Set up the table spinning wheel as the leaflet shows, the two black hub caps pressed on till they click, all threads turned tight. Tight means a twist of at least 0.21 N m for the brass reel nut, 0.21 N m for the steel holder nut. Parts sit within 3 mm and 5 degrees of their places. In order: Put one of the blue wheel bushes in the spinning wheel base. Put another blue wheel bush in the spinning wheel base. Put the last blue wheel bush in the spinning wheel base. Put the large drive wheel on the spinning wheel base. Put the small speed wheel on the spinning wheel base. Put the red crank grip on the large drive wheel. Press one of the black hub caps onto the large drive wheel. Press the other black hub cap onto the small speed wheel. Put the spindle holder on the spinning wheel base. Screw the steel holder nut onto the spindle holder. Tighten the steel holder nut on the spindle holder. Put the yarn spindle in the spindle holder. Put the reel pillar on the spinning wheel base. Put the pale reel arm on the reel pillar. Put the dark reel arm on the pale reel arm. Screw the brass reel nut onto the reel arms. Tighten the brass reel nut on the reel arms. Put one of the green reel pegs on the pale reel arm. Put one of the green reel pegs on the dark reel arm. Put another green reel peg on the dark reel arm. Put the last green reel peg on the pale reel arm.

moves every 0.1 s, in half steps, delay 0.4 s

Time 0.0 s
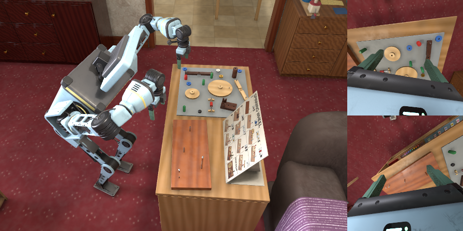C547 R478762501500600500539500592110e428725444 L513773616500600500539500592110e458733668

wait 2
L499500503
L499500506500498500500
L500502507
L500502512497496499500e493506507
L498502516497494499500e489506509
L498504518497494499500e489508509
L498506518498494501500e489510509
L499506520498492501500e489514512
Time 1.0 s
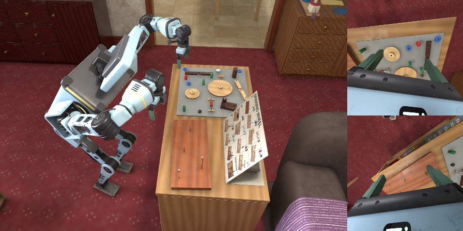C547 R478762501500600500539500592110e428725444 L513773617500600500538500592110e458734669

L497506521496492501500e487516513
L495510522496492501500e485518514
L495512522497492502500e488522515
L496512519497492502500e490524514
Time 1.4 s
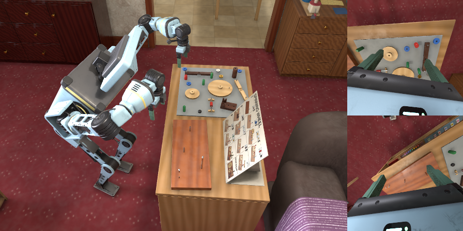C547 R478762501500600500539500592110e428725444 L512774621500600498534502594110e456736671

L498516518494494502500e490528514
L497518517494494502500e493530512
L497518514495494503500e493530512
L497520509493494504500e494526509
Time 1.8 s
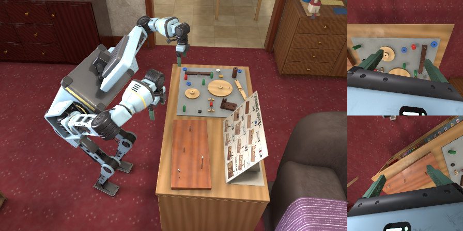C547 R478762501500600500539500592110e427725444 L511776626499600495528505596110e452742675

L498522504493496504500e498532508
L498522501494498502500e503534505
L499522496495498503500e507532503
L502520492495500503500e512534500
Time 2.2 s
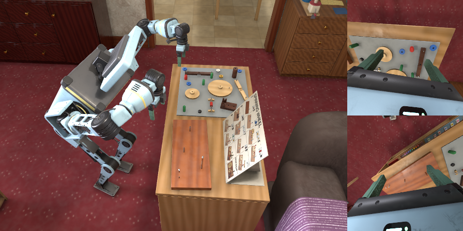C547 R478762501500600500539500592110e428725444 L511780629498599490523510597110e451748677

L504518488495500503500e513532498
L503518483495502503500e517530496
L504516481497504502500e520524494
L506514477498504501500e521522491
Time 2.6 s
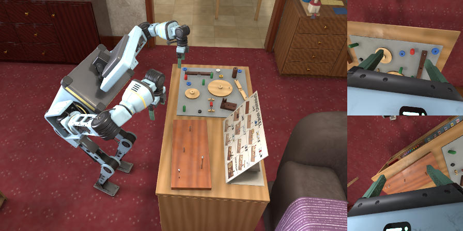C547 R478762501500600500539500592110e428725444 L510784629496599486521515597110e451754678

L507512474498504501500e524520489
L506508472500506500500e525518486
L507504474500508500500e529514486
Re498498501 L509502473503508501500e526506485
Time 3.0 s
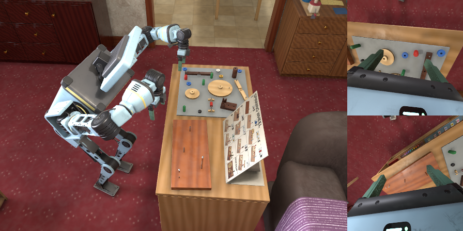C547 R478762501500600500539500592110e428725444 L512788625494598482523519596110e456761676

L509502473504506499500e526502485
L509494470505506497500e530496483
L509492470505508497500e527492482
Re497498499 L507494474505508497500e522490483
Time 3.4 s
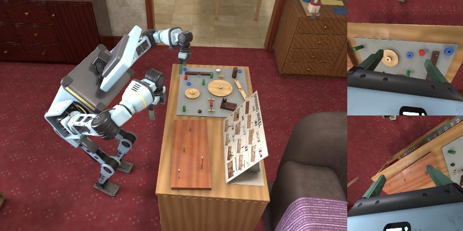C547 R478762501500600500539500592110e427725444 L513790619492598482527519594110e461764674

L507492478505506497500e522490486
L507488481507504496500e521490484
Re504506499 L506490484508504497500e517486486
L505490485508504497500e517486489
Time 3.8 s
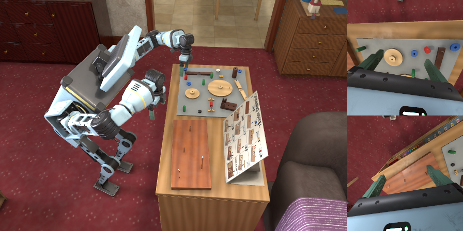C547 R478762501500600500539500592110e427724444 L515789613493599487532515593110e467763670

Re502506499 L507488488507504496500e512486490
L505490489507504496500e510486489
L504490492505502497500e508488490
L503490493505502497500e506486491
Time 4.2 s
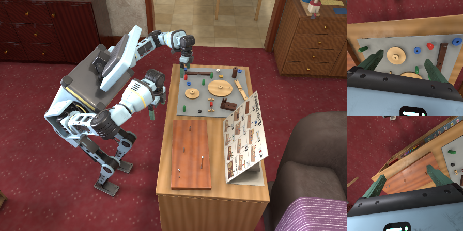C547 R478762501500600500539500592110e428725444 L516787610495600492536509593110e471760667

L504492495505502497500e504488495
L502492496e504490495
L501494497503500498500
L501496497
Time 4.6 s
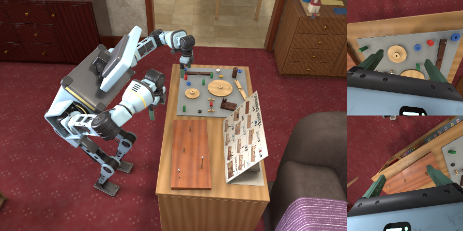C547 R478762501500600500539500592110e428726444 L518785607498600497538504592110e473757665

hold
hold
hold
R487500484 L503512508500504500500
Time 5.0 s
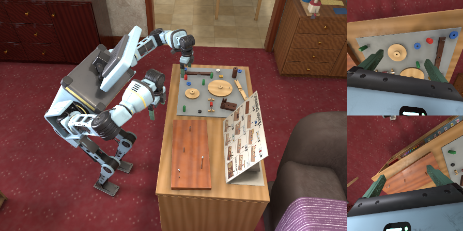C547 R478762501500600500539500592110e428725444 L518783607500600500539500592110e474756664

R473500465 L507528517500510500460
R457500449 L509546528500514500460
R448500439 L510562534500518500460
R443500432e439504440 L511570538502520499460
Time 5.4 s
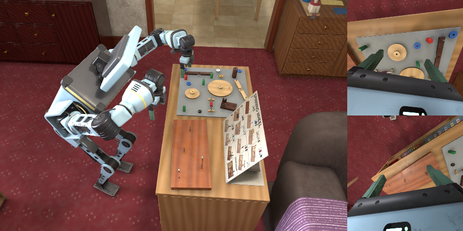C547 R477762501500600500539500592110e428725444 L518783607500600500539500592110e474756664

R443500432 L512572540502520499469
R443500432 L510562537500518500500
R443500432 L509550528500514500500
R442500430 L508538519500510500500
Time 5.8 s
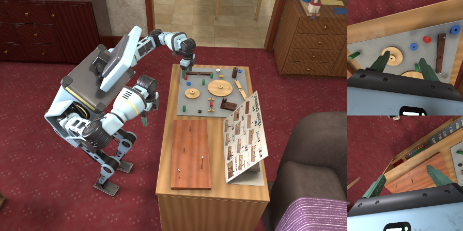C547 R466762487500600500539500592110e416727430 L520796614500600500551500586064e469760668

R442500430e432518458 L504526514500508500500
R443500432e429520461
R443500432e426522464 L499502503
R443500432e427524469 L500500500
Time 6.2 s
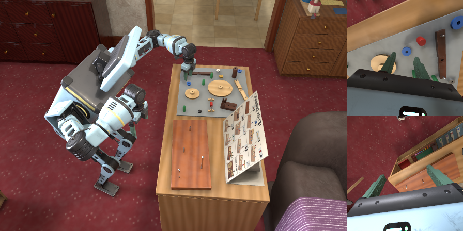C547 R454762472500600500539500592110e402731419 L522808620499600500561500580048e465763671

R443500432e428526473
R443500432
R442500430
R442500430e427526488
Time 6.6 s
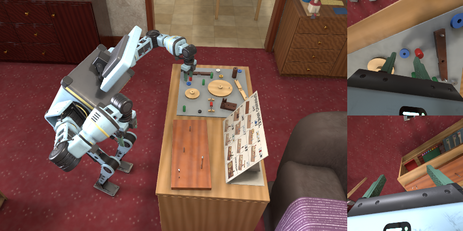C547 R442762456500600500539500592110e386736411 L523809621500600500562500578048e465763672

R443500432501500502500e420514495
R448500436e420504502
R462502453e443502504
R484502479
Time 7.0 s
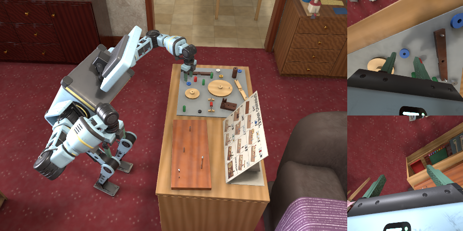C547 R430762441500600500539500592110e370743406 L523809621500600500562500578048e465763672

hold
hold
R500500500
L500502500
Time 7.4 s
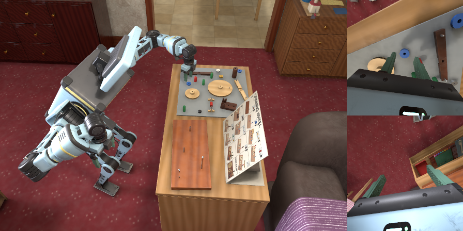C547 R422762431500600501539499592110e359744406 L522809621500600500562500578048e465763671

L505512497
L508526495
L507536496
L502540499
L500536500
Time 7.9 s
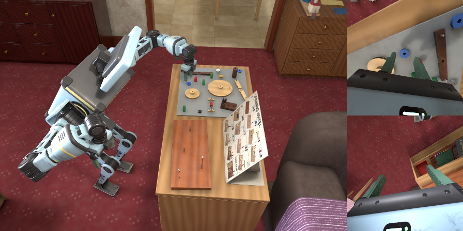C547 R422762431500600500539500592110e358744406 L523810621500600500562500578048e465763671

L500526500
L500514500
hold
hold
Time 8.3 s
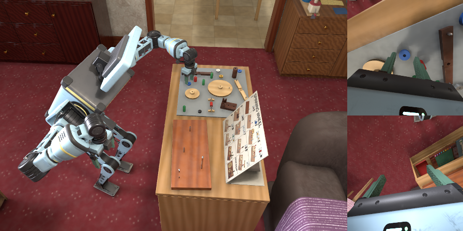C547 R422762431500600500539500592110e358744406 L524817620499600500562500578048e466764671

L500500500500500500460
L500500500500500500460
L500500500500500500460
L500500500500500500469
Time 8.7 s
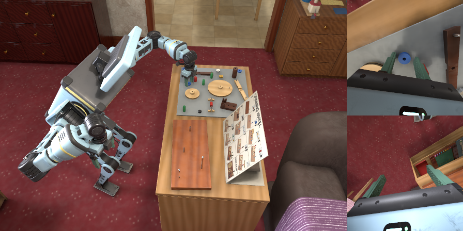C547 R422762431500600500539500592110e358744406 L524820620500600500562500578048e465765671

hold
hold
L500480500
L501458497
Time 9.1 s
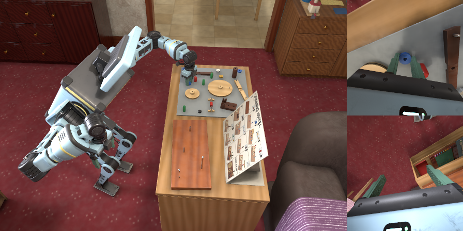C547 R422762431500600500539500592110e358744406 L524820620500600500562500578031e465765671

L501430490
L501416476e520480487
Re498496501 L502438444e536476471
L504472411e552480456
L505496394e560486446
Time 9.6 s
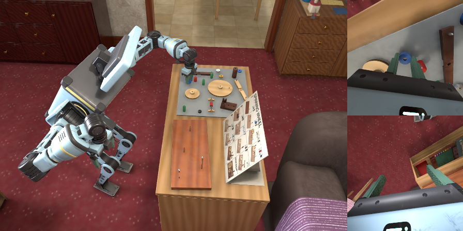C547 R422762431500600500539500592110e358744406 L524814620500600500562500578031e466764671

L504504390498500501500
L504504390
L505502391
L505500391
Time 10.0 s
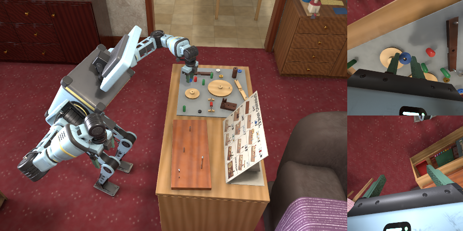C547 R422762431500600500539500592110e358743407 L525803606500600501562499578031e473760665

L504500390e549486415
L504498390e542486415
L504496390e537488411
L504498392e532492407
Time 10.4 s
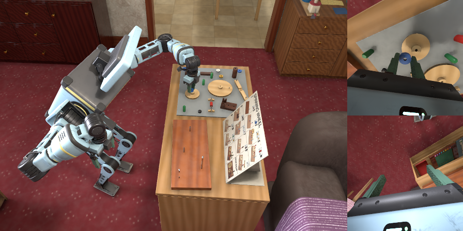C547 R422762431500600500539500592110e358743407 L526803582499600500562500579031e486758651

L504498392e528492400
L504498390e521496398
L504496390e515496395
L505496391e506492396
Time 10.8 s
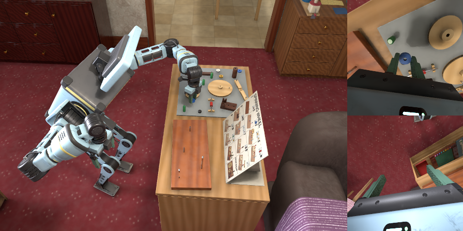C547 R422762431500600500539500592110e358743407 L527803558500600500562500579031e496756632

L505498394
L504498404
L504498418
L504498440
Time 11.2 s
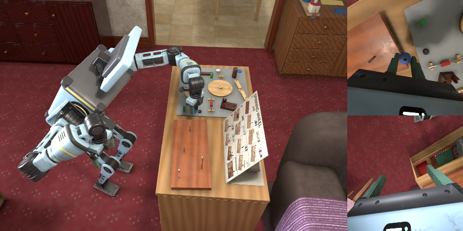C547 R422762431500600500539500592110e358743407 L528802532499600500562500579031e501754603

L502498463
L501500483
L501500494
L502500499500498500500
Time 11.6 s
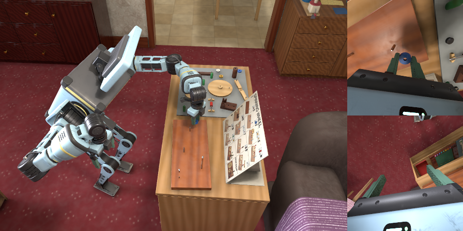C547 R422762431500600500539500592110e358743407 L529802514500600500562500578031e499754585

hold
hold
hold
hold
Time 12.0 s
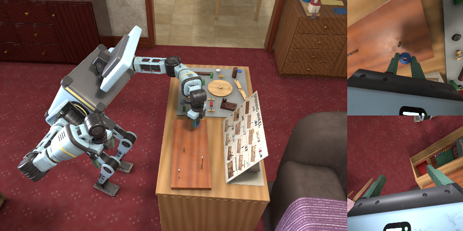C547 R422762431500600500539500592110e358743407 L529802512500600500561500579031e498754582

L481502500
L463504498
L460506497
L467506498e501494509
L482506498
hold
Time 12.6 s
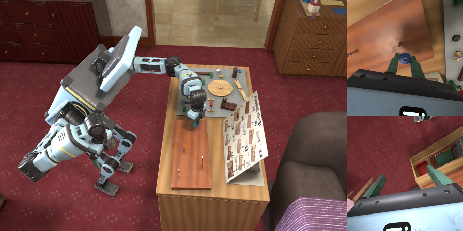C547 R422762431500600500539500592110e358743407 L527802511500600500561500579031e499754584

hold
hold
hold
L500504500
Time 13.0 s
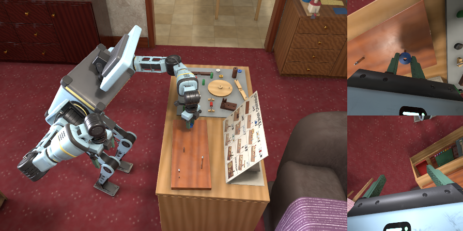C547 R422762431500600500539500592110e358743407 L521803511500600500561500579031e499754585

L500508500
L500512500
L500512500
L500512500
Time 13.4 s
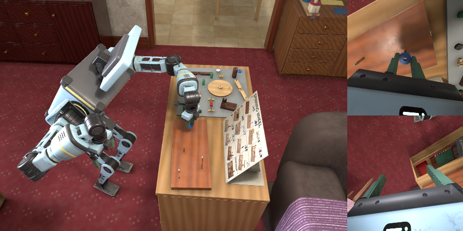C547 R422762431500600500539500592110e358743407 L521803511500600500561500579031e499754585

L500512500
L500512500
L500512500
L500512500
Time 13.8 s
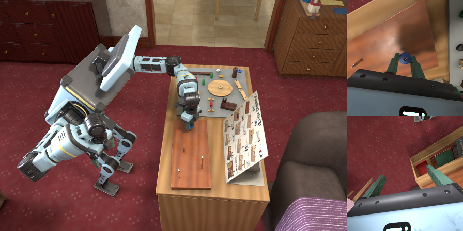C547 R422762431500600500539500592110e358743407 L521806511500600500561500579031e499755585

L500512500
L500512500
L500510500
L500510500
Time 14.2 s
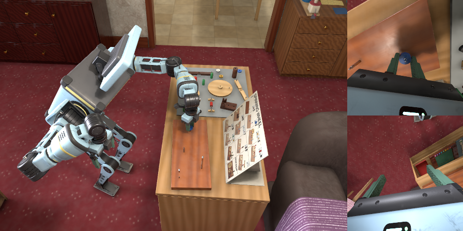C547 R422762431500600500539500592110e358743407 L521809511500600500561500579031e499757585

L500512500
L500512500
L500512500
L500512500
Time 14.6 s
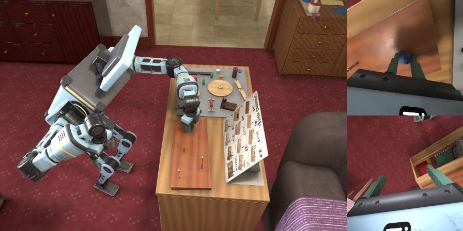C547 R422762431500600500539500592110e358743407 L521811511500600500561500579031e499758585

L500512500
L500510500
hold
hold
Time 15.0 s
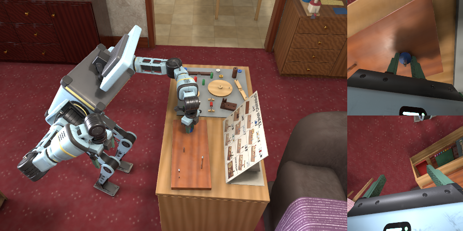C547 R422762431500600500539500592110e358743407 L521813511500600500561500579031e499759585

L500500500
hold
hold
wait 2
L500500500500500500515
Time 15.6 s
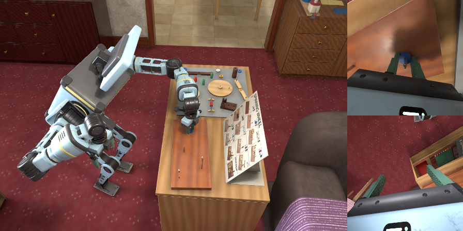C547 R422762431500600500539500592110e358743407 L521814511500600500561500579031e499760585

hold
hold
hold
L498492501
L498474504
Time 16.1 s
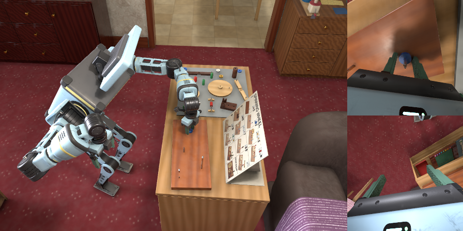C547 R422762431500600500539500592110e358743407 L521814511500600500561500579046e499760585

L486458519
L466450544500500500503
L453458571
L451478589e506486597
L457496602e500494610
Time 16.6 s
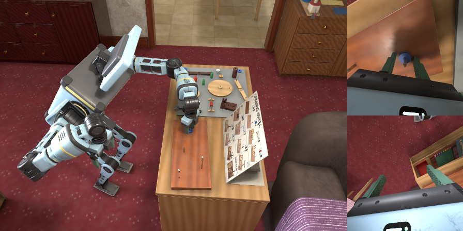C547 R422762431500600500539500592110e358743407 L521811511500600500561500579046e500758587

L465500607e494500607
L474502610e486504610
L481502610e479508610
L488506613e470510608
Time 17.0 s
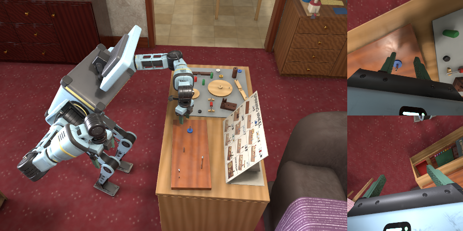C547 R422762431500600501539500592110e358743407 L511804527501600500561500579049e501754607

L492504613e462508606
L497504612e454508602
L500506613
L504504612
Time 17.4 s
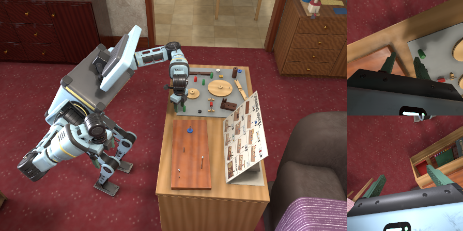C547 R422762431500600501539500592110e358743407 L506804548501600500561500579049e498755625

L506504611
L509504612
L512504609
L514504608
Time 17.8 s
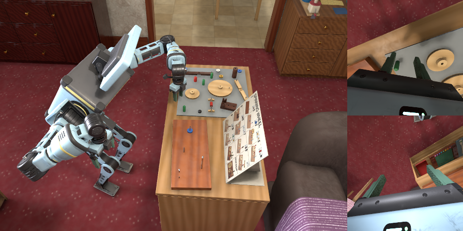C547 R422762431500600500539500592110e358743407 L505805575500600500561500579049e484759652

L515506610
L517506611
L519504609
L519504609
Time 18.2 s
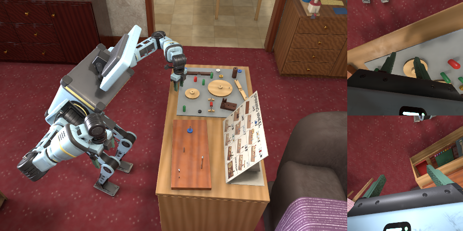C547 R422762431500600501539500592110e358743407 L507806596500600500561500579049e473761665

L519504609e447508528
L522504610502500499500e455510522
L524504609e463508517
L524504602e473504513
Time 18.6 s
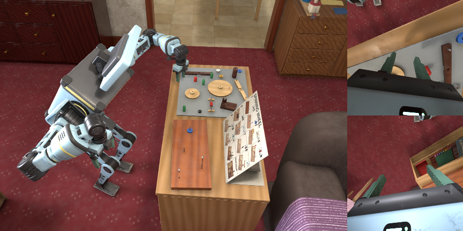C547 R422762431500600501539500592110e358743407 L510807623499600500561501579049e454763677

L520504589e481502508
L516504571e489502505
L511502550502500499500e492502503
L507502529e497502502
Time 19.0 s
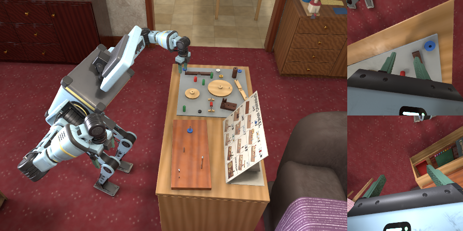C547 R422762431500600500539500592110e358743407 L515808647499600500561501579049e446765681

hold
hold
hold
hold
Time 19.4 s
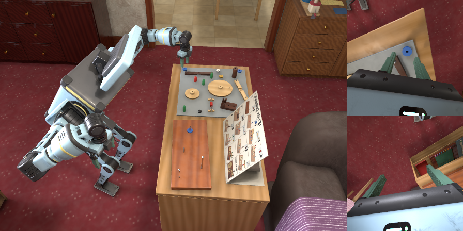C547 R422762431500600500539500592110e358743407 L517809660499600500562501579049e444765681

hold
hold
hold
L501514497
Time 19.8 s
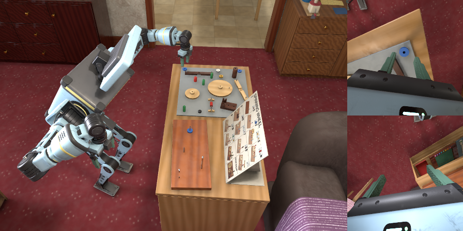C547 R422762431500600500539500592110e358743407 L518809661500600500561500579049e444765682

L499528496
L499538496
L499542498
L500536500
L500526500
L500514500
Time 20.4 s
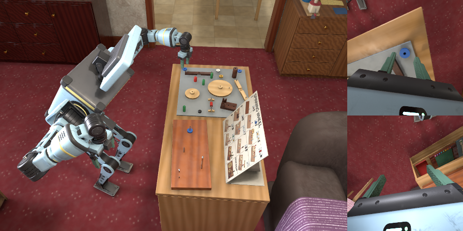C547 R422762431500600500539500592110e358743407 L518814660500600500562500579049e444765682

hold
hold
L500500500500500500460
L500500500500500500460
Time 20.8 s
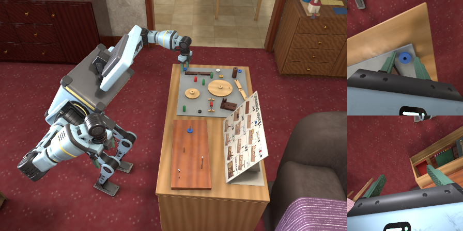C547 R422762431500600500539500592110e358743407 L518820660499600500562500579049e444765682

L500500500500500500460
L500500500500500500469
hold
hold
L500484500
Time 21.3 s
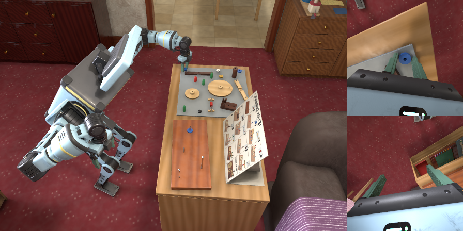C547 R422762431500600500539500592110e358743407 L518820660500600500562500579031e444765682

L502466499
L502446499
L500438500
L500442500
L500456500
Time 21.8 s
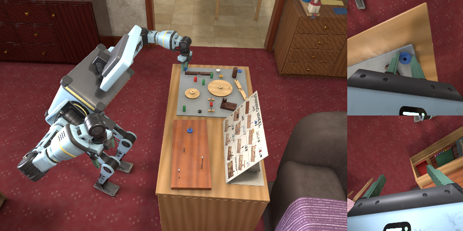C547 R422762431500600500539500592110e358743407 L518819660500600500562500579031e443765682

L500476500
hold
hold
hold
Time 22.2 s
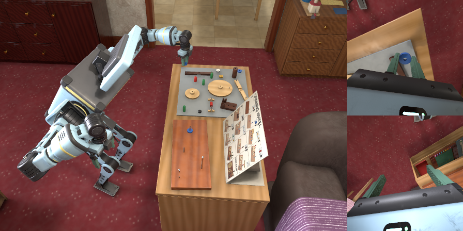C547 R422762431500600500539500592110e358743407 L518807660500600500561500579031e444764681

B501501499
B503506495
B506512489
B509518483
B512523478
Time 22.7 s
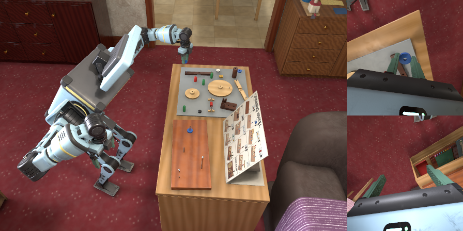C547 R422762431500600500539500592110e358743407 L518804660500600500561500579031e445764681

B515528474
B517531471
B518534469
B519535468
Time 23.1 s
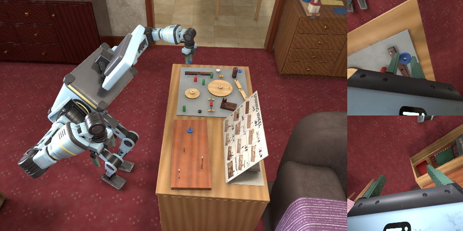C547 R423762434500600501543500590110e357743410 L527804659500600500564500576031e453764682

B519534468
B518533468
B517531470
B515528473
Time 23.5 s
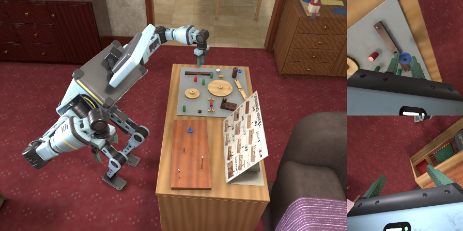C547 R424762439500600501551500586110e357743421 L548804654500600500571500570031e475764684

B513524478
B510519483
B507513488
B504507493
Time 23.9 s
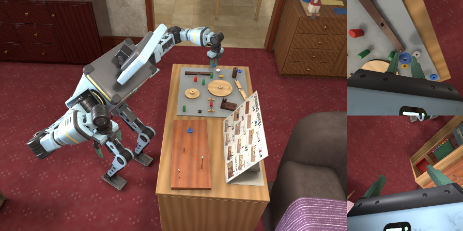C547 R427762445500600500559500580110e358743435 L572804646499600500578500563031e506764683

hold
hold
hold
hold
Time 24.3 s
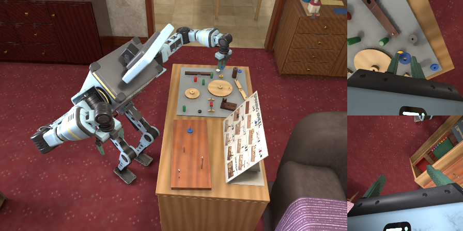C547 R428762447500600500563500578110e359743440 L581804642499600500580500560031e516764682

hold
L497482492
L491466479
L482466450
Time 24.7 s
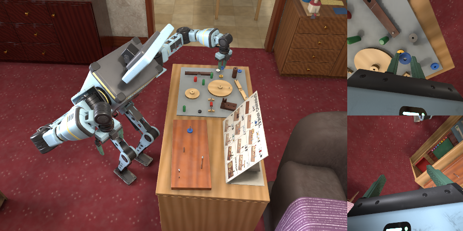C547 R428762447500600501563500578110e359743440 L581804642500600500580500560031e516764682

L472474420
L464484402
L461492397
L459496398
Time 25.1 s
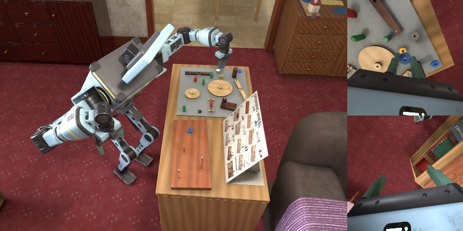C547 R428762447500600500563500578110e359743440 L580799639500600500580500560031e517764681

L461498397
L461500397
L461502397
L461502397e549490439
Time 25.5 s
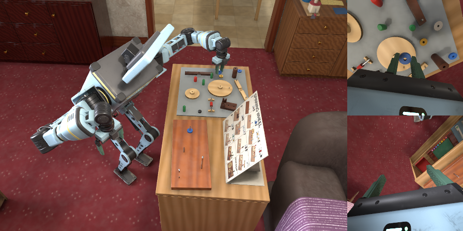C547 R428762447500600500563500578110e359743440 L571796615500600501580499560031e526762674

L461502397498500501500e547486433
L461502397e545488427
L461504397e544490418
L461504397e540490412
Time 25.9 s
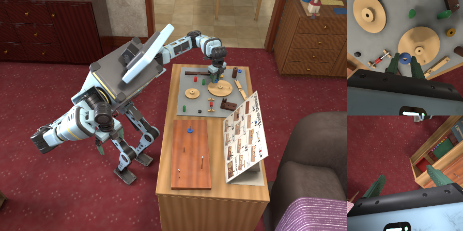C547 R428762447500600500563500578110e359743440 L563796593500600501580499560031e536761662

L462504398e535492408
L462506398e530492406
L461506397498498501500
L461504397
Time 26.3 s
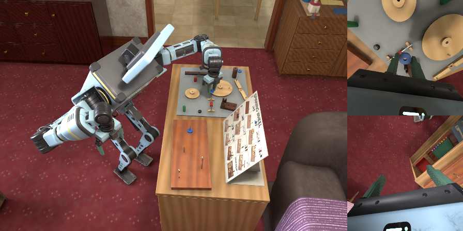C547 R428762447500600501562500578110e359743440 L555797570500600501580499560031e546758645

L462504398500500500500
L462504398
L461506397e496492395
L461506397498500501500e488488398
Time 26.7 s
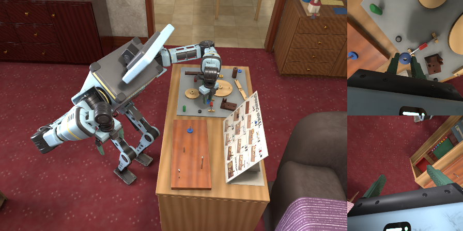C547 R428762447500600500563500578110e359743440 L546798547500600500580500561031e552757623

L461504397
L462504398
L464506397
L463504395
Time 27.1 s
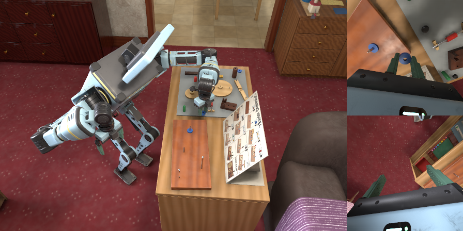C547 R428762447500600500563500578110e359743440 L538799525500600501580500560031e551756600

L461504397
L461504397e443492406
L465504399
L469502408
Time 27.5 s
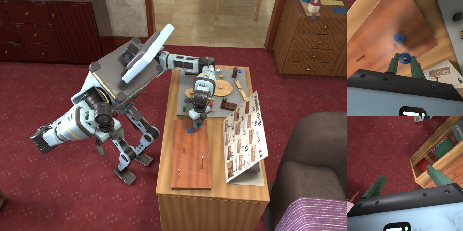C547 R428762447500600500563500578110e359743440 L531800505499600501580500560031e547756583

L471504423
L481504445
L489502464
L495500482
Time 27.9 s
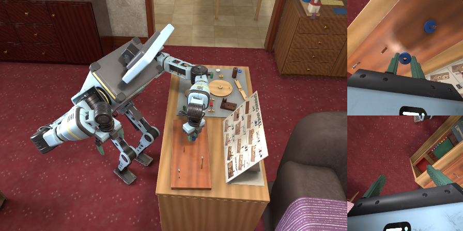C547 R428762447500600500563500578110e359743440 L523801483499600501580500560031e534755562

hold
hold
L503500501
hold
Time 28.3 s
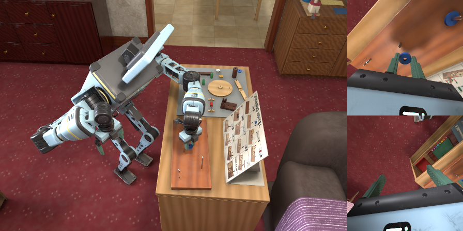C547 R428762447500600500563500578110e359743440 L519801472500600500580500560031e522755549

hold
hold
L498500501
L494500502
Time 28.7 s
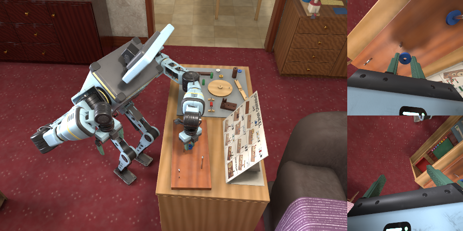C547 R428762447500600500563500578110e359743440 L519801472500600500580500560031e522755549

L491502504
L489502505
L489502505
L488502503
L488502503
L488502503
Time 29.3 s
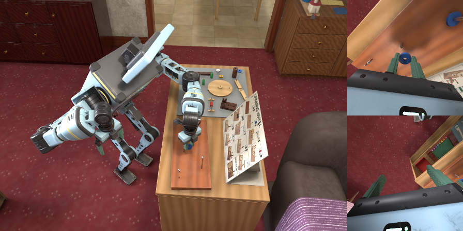C547 R428762447500600501563500578110e359743440 L517801473500600500580500560031e523756549

L491502504
L491502504
L488502503
L489504502
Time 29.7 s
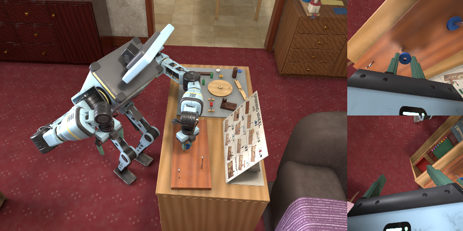C547 R428762447500600501563500578110e359743440 L515802474500600500580500560031e523756550

L494508502e501494502
L498510501e502498503
L501510502
L500512500
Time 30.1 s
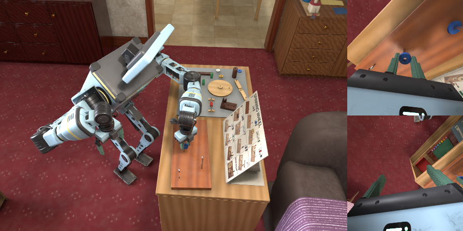C547 R428762447500600501563500578110e359743440 L512802474500600500580500560031e524757550

L500512500
L498512501
L500512500
L500512500
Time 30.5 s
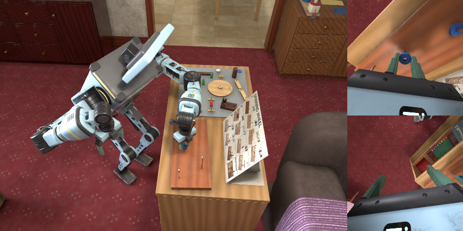C547 R428762447500600501563500578110e359743440 L512805475500600500580500560031e524757551

L500512500
L501512502
L501512502
L501512502
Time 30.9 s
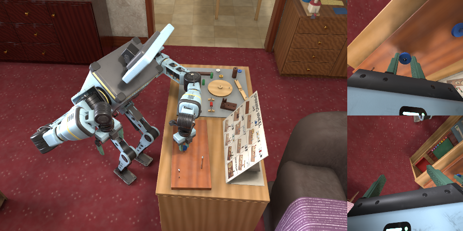C547 R428762447500600501563500578110e359743440 L512807474500600500580500560031e524758551

L501512502
L501512502
L501512502
L501514502
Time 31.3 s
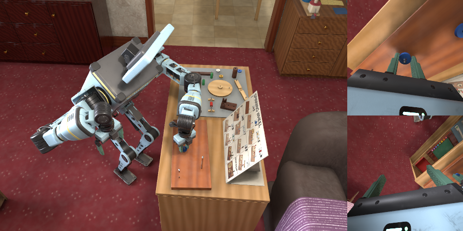C547 R428762447500600501563500578110e359743440 L512810474500600500580500560031e525760551

L501514502
L501512502
L501512502
hold
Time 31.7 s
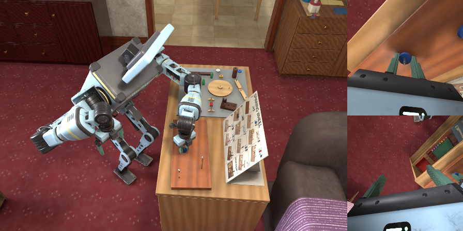C547 R428762447500600501563500578110e359743440 L512812474500600500580500560031e525761551

L500500500500500500500
hold
hold
hold
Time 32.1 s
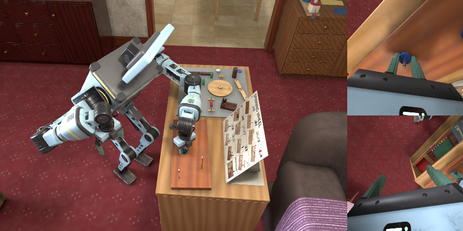C547 R428762447500600500563500578110e359743440 L512814474500600500580500560031e525762551

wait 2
L500500500500500500515
L500500500502500499500
hold
L500500500
hold
L501486502500498500500
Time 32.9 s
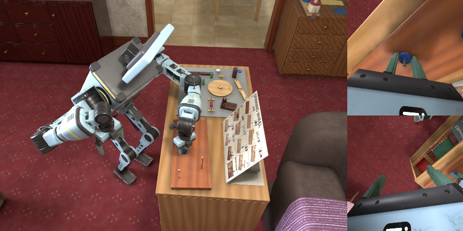C547 R428762447500600501563500578110e359743440 L512814474500600500580500560042e525762551

L502464503
L513446520501492502503
L525436546504482502500
L540448572505470504500
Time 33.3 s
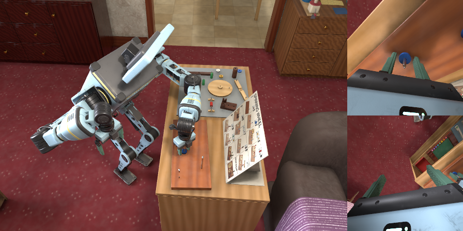C547 R428762447500600501563500578110e359743440 L512813475500600501579500561046e525762551

L550472587506464506500e564488575
L554490596506460506500e566498590
L555494598506460506500e561502596
L556496600505460508500e554504596
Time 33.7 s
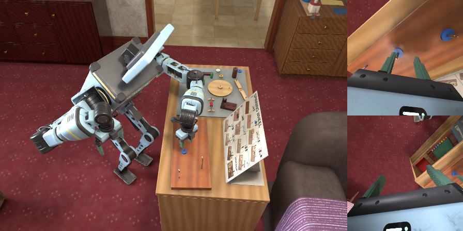C547 R428762447500600501563500578110e359743440 L517801484499600502571500570049e532757558

L555496598505460508500e546506599
L555496598505460508500e538504597
L554496596503460508500
L554496596503460508500
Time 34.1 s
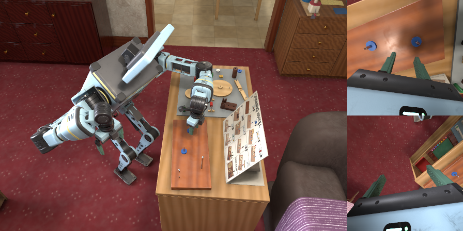C547 R428762447500600501563500578110e359743440 L527800502494600504551500586049e542756573

L554496596503460508500
L553494595503460508500
L555494595503460508500e501502604
L555494595501460509500e495500601
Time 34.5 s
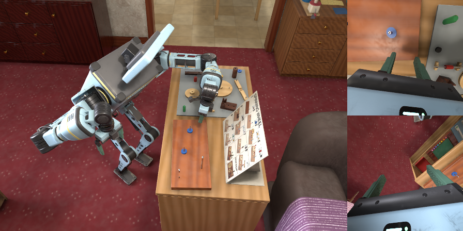C547 R428762447500600501563500578110e359743440 L539799523487599503522500597049e550757595

L554494594500460507500e488502599
L554494594500460507500
L554496594500460507500
L556496593498460508500
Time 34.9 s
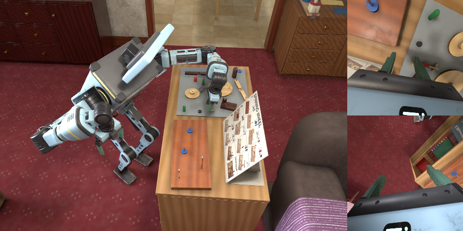C547 R428762447500600501562500578110e359743440 L550797544481598499492500600049e552759617

L557494594497460507500
L557494594497460507500
L556494593497460507500
L558494591496460505500
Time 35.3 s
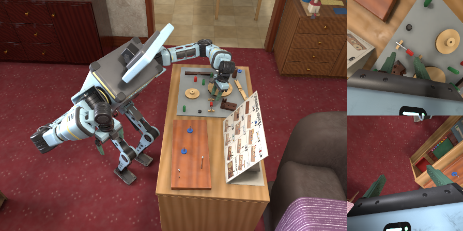C547 R428762447500600501563500578110e359743440 L563796567477597490459500591049e547760642

L558496591496462505500
L559496593496460505500
L557498594495460503500
L557500594495460503500
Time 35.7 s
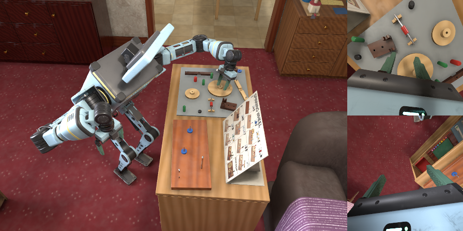C547 R428762447500600501563500578110e359743440 L575795587476595480434499575049e540762656

L559500593495460503500
L561504594494460502500
L561506594494460502500
L560510595494460502500
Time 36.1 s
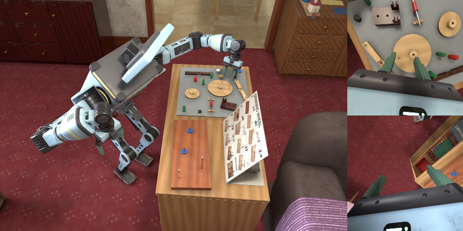C547 R428762447500600501563500578110e359743440 L586794605480593471417499555049e536762663

L559514593494460502500
L560518592493460500500
L559520590494462499500
Re501500502 L553528580496466498500e522494471
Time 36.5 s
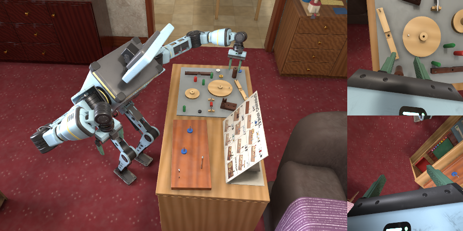C547 R428762447500600501563500578110e359743440 L600796628489591460403499524049e533762667

L543538562497472499500
L529538541497482499500
L515538519499492498500
L506524506
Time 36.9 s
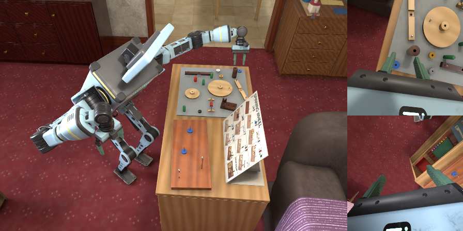C547 R428762447500600500563500578110e359743440 L612800647501589454400499496049e536762663

hold
L501502497
hold
L500500500
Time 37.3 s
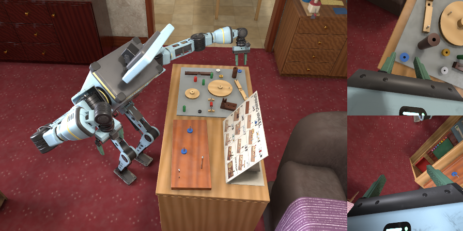C547 R428762447500600501563500578110e359743440 L616808653505588453401499487049e539763659

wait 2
L497514495
L495528489
L496538493502500499500
L498542497
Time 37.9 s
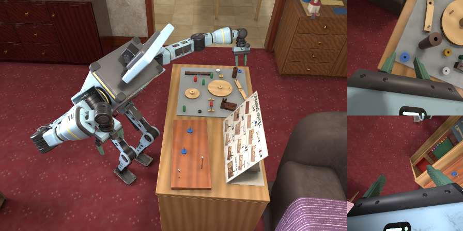C547 R428762447500600500563500578110e359743440 L616808653505588453401500488049e539764659

L499538498
L500528500
L500514500
hold
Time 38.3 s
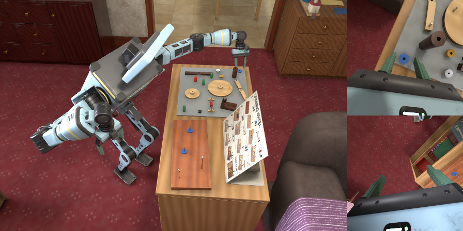C547 R428762447500600501563500578110e359743440 L615814652506588454401500488049e536766663

hold
L500500500500500500460
L500500500500500500460
L500500500500500500460
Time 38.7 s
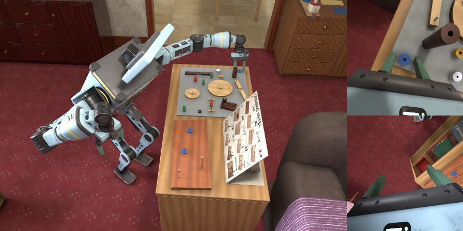C547 R428762447500600501563500578110e359743440 L615819651506588453401500488049e536767662

L498500501501498502469
hold
L500500500500500500500
hold
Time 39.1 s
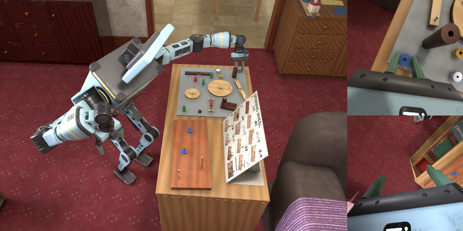C547 R428762447500600501563500578110e359743440 L615819651506588453401500488031e536767662

hold
L500486500
L500468500
L500446500
L500432500
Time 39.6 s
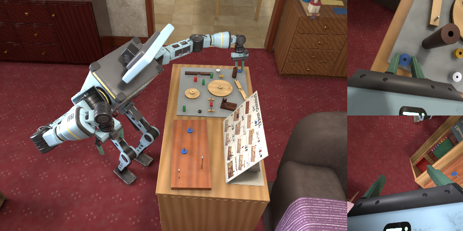C547 R428762447500600501563500578110e359743440 L615819652506588454401500487030e536767662

L500426500
L501432497
L501446497
L500460500
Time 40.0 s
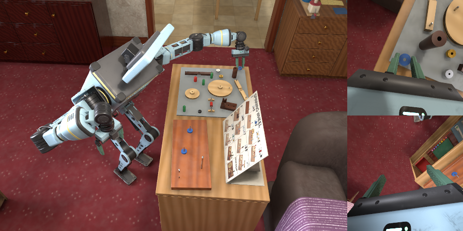C547 R428762447500600500563500578110e359743440 L615810652506588454401500487030e536765663

L500478500
hold
hold
hold
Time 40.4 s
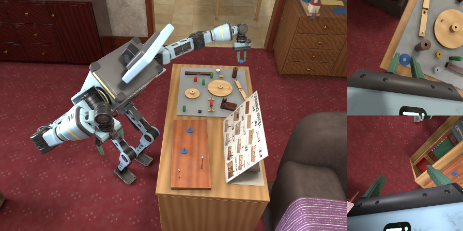C547 R428762447500600500563500578110e359743440 L615796652506589454401500487030e538761660

B501498500
B503494500
B506487500
B510480500
B513474500
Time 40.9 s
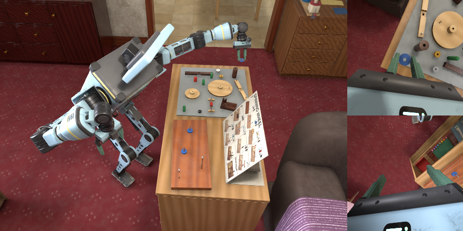C547 R428762447500600500563500578110e359743440 L615795652506589454401500487030e538760660

B515470500
B516467500
B516466500
B516466500
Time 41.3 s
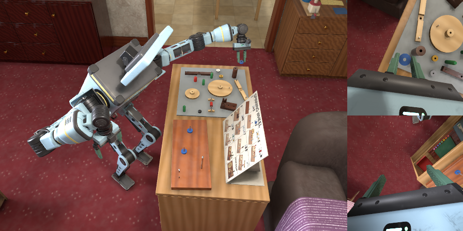C547 R426762438500600500563500578110e357743432 L613795643506588454401500487030e536760651

B516468500
B514471500
B512476500
B509482500
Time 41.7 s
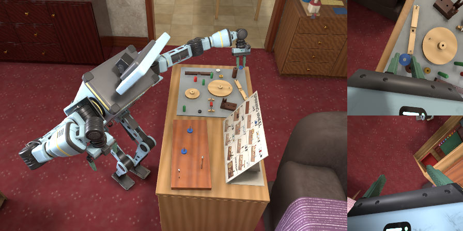C547 R422762423500600501563500578110e353743416 L609795627506589454401500487030e532760636

B506489500
B502495500
hold
hold
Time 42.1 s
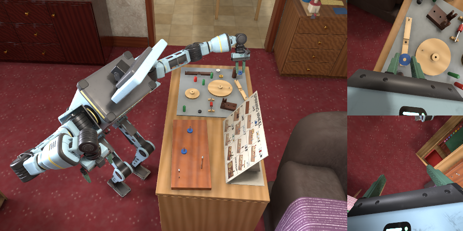C547 R419762411500600501563499578110e351743406 L607795616506589454401500487030e530760626

hold
hold
hold
hold
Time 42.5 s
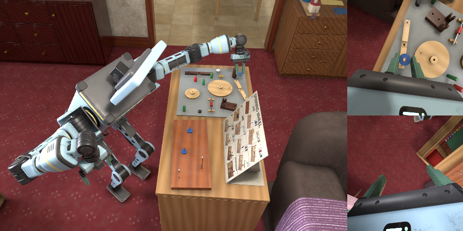C547 R419762410500600501563500578110e350743403 L606795614506589454401500487030e529760622

L497482492500502500500
L491464479500504500500
L479462449500512500500
L465470420500520500500
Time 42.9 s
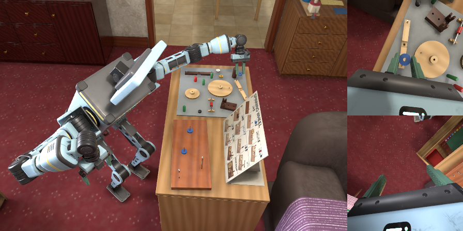C547 R419762410500600500563500578110e350743403 L606795614506589454401500487030e529760623

L459478400500524500500
L455484395498524501500
L454490394498524501500
L454492394498526501500
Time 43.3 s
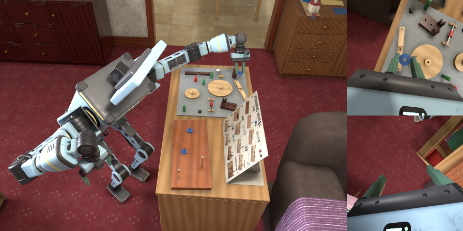C547 R419762410500600500563500578110e350743403 L602788604502589454400500496030e527760626

L456494393498526501500
L456496393498526501500
L454496394498524501500e518496476
L455496395498524501500e522492471
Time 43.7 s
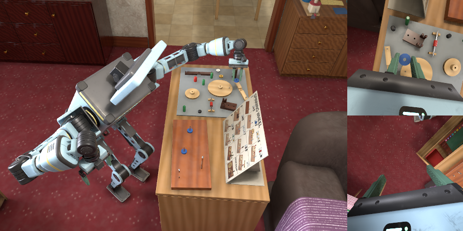C547 R419762410500600500563500578110e350743403 L594786584495589455401500511030e525761628

L456496397498524501500
L456498397498526501500
L456498397500526500500
L455500395500524500500
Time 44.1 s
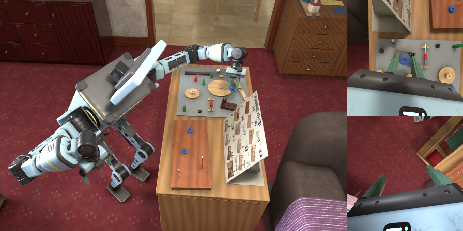C547 R419762410500600500563500578110e350742403 L583785558485589456405500532030e530761622

L455498395500524500500
L455498395498524501500e525496433
L456500397498524501500e524494427
L458498399500524500500e523492418
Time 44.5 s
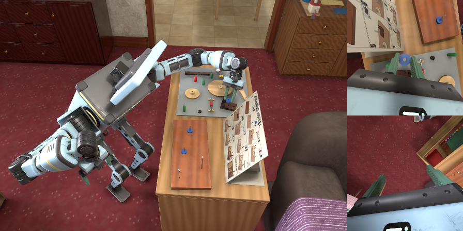C547 R419762410500600500563500578110e350743403 L574784536477589460413500549030e536761611

L458500399500524500500e520492413
L456498397499524498500
L456498397499524498500
L456498397498526501500
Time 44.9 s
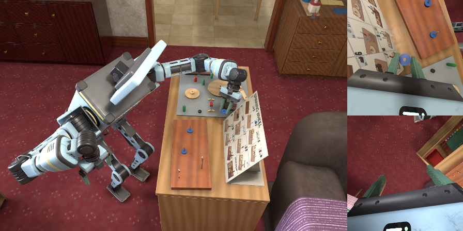C547 R419762410500600500563500578110e350742403 L565784513470589465424499564030e541760594

L458500399498526501500
L456500397500524500500
L456498397499522498500e480480389
L459498400499524498500
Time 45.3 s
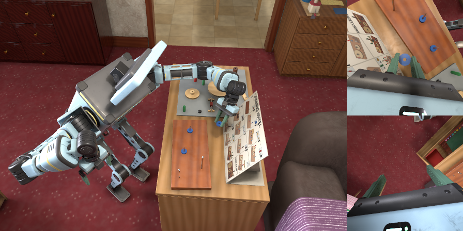C547 R419762410500600500563500578110e350743403 L555783491464588471437500578030e544759573

L462498410499522498500
L467500424500518500500
L475500444500512500500
L485500462499508498500
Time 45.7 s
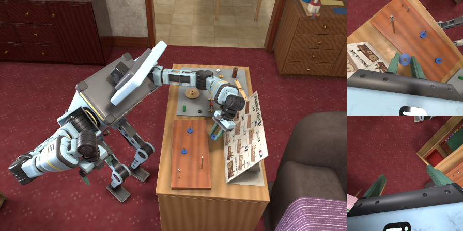C547 R419762409500600500562500578110e350743403 L547783471459588477450500587030e541757555

L493500483
hold
hold
hold
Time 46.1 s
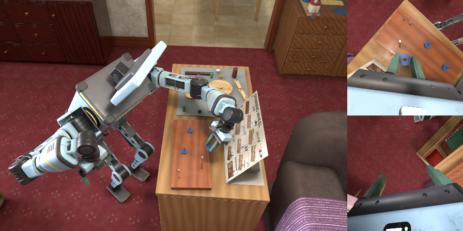C547 R419762409500600500563500578110e350743403 L541783456457589483462500593030e531754533

hold
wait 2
L491500489
L480502480
L468504473
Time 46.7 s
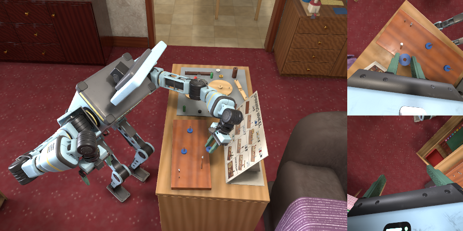C547 R419762409500600501563500578110e350743403 L540783455457589482462500593030e531754532

L466506470
L471508474
L482508483
L490506492
hold
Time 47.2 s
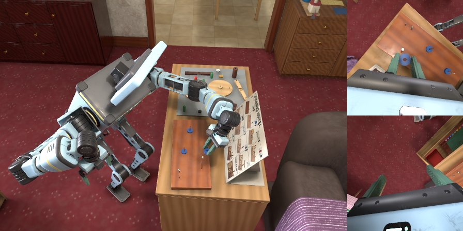C547 R419762409500600501563500578110e350743403 L537784452457589483462500593030e530754530

hold
hold
L503502501
L503506501
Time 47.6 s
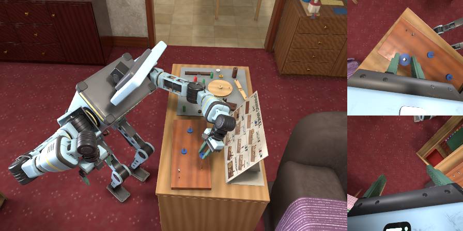C547 R419762409500600501563500578110e350743403 L532785448457589483462500593030e528755527

L500510500
L500512500
L500512500
L500512500
L500508500
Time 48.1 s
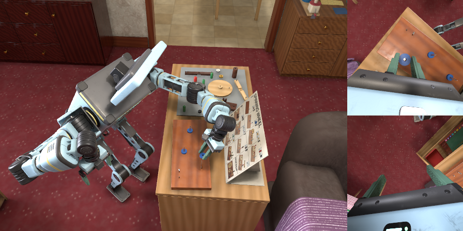C547 R419762410500600500563500578110e350743403 L532786448457589483462500593030e528756527

L500504500
hold
hold
L500520500e503502505
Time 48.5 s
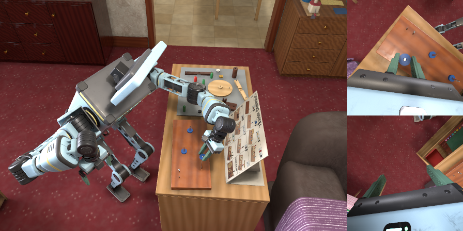C547 R419762410500600501563500578110e350743403 L532789448457589482462500593030e528757528

L500540500
L500556500
L500562500
L500564500
L500560500
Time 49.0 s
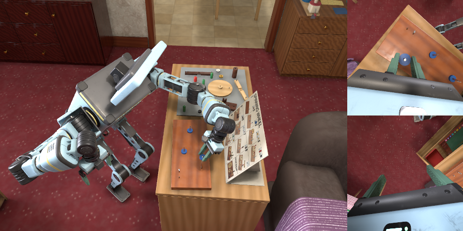C547 R419762409500600500563500578110e350743403 L532790448457589483462500593030e529757528

L500552500
L500540500
L500528500
L500518500
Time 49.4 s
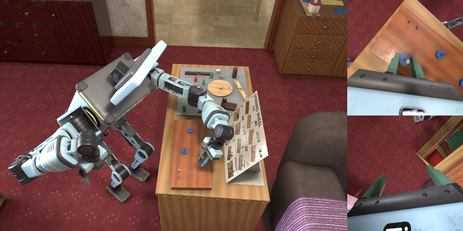C547 R419762409500600501563500578110e350743403 L532805448457589483462500593030e530766530

L500510500
hold
hold
L500502500501500502516
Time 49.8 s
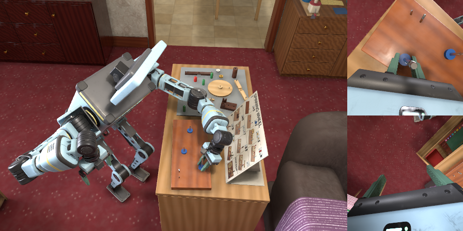C547 R419762409500600501563500578110e350743403 L532813448457589482462500593030e530770530

hold
hold
hold
L501496502
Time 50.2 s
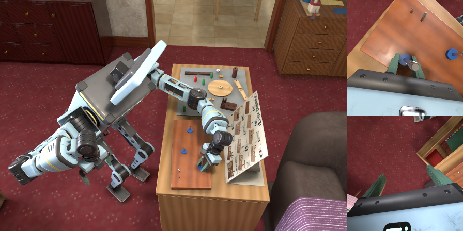C547 R419762410500600500563500578110e350743403 L532813448457588482462500593031e530770530

L507488503
L509474503
L508464504
L520464516
L542470535e515478523
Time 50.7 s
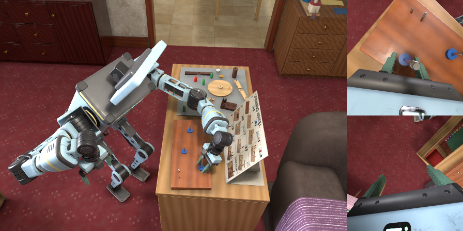C547 R419762409500600501563500578110e350743403 L533813448456588483463500593046e530769530

L558484555
L563500571
L538512576
L493514574
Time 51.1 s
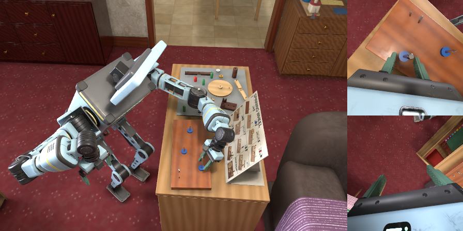C547 R419762409500600501563500578110e350743403 L536806450457588483462500593046e532765532

L458512561e531516587
L443512540e518510564
L441510520
L455508508
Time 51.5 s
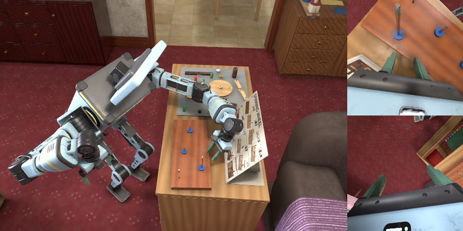C547 R419762409500600501563500578110e350743403 L546806463456588483462500593046e537767542

L473504503
L489500502
hold
hold
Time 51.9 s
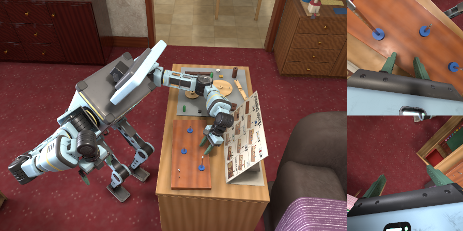C547 R419762410500600500563500578110e350742403 L536808473457589482462500593046e542770557

L499500498
B496498498
B490494497
B488493496
hold
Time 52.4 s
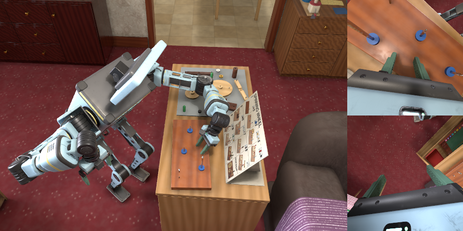C547 R419762409500600501563500578110e350742403 L532809473457588483462500593046e542770558

hold
hold
L504484507500502500500 B500500500
L502464518501504497503
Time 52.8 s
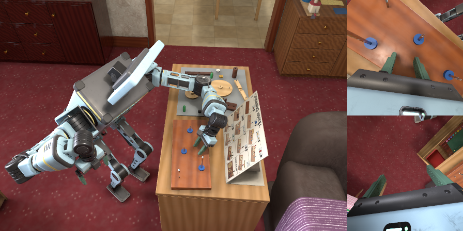C547 R414762410500600500563500578110e345742404 L528809473456588483463500593046e538770558

L510462548501508494500
L523472578503512493500
L533482598503516491500
L532488603503518491500
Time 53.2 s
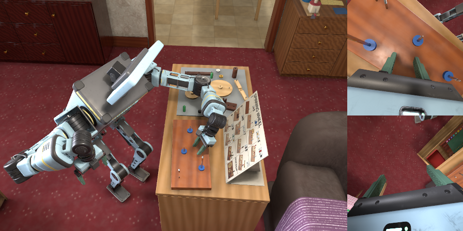C547 R414762410500600501563500577110e345742404 L528806474456589484464500593046e538769559

L530494605503518491500e502490583
L530498605502518489500e498488585
L531500606502518489500e494490585
L531502606503518491500
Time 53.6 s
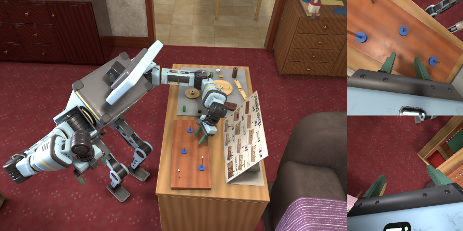C547 R414762410500600501563500577110e345742404 L532801491461591489473500596049e540766574

L533500605502518489500
L532504603502516489500
L532504603501516490500
L532504603501518490500
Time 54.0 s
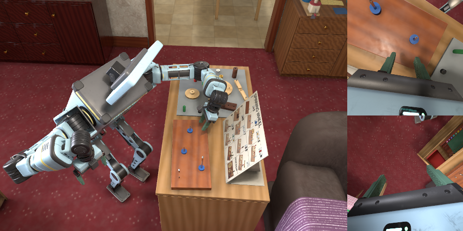C547 R413762410500600501563500577110e345743404 L539801514467594495486500599049e538765592

L534504602501518490500
L534504602501518490500
L533504605500518488500
L532504603500518488500
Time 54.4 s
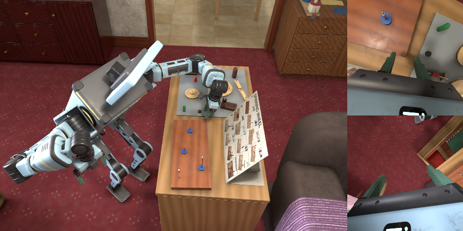C547 R413762410500600501563500577110e345743404 L546801536474597499499500600049e533765610

L534502602500516488500
L534502602500516488500
L534504602500518488500
L533502601498518489500
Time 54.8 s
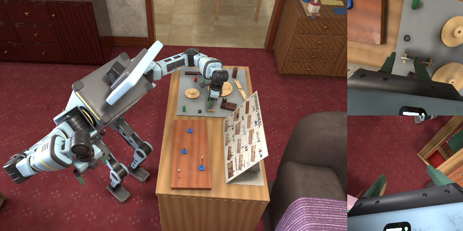C547 R413762410500600501563500577110e345743404 L553802559482598502513500599049e523764625

L533502601498516489500
L531502599498516489500
L528502590498516489500e460498534
L523502576497514492500
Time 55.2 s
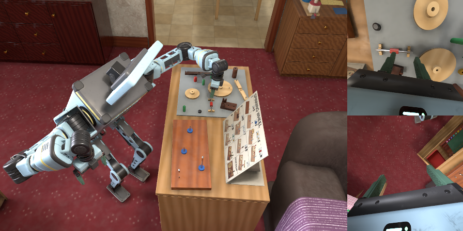C547 R413762410500600501563500577110e345743404 L560803581490599503525500597049e512762637

L518502553498510494500
L511502536
L507500517501502497500
hold
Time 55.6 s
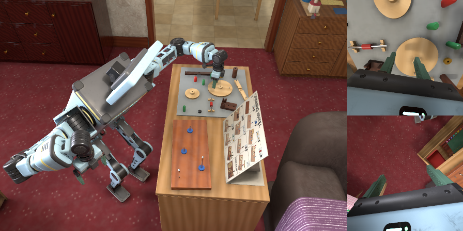C547 R413762410500600501563500577110e345743404 L565803599497600501535500594049e505761643

hold
hold
hold
hold
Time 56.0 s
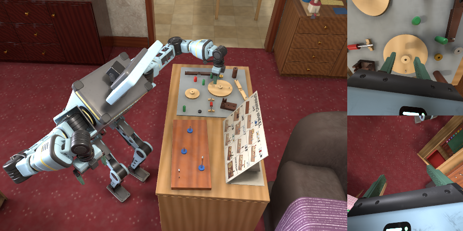C547 R413762410500600501563500577110e345743404 L568803608500600500540500592049e502761646

hold
L506504498500512500500
L513506498500526500500
L522510497500542500500
L527514497500552500500
L526518495500552500500
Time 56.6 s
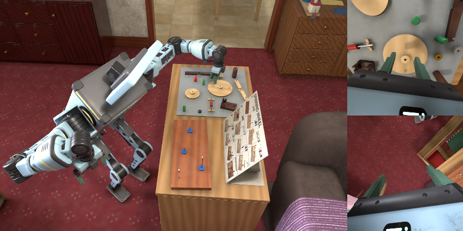C547 R413762410500600501563500577110e345743404 L568804608500600500541500591049e501761646

L524520496500546500500
L515532497500530500500
L504544499502512499500
L500542500
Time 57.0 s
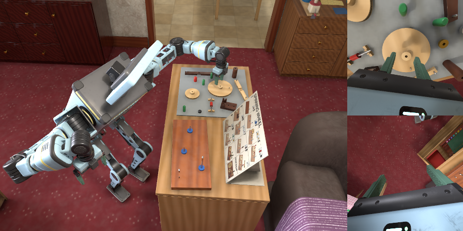C547 R413762410500600500563500577110e345743404 L573807607500600500571500570049e505761643

L500532500499500498460
L500518500500500500460
L500506500500500500460
hold
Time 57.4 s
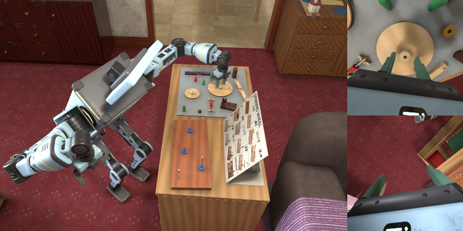C547 R413762410500600500563500577110e345743404 L575815607500600501580500560049e507761642

hold
hold
L498484497500498500500
L495464489500494500500
L487444466500484500500
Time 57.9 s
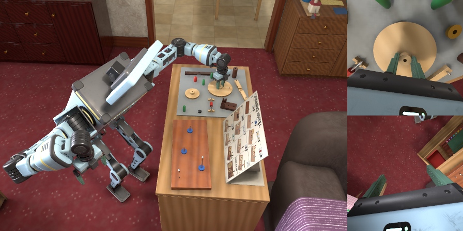C547 R413762410500600501563500577110e345743404 L575817607500600501580500559031e507762642

L474436443500474500500
L467444424500464500500
L464458412498458501500
L464470404498456501500
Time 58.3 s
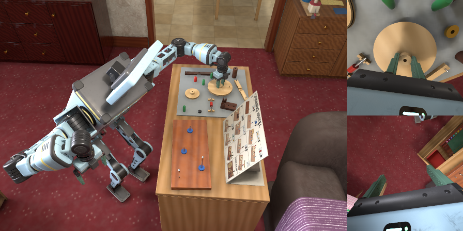C547 R414762410500600500563500577110e345743404 L574810603500600501577500564031e507761642

L464478402499456503500
L467484399499454503500
L471490397498452501500e546504453
Re499498503 L474494398500452500500e546498446
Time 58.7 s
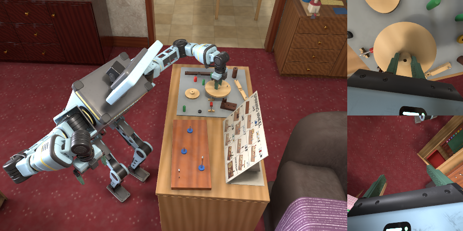C547 R413762410500600500563500577110e345742404 L567801588500600500558499581031e510761639

L475496397500452500500
L478496397498452501500
L480498396498452501500
L484498396500452500500
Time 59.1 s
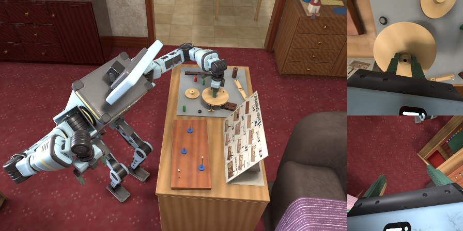C547 R413762410500600500563500577110e344742404 L560798563500600501522499597031e522762627

L487498393500452500500
L491498391498452501500e533494411
L493498395498452501500
L496496395500452500500
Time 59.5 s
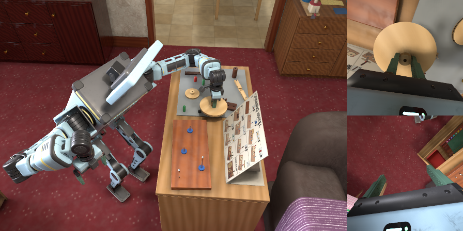C547 R413762410500600500563500577110e344742404 L556798543500600500491499600031e529763616

L500498397500454500500
L502498408500460500500
L502498422500466500500
L504498445499476498500
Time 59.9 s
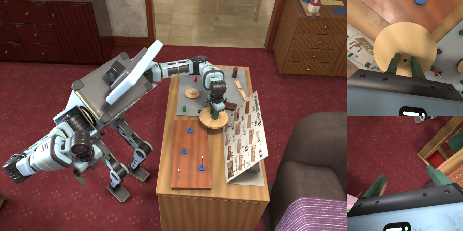C547 R413762410500600500563500577110e344742404 L555797517499600500452499588031e538762590

L503498465499484498500
L501498483
hold
hold
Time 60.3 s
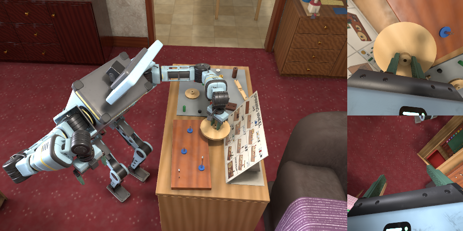C547 R413762410500600500563500577110e344742404 L555797500499600500432499573031e540761574

hold
hold
hold
hold
L483500507e500496512
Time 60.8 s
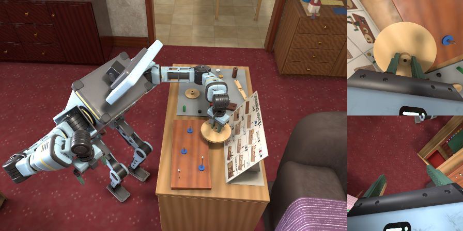C547 R413762410500600500563500577110e344742404 L556797498500600500429500571031e540761572

L461500514e501496523
L436500523
L417500530
L406500535
L404500536
L414500533
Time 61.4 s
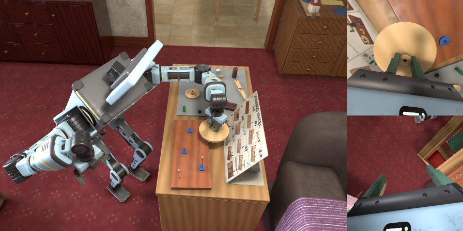C547 R414762410500600501563500577110e344742404 L552797500500600500429500571031e540761574

L428502526e499498517
L449508517e499498510
L471512510e500502507
L488508503
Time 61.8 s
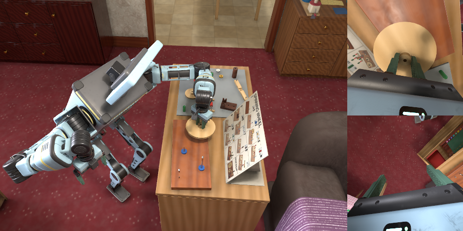C547 R413762410500600501563500577110e344742404 L530798507500600500429501571031e540763582

L497502502
hold
hold
L500500500
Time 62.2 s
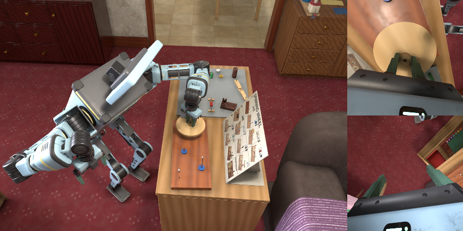C547 R413762410500600501563500577110e344742404 L521799510500600500429500571031e539762584

L500504500
L500508500
L500510500
L500512500
L500512500
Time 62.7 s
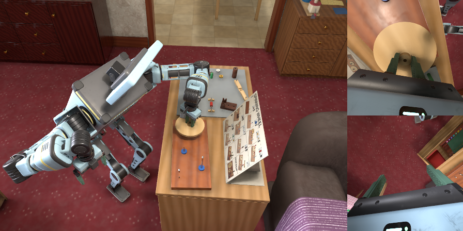C547 R413762410500600501563500577110e344742404 L521800511500600500429500571031e539763584

L500510500
L500498500
hold
hold
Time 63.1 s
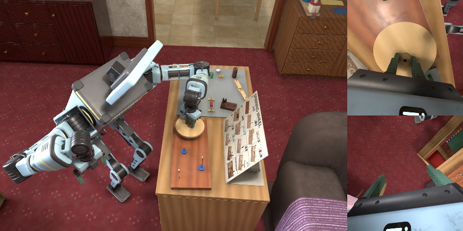C547 R413762410500600500563500577110e344742404 L521802511500600500429500571031e539764584

hold
hold
hold
hold
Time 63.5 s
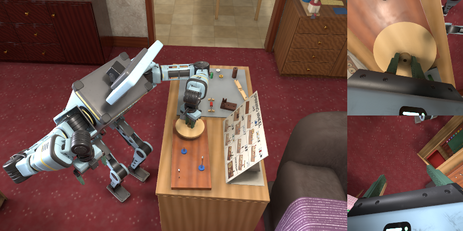C547 R413762410500600501563500577110e344742404 L521802511500600500429500571031e539764584

L499502498
L499508498
L500512500
L500500500500500500500
L500500500501500502500
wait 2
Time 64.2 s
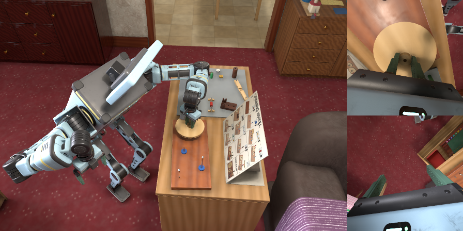C547 R413762410500600500563500577110e344742404 L521802511500600500429501571031e539764584

hold
hold
hold
hold
L498502501
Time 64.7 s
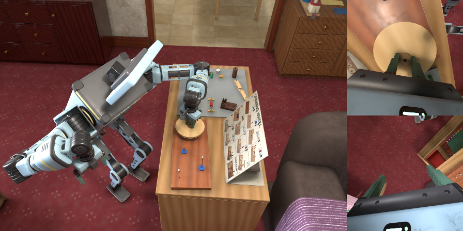C547 R413762410500600501563500577110e344742404 L521803510500600500429500571031e539764584

L498504501
L500506500
hold
L497506499
L498502501
L498502501
L500504500
hold
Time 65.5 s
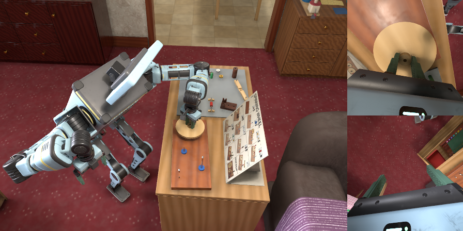C547 R414762410500600501563500577110e344742404 L521803510500600500429500571031e539765584

L500502500
L500502500
L500504500
L500506500
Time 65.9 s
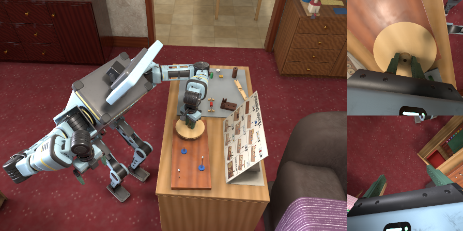C547 R413762410500600501563500577110e344742404 L521804510500600500429500571031e539765584

L500506500
L500506500
L500506500
L501506502
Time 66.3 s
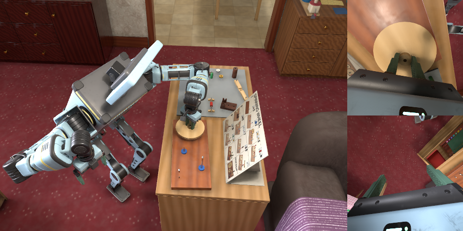C547 R413762410500600500563500577110e344742404 L521805510500600500429500571031e539765584

L500504500
L500504500
L498506501
L498506501
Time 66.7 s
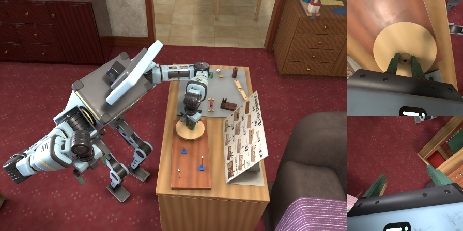C547 R413762410500600501563500577110e344742404 L521807511500600500429500571031e539766585

L500506500501500502500
L500506500
L500506500
L498506501
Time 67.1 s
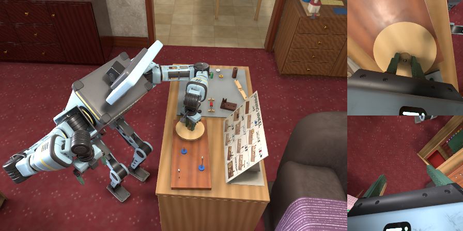C547 R413762410500600501563500577110e344742404 L521808511500600500429500571031e539767585

L498506501
L498508501
hold
L500508500
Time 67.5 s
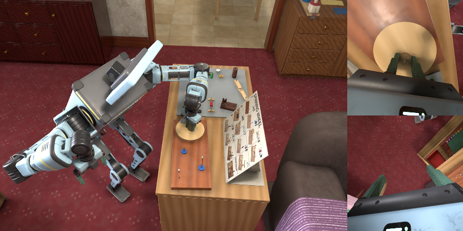C547 R413762410500600500563500577110e344742404 L521809511500600500429499571031e539767585

hold
L500506500
L500506500501500502500
L500500500500500500500
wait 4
L500500500500500500515
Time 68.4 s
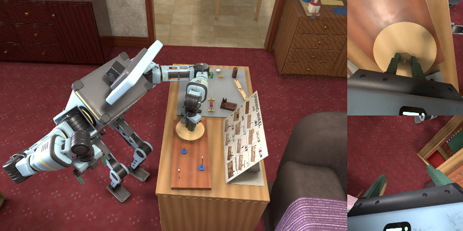C547 R413762410500600501563500577110e344742404 L521809511500600500429499571031e539767585

hold
hold
hold
hold
L500486500
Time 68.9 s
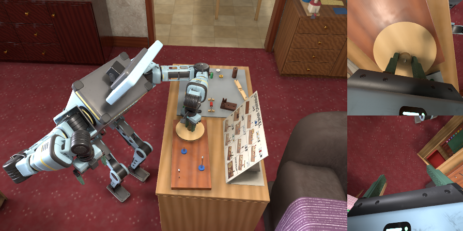C547 R413762410500600500563500577110e344742404 L521809511500600500429500571046e539767585

L502468503
L511454521499508498500
L521450546500518500500
L529468570500526500500
L531498587500532500500
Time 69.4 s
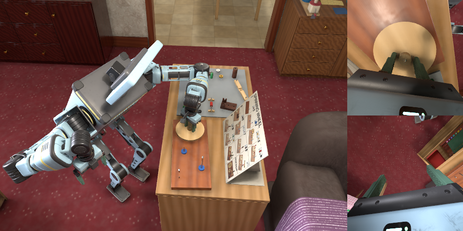C547 R413762410500600500563500577110e344742404 L521807511500600500429500571046e539766584

L530512597500536500500
L527512599500536500500
L523510600500536500500
L519510602500538500500
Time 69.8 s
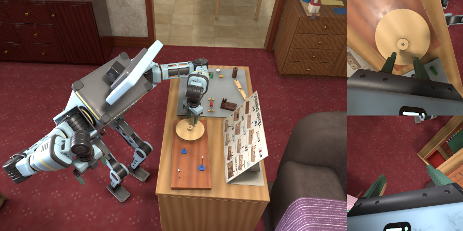C547 R413762410500600501563500577110e344742404 L526799522500600500441500580046e536764599

L515508603502538499500
L509506602502538499500
L502506602500538500500
L499508604500538500500
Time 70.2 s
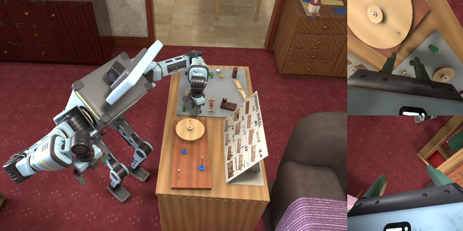C547 R413762410500600501563500577110e344742404 L531802544500600500465500593046e526764622

L493508603500536500500e405488574
L489508600500536500500e401494565
L487506590502532499500e410492549
L487506575502528499500e423494536
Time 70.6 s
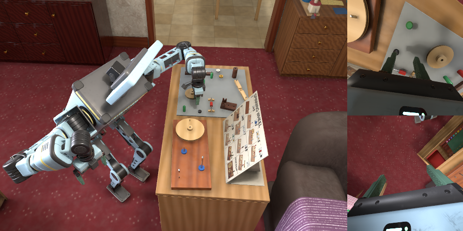C547 R413762410500600501563500577110e344742404 L533804566500600500492500600046e508760641

L490504554500520500500
L491502537500514500500
L494502520
hold
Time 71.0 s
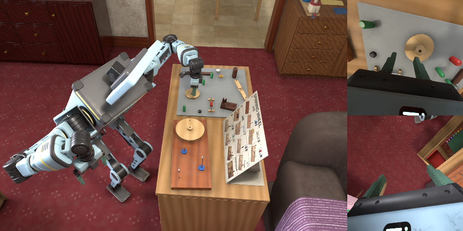C547 R413762410500600501563500577110e344742404 L530805587500600500517500599046e488759653

hold
hold
hold
hold
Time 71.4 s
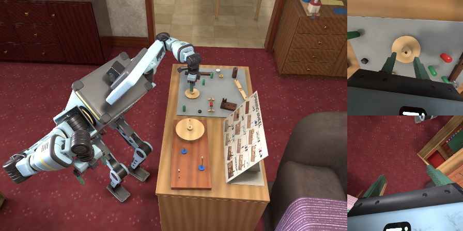C547 R413762410500600501563500577110e344742404 L528806593500600500526500597046e482759655

hold
L501514502
L502528503
L501538502
L498540501
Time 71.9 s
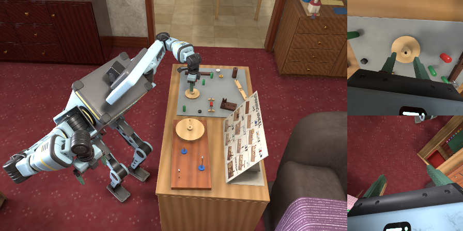C547 R413762410500600501563500577110e344742404 L528806593500600500526500597046e482759655

L498536501
L500526500e502506499
L500514500
hold
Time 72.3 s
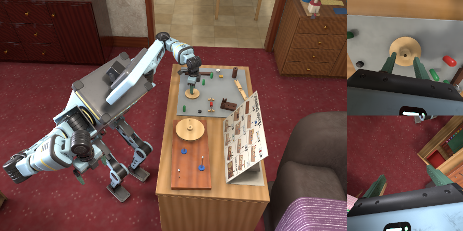C547 R413762410500600501563500577110e344742404 L528813594500600500526500597046e481758655

hold
L500500500500500500460
L500500500500500500460
L500500500500500500460
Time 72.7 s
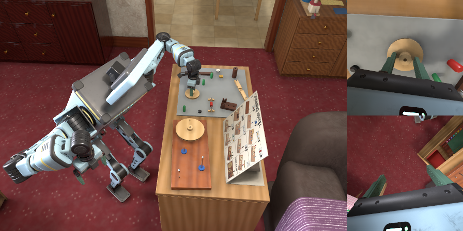C547 R413762410500600501563500577110e344742404 L528817594500600500526500597046e481759655

L500500500500500500469
hold
hold
L501482494
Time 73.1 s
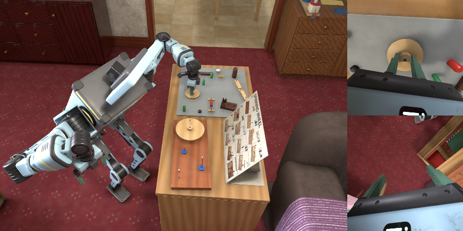C547 R413762410500600500563500577110e344742404 L528817594500600500526500597031e481759655

L505464485
L506456458
L509454430
L511458411
L510466402
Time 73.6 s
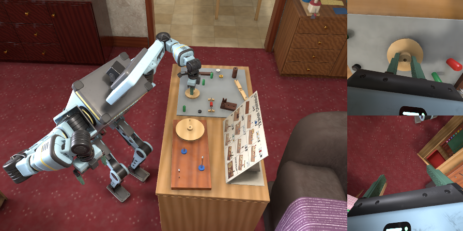C547 R413762410500600500563500577110e345742404 L529814593500600500526500597031e482758655

L505474399
L502480398
L500484397
L495486398
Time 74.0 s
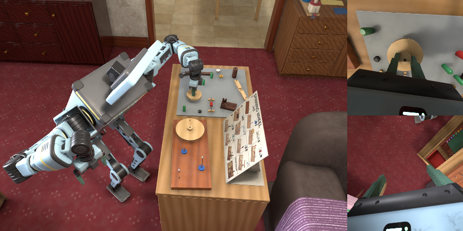C547 R413762410500600500563500577110e345742404 L531804575500600500526500597031e502760645

L491490396e573504404
L490492397
L485494397
L481496398499500503500
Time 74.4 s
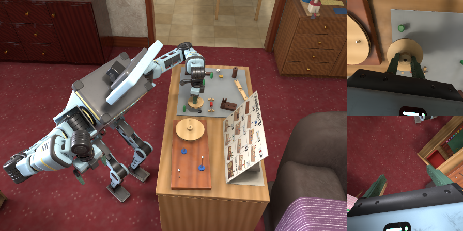C547 R413762410500600500563500577110e345742404 L531801555500600500526500597031e518762632

L478496397
L474496398e529494390
L470498400
L469498405
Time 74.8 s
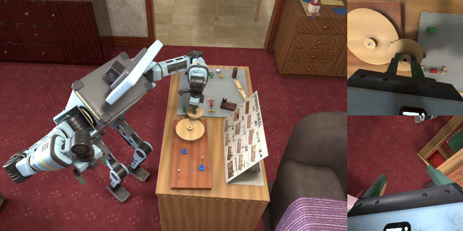C547 R413762410500600500563500577110e344742404 L528799530500600500525500597031e535764604

L471498416
L473498429e499482426
L479498449e497472452
L485496467e497478471
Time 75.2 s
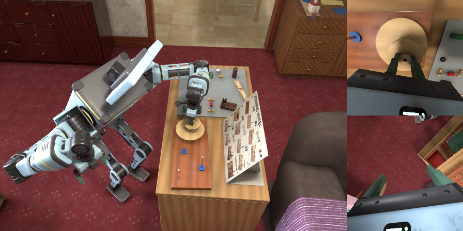C547 R413762410500600500563500577110e345742404 L522798508500600501525500597031e540763581

L495498484
hold
L500500500
hold
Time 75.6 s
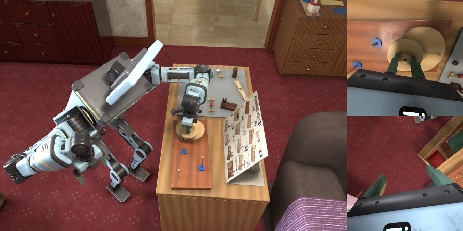C547 R413762410500600500563500577110e344742404 L518798497500600500526500597031e540760570

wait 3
L496500486
L491500468
L485502445
L483504430
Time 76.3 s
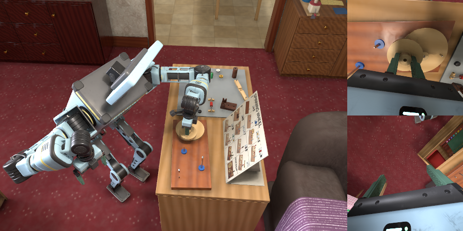C547 R413762410500600500563500577110e345743404 L518798496500600500526500597031e539759568

L483504430
L485502438
L489504454
L493506471
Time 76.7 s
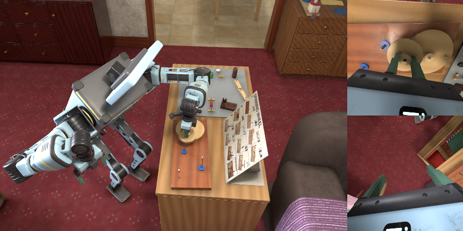C547 R413762410500600500563500577110e345743404 L515798487499600500526500597031e538759557

L496504486
hold
L500500500
hold
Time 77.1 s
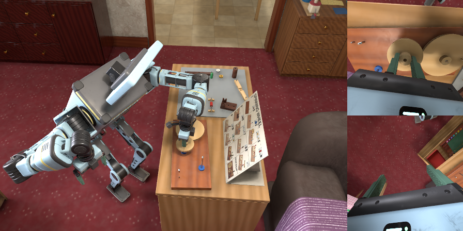C547 R413762410500600500563500577110e345743404 L513799475500600500525500597031e535759548

hold
L500504500
L500510500
L500512500
L500510500
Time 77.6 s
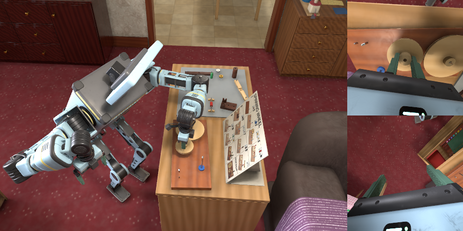C547 R413762410500600500563500577110e345743404 L512800474500600500526500597031e535760547

L500510500
L500512500
L500512500e500498500
L503512501
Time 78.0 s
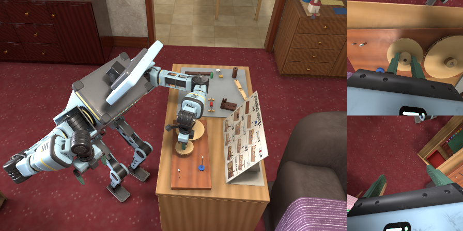C547 R413762410500600501563500577110e345743404 L512802474500600500526500597031e535761547

L503510501
L503512501
L503512501
L503512501
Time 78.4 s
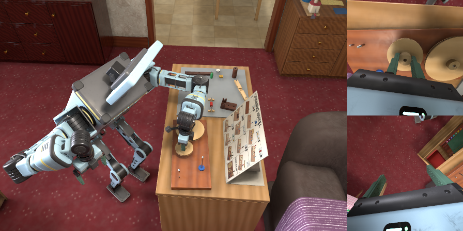C547 R413762410500600501563500577110e345743404 L512804474499600500526500597031e535761547

L503514501
L503514501
L503512501
L503510501
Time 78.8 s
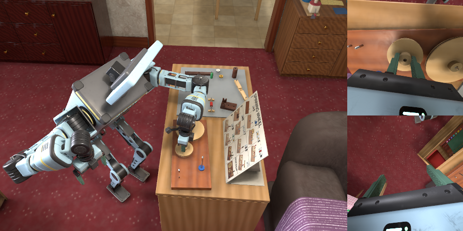C547 R413762410500600501563500577110e345743404 L512807474499600500526500597031e535763548

L503508501
L500500500500500500500
L503500501
hold
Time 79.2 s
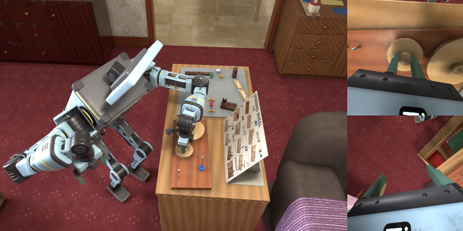C547 R413762410500600501563500577110e345743404 L512809474499600500526500597031e535764548

hold
hold
hold
L503500501500500500516
hold
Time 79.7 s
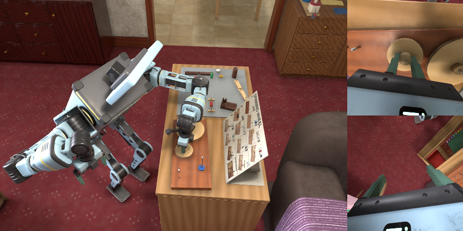C547 R413762410500600501563500577110e345743404 L512809474499600500526500597031e535764548

L503500501502500499500
L500500500
hold
L500488500
L500470500
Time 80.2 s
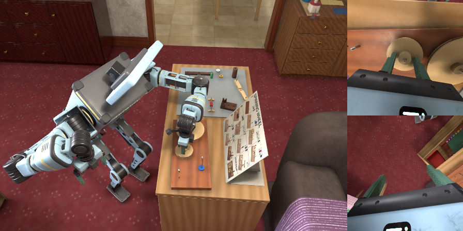C547 R414762410500600500563500577110e345743404 L513809474499600500526500597047e535764548

L500458500
L498454501
L500466500
L500484500
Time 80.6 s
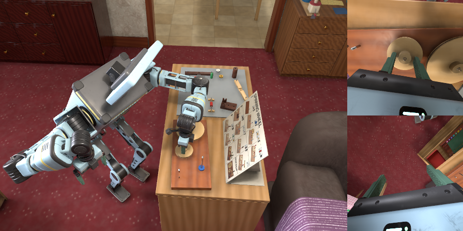C547 R414762410500600501563500577110e345743404 L513806474500600501526500597047e535762547

hold
hold
hold
B500500506
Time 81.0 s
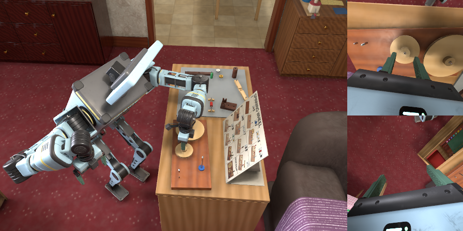C547 R413762410500600500563500577110e345743404 L512799474500600501526500597047e535759547

B501501521
B503502539
B504503550
B504503551
B503502542
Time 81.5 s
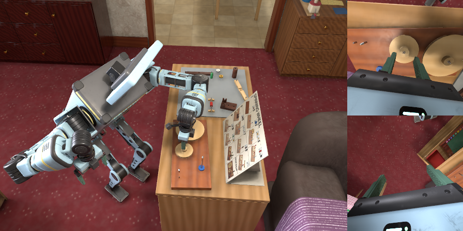C547 R415762410500600501562500578110e345743404 L513799476500600501525499597047e535759548

B501501524
hold
hold
L499500498
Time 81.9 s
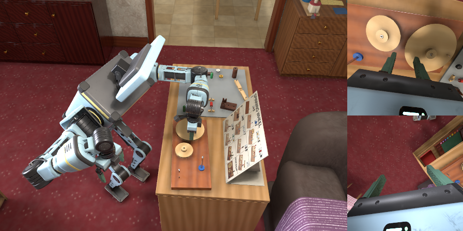C547 R438762414500600500549500587110e371742397 L524799494500600500509500600047e534759570

hold
hold
hold
L501482509
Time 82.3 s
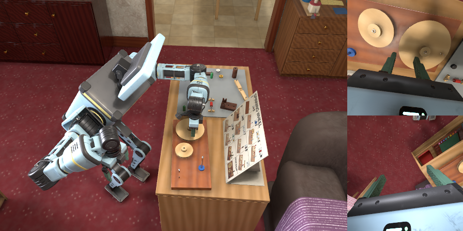C547 R439762415500600500548500588110e372743397 L524799496500600500508500600047e533759571

L503466522500502500492
L505468554497506499500
L507480587500510500500e506474589
L509492604500512500500e502478609
L509498609500514500500e496496610
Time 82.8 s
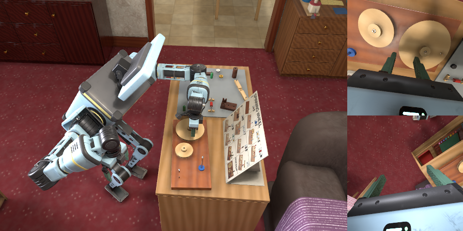C547 R439762415500600501548500588110e372743397 L525797497500600500508500600047e534758573

L509506612501514502500e489510610
L509508612501512502500
L510512610500512500500
L510514610502512499500
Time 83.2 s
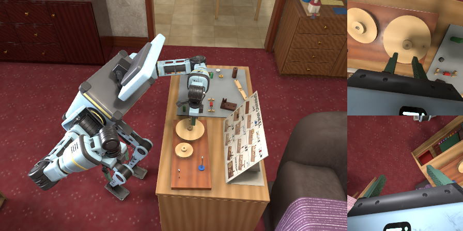C547 R439762415500600501548500588110e372743397 L526793513500600500514500599039e534754588

L509514609502512499500
L509514609501512502500
L510514610501512502500
L510514610500512500500
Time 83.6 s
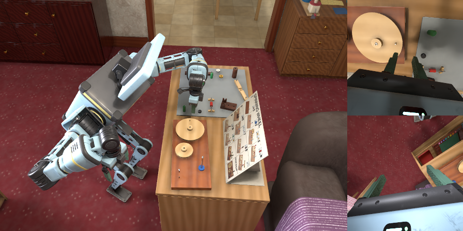C547 R439762415500600501548500588110e372742397 L528795540500600499525501597039e528758618

L509514609502512499500
L509514609502512499500
L509514609502512499500
L509514609500512500500
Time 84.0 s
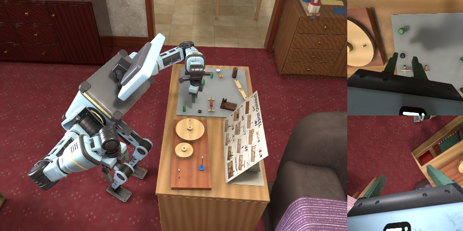C547 R439762415500600501548500588110e372742397 L530798561500600499533501594039e518761635

L510514610500514500500
L510514610502514499500e412504548
L509514609502512499500
L510514606502512499500
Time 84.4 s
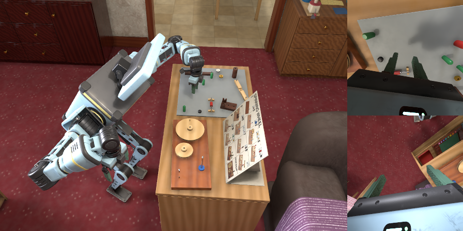C547 R439762415500600501548500588110e372742397 L531801584500600500541500591039e500762653

L509512597502510499500
L507510584502510499500
L506508561500508500500e471504507
L504506538500504500500
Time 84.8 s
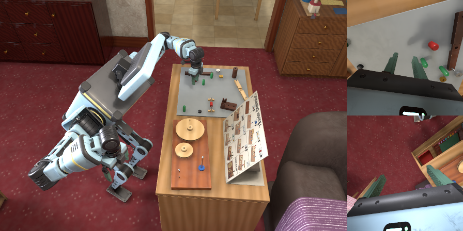C547 R439762415500600501548500588110e372743397 L533805611500600500551500586039e477762665

L503502519
hold
hold
hold
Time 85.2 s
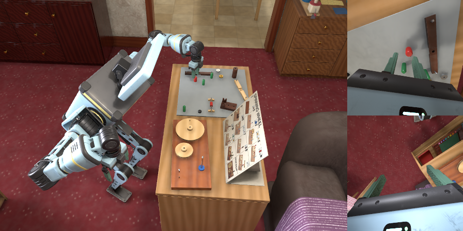C547 R439762415500600500548500588110e372743397 L535807627500600499556501583039e469762667

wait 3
L501516497
L504530495
L503540498
L502544499
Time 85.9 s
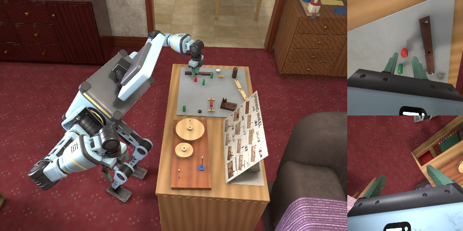C547 R439762415500600500548500588110e372743397 L535807629500600500557500582039e468762667

L500538500
L500528500
L499516498
hold
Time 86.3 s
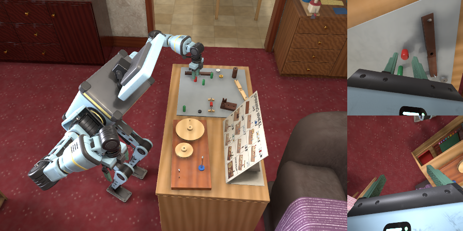C547 R439762415500600500548500588110e372743397 L535812628500600500557500582039e469762667

hold
L500498500500500500462
hold
L500500500
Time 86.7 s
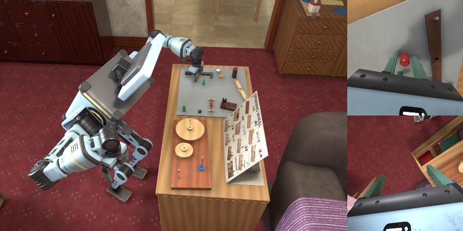C547 R439762415500600500548500588110e372743397 L535819628500600500557500582039e469761667

hold
hold
hold
L499484496e506510498
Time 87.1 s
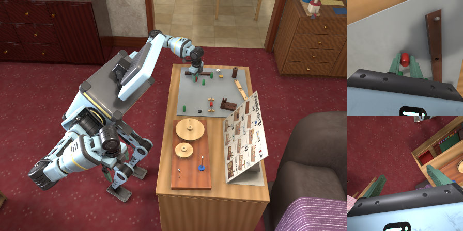C547 R439762415500600500548500588110e372743397 L535819628500600500557500582021e469761667

L498468482e506508498
L497462452
L493468421
L493472402
L490482397
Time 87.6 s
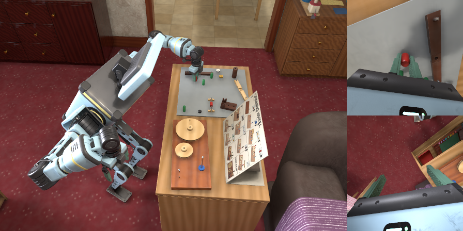C547 R439762415500600500548500588110e372742397 L535816627500600500556500583021e469762667

L491486396
L491486396
L490486394
L491486396e586500446
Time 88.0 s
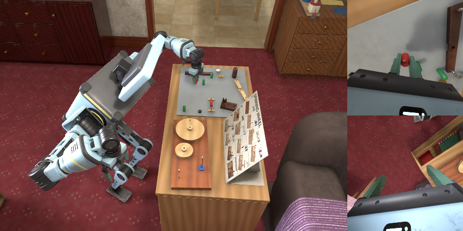C547 R439762415500600500548500588110e373743397 L534810610500600500557500582021e477762665

L493486395e588498437
L491486396498500501500e584494428
L491488396
L491488396
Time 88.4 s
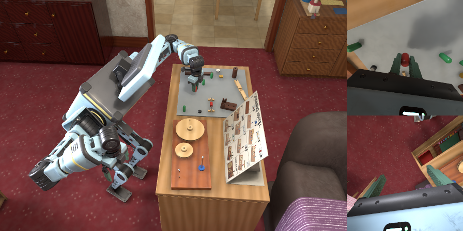C547 R439762415500600500548500588110e372743397 L532806584501600500556499583021e500763653

L490490394
L490490394
L491492396e552490404
L491494398
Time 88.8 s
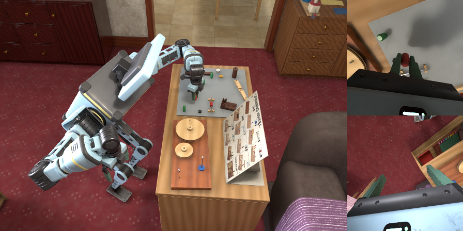C547 R439762415500600500548500588110e372743397 L531803561500600500556500583021e517762636

L493496409
L494498422
L495500446
L496502464
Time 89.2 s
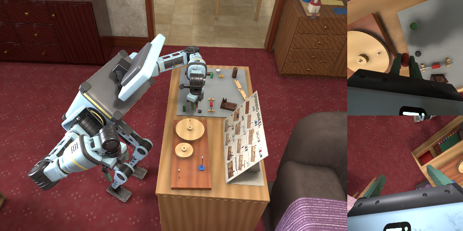C547 R439762415500600500548500588110e372743397 L529802539500600500556500583021e529761615

L498502482
hold
hold
hold
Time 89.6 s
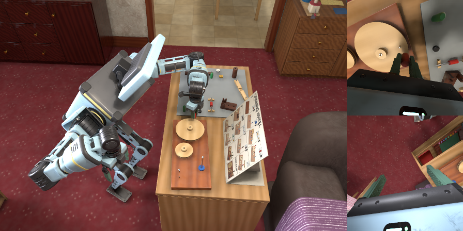C547 R439762415500600500548500588110e372743397 L528801526501600500556500583021e533761602

hold
hold
L500500500501500502500
hold
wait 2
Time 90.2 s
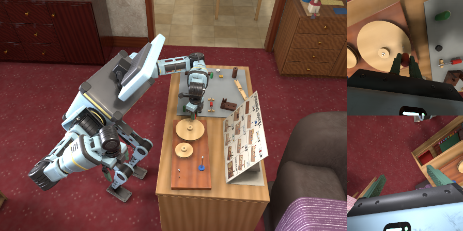C547 R439762415500600500548500588110e372743397 L528802525501600500556500583021e533761601

L496500501
L491502501
L489504502
L489504502
L489502502
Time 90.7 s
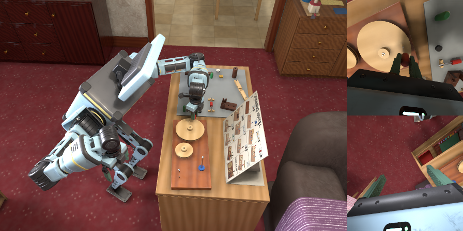C547 R439762415500600500548500588110e372743397 L527802525500600500556500583021e533761601

L488502500
L488502500
L487504502
L489504502
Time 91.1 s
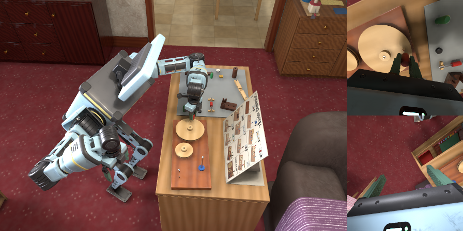C547 R439762415500600500548500588110e372743397 L525802526500600500556500583021e533761601

L492506503
L494508502
L496510501
L500510500
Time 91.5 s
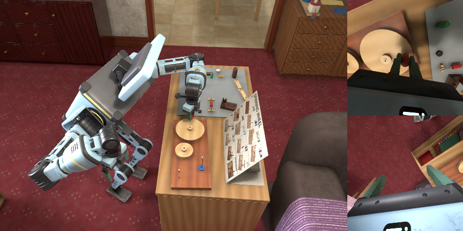C547 R439762415500600500548500588110e372743397 L523803526500600500556500583021e533761601

L500512500
L500512500
L500512500
L500512500
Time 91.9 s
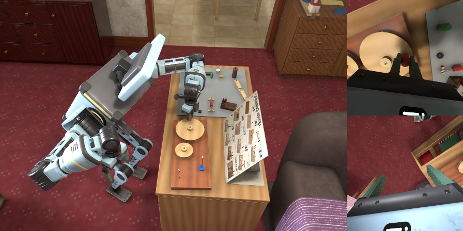C547 R439762415500600500548500588110e372743397 L522805526500600500557500582021e533762602

L500510500
Le499496503
hold
hold
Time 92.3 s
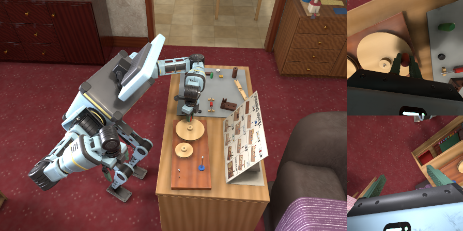C547 R439762415500600500548500588110e372743397 L522807526500600500556500583021e533763602

hold
L500500500500500500515
hold
hold
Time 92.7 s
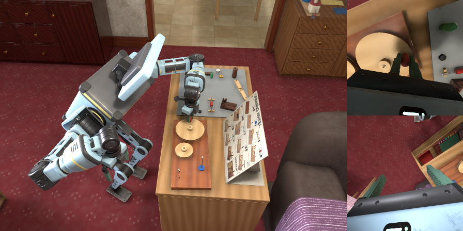C547 R439762415500600500548500588110e372743397 L522808526500600500556500583021e533763602

hold
L500490500
L500470500
L503446505500506500500
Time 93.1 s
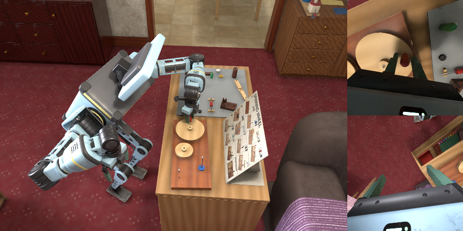C547 R439762415500600500548500588110e372743397 L522808526500600500556500583036e533763602

L510426515500512500503
L523442535500528500500
L537490560500548500500
L547532575500560500500e477520582
L550548580499564498500e471524584
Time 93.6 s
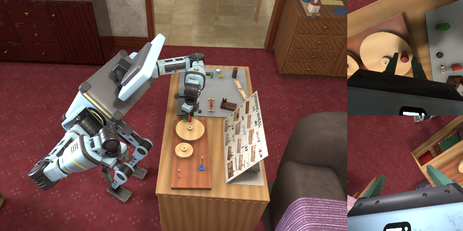C547 R439762415500600500548500588110e372743397 L522802526500600500558500582036e533761602

L545550573499560498500e469520573
L539546563502550499500
L532536549502540499500
L522526533500528500500
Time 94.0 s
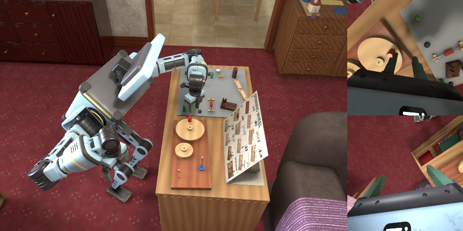C547 R439762415500600501548500588110e372743397 L529798538500600500580500560039e530760613

L513514520500516500500
hold
hold
hold
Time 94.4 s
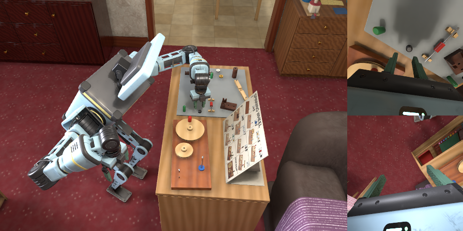C547 R439762415500600500548500588110e372742397 L537807551500600500597500525039e524764627

hold
hold
hold
hold
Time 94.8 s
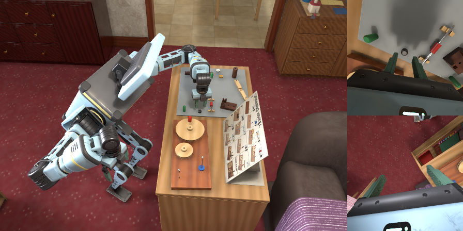C547 R439762415500600500548500588110e372742397 L539809554500600500598500519039e523765629

L499514498499502498500
L499528498
L497538499
L500542500
L500536500
L500526500
L500514500
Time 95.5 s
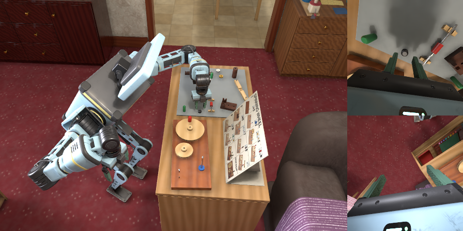C547 R439762415500600500548500588110e372742397 L539812554500600500598500518039e522766629

hold
L500500500
L500500500500500500461
hold
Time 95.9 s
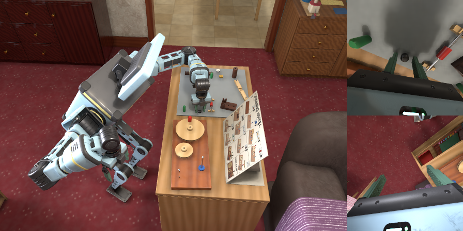C547 R439762415500600500548500588110e372742397 L539820554500600500598500518039e522769629

hold
hold
hold
hold
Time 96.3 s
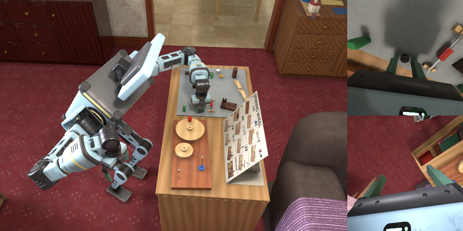C547 R439762415500600500548500588110e372742397 L539820554500600500598500518026e522769629

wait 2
L501484494
L503466486
L508452461
L509450434
L506456415e539482417
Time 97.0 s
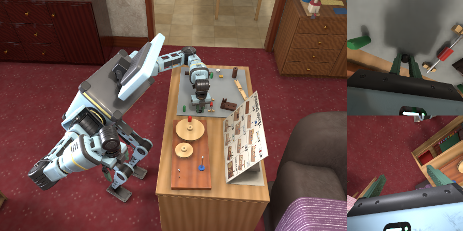C547 R439762415500600500548500588110e372742397 L539819553500600500598500518021e522769629

L500466405500498500500e536480412
L489472402
L478476404
L465480406
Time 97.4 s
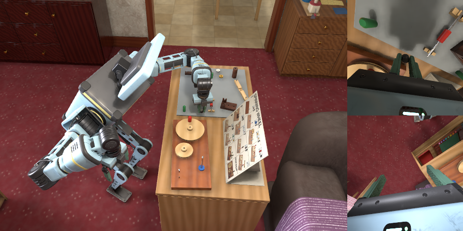C547 R439762415500600500548500588110e372742397 L540810543500600500598500518021e527767621

L455484413
L453488428
L456490443e500488442
L465492461
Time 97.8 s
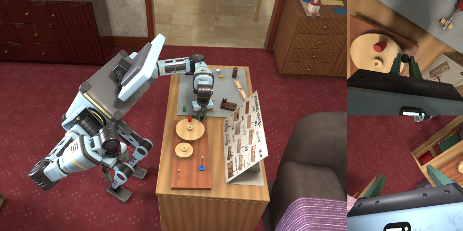C547 R439762415500600500548500588110e372743397 L537804522500600500598500519021e533763601

L475494476
L488498489
hold
hold
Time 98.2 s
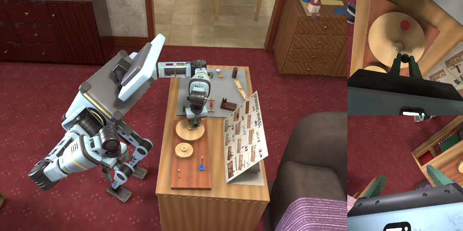C547 R439762415500600500548500588110e372743397 L527801507501600500598499519021e535761583

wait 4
L498500501
L494502506501500502500
L494502509
L495502511
L495502511
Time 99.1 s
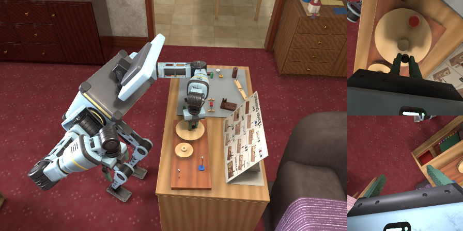C547 R439762415500600500548500588110e372743397 L525801505501600500598500519021e535761581

L492502510
L492502510
L494502509
L494502509
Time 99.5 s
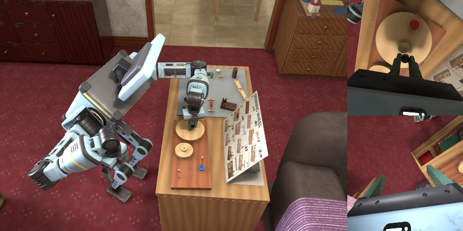C547 R439762415500600500548500588110e372743397 L524801507500600500598500519021e535761583

L494504509
L494504509
L496506508
L498510504
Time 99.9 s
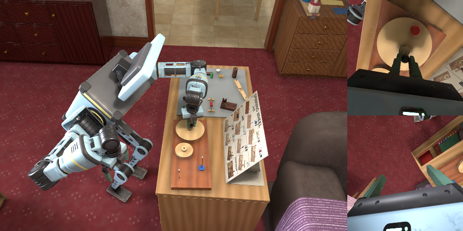C547 R439762415500600500548500588110e372743397 L523802509500600500598500519021e535762585

L498512501
L500512500
L500512500
L500512500
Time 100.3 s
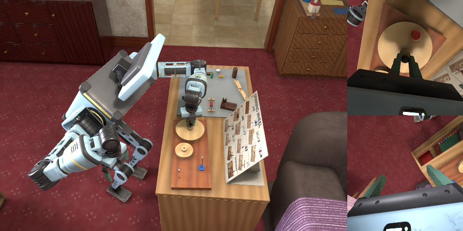C547 R439762415500600500548500588110e372743397 L521803511500600500598500519021e535763586

L501512502
L501512502
L501514502
hold
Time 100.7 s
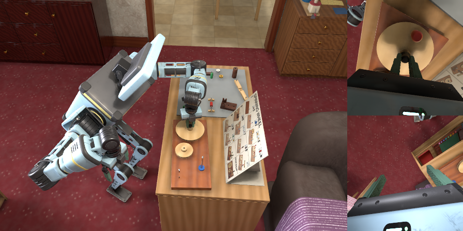C547 R439762415500600500548500588110e372743397 L521805511500600500598500518021e535764586

L499512503
hold
hold
L499510503
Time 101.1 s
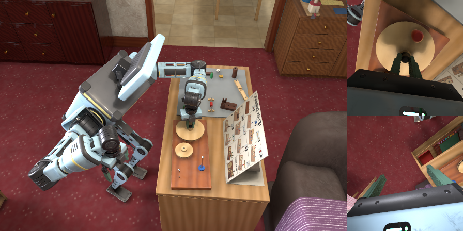C547 R439762415500600500548500588110e372743397 L521806511500600500598500518021e535764586

L499508503501498502515
L499506503
hold
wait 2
L500488500
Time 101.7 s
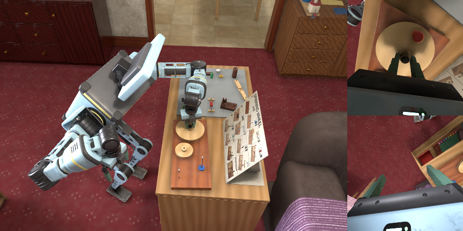C547 R439762415500600500548500588110e372743397 L521806511500600500598500519035e535764586

L500470500
L500458500e499472498
L500458500
L500470500
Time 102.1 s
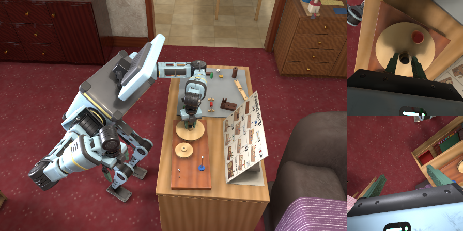C547 R439762415500600500548500588110e372743397 L521806511500600500598500519036e535764586

hold
hold
L500500500
hold
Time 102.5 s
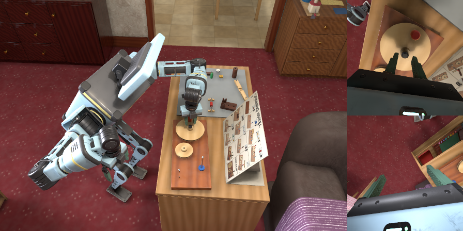C547 R439762415500600500548500588110e372742397 L521798511500600500598500519036e535760586

B500500493
B501500477
B502500460
B503500450
B503500451
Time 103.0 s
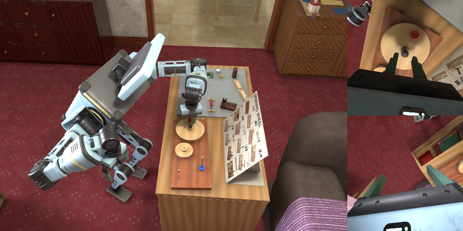C547 R439762415500600500548500588110e372742397 L521797511500600500598500519036e535759586

B502500463
B501500481
hold
hold
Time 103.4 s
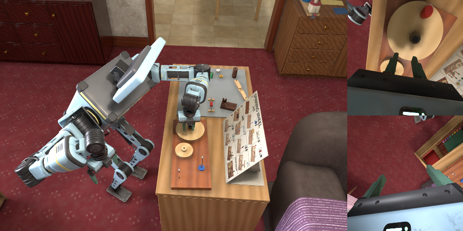C547 R424762411500600501559500581110e358742400 L518797496500600500600500507036e539759571

hold
hold
L504484507
L511468521500500500503e502476521
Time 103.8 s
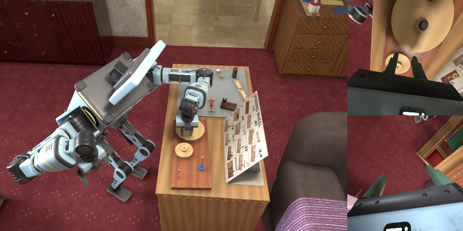C547 R418762410500600500563500578110e349742403 L516797490500600500600500502036e541759561

L530472550e506478556
L548488576e508496588
L560500588e504506600
L565508589
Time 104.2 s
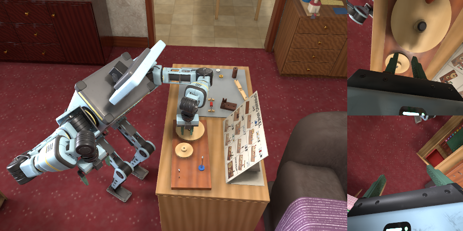C547 R418762409500600501563500578110e349742403 L516795491500600500600500502037e542759562

L568510585
L571510583
L578510578501500497500
L583510575
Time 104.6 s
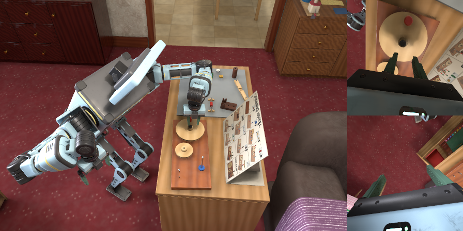C547 R418762410500600501563500578110e349742403 L527793507499600500600501502039e542757578

L585512571e480502564
L587510567
L593512561
L597516556
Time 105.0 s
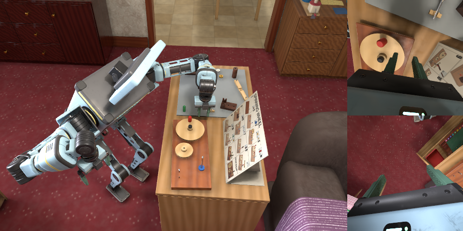C547 R418762410500600501563500578110e349742403 L543795525500600500600500502039e540760598

L598516551
L599518545
L603520540
L604520535e511496473
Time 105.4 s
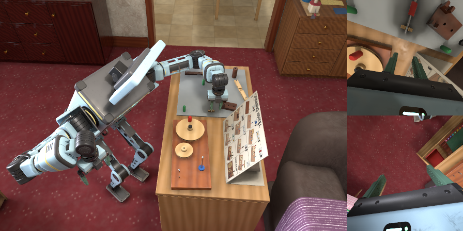C547 R418762410500600501563500578110e349742403 L564798541499600500600501502039e535762610

L604522527
L605524525
L595526517501500497500
L581522511
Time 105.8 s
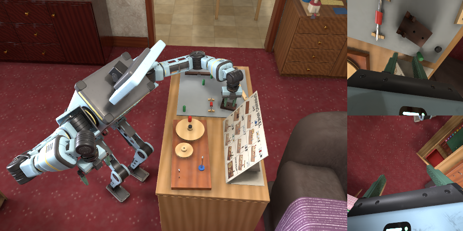C547 R418762410500600500563500578110e349742403 L583802550499600500600501502039e536763609

L559516507
L540510503
L521504498
hold
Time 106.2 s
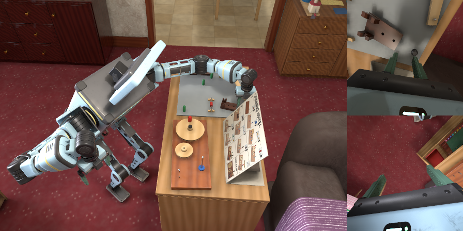C547 R418762410500600500563500578110e349742403 L606807555499600500600501502039e541763594

hold
hold
hold
hold
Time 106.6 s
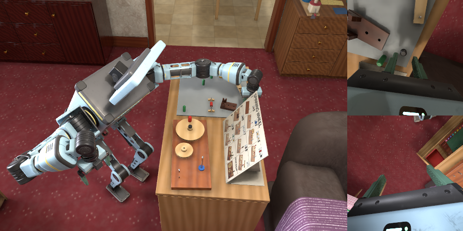C547 R418762409500600500563500578110e349742403 L611809556499600500600501502039e542762588

hold
L495514496
L491528494
L492538496
L496540498
L499536498
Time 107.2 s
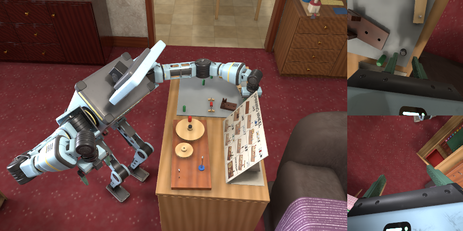C547 R418762410500600501563500578110e349742403 L611809556500600500600500502039e542763589

L500528500
L500514500
hold
L500500500
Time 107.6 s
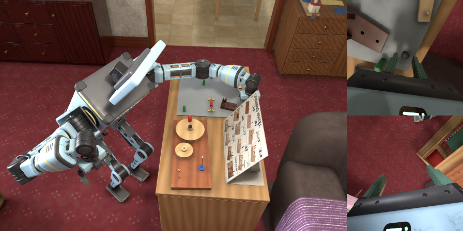C547 R418762410500600501563500578110e349743403 L610817555500600500600500502039e541767590

L500500500500500500461
hold
hold
hold
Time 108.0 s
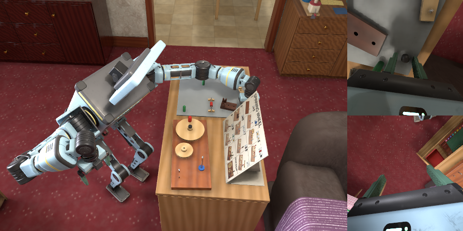C547 R418762410500600501563500578110e349743403 L610820555500600500600500502039e541768590

hold
hold
hold
hold
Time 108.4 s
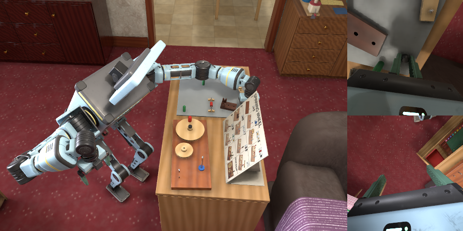C547 R418762410500600501563500578110e349743403 L610820555500600500600500502021e541768590

L494482502
L484462505
L457452511e485478560
L429452516
L408458513
L398466505
L392474489
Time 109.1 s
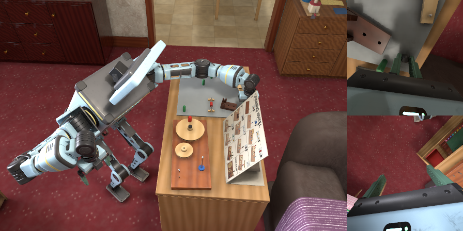C547 R418762409500600501563500578110e349742403 L606813556500600500600500502021e540765597

L393478475
L395484461
L401490450
L405492438e507494486
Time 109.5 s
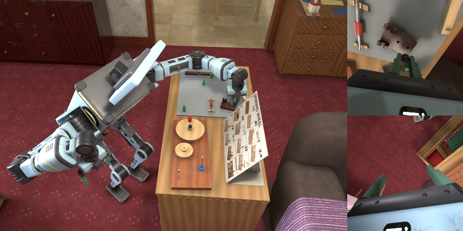C547 R418762410500600501563500578110e349742403 L585806557501600500600499502021e533763614

L411494429499500503500e515492471
L418496422
L423498419
L425498415
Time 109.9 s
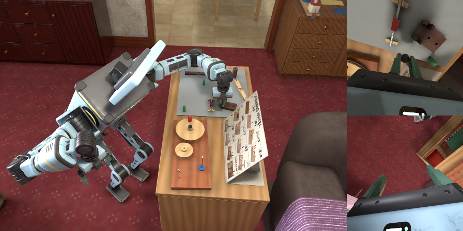C547 R418762410500600500563500578110e349742403 L564803547501600501600499502021e532763616

L430498412e527496428
L435498411e524492413
L438496409e520494410
L441496407e515496402
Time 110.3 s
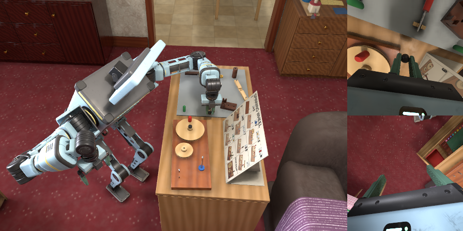C547 R418762410500600500563500578110e349742403 L547802529501600500600499502021e538763604

L445498405e510498398
L446498404e502496394
L448498403e495494393
L450496401498500501500e488494398
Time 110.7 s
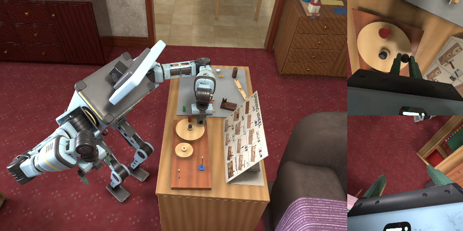C547 R418762410500600500563500578110e349742403 L533801509501600500600499502021e542761584

L452498402e480490396
L460498409
L466498422
L475500444
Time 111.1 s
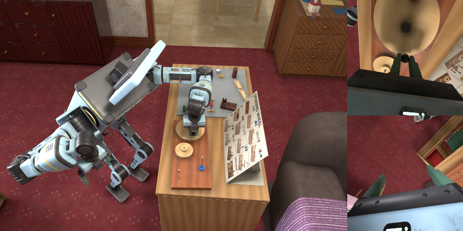C547 R418762410500600500563500578110e349742403 L522801488500600500600500502021e542760561

L483500463500500500500
L492500481
hold
hold
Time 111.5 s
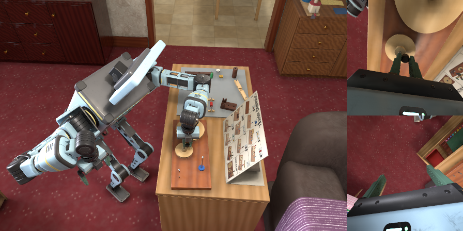C547 R418762409500600500563500578110e349742403 L515800472500600500600500502021e538759547

hold
L500500500
hold
hold
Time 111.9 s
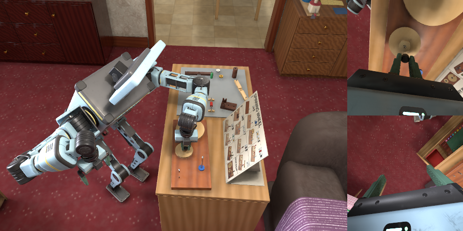C547 R418762410500600500563500578110e349742403 L514800469500600500600500502021e536759542

L499500503
L497502507
L497502509
L498502511
L498502511
L497504509
L495504511
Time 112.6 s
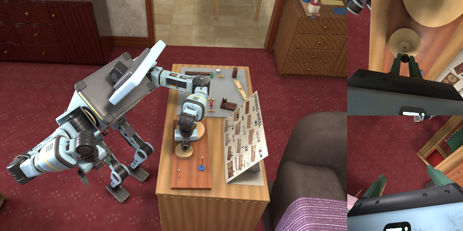C547 R418762410500600501563500578110e349742403 L513801470500600500600500502021e536759542

L496502512
L498502511
L498506508
L499508506
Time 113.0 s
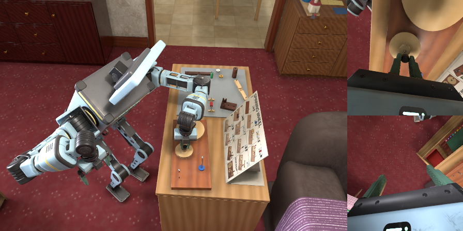C547 R418762410500600501563500578110e349742403 L513801472500600500600500502021e537760544

L499510503
L498512501
L498512501
L500512500
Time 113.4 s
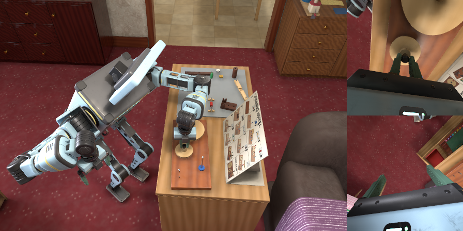C547 R418762410500600501563500578110e349742403 L512803474500600500600500502021e537761546

L500512500
L501512502
L501512502
L501514502
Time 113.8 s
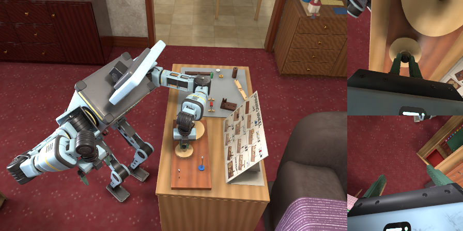C547 R418762410500600501563500578110e349742403 L512805474500600500600500502021e538762546

hold
hold
L501510502
L501506502501500502515
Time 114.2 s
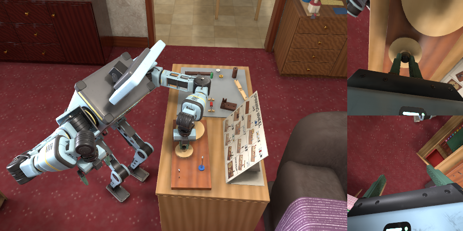C547 R418762410500600500563500578110e349742403 L512806474500600500600500502021e538763546

hold
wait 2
L500496500
L500478500
L503458505500504500536
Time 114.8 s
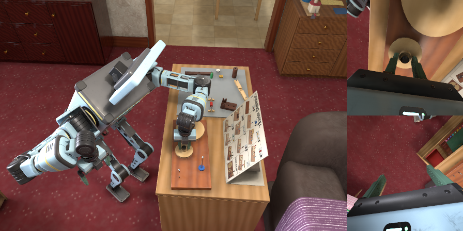C547 R418762410500600501563500578110e349742403 L512806474500600500600500502036e538763547

L517440522500514500500e505462518
L536434541500526500500
L556456564500538500500
L568486578500548500500e521484594
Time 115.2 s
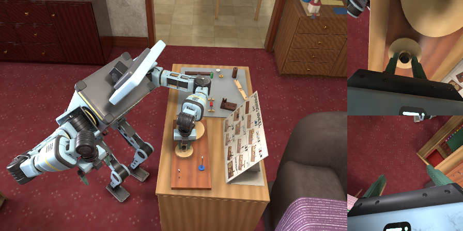C547 R418762410500600501563500578110e349742403 L512805474500600500600500502036e538762546

L572504584500552500500e517490599
L573504586499554498500e511504598
L572508584500554500500e506512589
L574508583500554500500e500514588
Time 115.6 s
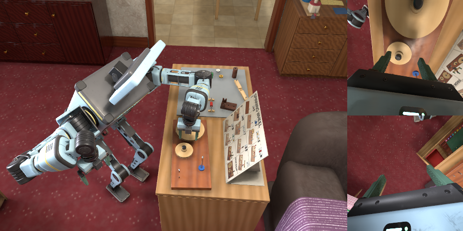C547 R418762409500600501563500578110e349742403 L521793485500600500598500479072e541755561

L574506583501552497500e495514584
L575506585501552497500e491510580
L573508586500554500500e487508578
L574510583500554500500e483506573
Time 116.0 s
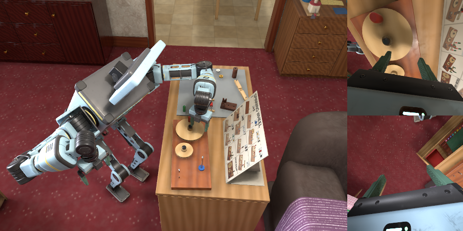C547 R418762410500600501563500578110e349743403 L537794504499600500582501443072e542757581

L574512583501554497500
L572512584501554497500
L572516584499554498500
L574516583499552498500
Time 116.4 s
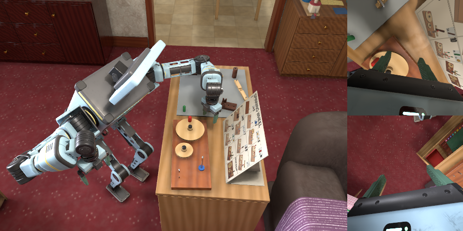C547 R418762410500600501563500578110e349742403 L553796522499600500553500415072e539759598

L572520584501552497500
L570522581502552499500
L563522574502546499500
L552520561499540498500
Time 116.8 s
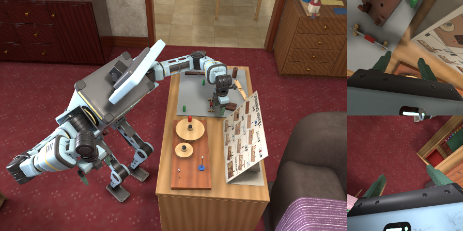C547 R418762409500600501563500578110e349742403 L568799541500600500516500401072e535761610

L538516544499530498500
L526512528502518499500
L513506513502510499500
hold
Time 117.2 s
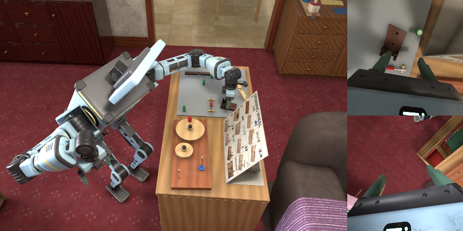C547 R418762410500600501563500578110e349742403 L581803556500600500484500401072e533763615

hold
L500500500
hold
hold
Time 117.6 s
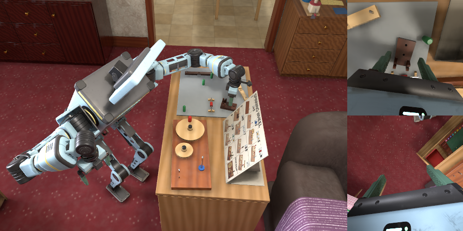C547 R418762410500600501563500578110e349742403 L587805563500600500468500405072e532763616

hold
Re508512497 L501512502500498500500e499516503
L501526502
L501536502498498501500
L500536500
L498542501500500500500
L500540500
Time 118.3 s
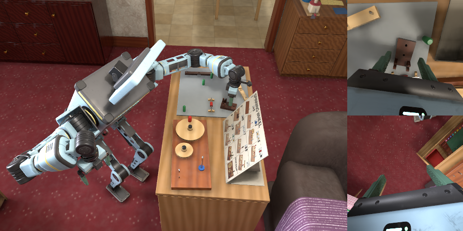C547 R418763410500600501563500578110e349744403 L587808563500600500469500405072e532766616

L500532500
L500524500
L500512500
hold
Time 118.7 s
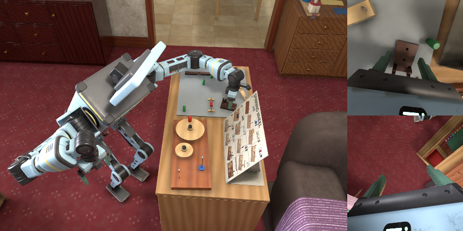C547 R418762410500600500563500578110e349743403 L587815563500600500469500405072e532767617

L500500500
L500500500500500500460
L500500500500500500460
L500500500500500500460
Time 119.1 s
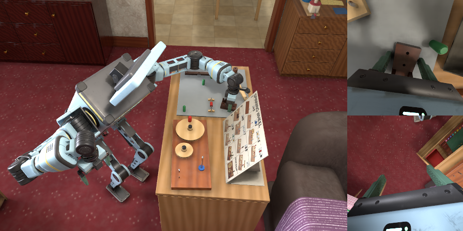C547 R418762410500600501563500578110e349744403 L587820563500600500469500405072e532769617

L500500500500500500460
L500500500500500500490
L500500500500500500490
L500500500500500500490
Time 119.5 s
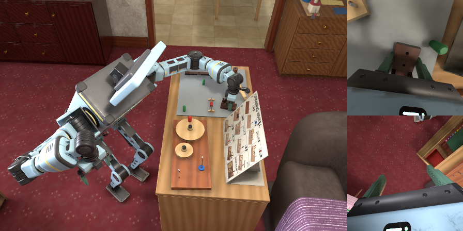C547 R418762410500600501563500578110e349744403 L587820563500600500469500405055e531769617

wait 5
L497480499
L490458492500496500500
L469442475500490500500
L447440456500484500500
L430450441501480502500
L420462433499478503500e509486485
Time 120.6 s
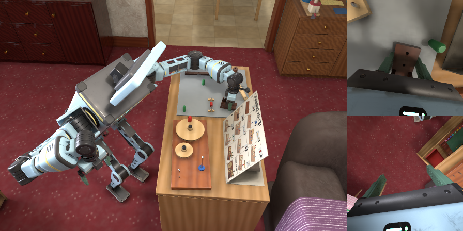C547 R418762410500600501563500578110e349744403 L586816562501600500470500404055e531768617

L417468428499476503500
L416468426499472503500
L419472424501472502500
L421474423501472502500
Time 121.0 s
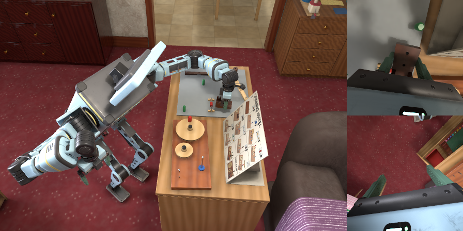C547 R418762410500600501563500578110e349744403 L572805551501600500484500401055e533765616

L422478422501470502500
L423480419498470501500e522488438
L425486418498468501500e520486425
L426490417501466502500e518488419
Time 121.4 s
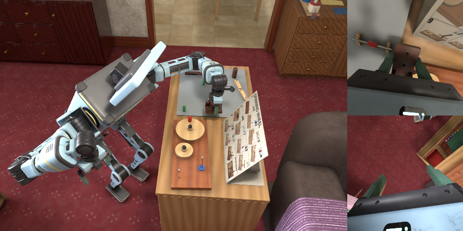C547 R418762410500600500563500578110e349744403 L557799536501600500502500400055e535764610

L429494413501466502500e515490406
L431498409500464500500e511492407
L434500407498462501500e503482407
L440504405498460501500e495470401
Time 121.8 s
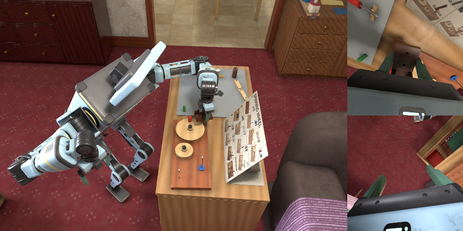C547 R418762410500600500563500578110e349743403 L539795517501600500529500404055e541762591

L448506403500458500500e489478400
L453510399500456500500e482486397
L461512397498454501500
L469512394498450501500
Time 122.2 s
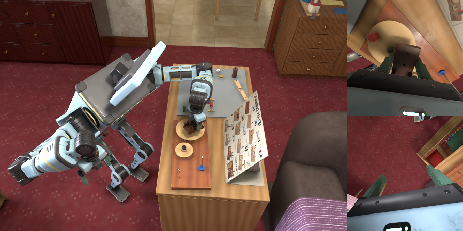C547 R418762410500600500563500578110e349743403 L525795496501600500554500416055e542758570

L479512392500448500500
L491514388500446500500
L508514387500446500500
L520512391499446498500e440496412
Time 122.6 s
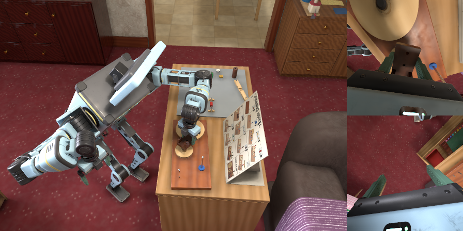C547 R418762410500600500563500578110e349743403 L516798474500600501580500439055e537756547

L530510406499450498500e438492421
L535510422497458499500
L530514447497472499500
L520518472499484498500
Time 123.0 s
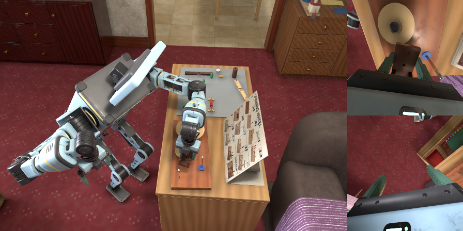C547 R418762410500600500563500578110e349743403 L516800453500600502596501470055e529756530

L512512490
L505504497
hold
hold
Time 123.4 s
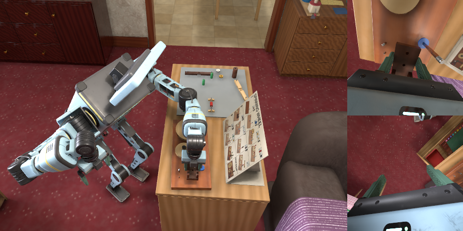C547 R418762409500600500563500578110e349743403 L522803438500600501600500497055e517756515

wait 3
L479500502
L458502501
L437502503
L426504503
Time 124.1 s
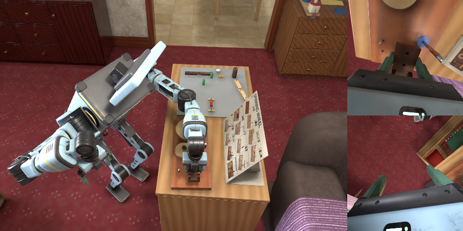C547 R418762410500600501563500578110e349743403 L523804438500600501600500499055e515757514

L437506503
L458508501
L479504502
hold
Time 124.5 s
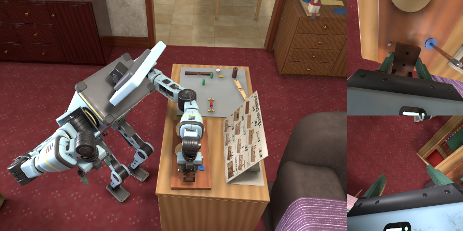C547 R418762410500600501563500578110e349743403 L512804438501600501600499498055e516758514

L500500500
hold
hold
L500504500
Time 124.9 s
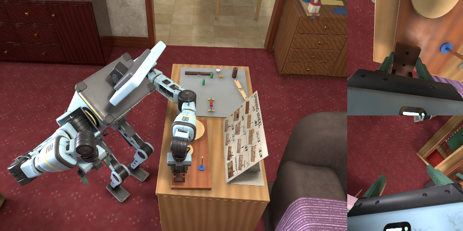C547 R418762410500600501563500578110e349743403 L505806438501600501600499499055e516758514

L500510500501500502500
L500512500
L500510500
L500512500
L500512500e501500502
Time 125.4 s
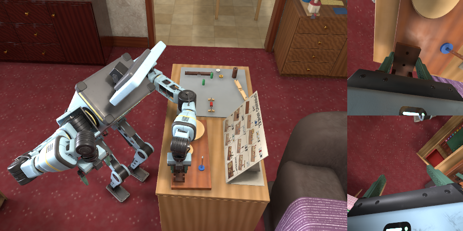C547 R418762410500600501563500578110e349743403 L505806438500600501600500498055e516759514

L500512500
L500510500
L501510502
L500512500
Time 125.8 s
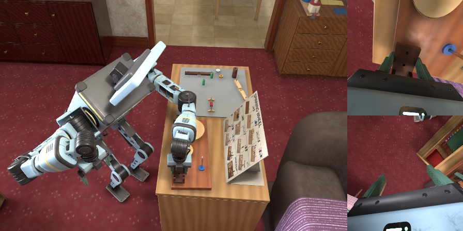C547 R418762410500600501563500578110e349743403 L505809438500600501600500498055e516760514

L500500500
hold
hold
hold
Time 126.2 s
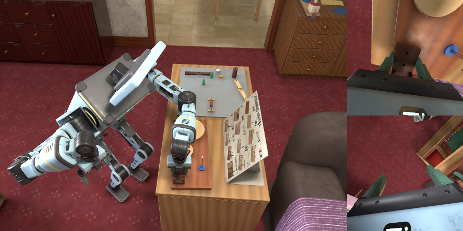C547 R418762410500600500563500578110e349743403 L505810438500600501600500498055e516760514

hold
hold
hold
L501506502
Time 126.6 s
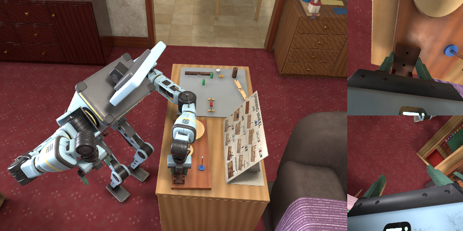C547 R418762410500600501563500578110e349743403 L505810438500600501600500498055e516760514

L501510502
L501516502
L500500500
hold
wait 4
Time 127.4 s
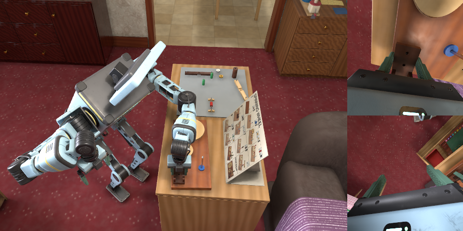C547 R418762409500600501563500578110e349743403 L505810438500600501600500498055e516761514

L501500502
L501504502
L501508502
L499508503
L499508503
L499508503500500500500
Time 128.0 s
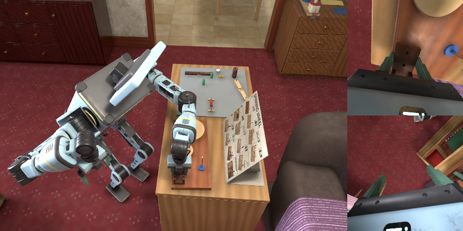C547 R418762409500600501563500578110e349743403 L505811438500600501600500499055e516761514

L501506502
L501504502
L499504503
L499504503
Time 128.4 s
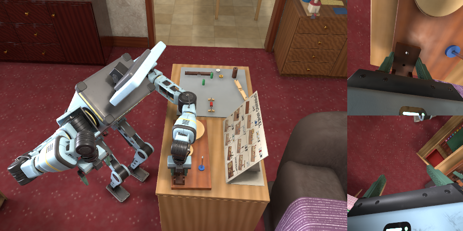C547 R418762409500600501563500578110e349743403 L505812438500600500600500499055e516762514

L499506503
hold
L501504502
L501504502
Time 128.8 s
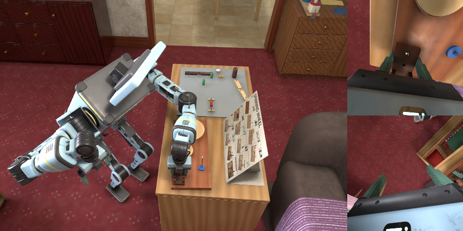C547 R418762409500600501563500578110e349743403 L505813438500600500600500499055e516762514

L499504503
L499504503
L499504503
L499506503
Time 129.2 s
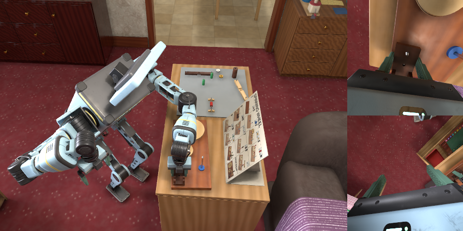C547 R418762409500600501563500578110e349743403 L505814438500600501600500499055e516763514

hold
L499506503
hold
L501508502
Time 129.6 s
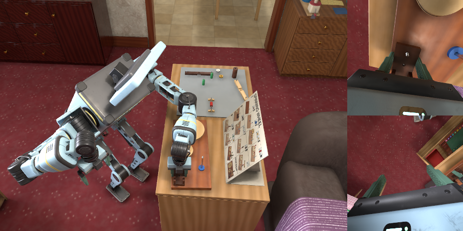C547 R418762409500600501563500578110e349743403 L505814438500600500600500499055e516763514

L500508500
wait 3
L500506500
hold
L499506503
L501508502
hold
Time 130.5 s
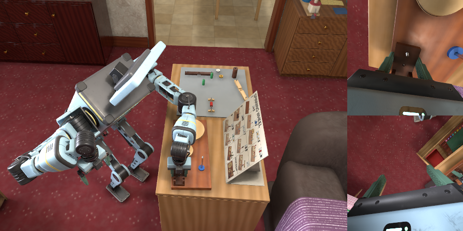C547 R418762410500600501563500578110e349743403 L505814438500600501600500499055e516763514

L503506501
hold
L502508499
L501508497
hold
L500506500
L497508499
hold
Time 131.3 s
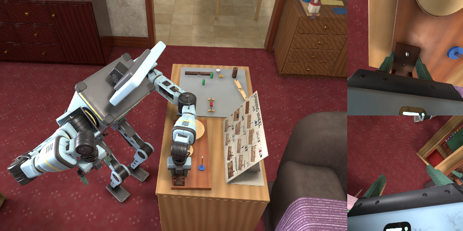C547 R418762410500600500563500578110e349743403 L505814438500600501600500499055e516763514

L498506501
L497506502
L496506505
L498506504
L499508506
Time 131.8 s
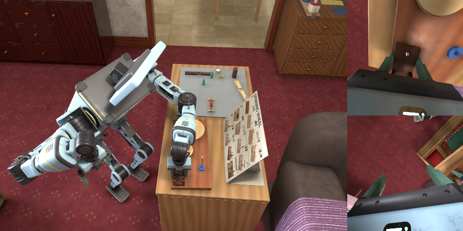C547 R418762410500600500563500578110e349743403 L505814438501600501600499499055e516763514

hold
L502506506
hold
L504508507
L506508506
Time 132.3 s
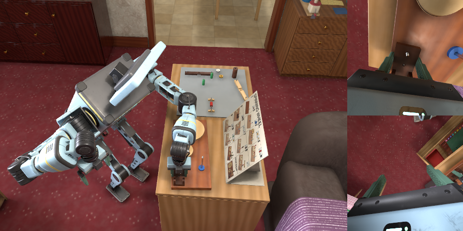C547 R418762409500600501563500578110e349743403 L505814438501600500600499498055e516763514

L505508504
L506508501
L504508499501498502500
L503508498
L501508497
hold
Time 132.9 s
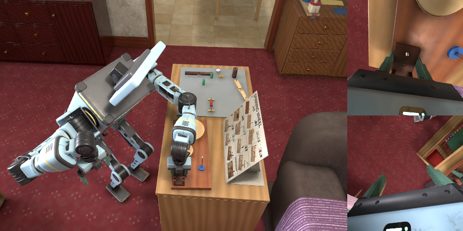C547 R418762410500600500563500578110e349743403 L505814438500600500600500498055e516763514

L499508498
hold
L499506496
hold
L496508498
L495508496
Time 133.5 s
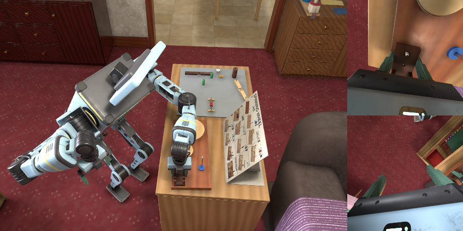C547 R418762410500600500563500578110e349743403 L505814438500600500600500500055e516763514

L493506497
L491506497
L488508496
L486506497
L487506499
L483506499
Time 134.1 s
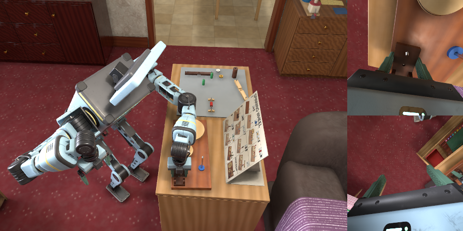C547 R418762410500600500563500578110e349743403 L505814438501600501600499500055e516763514

L487506502501502502500
L491506501500502500500
L494506502
L498506501500502500500
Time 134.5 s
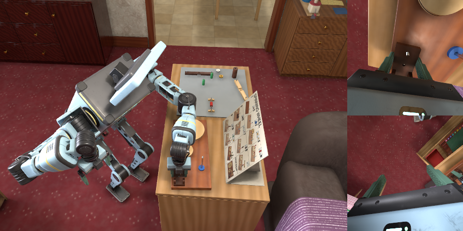C547 R418762410500600500563500578110e349743403 L505814438501600500600499500055e516763514

L500504500
L502500499501502497500
L503500498
L503502498
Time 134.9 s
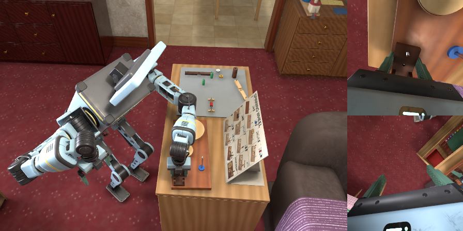C547 R418762410500600501563500578110e349743403 L505814438502600500600498499055e516763514

L503506498500500500500
hold
L505506504
L507506507
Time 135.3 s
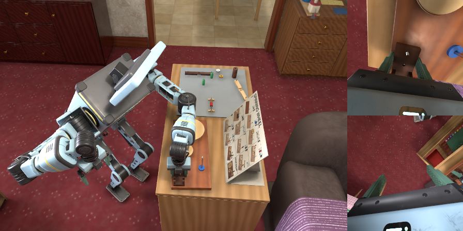C547 R418762410500600500563500578110e349743403 L505814438503600501600497498055e516763514

L509506506
L512508504
L513508506
L516508506
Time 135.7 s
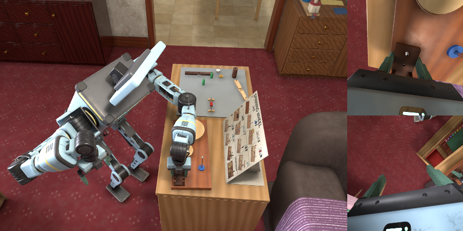C547 R418762410500600500563500578110e349743403 L505814438502600500600498498055e516763514

L518508505
L516508502502498499500
L510508501
L507508500503496501500
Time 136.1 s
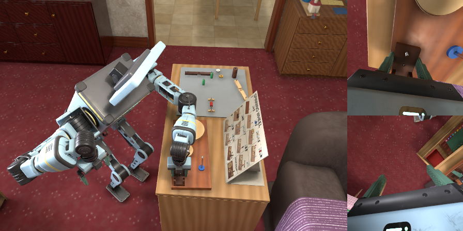C547 R417762409500600501563500578110e349743403 L505814438502600500600498498055e517763514

L504506499
L502504499503496501500
L500500500
L498502501500500500500
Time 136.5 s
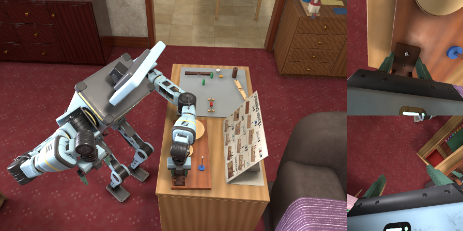C547 R418762410500600500563500578110e349743403 L505814438501600501600499499055e516764514

L497506502500502500500
hold
L491506501
L489506502
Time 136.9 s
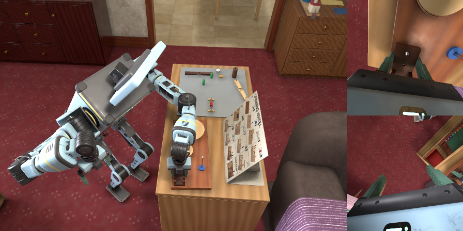C547 R418762410500600501563500578110e349743403 L505814438501600501600499500055e516764514

L492508503
hold
hold
L492506503
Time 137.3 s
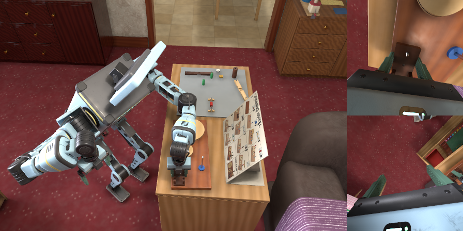C547 R418762410500600500563500578110e349743403 L505814438502600500600498499055e516764514

hold
L495508503
L497508502
L496506501
L497508499
L499508498
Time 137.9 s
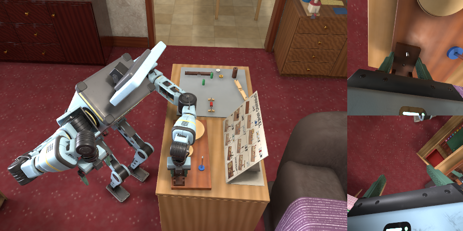C547 R418762410500600501563500578110e349743403 L505814438502600500600498499055e516764514

L502508496
L501508494
L501508494
L503508493
L502508492
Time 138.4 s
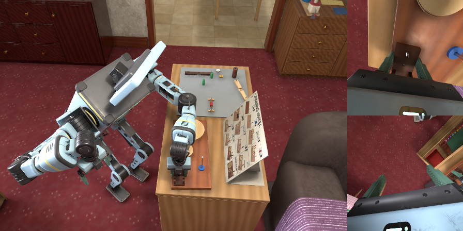C547 R418762410500600500563500578110e349743403 L505814438502600500600498499055e516764514

L502508489
L502508492
L501508494
L499506498
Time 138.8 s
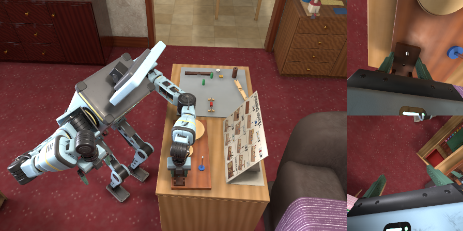C547 R418762410500600500563500578110e349743403 L505814437501600501600499499055e515764513

L498502504
L497500507
hold
L498504504
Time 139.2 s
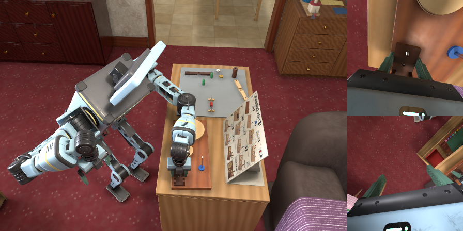C547 R418762410500600500563500578110e349743403 L505814437501600501600499499055e515764513

L499506506
hold
L499508503
L500508500
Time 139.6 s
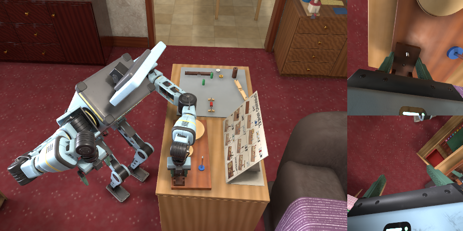C547 R418762409500600501563500578110e349743403 L505814438501600501600499499055e516764514

L502506499
L501504497
L502500496500502500500
hold
L499504498
hold
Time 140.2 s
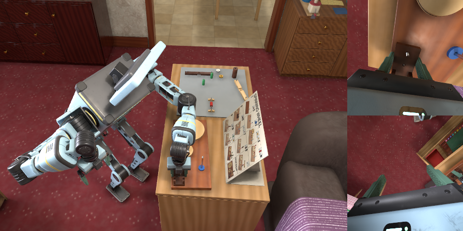C547 R418762410500600500563500578110e349743403 L505814438501600501600499499055e516764513

L499506498
hold
L496508498
L493508497
hold
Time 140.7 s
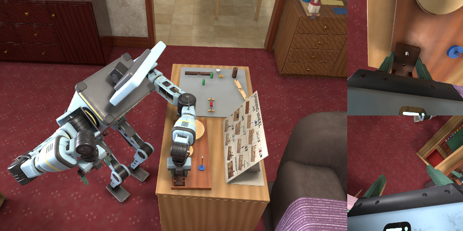C547 R418762410500600500563500578110e349743403 L505814438501600501600499498055e515764513

L492506496
L489508495
L486506497
L485508495
hold
L485506495
L489506498
L492506498
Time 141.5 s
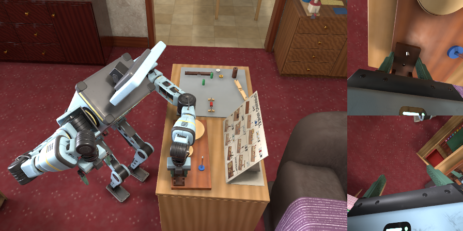C547 R418762410500600500563500578110e349743403 L505814437502600501600498499055e515764513

L497506499501504502500
L500506500
L501506502
L504506502500500500500
L504508502500498500500
L504508502500496500500
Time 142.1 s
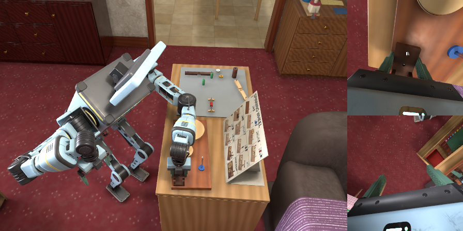C547 R418762410500600500563500578110e349743403 L505814438501600501600499498055e515764513

hold
L501506502
L499506503
L499508503
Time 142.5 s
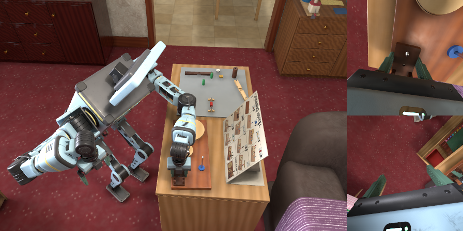C547 R417762410500600500563500578110e349743403 L505814438501600501600499498055e516764513

L498508504
L496506505
L494508506
hold
L494506509
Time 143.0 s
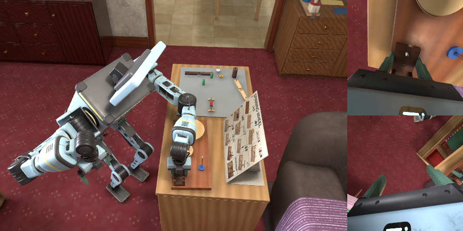C547 R418762410500600501563500578110e349743403 L505814438501600501600499499055e516764514

hold
L496508505
L500508500
L501506497501502502500
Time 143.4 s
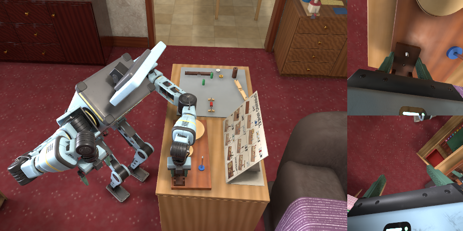C547 R418762409500600501563500578110e349743403 L505814438502600501600498499055e516764514

L504506495
L504508495
hold
hold
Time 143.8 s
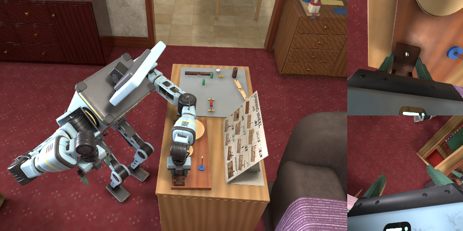C547 R418762410500600500563500578110e349743403 L505814438501600501600499499055e516765514

L502506499500498500500
hold
L503506501
hold
L504508502
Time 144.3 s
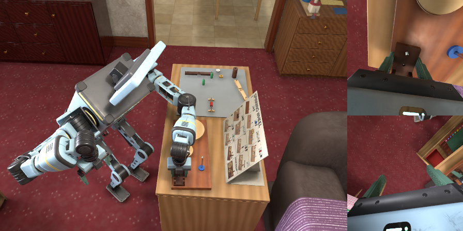C547 R418762410500600500563500578110e349743403 L505814438501600501600499498055e516765513

L505506504
L506506506
L507508507
L510508508
L512506507
L514506507
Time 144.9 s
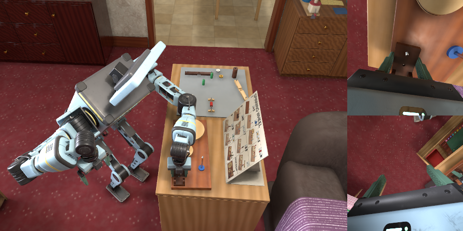C547 R418762409500600501563500578110e349743403 L505814438501600501600499499055e516765514

L514508507
L512508504
L508508502
L506508498502496499500
L503508498
L502508496
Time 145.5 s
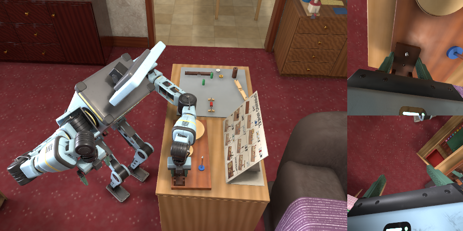C547 R417762409500600501563500578110e349743403 L505814438501600501600499498055e516765514

L501506497500500500500
L499506498501502502500
hold
hold
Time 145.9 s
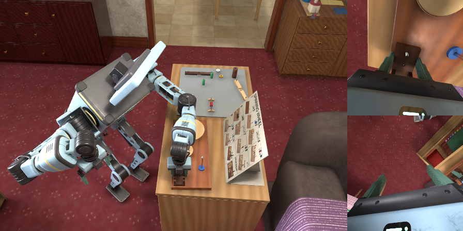C547 R418762410500600500563500578110e349743403 L505814438501600501600499500055e516765514

L500500500500500500515
hold
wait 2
L500498500
L499484498501502502500
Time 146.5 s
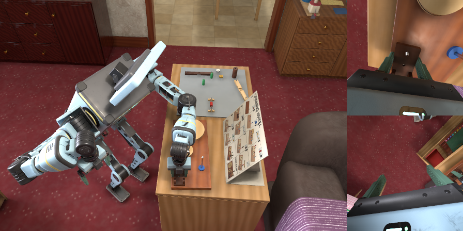C547 R418762410500600500563500578110e349743403 L505814438501600501600499500056e516765513

L501464502501500502474
L516442513501492502500
L534432530501482502500
L552450554500472500500
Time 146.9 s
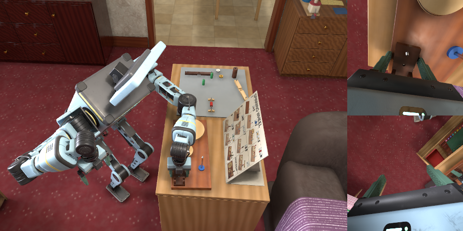C547 R418762410500600501563500578110e349743403 L505813437501600501600499499070e515764513

L565480574500466500500e564490573
L568500585501464502500
L564504590501464502500
L557506594500468500500
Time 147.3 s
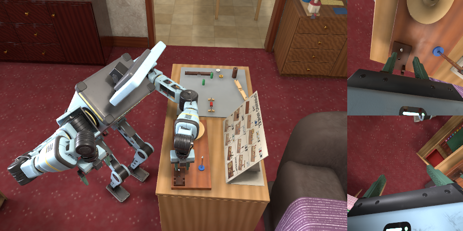C547 R418762409500600501563500578110e349743403 L511801444500600501599500511044e521759519

L554506596500470500500
L549506597501472502500e539504596
L548504598501472502500
L545502597502474499500
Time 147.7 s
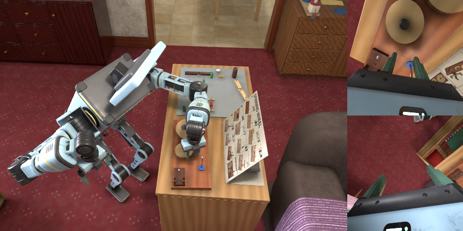C547 R418762409500600501563500578110e349743403 L525801463500600500593500537044e534761539

L541506600503476501500
L541504602501476502500
L538504602500476500500e505500602
L538504602500478500500
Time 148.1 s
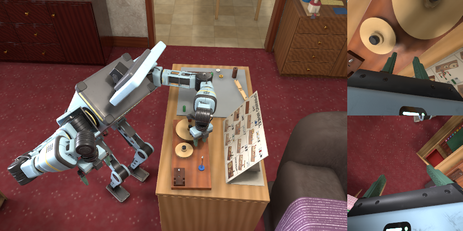C547 R418762410500600501563500578110e349743403 L535802485500600500583500555044e542762560

L536504603501478502500
L535506604503478501500
L532504603502480499500
L532502603500480500500
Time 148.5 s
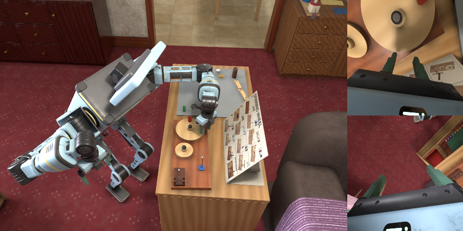C547 R418762410500600501563500578110e349743403 L542803504500600500574500567044e543763577

L530504605500480500500
L530504605500482500500
L530504605500482500500
L527504604503482501500
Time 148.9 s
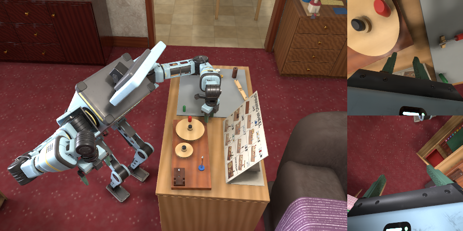C547 R418762410500600501563500578110e349743403 L550804529500600500561500580044e538765604

L526504605503482501500
L526504605500484500500
L527504607500484500500
L527504607502484499500
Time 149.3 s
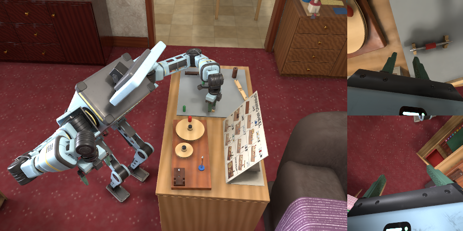C547 R418762410500600501563500578110e349743403 L556805549499600500550501586044e531765619

L524504606502484499500
L524504606500484500500e450498545
L524502606500484500500e454506540
L522504607502484499500e456502531
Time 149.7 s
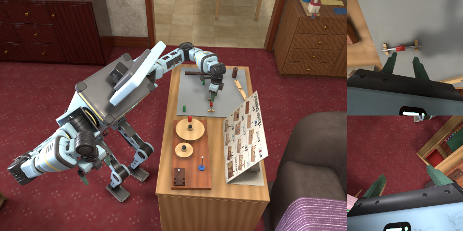C547 R418762410500600501563500578110e349743403 L562806575499600500538500593044e516763636

L522504607502484499500e458494527
L521504608502484499500e467498522
L522502607502484499500
L522504607500486500500
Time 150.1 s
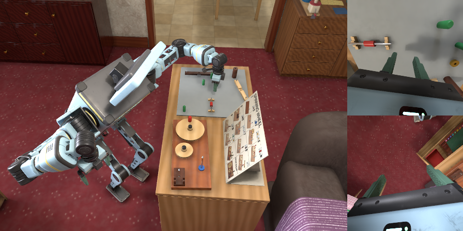C547 R418762410500600501563500578110e349744403 L566806596499600499528501596044e508763643

L520506607500486500500
L520504607502486499500
L519502605502486499500
L518502596502488499500e502504499
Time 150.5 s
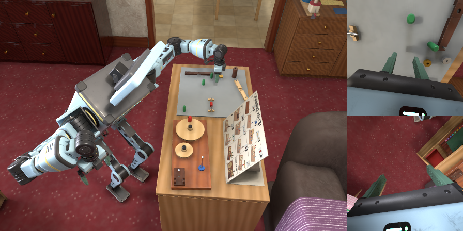C547 R418762410500600500563500578110e349743403 L571808622499600500515501599044e499763648

L514504579502490499500e505506497
L511504557502494499500
L508500538502496499500
L505500518
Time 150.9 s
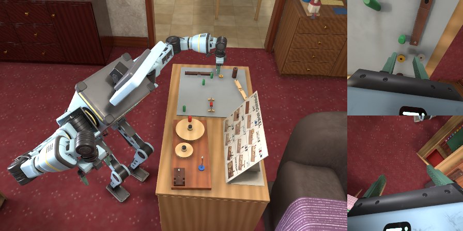C547 R418762410500600501563500578110e349743403 L575808644499600499505501600044e498762649

hold
L500500500
hold
hold
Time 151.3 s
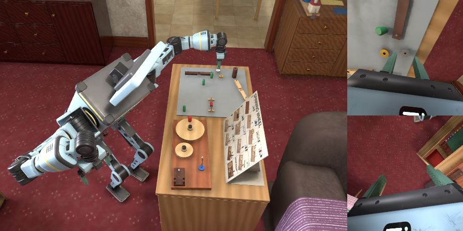C547 R418762410500600501563500578110e349744403 L576809653500600499502501600044e500762648

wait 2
L501514497
L502530496
L502540496
L501542497
L500536500
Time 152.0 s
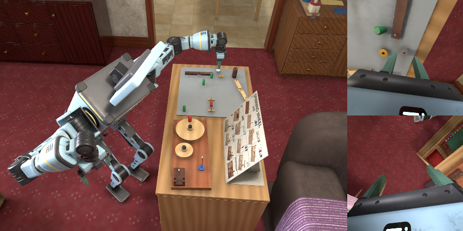C547 R418762410500600501563500578110e349743403 L576809653500600500502500600044e500762648

L500526500
L500514500
hold
hold
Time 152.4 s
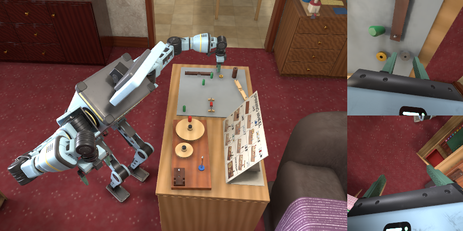C547 R418762410500600501563500578110e349743403 L577818653500600500502500600044e500763648

L500500500500498500460
L500500500500498500460
L500500500500500500462
hold
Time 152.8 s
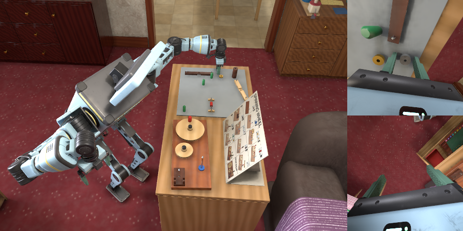C547 R418762410500600501563500578110e349743403 L577820653500600500502500600044e500763648

hold
hold
L499482491
L497466478500498500500
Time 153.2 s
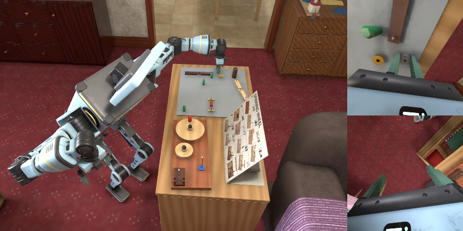C547 R418762410500600501563500578110e349743403 L577820653500600500501500600026e500763648

L491464446500496500500
L485474414500494500500e492506505
L482482397500494500500
L481488391498494501500
L478494390499492503500
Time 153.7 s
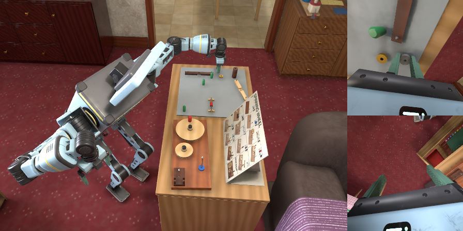C547 R418762410500600500563500578110e349743403 L576816649500600500500500600026e498762649

L480492389498492501500
L480492389498492501500
L478492390498492501500
L478494390498492501500
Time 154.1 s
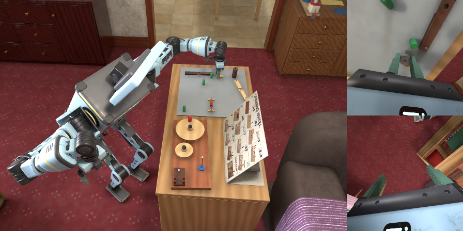C547 R418762410500600500563500578110e349743403 L572812627500600501495499600026e499763649

L476492391498492501500
L476492391498492501500
L476492391498492501500
L475492392498492501500
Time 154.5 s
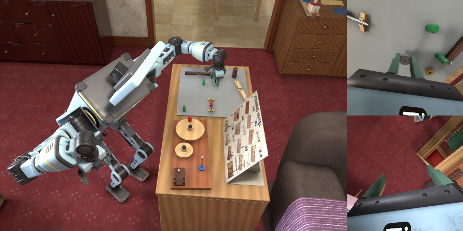C547 R418762410500600500563500578110e349743403 L568810603500600501489499599026e505762645

L475492392500492500500
L475492392500490500500
L472494392498490501500
L470492393498492501500e555498431
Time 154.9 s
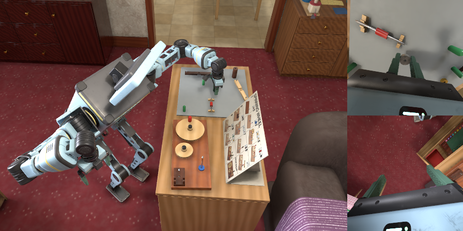C547 R418762410500600500563500578110e349743403 L563809580500600500483500599026e515763637

L471492394500490500500
L470490393500490500500
L469494394499490503500
L469494394498490501500
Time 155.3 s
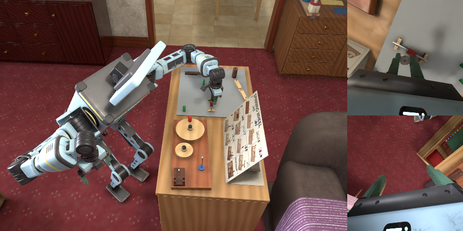C547 R418762410500600500563500578110e349743403 L558807556500600500476500597026e527764624

L467496395500490500500
L466496393500488500500e528492400
L464496394500488500500e521490400
L463496395499488498500e514492405
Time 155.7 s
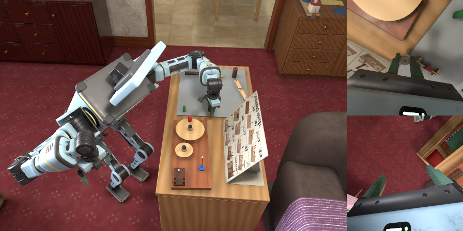C547 R418762410500600500563500578110e349743403 L552805536500600500470499595026e535764610

L459498398498488501500
L458498396498488501500
L456498397500488500500
L453500399499486498500
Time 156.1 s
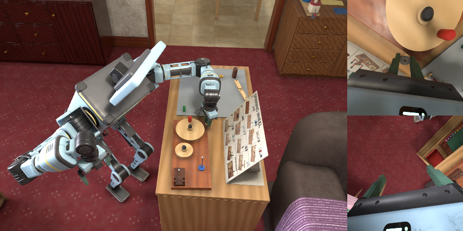C547 R418762410500600500563500578110e349743403 L544804510500600501461499592026e543763583

L450500401499484498500e480490401
L446500404498484501500e474490402
L444500403498484501500e467492407
L440500408500484500500
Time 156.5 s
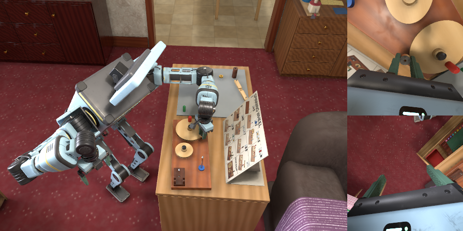C547 R418762410500600500563500578110e349743403 L535804487499600501452499588026e542763560

L436500413499482498500
L435502426499482498500
L442500440500484500500
L456500459498488501500
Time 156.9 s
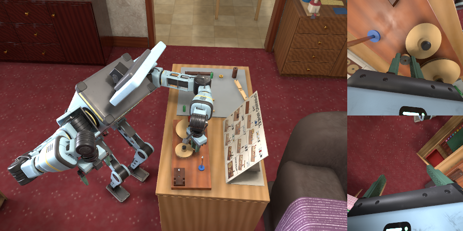C547 R418762410500600500563500578110e349743403 L525804469499600500443499582026e537761544

L471500474498492501500
L485500488
hold
hold
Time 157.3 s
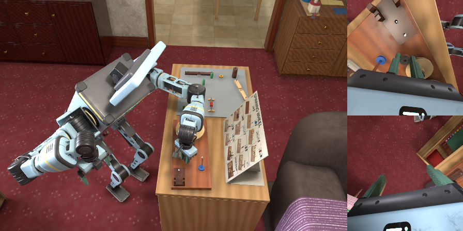C547 R418762409500600500563500578110e349743403 L510804451500600501432499573026e526761525

hold
L500500500
hold
hold
L499500498
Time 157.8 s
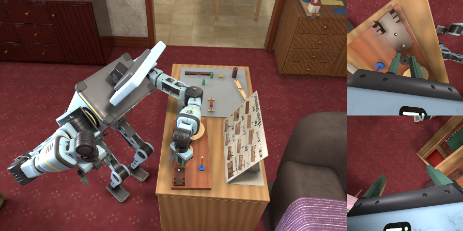C547 R418762410500600500563500578110e349743403 L507804449499600500430500572026e525761524

L498502494
L496502491
L495502489
L495502489
L496502491499500498500
L496502491e494492494
L495502489
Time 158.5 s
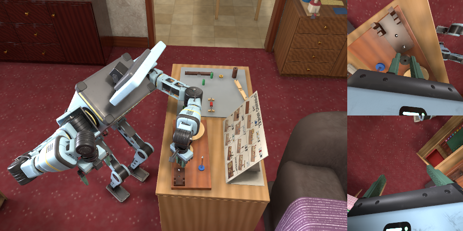C547 R418762410500600501563500578110e349743403 L507805447499600500430500572026e524761522

L495502489
L496504491
L496504491
L496506493
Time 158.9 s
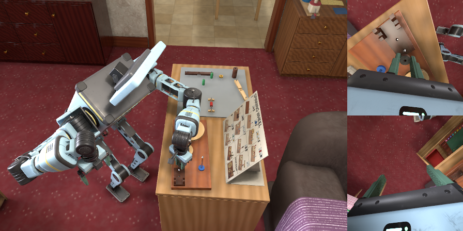C547 R418762410500600500563500578110e349743403 L506805445500600499430501572026e522760520

L497508495
L498510497
L499510498
L500510500
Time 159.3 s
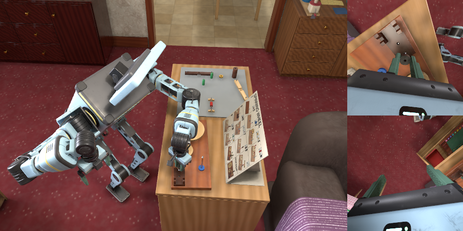C547 R418762410500600501563500578110e349743403 L505806443500600500430500572026e521761518

L500512500
L500510500
L500506500
hold
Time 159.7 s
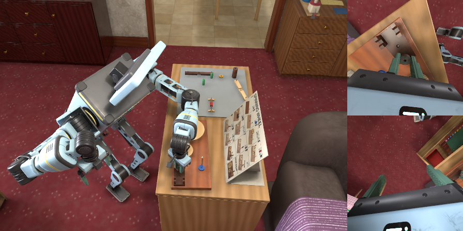C547 R418762410500600501563500578110e349743403 L505808443500600500430500572026e520762518

L500500500
hold
hold
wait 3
L500500500500548500500
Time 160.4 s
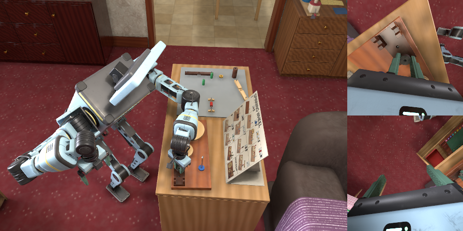C547 R418762410500600501563500578110e349743403 L505809443500600500430500572026e520762518

L500500500500596500500
L500500500500612500500e498498497
L500500500499612498500
L500500500499614498500
L501500502499614498500e501496502
L501500502497614499500
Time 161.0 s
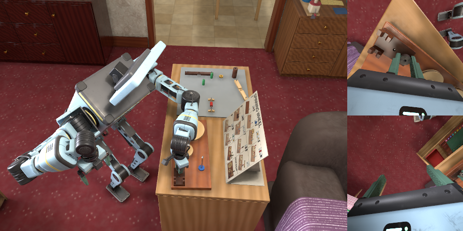C547 R418762410500600501563500578110e349743403 L505809443500600500478500598026e520763518

L502500499497614499500
L502500499497614499500e502498499
L502500499497614499500
L502500499497614499500
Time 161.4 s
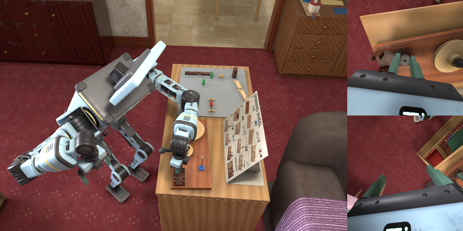C547 R418762409500600500563500578110e349743403 L505809443501600500559499581026e520762518

L502500499497614499500e502498503
L502500499497614499500
L502500499499614498500
L502500499499614498500
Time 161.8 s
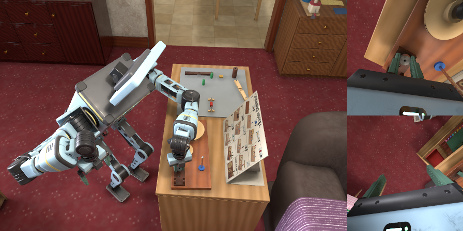C547 R418762410500600501563500578110e349743403 L505809443501600500600499509026e521763518

L502500499497614499500e502496499
L502500499497614499500
L502500499497614499500
L502500499496612498500e501498502
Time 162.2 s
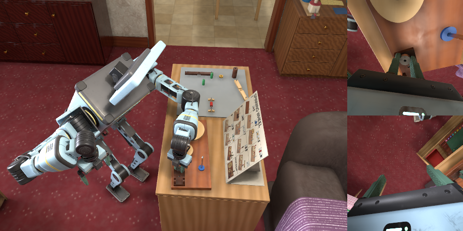C547 R418762410500600500563500578110e349743403 L505809443500600500572500431026e521763519

L501500497496612498500
L501500497496614498500
L501500497497614499500e500498500
L499500498497614499500
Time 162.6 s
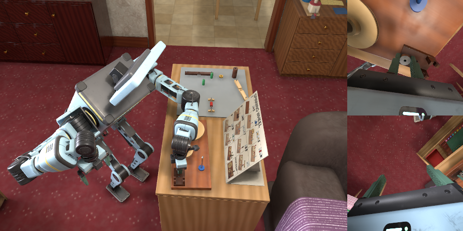C547 R418762409500600501563500578110e349743403 L505809443499600500496500400026e520762518

L499502498497614499500
L500502500497614499500e502498499
L500502500498606501500
L500502500498566501500
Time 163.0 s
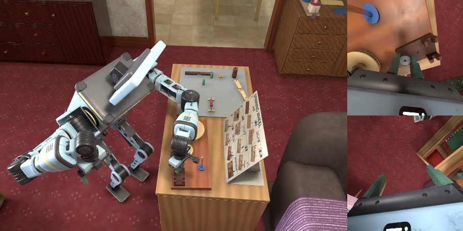C547 R418762410500600501563500578110e349743403 L505810443500600501429500429026e520762518

L500500500498524501500
hold
hold
L500502500501500502510
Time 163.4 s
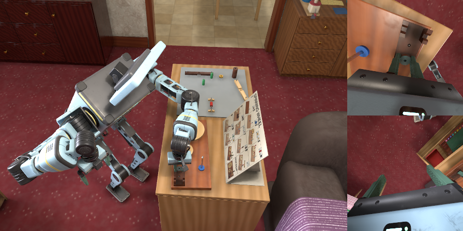C547 R418762410500600501563500578110e349743403 L505810443500600500400500502026e520762518

hold
hold
hold
L500498500498492501500
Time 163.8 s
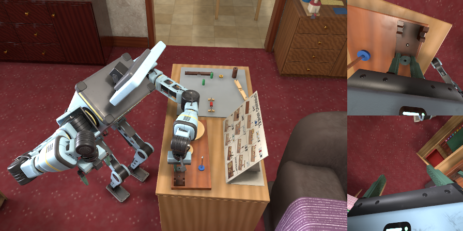C547 R418762410500600500563500578110e349743403 L505810443500600501400500504035e520762518

L500498500500454500500
L501498502500412500500e502496499
L500498500500388500500
L500498500503382501500
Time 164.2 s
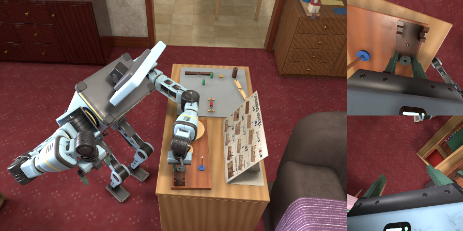C547 R418762410500600501563500578110e349743403 L505810443499600500400499502036e520763518

L498498501503382501500e499496498
L500498500500382500500
L500498500500380500500
L500500500501382502500e499498498
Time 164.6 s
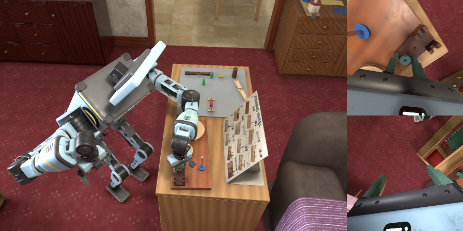C547 R418762410500600500563500578110e349743403 L505809443499600500426500433036e520763518

L500500500501382502500
L500500500503382501500
L500502500503382501500e498498497
L500500500501382502500
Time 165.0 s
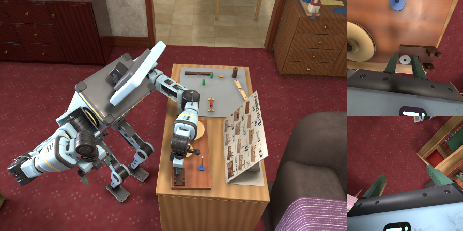C547 R418762410500600501563500578110e349743403 L505809443500600499494499400036e521762519

L500498500501380502500
L500500500501380502500e499498498
L500500500503382501500
L501500502503382501500
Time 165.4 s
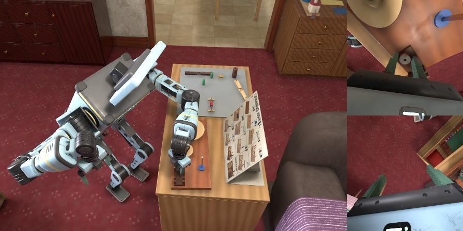C547 R418762409500600501563500578110e349743403 L505809443500600499580499441036e521762518

L500500500500382500500e501500502
L500500500500382500500
L500500500501380502500
L500500500501380502500e500500500
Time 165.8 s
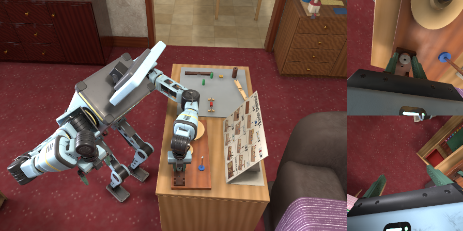C547 R418762410500600500563500578110e349743403 L505809443500600500597500525036e520762518

L500500500503382501500
L500500500503382501500e498496497
L500500500501382502500
L500498500500382500500
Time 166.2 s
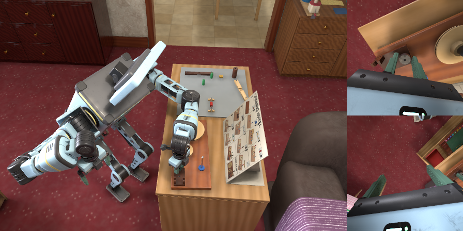C547 R418762410500600501563500578110e349743403 L505809443500600500551500586036e520763518

L500500500500382500500e501498502
L500500500501386502485
L500500500501426502500
L500502500500472500500
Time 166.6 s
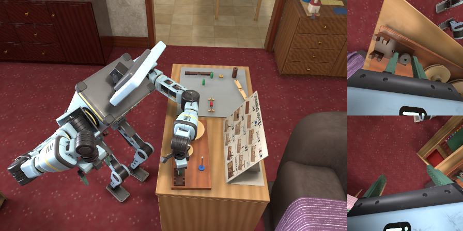C547 R418762410500600501563500578110e349743403 L505809443500600501466499594036e520762518

hold
L500502500500506500494
L500502500500544500500
L500502500499590498500e499496498
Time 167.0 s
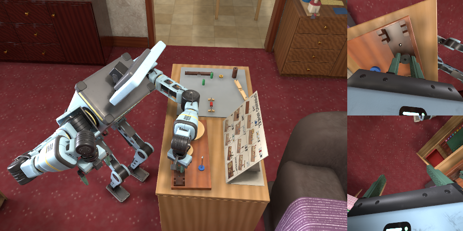C547 R418762410500600500563500578110e349743403 L505809443500600500415500553027e520762518

L500502500499614498500
L500502500499618498500
L500502500499618498500
L500502500497620499500e502496499
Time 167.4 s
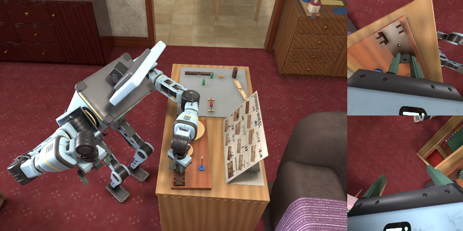C547 R418762410500600500563500578110e349743403 L505809443500600500437500578027e520762518

L500502500498620501500
L500502500500618500500
L500502500499618498500e501500502
L500502500497620499500
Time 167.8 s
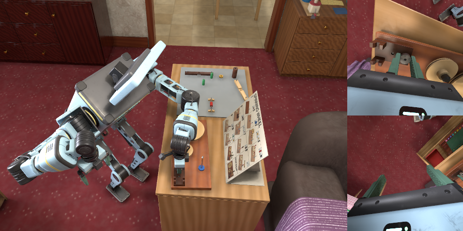C547 R418762410500600501563500578110e349743403 L505809443501600500509499600027e520763518

L500502500497620499500
L500502500500618500500e500498500
L500502500500618500500
L500502500499618498500
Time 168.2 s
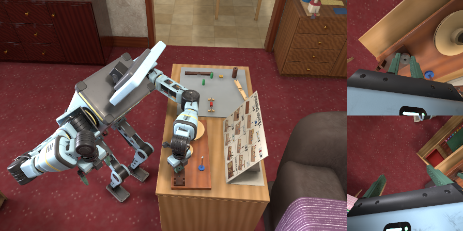C547 R418762410500600501563500578110e349743403 L505809443501600500589499546027e520762518

L500502500497618499500e502498503
L500502500497618499500
L502502499499620498500
L502502499499620498500
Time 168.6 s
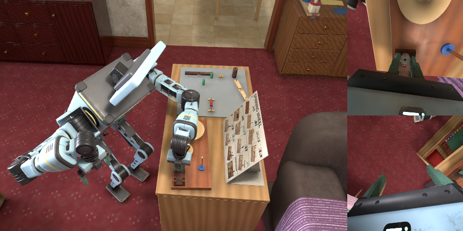C547 R418762410500600501563500578110e349743403 L505809443500600500592500460027e520762518

L502502499497618499500e502498503
L502502499497618499500
L502502499497618499500
L502502499497620499500e501500502
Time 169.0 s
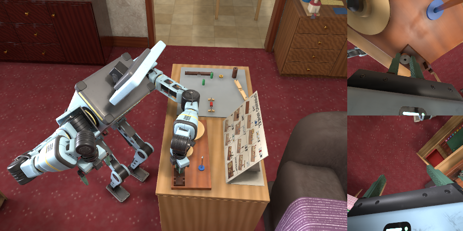C547 R418762410500600500563500578110e349743403 L505809443500600500538500407027e520762518

L502502499497618499500
L502502499497618499500
L502502499497618499500e502500503
L502502499497614499500
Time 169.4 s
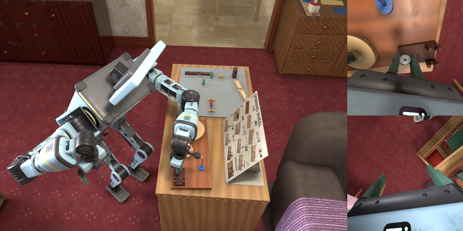C547 R418762410500600501563500578110e349743403 L505809443499600501443500418027e520762518

L500502500498574501500
L500502500498528501500
hold
L500502500500500500500
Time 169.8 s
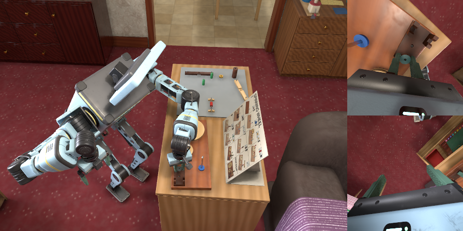C547 R418762410500600501563500578110e349743403 L505809443500600501402500481027e520762518

L500502500500500500510
hold
hold
hold
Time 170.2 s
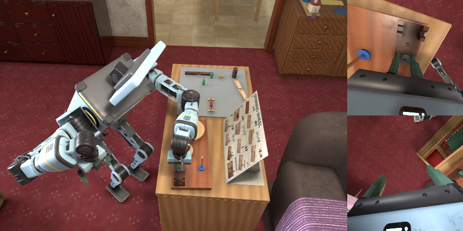C547 R418762410500600500563500578110e349743403 L505809443500600500400500504027e520762518

L500498500500494500500
L502500499500454500500
L502500499500410500500e501498502
L500500500503386501500
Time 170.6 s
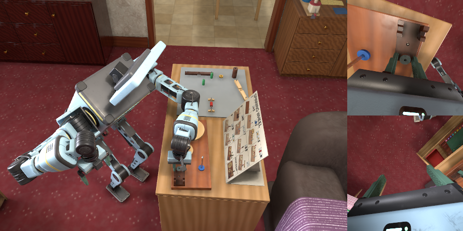C547 R418762410500600501563500578110e349743403 L505809443500600500400500504037e520762518

L500498500503382501500e498494497
L499500498501382502500
L500500500500380500500
L498502501503380501500e499498498
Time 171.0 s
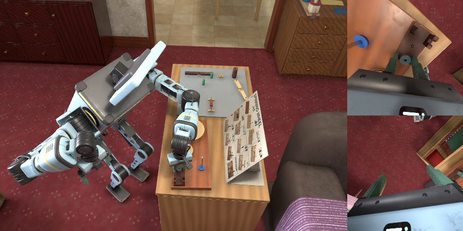C547 R418762410500600500563500578110e349743403 L505809443500600500413500450037e520762518

L500500500503382501500
L500498500502382499500
L500500500501382502500e501500502
L500500500501382502500
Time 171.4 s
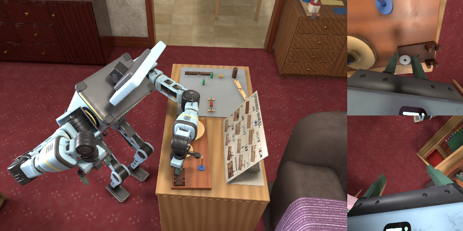C547 R418762410500600501563500578110e349743403 L505809443500600500484500401037e520762518

L501500502503380501500
L500502500503380501500e499500498
L499500498500382500500
L500500500500382500500
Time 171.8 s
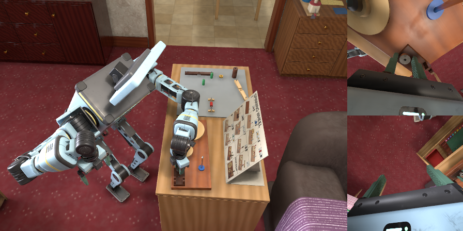C547 R418762410500600500563500578110e349743403 L505809443500600500557500418037e520762518

L501500502501382502500e501498497
L500500500501382502500
L500500500503380501500
L500500500503382501500e498498501
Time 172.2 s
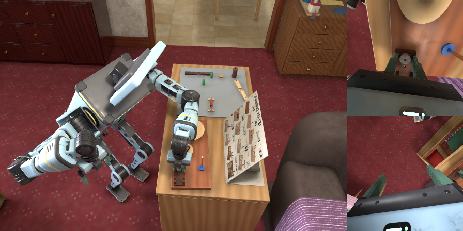C547 R418762410500600501563500578110e349743403 L505809443500600500600500504037e520763518

L500500500501382502500
L500500500500382500500
L500502500500382500500e501500497
L500500500501380502500
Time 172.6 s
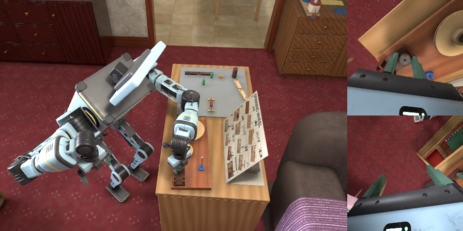C547 R418762410500600500563500578110e349743403 L505809443500600500560500580037e520762518

L500498500501382502500
L500500500503382501500e498496501
L500500500503386501485
L500500500500424500500
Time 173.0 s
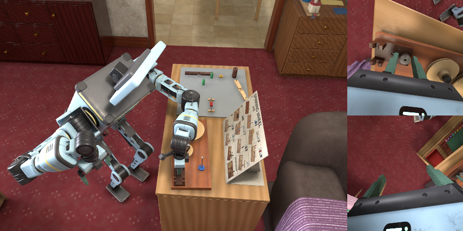C547 R418762410500600501563500578110e349743403 L505809443500600500487500599037e520762518

L500502500500472500500
hold
L500502500500506500500
L500502500499546498494
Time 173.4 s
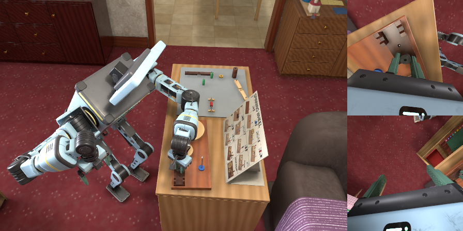C547 R418762410500600500563500578110e349743403 L505809443500600501418500557027e520762518

L500502500499590498500
L500502500498614501500e501496502
L500502500498618501500
L500502500499618498500
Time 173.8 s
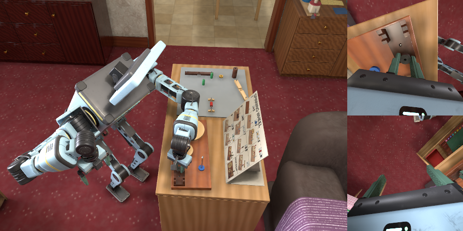C547 R418762410500600501563500578110e349743403 L505809443500600500418500557027e520762518

L500502500499618498500
L500502500497620499500e502498499
L500502500497620499500
L500502500497618499500
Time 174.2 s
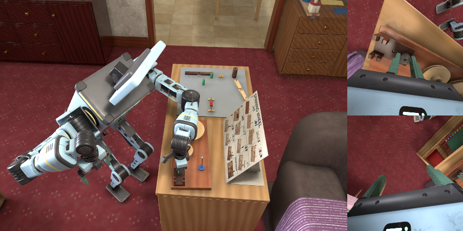C547 R418762410500600500563500578110e349743403 L505809443500600500498500600027e520762518

L500500500500618500500e499498498
L500500500500618500500
L500502500497618499500
L500502500497620499500e501498502
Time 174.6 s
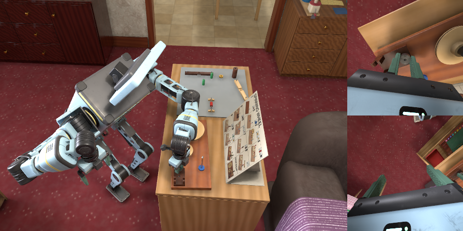C547 R418762410500600501563500578110e349743403 L505809443500600500576500565027e520763518

L500502500499620498500
L500502500499618498500
L500502500499618498500e500500500
L500502500499618498500
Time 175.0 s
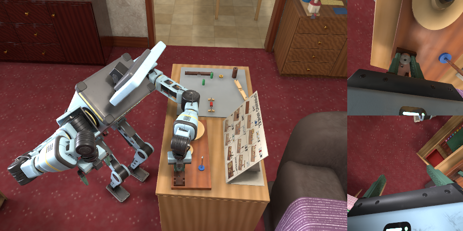C547 R418762410500600500563500578110e349743403 L505809443500600500598500482027e521762518

L502502499497620499500
L502502499497620499500e502498503
L502500499497618499500
L502500499499618498500
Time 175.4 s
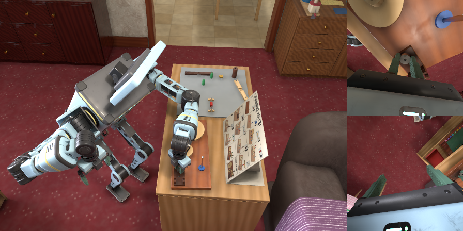C547 R418762410500600500563500578110e349743403 L505809443500600500558500419027e520762518

L502500499497618499500
L502500499497618499500e502496503
L502500499497618499500
L502500499497618499500
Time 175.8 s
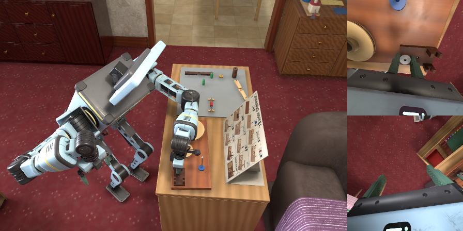C547 R418762410500600500563500578110e349743403 L505809443500600501463501407027e520762518

L502500499497614499500e502498503
L502500499497574499500
L502500499498528501500
hold
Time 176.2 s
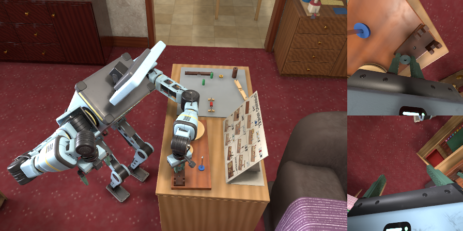C547 R418762410500600501563500578110e349743403 L505809443500600501405500470027e520762518

L500500500500500500500
L500500500500500500510
hold
hold
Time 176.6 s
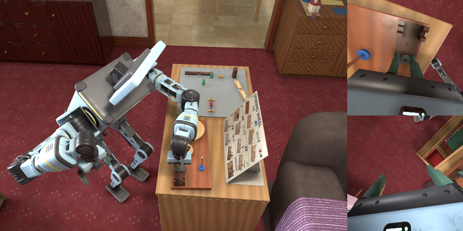C547 R418762410500600500563500578110e349743403 L505809443500600500400500503027e520762518

hold
L500500500500494500500
L500500500500456500500
L500500500500410500500
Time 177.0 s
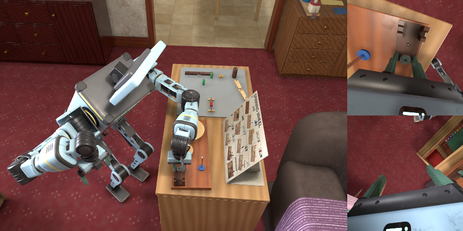C547 R418762410500600501563500578110e349743403 L505809443500600500400500503037e520762518

L500502500501386502500e501498497
L500502500501382502500
L500500500503382501500
L500498500503382501500e498498501
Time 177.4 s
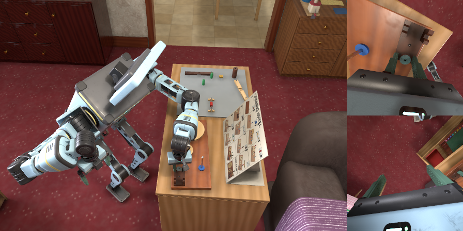C547 R418762410500600501563500578110e349743403 L505809443500600500402500481037e520762518

L500500500503380501500
L500500500500380500500
L500502500500382500500e501500497
L500500500501382502500
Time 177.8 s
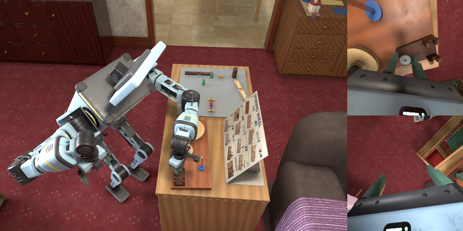C547 R418762410500600500563500578110e349743403 L505810443500600500462500407037e520762518

L500498500503382501500
L500500500503382501500e498496497
L499500498501382502500
L500500500500380500500
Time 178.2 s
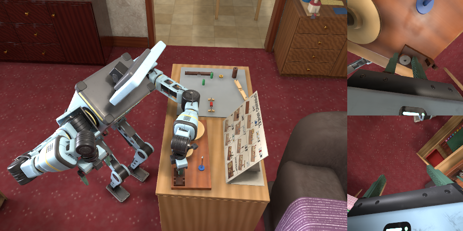C547 R418762410500600501563500578110e349743403 L505810443500600499548500412037e521762519

L501500502503380501500e499498498
L500500500501382502500
L500500500500382500500
L500500500501382502500e501500502
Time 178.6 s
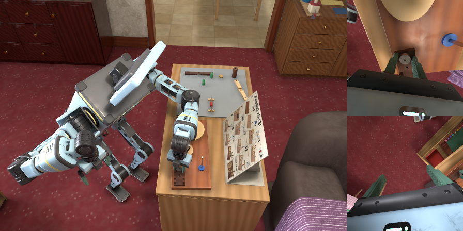C547 R418762410500600501563500578110e349743403 L505810443500600500598500482037e520763518

L500500500501382502500
L500500500503382501500
L500500500503382501500e498498497
L500500500500382500500
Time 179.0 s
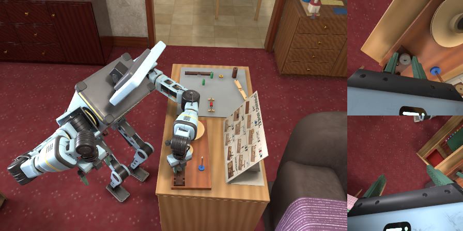C547 R418762410500600500563500578110e349743403 L505810443500600500576500565037e521762518

L500500500500382500500
L500500500501380502500e500500500
L500500500501380502500
L500500500500388500485
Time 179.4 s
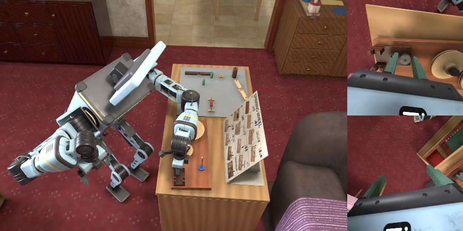C547 R418762409500600501563500578110e349743403 L505810443500600500498500600037e520762518

L500500500500426500500
L500500500
hold
L500500500500506500500
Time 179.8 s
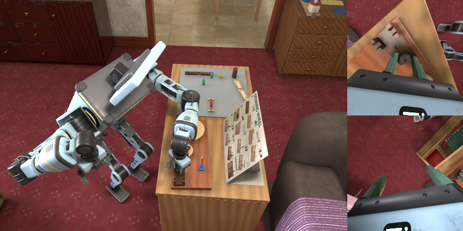C547 R418762410500600500563500578110e349743403 L505810443500600500422500563033e520763518

L500500500500544500494e499492498
L500500500500590500500
L500500500500614500500
L500500500499618498500e500498500
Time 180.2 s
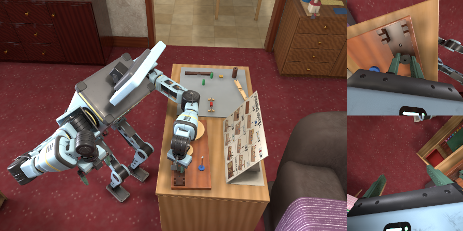C547 R418762410500600501563500578110e349743403 L505810443500600500416500554027e521763518

L500500500497618499500
L500500500497618499500
L500500500497620499500e501498497
L500500500497620499500
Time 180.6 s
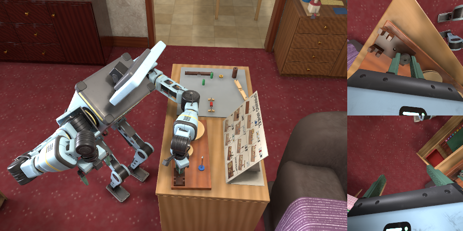C547 R418762409500600501563500578110e349743403 L505810443500600500476500597027e520763518

L500500500497618499500
L500500500499618498500e500496500
L500500500500620500500
L500500500500620500500
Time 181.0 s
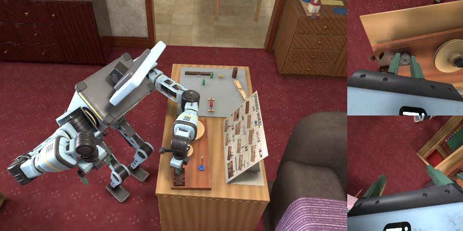C547 R418762410500600501563500578110e349743403 L505810443500600500551500586027e520763518

L500500500497618499500e502498503
L500500500497618499500
L500500500499618498500
L500500500499618498500e500498500
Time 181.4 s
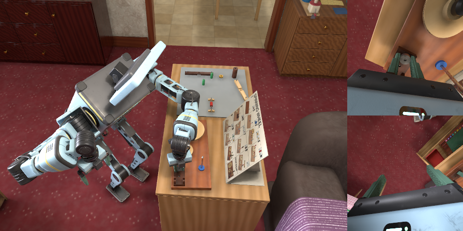C547 R418762410500600501563500578110e349743403 L505810443500600500600500503027e520763518

L500500500497618499500
L502500499497618499500
L502500499499618498500e499498503
L502500499497620499500
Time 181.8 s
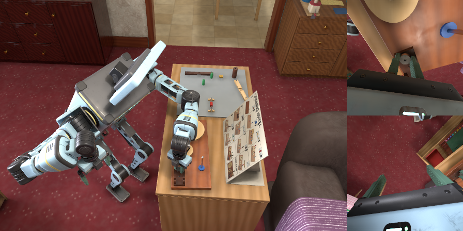C547 R418762410500600500563500578110e349743403 L505810443500600500574500433027e520763518

L502500499497620499500
L502500499497618499500e501498502
L502500499497618499500
L502500499497618499500
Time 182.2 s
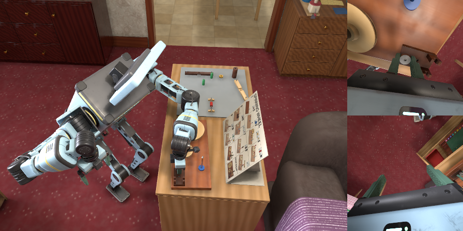C547 R418762410500600500563500578110e349743403 L505810443500600501495501400027e520762518

L502500499496620501500e504498502
L502500499496614501500
L502500499497574499500
L500500500500528500500
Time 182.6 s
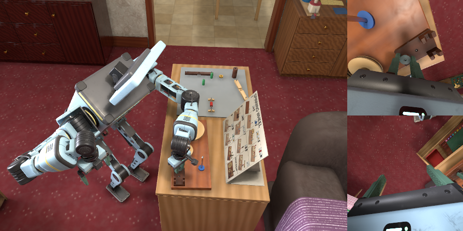C547 R418762410500600501563500578110e349743403 L505810443500600501414501450027e520763518

L500500500500506500500
hold
L502500499500500500510
L502500499500500500509
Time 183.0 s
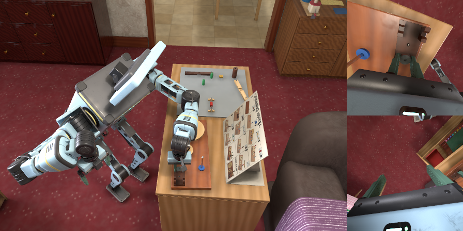C547 R418762410500600501563500578110e349743403 L505810443500600500400500503027e520763518

hold
hold
L498500501500494500500
L498500501500456500500
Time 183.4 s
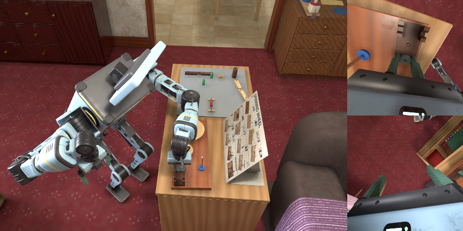C547 R418762410500600500563500578110e349743403 L505810443500600500400500503036e520763518

L500500500500414500500e501496502
L500500500501394502500
L500500500501388502500
L500502500503388501500e499498498
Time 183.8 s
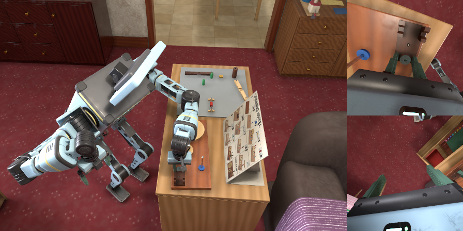C547 R418762410500600501563500578110e349743403 L505810443500600500400500498036e520763518

L500500500503388501500
L500498500502386499500
L500500500500386500500
L500500500501388502500e501498502
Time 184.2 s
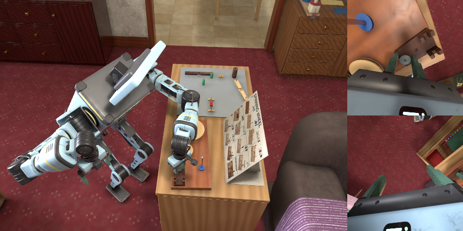C547 R418762410500600501563500578110e349743403 L505810443500600500439500421036e520762518

L500500500501388502500
L500500500503388501500
L500502500503388501500e499498498
L500500500500388500500
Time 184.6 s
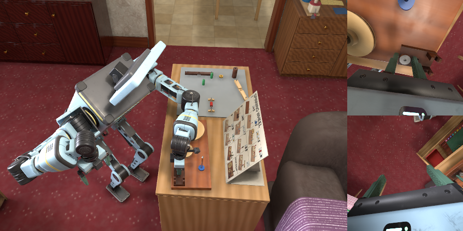C547 R418762410500600501563500578110e349743403 L505810443500600500518500402036e521763518

L500498500500388500500
L500500500501386502500
L500500500503386501500e498496501
L500500500503388501500
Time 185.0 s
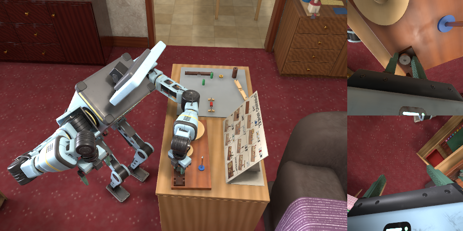C547 R418762409500600501563500578110e349743403 L505810443500600500585500448036e521762518

L500500500501388502500
L500502500501388502500e501500502
L500500500500388500500
L500498500502388499500
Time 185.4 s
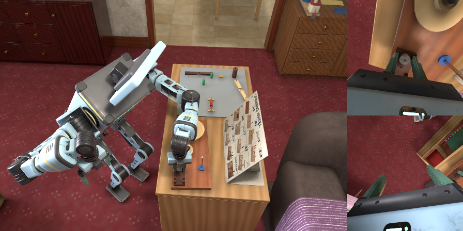C547 R418762410500600500563500578110e349743403 L505810443500600500596500529036e520762518

L500500500501388502500
L500500500501388502500e500498500
L500500500501392502464
L500500500500428500500
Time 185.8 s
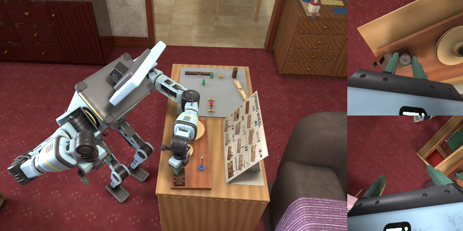C547 R418762410500600501563500578110e349743403 L505810443501600500542500591036e520763518

hold
L500500500500496500500
hold
hold
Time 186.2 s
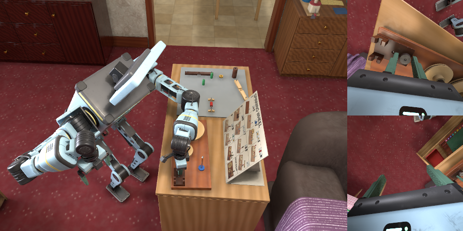C547 R418762410500600500563500578110e349743403 L505810443500600500475500597036e520763518

L500500500500506500500
L500500500500540500500
L500500500500582500500e500496500
L500500500499604498500
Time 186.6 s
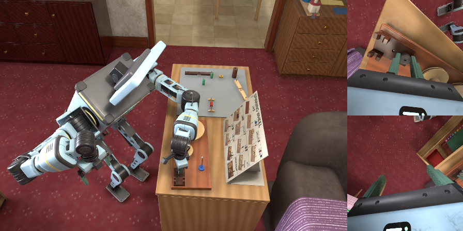C547 R418762410500600501563500578110e349743403 L505810443500600500470500595026e520763518

L500500500499608498500
L500500500497608499500e501498497
L500500500498608501500
L500500500498610501500
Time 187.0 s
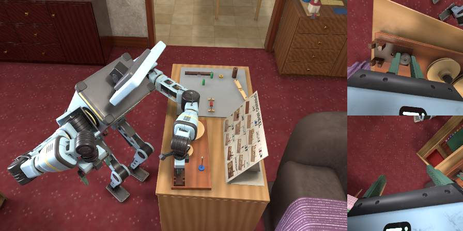C547 R418762410500600501563500578110e349743403 L505810443500600500510500599026e520763518

L500500500497610499500e502498503
L500500500497608499500
L500500500498608501500
L500500500498608501500e502498503
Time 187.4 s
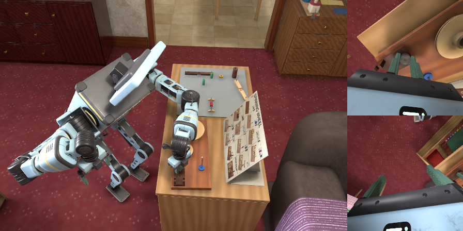C547 R418762409500600501563500578110e349743403 L505810443500600501585499553026e520763518

L500500500498608501500
L500500500500608500500
L501500502499608498500
L501500502497610499500e503496501
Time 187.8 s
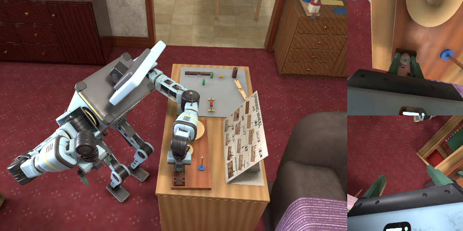C547 R418762410500600500563500578110e349743403 L505810443500600500599500485026e520763518

L502500499497610499500
L502500499499610498500
L500500500499610498500
L500500500497612499500e502496499
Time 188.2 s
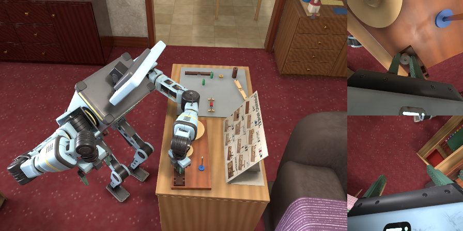C547 R418762409500600501563500578110e349743403 L505810443500600500557500418026e520763518

L500500500497606499500
L500500500499570498500
L498500501500530500500
hold
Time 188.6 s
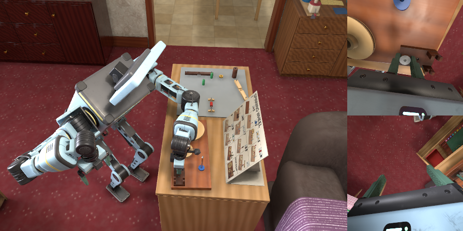C547 R418762409500600501563500578110e349743403 L505810443500600500471500404027e520763518

hold
L500498500500536500500
L500496500500572500500
L500494500497588499500e502494503
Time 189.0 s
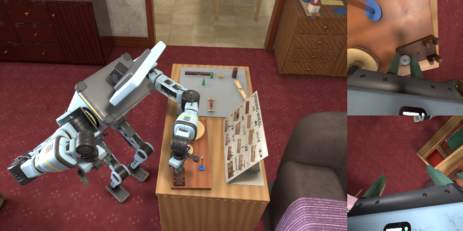C547 R418762410500600501563500578110e349743403 L505810443500600500443500418026e520763518

L500496500497590499500
L500496500498590501500
L498496501500584500500
L500498500500552500500
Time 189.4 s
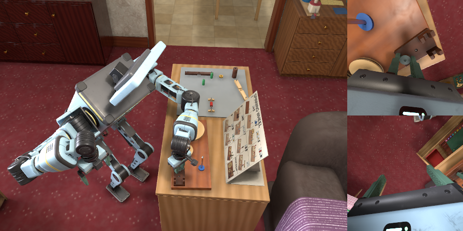C547 R418762409500600501563500578110e349743403 L505810443500600500414500448027e520762518

L500498500500522500500
hold
hold
L500498500498502501515
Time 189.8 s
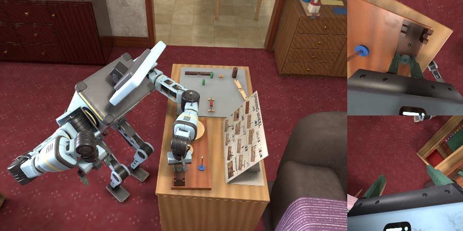C547 R418762409500600501563500578110e349743403 L505810443500600500400500497027e520763518

Le503492505
hold
hold
L500498500
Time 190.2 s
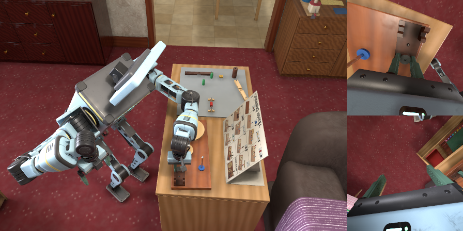C547 R418762409500600501563500578110e349743403 L505810443500600501400500501027e520763518

L500480500
L498460501
L498450501
L500454500
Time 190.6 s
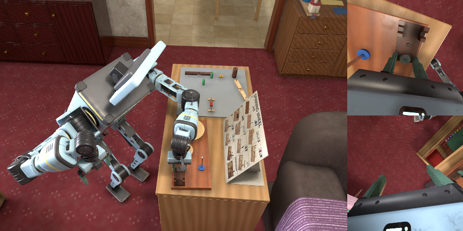C547 R418762410500600501563500578110e349743403 L505809443500600500400500502042e520762518

L502472499
L500490500
L500498500
hold
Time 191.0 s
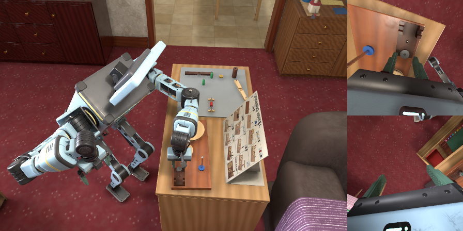C547 R418762410500600501563500578110e349743403 L505800443500600500400500502042e520757518

B500500499
B504504489
B509509475
B513512465
B511510469
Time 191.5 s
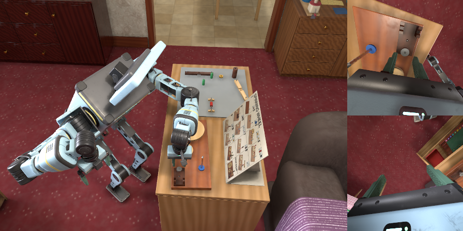C547 R418762410500600501563500578110e349743403 L505798443500600500400500502042e520756518

B506505484
hold
hold
hold
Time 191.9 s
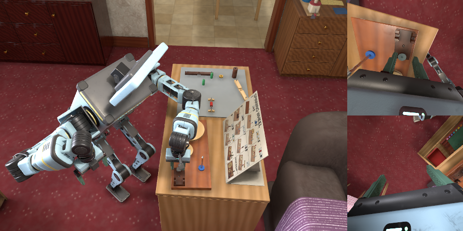C547 R413762409500600500568500573110e344743408 L503799436500600500400500510042e523756508

hold
hold
hold
L503484508500496500500
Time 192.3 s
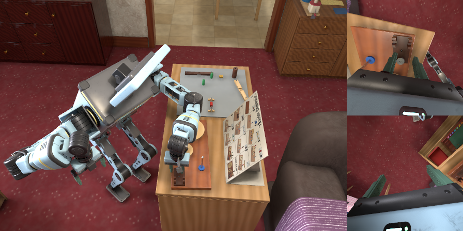C547 R412762409500600501569500572110e343743408 L502798434500600500401500511042e523756508

L508468519500488500492
L520468545500468500500
L531480573502450499500
L538492587502440499500e564498573
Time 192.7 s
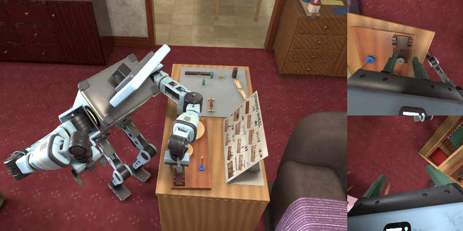C547 R412762409500600501569500572110e343743408 L502798434500600500401500511042e523756508

L537500593501436502500e564502583
L538506595501434502500e559506586
L538508595501436502500e551510586
L538512595503436501500e546508592
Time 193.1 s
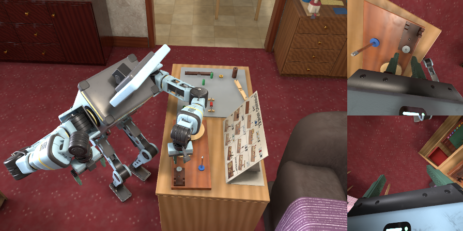C547 R412762409500600501569500572110e343743408 L508792448501600500402500478034e534754519

L538512595503434501500
L538512595503434501500
L538514595503436501500
L540514593501436502500
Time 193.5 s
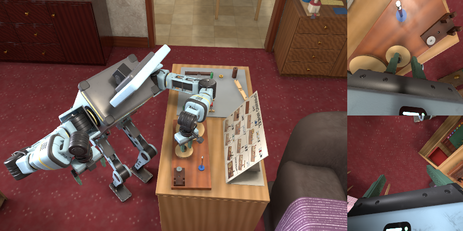C547 R412762409500600501569500572110e343743408 L516794469501600499424500435034e546756539

L540514593501434502500
L540514593503436501500e506502604
L538514595503436501500
L537514593501436502500
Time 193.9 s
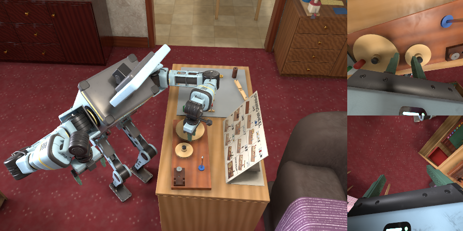C547 R412762409500600501569500572110e343743408 L523796486501600499458500409034e550758554

L539514592501436502500
L540514593503436501500
L540514593502436499500
L539514592502436499500
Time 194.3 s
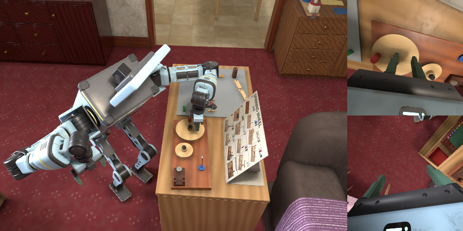C547 R412762409500600501569500572110e343743408 L532800509500600499512499401034e551760583

L539514592501436502500
L539512592501436502500
L537512593502438499500
L539514592502438499500
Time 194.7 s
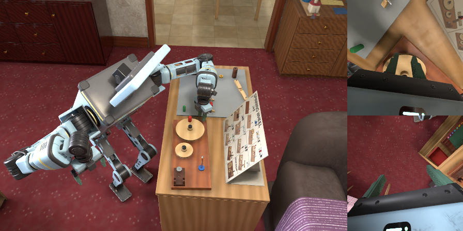C547 R412762409500600501569500572110e343743408 L540803527500600500552500414034e546762601

L538514590500438500500
L534512581500444500500
L529510570502452499500e458504542
L521508551503466501500e473510528
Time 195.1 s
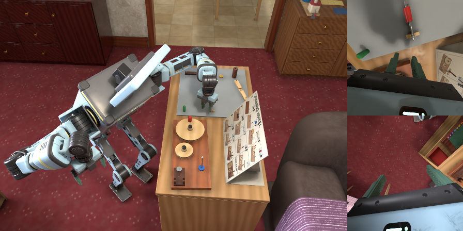C547 R412762409500600501569500572110e343743408 L549806550500600500588500453034e532763625

L514504532500478500500e481504515
L507502514
hold
hold
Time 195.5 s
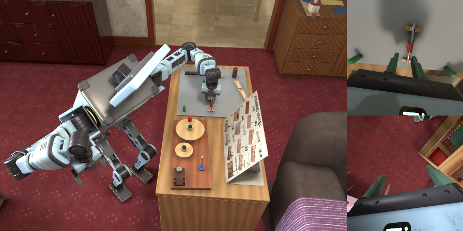C547 R412762409500600501569500572110e343743408 L555808565500600500599500487034e522764634

hold
hold
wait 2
L506512498500498500500
L512528500
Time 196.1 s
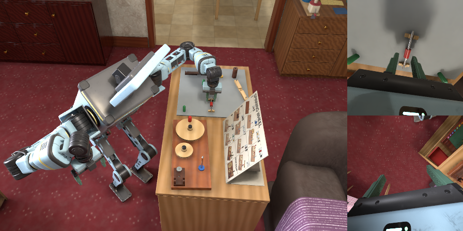C547 R412762409500600501569500572110e343743408 L556809567500600500600500492034e521764635

L509538499501498502500
L503542501
L500536500
L500526500
L500514500
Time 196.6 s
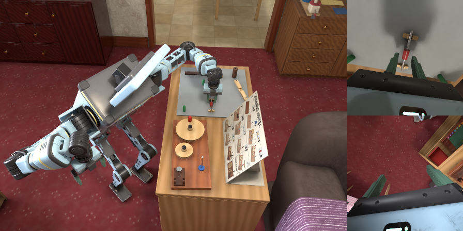C547 R412762409500600501569500572110e343743408 L557814567499600500600501493034e521763635

hold
hold
L500500500500500500466
hold
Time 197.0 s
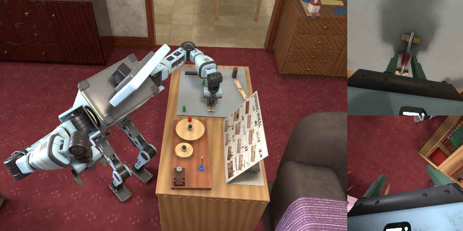C547 R412762409500600501569500572110e343743408 L557820567499600500600501493034e521763635

hold
hold
hold
hold
L499480498501500497500
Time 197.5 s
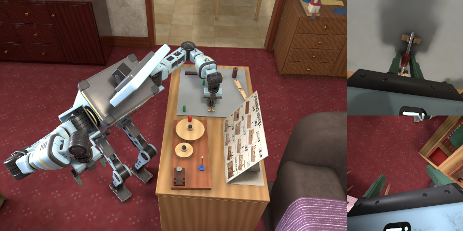C547 R412762409500600501569500572110e343743408 L557820567499600500600501493017e521763635

L497460492501504497500
L488448467500510500500
L477446439500518500500
L468460415500526500500
L464478404500530500500
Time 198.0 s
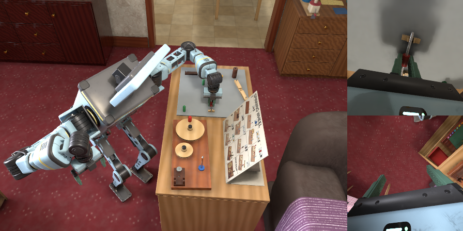C547 R412762409500600501569500572110e343743408 L557817566501600500600499493017e522763635

L463486400500532500500
L460488399498532501500
L460488399498532501500e556492406
L462488398500530500500e550488398
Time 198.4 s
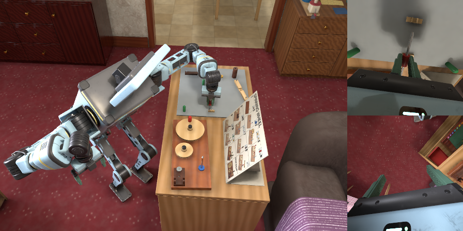C547 R412762409500600500569500572110e343743408 L553808555501600500598499480017e529763628

L463486400500530500500e543488398
L461488401498532501500
L461488401498532501500
L463486400500530500500
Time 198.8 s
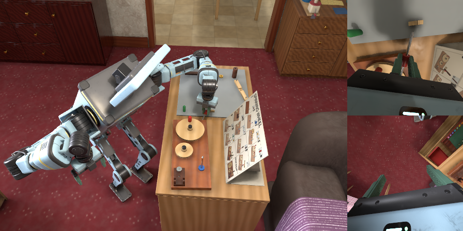C547 R412762409500600500569500572110e343743408 L544804530501600500589499455017e545762603

L463488400500532500500
L462490398498532501500e502484394
L460492399497532499500e494486396
L462492398497530499500e487490396
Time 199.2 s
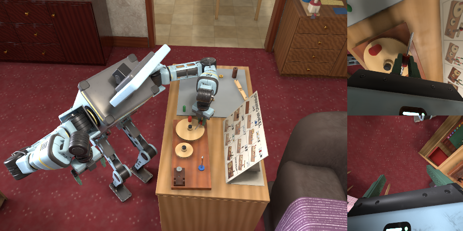C547 R412762409500600500569500572110e343743408 L536802509501600500576500435017e552760580

L463496400498530501500
L463498400500532500500
L462498398499532498500
L462500398497532499500
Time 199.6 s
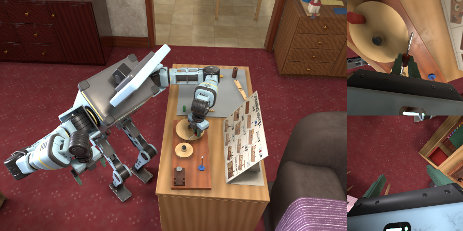C547 R412762409500600500569500572110e343743408 L529800489501600500561500421017e551758562

L463502400497532499500e454492411
L463504400497530499500
L462506398497530499500
L464508402497530499500
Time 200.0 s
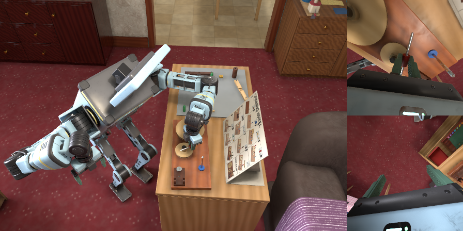C547 R412762409500600500569500572110e343743408 L519799464500600501538500408017e543758533

L469508413499528498500
L475506425499524498500
L481506445497516499500
L489504464497510499500
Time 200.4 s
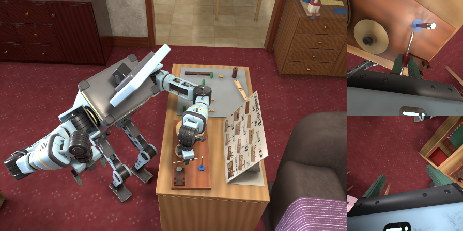C547 R412762409500600500569500572110e343743408 L511800443500600500515500401017e530757514

L498502482
hold
hold
hold
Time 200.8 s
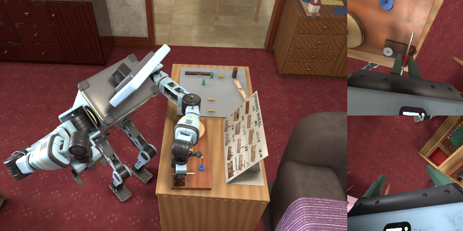C547 R412762409500600500569500572110e343743408 L506801428500600500500500400017e518757503

hold
hold
hold
L500502500
L497506499
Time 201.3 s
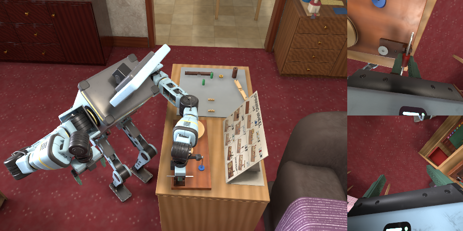C547 R412762409500600501569500572110e343743408 L506801427500600499499499400017e518757503

L497510499503500501500
L497512499
L497512499
L496512498
L499510498
L500510500
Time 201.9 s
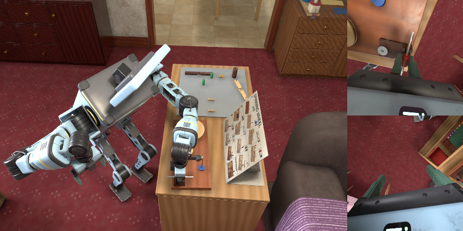C547 R412762409500600501569500572110e343743408 L505803427500600500499500400017e517758503

L500512500
L500512500e502500503
L500512500
L500510500
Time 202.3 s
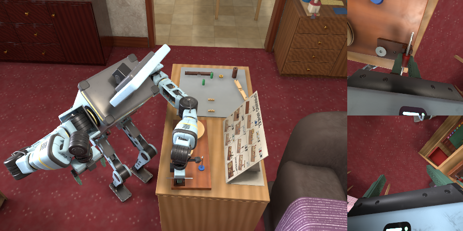C547 R412762409500600501569500572110e343743408 L505806427500600501499501400017e517760502

L500510500
L500506500
hold
hold
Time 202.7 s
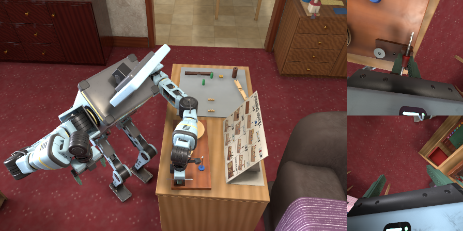C547 R412762409500600500569500572110e343743408 L505808427500600500499500400017e517760502

L500502500500500500516
hold
hold
hold
L500488500
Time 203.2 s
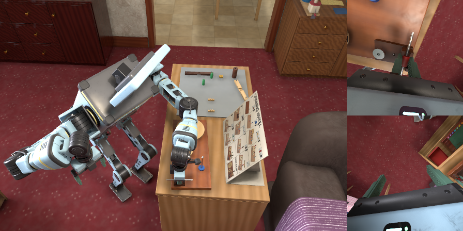C547 R412762409500600501569500572110e343743408 L505809426500600500499500400017e517760502

L500470500498500501500
L504446509498498501515
L513428527500494500500
L528434553500488500500e549466542
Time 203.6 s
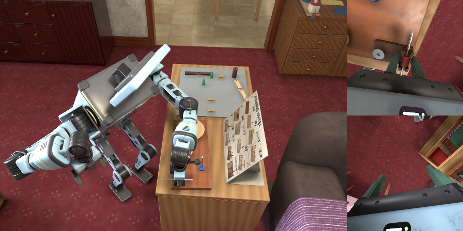C547 R412762409500600501569500572110e343743408 L505809427500600500499500400033e517760502

L540466579500482500500e575484570
L546494596500480500500e583498582
L547508601501480502500
L547512601501478502500
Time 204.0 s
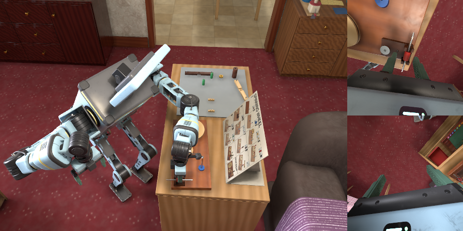C547 R412762409500600501569500572110e343743408 L506799429500600500501500400048e520756505

L549510600503478501500
L550510601503478501500e551510596
L548510602501478502500e544508600
L548506602501478502500e535504601
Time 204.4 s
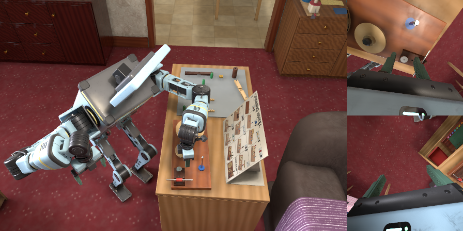C547 R412762409500600501569500572110e343743408 L515795448500600499515499401048e536754522

L550504601503478501500
L550506601503480501500
L549504600501480502500
L549502600500478500500
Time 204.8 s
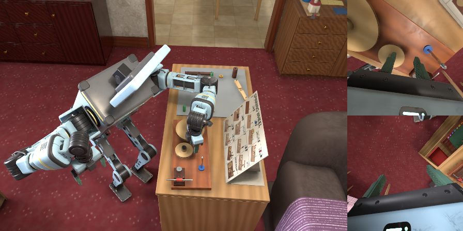C547 R412762409500600501569500572110e343743408 L527797472500600499533499406048e549757549

L547500601502478499500
L547500601503478501500e491502606
L548500598501480502500e483498602
L549500597500480500500
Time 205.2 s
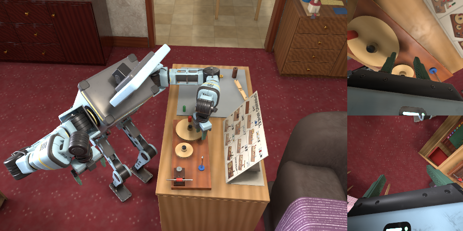C547 R412762409500600501569500572110e343743408 L537797494500600499547499412048e552759572

L549500600502478499500
L549502600502478499500
L549500600500478500500
L549500600500480500500
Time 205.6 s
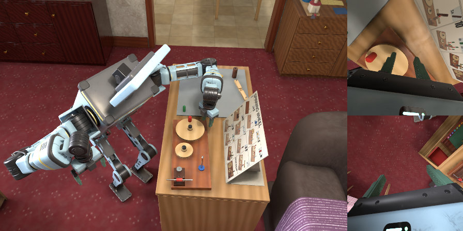C547 R412762409500600501569500572110e343743408 L547797516500600499561499421048e548760595

L549500600500480500500
L550500599502478499500
L549500600502478499500
L549500600502478499500
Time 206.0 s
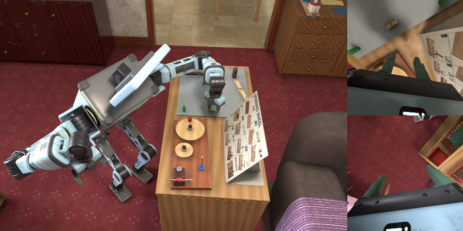C547 R412762409500600501569500572110e343743408 L558798538500600499573499432048e540762614

L549500600500478500500
L549500600500478500500e466506536
L549500600502478499500e472508530
L550500599502480499500e477506523
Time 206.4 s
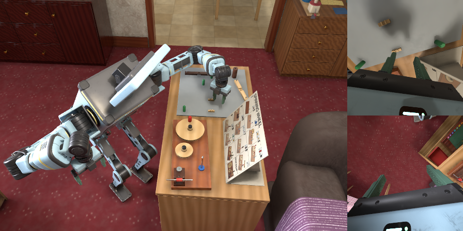C547 R412762409500600501569500572110e343743408 L568798560500600499583499444048e530762627

L550500599500480500500e480502518
L549500600502478499500e484502513
L549500600502478499500
L550500601502478499500
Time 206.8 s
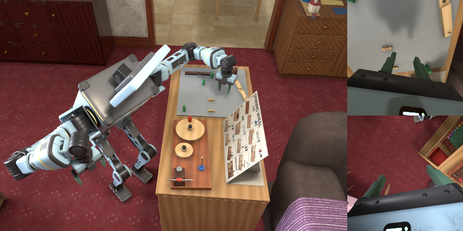C547 R412762409500600501569500572110e343743408 L577798579500600499590500457048e524763632

L549500600502480499500
L549500600502480499500
L550500599502478499500
L549500592502480499500
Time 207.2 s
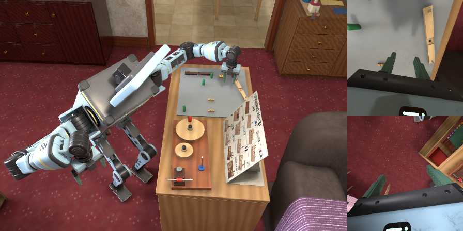C547 R412762409500600501569500572110e343743408 L589798603500600499596500474048e521763635

L542500582502482499500
L533500565502486499500
L523500542502490499500
L515500523
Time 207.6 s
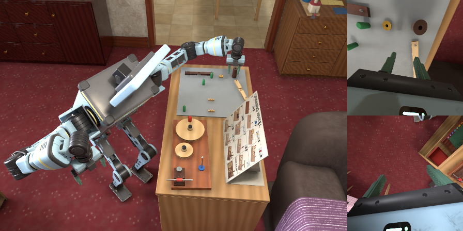C547 R412762409500600501569500572110e343743408 L598798622500600499599500487048e524762633

hold
hold
hold
hold
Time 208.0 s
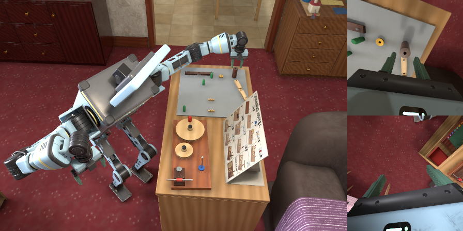C547 R412762409500600501569500572110e343743408 L605798637499600499600501499048e531762625

hold
hold
hold
L494516499
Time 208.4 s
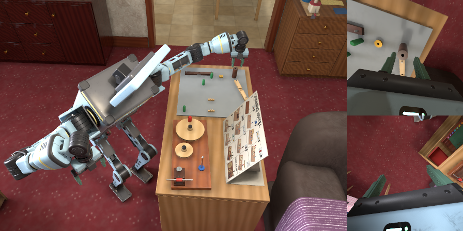C547 R412762409500600501569500572110e343743408 L605798638500600500600500499048e531762625

L488534496
L489546498
L494550499499498498500
L500546500
L500536500
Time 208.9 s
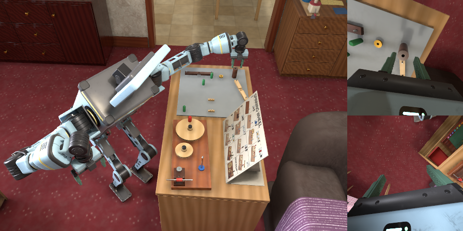C547 R412762409500600501569500572110e343743408 L604802637500600500600500499048e529762628

L500518500
hold
hold
L500500500500500500460
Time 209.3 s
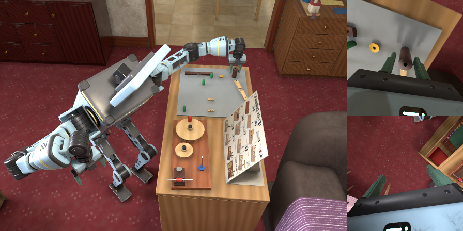C547 R412762409500600501569500572110e343743408 L603810637500600500600500499048e526763630

L500500500500500500460
L500500500500500500460
L500500500500500500468
hold
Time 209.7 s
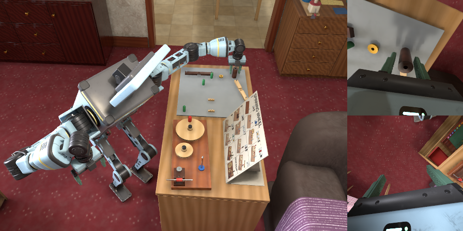C547 R412762409500600501569500572110e343743408 L603812637500600500600500499045e526763631

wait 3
L498482494
L495464482501500502500
L484456453e492502510
L474458424e487504516
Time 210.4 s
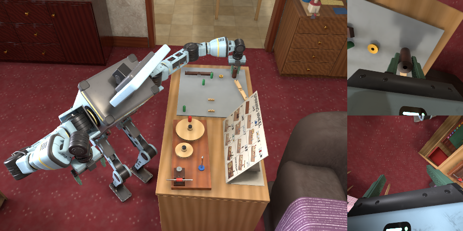C547 R412762409500600501569500572110e343743408 L603812637500600500600500499031e526763631

L469464408e485504514
L466470400498502501500
L464476397
L465476396
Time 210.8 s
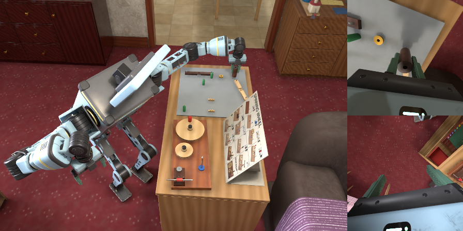C547 R412762409500600501569500572110e343743408 L600803628500600501600500500031e524763632

L465478396
L464480394
L465484396
L465484396497500502500
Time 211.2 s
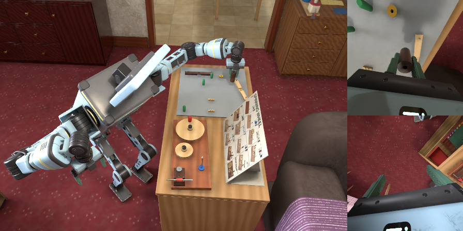C547 R412762409500600501569500572110e343743408 L593797606501600501600499499031e523763633

L464484394
L464486394
L465486396
L465486396
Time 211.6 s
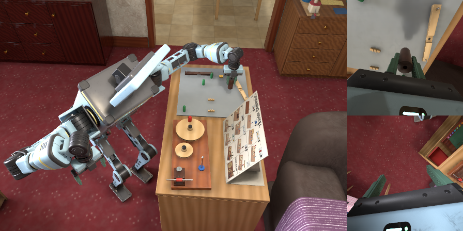C547 R412762409500600500569500572110e343743408 L586793584500600500600500499031e528762629

L465486396
L464488397e540490440
L465488399e539488436
L466488398e536490431
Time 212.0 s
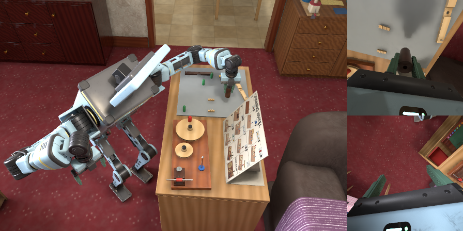C547 R412762409500600500569500572110e343743408 L579790561500600500600499499031e535762620

L465488396499500503500e537486421
L465486396
L466486398
L465486399e522480414
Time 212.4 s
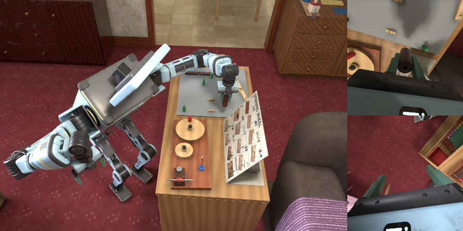C547 R412762409500600501569500572110e343743408 L572788542500600500600500499031e542760610

L464486397e515472414
L466486398e510472410
Re499496503 L466488398e501464411
L465488396e496466410
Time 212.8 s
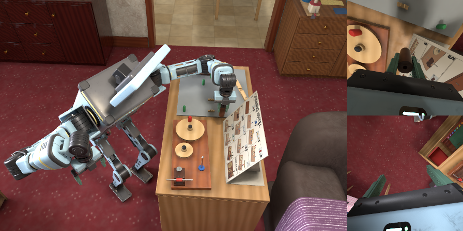C547 R412762409500600500569500572110e343743408 L564784517499600500600501499031e550756588

L466486398e491474406
L466486398e485480404
L465486396
L464488397
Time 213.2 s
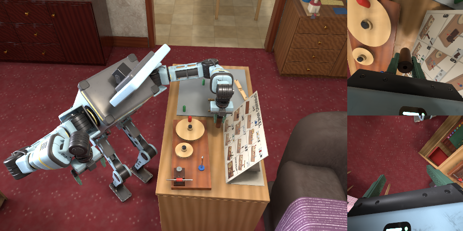C547 R412762409500600501569500572110e343743409 L557782494500600500600500499031e551749568

L465488399
L467486399
L471488409
L474490424e452482426
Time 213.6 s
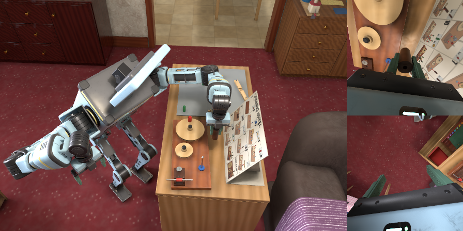C547 R412762409500600500569500572110e343743409 L549779472499600500600501499031e546746546

L483492444
L489494464
L495498482
L498498494500502500500
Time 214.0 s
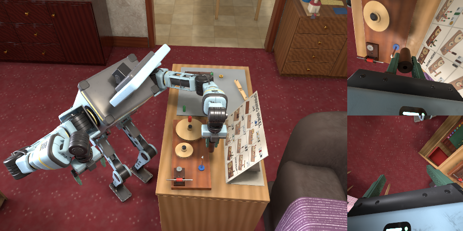C547 R412762409500600500569500572110e343743409 L543776454499600500600501499031e539744530

hold
L501500502
hold
hold
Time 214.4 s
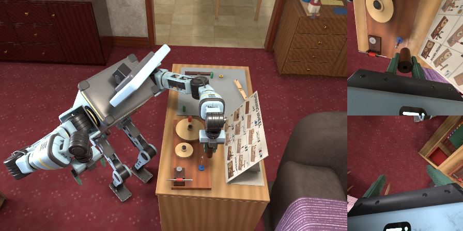C547 R412762409500600500569500572110e343743409 L541775447500600500600500499031e532742521

hold
L481502503
L464504507500498500500
L464510507
L473514506
L483510504
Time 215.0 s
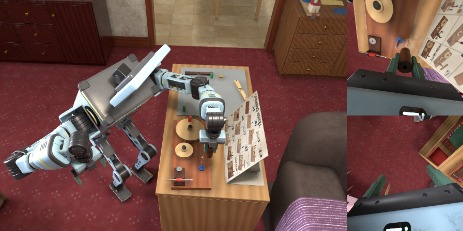C547 R412762409500600501569500572110e343743409 L541775447500600500600500498031e533742522

hold
hold
hold
L500504500
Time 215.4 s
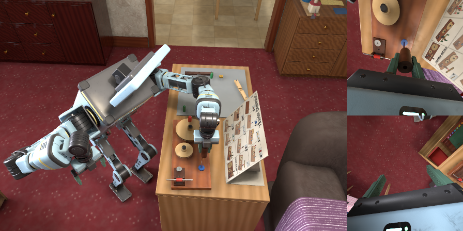C547 R412762409500600501569500572110e343743409 L534777448500600500600500499031e534743523

L500508500
L500510500
L500512500
L500500500500500500500
hold
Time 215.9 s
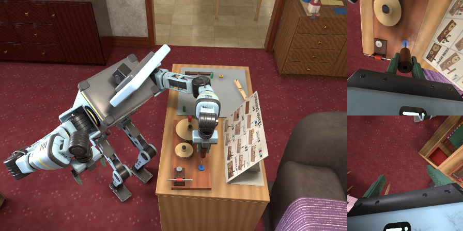C547 R412762409500600501569500572110e343743409 L533778449500600500600500499031e535744523

hold
hold
hold
hold
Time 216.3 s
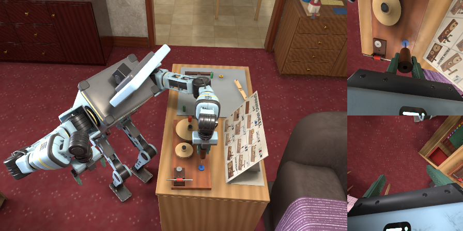C547 R412762409500600501569500572110e343743409 L534779448500600499600500499031e535744524

hold
L501502502
L501506502
L501510502
L501514502
L499512503
L499510503
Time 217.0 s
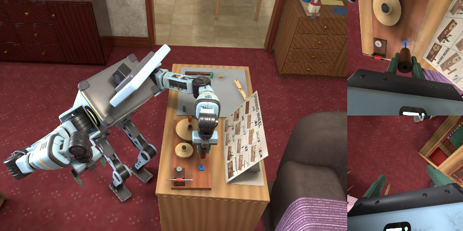C547 R412762409500600501569500572110e343743409 L534779448500600499600500499031e535744524

L499508503
hold
hold
L499518503
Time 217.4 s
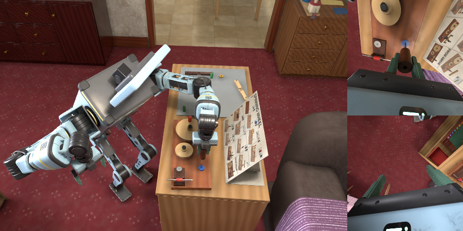C547 R412762409500600501569500572110e343743409 L534781448500600499600500499031e536745524

L499538503
L499554503
L499560503
L499562503
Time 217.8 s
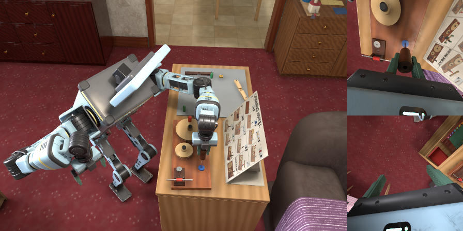C547 R412762409500600501569500572110e343743409 L534782448500600498600500499031e536746524

L499560503501500502500e508526504
L499550503
L499538506
L499526506
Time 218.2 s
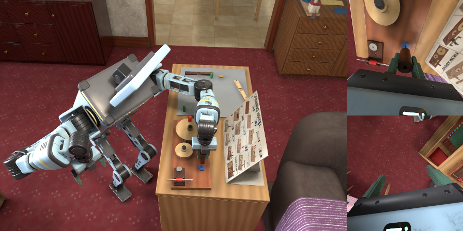C547 R412762409500600501569500572110e343743409 L534791448500600499600500499031e538751525

L499520506501500502500
L499514506
hold
hold
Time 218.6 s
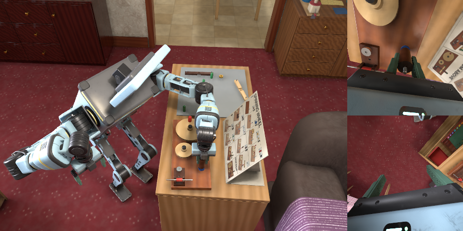C547 R412762409500600501569500572110e343743409 L534802448500600499600500499031e539756525

L500500500500500500500
hold
hold
hold
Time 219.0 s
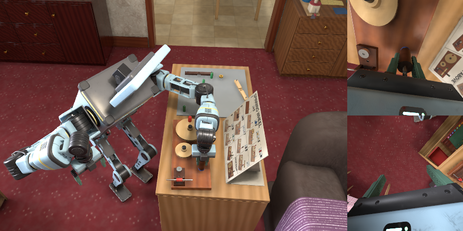C547 R412762409500600501569500572110e343743409 L534804448500600499600500499031e539757525

L501500502500500500515
hold
hold
hold
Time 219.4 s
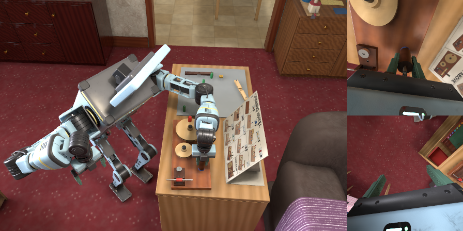C547 R412762409500600501569500572110e343743409 L534804448500600499600500499031e539757525

L500498500
L498484501
L499466503
L500438507
L504416514500498500494
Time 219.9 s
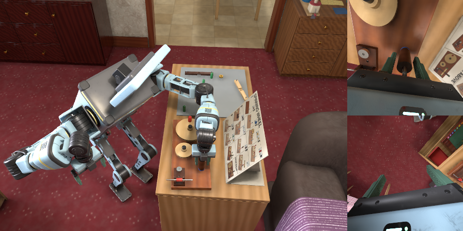C547 R412762409500600501569500572110e343743409 L534804448500600499600500499046e539757525

L516424542
L525450575501498502500e535476568
L534480595501496502500e541490588
L538502602500496500500e542504597
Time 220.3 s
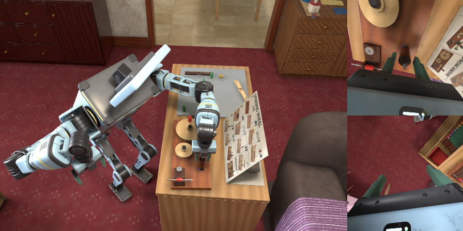C547 R412762409500600501569500572110e343743409 L534794449500600499600500499046e539754526

L539514603502496499500e537514600
L539514603501496502500e528514601
L541514602501496502500
L542514601
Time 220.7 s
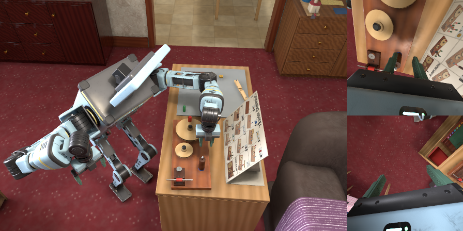C547 R412762409500600501569500572110e343743409 L540785468500600499600500502040e546749544

L544514600502496499500
L546514599502494499500
L546514599e494510597
L548514598501496502500
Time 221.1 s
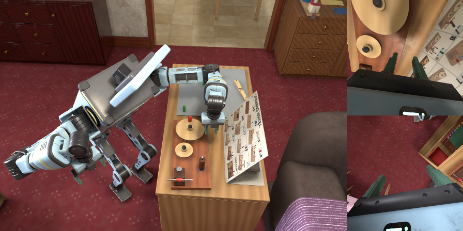C547 R412762409500600501569500572110e343743409 L549788491500600499600500505040e551753566

L549514597501496502500
L551514596500496500500
L552514597502496499500
L554516596502496499500
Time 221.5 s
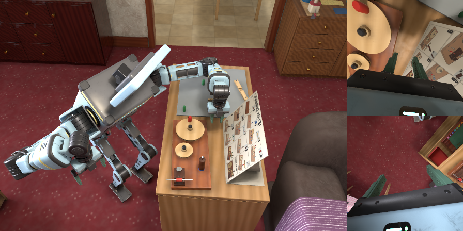C547 R412762409500600501569500572110e343743409 L558791510500600499600500508040e551755582

L555518595500496500500
L555518595500496500500
L556518593502496499500
L558518591502496499500
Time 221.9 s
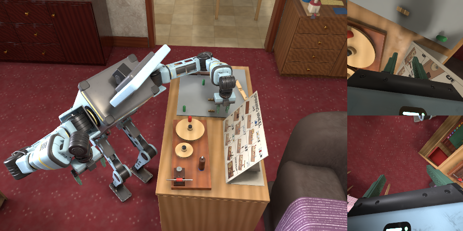C547 R412762409500600501569500572110e343743409 L570795533500600500599500511040e545760604

L559520590502496499500
L560520592502494499500
L561520589
L561522589499496498500
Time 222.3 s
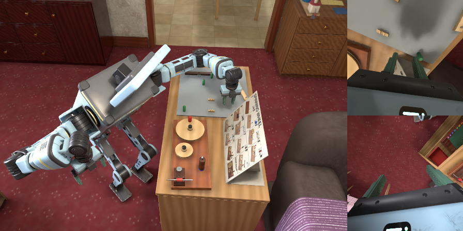C547 R412762409500600501569500572110e343743409 L582799554499600500599501514040e539762615

L563522588499496498500
L564522587502496499500
L559520579502496499500
L552518564502496499500
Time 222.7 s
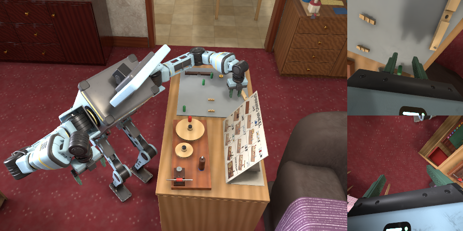C547 R412762409500600501569500572110e343743409 L595803573499600499599501517040e535763620

L539512549
L528508532e508494490
L514504515
L505500504
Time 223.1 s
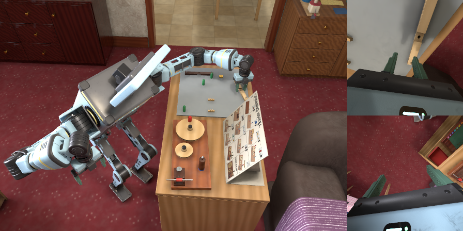C547 R412762409500600501569500572110e343743409 L607808591499600500598501520040e536764619

hold
hold
hold
hold
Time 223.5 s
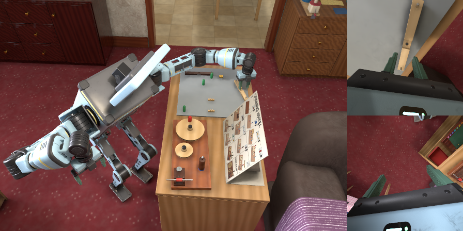C547 R412762409500600500569500572110e343743409 L611809595499600500598501520040e538763617

hold
L500514500
L498528501499498498500
L498540504
L499540503
L500534500
L499526498
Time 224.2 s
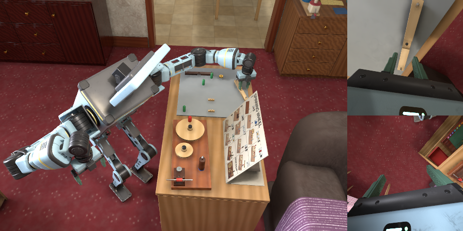C547 R412762409500600501569500572110e343743409 L611810595500600500598500520040e537763617

L500514500
hold
hold
L500500500500500500460
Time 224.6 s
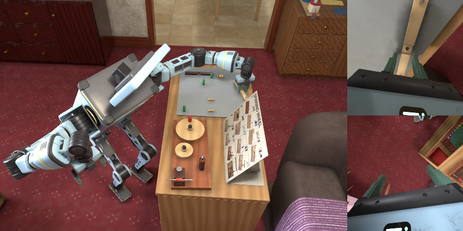C547 R412762409500600501569500572110e343743409 L611819596500600500598500521040e537765619

hold
hold
hold
hold
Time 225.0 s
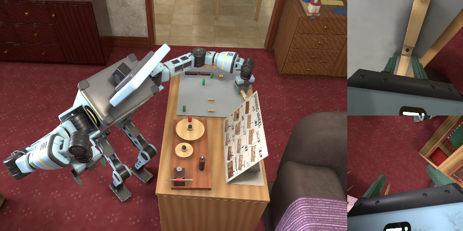C547 R412762409500600501569500572110e343743409 L611820596500600500598500521039e537765619

hold
L493482497
L485464491500502500500
L463452476500504500500
L439448461500506500500
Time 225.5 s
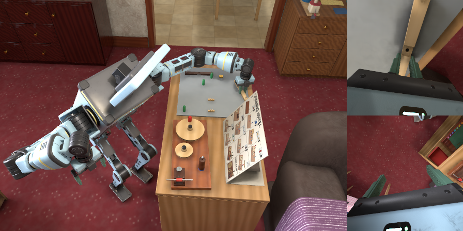C547 R412762409500600501569500572110e343743409 L611820596500600500598500521023e537765619

L426452446501506502500
L425460432499506503500
L431464423499506503500
L434464421499506503500
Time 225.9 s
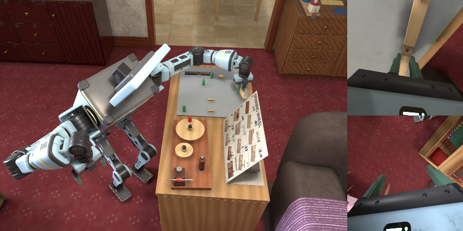C547 R412762409500600501569500572110e343743409 L603811591501600500598499518023e533763624

L439464414
L441468410498504501500
L444472407498506501500
L449476407
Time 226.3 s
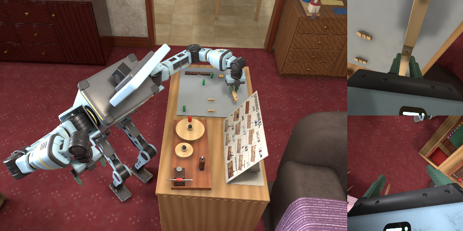C547 R412762409500600501569500572110e343743409 L590803578501600500599499515023e531762626

L452478405501504502500e536494450
L454480404501506502500e538492441
L457482401e536492438
L459486400498504501500e534494432
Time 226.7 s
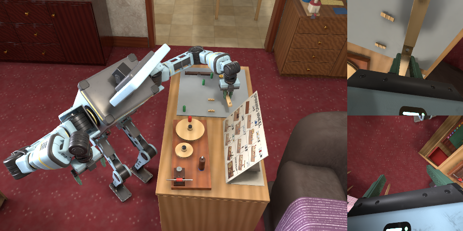C547 R412762409500600500569500572110e343743409 L576796556501600500599499511023e536762619

L460488399498504501500e534492420
L462490398500504500500e531490415
L465490399500504500500
L465490399
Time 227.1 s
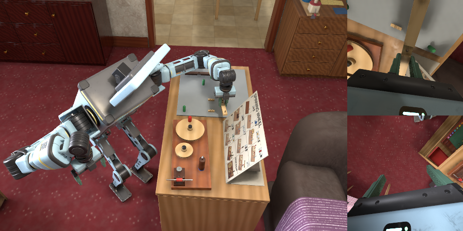C547 R412762409500600501569500572110e343742409 L567792535500600500600500508023e544760605

L465494399498502501500
L466494398498504501500e509488408
L470492395e502474408
L471490397500504500500e495472405
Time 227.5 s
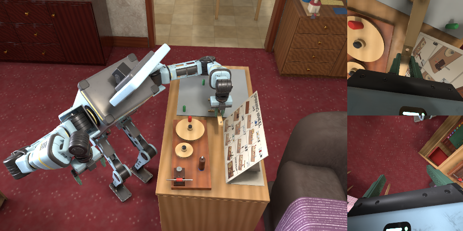C547 R412762409500600500569500572110e343742409 L559790512500600500600500506023e550759585

L471490397e489478402
L473492396499502498500e482482399
L474492395499502498500
L474492395499504498500
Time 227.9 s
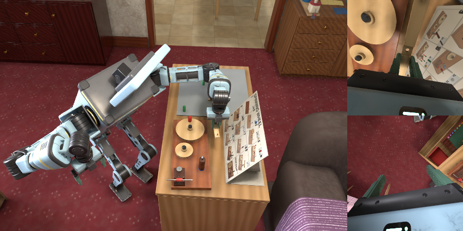C547 R412762409500600500569500572110e343743409 L553788490500600500600500503023e551754564

L474492395
L476492398
L479494409497502499500
L483494423
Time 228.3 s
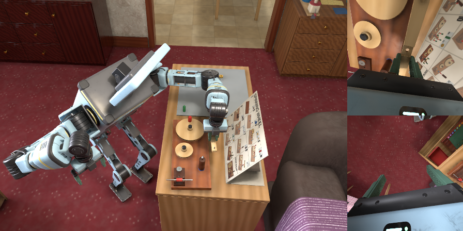C547 R412762409500600500569500572110e343742409 L547786467500600500600500501023e546751542

L490494444500502500500
L494496466
L498498482
hold
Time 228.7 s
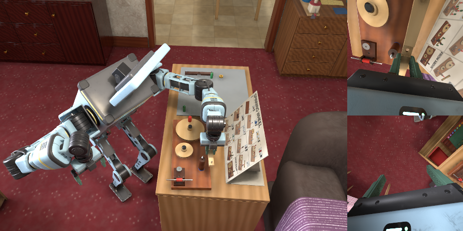C547 R412762409500600500569500572110e343742409 L542785449500600500600500500023e538750526

hold
hold
hold
hold
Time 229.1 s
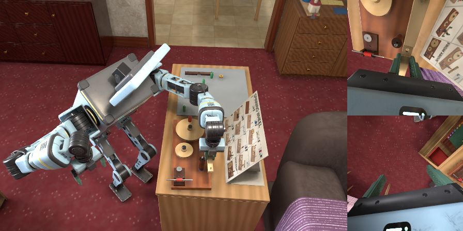C547 R412762409500600500569500572110e343742409 L541784442500600500600500499023e531748517

hold
L483504499
L467506500e505496508
L464508500e504498507
L470508498
L483506499
L493500500
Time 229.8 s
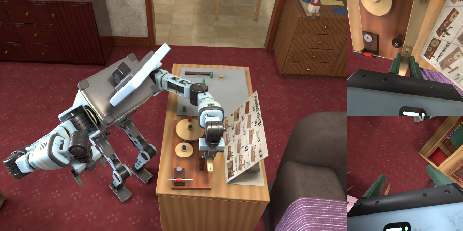C547 R412762409500600501569500572110e343742409 L540784442500600500600500499023e531749517

hold
L500500500
hold
L500506500
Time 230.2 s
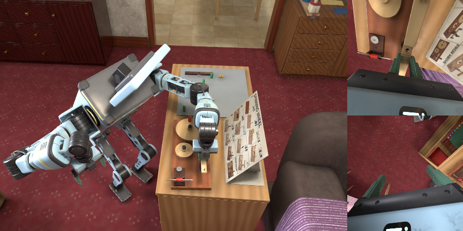C547 R412762409500600501569500572110e343743409 L534786442500600500600500499023e532749518

L500510500
L500512500
L500510500
L500510500
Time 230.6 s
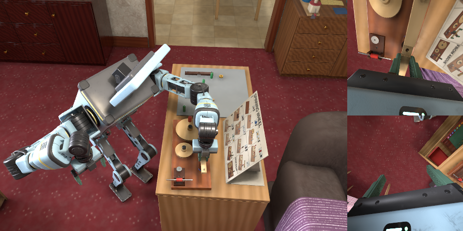C547 R412762409500600501569500572110e343743409 L533787442500600500600500499023e532749518

L501510502
L501512502
L500512500
L500512500
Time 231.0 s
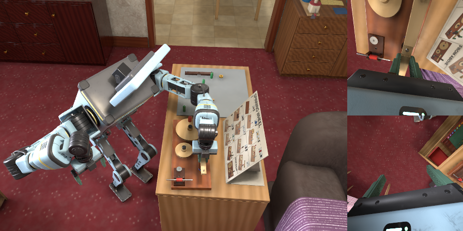C547 R412762409500600501569500572110e343743409 L533789442500600500600500499023e532750518

L500510500
L500510500
L500512500
L500512500
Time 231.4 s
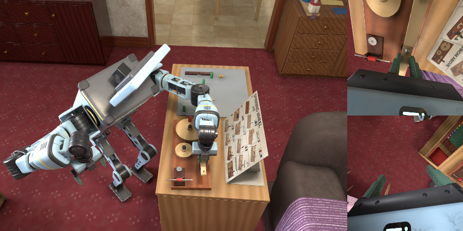C547 R412762409500600501569500572110e343743409 L533791442500600500600500499023e533752518

L500500500
hold
hold
hold
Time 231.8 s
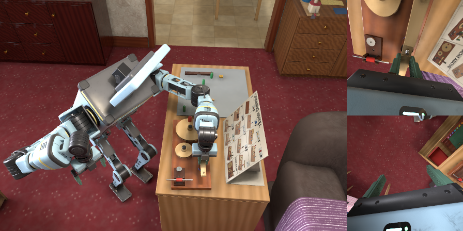C547 R412762409500600500569500572110e343743409 L534793442500600500600500499023e533753518

hold
hold
L500500500500500500515
hold
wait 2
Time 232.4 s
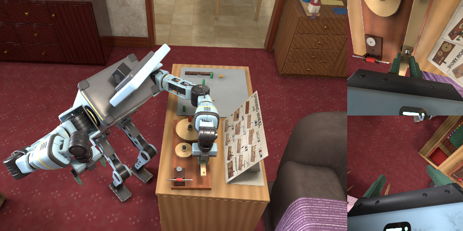C547 R412762409500600501569500572110e343743409 L534793442500600500600500499023e533753518

hold
L500484500
L500464500
L499450498499500498500
L500450500
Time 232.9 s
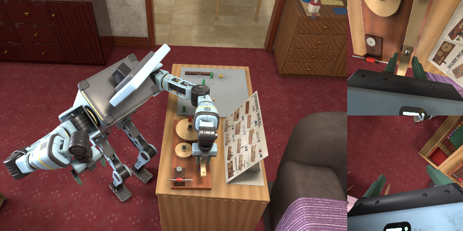C547 R412762409500600501569500572110e343743409 L534793442500600500600500499038e533753518

L500466500
hold
hold
hold
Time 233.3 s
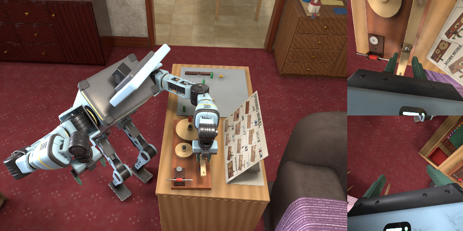C547 R412762409500600501569500572110e343743409 L534787442500600500600500499038e532750518

L500500500 B502497507
B506490522
B510482539
B514476553
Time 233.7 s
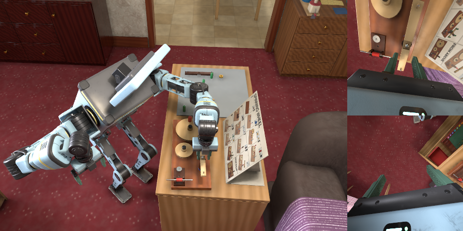C547 R412762409500600501569500572110e343743409 L534782442500600500600500499038e531748517

B517472562
B519471566
B518472564
B516475557
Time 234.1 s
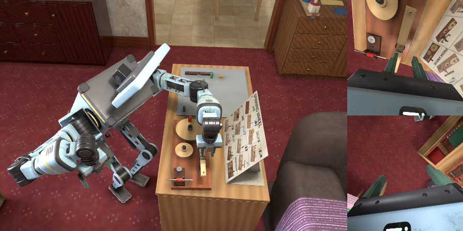C547 R424762403500600500562500579110e355743395 L541782448501600500600499510038e531748522

B512480544
B507488528
B503496511
hold
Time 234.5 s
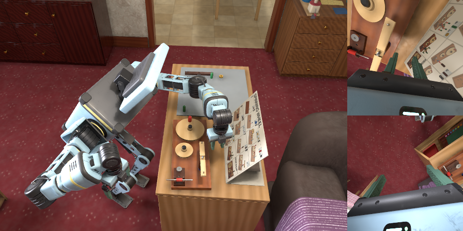C547 R448762393500600501546500589110e381743373 L554783461501600500596500528038e530748532

hold
hold
hold
hold
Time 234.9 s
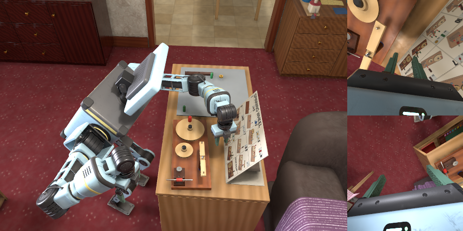C547 R454762392500600500541500591110e389743369 L557782465501600500594500533038e529748534

hold
L499502520500496500503
L497502543500492500500
L498504573499486503500
L497506593499482503500e525508601
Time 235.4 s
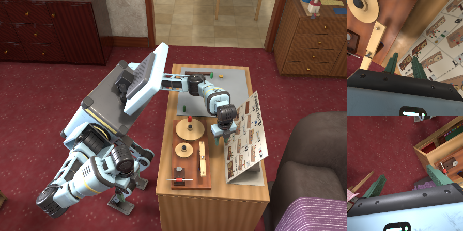C547 R454762392500600500541500591110e389743369 L557782465501600500594500533038e529748534

L497508605500480500500e518494615
L495510609500480500500e511494615
L494510611501480502500e501504612
L496512610501480502500e494512607
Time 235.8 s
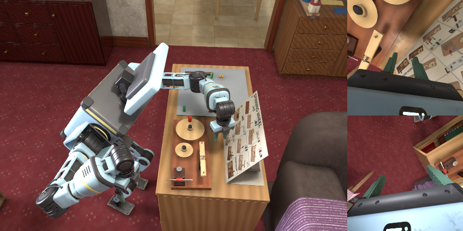C547 R454762392500600501541500591110e389743369 L556783473500600500592500538041e533749544

L498512609501480502500e489512603
L496514610501480502500e481514603
L495514609501480502500e472516600
L496514608501480502500e469514595
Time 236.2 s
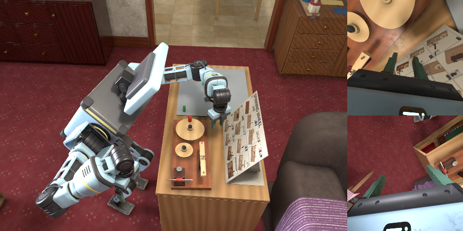C547 R454762392500600501541500591110e389743369 L555785499501600500585500553041e534750575

L496516608501480502500
L496518608500480500500
L496518608500480500500
L495518609501478502500
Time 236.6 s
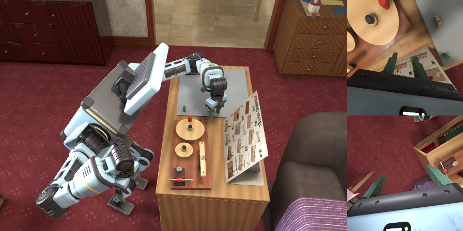C547 R454762392500600501541500591110e389743369 L554788520501600500577500564041e530752592

L495516609501478502500
L496516608500480500500
L498518609502480499500
L498518609503480501500
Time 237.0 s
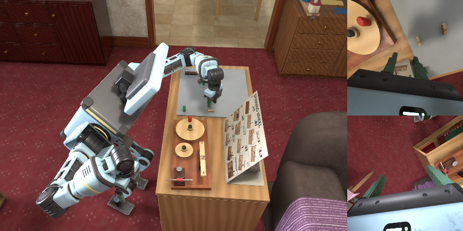C547 R454762392500600501541500591110e389743369 L553792543501600499566500575041e521756611

L496516608501480502500
L496518608500480500500
L496518608502480499500
L496516608502480499500
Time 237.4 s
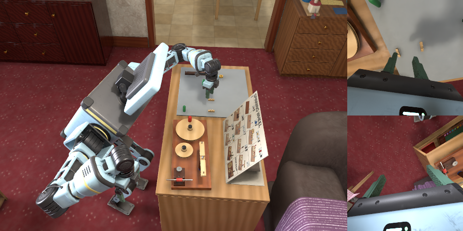C547 R454762392500600501541500591110e389743369 L552796570500600500552500586041e503761630

L496516608500480500500
L496518610500480500500e445508526
L496518608500480500500e453510519
L496516608502480499500
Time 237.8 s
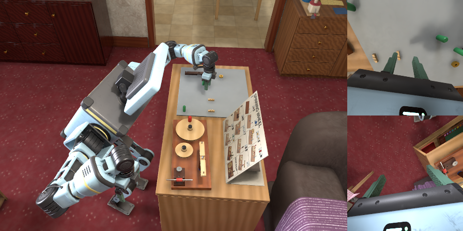C547 R454762392500600501541500591110e389743369 L551800593500600500539500592041e488763639

L496518608503480501500
L495518606502480499500
L496516596502482499500
L498512580500484500500
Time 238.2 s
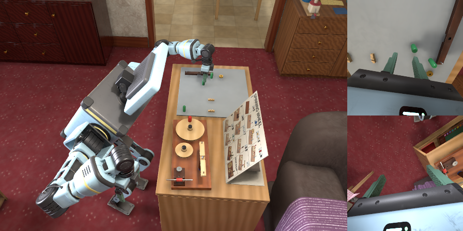C547 R454762392500600500541500591110e389743369 L550804617500600499524501597041e477764643

L498508559500488500500e494504502
L499506539502492499500e498508501
L500502519
hold
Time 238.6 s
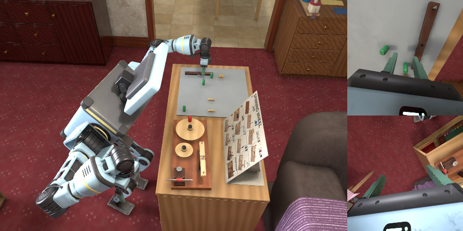C547 R454762392500600500541500591110e389743369 L549807638500600500510500599041e472764644

hold
hold
hold
hold
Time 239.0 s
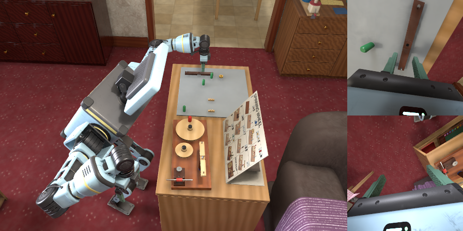C547 R454762392500600500541500591110e389743369 L549808646500600500505500600041e472765645

hold
L500516500
L501532502500502500500
L501542502
L501544502
L498538501
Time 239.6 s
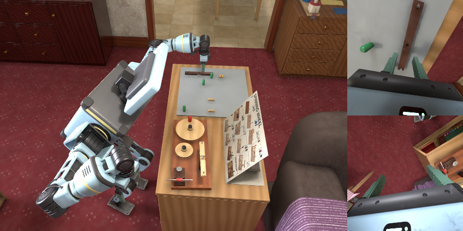C547 R454762392500600500541500591110e389743369 L549808646500600500505500600041e472765645

L498528501
L500514500
L500504500
hold
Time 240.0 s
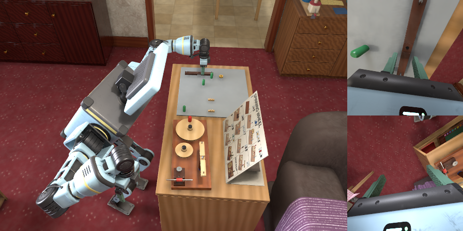C547 R454762392500600500541500591110e389743369 L549817646500600500506500600041e471765645

L500500500500500500460
hold
hold
hold
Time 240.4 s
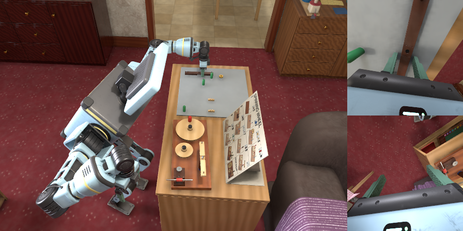C547 R454762392500600500541500591110e389743369 L549820646500600500506500600041e471765645

hold
hold
L501480497
L501456490
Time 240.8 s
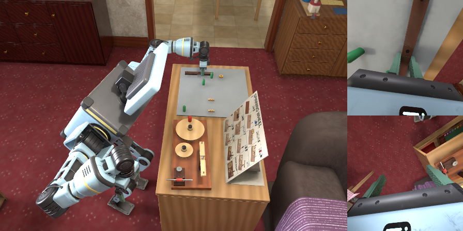C547 R454762392500600500541500591110e389743369 L549820646500600500506500600023e471765645

L501438466
L503432438
L505444413e523502495
L504464397499500503500e531504492
L504474390e534500490
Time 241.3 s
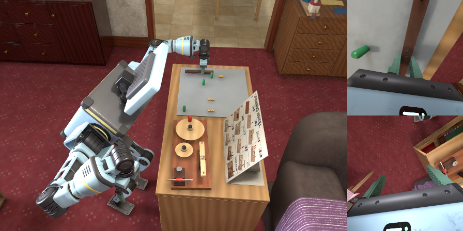C547 R454762392500600500541500591110e389743369 L549812643501600500506500600023e471764645

L503476388498500501500e540498488
L503478388
L503478388
L503480388498498501500
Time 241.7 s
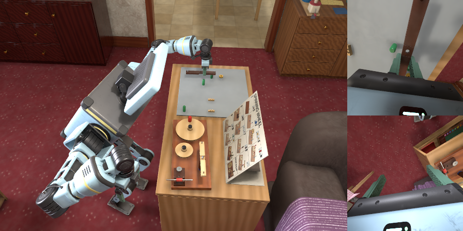C547 R454762392500600500541500591110e389743369 L550803622500600501506499600023e477764643

L501482389
L500484387
L503484388
L502484386498500501500
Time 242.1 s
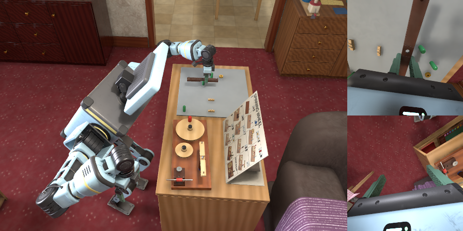C547 R454762392500600500541500591110e389743369 L551798601501600501506499600023e485763640

L500486387
L499488388e569484441
L498488387e566478433
L498488387
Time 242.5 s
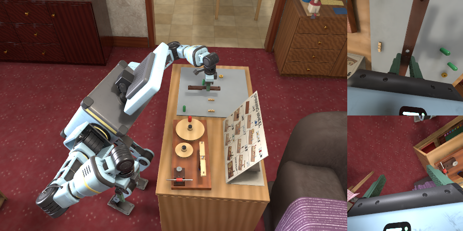C547 R454762392500600500541500591110e389743369 L551794573500600500505500600023e503761630

L498490387
L499488388498498501500
L496488388
L495490386
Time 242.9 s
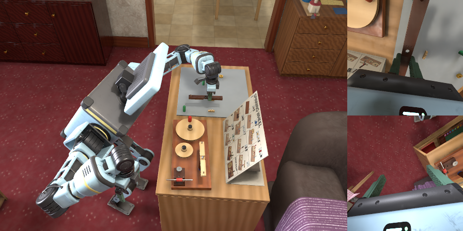C547 R454762392500600500541500591110e389743369 L551792549500600500505500600023e518757615

L495490386e537480404
L494488389
L491488388
L490490390500498500500
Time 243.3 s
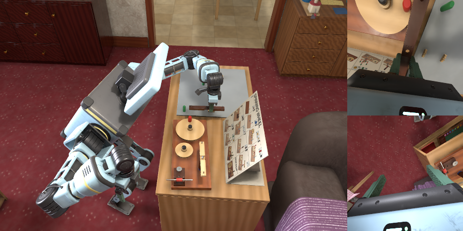C547 R454762392500600500541500591110e389743369 L551790527500600500504500600023e527756601

L489490388
L486488387e500480395
L484488388499500498500e492478397
L481488391
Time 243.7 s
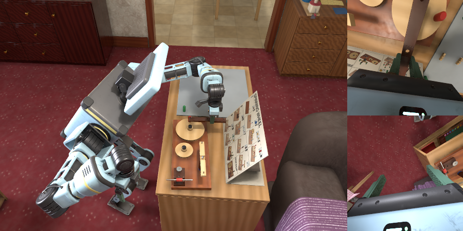C547 R454762392500600500541500591110e389743369 L549787503500600500504500600023e534752579

L478490393499498498500
L477490403
L477492417
L482498443
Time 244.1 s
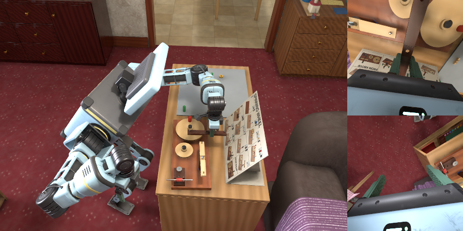C547 R454762392500600500541500591110e389743369 L546784476500600501503499600023e533748550

L487504466
L495506484
hold
hold
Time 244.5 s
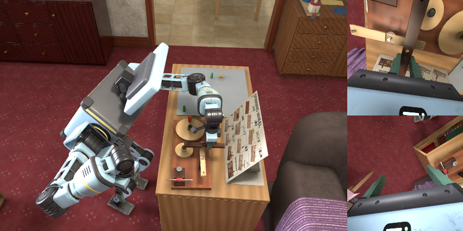C547 R454762392500600500541500591110e389743369 L541783458500600501502499600023e528747532

hold
hold
hold
L500500500500498500500
hold
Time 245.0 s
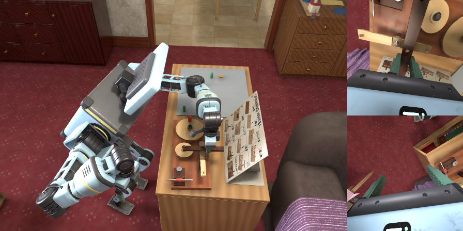C547 R454762392500600500541500591110e389743369 L540784456501600500502500600023e527747530

hold
L499502484
L497504466
L495508463e479496461
L496510469e483498470
L499506484e491502487
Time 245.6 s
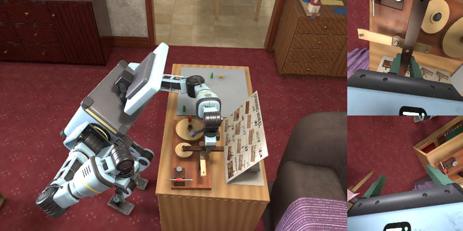C547 R454762392500600500541500591110e389743369 L540784455501600500501500600023e527747530

Le498502494
hold
hold
hold
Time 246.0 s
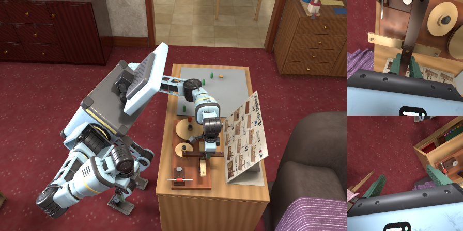C547 R454762392500600500541500591110e389743369 L540786448500600500501500600023e523747522

L500504500
L500510500
L500512500
L500510500
L500510500
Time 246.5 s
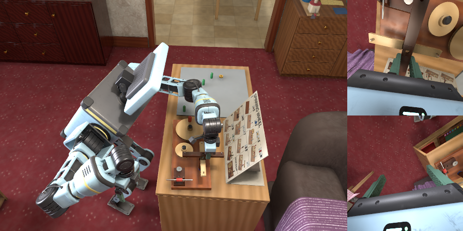C547 R454762392500600500541500591110e389743369 L540786448501600500501500600023e523747522

L500512500
L500512500
L500510500
L500510500
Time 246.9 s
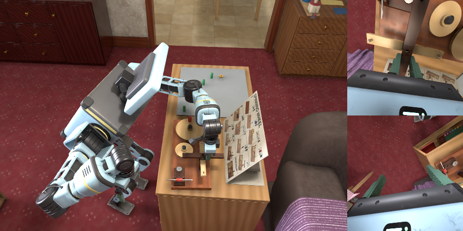C547 R454762392500600500541500591110e389743369 L540789448501600500501500600023e524749522

L500512500
L500512500
L500510500500498500500
L500510500
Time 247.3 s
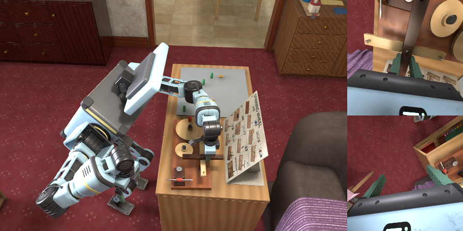C547 R454762392500600500541500591110e389743369 L540791448501600500501500600023e524750523

L500506500
hold
L500500500
hold
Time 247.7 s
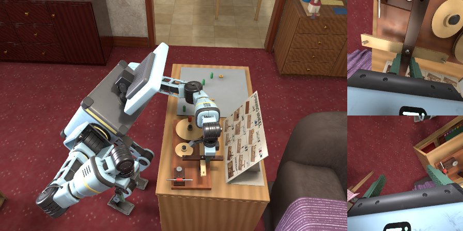C547 R454762392500600500541500591110e389743369 L540793448501600500500500600023e525751523

L500500500500500500510
L500500500500500500507
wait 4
L500498500
L500484500
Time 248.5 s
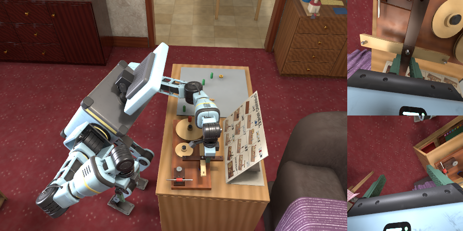C547 R454762392500600500541500591110e389743369 L540794448501600500500500600030e525752523

L501464504500500500514
L505446526e507468522
L512440552e516462547
L518466579
L522500596
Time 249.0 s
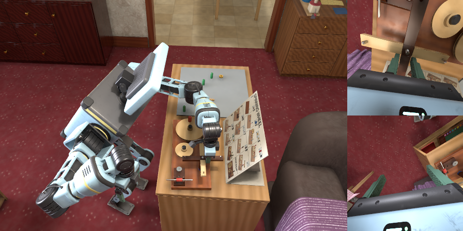C547 R454762392500600500541500591110e389743369 L540791448501600500500500600030e524750523

L525518603
L524522606
L521522606e521518606
L523520604e512512602
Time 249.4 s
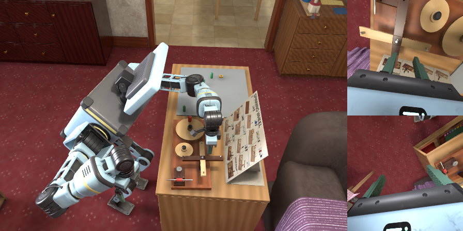C547 R454762392500600501541500591110e389743369 L542783461501600500500500600044e530746538

L523518604e505516599
L523516604e498514599
L524518606
L525516603
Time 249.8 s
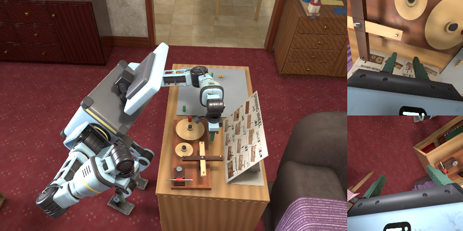C547 R454762392500600501541500591110e389743369 L547787484501600500500500600044e535750561

L523516604
L523514604
L524514606e469508587
L523516604
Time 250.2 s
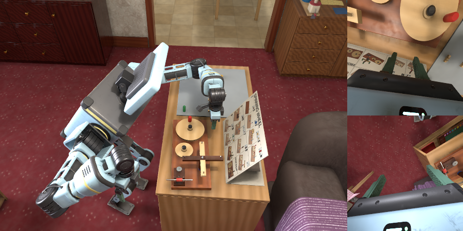C547 R454762392500600500541500591110e389742369 L552790504501600500500500600044e534753577

L525514603
L525514603
L524514606
L523514604
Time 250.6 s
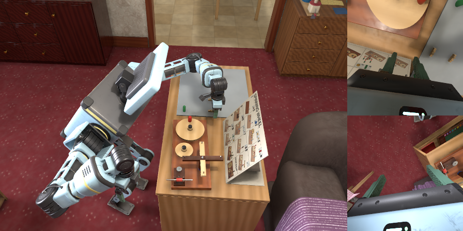C547 R454762392500600501541500591110e389743369 L557794526500600500500500600044e529756597

L525514603
L525516603
L524514606
L524514606
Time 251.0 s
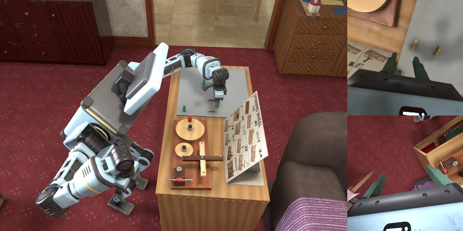C547 R454762392500600501541500591110e389742369 L562797549500600500500500600044e520759612

L523514604502500499500
L523514604
L525514603
L526514605
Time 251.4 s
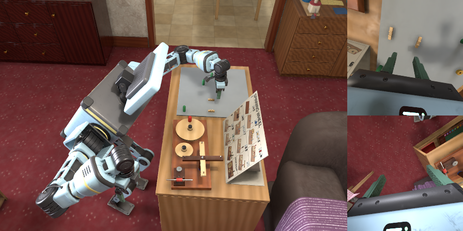C547 R454762392500600501541500591110e389742369 L567800572500600500500500600044e511761623

L523514604
L523514604
L524514606
L525516603
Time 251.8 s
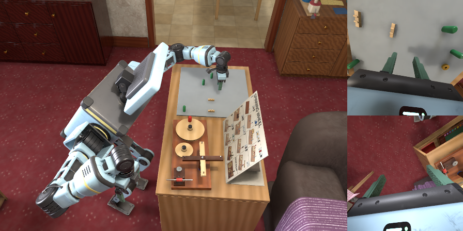C547 R454762392500600500541500591110e389742369 L572803597500600500501500600044e503763630

L523514593
L518510579e508494495
L513508556
L510504537
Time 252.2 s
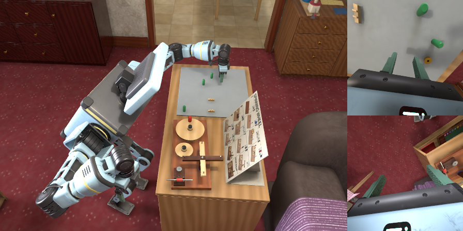C547 R454762392500600500541500591110e389742369 L576806617499600499501501600044e501763631

L505504518502500499500
hold
hold
hold
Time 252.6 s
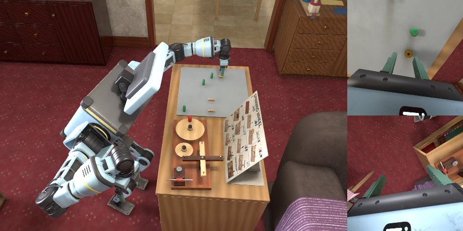C547 R454762392500600500541500591110e389742369 L580809636499600499501501600044e504763629

hold
hold
hold
L500514500
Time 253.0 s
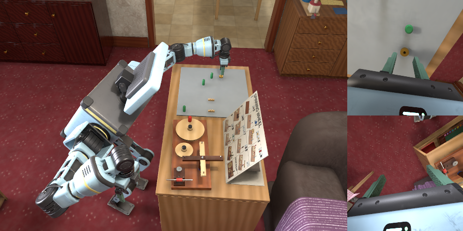C547 R454762392500600500541500591110e389742369 L581809637500600500500500600044e504763629

L501528497
L499538498
L499540498
L500536500
L500528500
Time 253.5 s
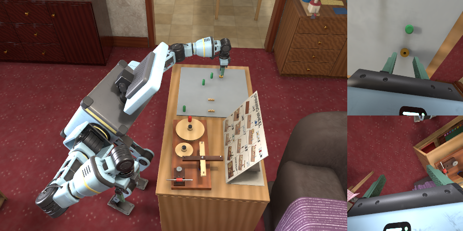C547 R454762392500600500541500591110e389742369 L581812637500600500500500600044e504763629

L500514500
hold
hold
L500500500500500500460
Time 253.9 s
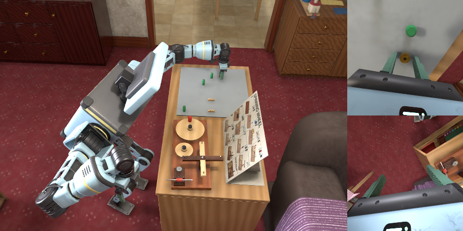C547 R454762392500600500541500591110e389742369 L581819637500600500501500600044e504764629

L500500500500500500460
L500500500500500500460
L500500500500500500472
hold
hold
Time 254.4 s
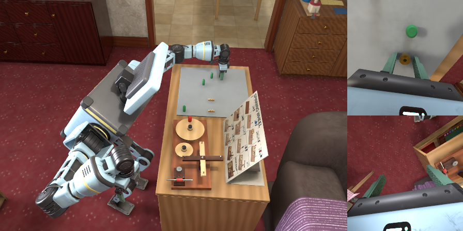C547 R454762392500600500541500591110e389742369 L581820637500600500501500600035e504765629

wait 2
L498482494
L495464482500498500500
L487458451500492500500
L479462421500486500500
L474468402500484500500
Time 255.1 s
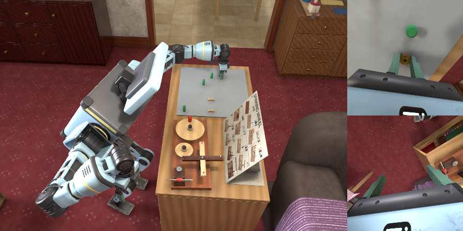C547 R454762392500600500541500591110e389742369 L580820637500600500500500600026e504765629

L474476398498484501500
L474480395498482501500
L473480393498482501500
L470480393498484501500
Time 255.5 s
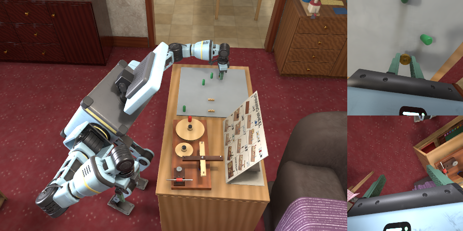C547 R454762392500600500541500591110e389742369 L577811621501600501492499600026e500763632

Re501500502 L473480393498484501500e521492484
L474480395498482501500
L474476395498482501500
L471480397499484503500
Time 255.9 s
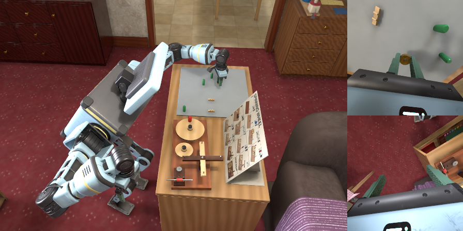C547 R454762392500600500541500591110e389742369 L571806599501600501479500598026e501763631

L473480396499484503500
L473480396498482501500
L473480396498482501500e542486455
L473480396498482501500e544482447
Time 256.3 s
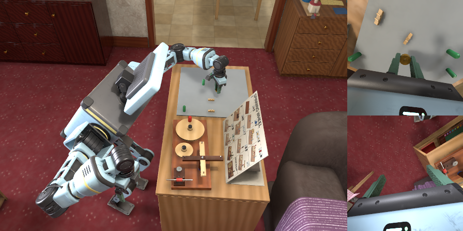C547 R454762392500600500541500591110e389742369 L565801576500600501467500594026e508762626

L474478395500484500500e545486442
L471478394500484500500e545486434
L473478396500482500500e542482432
L473478396498482501500
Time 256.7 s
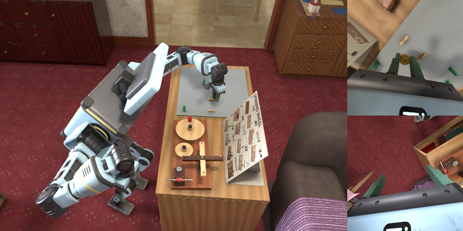C547 R454762392500600500541500591110e389743369 L560797554500600500454500589026e517759616

L474480398498484501500
L474482398500484500500
L473480396500482500500
L471482394498482501500e523476411
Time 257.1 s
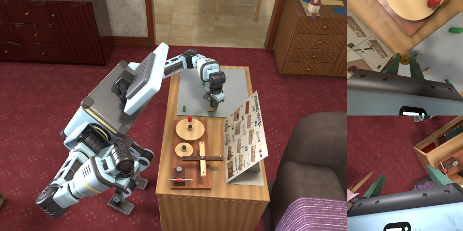C547 R454762392500600500541500591110e389742369 L554792531500600500443500582026e527756601

L473484396498484501500
L474486395500484500500
L474486395499482498500
L473488396499482498500
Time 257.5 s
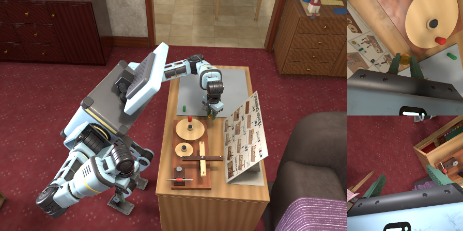C547 R454762392500600500541500591110e389742369 L549789511500600501434499575026e532754587

L473490396500482500500
L473492393500484500500e484484398
L473494396497484499500e478482404
L476496408497484499500
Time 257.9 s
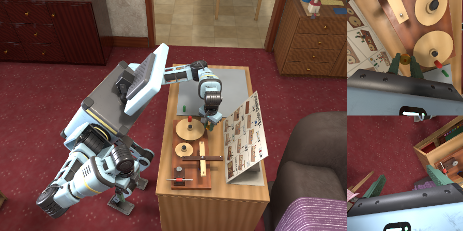C547 R454762392500600500541500591110e389743369 L543785486500600500424500565026e535749560

L480498422500486500500
L486498442500492500500
L492498462499494498500
L496498483
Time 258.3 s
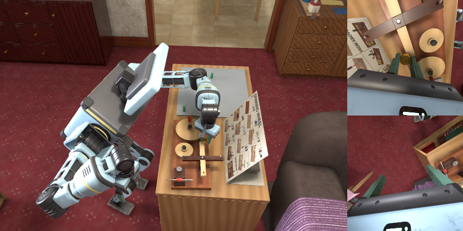C547 R454762392500600500541500591110e389742369 L537784464500600500416500555026e530746539

L499500496
hold
hold
hold
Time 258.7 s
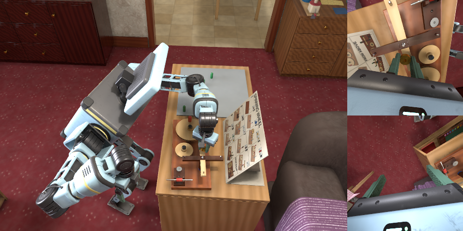C547 R454762392500600500541500591110e389743369 L535784455500600500414500550026e527745530

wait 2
L499500498
L500500493
L500502488
L497502488
L498502489
L500502488
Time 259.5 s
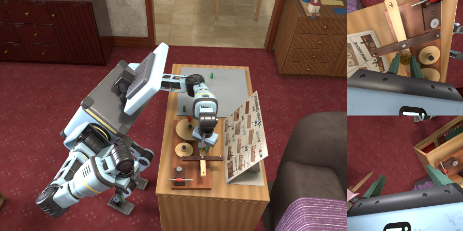C547 R454762392500600500541500591110e389743369 L535784454500600500414500550026e527745529

L500502488
L498502489
L498502489
L500502488
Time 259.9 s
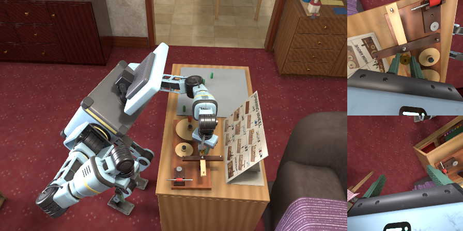C547 R454762392500600500541500591110e389743369 L534784452500600500414500550026e525746527

L500504488
L499506491
L499510496
L499512498
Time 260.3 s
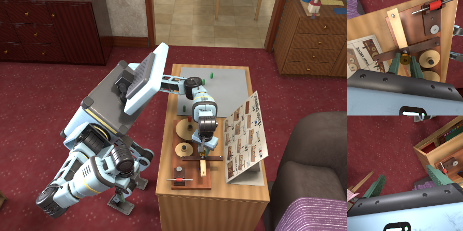C547 R454762392500600500541500591110e389743369 L534785449500600500414500550026e524746524

L500512500
L500510500
L500512500
L502512499
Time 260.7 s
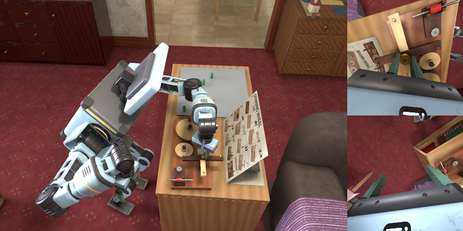C547 R454762392500600500541500591110e389743369 L534787448500600500414500550026e524747523

hold
L500500500
L502500499
hold
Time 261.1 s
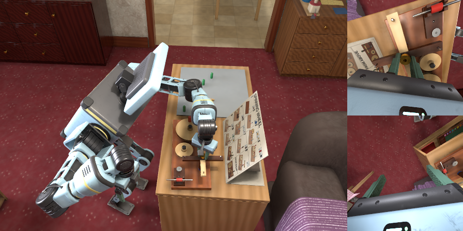C547 R454762392500600500541500591110e389743369 L534789448500600500414500550026e524748523

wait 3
L502500499498546501500
L502500499497594499500
L500500500497612499500
L500500500497612499500e502500499
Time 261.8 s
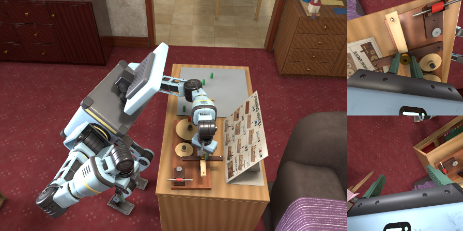C547 R454762392500600500541500591110e389743369 L534789448500600500414500550026e524748523

L500500500497612499500
L498500501497612499500
L498500501496612498500e504504502
L498500501496614498500
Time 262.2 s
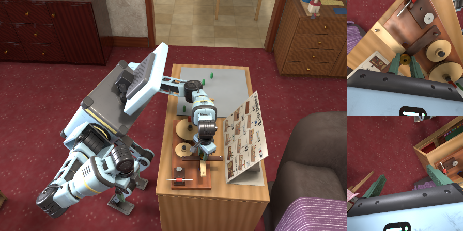C547 R454762392500600500541500591110e389743369 L534789448499600500462500592026e525749523

L499500503497614499500
L499500503498612501500e501498502
L499500503499612498500
L501500504499612498500
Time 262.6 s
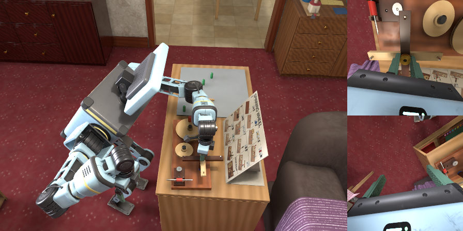C547 R454762392500600501541500591110e389743369 L534789448500600500533500594026e525750523

L501500504500612500500
L501500504500614500500e501500502
L502500503499614498500
L503500505499612498500
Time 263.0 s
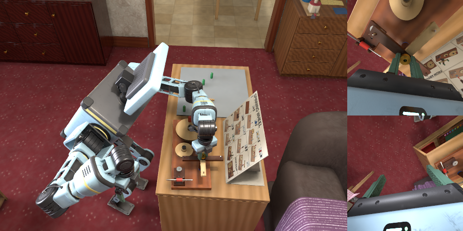C547 R454762392500600500541500591110e389742369 L534789448500600500596500528026e525751523

L503500505499612498500
L505500504501612497500e500498500
L505500504499612496500
L504500502498612497500
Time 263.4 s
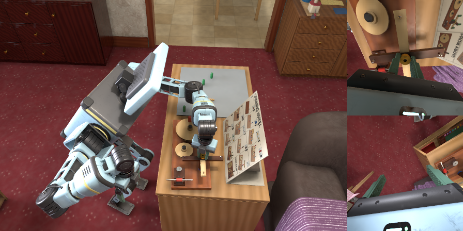C547 R454762392500600501541500591110e389743369 L534789448500600500590500456026e525751523

L504500502498612497500e502496503
L506500501498612497500
L506500501496612498500
L506500501497612499500
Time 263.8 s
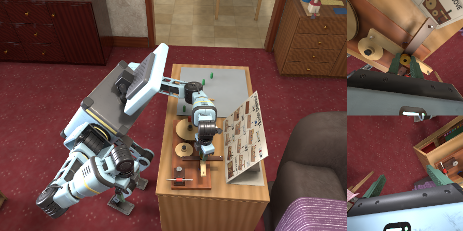C547 R454762392500600501541500591110e389743369 L534789448500600500527500404026e525752523

L504500499499612498500e500500500
L504500499499604498500
L504500499497566499500
L504500499497524499500
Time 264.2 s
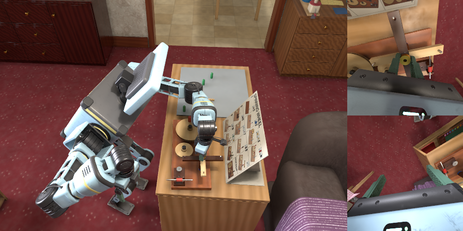C547 R454762392500600500541500591110e389742369 L534789448500600500438500422026e525753523

hold
hold
L500500500
hold
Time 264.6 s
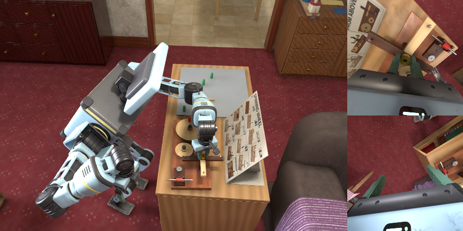C547 R454762392500600500541500591110e389742369 L534789448500600500404500471026e525753523

L500500500500500500500
hold
L502500499500500500510
hold
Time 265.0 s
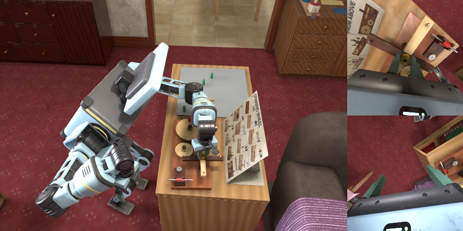C547 R454762392500600500541500591110e389742369 L534789448500600500404500472026e525753523

hold
hold
L498500501500482500500
L499498503500442500500
L501498502501406502500
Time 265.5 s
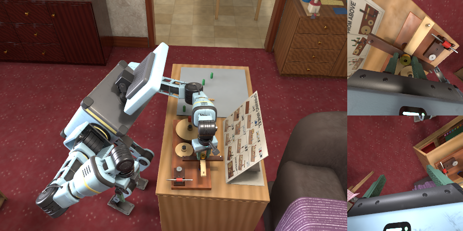C547 R454762392500600500541500591110e389742369 L534789448500600500404500472036e525753523

L501498502501390502500e499482503
L500498500503384501500e497474502
L500496500503382501500
L500498500501380502500e498488501
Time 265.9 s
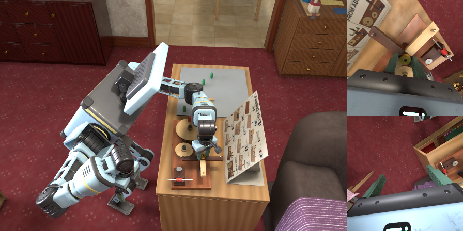C547 R454762392500600500541500591110e389742369 L534789448500600499422500437036e525753523

L500498500500382500500
L500500500500382500500
L500502500501380502500
L500500500501382502500e499492498
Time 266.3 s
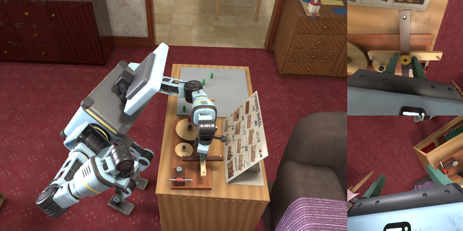C547 R454762392500600500541500591110e389743369 L534789448500600500487500401036e525750523

L500500500501382502500
L501498502501382502500
L501500502501382502500e501496502
L500500500501380502500
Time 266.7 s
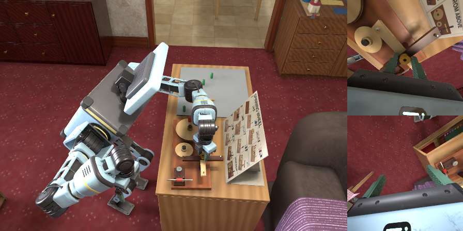C547 R454762392500600500541500591110e389742369 L534789448500600500576500435036e524748523

L499500498501380502500e500494500
L500500500501382502500
L500500500501382502500e498490504
L500500500501382502500
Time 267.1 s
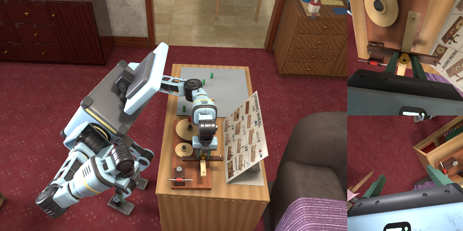C547 R454762392500600500541500591110e389743369 L534788448500600500598500518036e524747524

L500498500501382502500
L500498500501382502500e498488501
L500500500501382502500
L500500500502382499500
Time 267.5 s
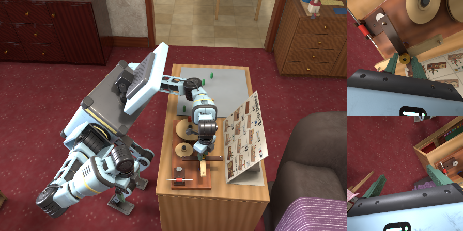C547 R454762392500600501541500591110e389743369 L534789448500600500548500588036e524746524

L500502500501382502500
L500500500501380502500e498492501
L500500500501380502500
L500500500500394500485e498486504
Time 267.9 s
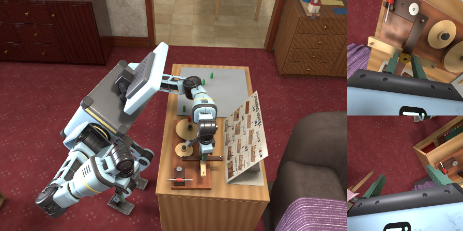C547 R454762392500600500541500591110e389742369 L534788448500600500463500593036e524744524

L500500500500436500500
hold
hold
L502500499500512500500
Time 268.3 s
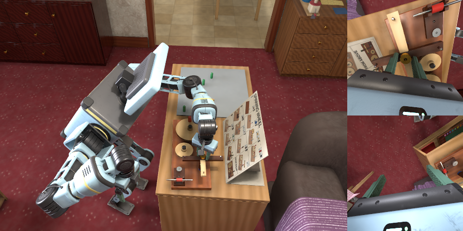C547 R454762392500600500541500591110e389743369 L534788448500600499406500533029e523742525

L502500499500554500494
L502500499499596498500
L500500500499616498500e501504502
L500500500499620498500
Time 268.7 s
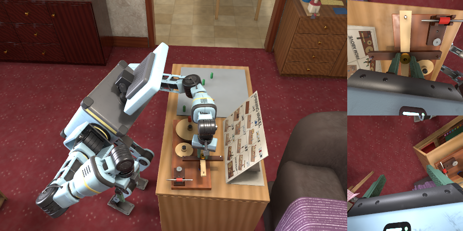C547 R454762392500600500541500591110e389743369 L534788448500600500404500526027e523742525

L500500500499620498500
L500500500497618499500
L501500502497618499500e503504501
L501500502497618499500
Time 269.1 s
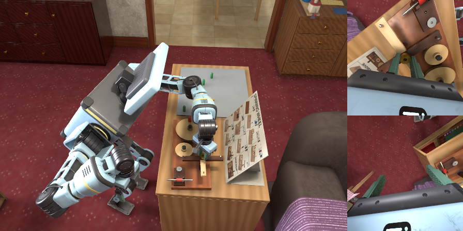C547 R454762392500600500541500591110e389742369 L534788448500600500451500587027e524744524

L501500502499620498500
L501500502499620498500
L501500502499618498500e502506499
L501500502499618498500
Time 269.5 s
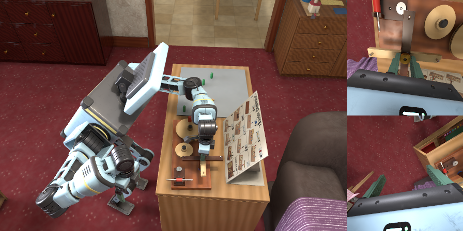C547 R454762392500600500541500591110e389742369 L534788448499600500536500593027e524746524

L501500502499620498500e502500499
L501500502500618500500
L502500503499618498500
L502500503499618498500e502504503
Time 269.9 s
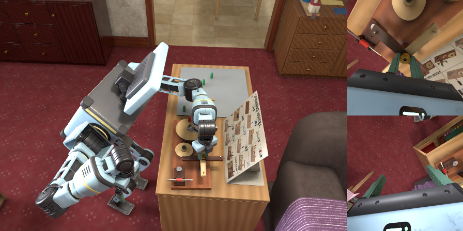C547 R454762392500600500541500591110e389742369 L534789448500600500595500531027e524748523

L502500503499620498500
L502500503501618497500e500500500
L504500502499618498500
L503500501499618498500
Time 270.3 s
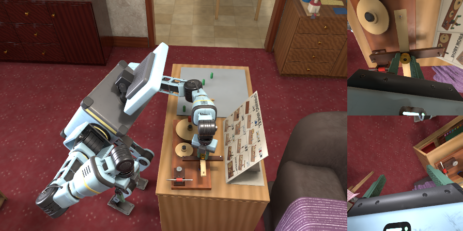C547 R454762392500600501541500591110e389743369 L534789448500600500584500446027e524749523

L503500501499618498500e499498503
L503500501498618497500
L503500501498618497500
L501500502499620498500
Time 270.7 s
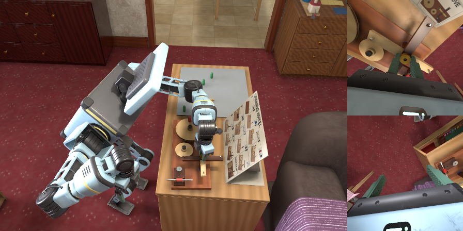C547 R454762392500600501541500591110e389743369 L534789448500600500522500403027e525749523

L501500502499620498500e502504503
L501500502499608498500
L501500502500564500500
L501500502500522500500
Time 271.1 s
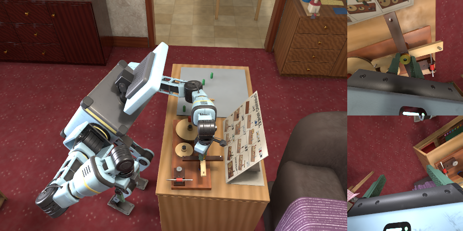C547 R454762392500600500541500591110e389742369 L534789448501600500430500428027e525751523

hold
hold
L501500502500500500510
L501500502500500500509
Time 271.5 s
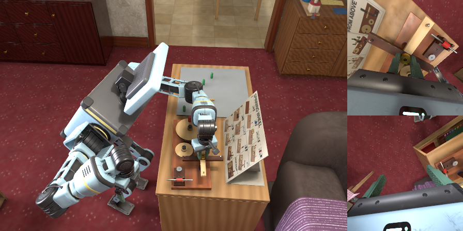C547 R454762392500600500541500591110e389742369 L534789448501600500404500472027e525751523

hold
hold
L500500500501488502500
L500500500501444502500e499496498
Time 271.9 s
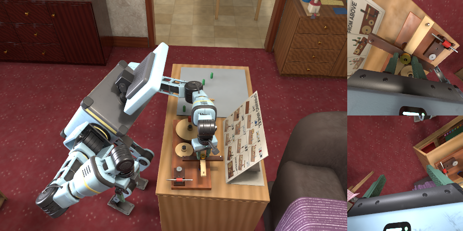C547 R454762392500600500541500591110e389742369 L534789448501600500404501472037e525751523

L500500500501402502500
L500500500501386502500e499492503
L500500500501382502500
L500500500501382502500
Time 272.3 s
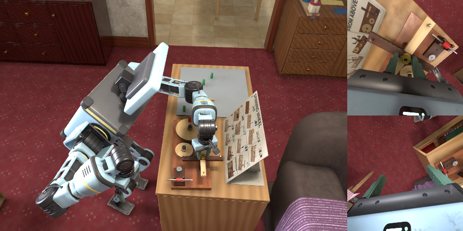C547 R454762392500600500541500591110e389743369 L534789448500600500410500456036e525751523

L500500500501382502500e500496500
L500500500501382502500
L500500500500382500500
L500502500501382502500e500494500
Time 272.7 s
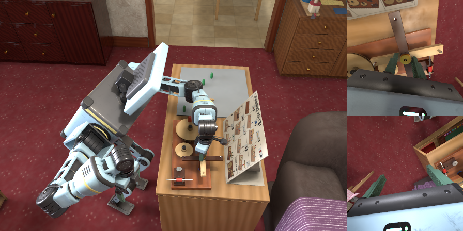C547 R454762392500600500541500591110e389742369 L534789448500600500466500406036e525750524

L500500500501382502500
L500498500503382501500
L500500500501382502500e500492500
L500500500501380502500
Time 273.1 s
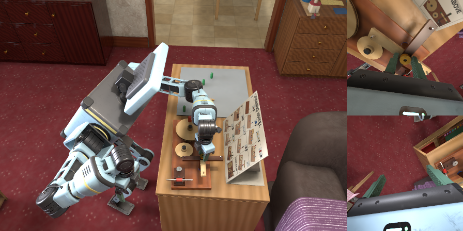C547 R454762392500600500541500591110e389743369 L534789448500600499551499414036e525750524

L500500500501380502500
L500500500501382502500e497492502
L500500500501382502500
L500498500501382502500
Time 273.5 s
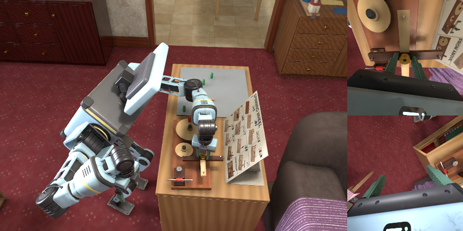C547 R454762392500600501541500591110e389743369 L534789448500600500599500484036e525748524

L500500500501382502500
L500500500503382501500e497492502
L500500500503380501500
L500500500500382500500e498488501
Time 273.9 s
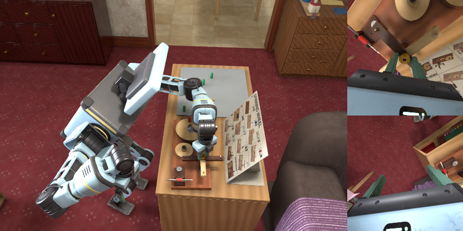C547 R454762392500600500541500591110e389742369 L534789448500600500574500567036e524746524

L500502500500382500500
L500500500501382502500
L500498500501382502500e497486502
L498500501501382502500
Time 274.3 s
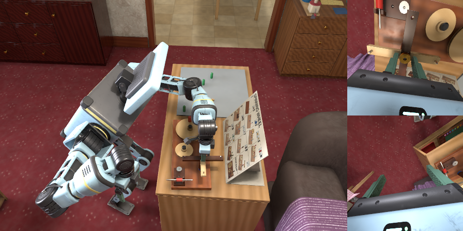C547 R454762392500600500541500591110e389742369 L534789448500600501495499600036e524745524

L500498500500392500486
L500502500500434500500
L500500500500478500500
hold
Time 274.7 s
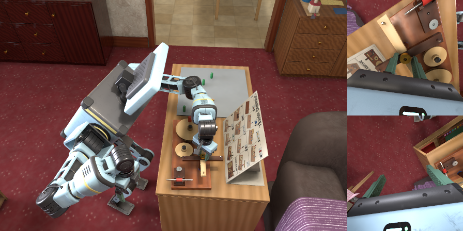C547 R454762392500600500541500591110e389742369 L534788448500600500414500551036e523742524

L502500499500512500500
L502500499500554500494
L502500499499596498500e500502500
L500500500499616498500
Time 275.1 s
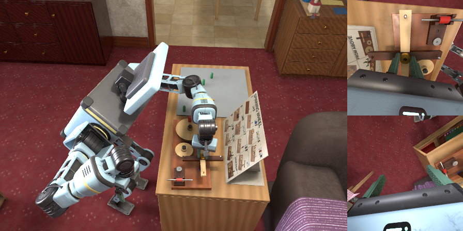C547 R454762392500600500541500591110e389742369 L534789448500600500403500524027e523743524

L500500500499618498500
L500500500497618499500
L500500500497618499500e503506501
L500500500499618498500
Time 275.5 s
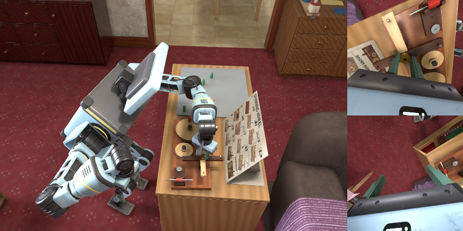C547 R454762392500600500541500591110e389742369 L534789448500600501433500574027e524744524

L501500502499618498500
L499500503500620500500e501504502
L499500503500620500500
L499500503499618498500
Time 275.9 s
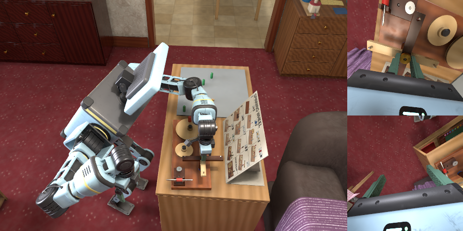C547 R454762392500600500541500591110e389743369 L534789448500600500504500600027e524745524

L499500503499618498500e504506502
L502500503500618500500
L502500503500618500500e501502502
L502500503499620498500
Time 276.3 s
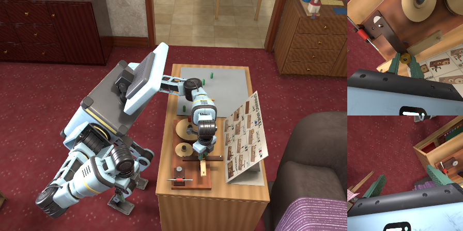C547 R454762392500600500541500591110e389742369 L534789448501600500586500551027e524747524

L502500503499618498500
L502500503499618498500e501502502
L502500503499618498500
L504500502498618497500
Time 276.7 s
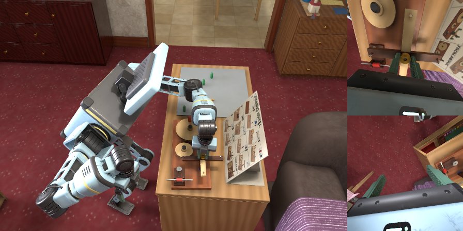C547 R454762392500600501541500591110e389743369 L534789448500600499597500476027e524748524

L504500502498618497500e502506503
L504500502498618497500
L504500502499620498500e500498500
L504500502499618498500
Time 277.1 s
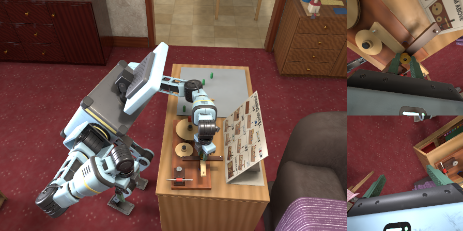C547 R454762392500600500541500591110e389742369 L533789448499600500532500405027e525750523

L503500501497618499500
L503500501497618499500e501502502
L503500501497608499500
L503500501497564499500
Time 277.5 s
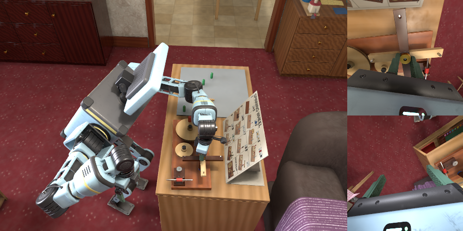C547 R454762392500600500541500591110e389743369 L533789448499600500447500415027e525750523

L503500501499522498500
hold
hold
L503500501500498500510
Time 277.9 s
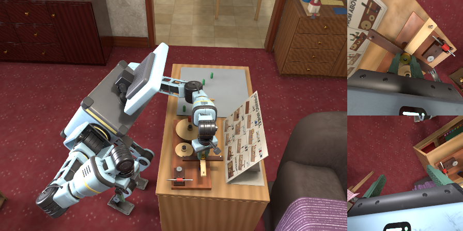C547 R454762392500600500541500591110e389743369 L534789448499600500404499471027e525751523

L503500501500498500509
hold
hold
L499500498500490500500
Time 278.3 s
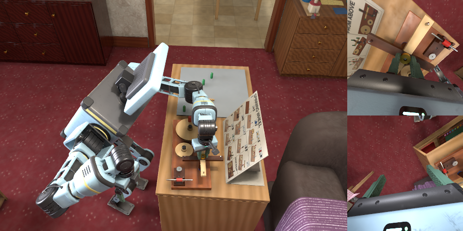C547 R454762392500600500541500591110e389743369 L534789448499600500404499472037e525751523

L500500500500446500500
L500500500500404500500e501494502
L500500500501384502500
L500500500501382502500
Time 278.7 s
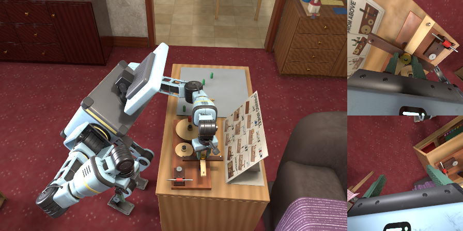C547 R454762392500600500541500591110e389743369 L534789448499600500405499469036e525751523

L500502500501380502500e501496497
L500500500503382501500
L500498500501382502500
L500500500501382502500e499492503
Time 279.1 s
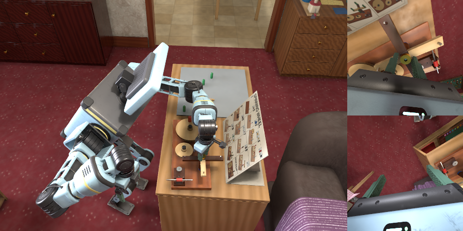C547 R454762392500600500541500591110e389743369 L534789448500600499455499411036e525751524

L500502500501380502500
L500500500503380501500
L500500500501382502500e500496500
L500500500501382502500
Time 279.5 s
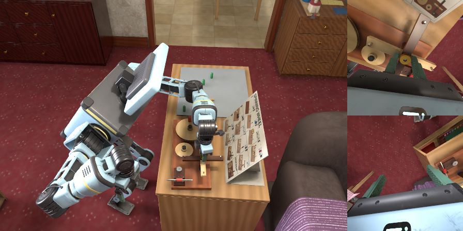C547 R454762392500600500541500591110e389743369 L534789448500600499530499405036e525750524

L500500500501380502500
L500500500501382502500e500490500
L500500500503382501500
L500498500503382501500
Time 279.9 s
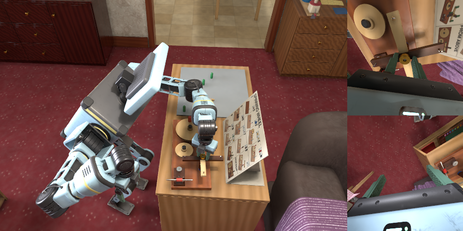C547 R454762392500600501541500591110e389743369 L534789448500600500593500463036e525749524

L500500500501382502500e498496501
L500500500500380500500
L499500503500382500500e501490504
L500500500501382502500
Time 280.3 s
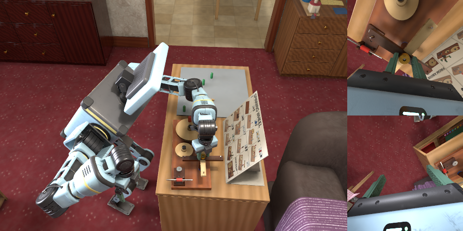C547 R454762392500600500541500591110e389742369 L534789448500600501581500558036e524747524

L500500500501380502500
L500500500501380502500e498492501
L500500500501382502500
L500498500501382502500
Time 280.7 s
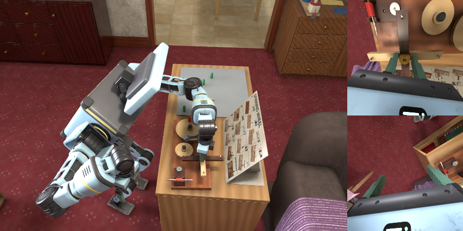C547 R454762392500600500541500591110e389743369 L534789448500600500506500600036e524746524

L500502500501382502500e498490501
L500500500500392500486
L500498500500434500500
hold
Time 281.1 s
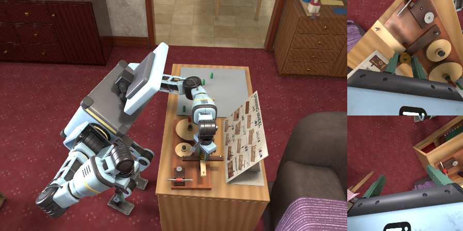C547 R454762392500600500541500591110e389742369 L534789448500600500434499575036e524744524

hold
L502500499500512500500
L502500499500554500494
L502500499499596498500e501506497
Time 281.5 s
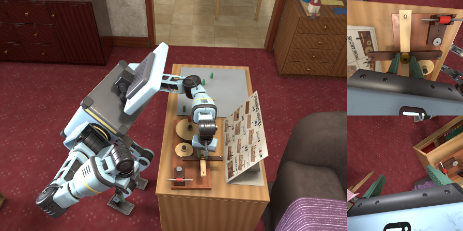C547 R454762392500600500541500591110e389743369 L534789448499600500403499523027e524743525

L500500500499616498500
L500502500499620498500e501504497
L500502500499618498500
L500502500499618498500
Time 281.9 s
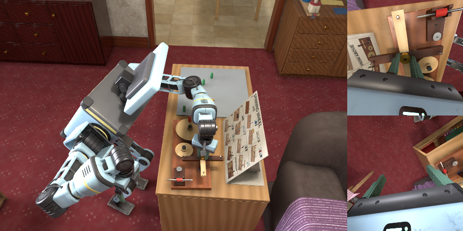C547 R454762392500600500541500591110e389743369 L534789448499600500418499557027e524744524

L501500502499618498500e503506501
L501500502497620499500
L499502503497618499500
L499502503500618500500e504508499
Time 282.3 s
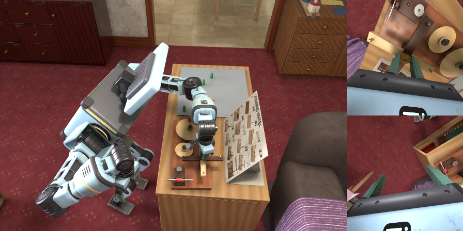C547 R454762392500600500541500591110e389743369 L534789448500600501481499598027e524745524

L499502503500620500500
L499502503500620500500e501502502
L501502504499618498500
L502502503499618498500
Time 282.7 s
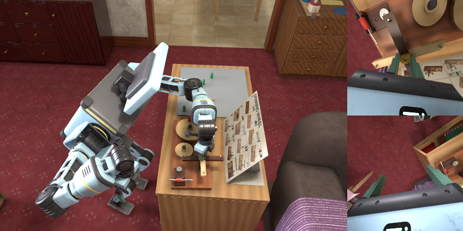C547 R454762392500600501541500591110e389742369 L534789448500600500572500569027e524747524

L502502503501618497500
L502502503501618497500e501502497
L502500503499618498500
L502500503499618498500
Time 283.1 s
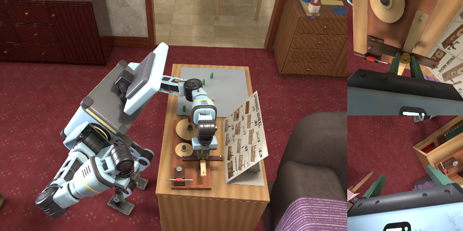C547 R454762392500600500541500591110e389742369 L534789448500600499599500487027e525749524

L504500502499620498500e500500500
L504500502499618498500
L504500502498618497500
L504500502498618497500e502502503
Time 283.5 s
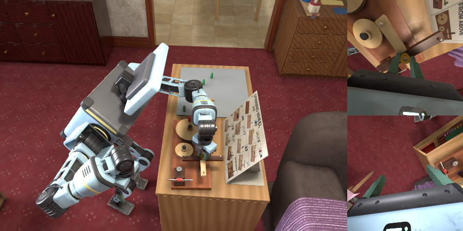C547 R454762392500600501541500591110e389743369 L533789448499600499553500415027e525750524

L504500502496618498500
L504500502497618499500
L503500501499618498500e499500503
L503500501499606498500
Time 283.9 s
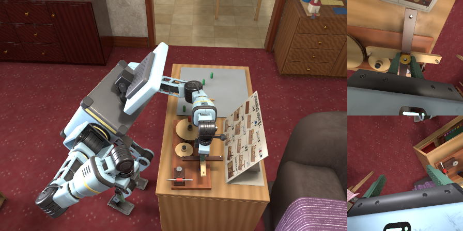C547 R454762392500600500541500591110e389742369 L533789448499600500478500402027e525750523

L503500501499566498500
hold
hold
L503500501500500500510
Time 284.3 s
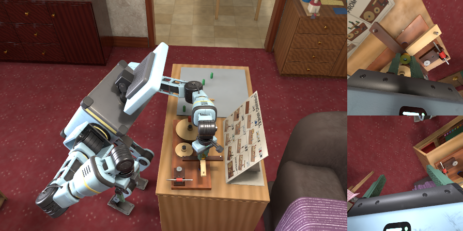C547 R454762392500600500541500591110e389742369 L534789448500600500408500462027e525751523

hold
hold
L500500500500470500500
L500500500500424500500
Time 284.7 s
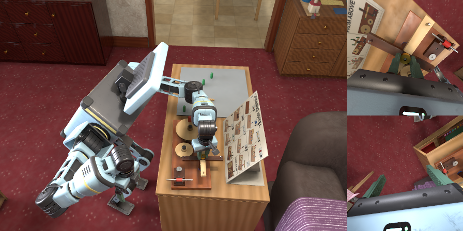C547 R454762392500600500541500591110e389742369 L534789448500600500404500472029e525751523

L500500500501394502500e500492500
L500500500501386502500
L500500500500386500500
L499500498500386500500
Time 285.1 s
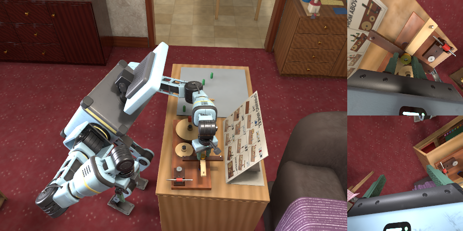C547 R454762392500600500541500591110e389742369 L534789448500600500415500448037e525751523

L500500500501386502500e500496500
L500500500501386502500
L500500500501386502500e499490503
L500500500501386502500
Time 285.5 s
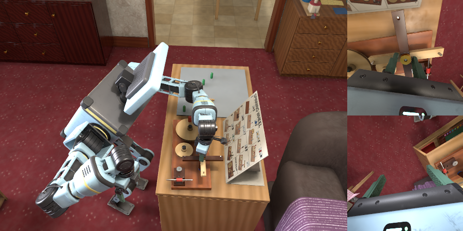C547 R454762392500600500541500591110e389742369 L534789448500600499483499401037e525751524

L500500500501386502500
L500502500501386502500
L500500500501388502500e500492500
L500500500501388502500
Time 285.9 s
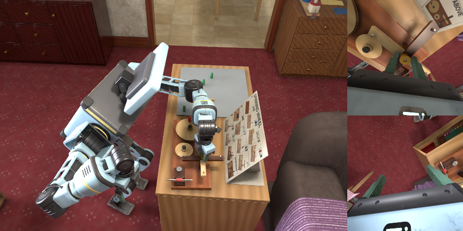C547 R454762392500600500541500591110e389742369 L534789448500600499563499422037e525749524

L500498500501386502500
L500500500501386502500e499492498
L500500500501386502500
L500500500501386502500
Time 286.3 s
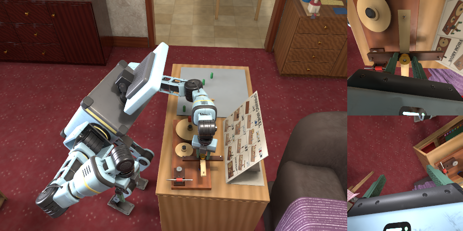C547 R454762392500600500541500591110e389742369 L534789448500600499600499496037e525748524

Re500502500 L500500500501386502500e497492499
L500500500501386502500
L498500501501386502500
L500500500501386502500e498494501
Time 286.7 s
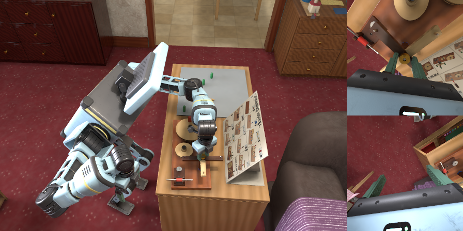C547 R454762392500600500541500591110e389742369 L534789448500600500569500573037e525747524

L500500500501386502500
L500498500501386502463
L500500500500416500500e499492503
L501500502502462499500
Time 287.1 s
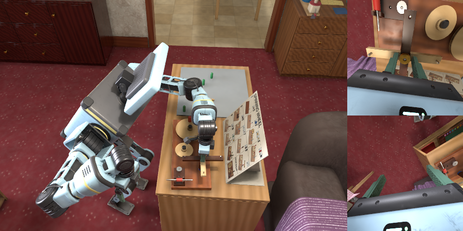C547 R454762392500600500541500591110e389743369 L534790448500600500491500600037e524746524

hold
hold
L501500502500528500500
L501500502500572500500
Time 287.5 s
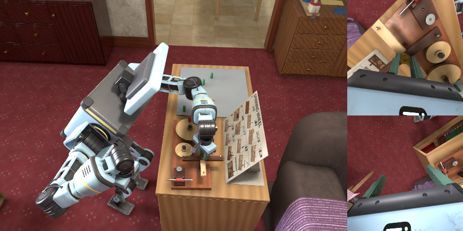C547 R454762392500600500541500591110e389742369 L534789448500600500437500578026e524745524

L501500502500602500500e500504500
L501500502499610498500
L501500502499612498500
L501500502497612499500
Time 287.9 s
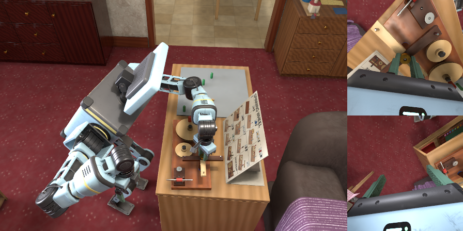C547 R454762392500600500541500591110e389742369 L534789448500600500457500590026e524745524

L501500502497610499500e504506502
L501500502499610498500
L501500502499612498500e502502503
L501500502500612500500
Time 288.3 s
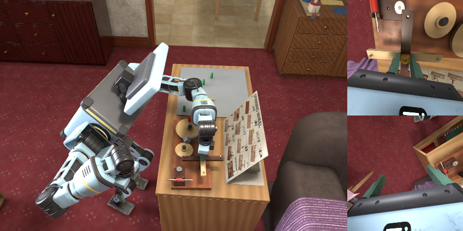C547 R454762392500600501541500591110e389742369 L534789448500600500537499593026e524747524

L502500503500610500500
L502500503499610498500e503502501
L502500503499610498500
L502500503499612498500
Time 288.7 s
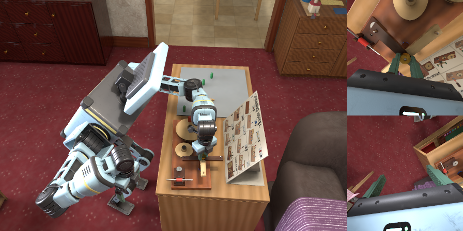C547 R454762392500600501541500591110e389742369 L534789448500600500593500536026e524748524

L502500503499612498500e502502499
L502500503499610498500
L504500502498610497500
L504500502498612497500e502500506
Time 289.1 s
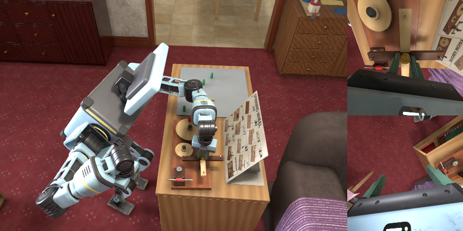C547 R454762392500600501541500591110e389743369 L534789448500600500590500456026e525749524

L501500502499612498500
L498500501499612498500
L497500502500586500500
L499500503500540500500
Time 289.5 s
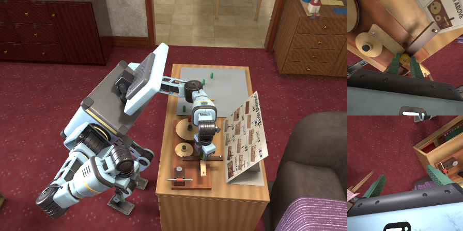C547 R454762392500600500541500591110e389743369 L534790448500600500539500408027e525750524

hold
L499500503500504500500
hold
L500500500500500500500
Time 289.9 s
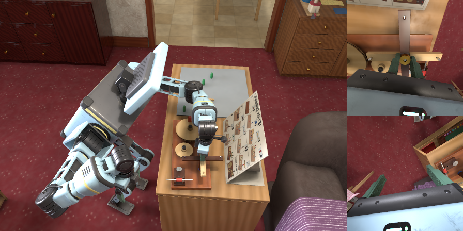C547 R454762392500600501541500591110e389742369 L534790448500600500473499404027e525751523

hold
hold
hold
hold
L501500502500500500516
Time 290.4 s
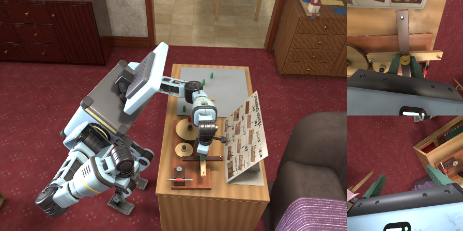C547 R454762392500600500541500591110e389742369 L534790448500600499472499404026e525751523

hold
L500500500
hold
L498494501
L498482501
L498470501
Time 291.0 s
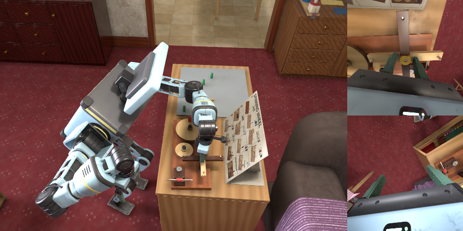C547 R454762392500600500541500591110e389742369 L534790448500600499472499404042e525751524

L500464500
L500470500
L500486500
hold
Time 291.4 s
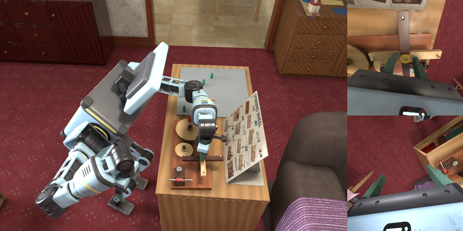C547 R454762392500600500541500591110e389742369 L534786448500600499472499404042e524749523

hold
B500498500
B500493500
B501486500
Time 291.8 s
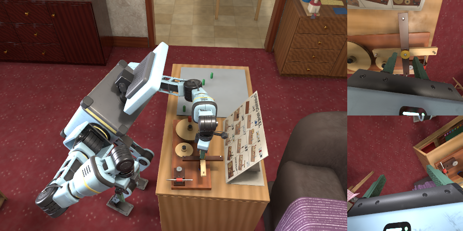C547 R454762392500600500541500591110e389742369 L534782448500600499472499404042e524747523

B502479500
B502473501
B502469501
B502468501
B502469500
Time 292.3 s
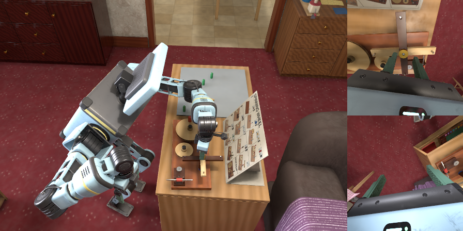C547 R453762389500600500541500591110e387742364 L532782445500600499472499404042e522747518

B502473500
B502478501
B501484501
B501492500
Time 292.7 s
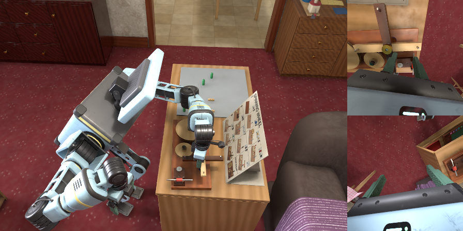C547 R448762376500600500541500591110e382742351 L528782432500600499472499404042e517747505

hold
hold
hold
hold
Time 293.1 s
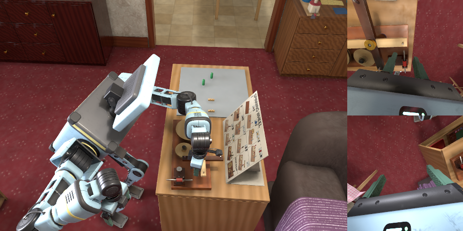C547 R445762368500600501541500591110e380742345 L525782424500600500472500404042e515747499

hold
hold
L501498502
L501484509500498500500
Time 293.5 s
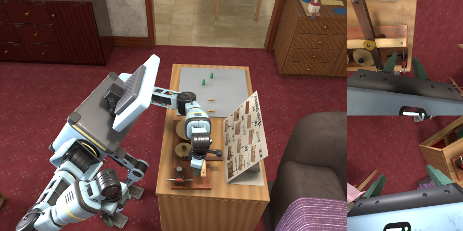C547 R445762368500600500541500591110e380742344 L525782424500600499472499404042e515747499

L503470522500494500492
L506476556501488502500e522474555
L512492588502482503500e535480587
L514506606501476504500e538486609
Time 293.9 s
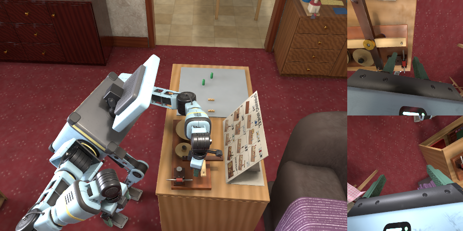C547 R445762368500600500541500591110e380742344 L525781425500600500473500404042e515747499

L514514608502474506500e531494613
L516516609502474506500e524500609
L518516608502474506500
L521516608501472504500
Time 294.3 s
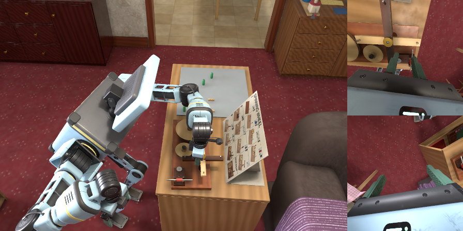C547 R445762368500600501541500591110e380742344 L527778438499600500483500402034e519743510

L524516609501472504500
L524516606502470506500e494514604
L526516605500470507500
L529516603499470506500
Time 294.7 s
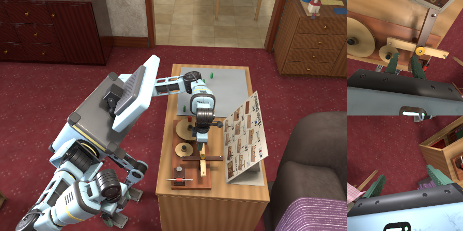C547 R445762368500600501541500591110e380742344 L531782464496600499505499400034e525745540

L532514603501468504500
L535516601501466504500e472514585
L539516599499464506500e469514580
L545516597499464506500e468518571
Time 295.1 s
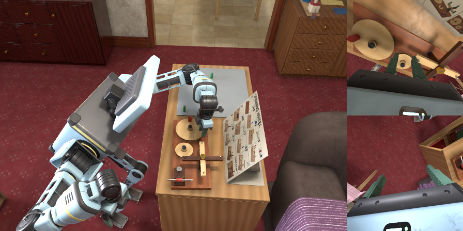C547 R445762368500600501541500591110e380743344 L536785487492600497527499404034e522749562

L551516596499462506500e468518561
L556516593496460505500e470514553
L560516588496458505500
L566520583496456505500
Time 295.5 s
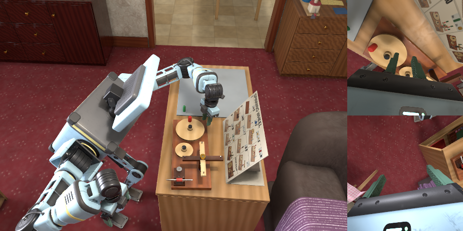C547 R445762368500600500541500591110e380742344 L545789509490599493552500414034e516753579

L574522576496454505500
L583522568495452503500
L589524559494450502500
L595528546494448502500e518500476
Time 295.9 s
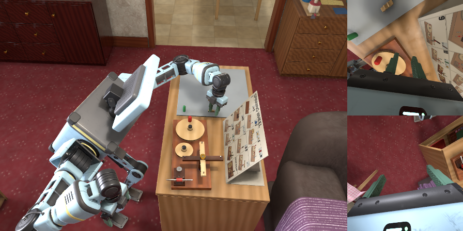C547 R445762368500600500541500591110e380742344 L557792528488598486576500435034e510756589

L597530535494450502500
L592528521496456501500
L580528509496462501500
L559524502496474498500
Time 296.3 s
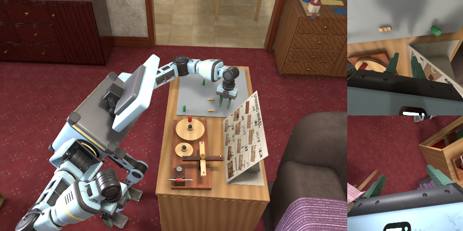C547 R445762368500600500541500591110e380742344 L576798542492597478595500467034e512758587

L538516499498484497500
L519508497499492498500
hold
hold
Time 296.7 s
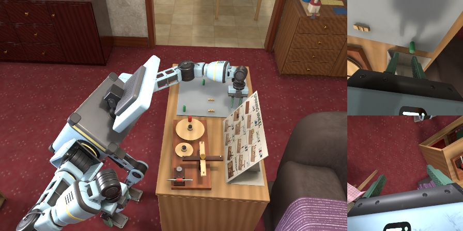C547 R445762368500600500541500591110e380743344 L591803545497596473600501493034e517759578

L500498500502500499500
hold
hold
hold
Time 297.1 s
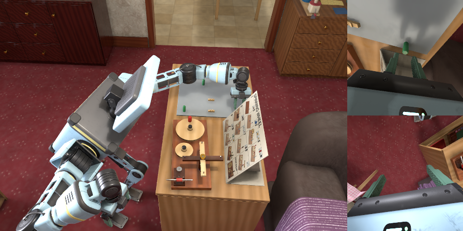C547 R445762368500600500541500591110e380743344 L595805545499596472600500498034e519760573

L499514498
L499530498
L498542501
L500544500
L500538500
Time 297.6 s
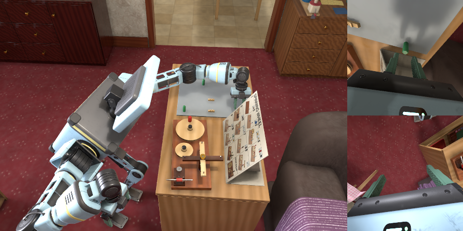C547 R445762368500600500541500591110e380743344 L595805545500596473600500498034e519760574

L500528500
L498516501
hold
hold
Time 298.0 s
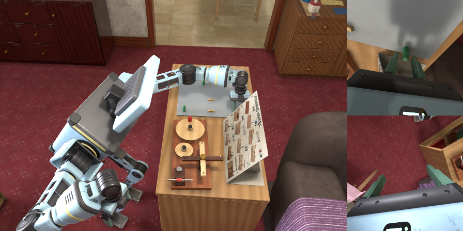C547 R445762368500600500541500591110e380743344 L595814545500596473600500498034e519764574

L500500500500500500466
hold
hold
hold
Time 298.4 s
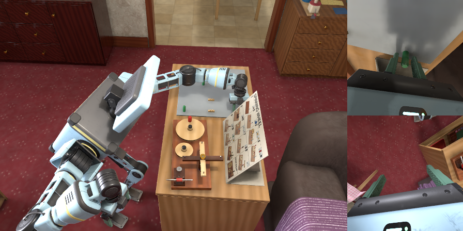C547 R445762368500600500541500591110e380743344 L595816545500596473600500498034e519765575

hold
hold
L500480500
L496456498
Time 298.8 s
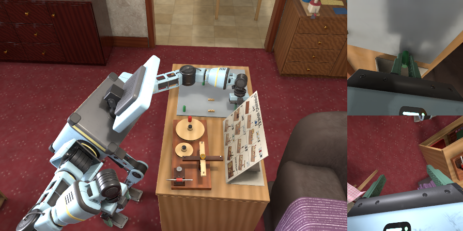C547 R445762368500600500541500591110e380743344 L595816545500596473600500498017e519765575

L486430493
L472414490
L459406481
L448410472e480464532
L438426457
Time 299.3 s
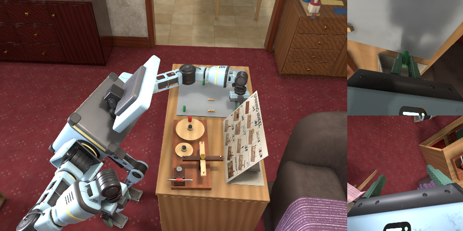C547 R445762368500600500541500591110e380743344 L593808544500596473600500498017e518762576

L431440442
L431458431
L433470420
L437482412
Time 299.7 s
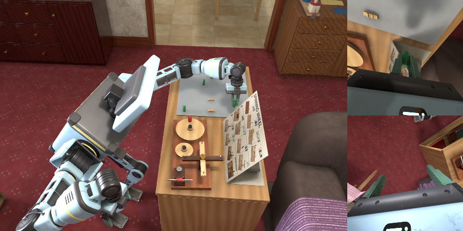C547 R445762368500600500541500591110e380742344 L583789538501596473600499498017e514755583

L443488406e512488478
L448494403498500504500e516486470
L451498400e519490464
L456500400e524492453
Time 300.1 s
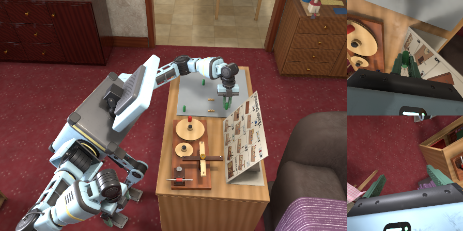C547 R445762368500600500541500591110e380742344 L570782524501596473600499498017e512754585

L458498399e526492445
L461498397e526490438
L465500396e524488431
L468500397e521486429
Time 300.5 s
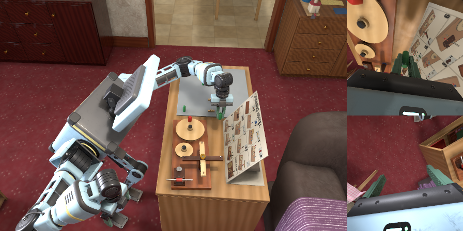C547 R445762368500600500541500591110e380742344 L559781503499596473600500499017e516752579

L470500395e519488420
L470498395e516490415
L471498394e511488411
L476500394e506490407
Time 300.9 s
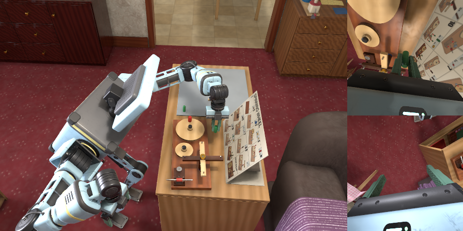C547 R445762368500600500541500591110e380742344 L551781481499596473600500499017e521749566

L479498394e500488405
L479500394e494492403
L478500397e489494402
L482498407e483490408
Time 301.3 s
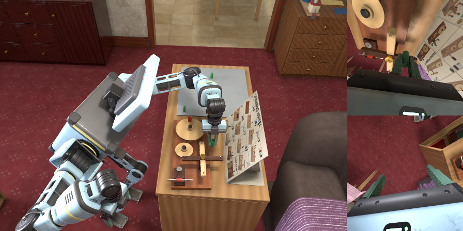C547 R445762368500600500541500591110e380742344 L545781455499596473600500499017e525746542

L486500421
L490498442
L492498462
L496500483
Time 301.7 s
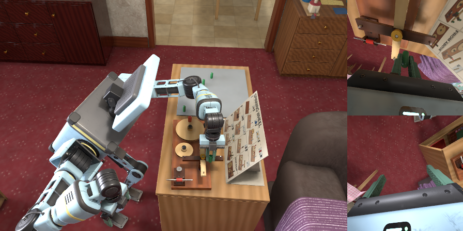C547 R445762368500600500541500591110e380742344 L541781435499596473600500498017e524745526

hold
hold
hold
L500500500
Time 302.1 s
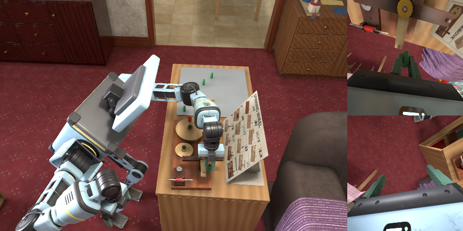C547 R445762368500600500541500591110e380742344 L539780424500596473600500499017e520744512

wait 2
L498500501
L494502502
L491502504
L489504502
L489502502
L489502505
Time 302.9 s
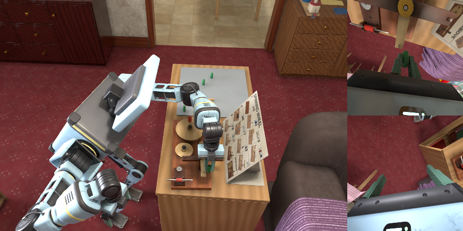C547 R445762368500600500541500591110e380742344 L539781424500596473600500499017e520744512

L489502505
L491504504
L491504504
L491504504
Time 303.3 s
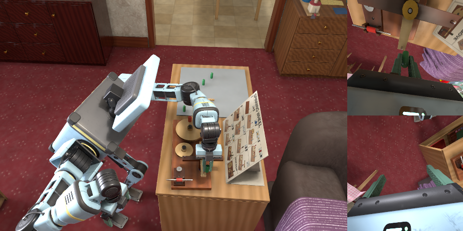C547 R445762368500600500541500591110e380742344 L536781425500596473600500499017e521744514

L492506503
L496510501
L497512499
L500512500
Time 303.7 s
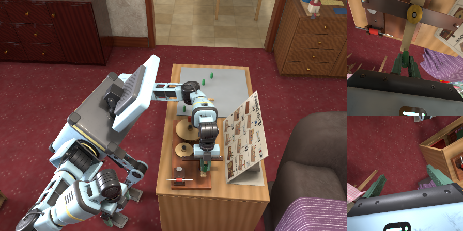C547 R445762368500600500541500591110e380742344 L534782426500596472600500499017e521745515

L500512500
L501514502
L500500500500500500500
L501492502500500500500
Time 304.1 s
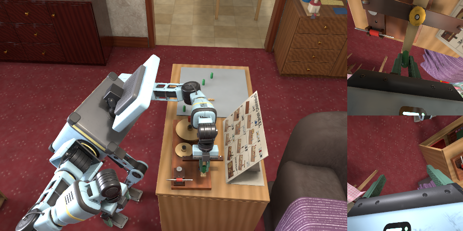C547 R445762368500600500541500591110e380742344 L533784426500596472600500499017e522746516

hold
hold
hold
hold
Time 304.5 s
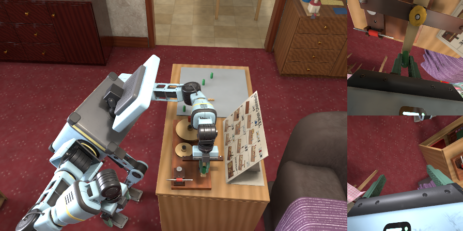C547 R445762368500600500541500591110e380742344 L533784425500596472600500499017e522746516

hold
L499504503503500501500
L499508503
L499512503
L499514503
L501512504
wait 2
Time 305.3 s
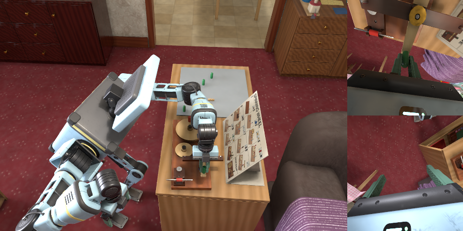C547 R445762368500600500541500591110e380742344 L533785425500596472600500499017e522747516

L500500500500500500500
hold
hold
hold
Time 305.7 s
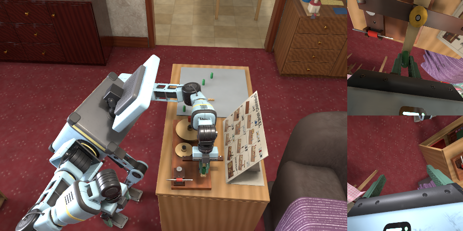C547 R445762368500600500541500591110e380742344 L533787425500596472600500498017e522748516

hold
L501500502500500500515
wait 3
L500490500
L498472501503500501500
L498446508
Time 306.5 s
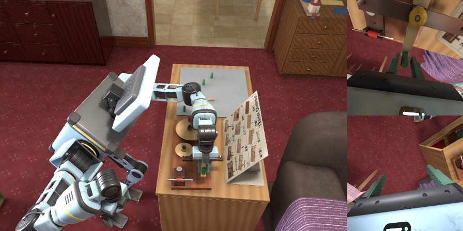C547 R445762368500600500541500591110e380742344 L533787426500596472600500498032e522748516

L498422518
L495430544503496501503
L490466576506490501500e508472564
L486502600507488500500
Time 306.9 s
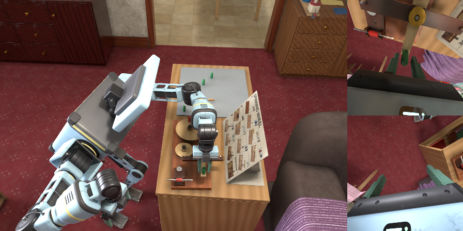C547 R445762368500600500541500591110e380742344 L533783426499596473600500498032e521745516

L486522607507488500500
L484532606507488503500
L484534606507488503500
L485534608508488502500e497514598
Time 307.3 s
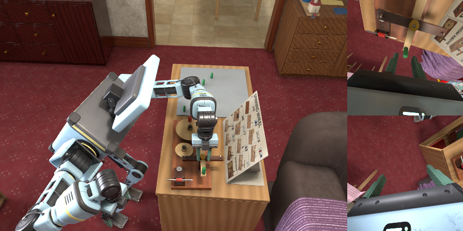C547 R445762368500600501541500591110e380742344 L532772438501597475600500503035e523739528

L484532606508488502500e490512595
L484532606508488502500e485516591
L484534606508488502500e479518592
L485532608507488503500
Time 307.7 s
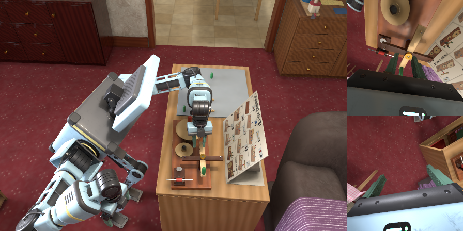C547 R445762368500600501541500591110e380742344 L528777458502598479599500511035e524743545

L484530606507488503500
L484532606509488503500
L485530605509488503500
L484530606507488503500
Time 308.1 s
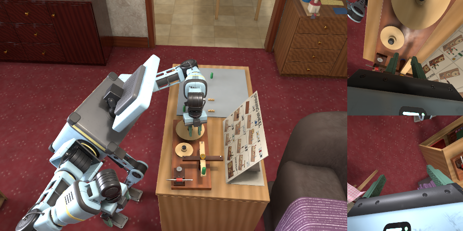C547 R445762368500600501541500591110e380742344 L525785484504599485598500521035e519747571

L484530606507488503500
L485530608507486503500
L485530605508488502500
L485530605508488502500
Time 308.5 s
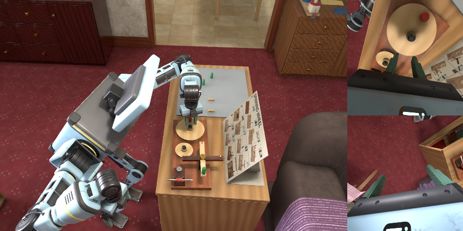C547 R445762368500600501541500591110e380742344 L521791507503600491595500530035e509753590

L484530606508488504500
L484526599507488503500
L488522587507490503500
L492518568504492502500e440518530
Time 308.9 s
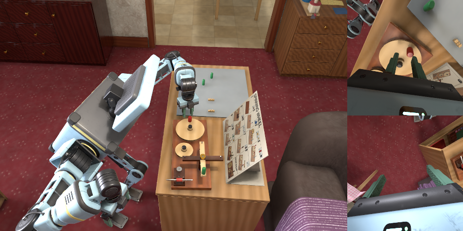C547 R445762368500600501541500591110e380742344 L517798530502600495592500539035e492760607

L495514547504494502500e458514520
L496508527e478508510
L498502511
hold
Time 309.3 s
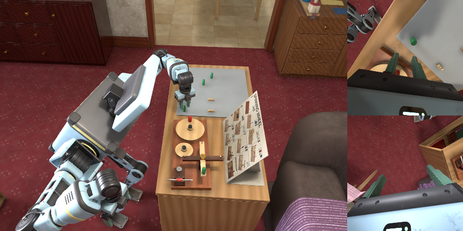C547 R445762368500600501541500591110e380742344 L514803550500600499589501547035e474764617

hold
hold
hold
hold
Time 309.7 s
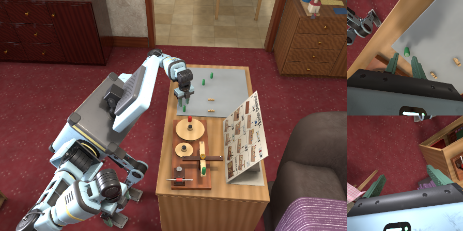C547 R445762368500600500541500591110e380743344 L513805555499600501588501548035e471765618

hold
L505516504499500498500
L507532507
L504542507
L502544503499500498500
L501540502
L500530500
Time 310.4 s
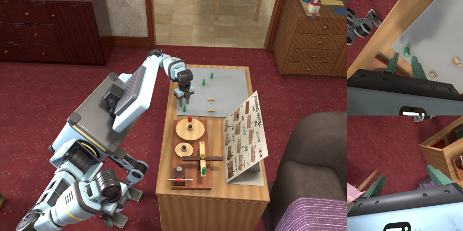C547 R445762368500600500541500591110e380743344 L514807556500600500588500548035e470765618

L500516500
hold
hold
L500498500500500500465
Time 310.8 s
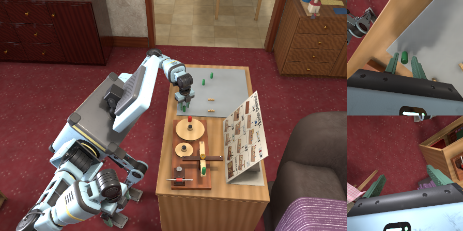C547 R445762368500600500541500591110e380743344 L514815556500600500588500548035e468765619

hold
L500500500
hold
hold
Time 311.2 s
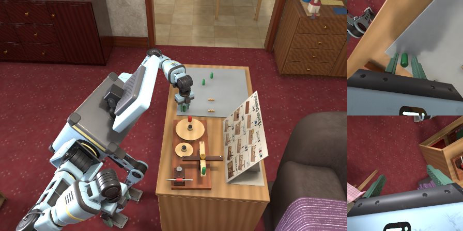C547 R445762368500600500541500591110e380743344 L514817556500600500588500548034e468765619

hold
L503482493
L511462483
L529454457
L549456432
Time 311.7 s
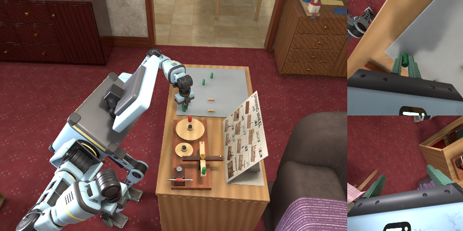C547 R445762368500600500541500591110e380743344 L514817556500600500588500548017e468765619

L557462415
Re500498500 L555466409e603472435
L554468407
L553468406
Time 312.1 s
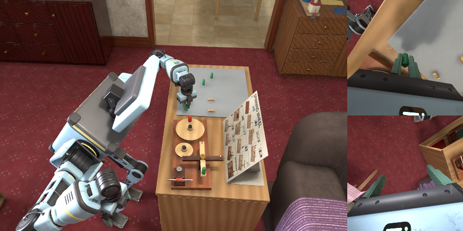C547 R445762368500600500541500591110e380742344 L520808548500600500588500548017e481763614

L552470404
L551468402
L545468401e559470408
L542470400e553468406
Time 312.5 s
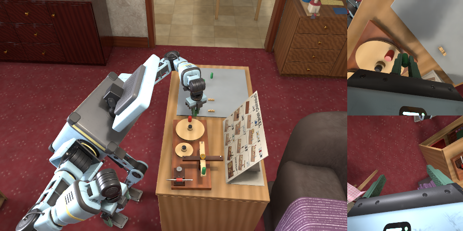C547 R445762368500600500541500591110e380742344 L532801528500600500588500548017e502757598

L541468402
L538470398
L536472398
L535472396
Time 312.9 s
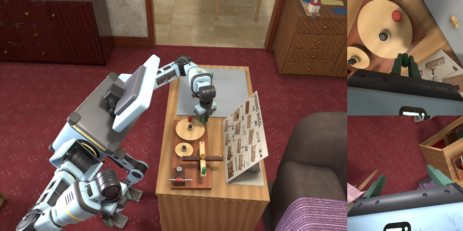C547 R445762368500600500541500591110e380743344 L543794507500600500588500548017e516752578

L532474395e515478392
L529476395e508478387
L527476391e499480381
L525480393
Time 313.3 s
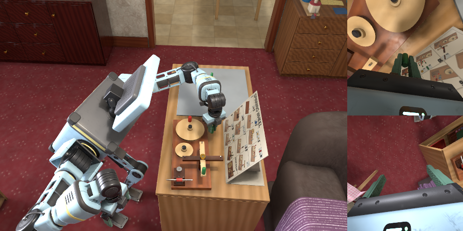C547 R445762368500600500541500591110e380742344 L550788487500600500588500548017e522748561

L520486403
L516490418
L511494440
L508498461
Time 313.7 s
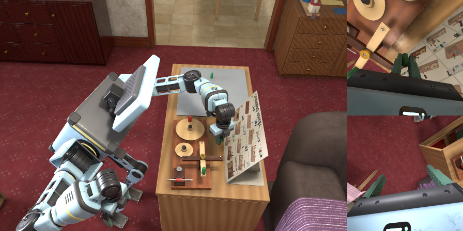C547 R445762368500600500541500591110e380742344 L557782461500600500588500548017e524743529

L505500482
hold
hold
hold
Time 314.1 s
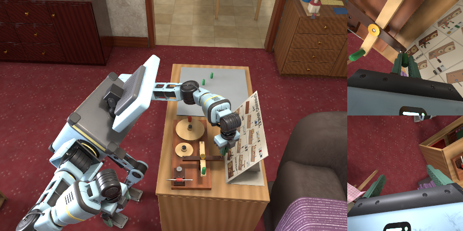C547 R445762368500600500541500591110e380742344 L559781447500600500588500548017e520743512

hold
L502500499
hold
hold
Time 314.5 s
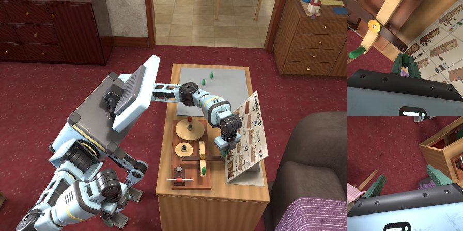C547 R445762368500600500541500591110e380742344 L559781447500600500588500548017e519743511

hold
L497500502
L492502503
L491504504
L491504504
L491504504
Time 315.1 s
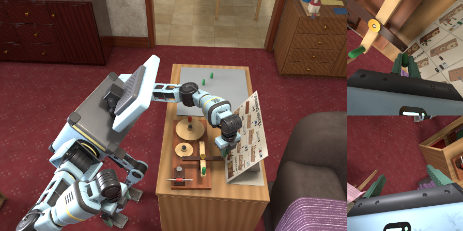C547 R445762368500600500541500591110e380742344 L559781447500600500588500548017e519743511

L491504504
L491506504
L493508504
L497510502
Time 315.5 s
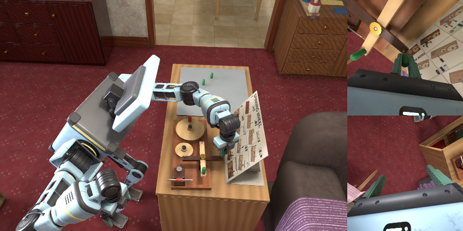C547 R445762368500600500541500591110e380742344 L557781447501600500588499548017e520743514

L498512501
L499512498
L500512500
L500512500e499496506
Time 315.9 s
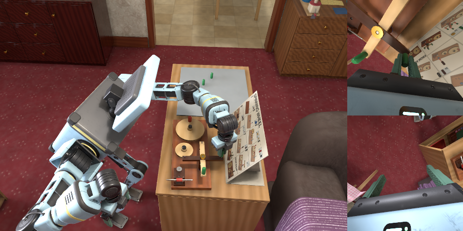C547 R445762368500600500541500591110e380742344 L556783448501600500588499548017e521744516

L500512500e501498502
L500510500
hold
hold
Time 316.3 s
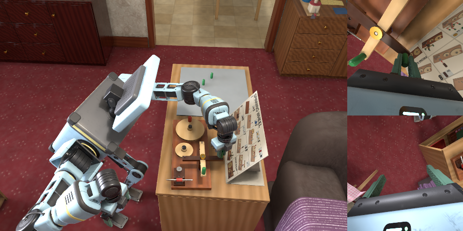C547 R445762368500600500541500591110e380742344 L556785448500600500588500548017e522745516

hold
L500500500
hold
hold
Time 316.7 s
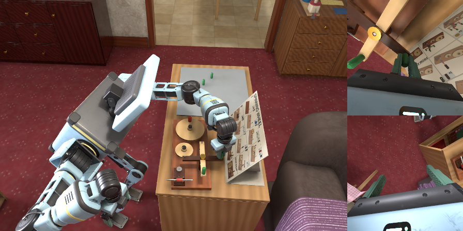C547 R445762368500600500541500591110e380742344 L555787448501600500588499548017e522745517

hold
L500500500500500500515
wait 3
L500494500
L500478500
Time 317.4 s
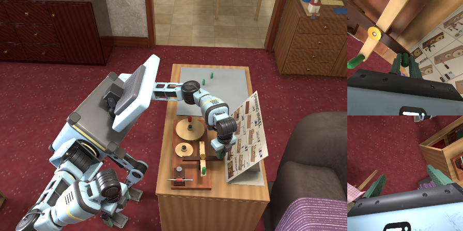C547 R445762368500600500541500591110e380742344 L555787448501600500588500548032e522745517

L501456504498500501500
L499430517498500501503
L499424539
L499456572e510476570
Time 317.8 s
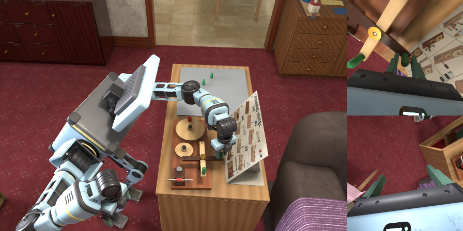C547 R445762368500600500541500591110e380742344 L556785448500600500588500548032e521744516

L498498599
L496522610
L496528610
L495528609e500518610
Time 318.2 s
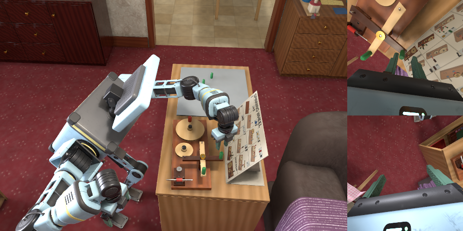C547 R445762368500600501541500591110e380742344 L555772456500600499588500548035e522738524

L496528610
L496526610501500502500
L498526609
L498524609
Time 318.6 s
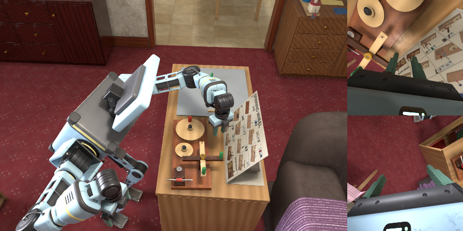C547 R445762368500600501541500591110e380742344 L554776477501600499588500548035e524741543

L496522610e465518592
L495522609e461516586
L496520608e456518582
L498522609
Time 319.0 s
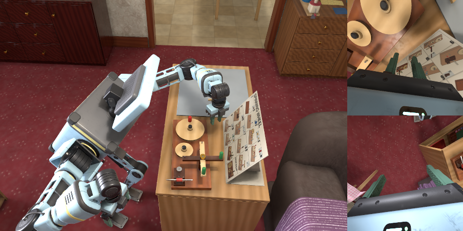C547 R445762368500600501541500591110e380742344 L553783504500600499588500548035e519748571

L499520611
L497522612502500499500
L496520610
L496522610
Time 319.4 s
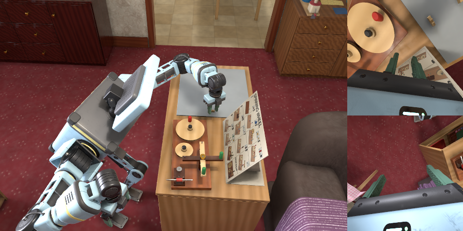C547 R445762368500600501541500591110e380742344 L552787528500600499588501548035e509752589

L498522609
L498520609
L498520609
L498522609
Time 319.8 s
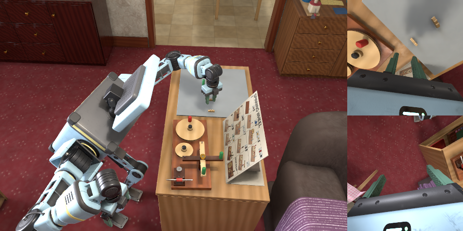C547 R445762368500600501541500591110e380742344 L551792552500600499588500548035e497758603

L498522609
L496520610
L496520610
L496522610
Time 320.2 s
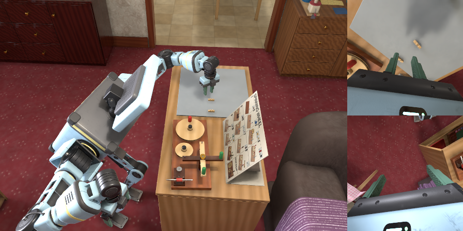C547 R445762368500600501541500591110e380742344 L551797576500600499588501548035e485761611

Re500498500 L498520606502500499500e474512512
L498518595
L498514578
L497512557503498501500
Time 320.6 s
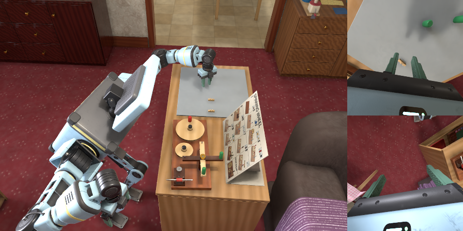C547 R445762368500600501541500591110e380742344 L550801596499600499588501548035e478763615

L500506536
L501502516502500499500
hold
hold
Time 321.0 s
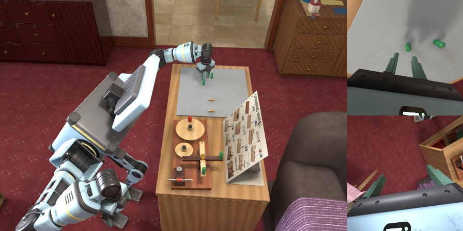C547 R445762368500600500541500591110e380742344 L549805617499600499587501549035e473765617

hold
hold
hold
hold
Re506512498 L499516498e500514500
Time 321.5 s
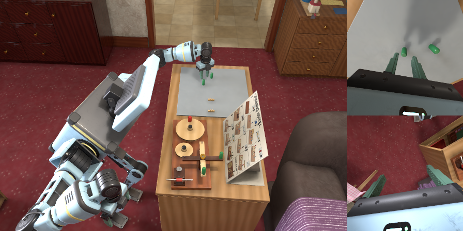C547 R445762368500600500541500591110e380742344 L549805619500600500587500549035e473764617

L498532497
L498542497
L499542498
L498540501
L500530500
L500516500
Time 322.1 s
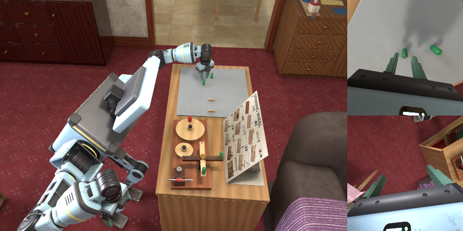C547 R445762368500600501541500591110e381744344 L549808618500600500587500549035e472767617

hold
hold
L500500500500500500465
hold
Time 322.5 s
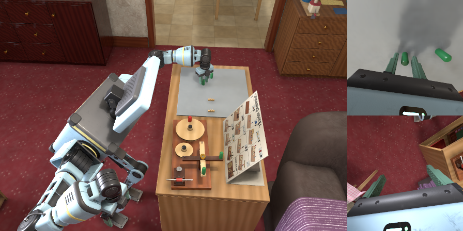C547 R445762368500600500541500591110e381744344 L549817618500600500587500548035e471767618

hold
hold
hold
hold
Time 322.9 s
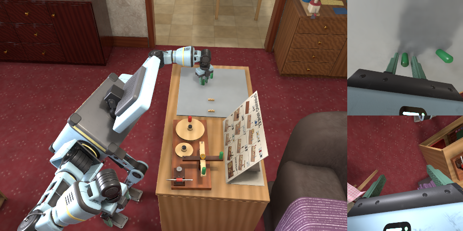C547 R445762368500600500541500591110e381744344 L548817618500600500587500548019e471767618

L498482494
L497464481
L492458451
L483462420
L480470403
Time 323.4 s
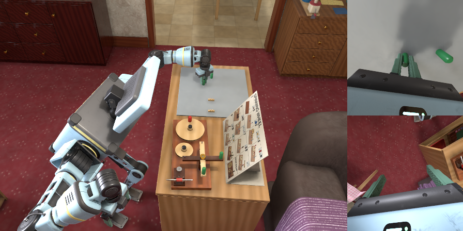C547 R445762368500600500541500591110e381744344 L548817618500600500587500549017e471767618

L480478396e511502498
L479480392e518500495
L479480394e522496493
L478478393e528492489
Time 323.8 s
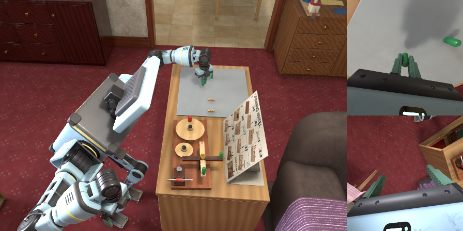C547 R445762368500600500541500591110e381744344 L546808606500600501587499549017e471766618

L479480392e538492485
L479480392497500502500
L479480394
L479480394
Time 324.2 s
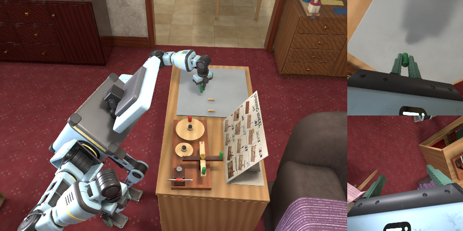C547 R445762368500600500541500591110e381744344 L541803580500600501587499549017e475765616

L479480394
L479480394
Re500500500 L479480394e564474451
L479480394e564470444
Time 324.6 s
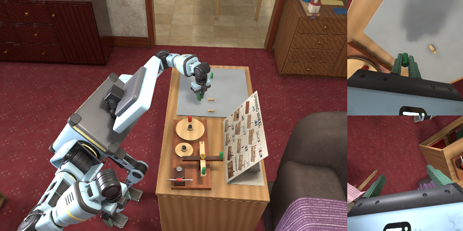C547 R445762368500600500541500591110e381744344 L537799557500600500587500549017e485763611

L480478396e562468438
L480480396499500503500
L479480394
L479480394
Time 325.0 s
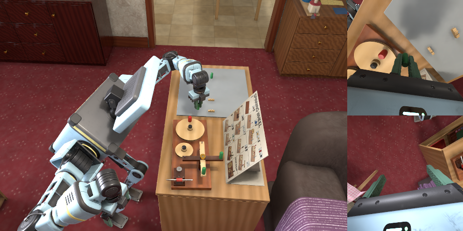C547 R445762368500600500541500591110e381744344 L532794534500600500587500549017e499758601

L479480394
L479480394e543468409
L479482394e536468409
L480484396e530472404
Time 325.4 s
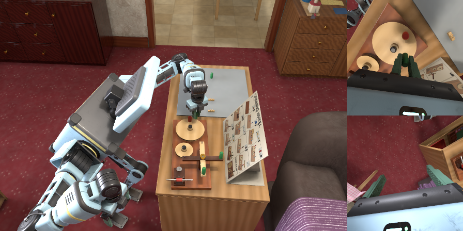C547 R445762368500600500541500591110e381744344 L529790514499600501587500549017e509753589

L479484394e525478400
L479484394e519480397
L479486394e511482397
L480488396e503480395
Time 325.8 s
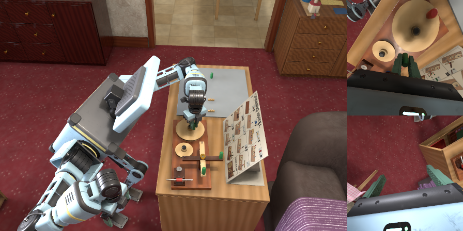C547 R445762368500600500541500591110e381744344 L524786488499600501587500549017e521746564

L481488398e496482400
L482492407e491486410
L485496422
L489496443
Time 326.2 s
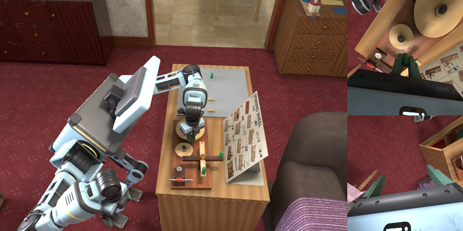C547 R445762368500600500541500591110e381744344 L519783465499600501587500549017e524741541

L493496464
L496498483
hold
L500500500
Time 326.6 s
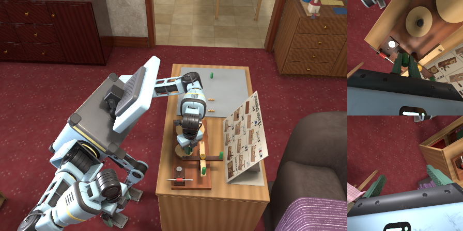C547 R445762368500600500541500591110e381744344 L516781449500600501587500549017e522739527

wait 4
L498500501
L495502503
L492504505
L490504507
L492502505
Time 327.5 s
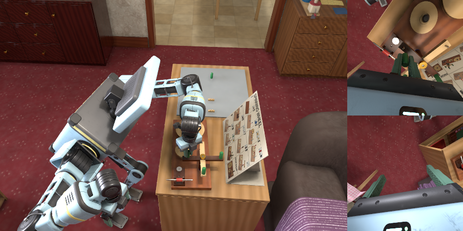C547 R445762368500600500541500591110e381744344 L516781446500600500587500549017e521739522

L492502505
L490504507
L492506505
L495508503
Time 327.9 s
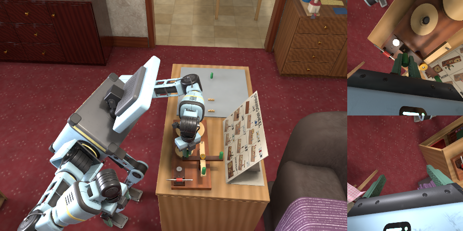C547 R445762368500600500541500591110e381744344 L514782447500600500587500549017e522739523

L497510502
L498512501
L500512500
L501512502
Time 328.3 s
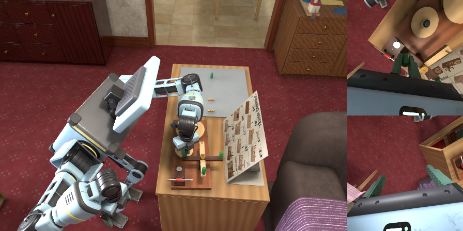C547 R445762368500600500541500591110e381744344 L512782448500600500587500549017e522740524

L501512502
L500512500
L500510500
hold
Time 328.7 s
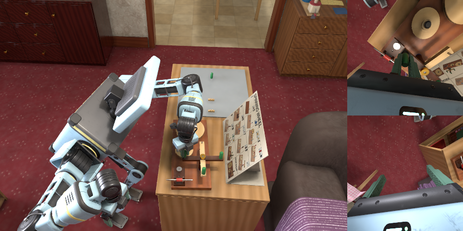C547 R445762368500600500541500591110e381744344 L512785448500600500587500549017e522741525

hold
L500500500500500500515
hold
hold
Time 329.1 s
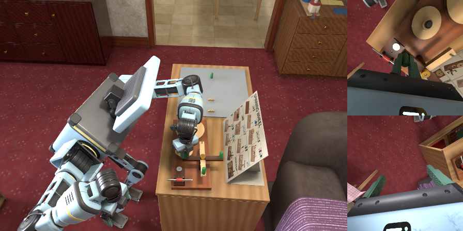C547 R445762368500600500541500591110e381744344 L512787448500600500587500549017e523742524

hold
hold
L500490500
L500478500
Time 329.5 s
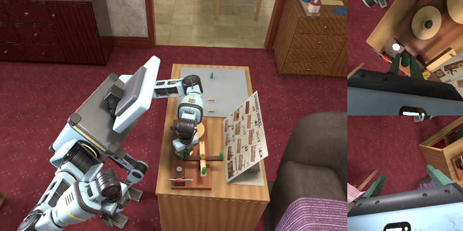C547 R445762368500600500541500591110e381744344 L512787448500600500587500549032e523742525

L500462500e492474498
L500450500
L500450500
L500462500
L500478500
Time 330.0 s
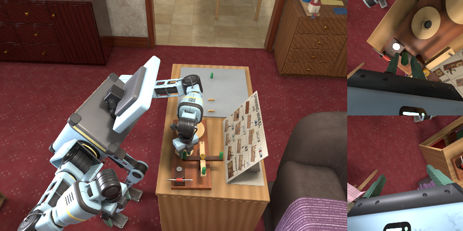C547 R445762368500600500541500591110e381744344 L512785448500600500587500549032e522741524

hold
hold
hold
B500501500
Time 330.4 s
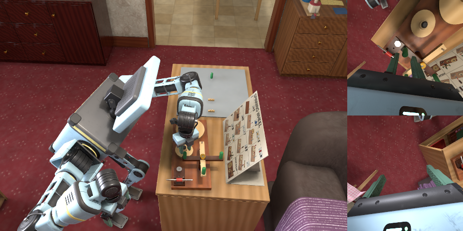C547 R445762368500600500541500591110e381744344 L512775448500600500587500549032e521736524

B500507501
B500514501
B501518501
B501515501
B500507501
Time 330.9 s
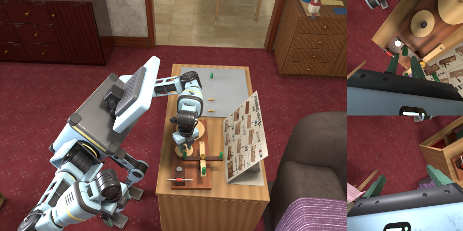C547 R446762368500600501541499591110e382744345 L512774449500600500587500549032e521735525

hold
hold
hold
hold
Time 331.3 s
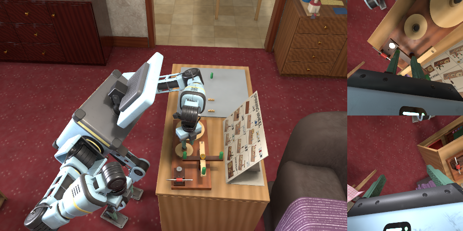C547 R449762375500600500540500591110e385744350 L516775456499600500587501549032e523736531

L501500502
hold
hold
hold
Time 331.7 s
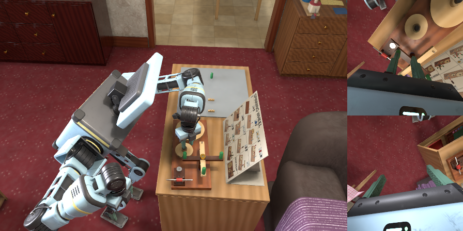C547 R449762374500600500540500591110e385744350 L515774455500600500587500549032e523736530

L503484508
L507470522500500500503
L513474553
L522490584
L530502600e510512599
L530512605e504516605
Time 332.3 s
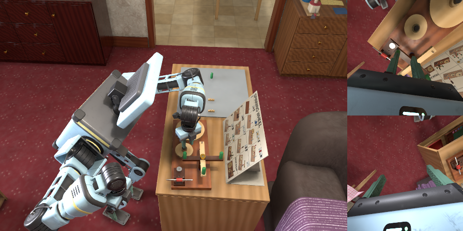C547 R449762374500600501540500591110e385744350 L515772456500600500587500549032e523734532

L529516603e498518602
L529516603
L530516605
L529520606
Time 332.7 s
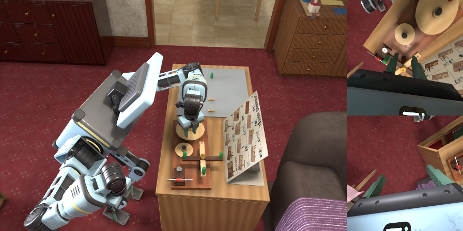C547 R449762374500600501540500591110e385744350 L520770474500600500587500549035e525737552

L527522604502500499500
L528522601
L529520603e461526586
L529522603e456526582
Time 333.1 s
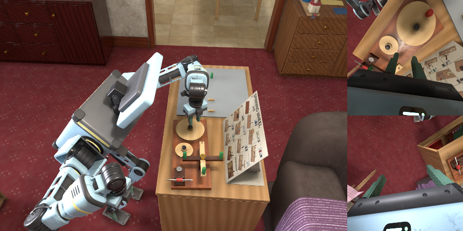C547 R449762374500600501540500591110e385744350 L526774497500600500587501549035e522743574

L529522603e452530577
L529524603e449530572
L529522603
L529522603
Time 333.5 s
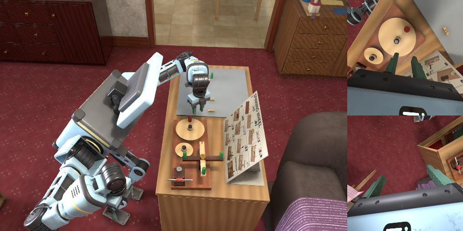C547 R449762374500600501540500591110e385744350 L532779519500600500587500549035e513750593

L529524603
L529524603
L529522603
L529522603501500497500
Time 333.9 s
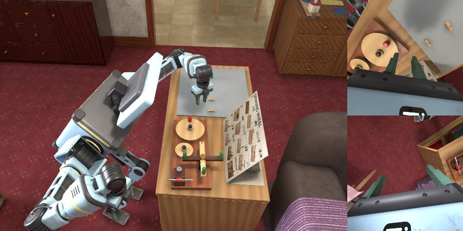C547 R449762374500600501540500591110e385744350 L538784542499600500587501549035e502756607

L529522603
L529524603
L531524602
L531522602
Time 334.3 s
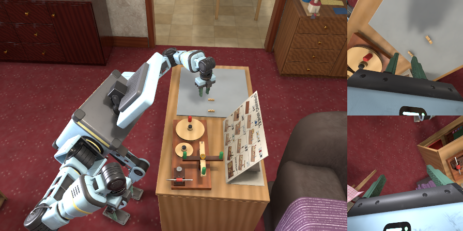C547 R449762374500600501540500591110e385744350 L545789564499600500587501549035e491761615

L529522603
L529524603
L529524603
L529522603
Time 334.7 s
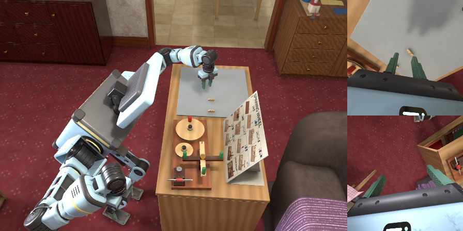C547 R449762374500600501540500591110e385744350 L551794587500600499587501549035e484763619

L531522602
L531522599503500498500
L528520590
L523516576
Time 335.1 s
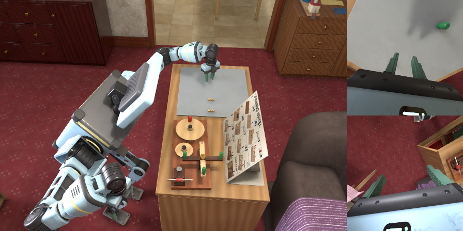C547 R449762374500600501540500591110e385744350 L556799609499600499587501549035e483763620

L517512556
L513508534
L507504514
hold
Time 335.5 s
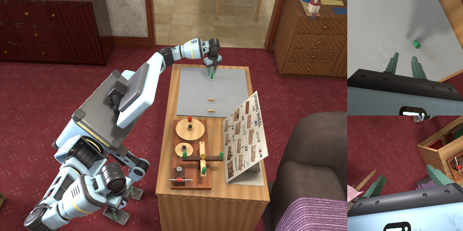C547 R449762374500600500540500591110e385744350 L562804630500600500587501549035e488763617

L502500499
hold
hold
hold
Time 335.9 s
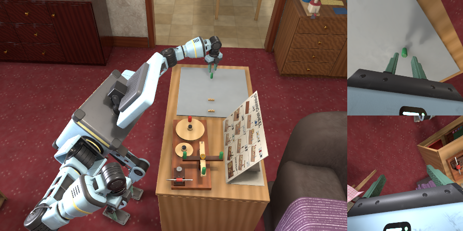C547 R449762374500600500540500591110e385744350 L564805636500600500587500549035e490763616

hold
L501514497
L499530496
L499542496
L499544498
L499538498
L499530498
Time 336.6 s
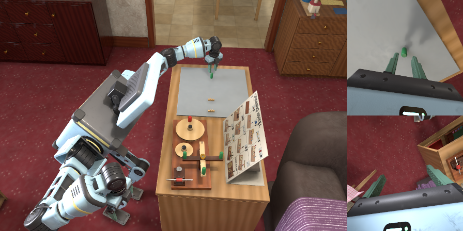C547 R449762374500600500540500591110e385744350 L564806636500600500587500549035e490763616

L500516500
hold
hold
L500500500500500500465
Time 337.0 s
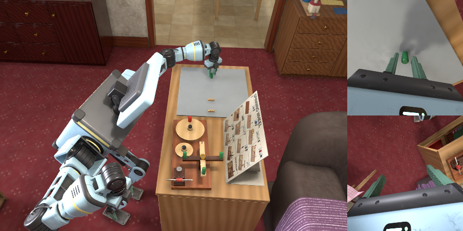C547 R449762374500600500540500591110e385744350 L564816635500600500587500549035e489765617

hold
hold
hold
hold
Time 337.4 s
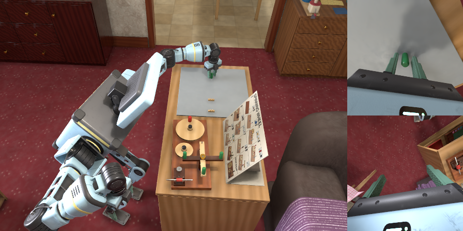C547 R449762374500600500540500591110e385744350 L564817635500600500587500549035e489765617

hold
L499482491
L497464478
L492458448
L487462418
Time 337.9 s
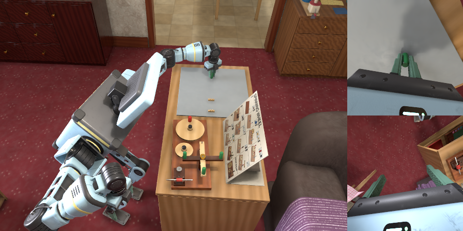C547 R449762374500600500540500591110e385744350 L564817635500600500587500549017e489765617

L484468398498500501500
L482474392
L483478389
L483478389
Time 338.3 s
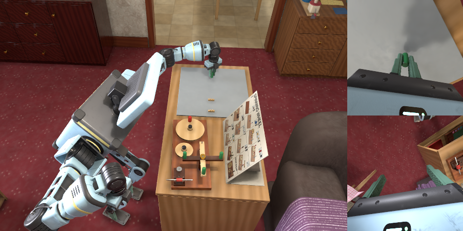C547 R449762374500600500540500591110e385744350 L563811630500600500587500549017e487764618

L481478388
L481480388
L483480389
L483478389
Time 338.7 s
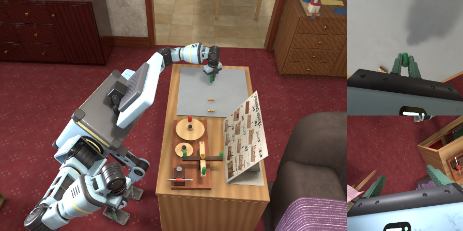C547 R449762374500600500540500591110e385744350 L560805607500600501587499549017e484763619

L483478389
Re500502500 L483478389e546492468
L483478389499500503500e550488463
L484476391498500501500
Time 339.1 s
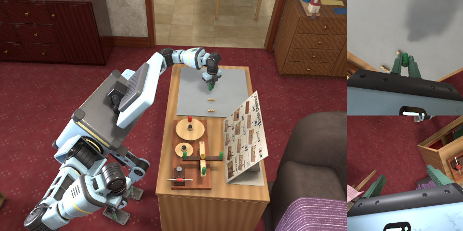C547 R449762374500600500540500591110e385744350 L556800581501600501587499549017e490763616

L482480392
L481480391498500501500
L483478389
L484478391e555484431
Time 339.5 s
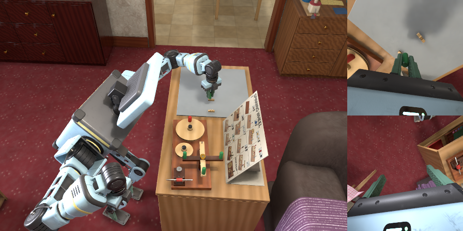C547 R449762374500600500540500591110e385744350 L552795557500600501587500549017e501762608

L484480391e549480429
L483480389e546480424
L481482391e541470420
L482482392e537466414
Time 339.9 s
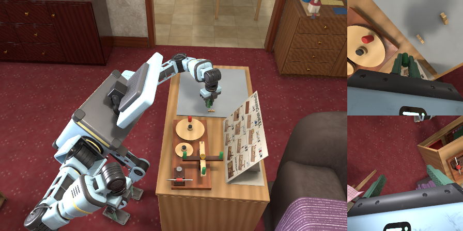C547 R449762374500600500540500591110e385744350 L548790533500600500587500549017e513759595

L484484391e533476411
L483486389498500501500e523468408
L483486389e517460403
L484486391e511468404
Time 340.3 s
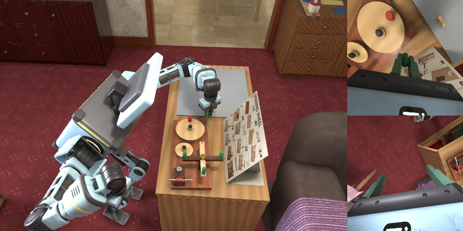C547 R449762374500600500540500591110e385744350 L545786509500600501587500549017e523753577

L484490403e507480412
L487494418
L491494439
L494498461
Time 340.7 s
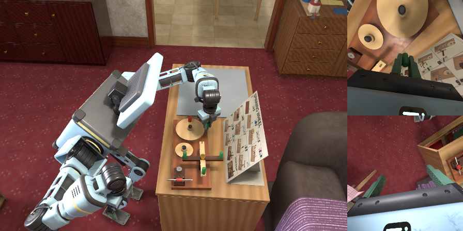C547 R449762374500600500540500591110e385744350 L541783485499600501587500549017e527746556

L497498481
hold
hold
hold
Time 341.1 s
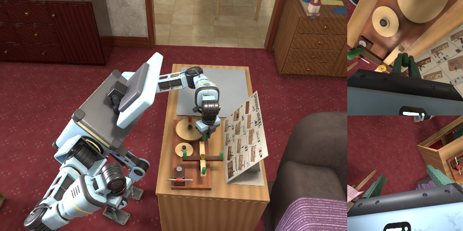C547 R449762374500600500540500591110e385744350 L539781470500600500587500549017e527745545

hold
hold
hold
L498502501
L493504504
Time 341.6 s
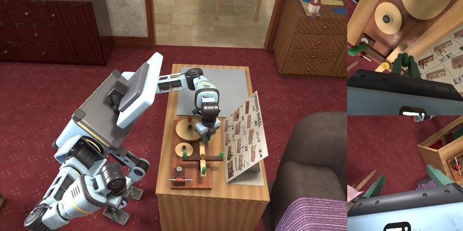C547 R449762374500600500540500591110e385744350 L539781468500600500587500549017e527745542

L492504505
L492502505
L489504505
L489504505
L492504505
L492504505
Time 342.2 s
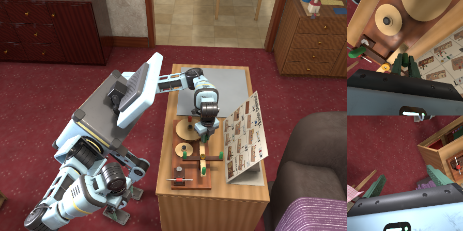C547 R449762374500600500540500591110e385744350 L537782469500600500587500549017e527745544

L493506504501500502500
L494508502
L497510499
L500512500
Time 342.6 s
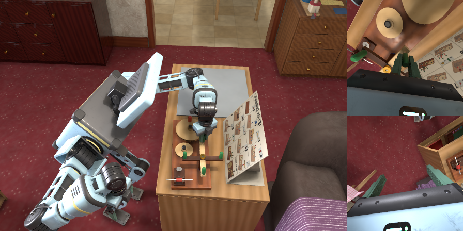C547 R449762374500600500540500591110e385744350 L535783470500600500587500549017e528746545

L500512500
L500512500
L500512500
L500512500
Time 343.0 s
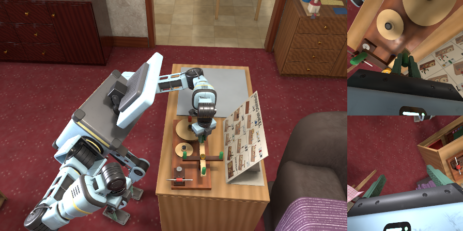C547 R449762374500600500540500591110e385744350 L534784470499600500587500549017e528746545

L500508500
hold
hold
L500502500500500500515
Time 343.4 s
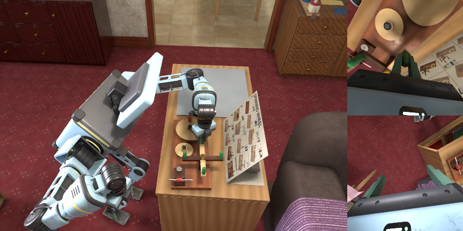C547 R449762374500600500540500591110e385744350 L534787470499600500587500549017e528748545

hold
hold
hold
L500496500
L500480500e497486502
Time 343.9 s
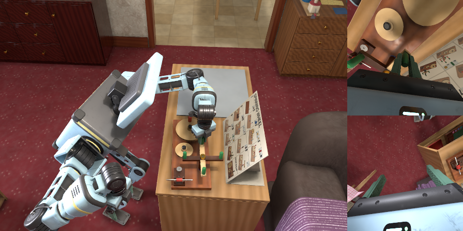C547 R449762374500600500540500591110e385744350 L534788470499600500587500549025e528748546

L499460503e494474502
L496436512e492466505
L489426527500500500528e490466518
L478442558e491476549
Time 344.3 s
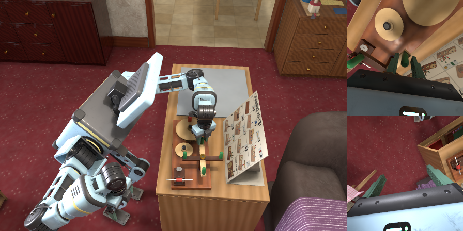C547 R449762374500600500540500591110e385744350 L534786470499600500587500549032e528747546

L469468585e491490578
L466476594
L467474591
L469476580
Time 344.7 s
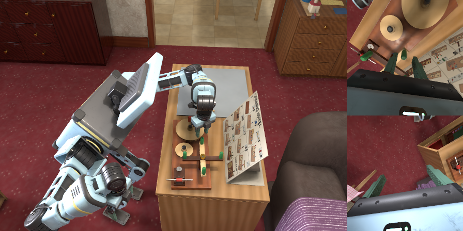C547 R449762374500600501540500591110e385744350 L532773477500600500587500549053e526741551

L475480567
L481486548
L489492531
L495496515
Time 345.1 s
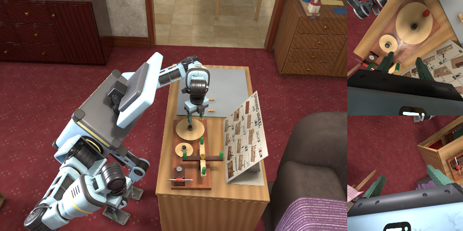C547 R449762374500600501540500591110e385744350 L524767496500600500587500549060e523740568

hold
hold
hold
hold
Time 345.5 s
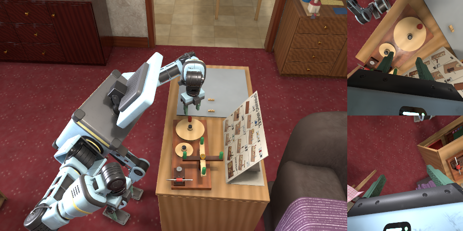C547 R449762374500600501540500591110e385744350 L522765503500600500587500549060e521741574

hold
hold
hold
hold
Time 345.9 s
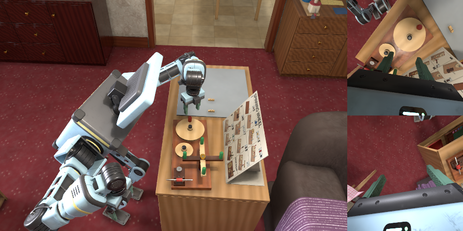C547 R449762374500600500540500591110e385744350 L522765503499600500587500549060e521741574

hold
hold
hold
hold
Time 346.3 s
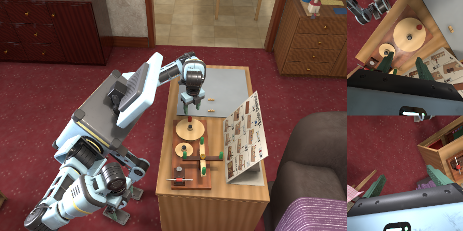C547 R449762374500600500540500591110e385744350 L522765503499600500587500549060e521741574

done
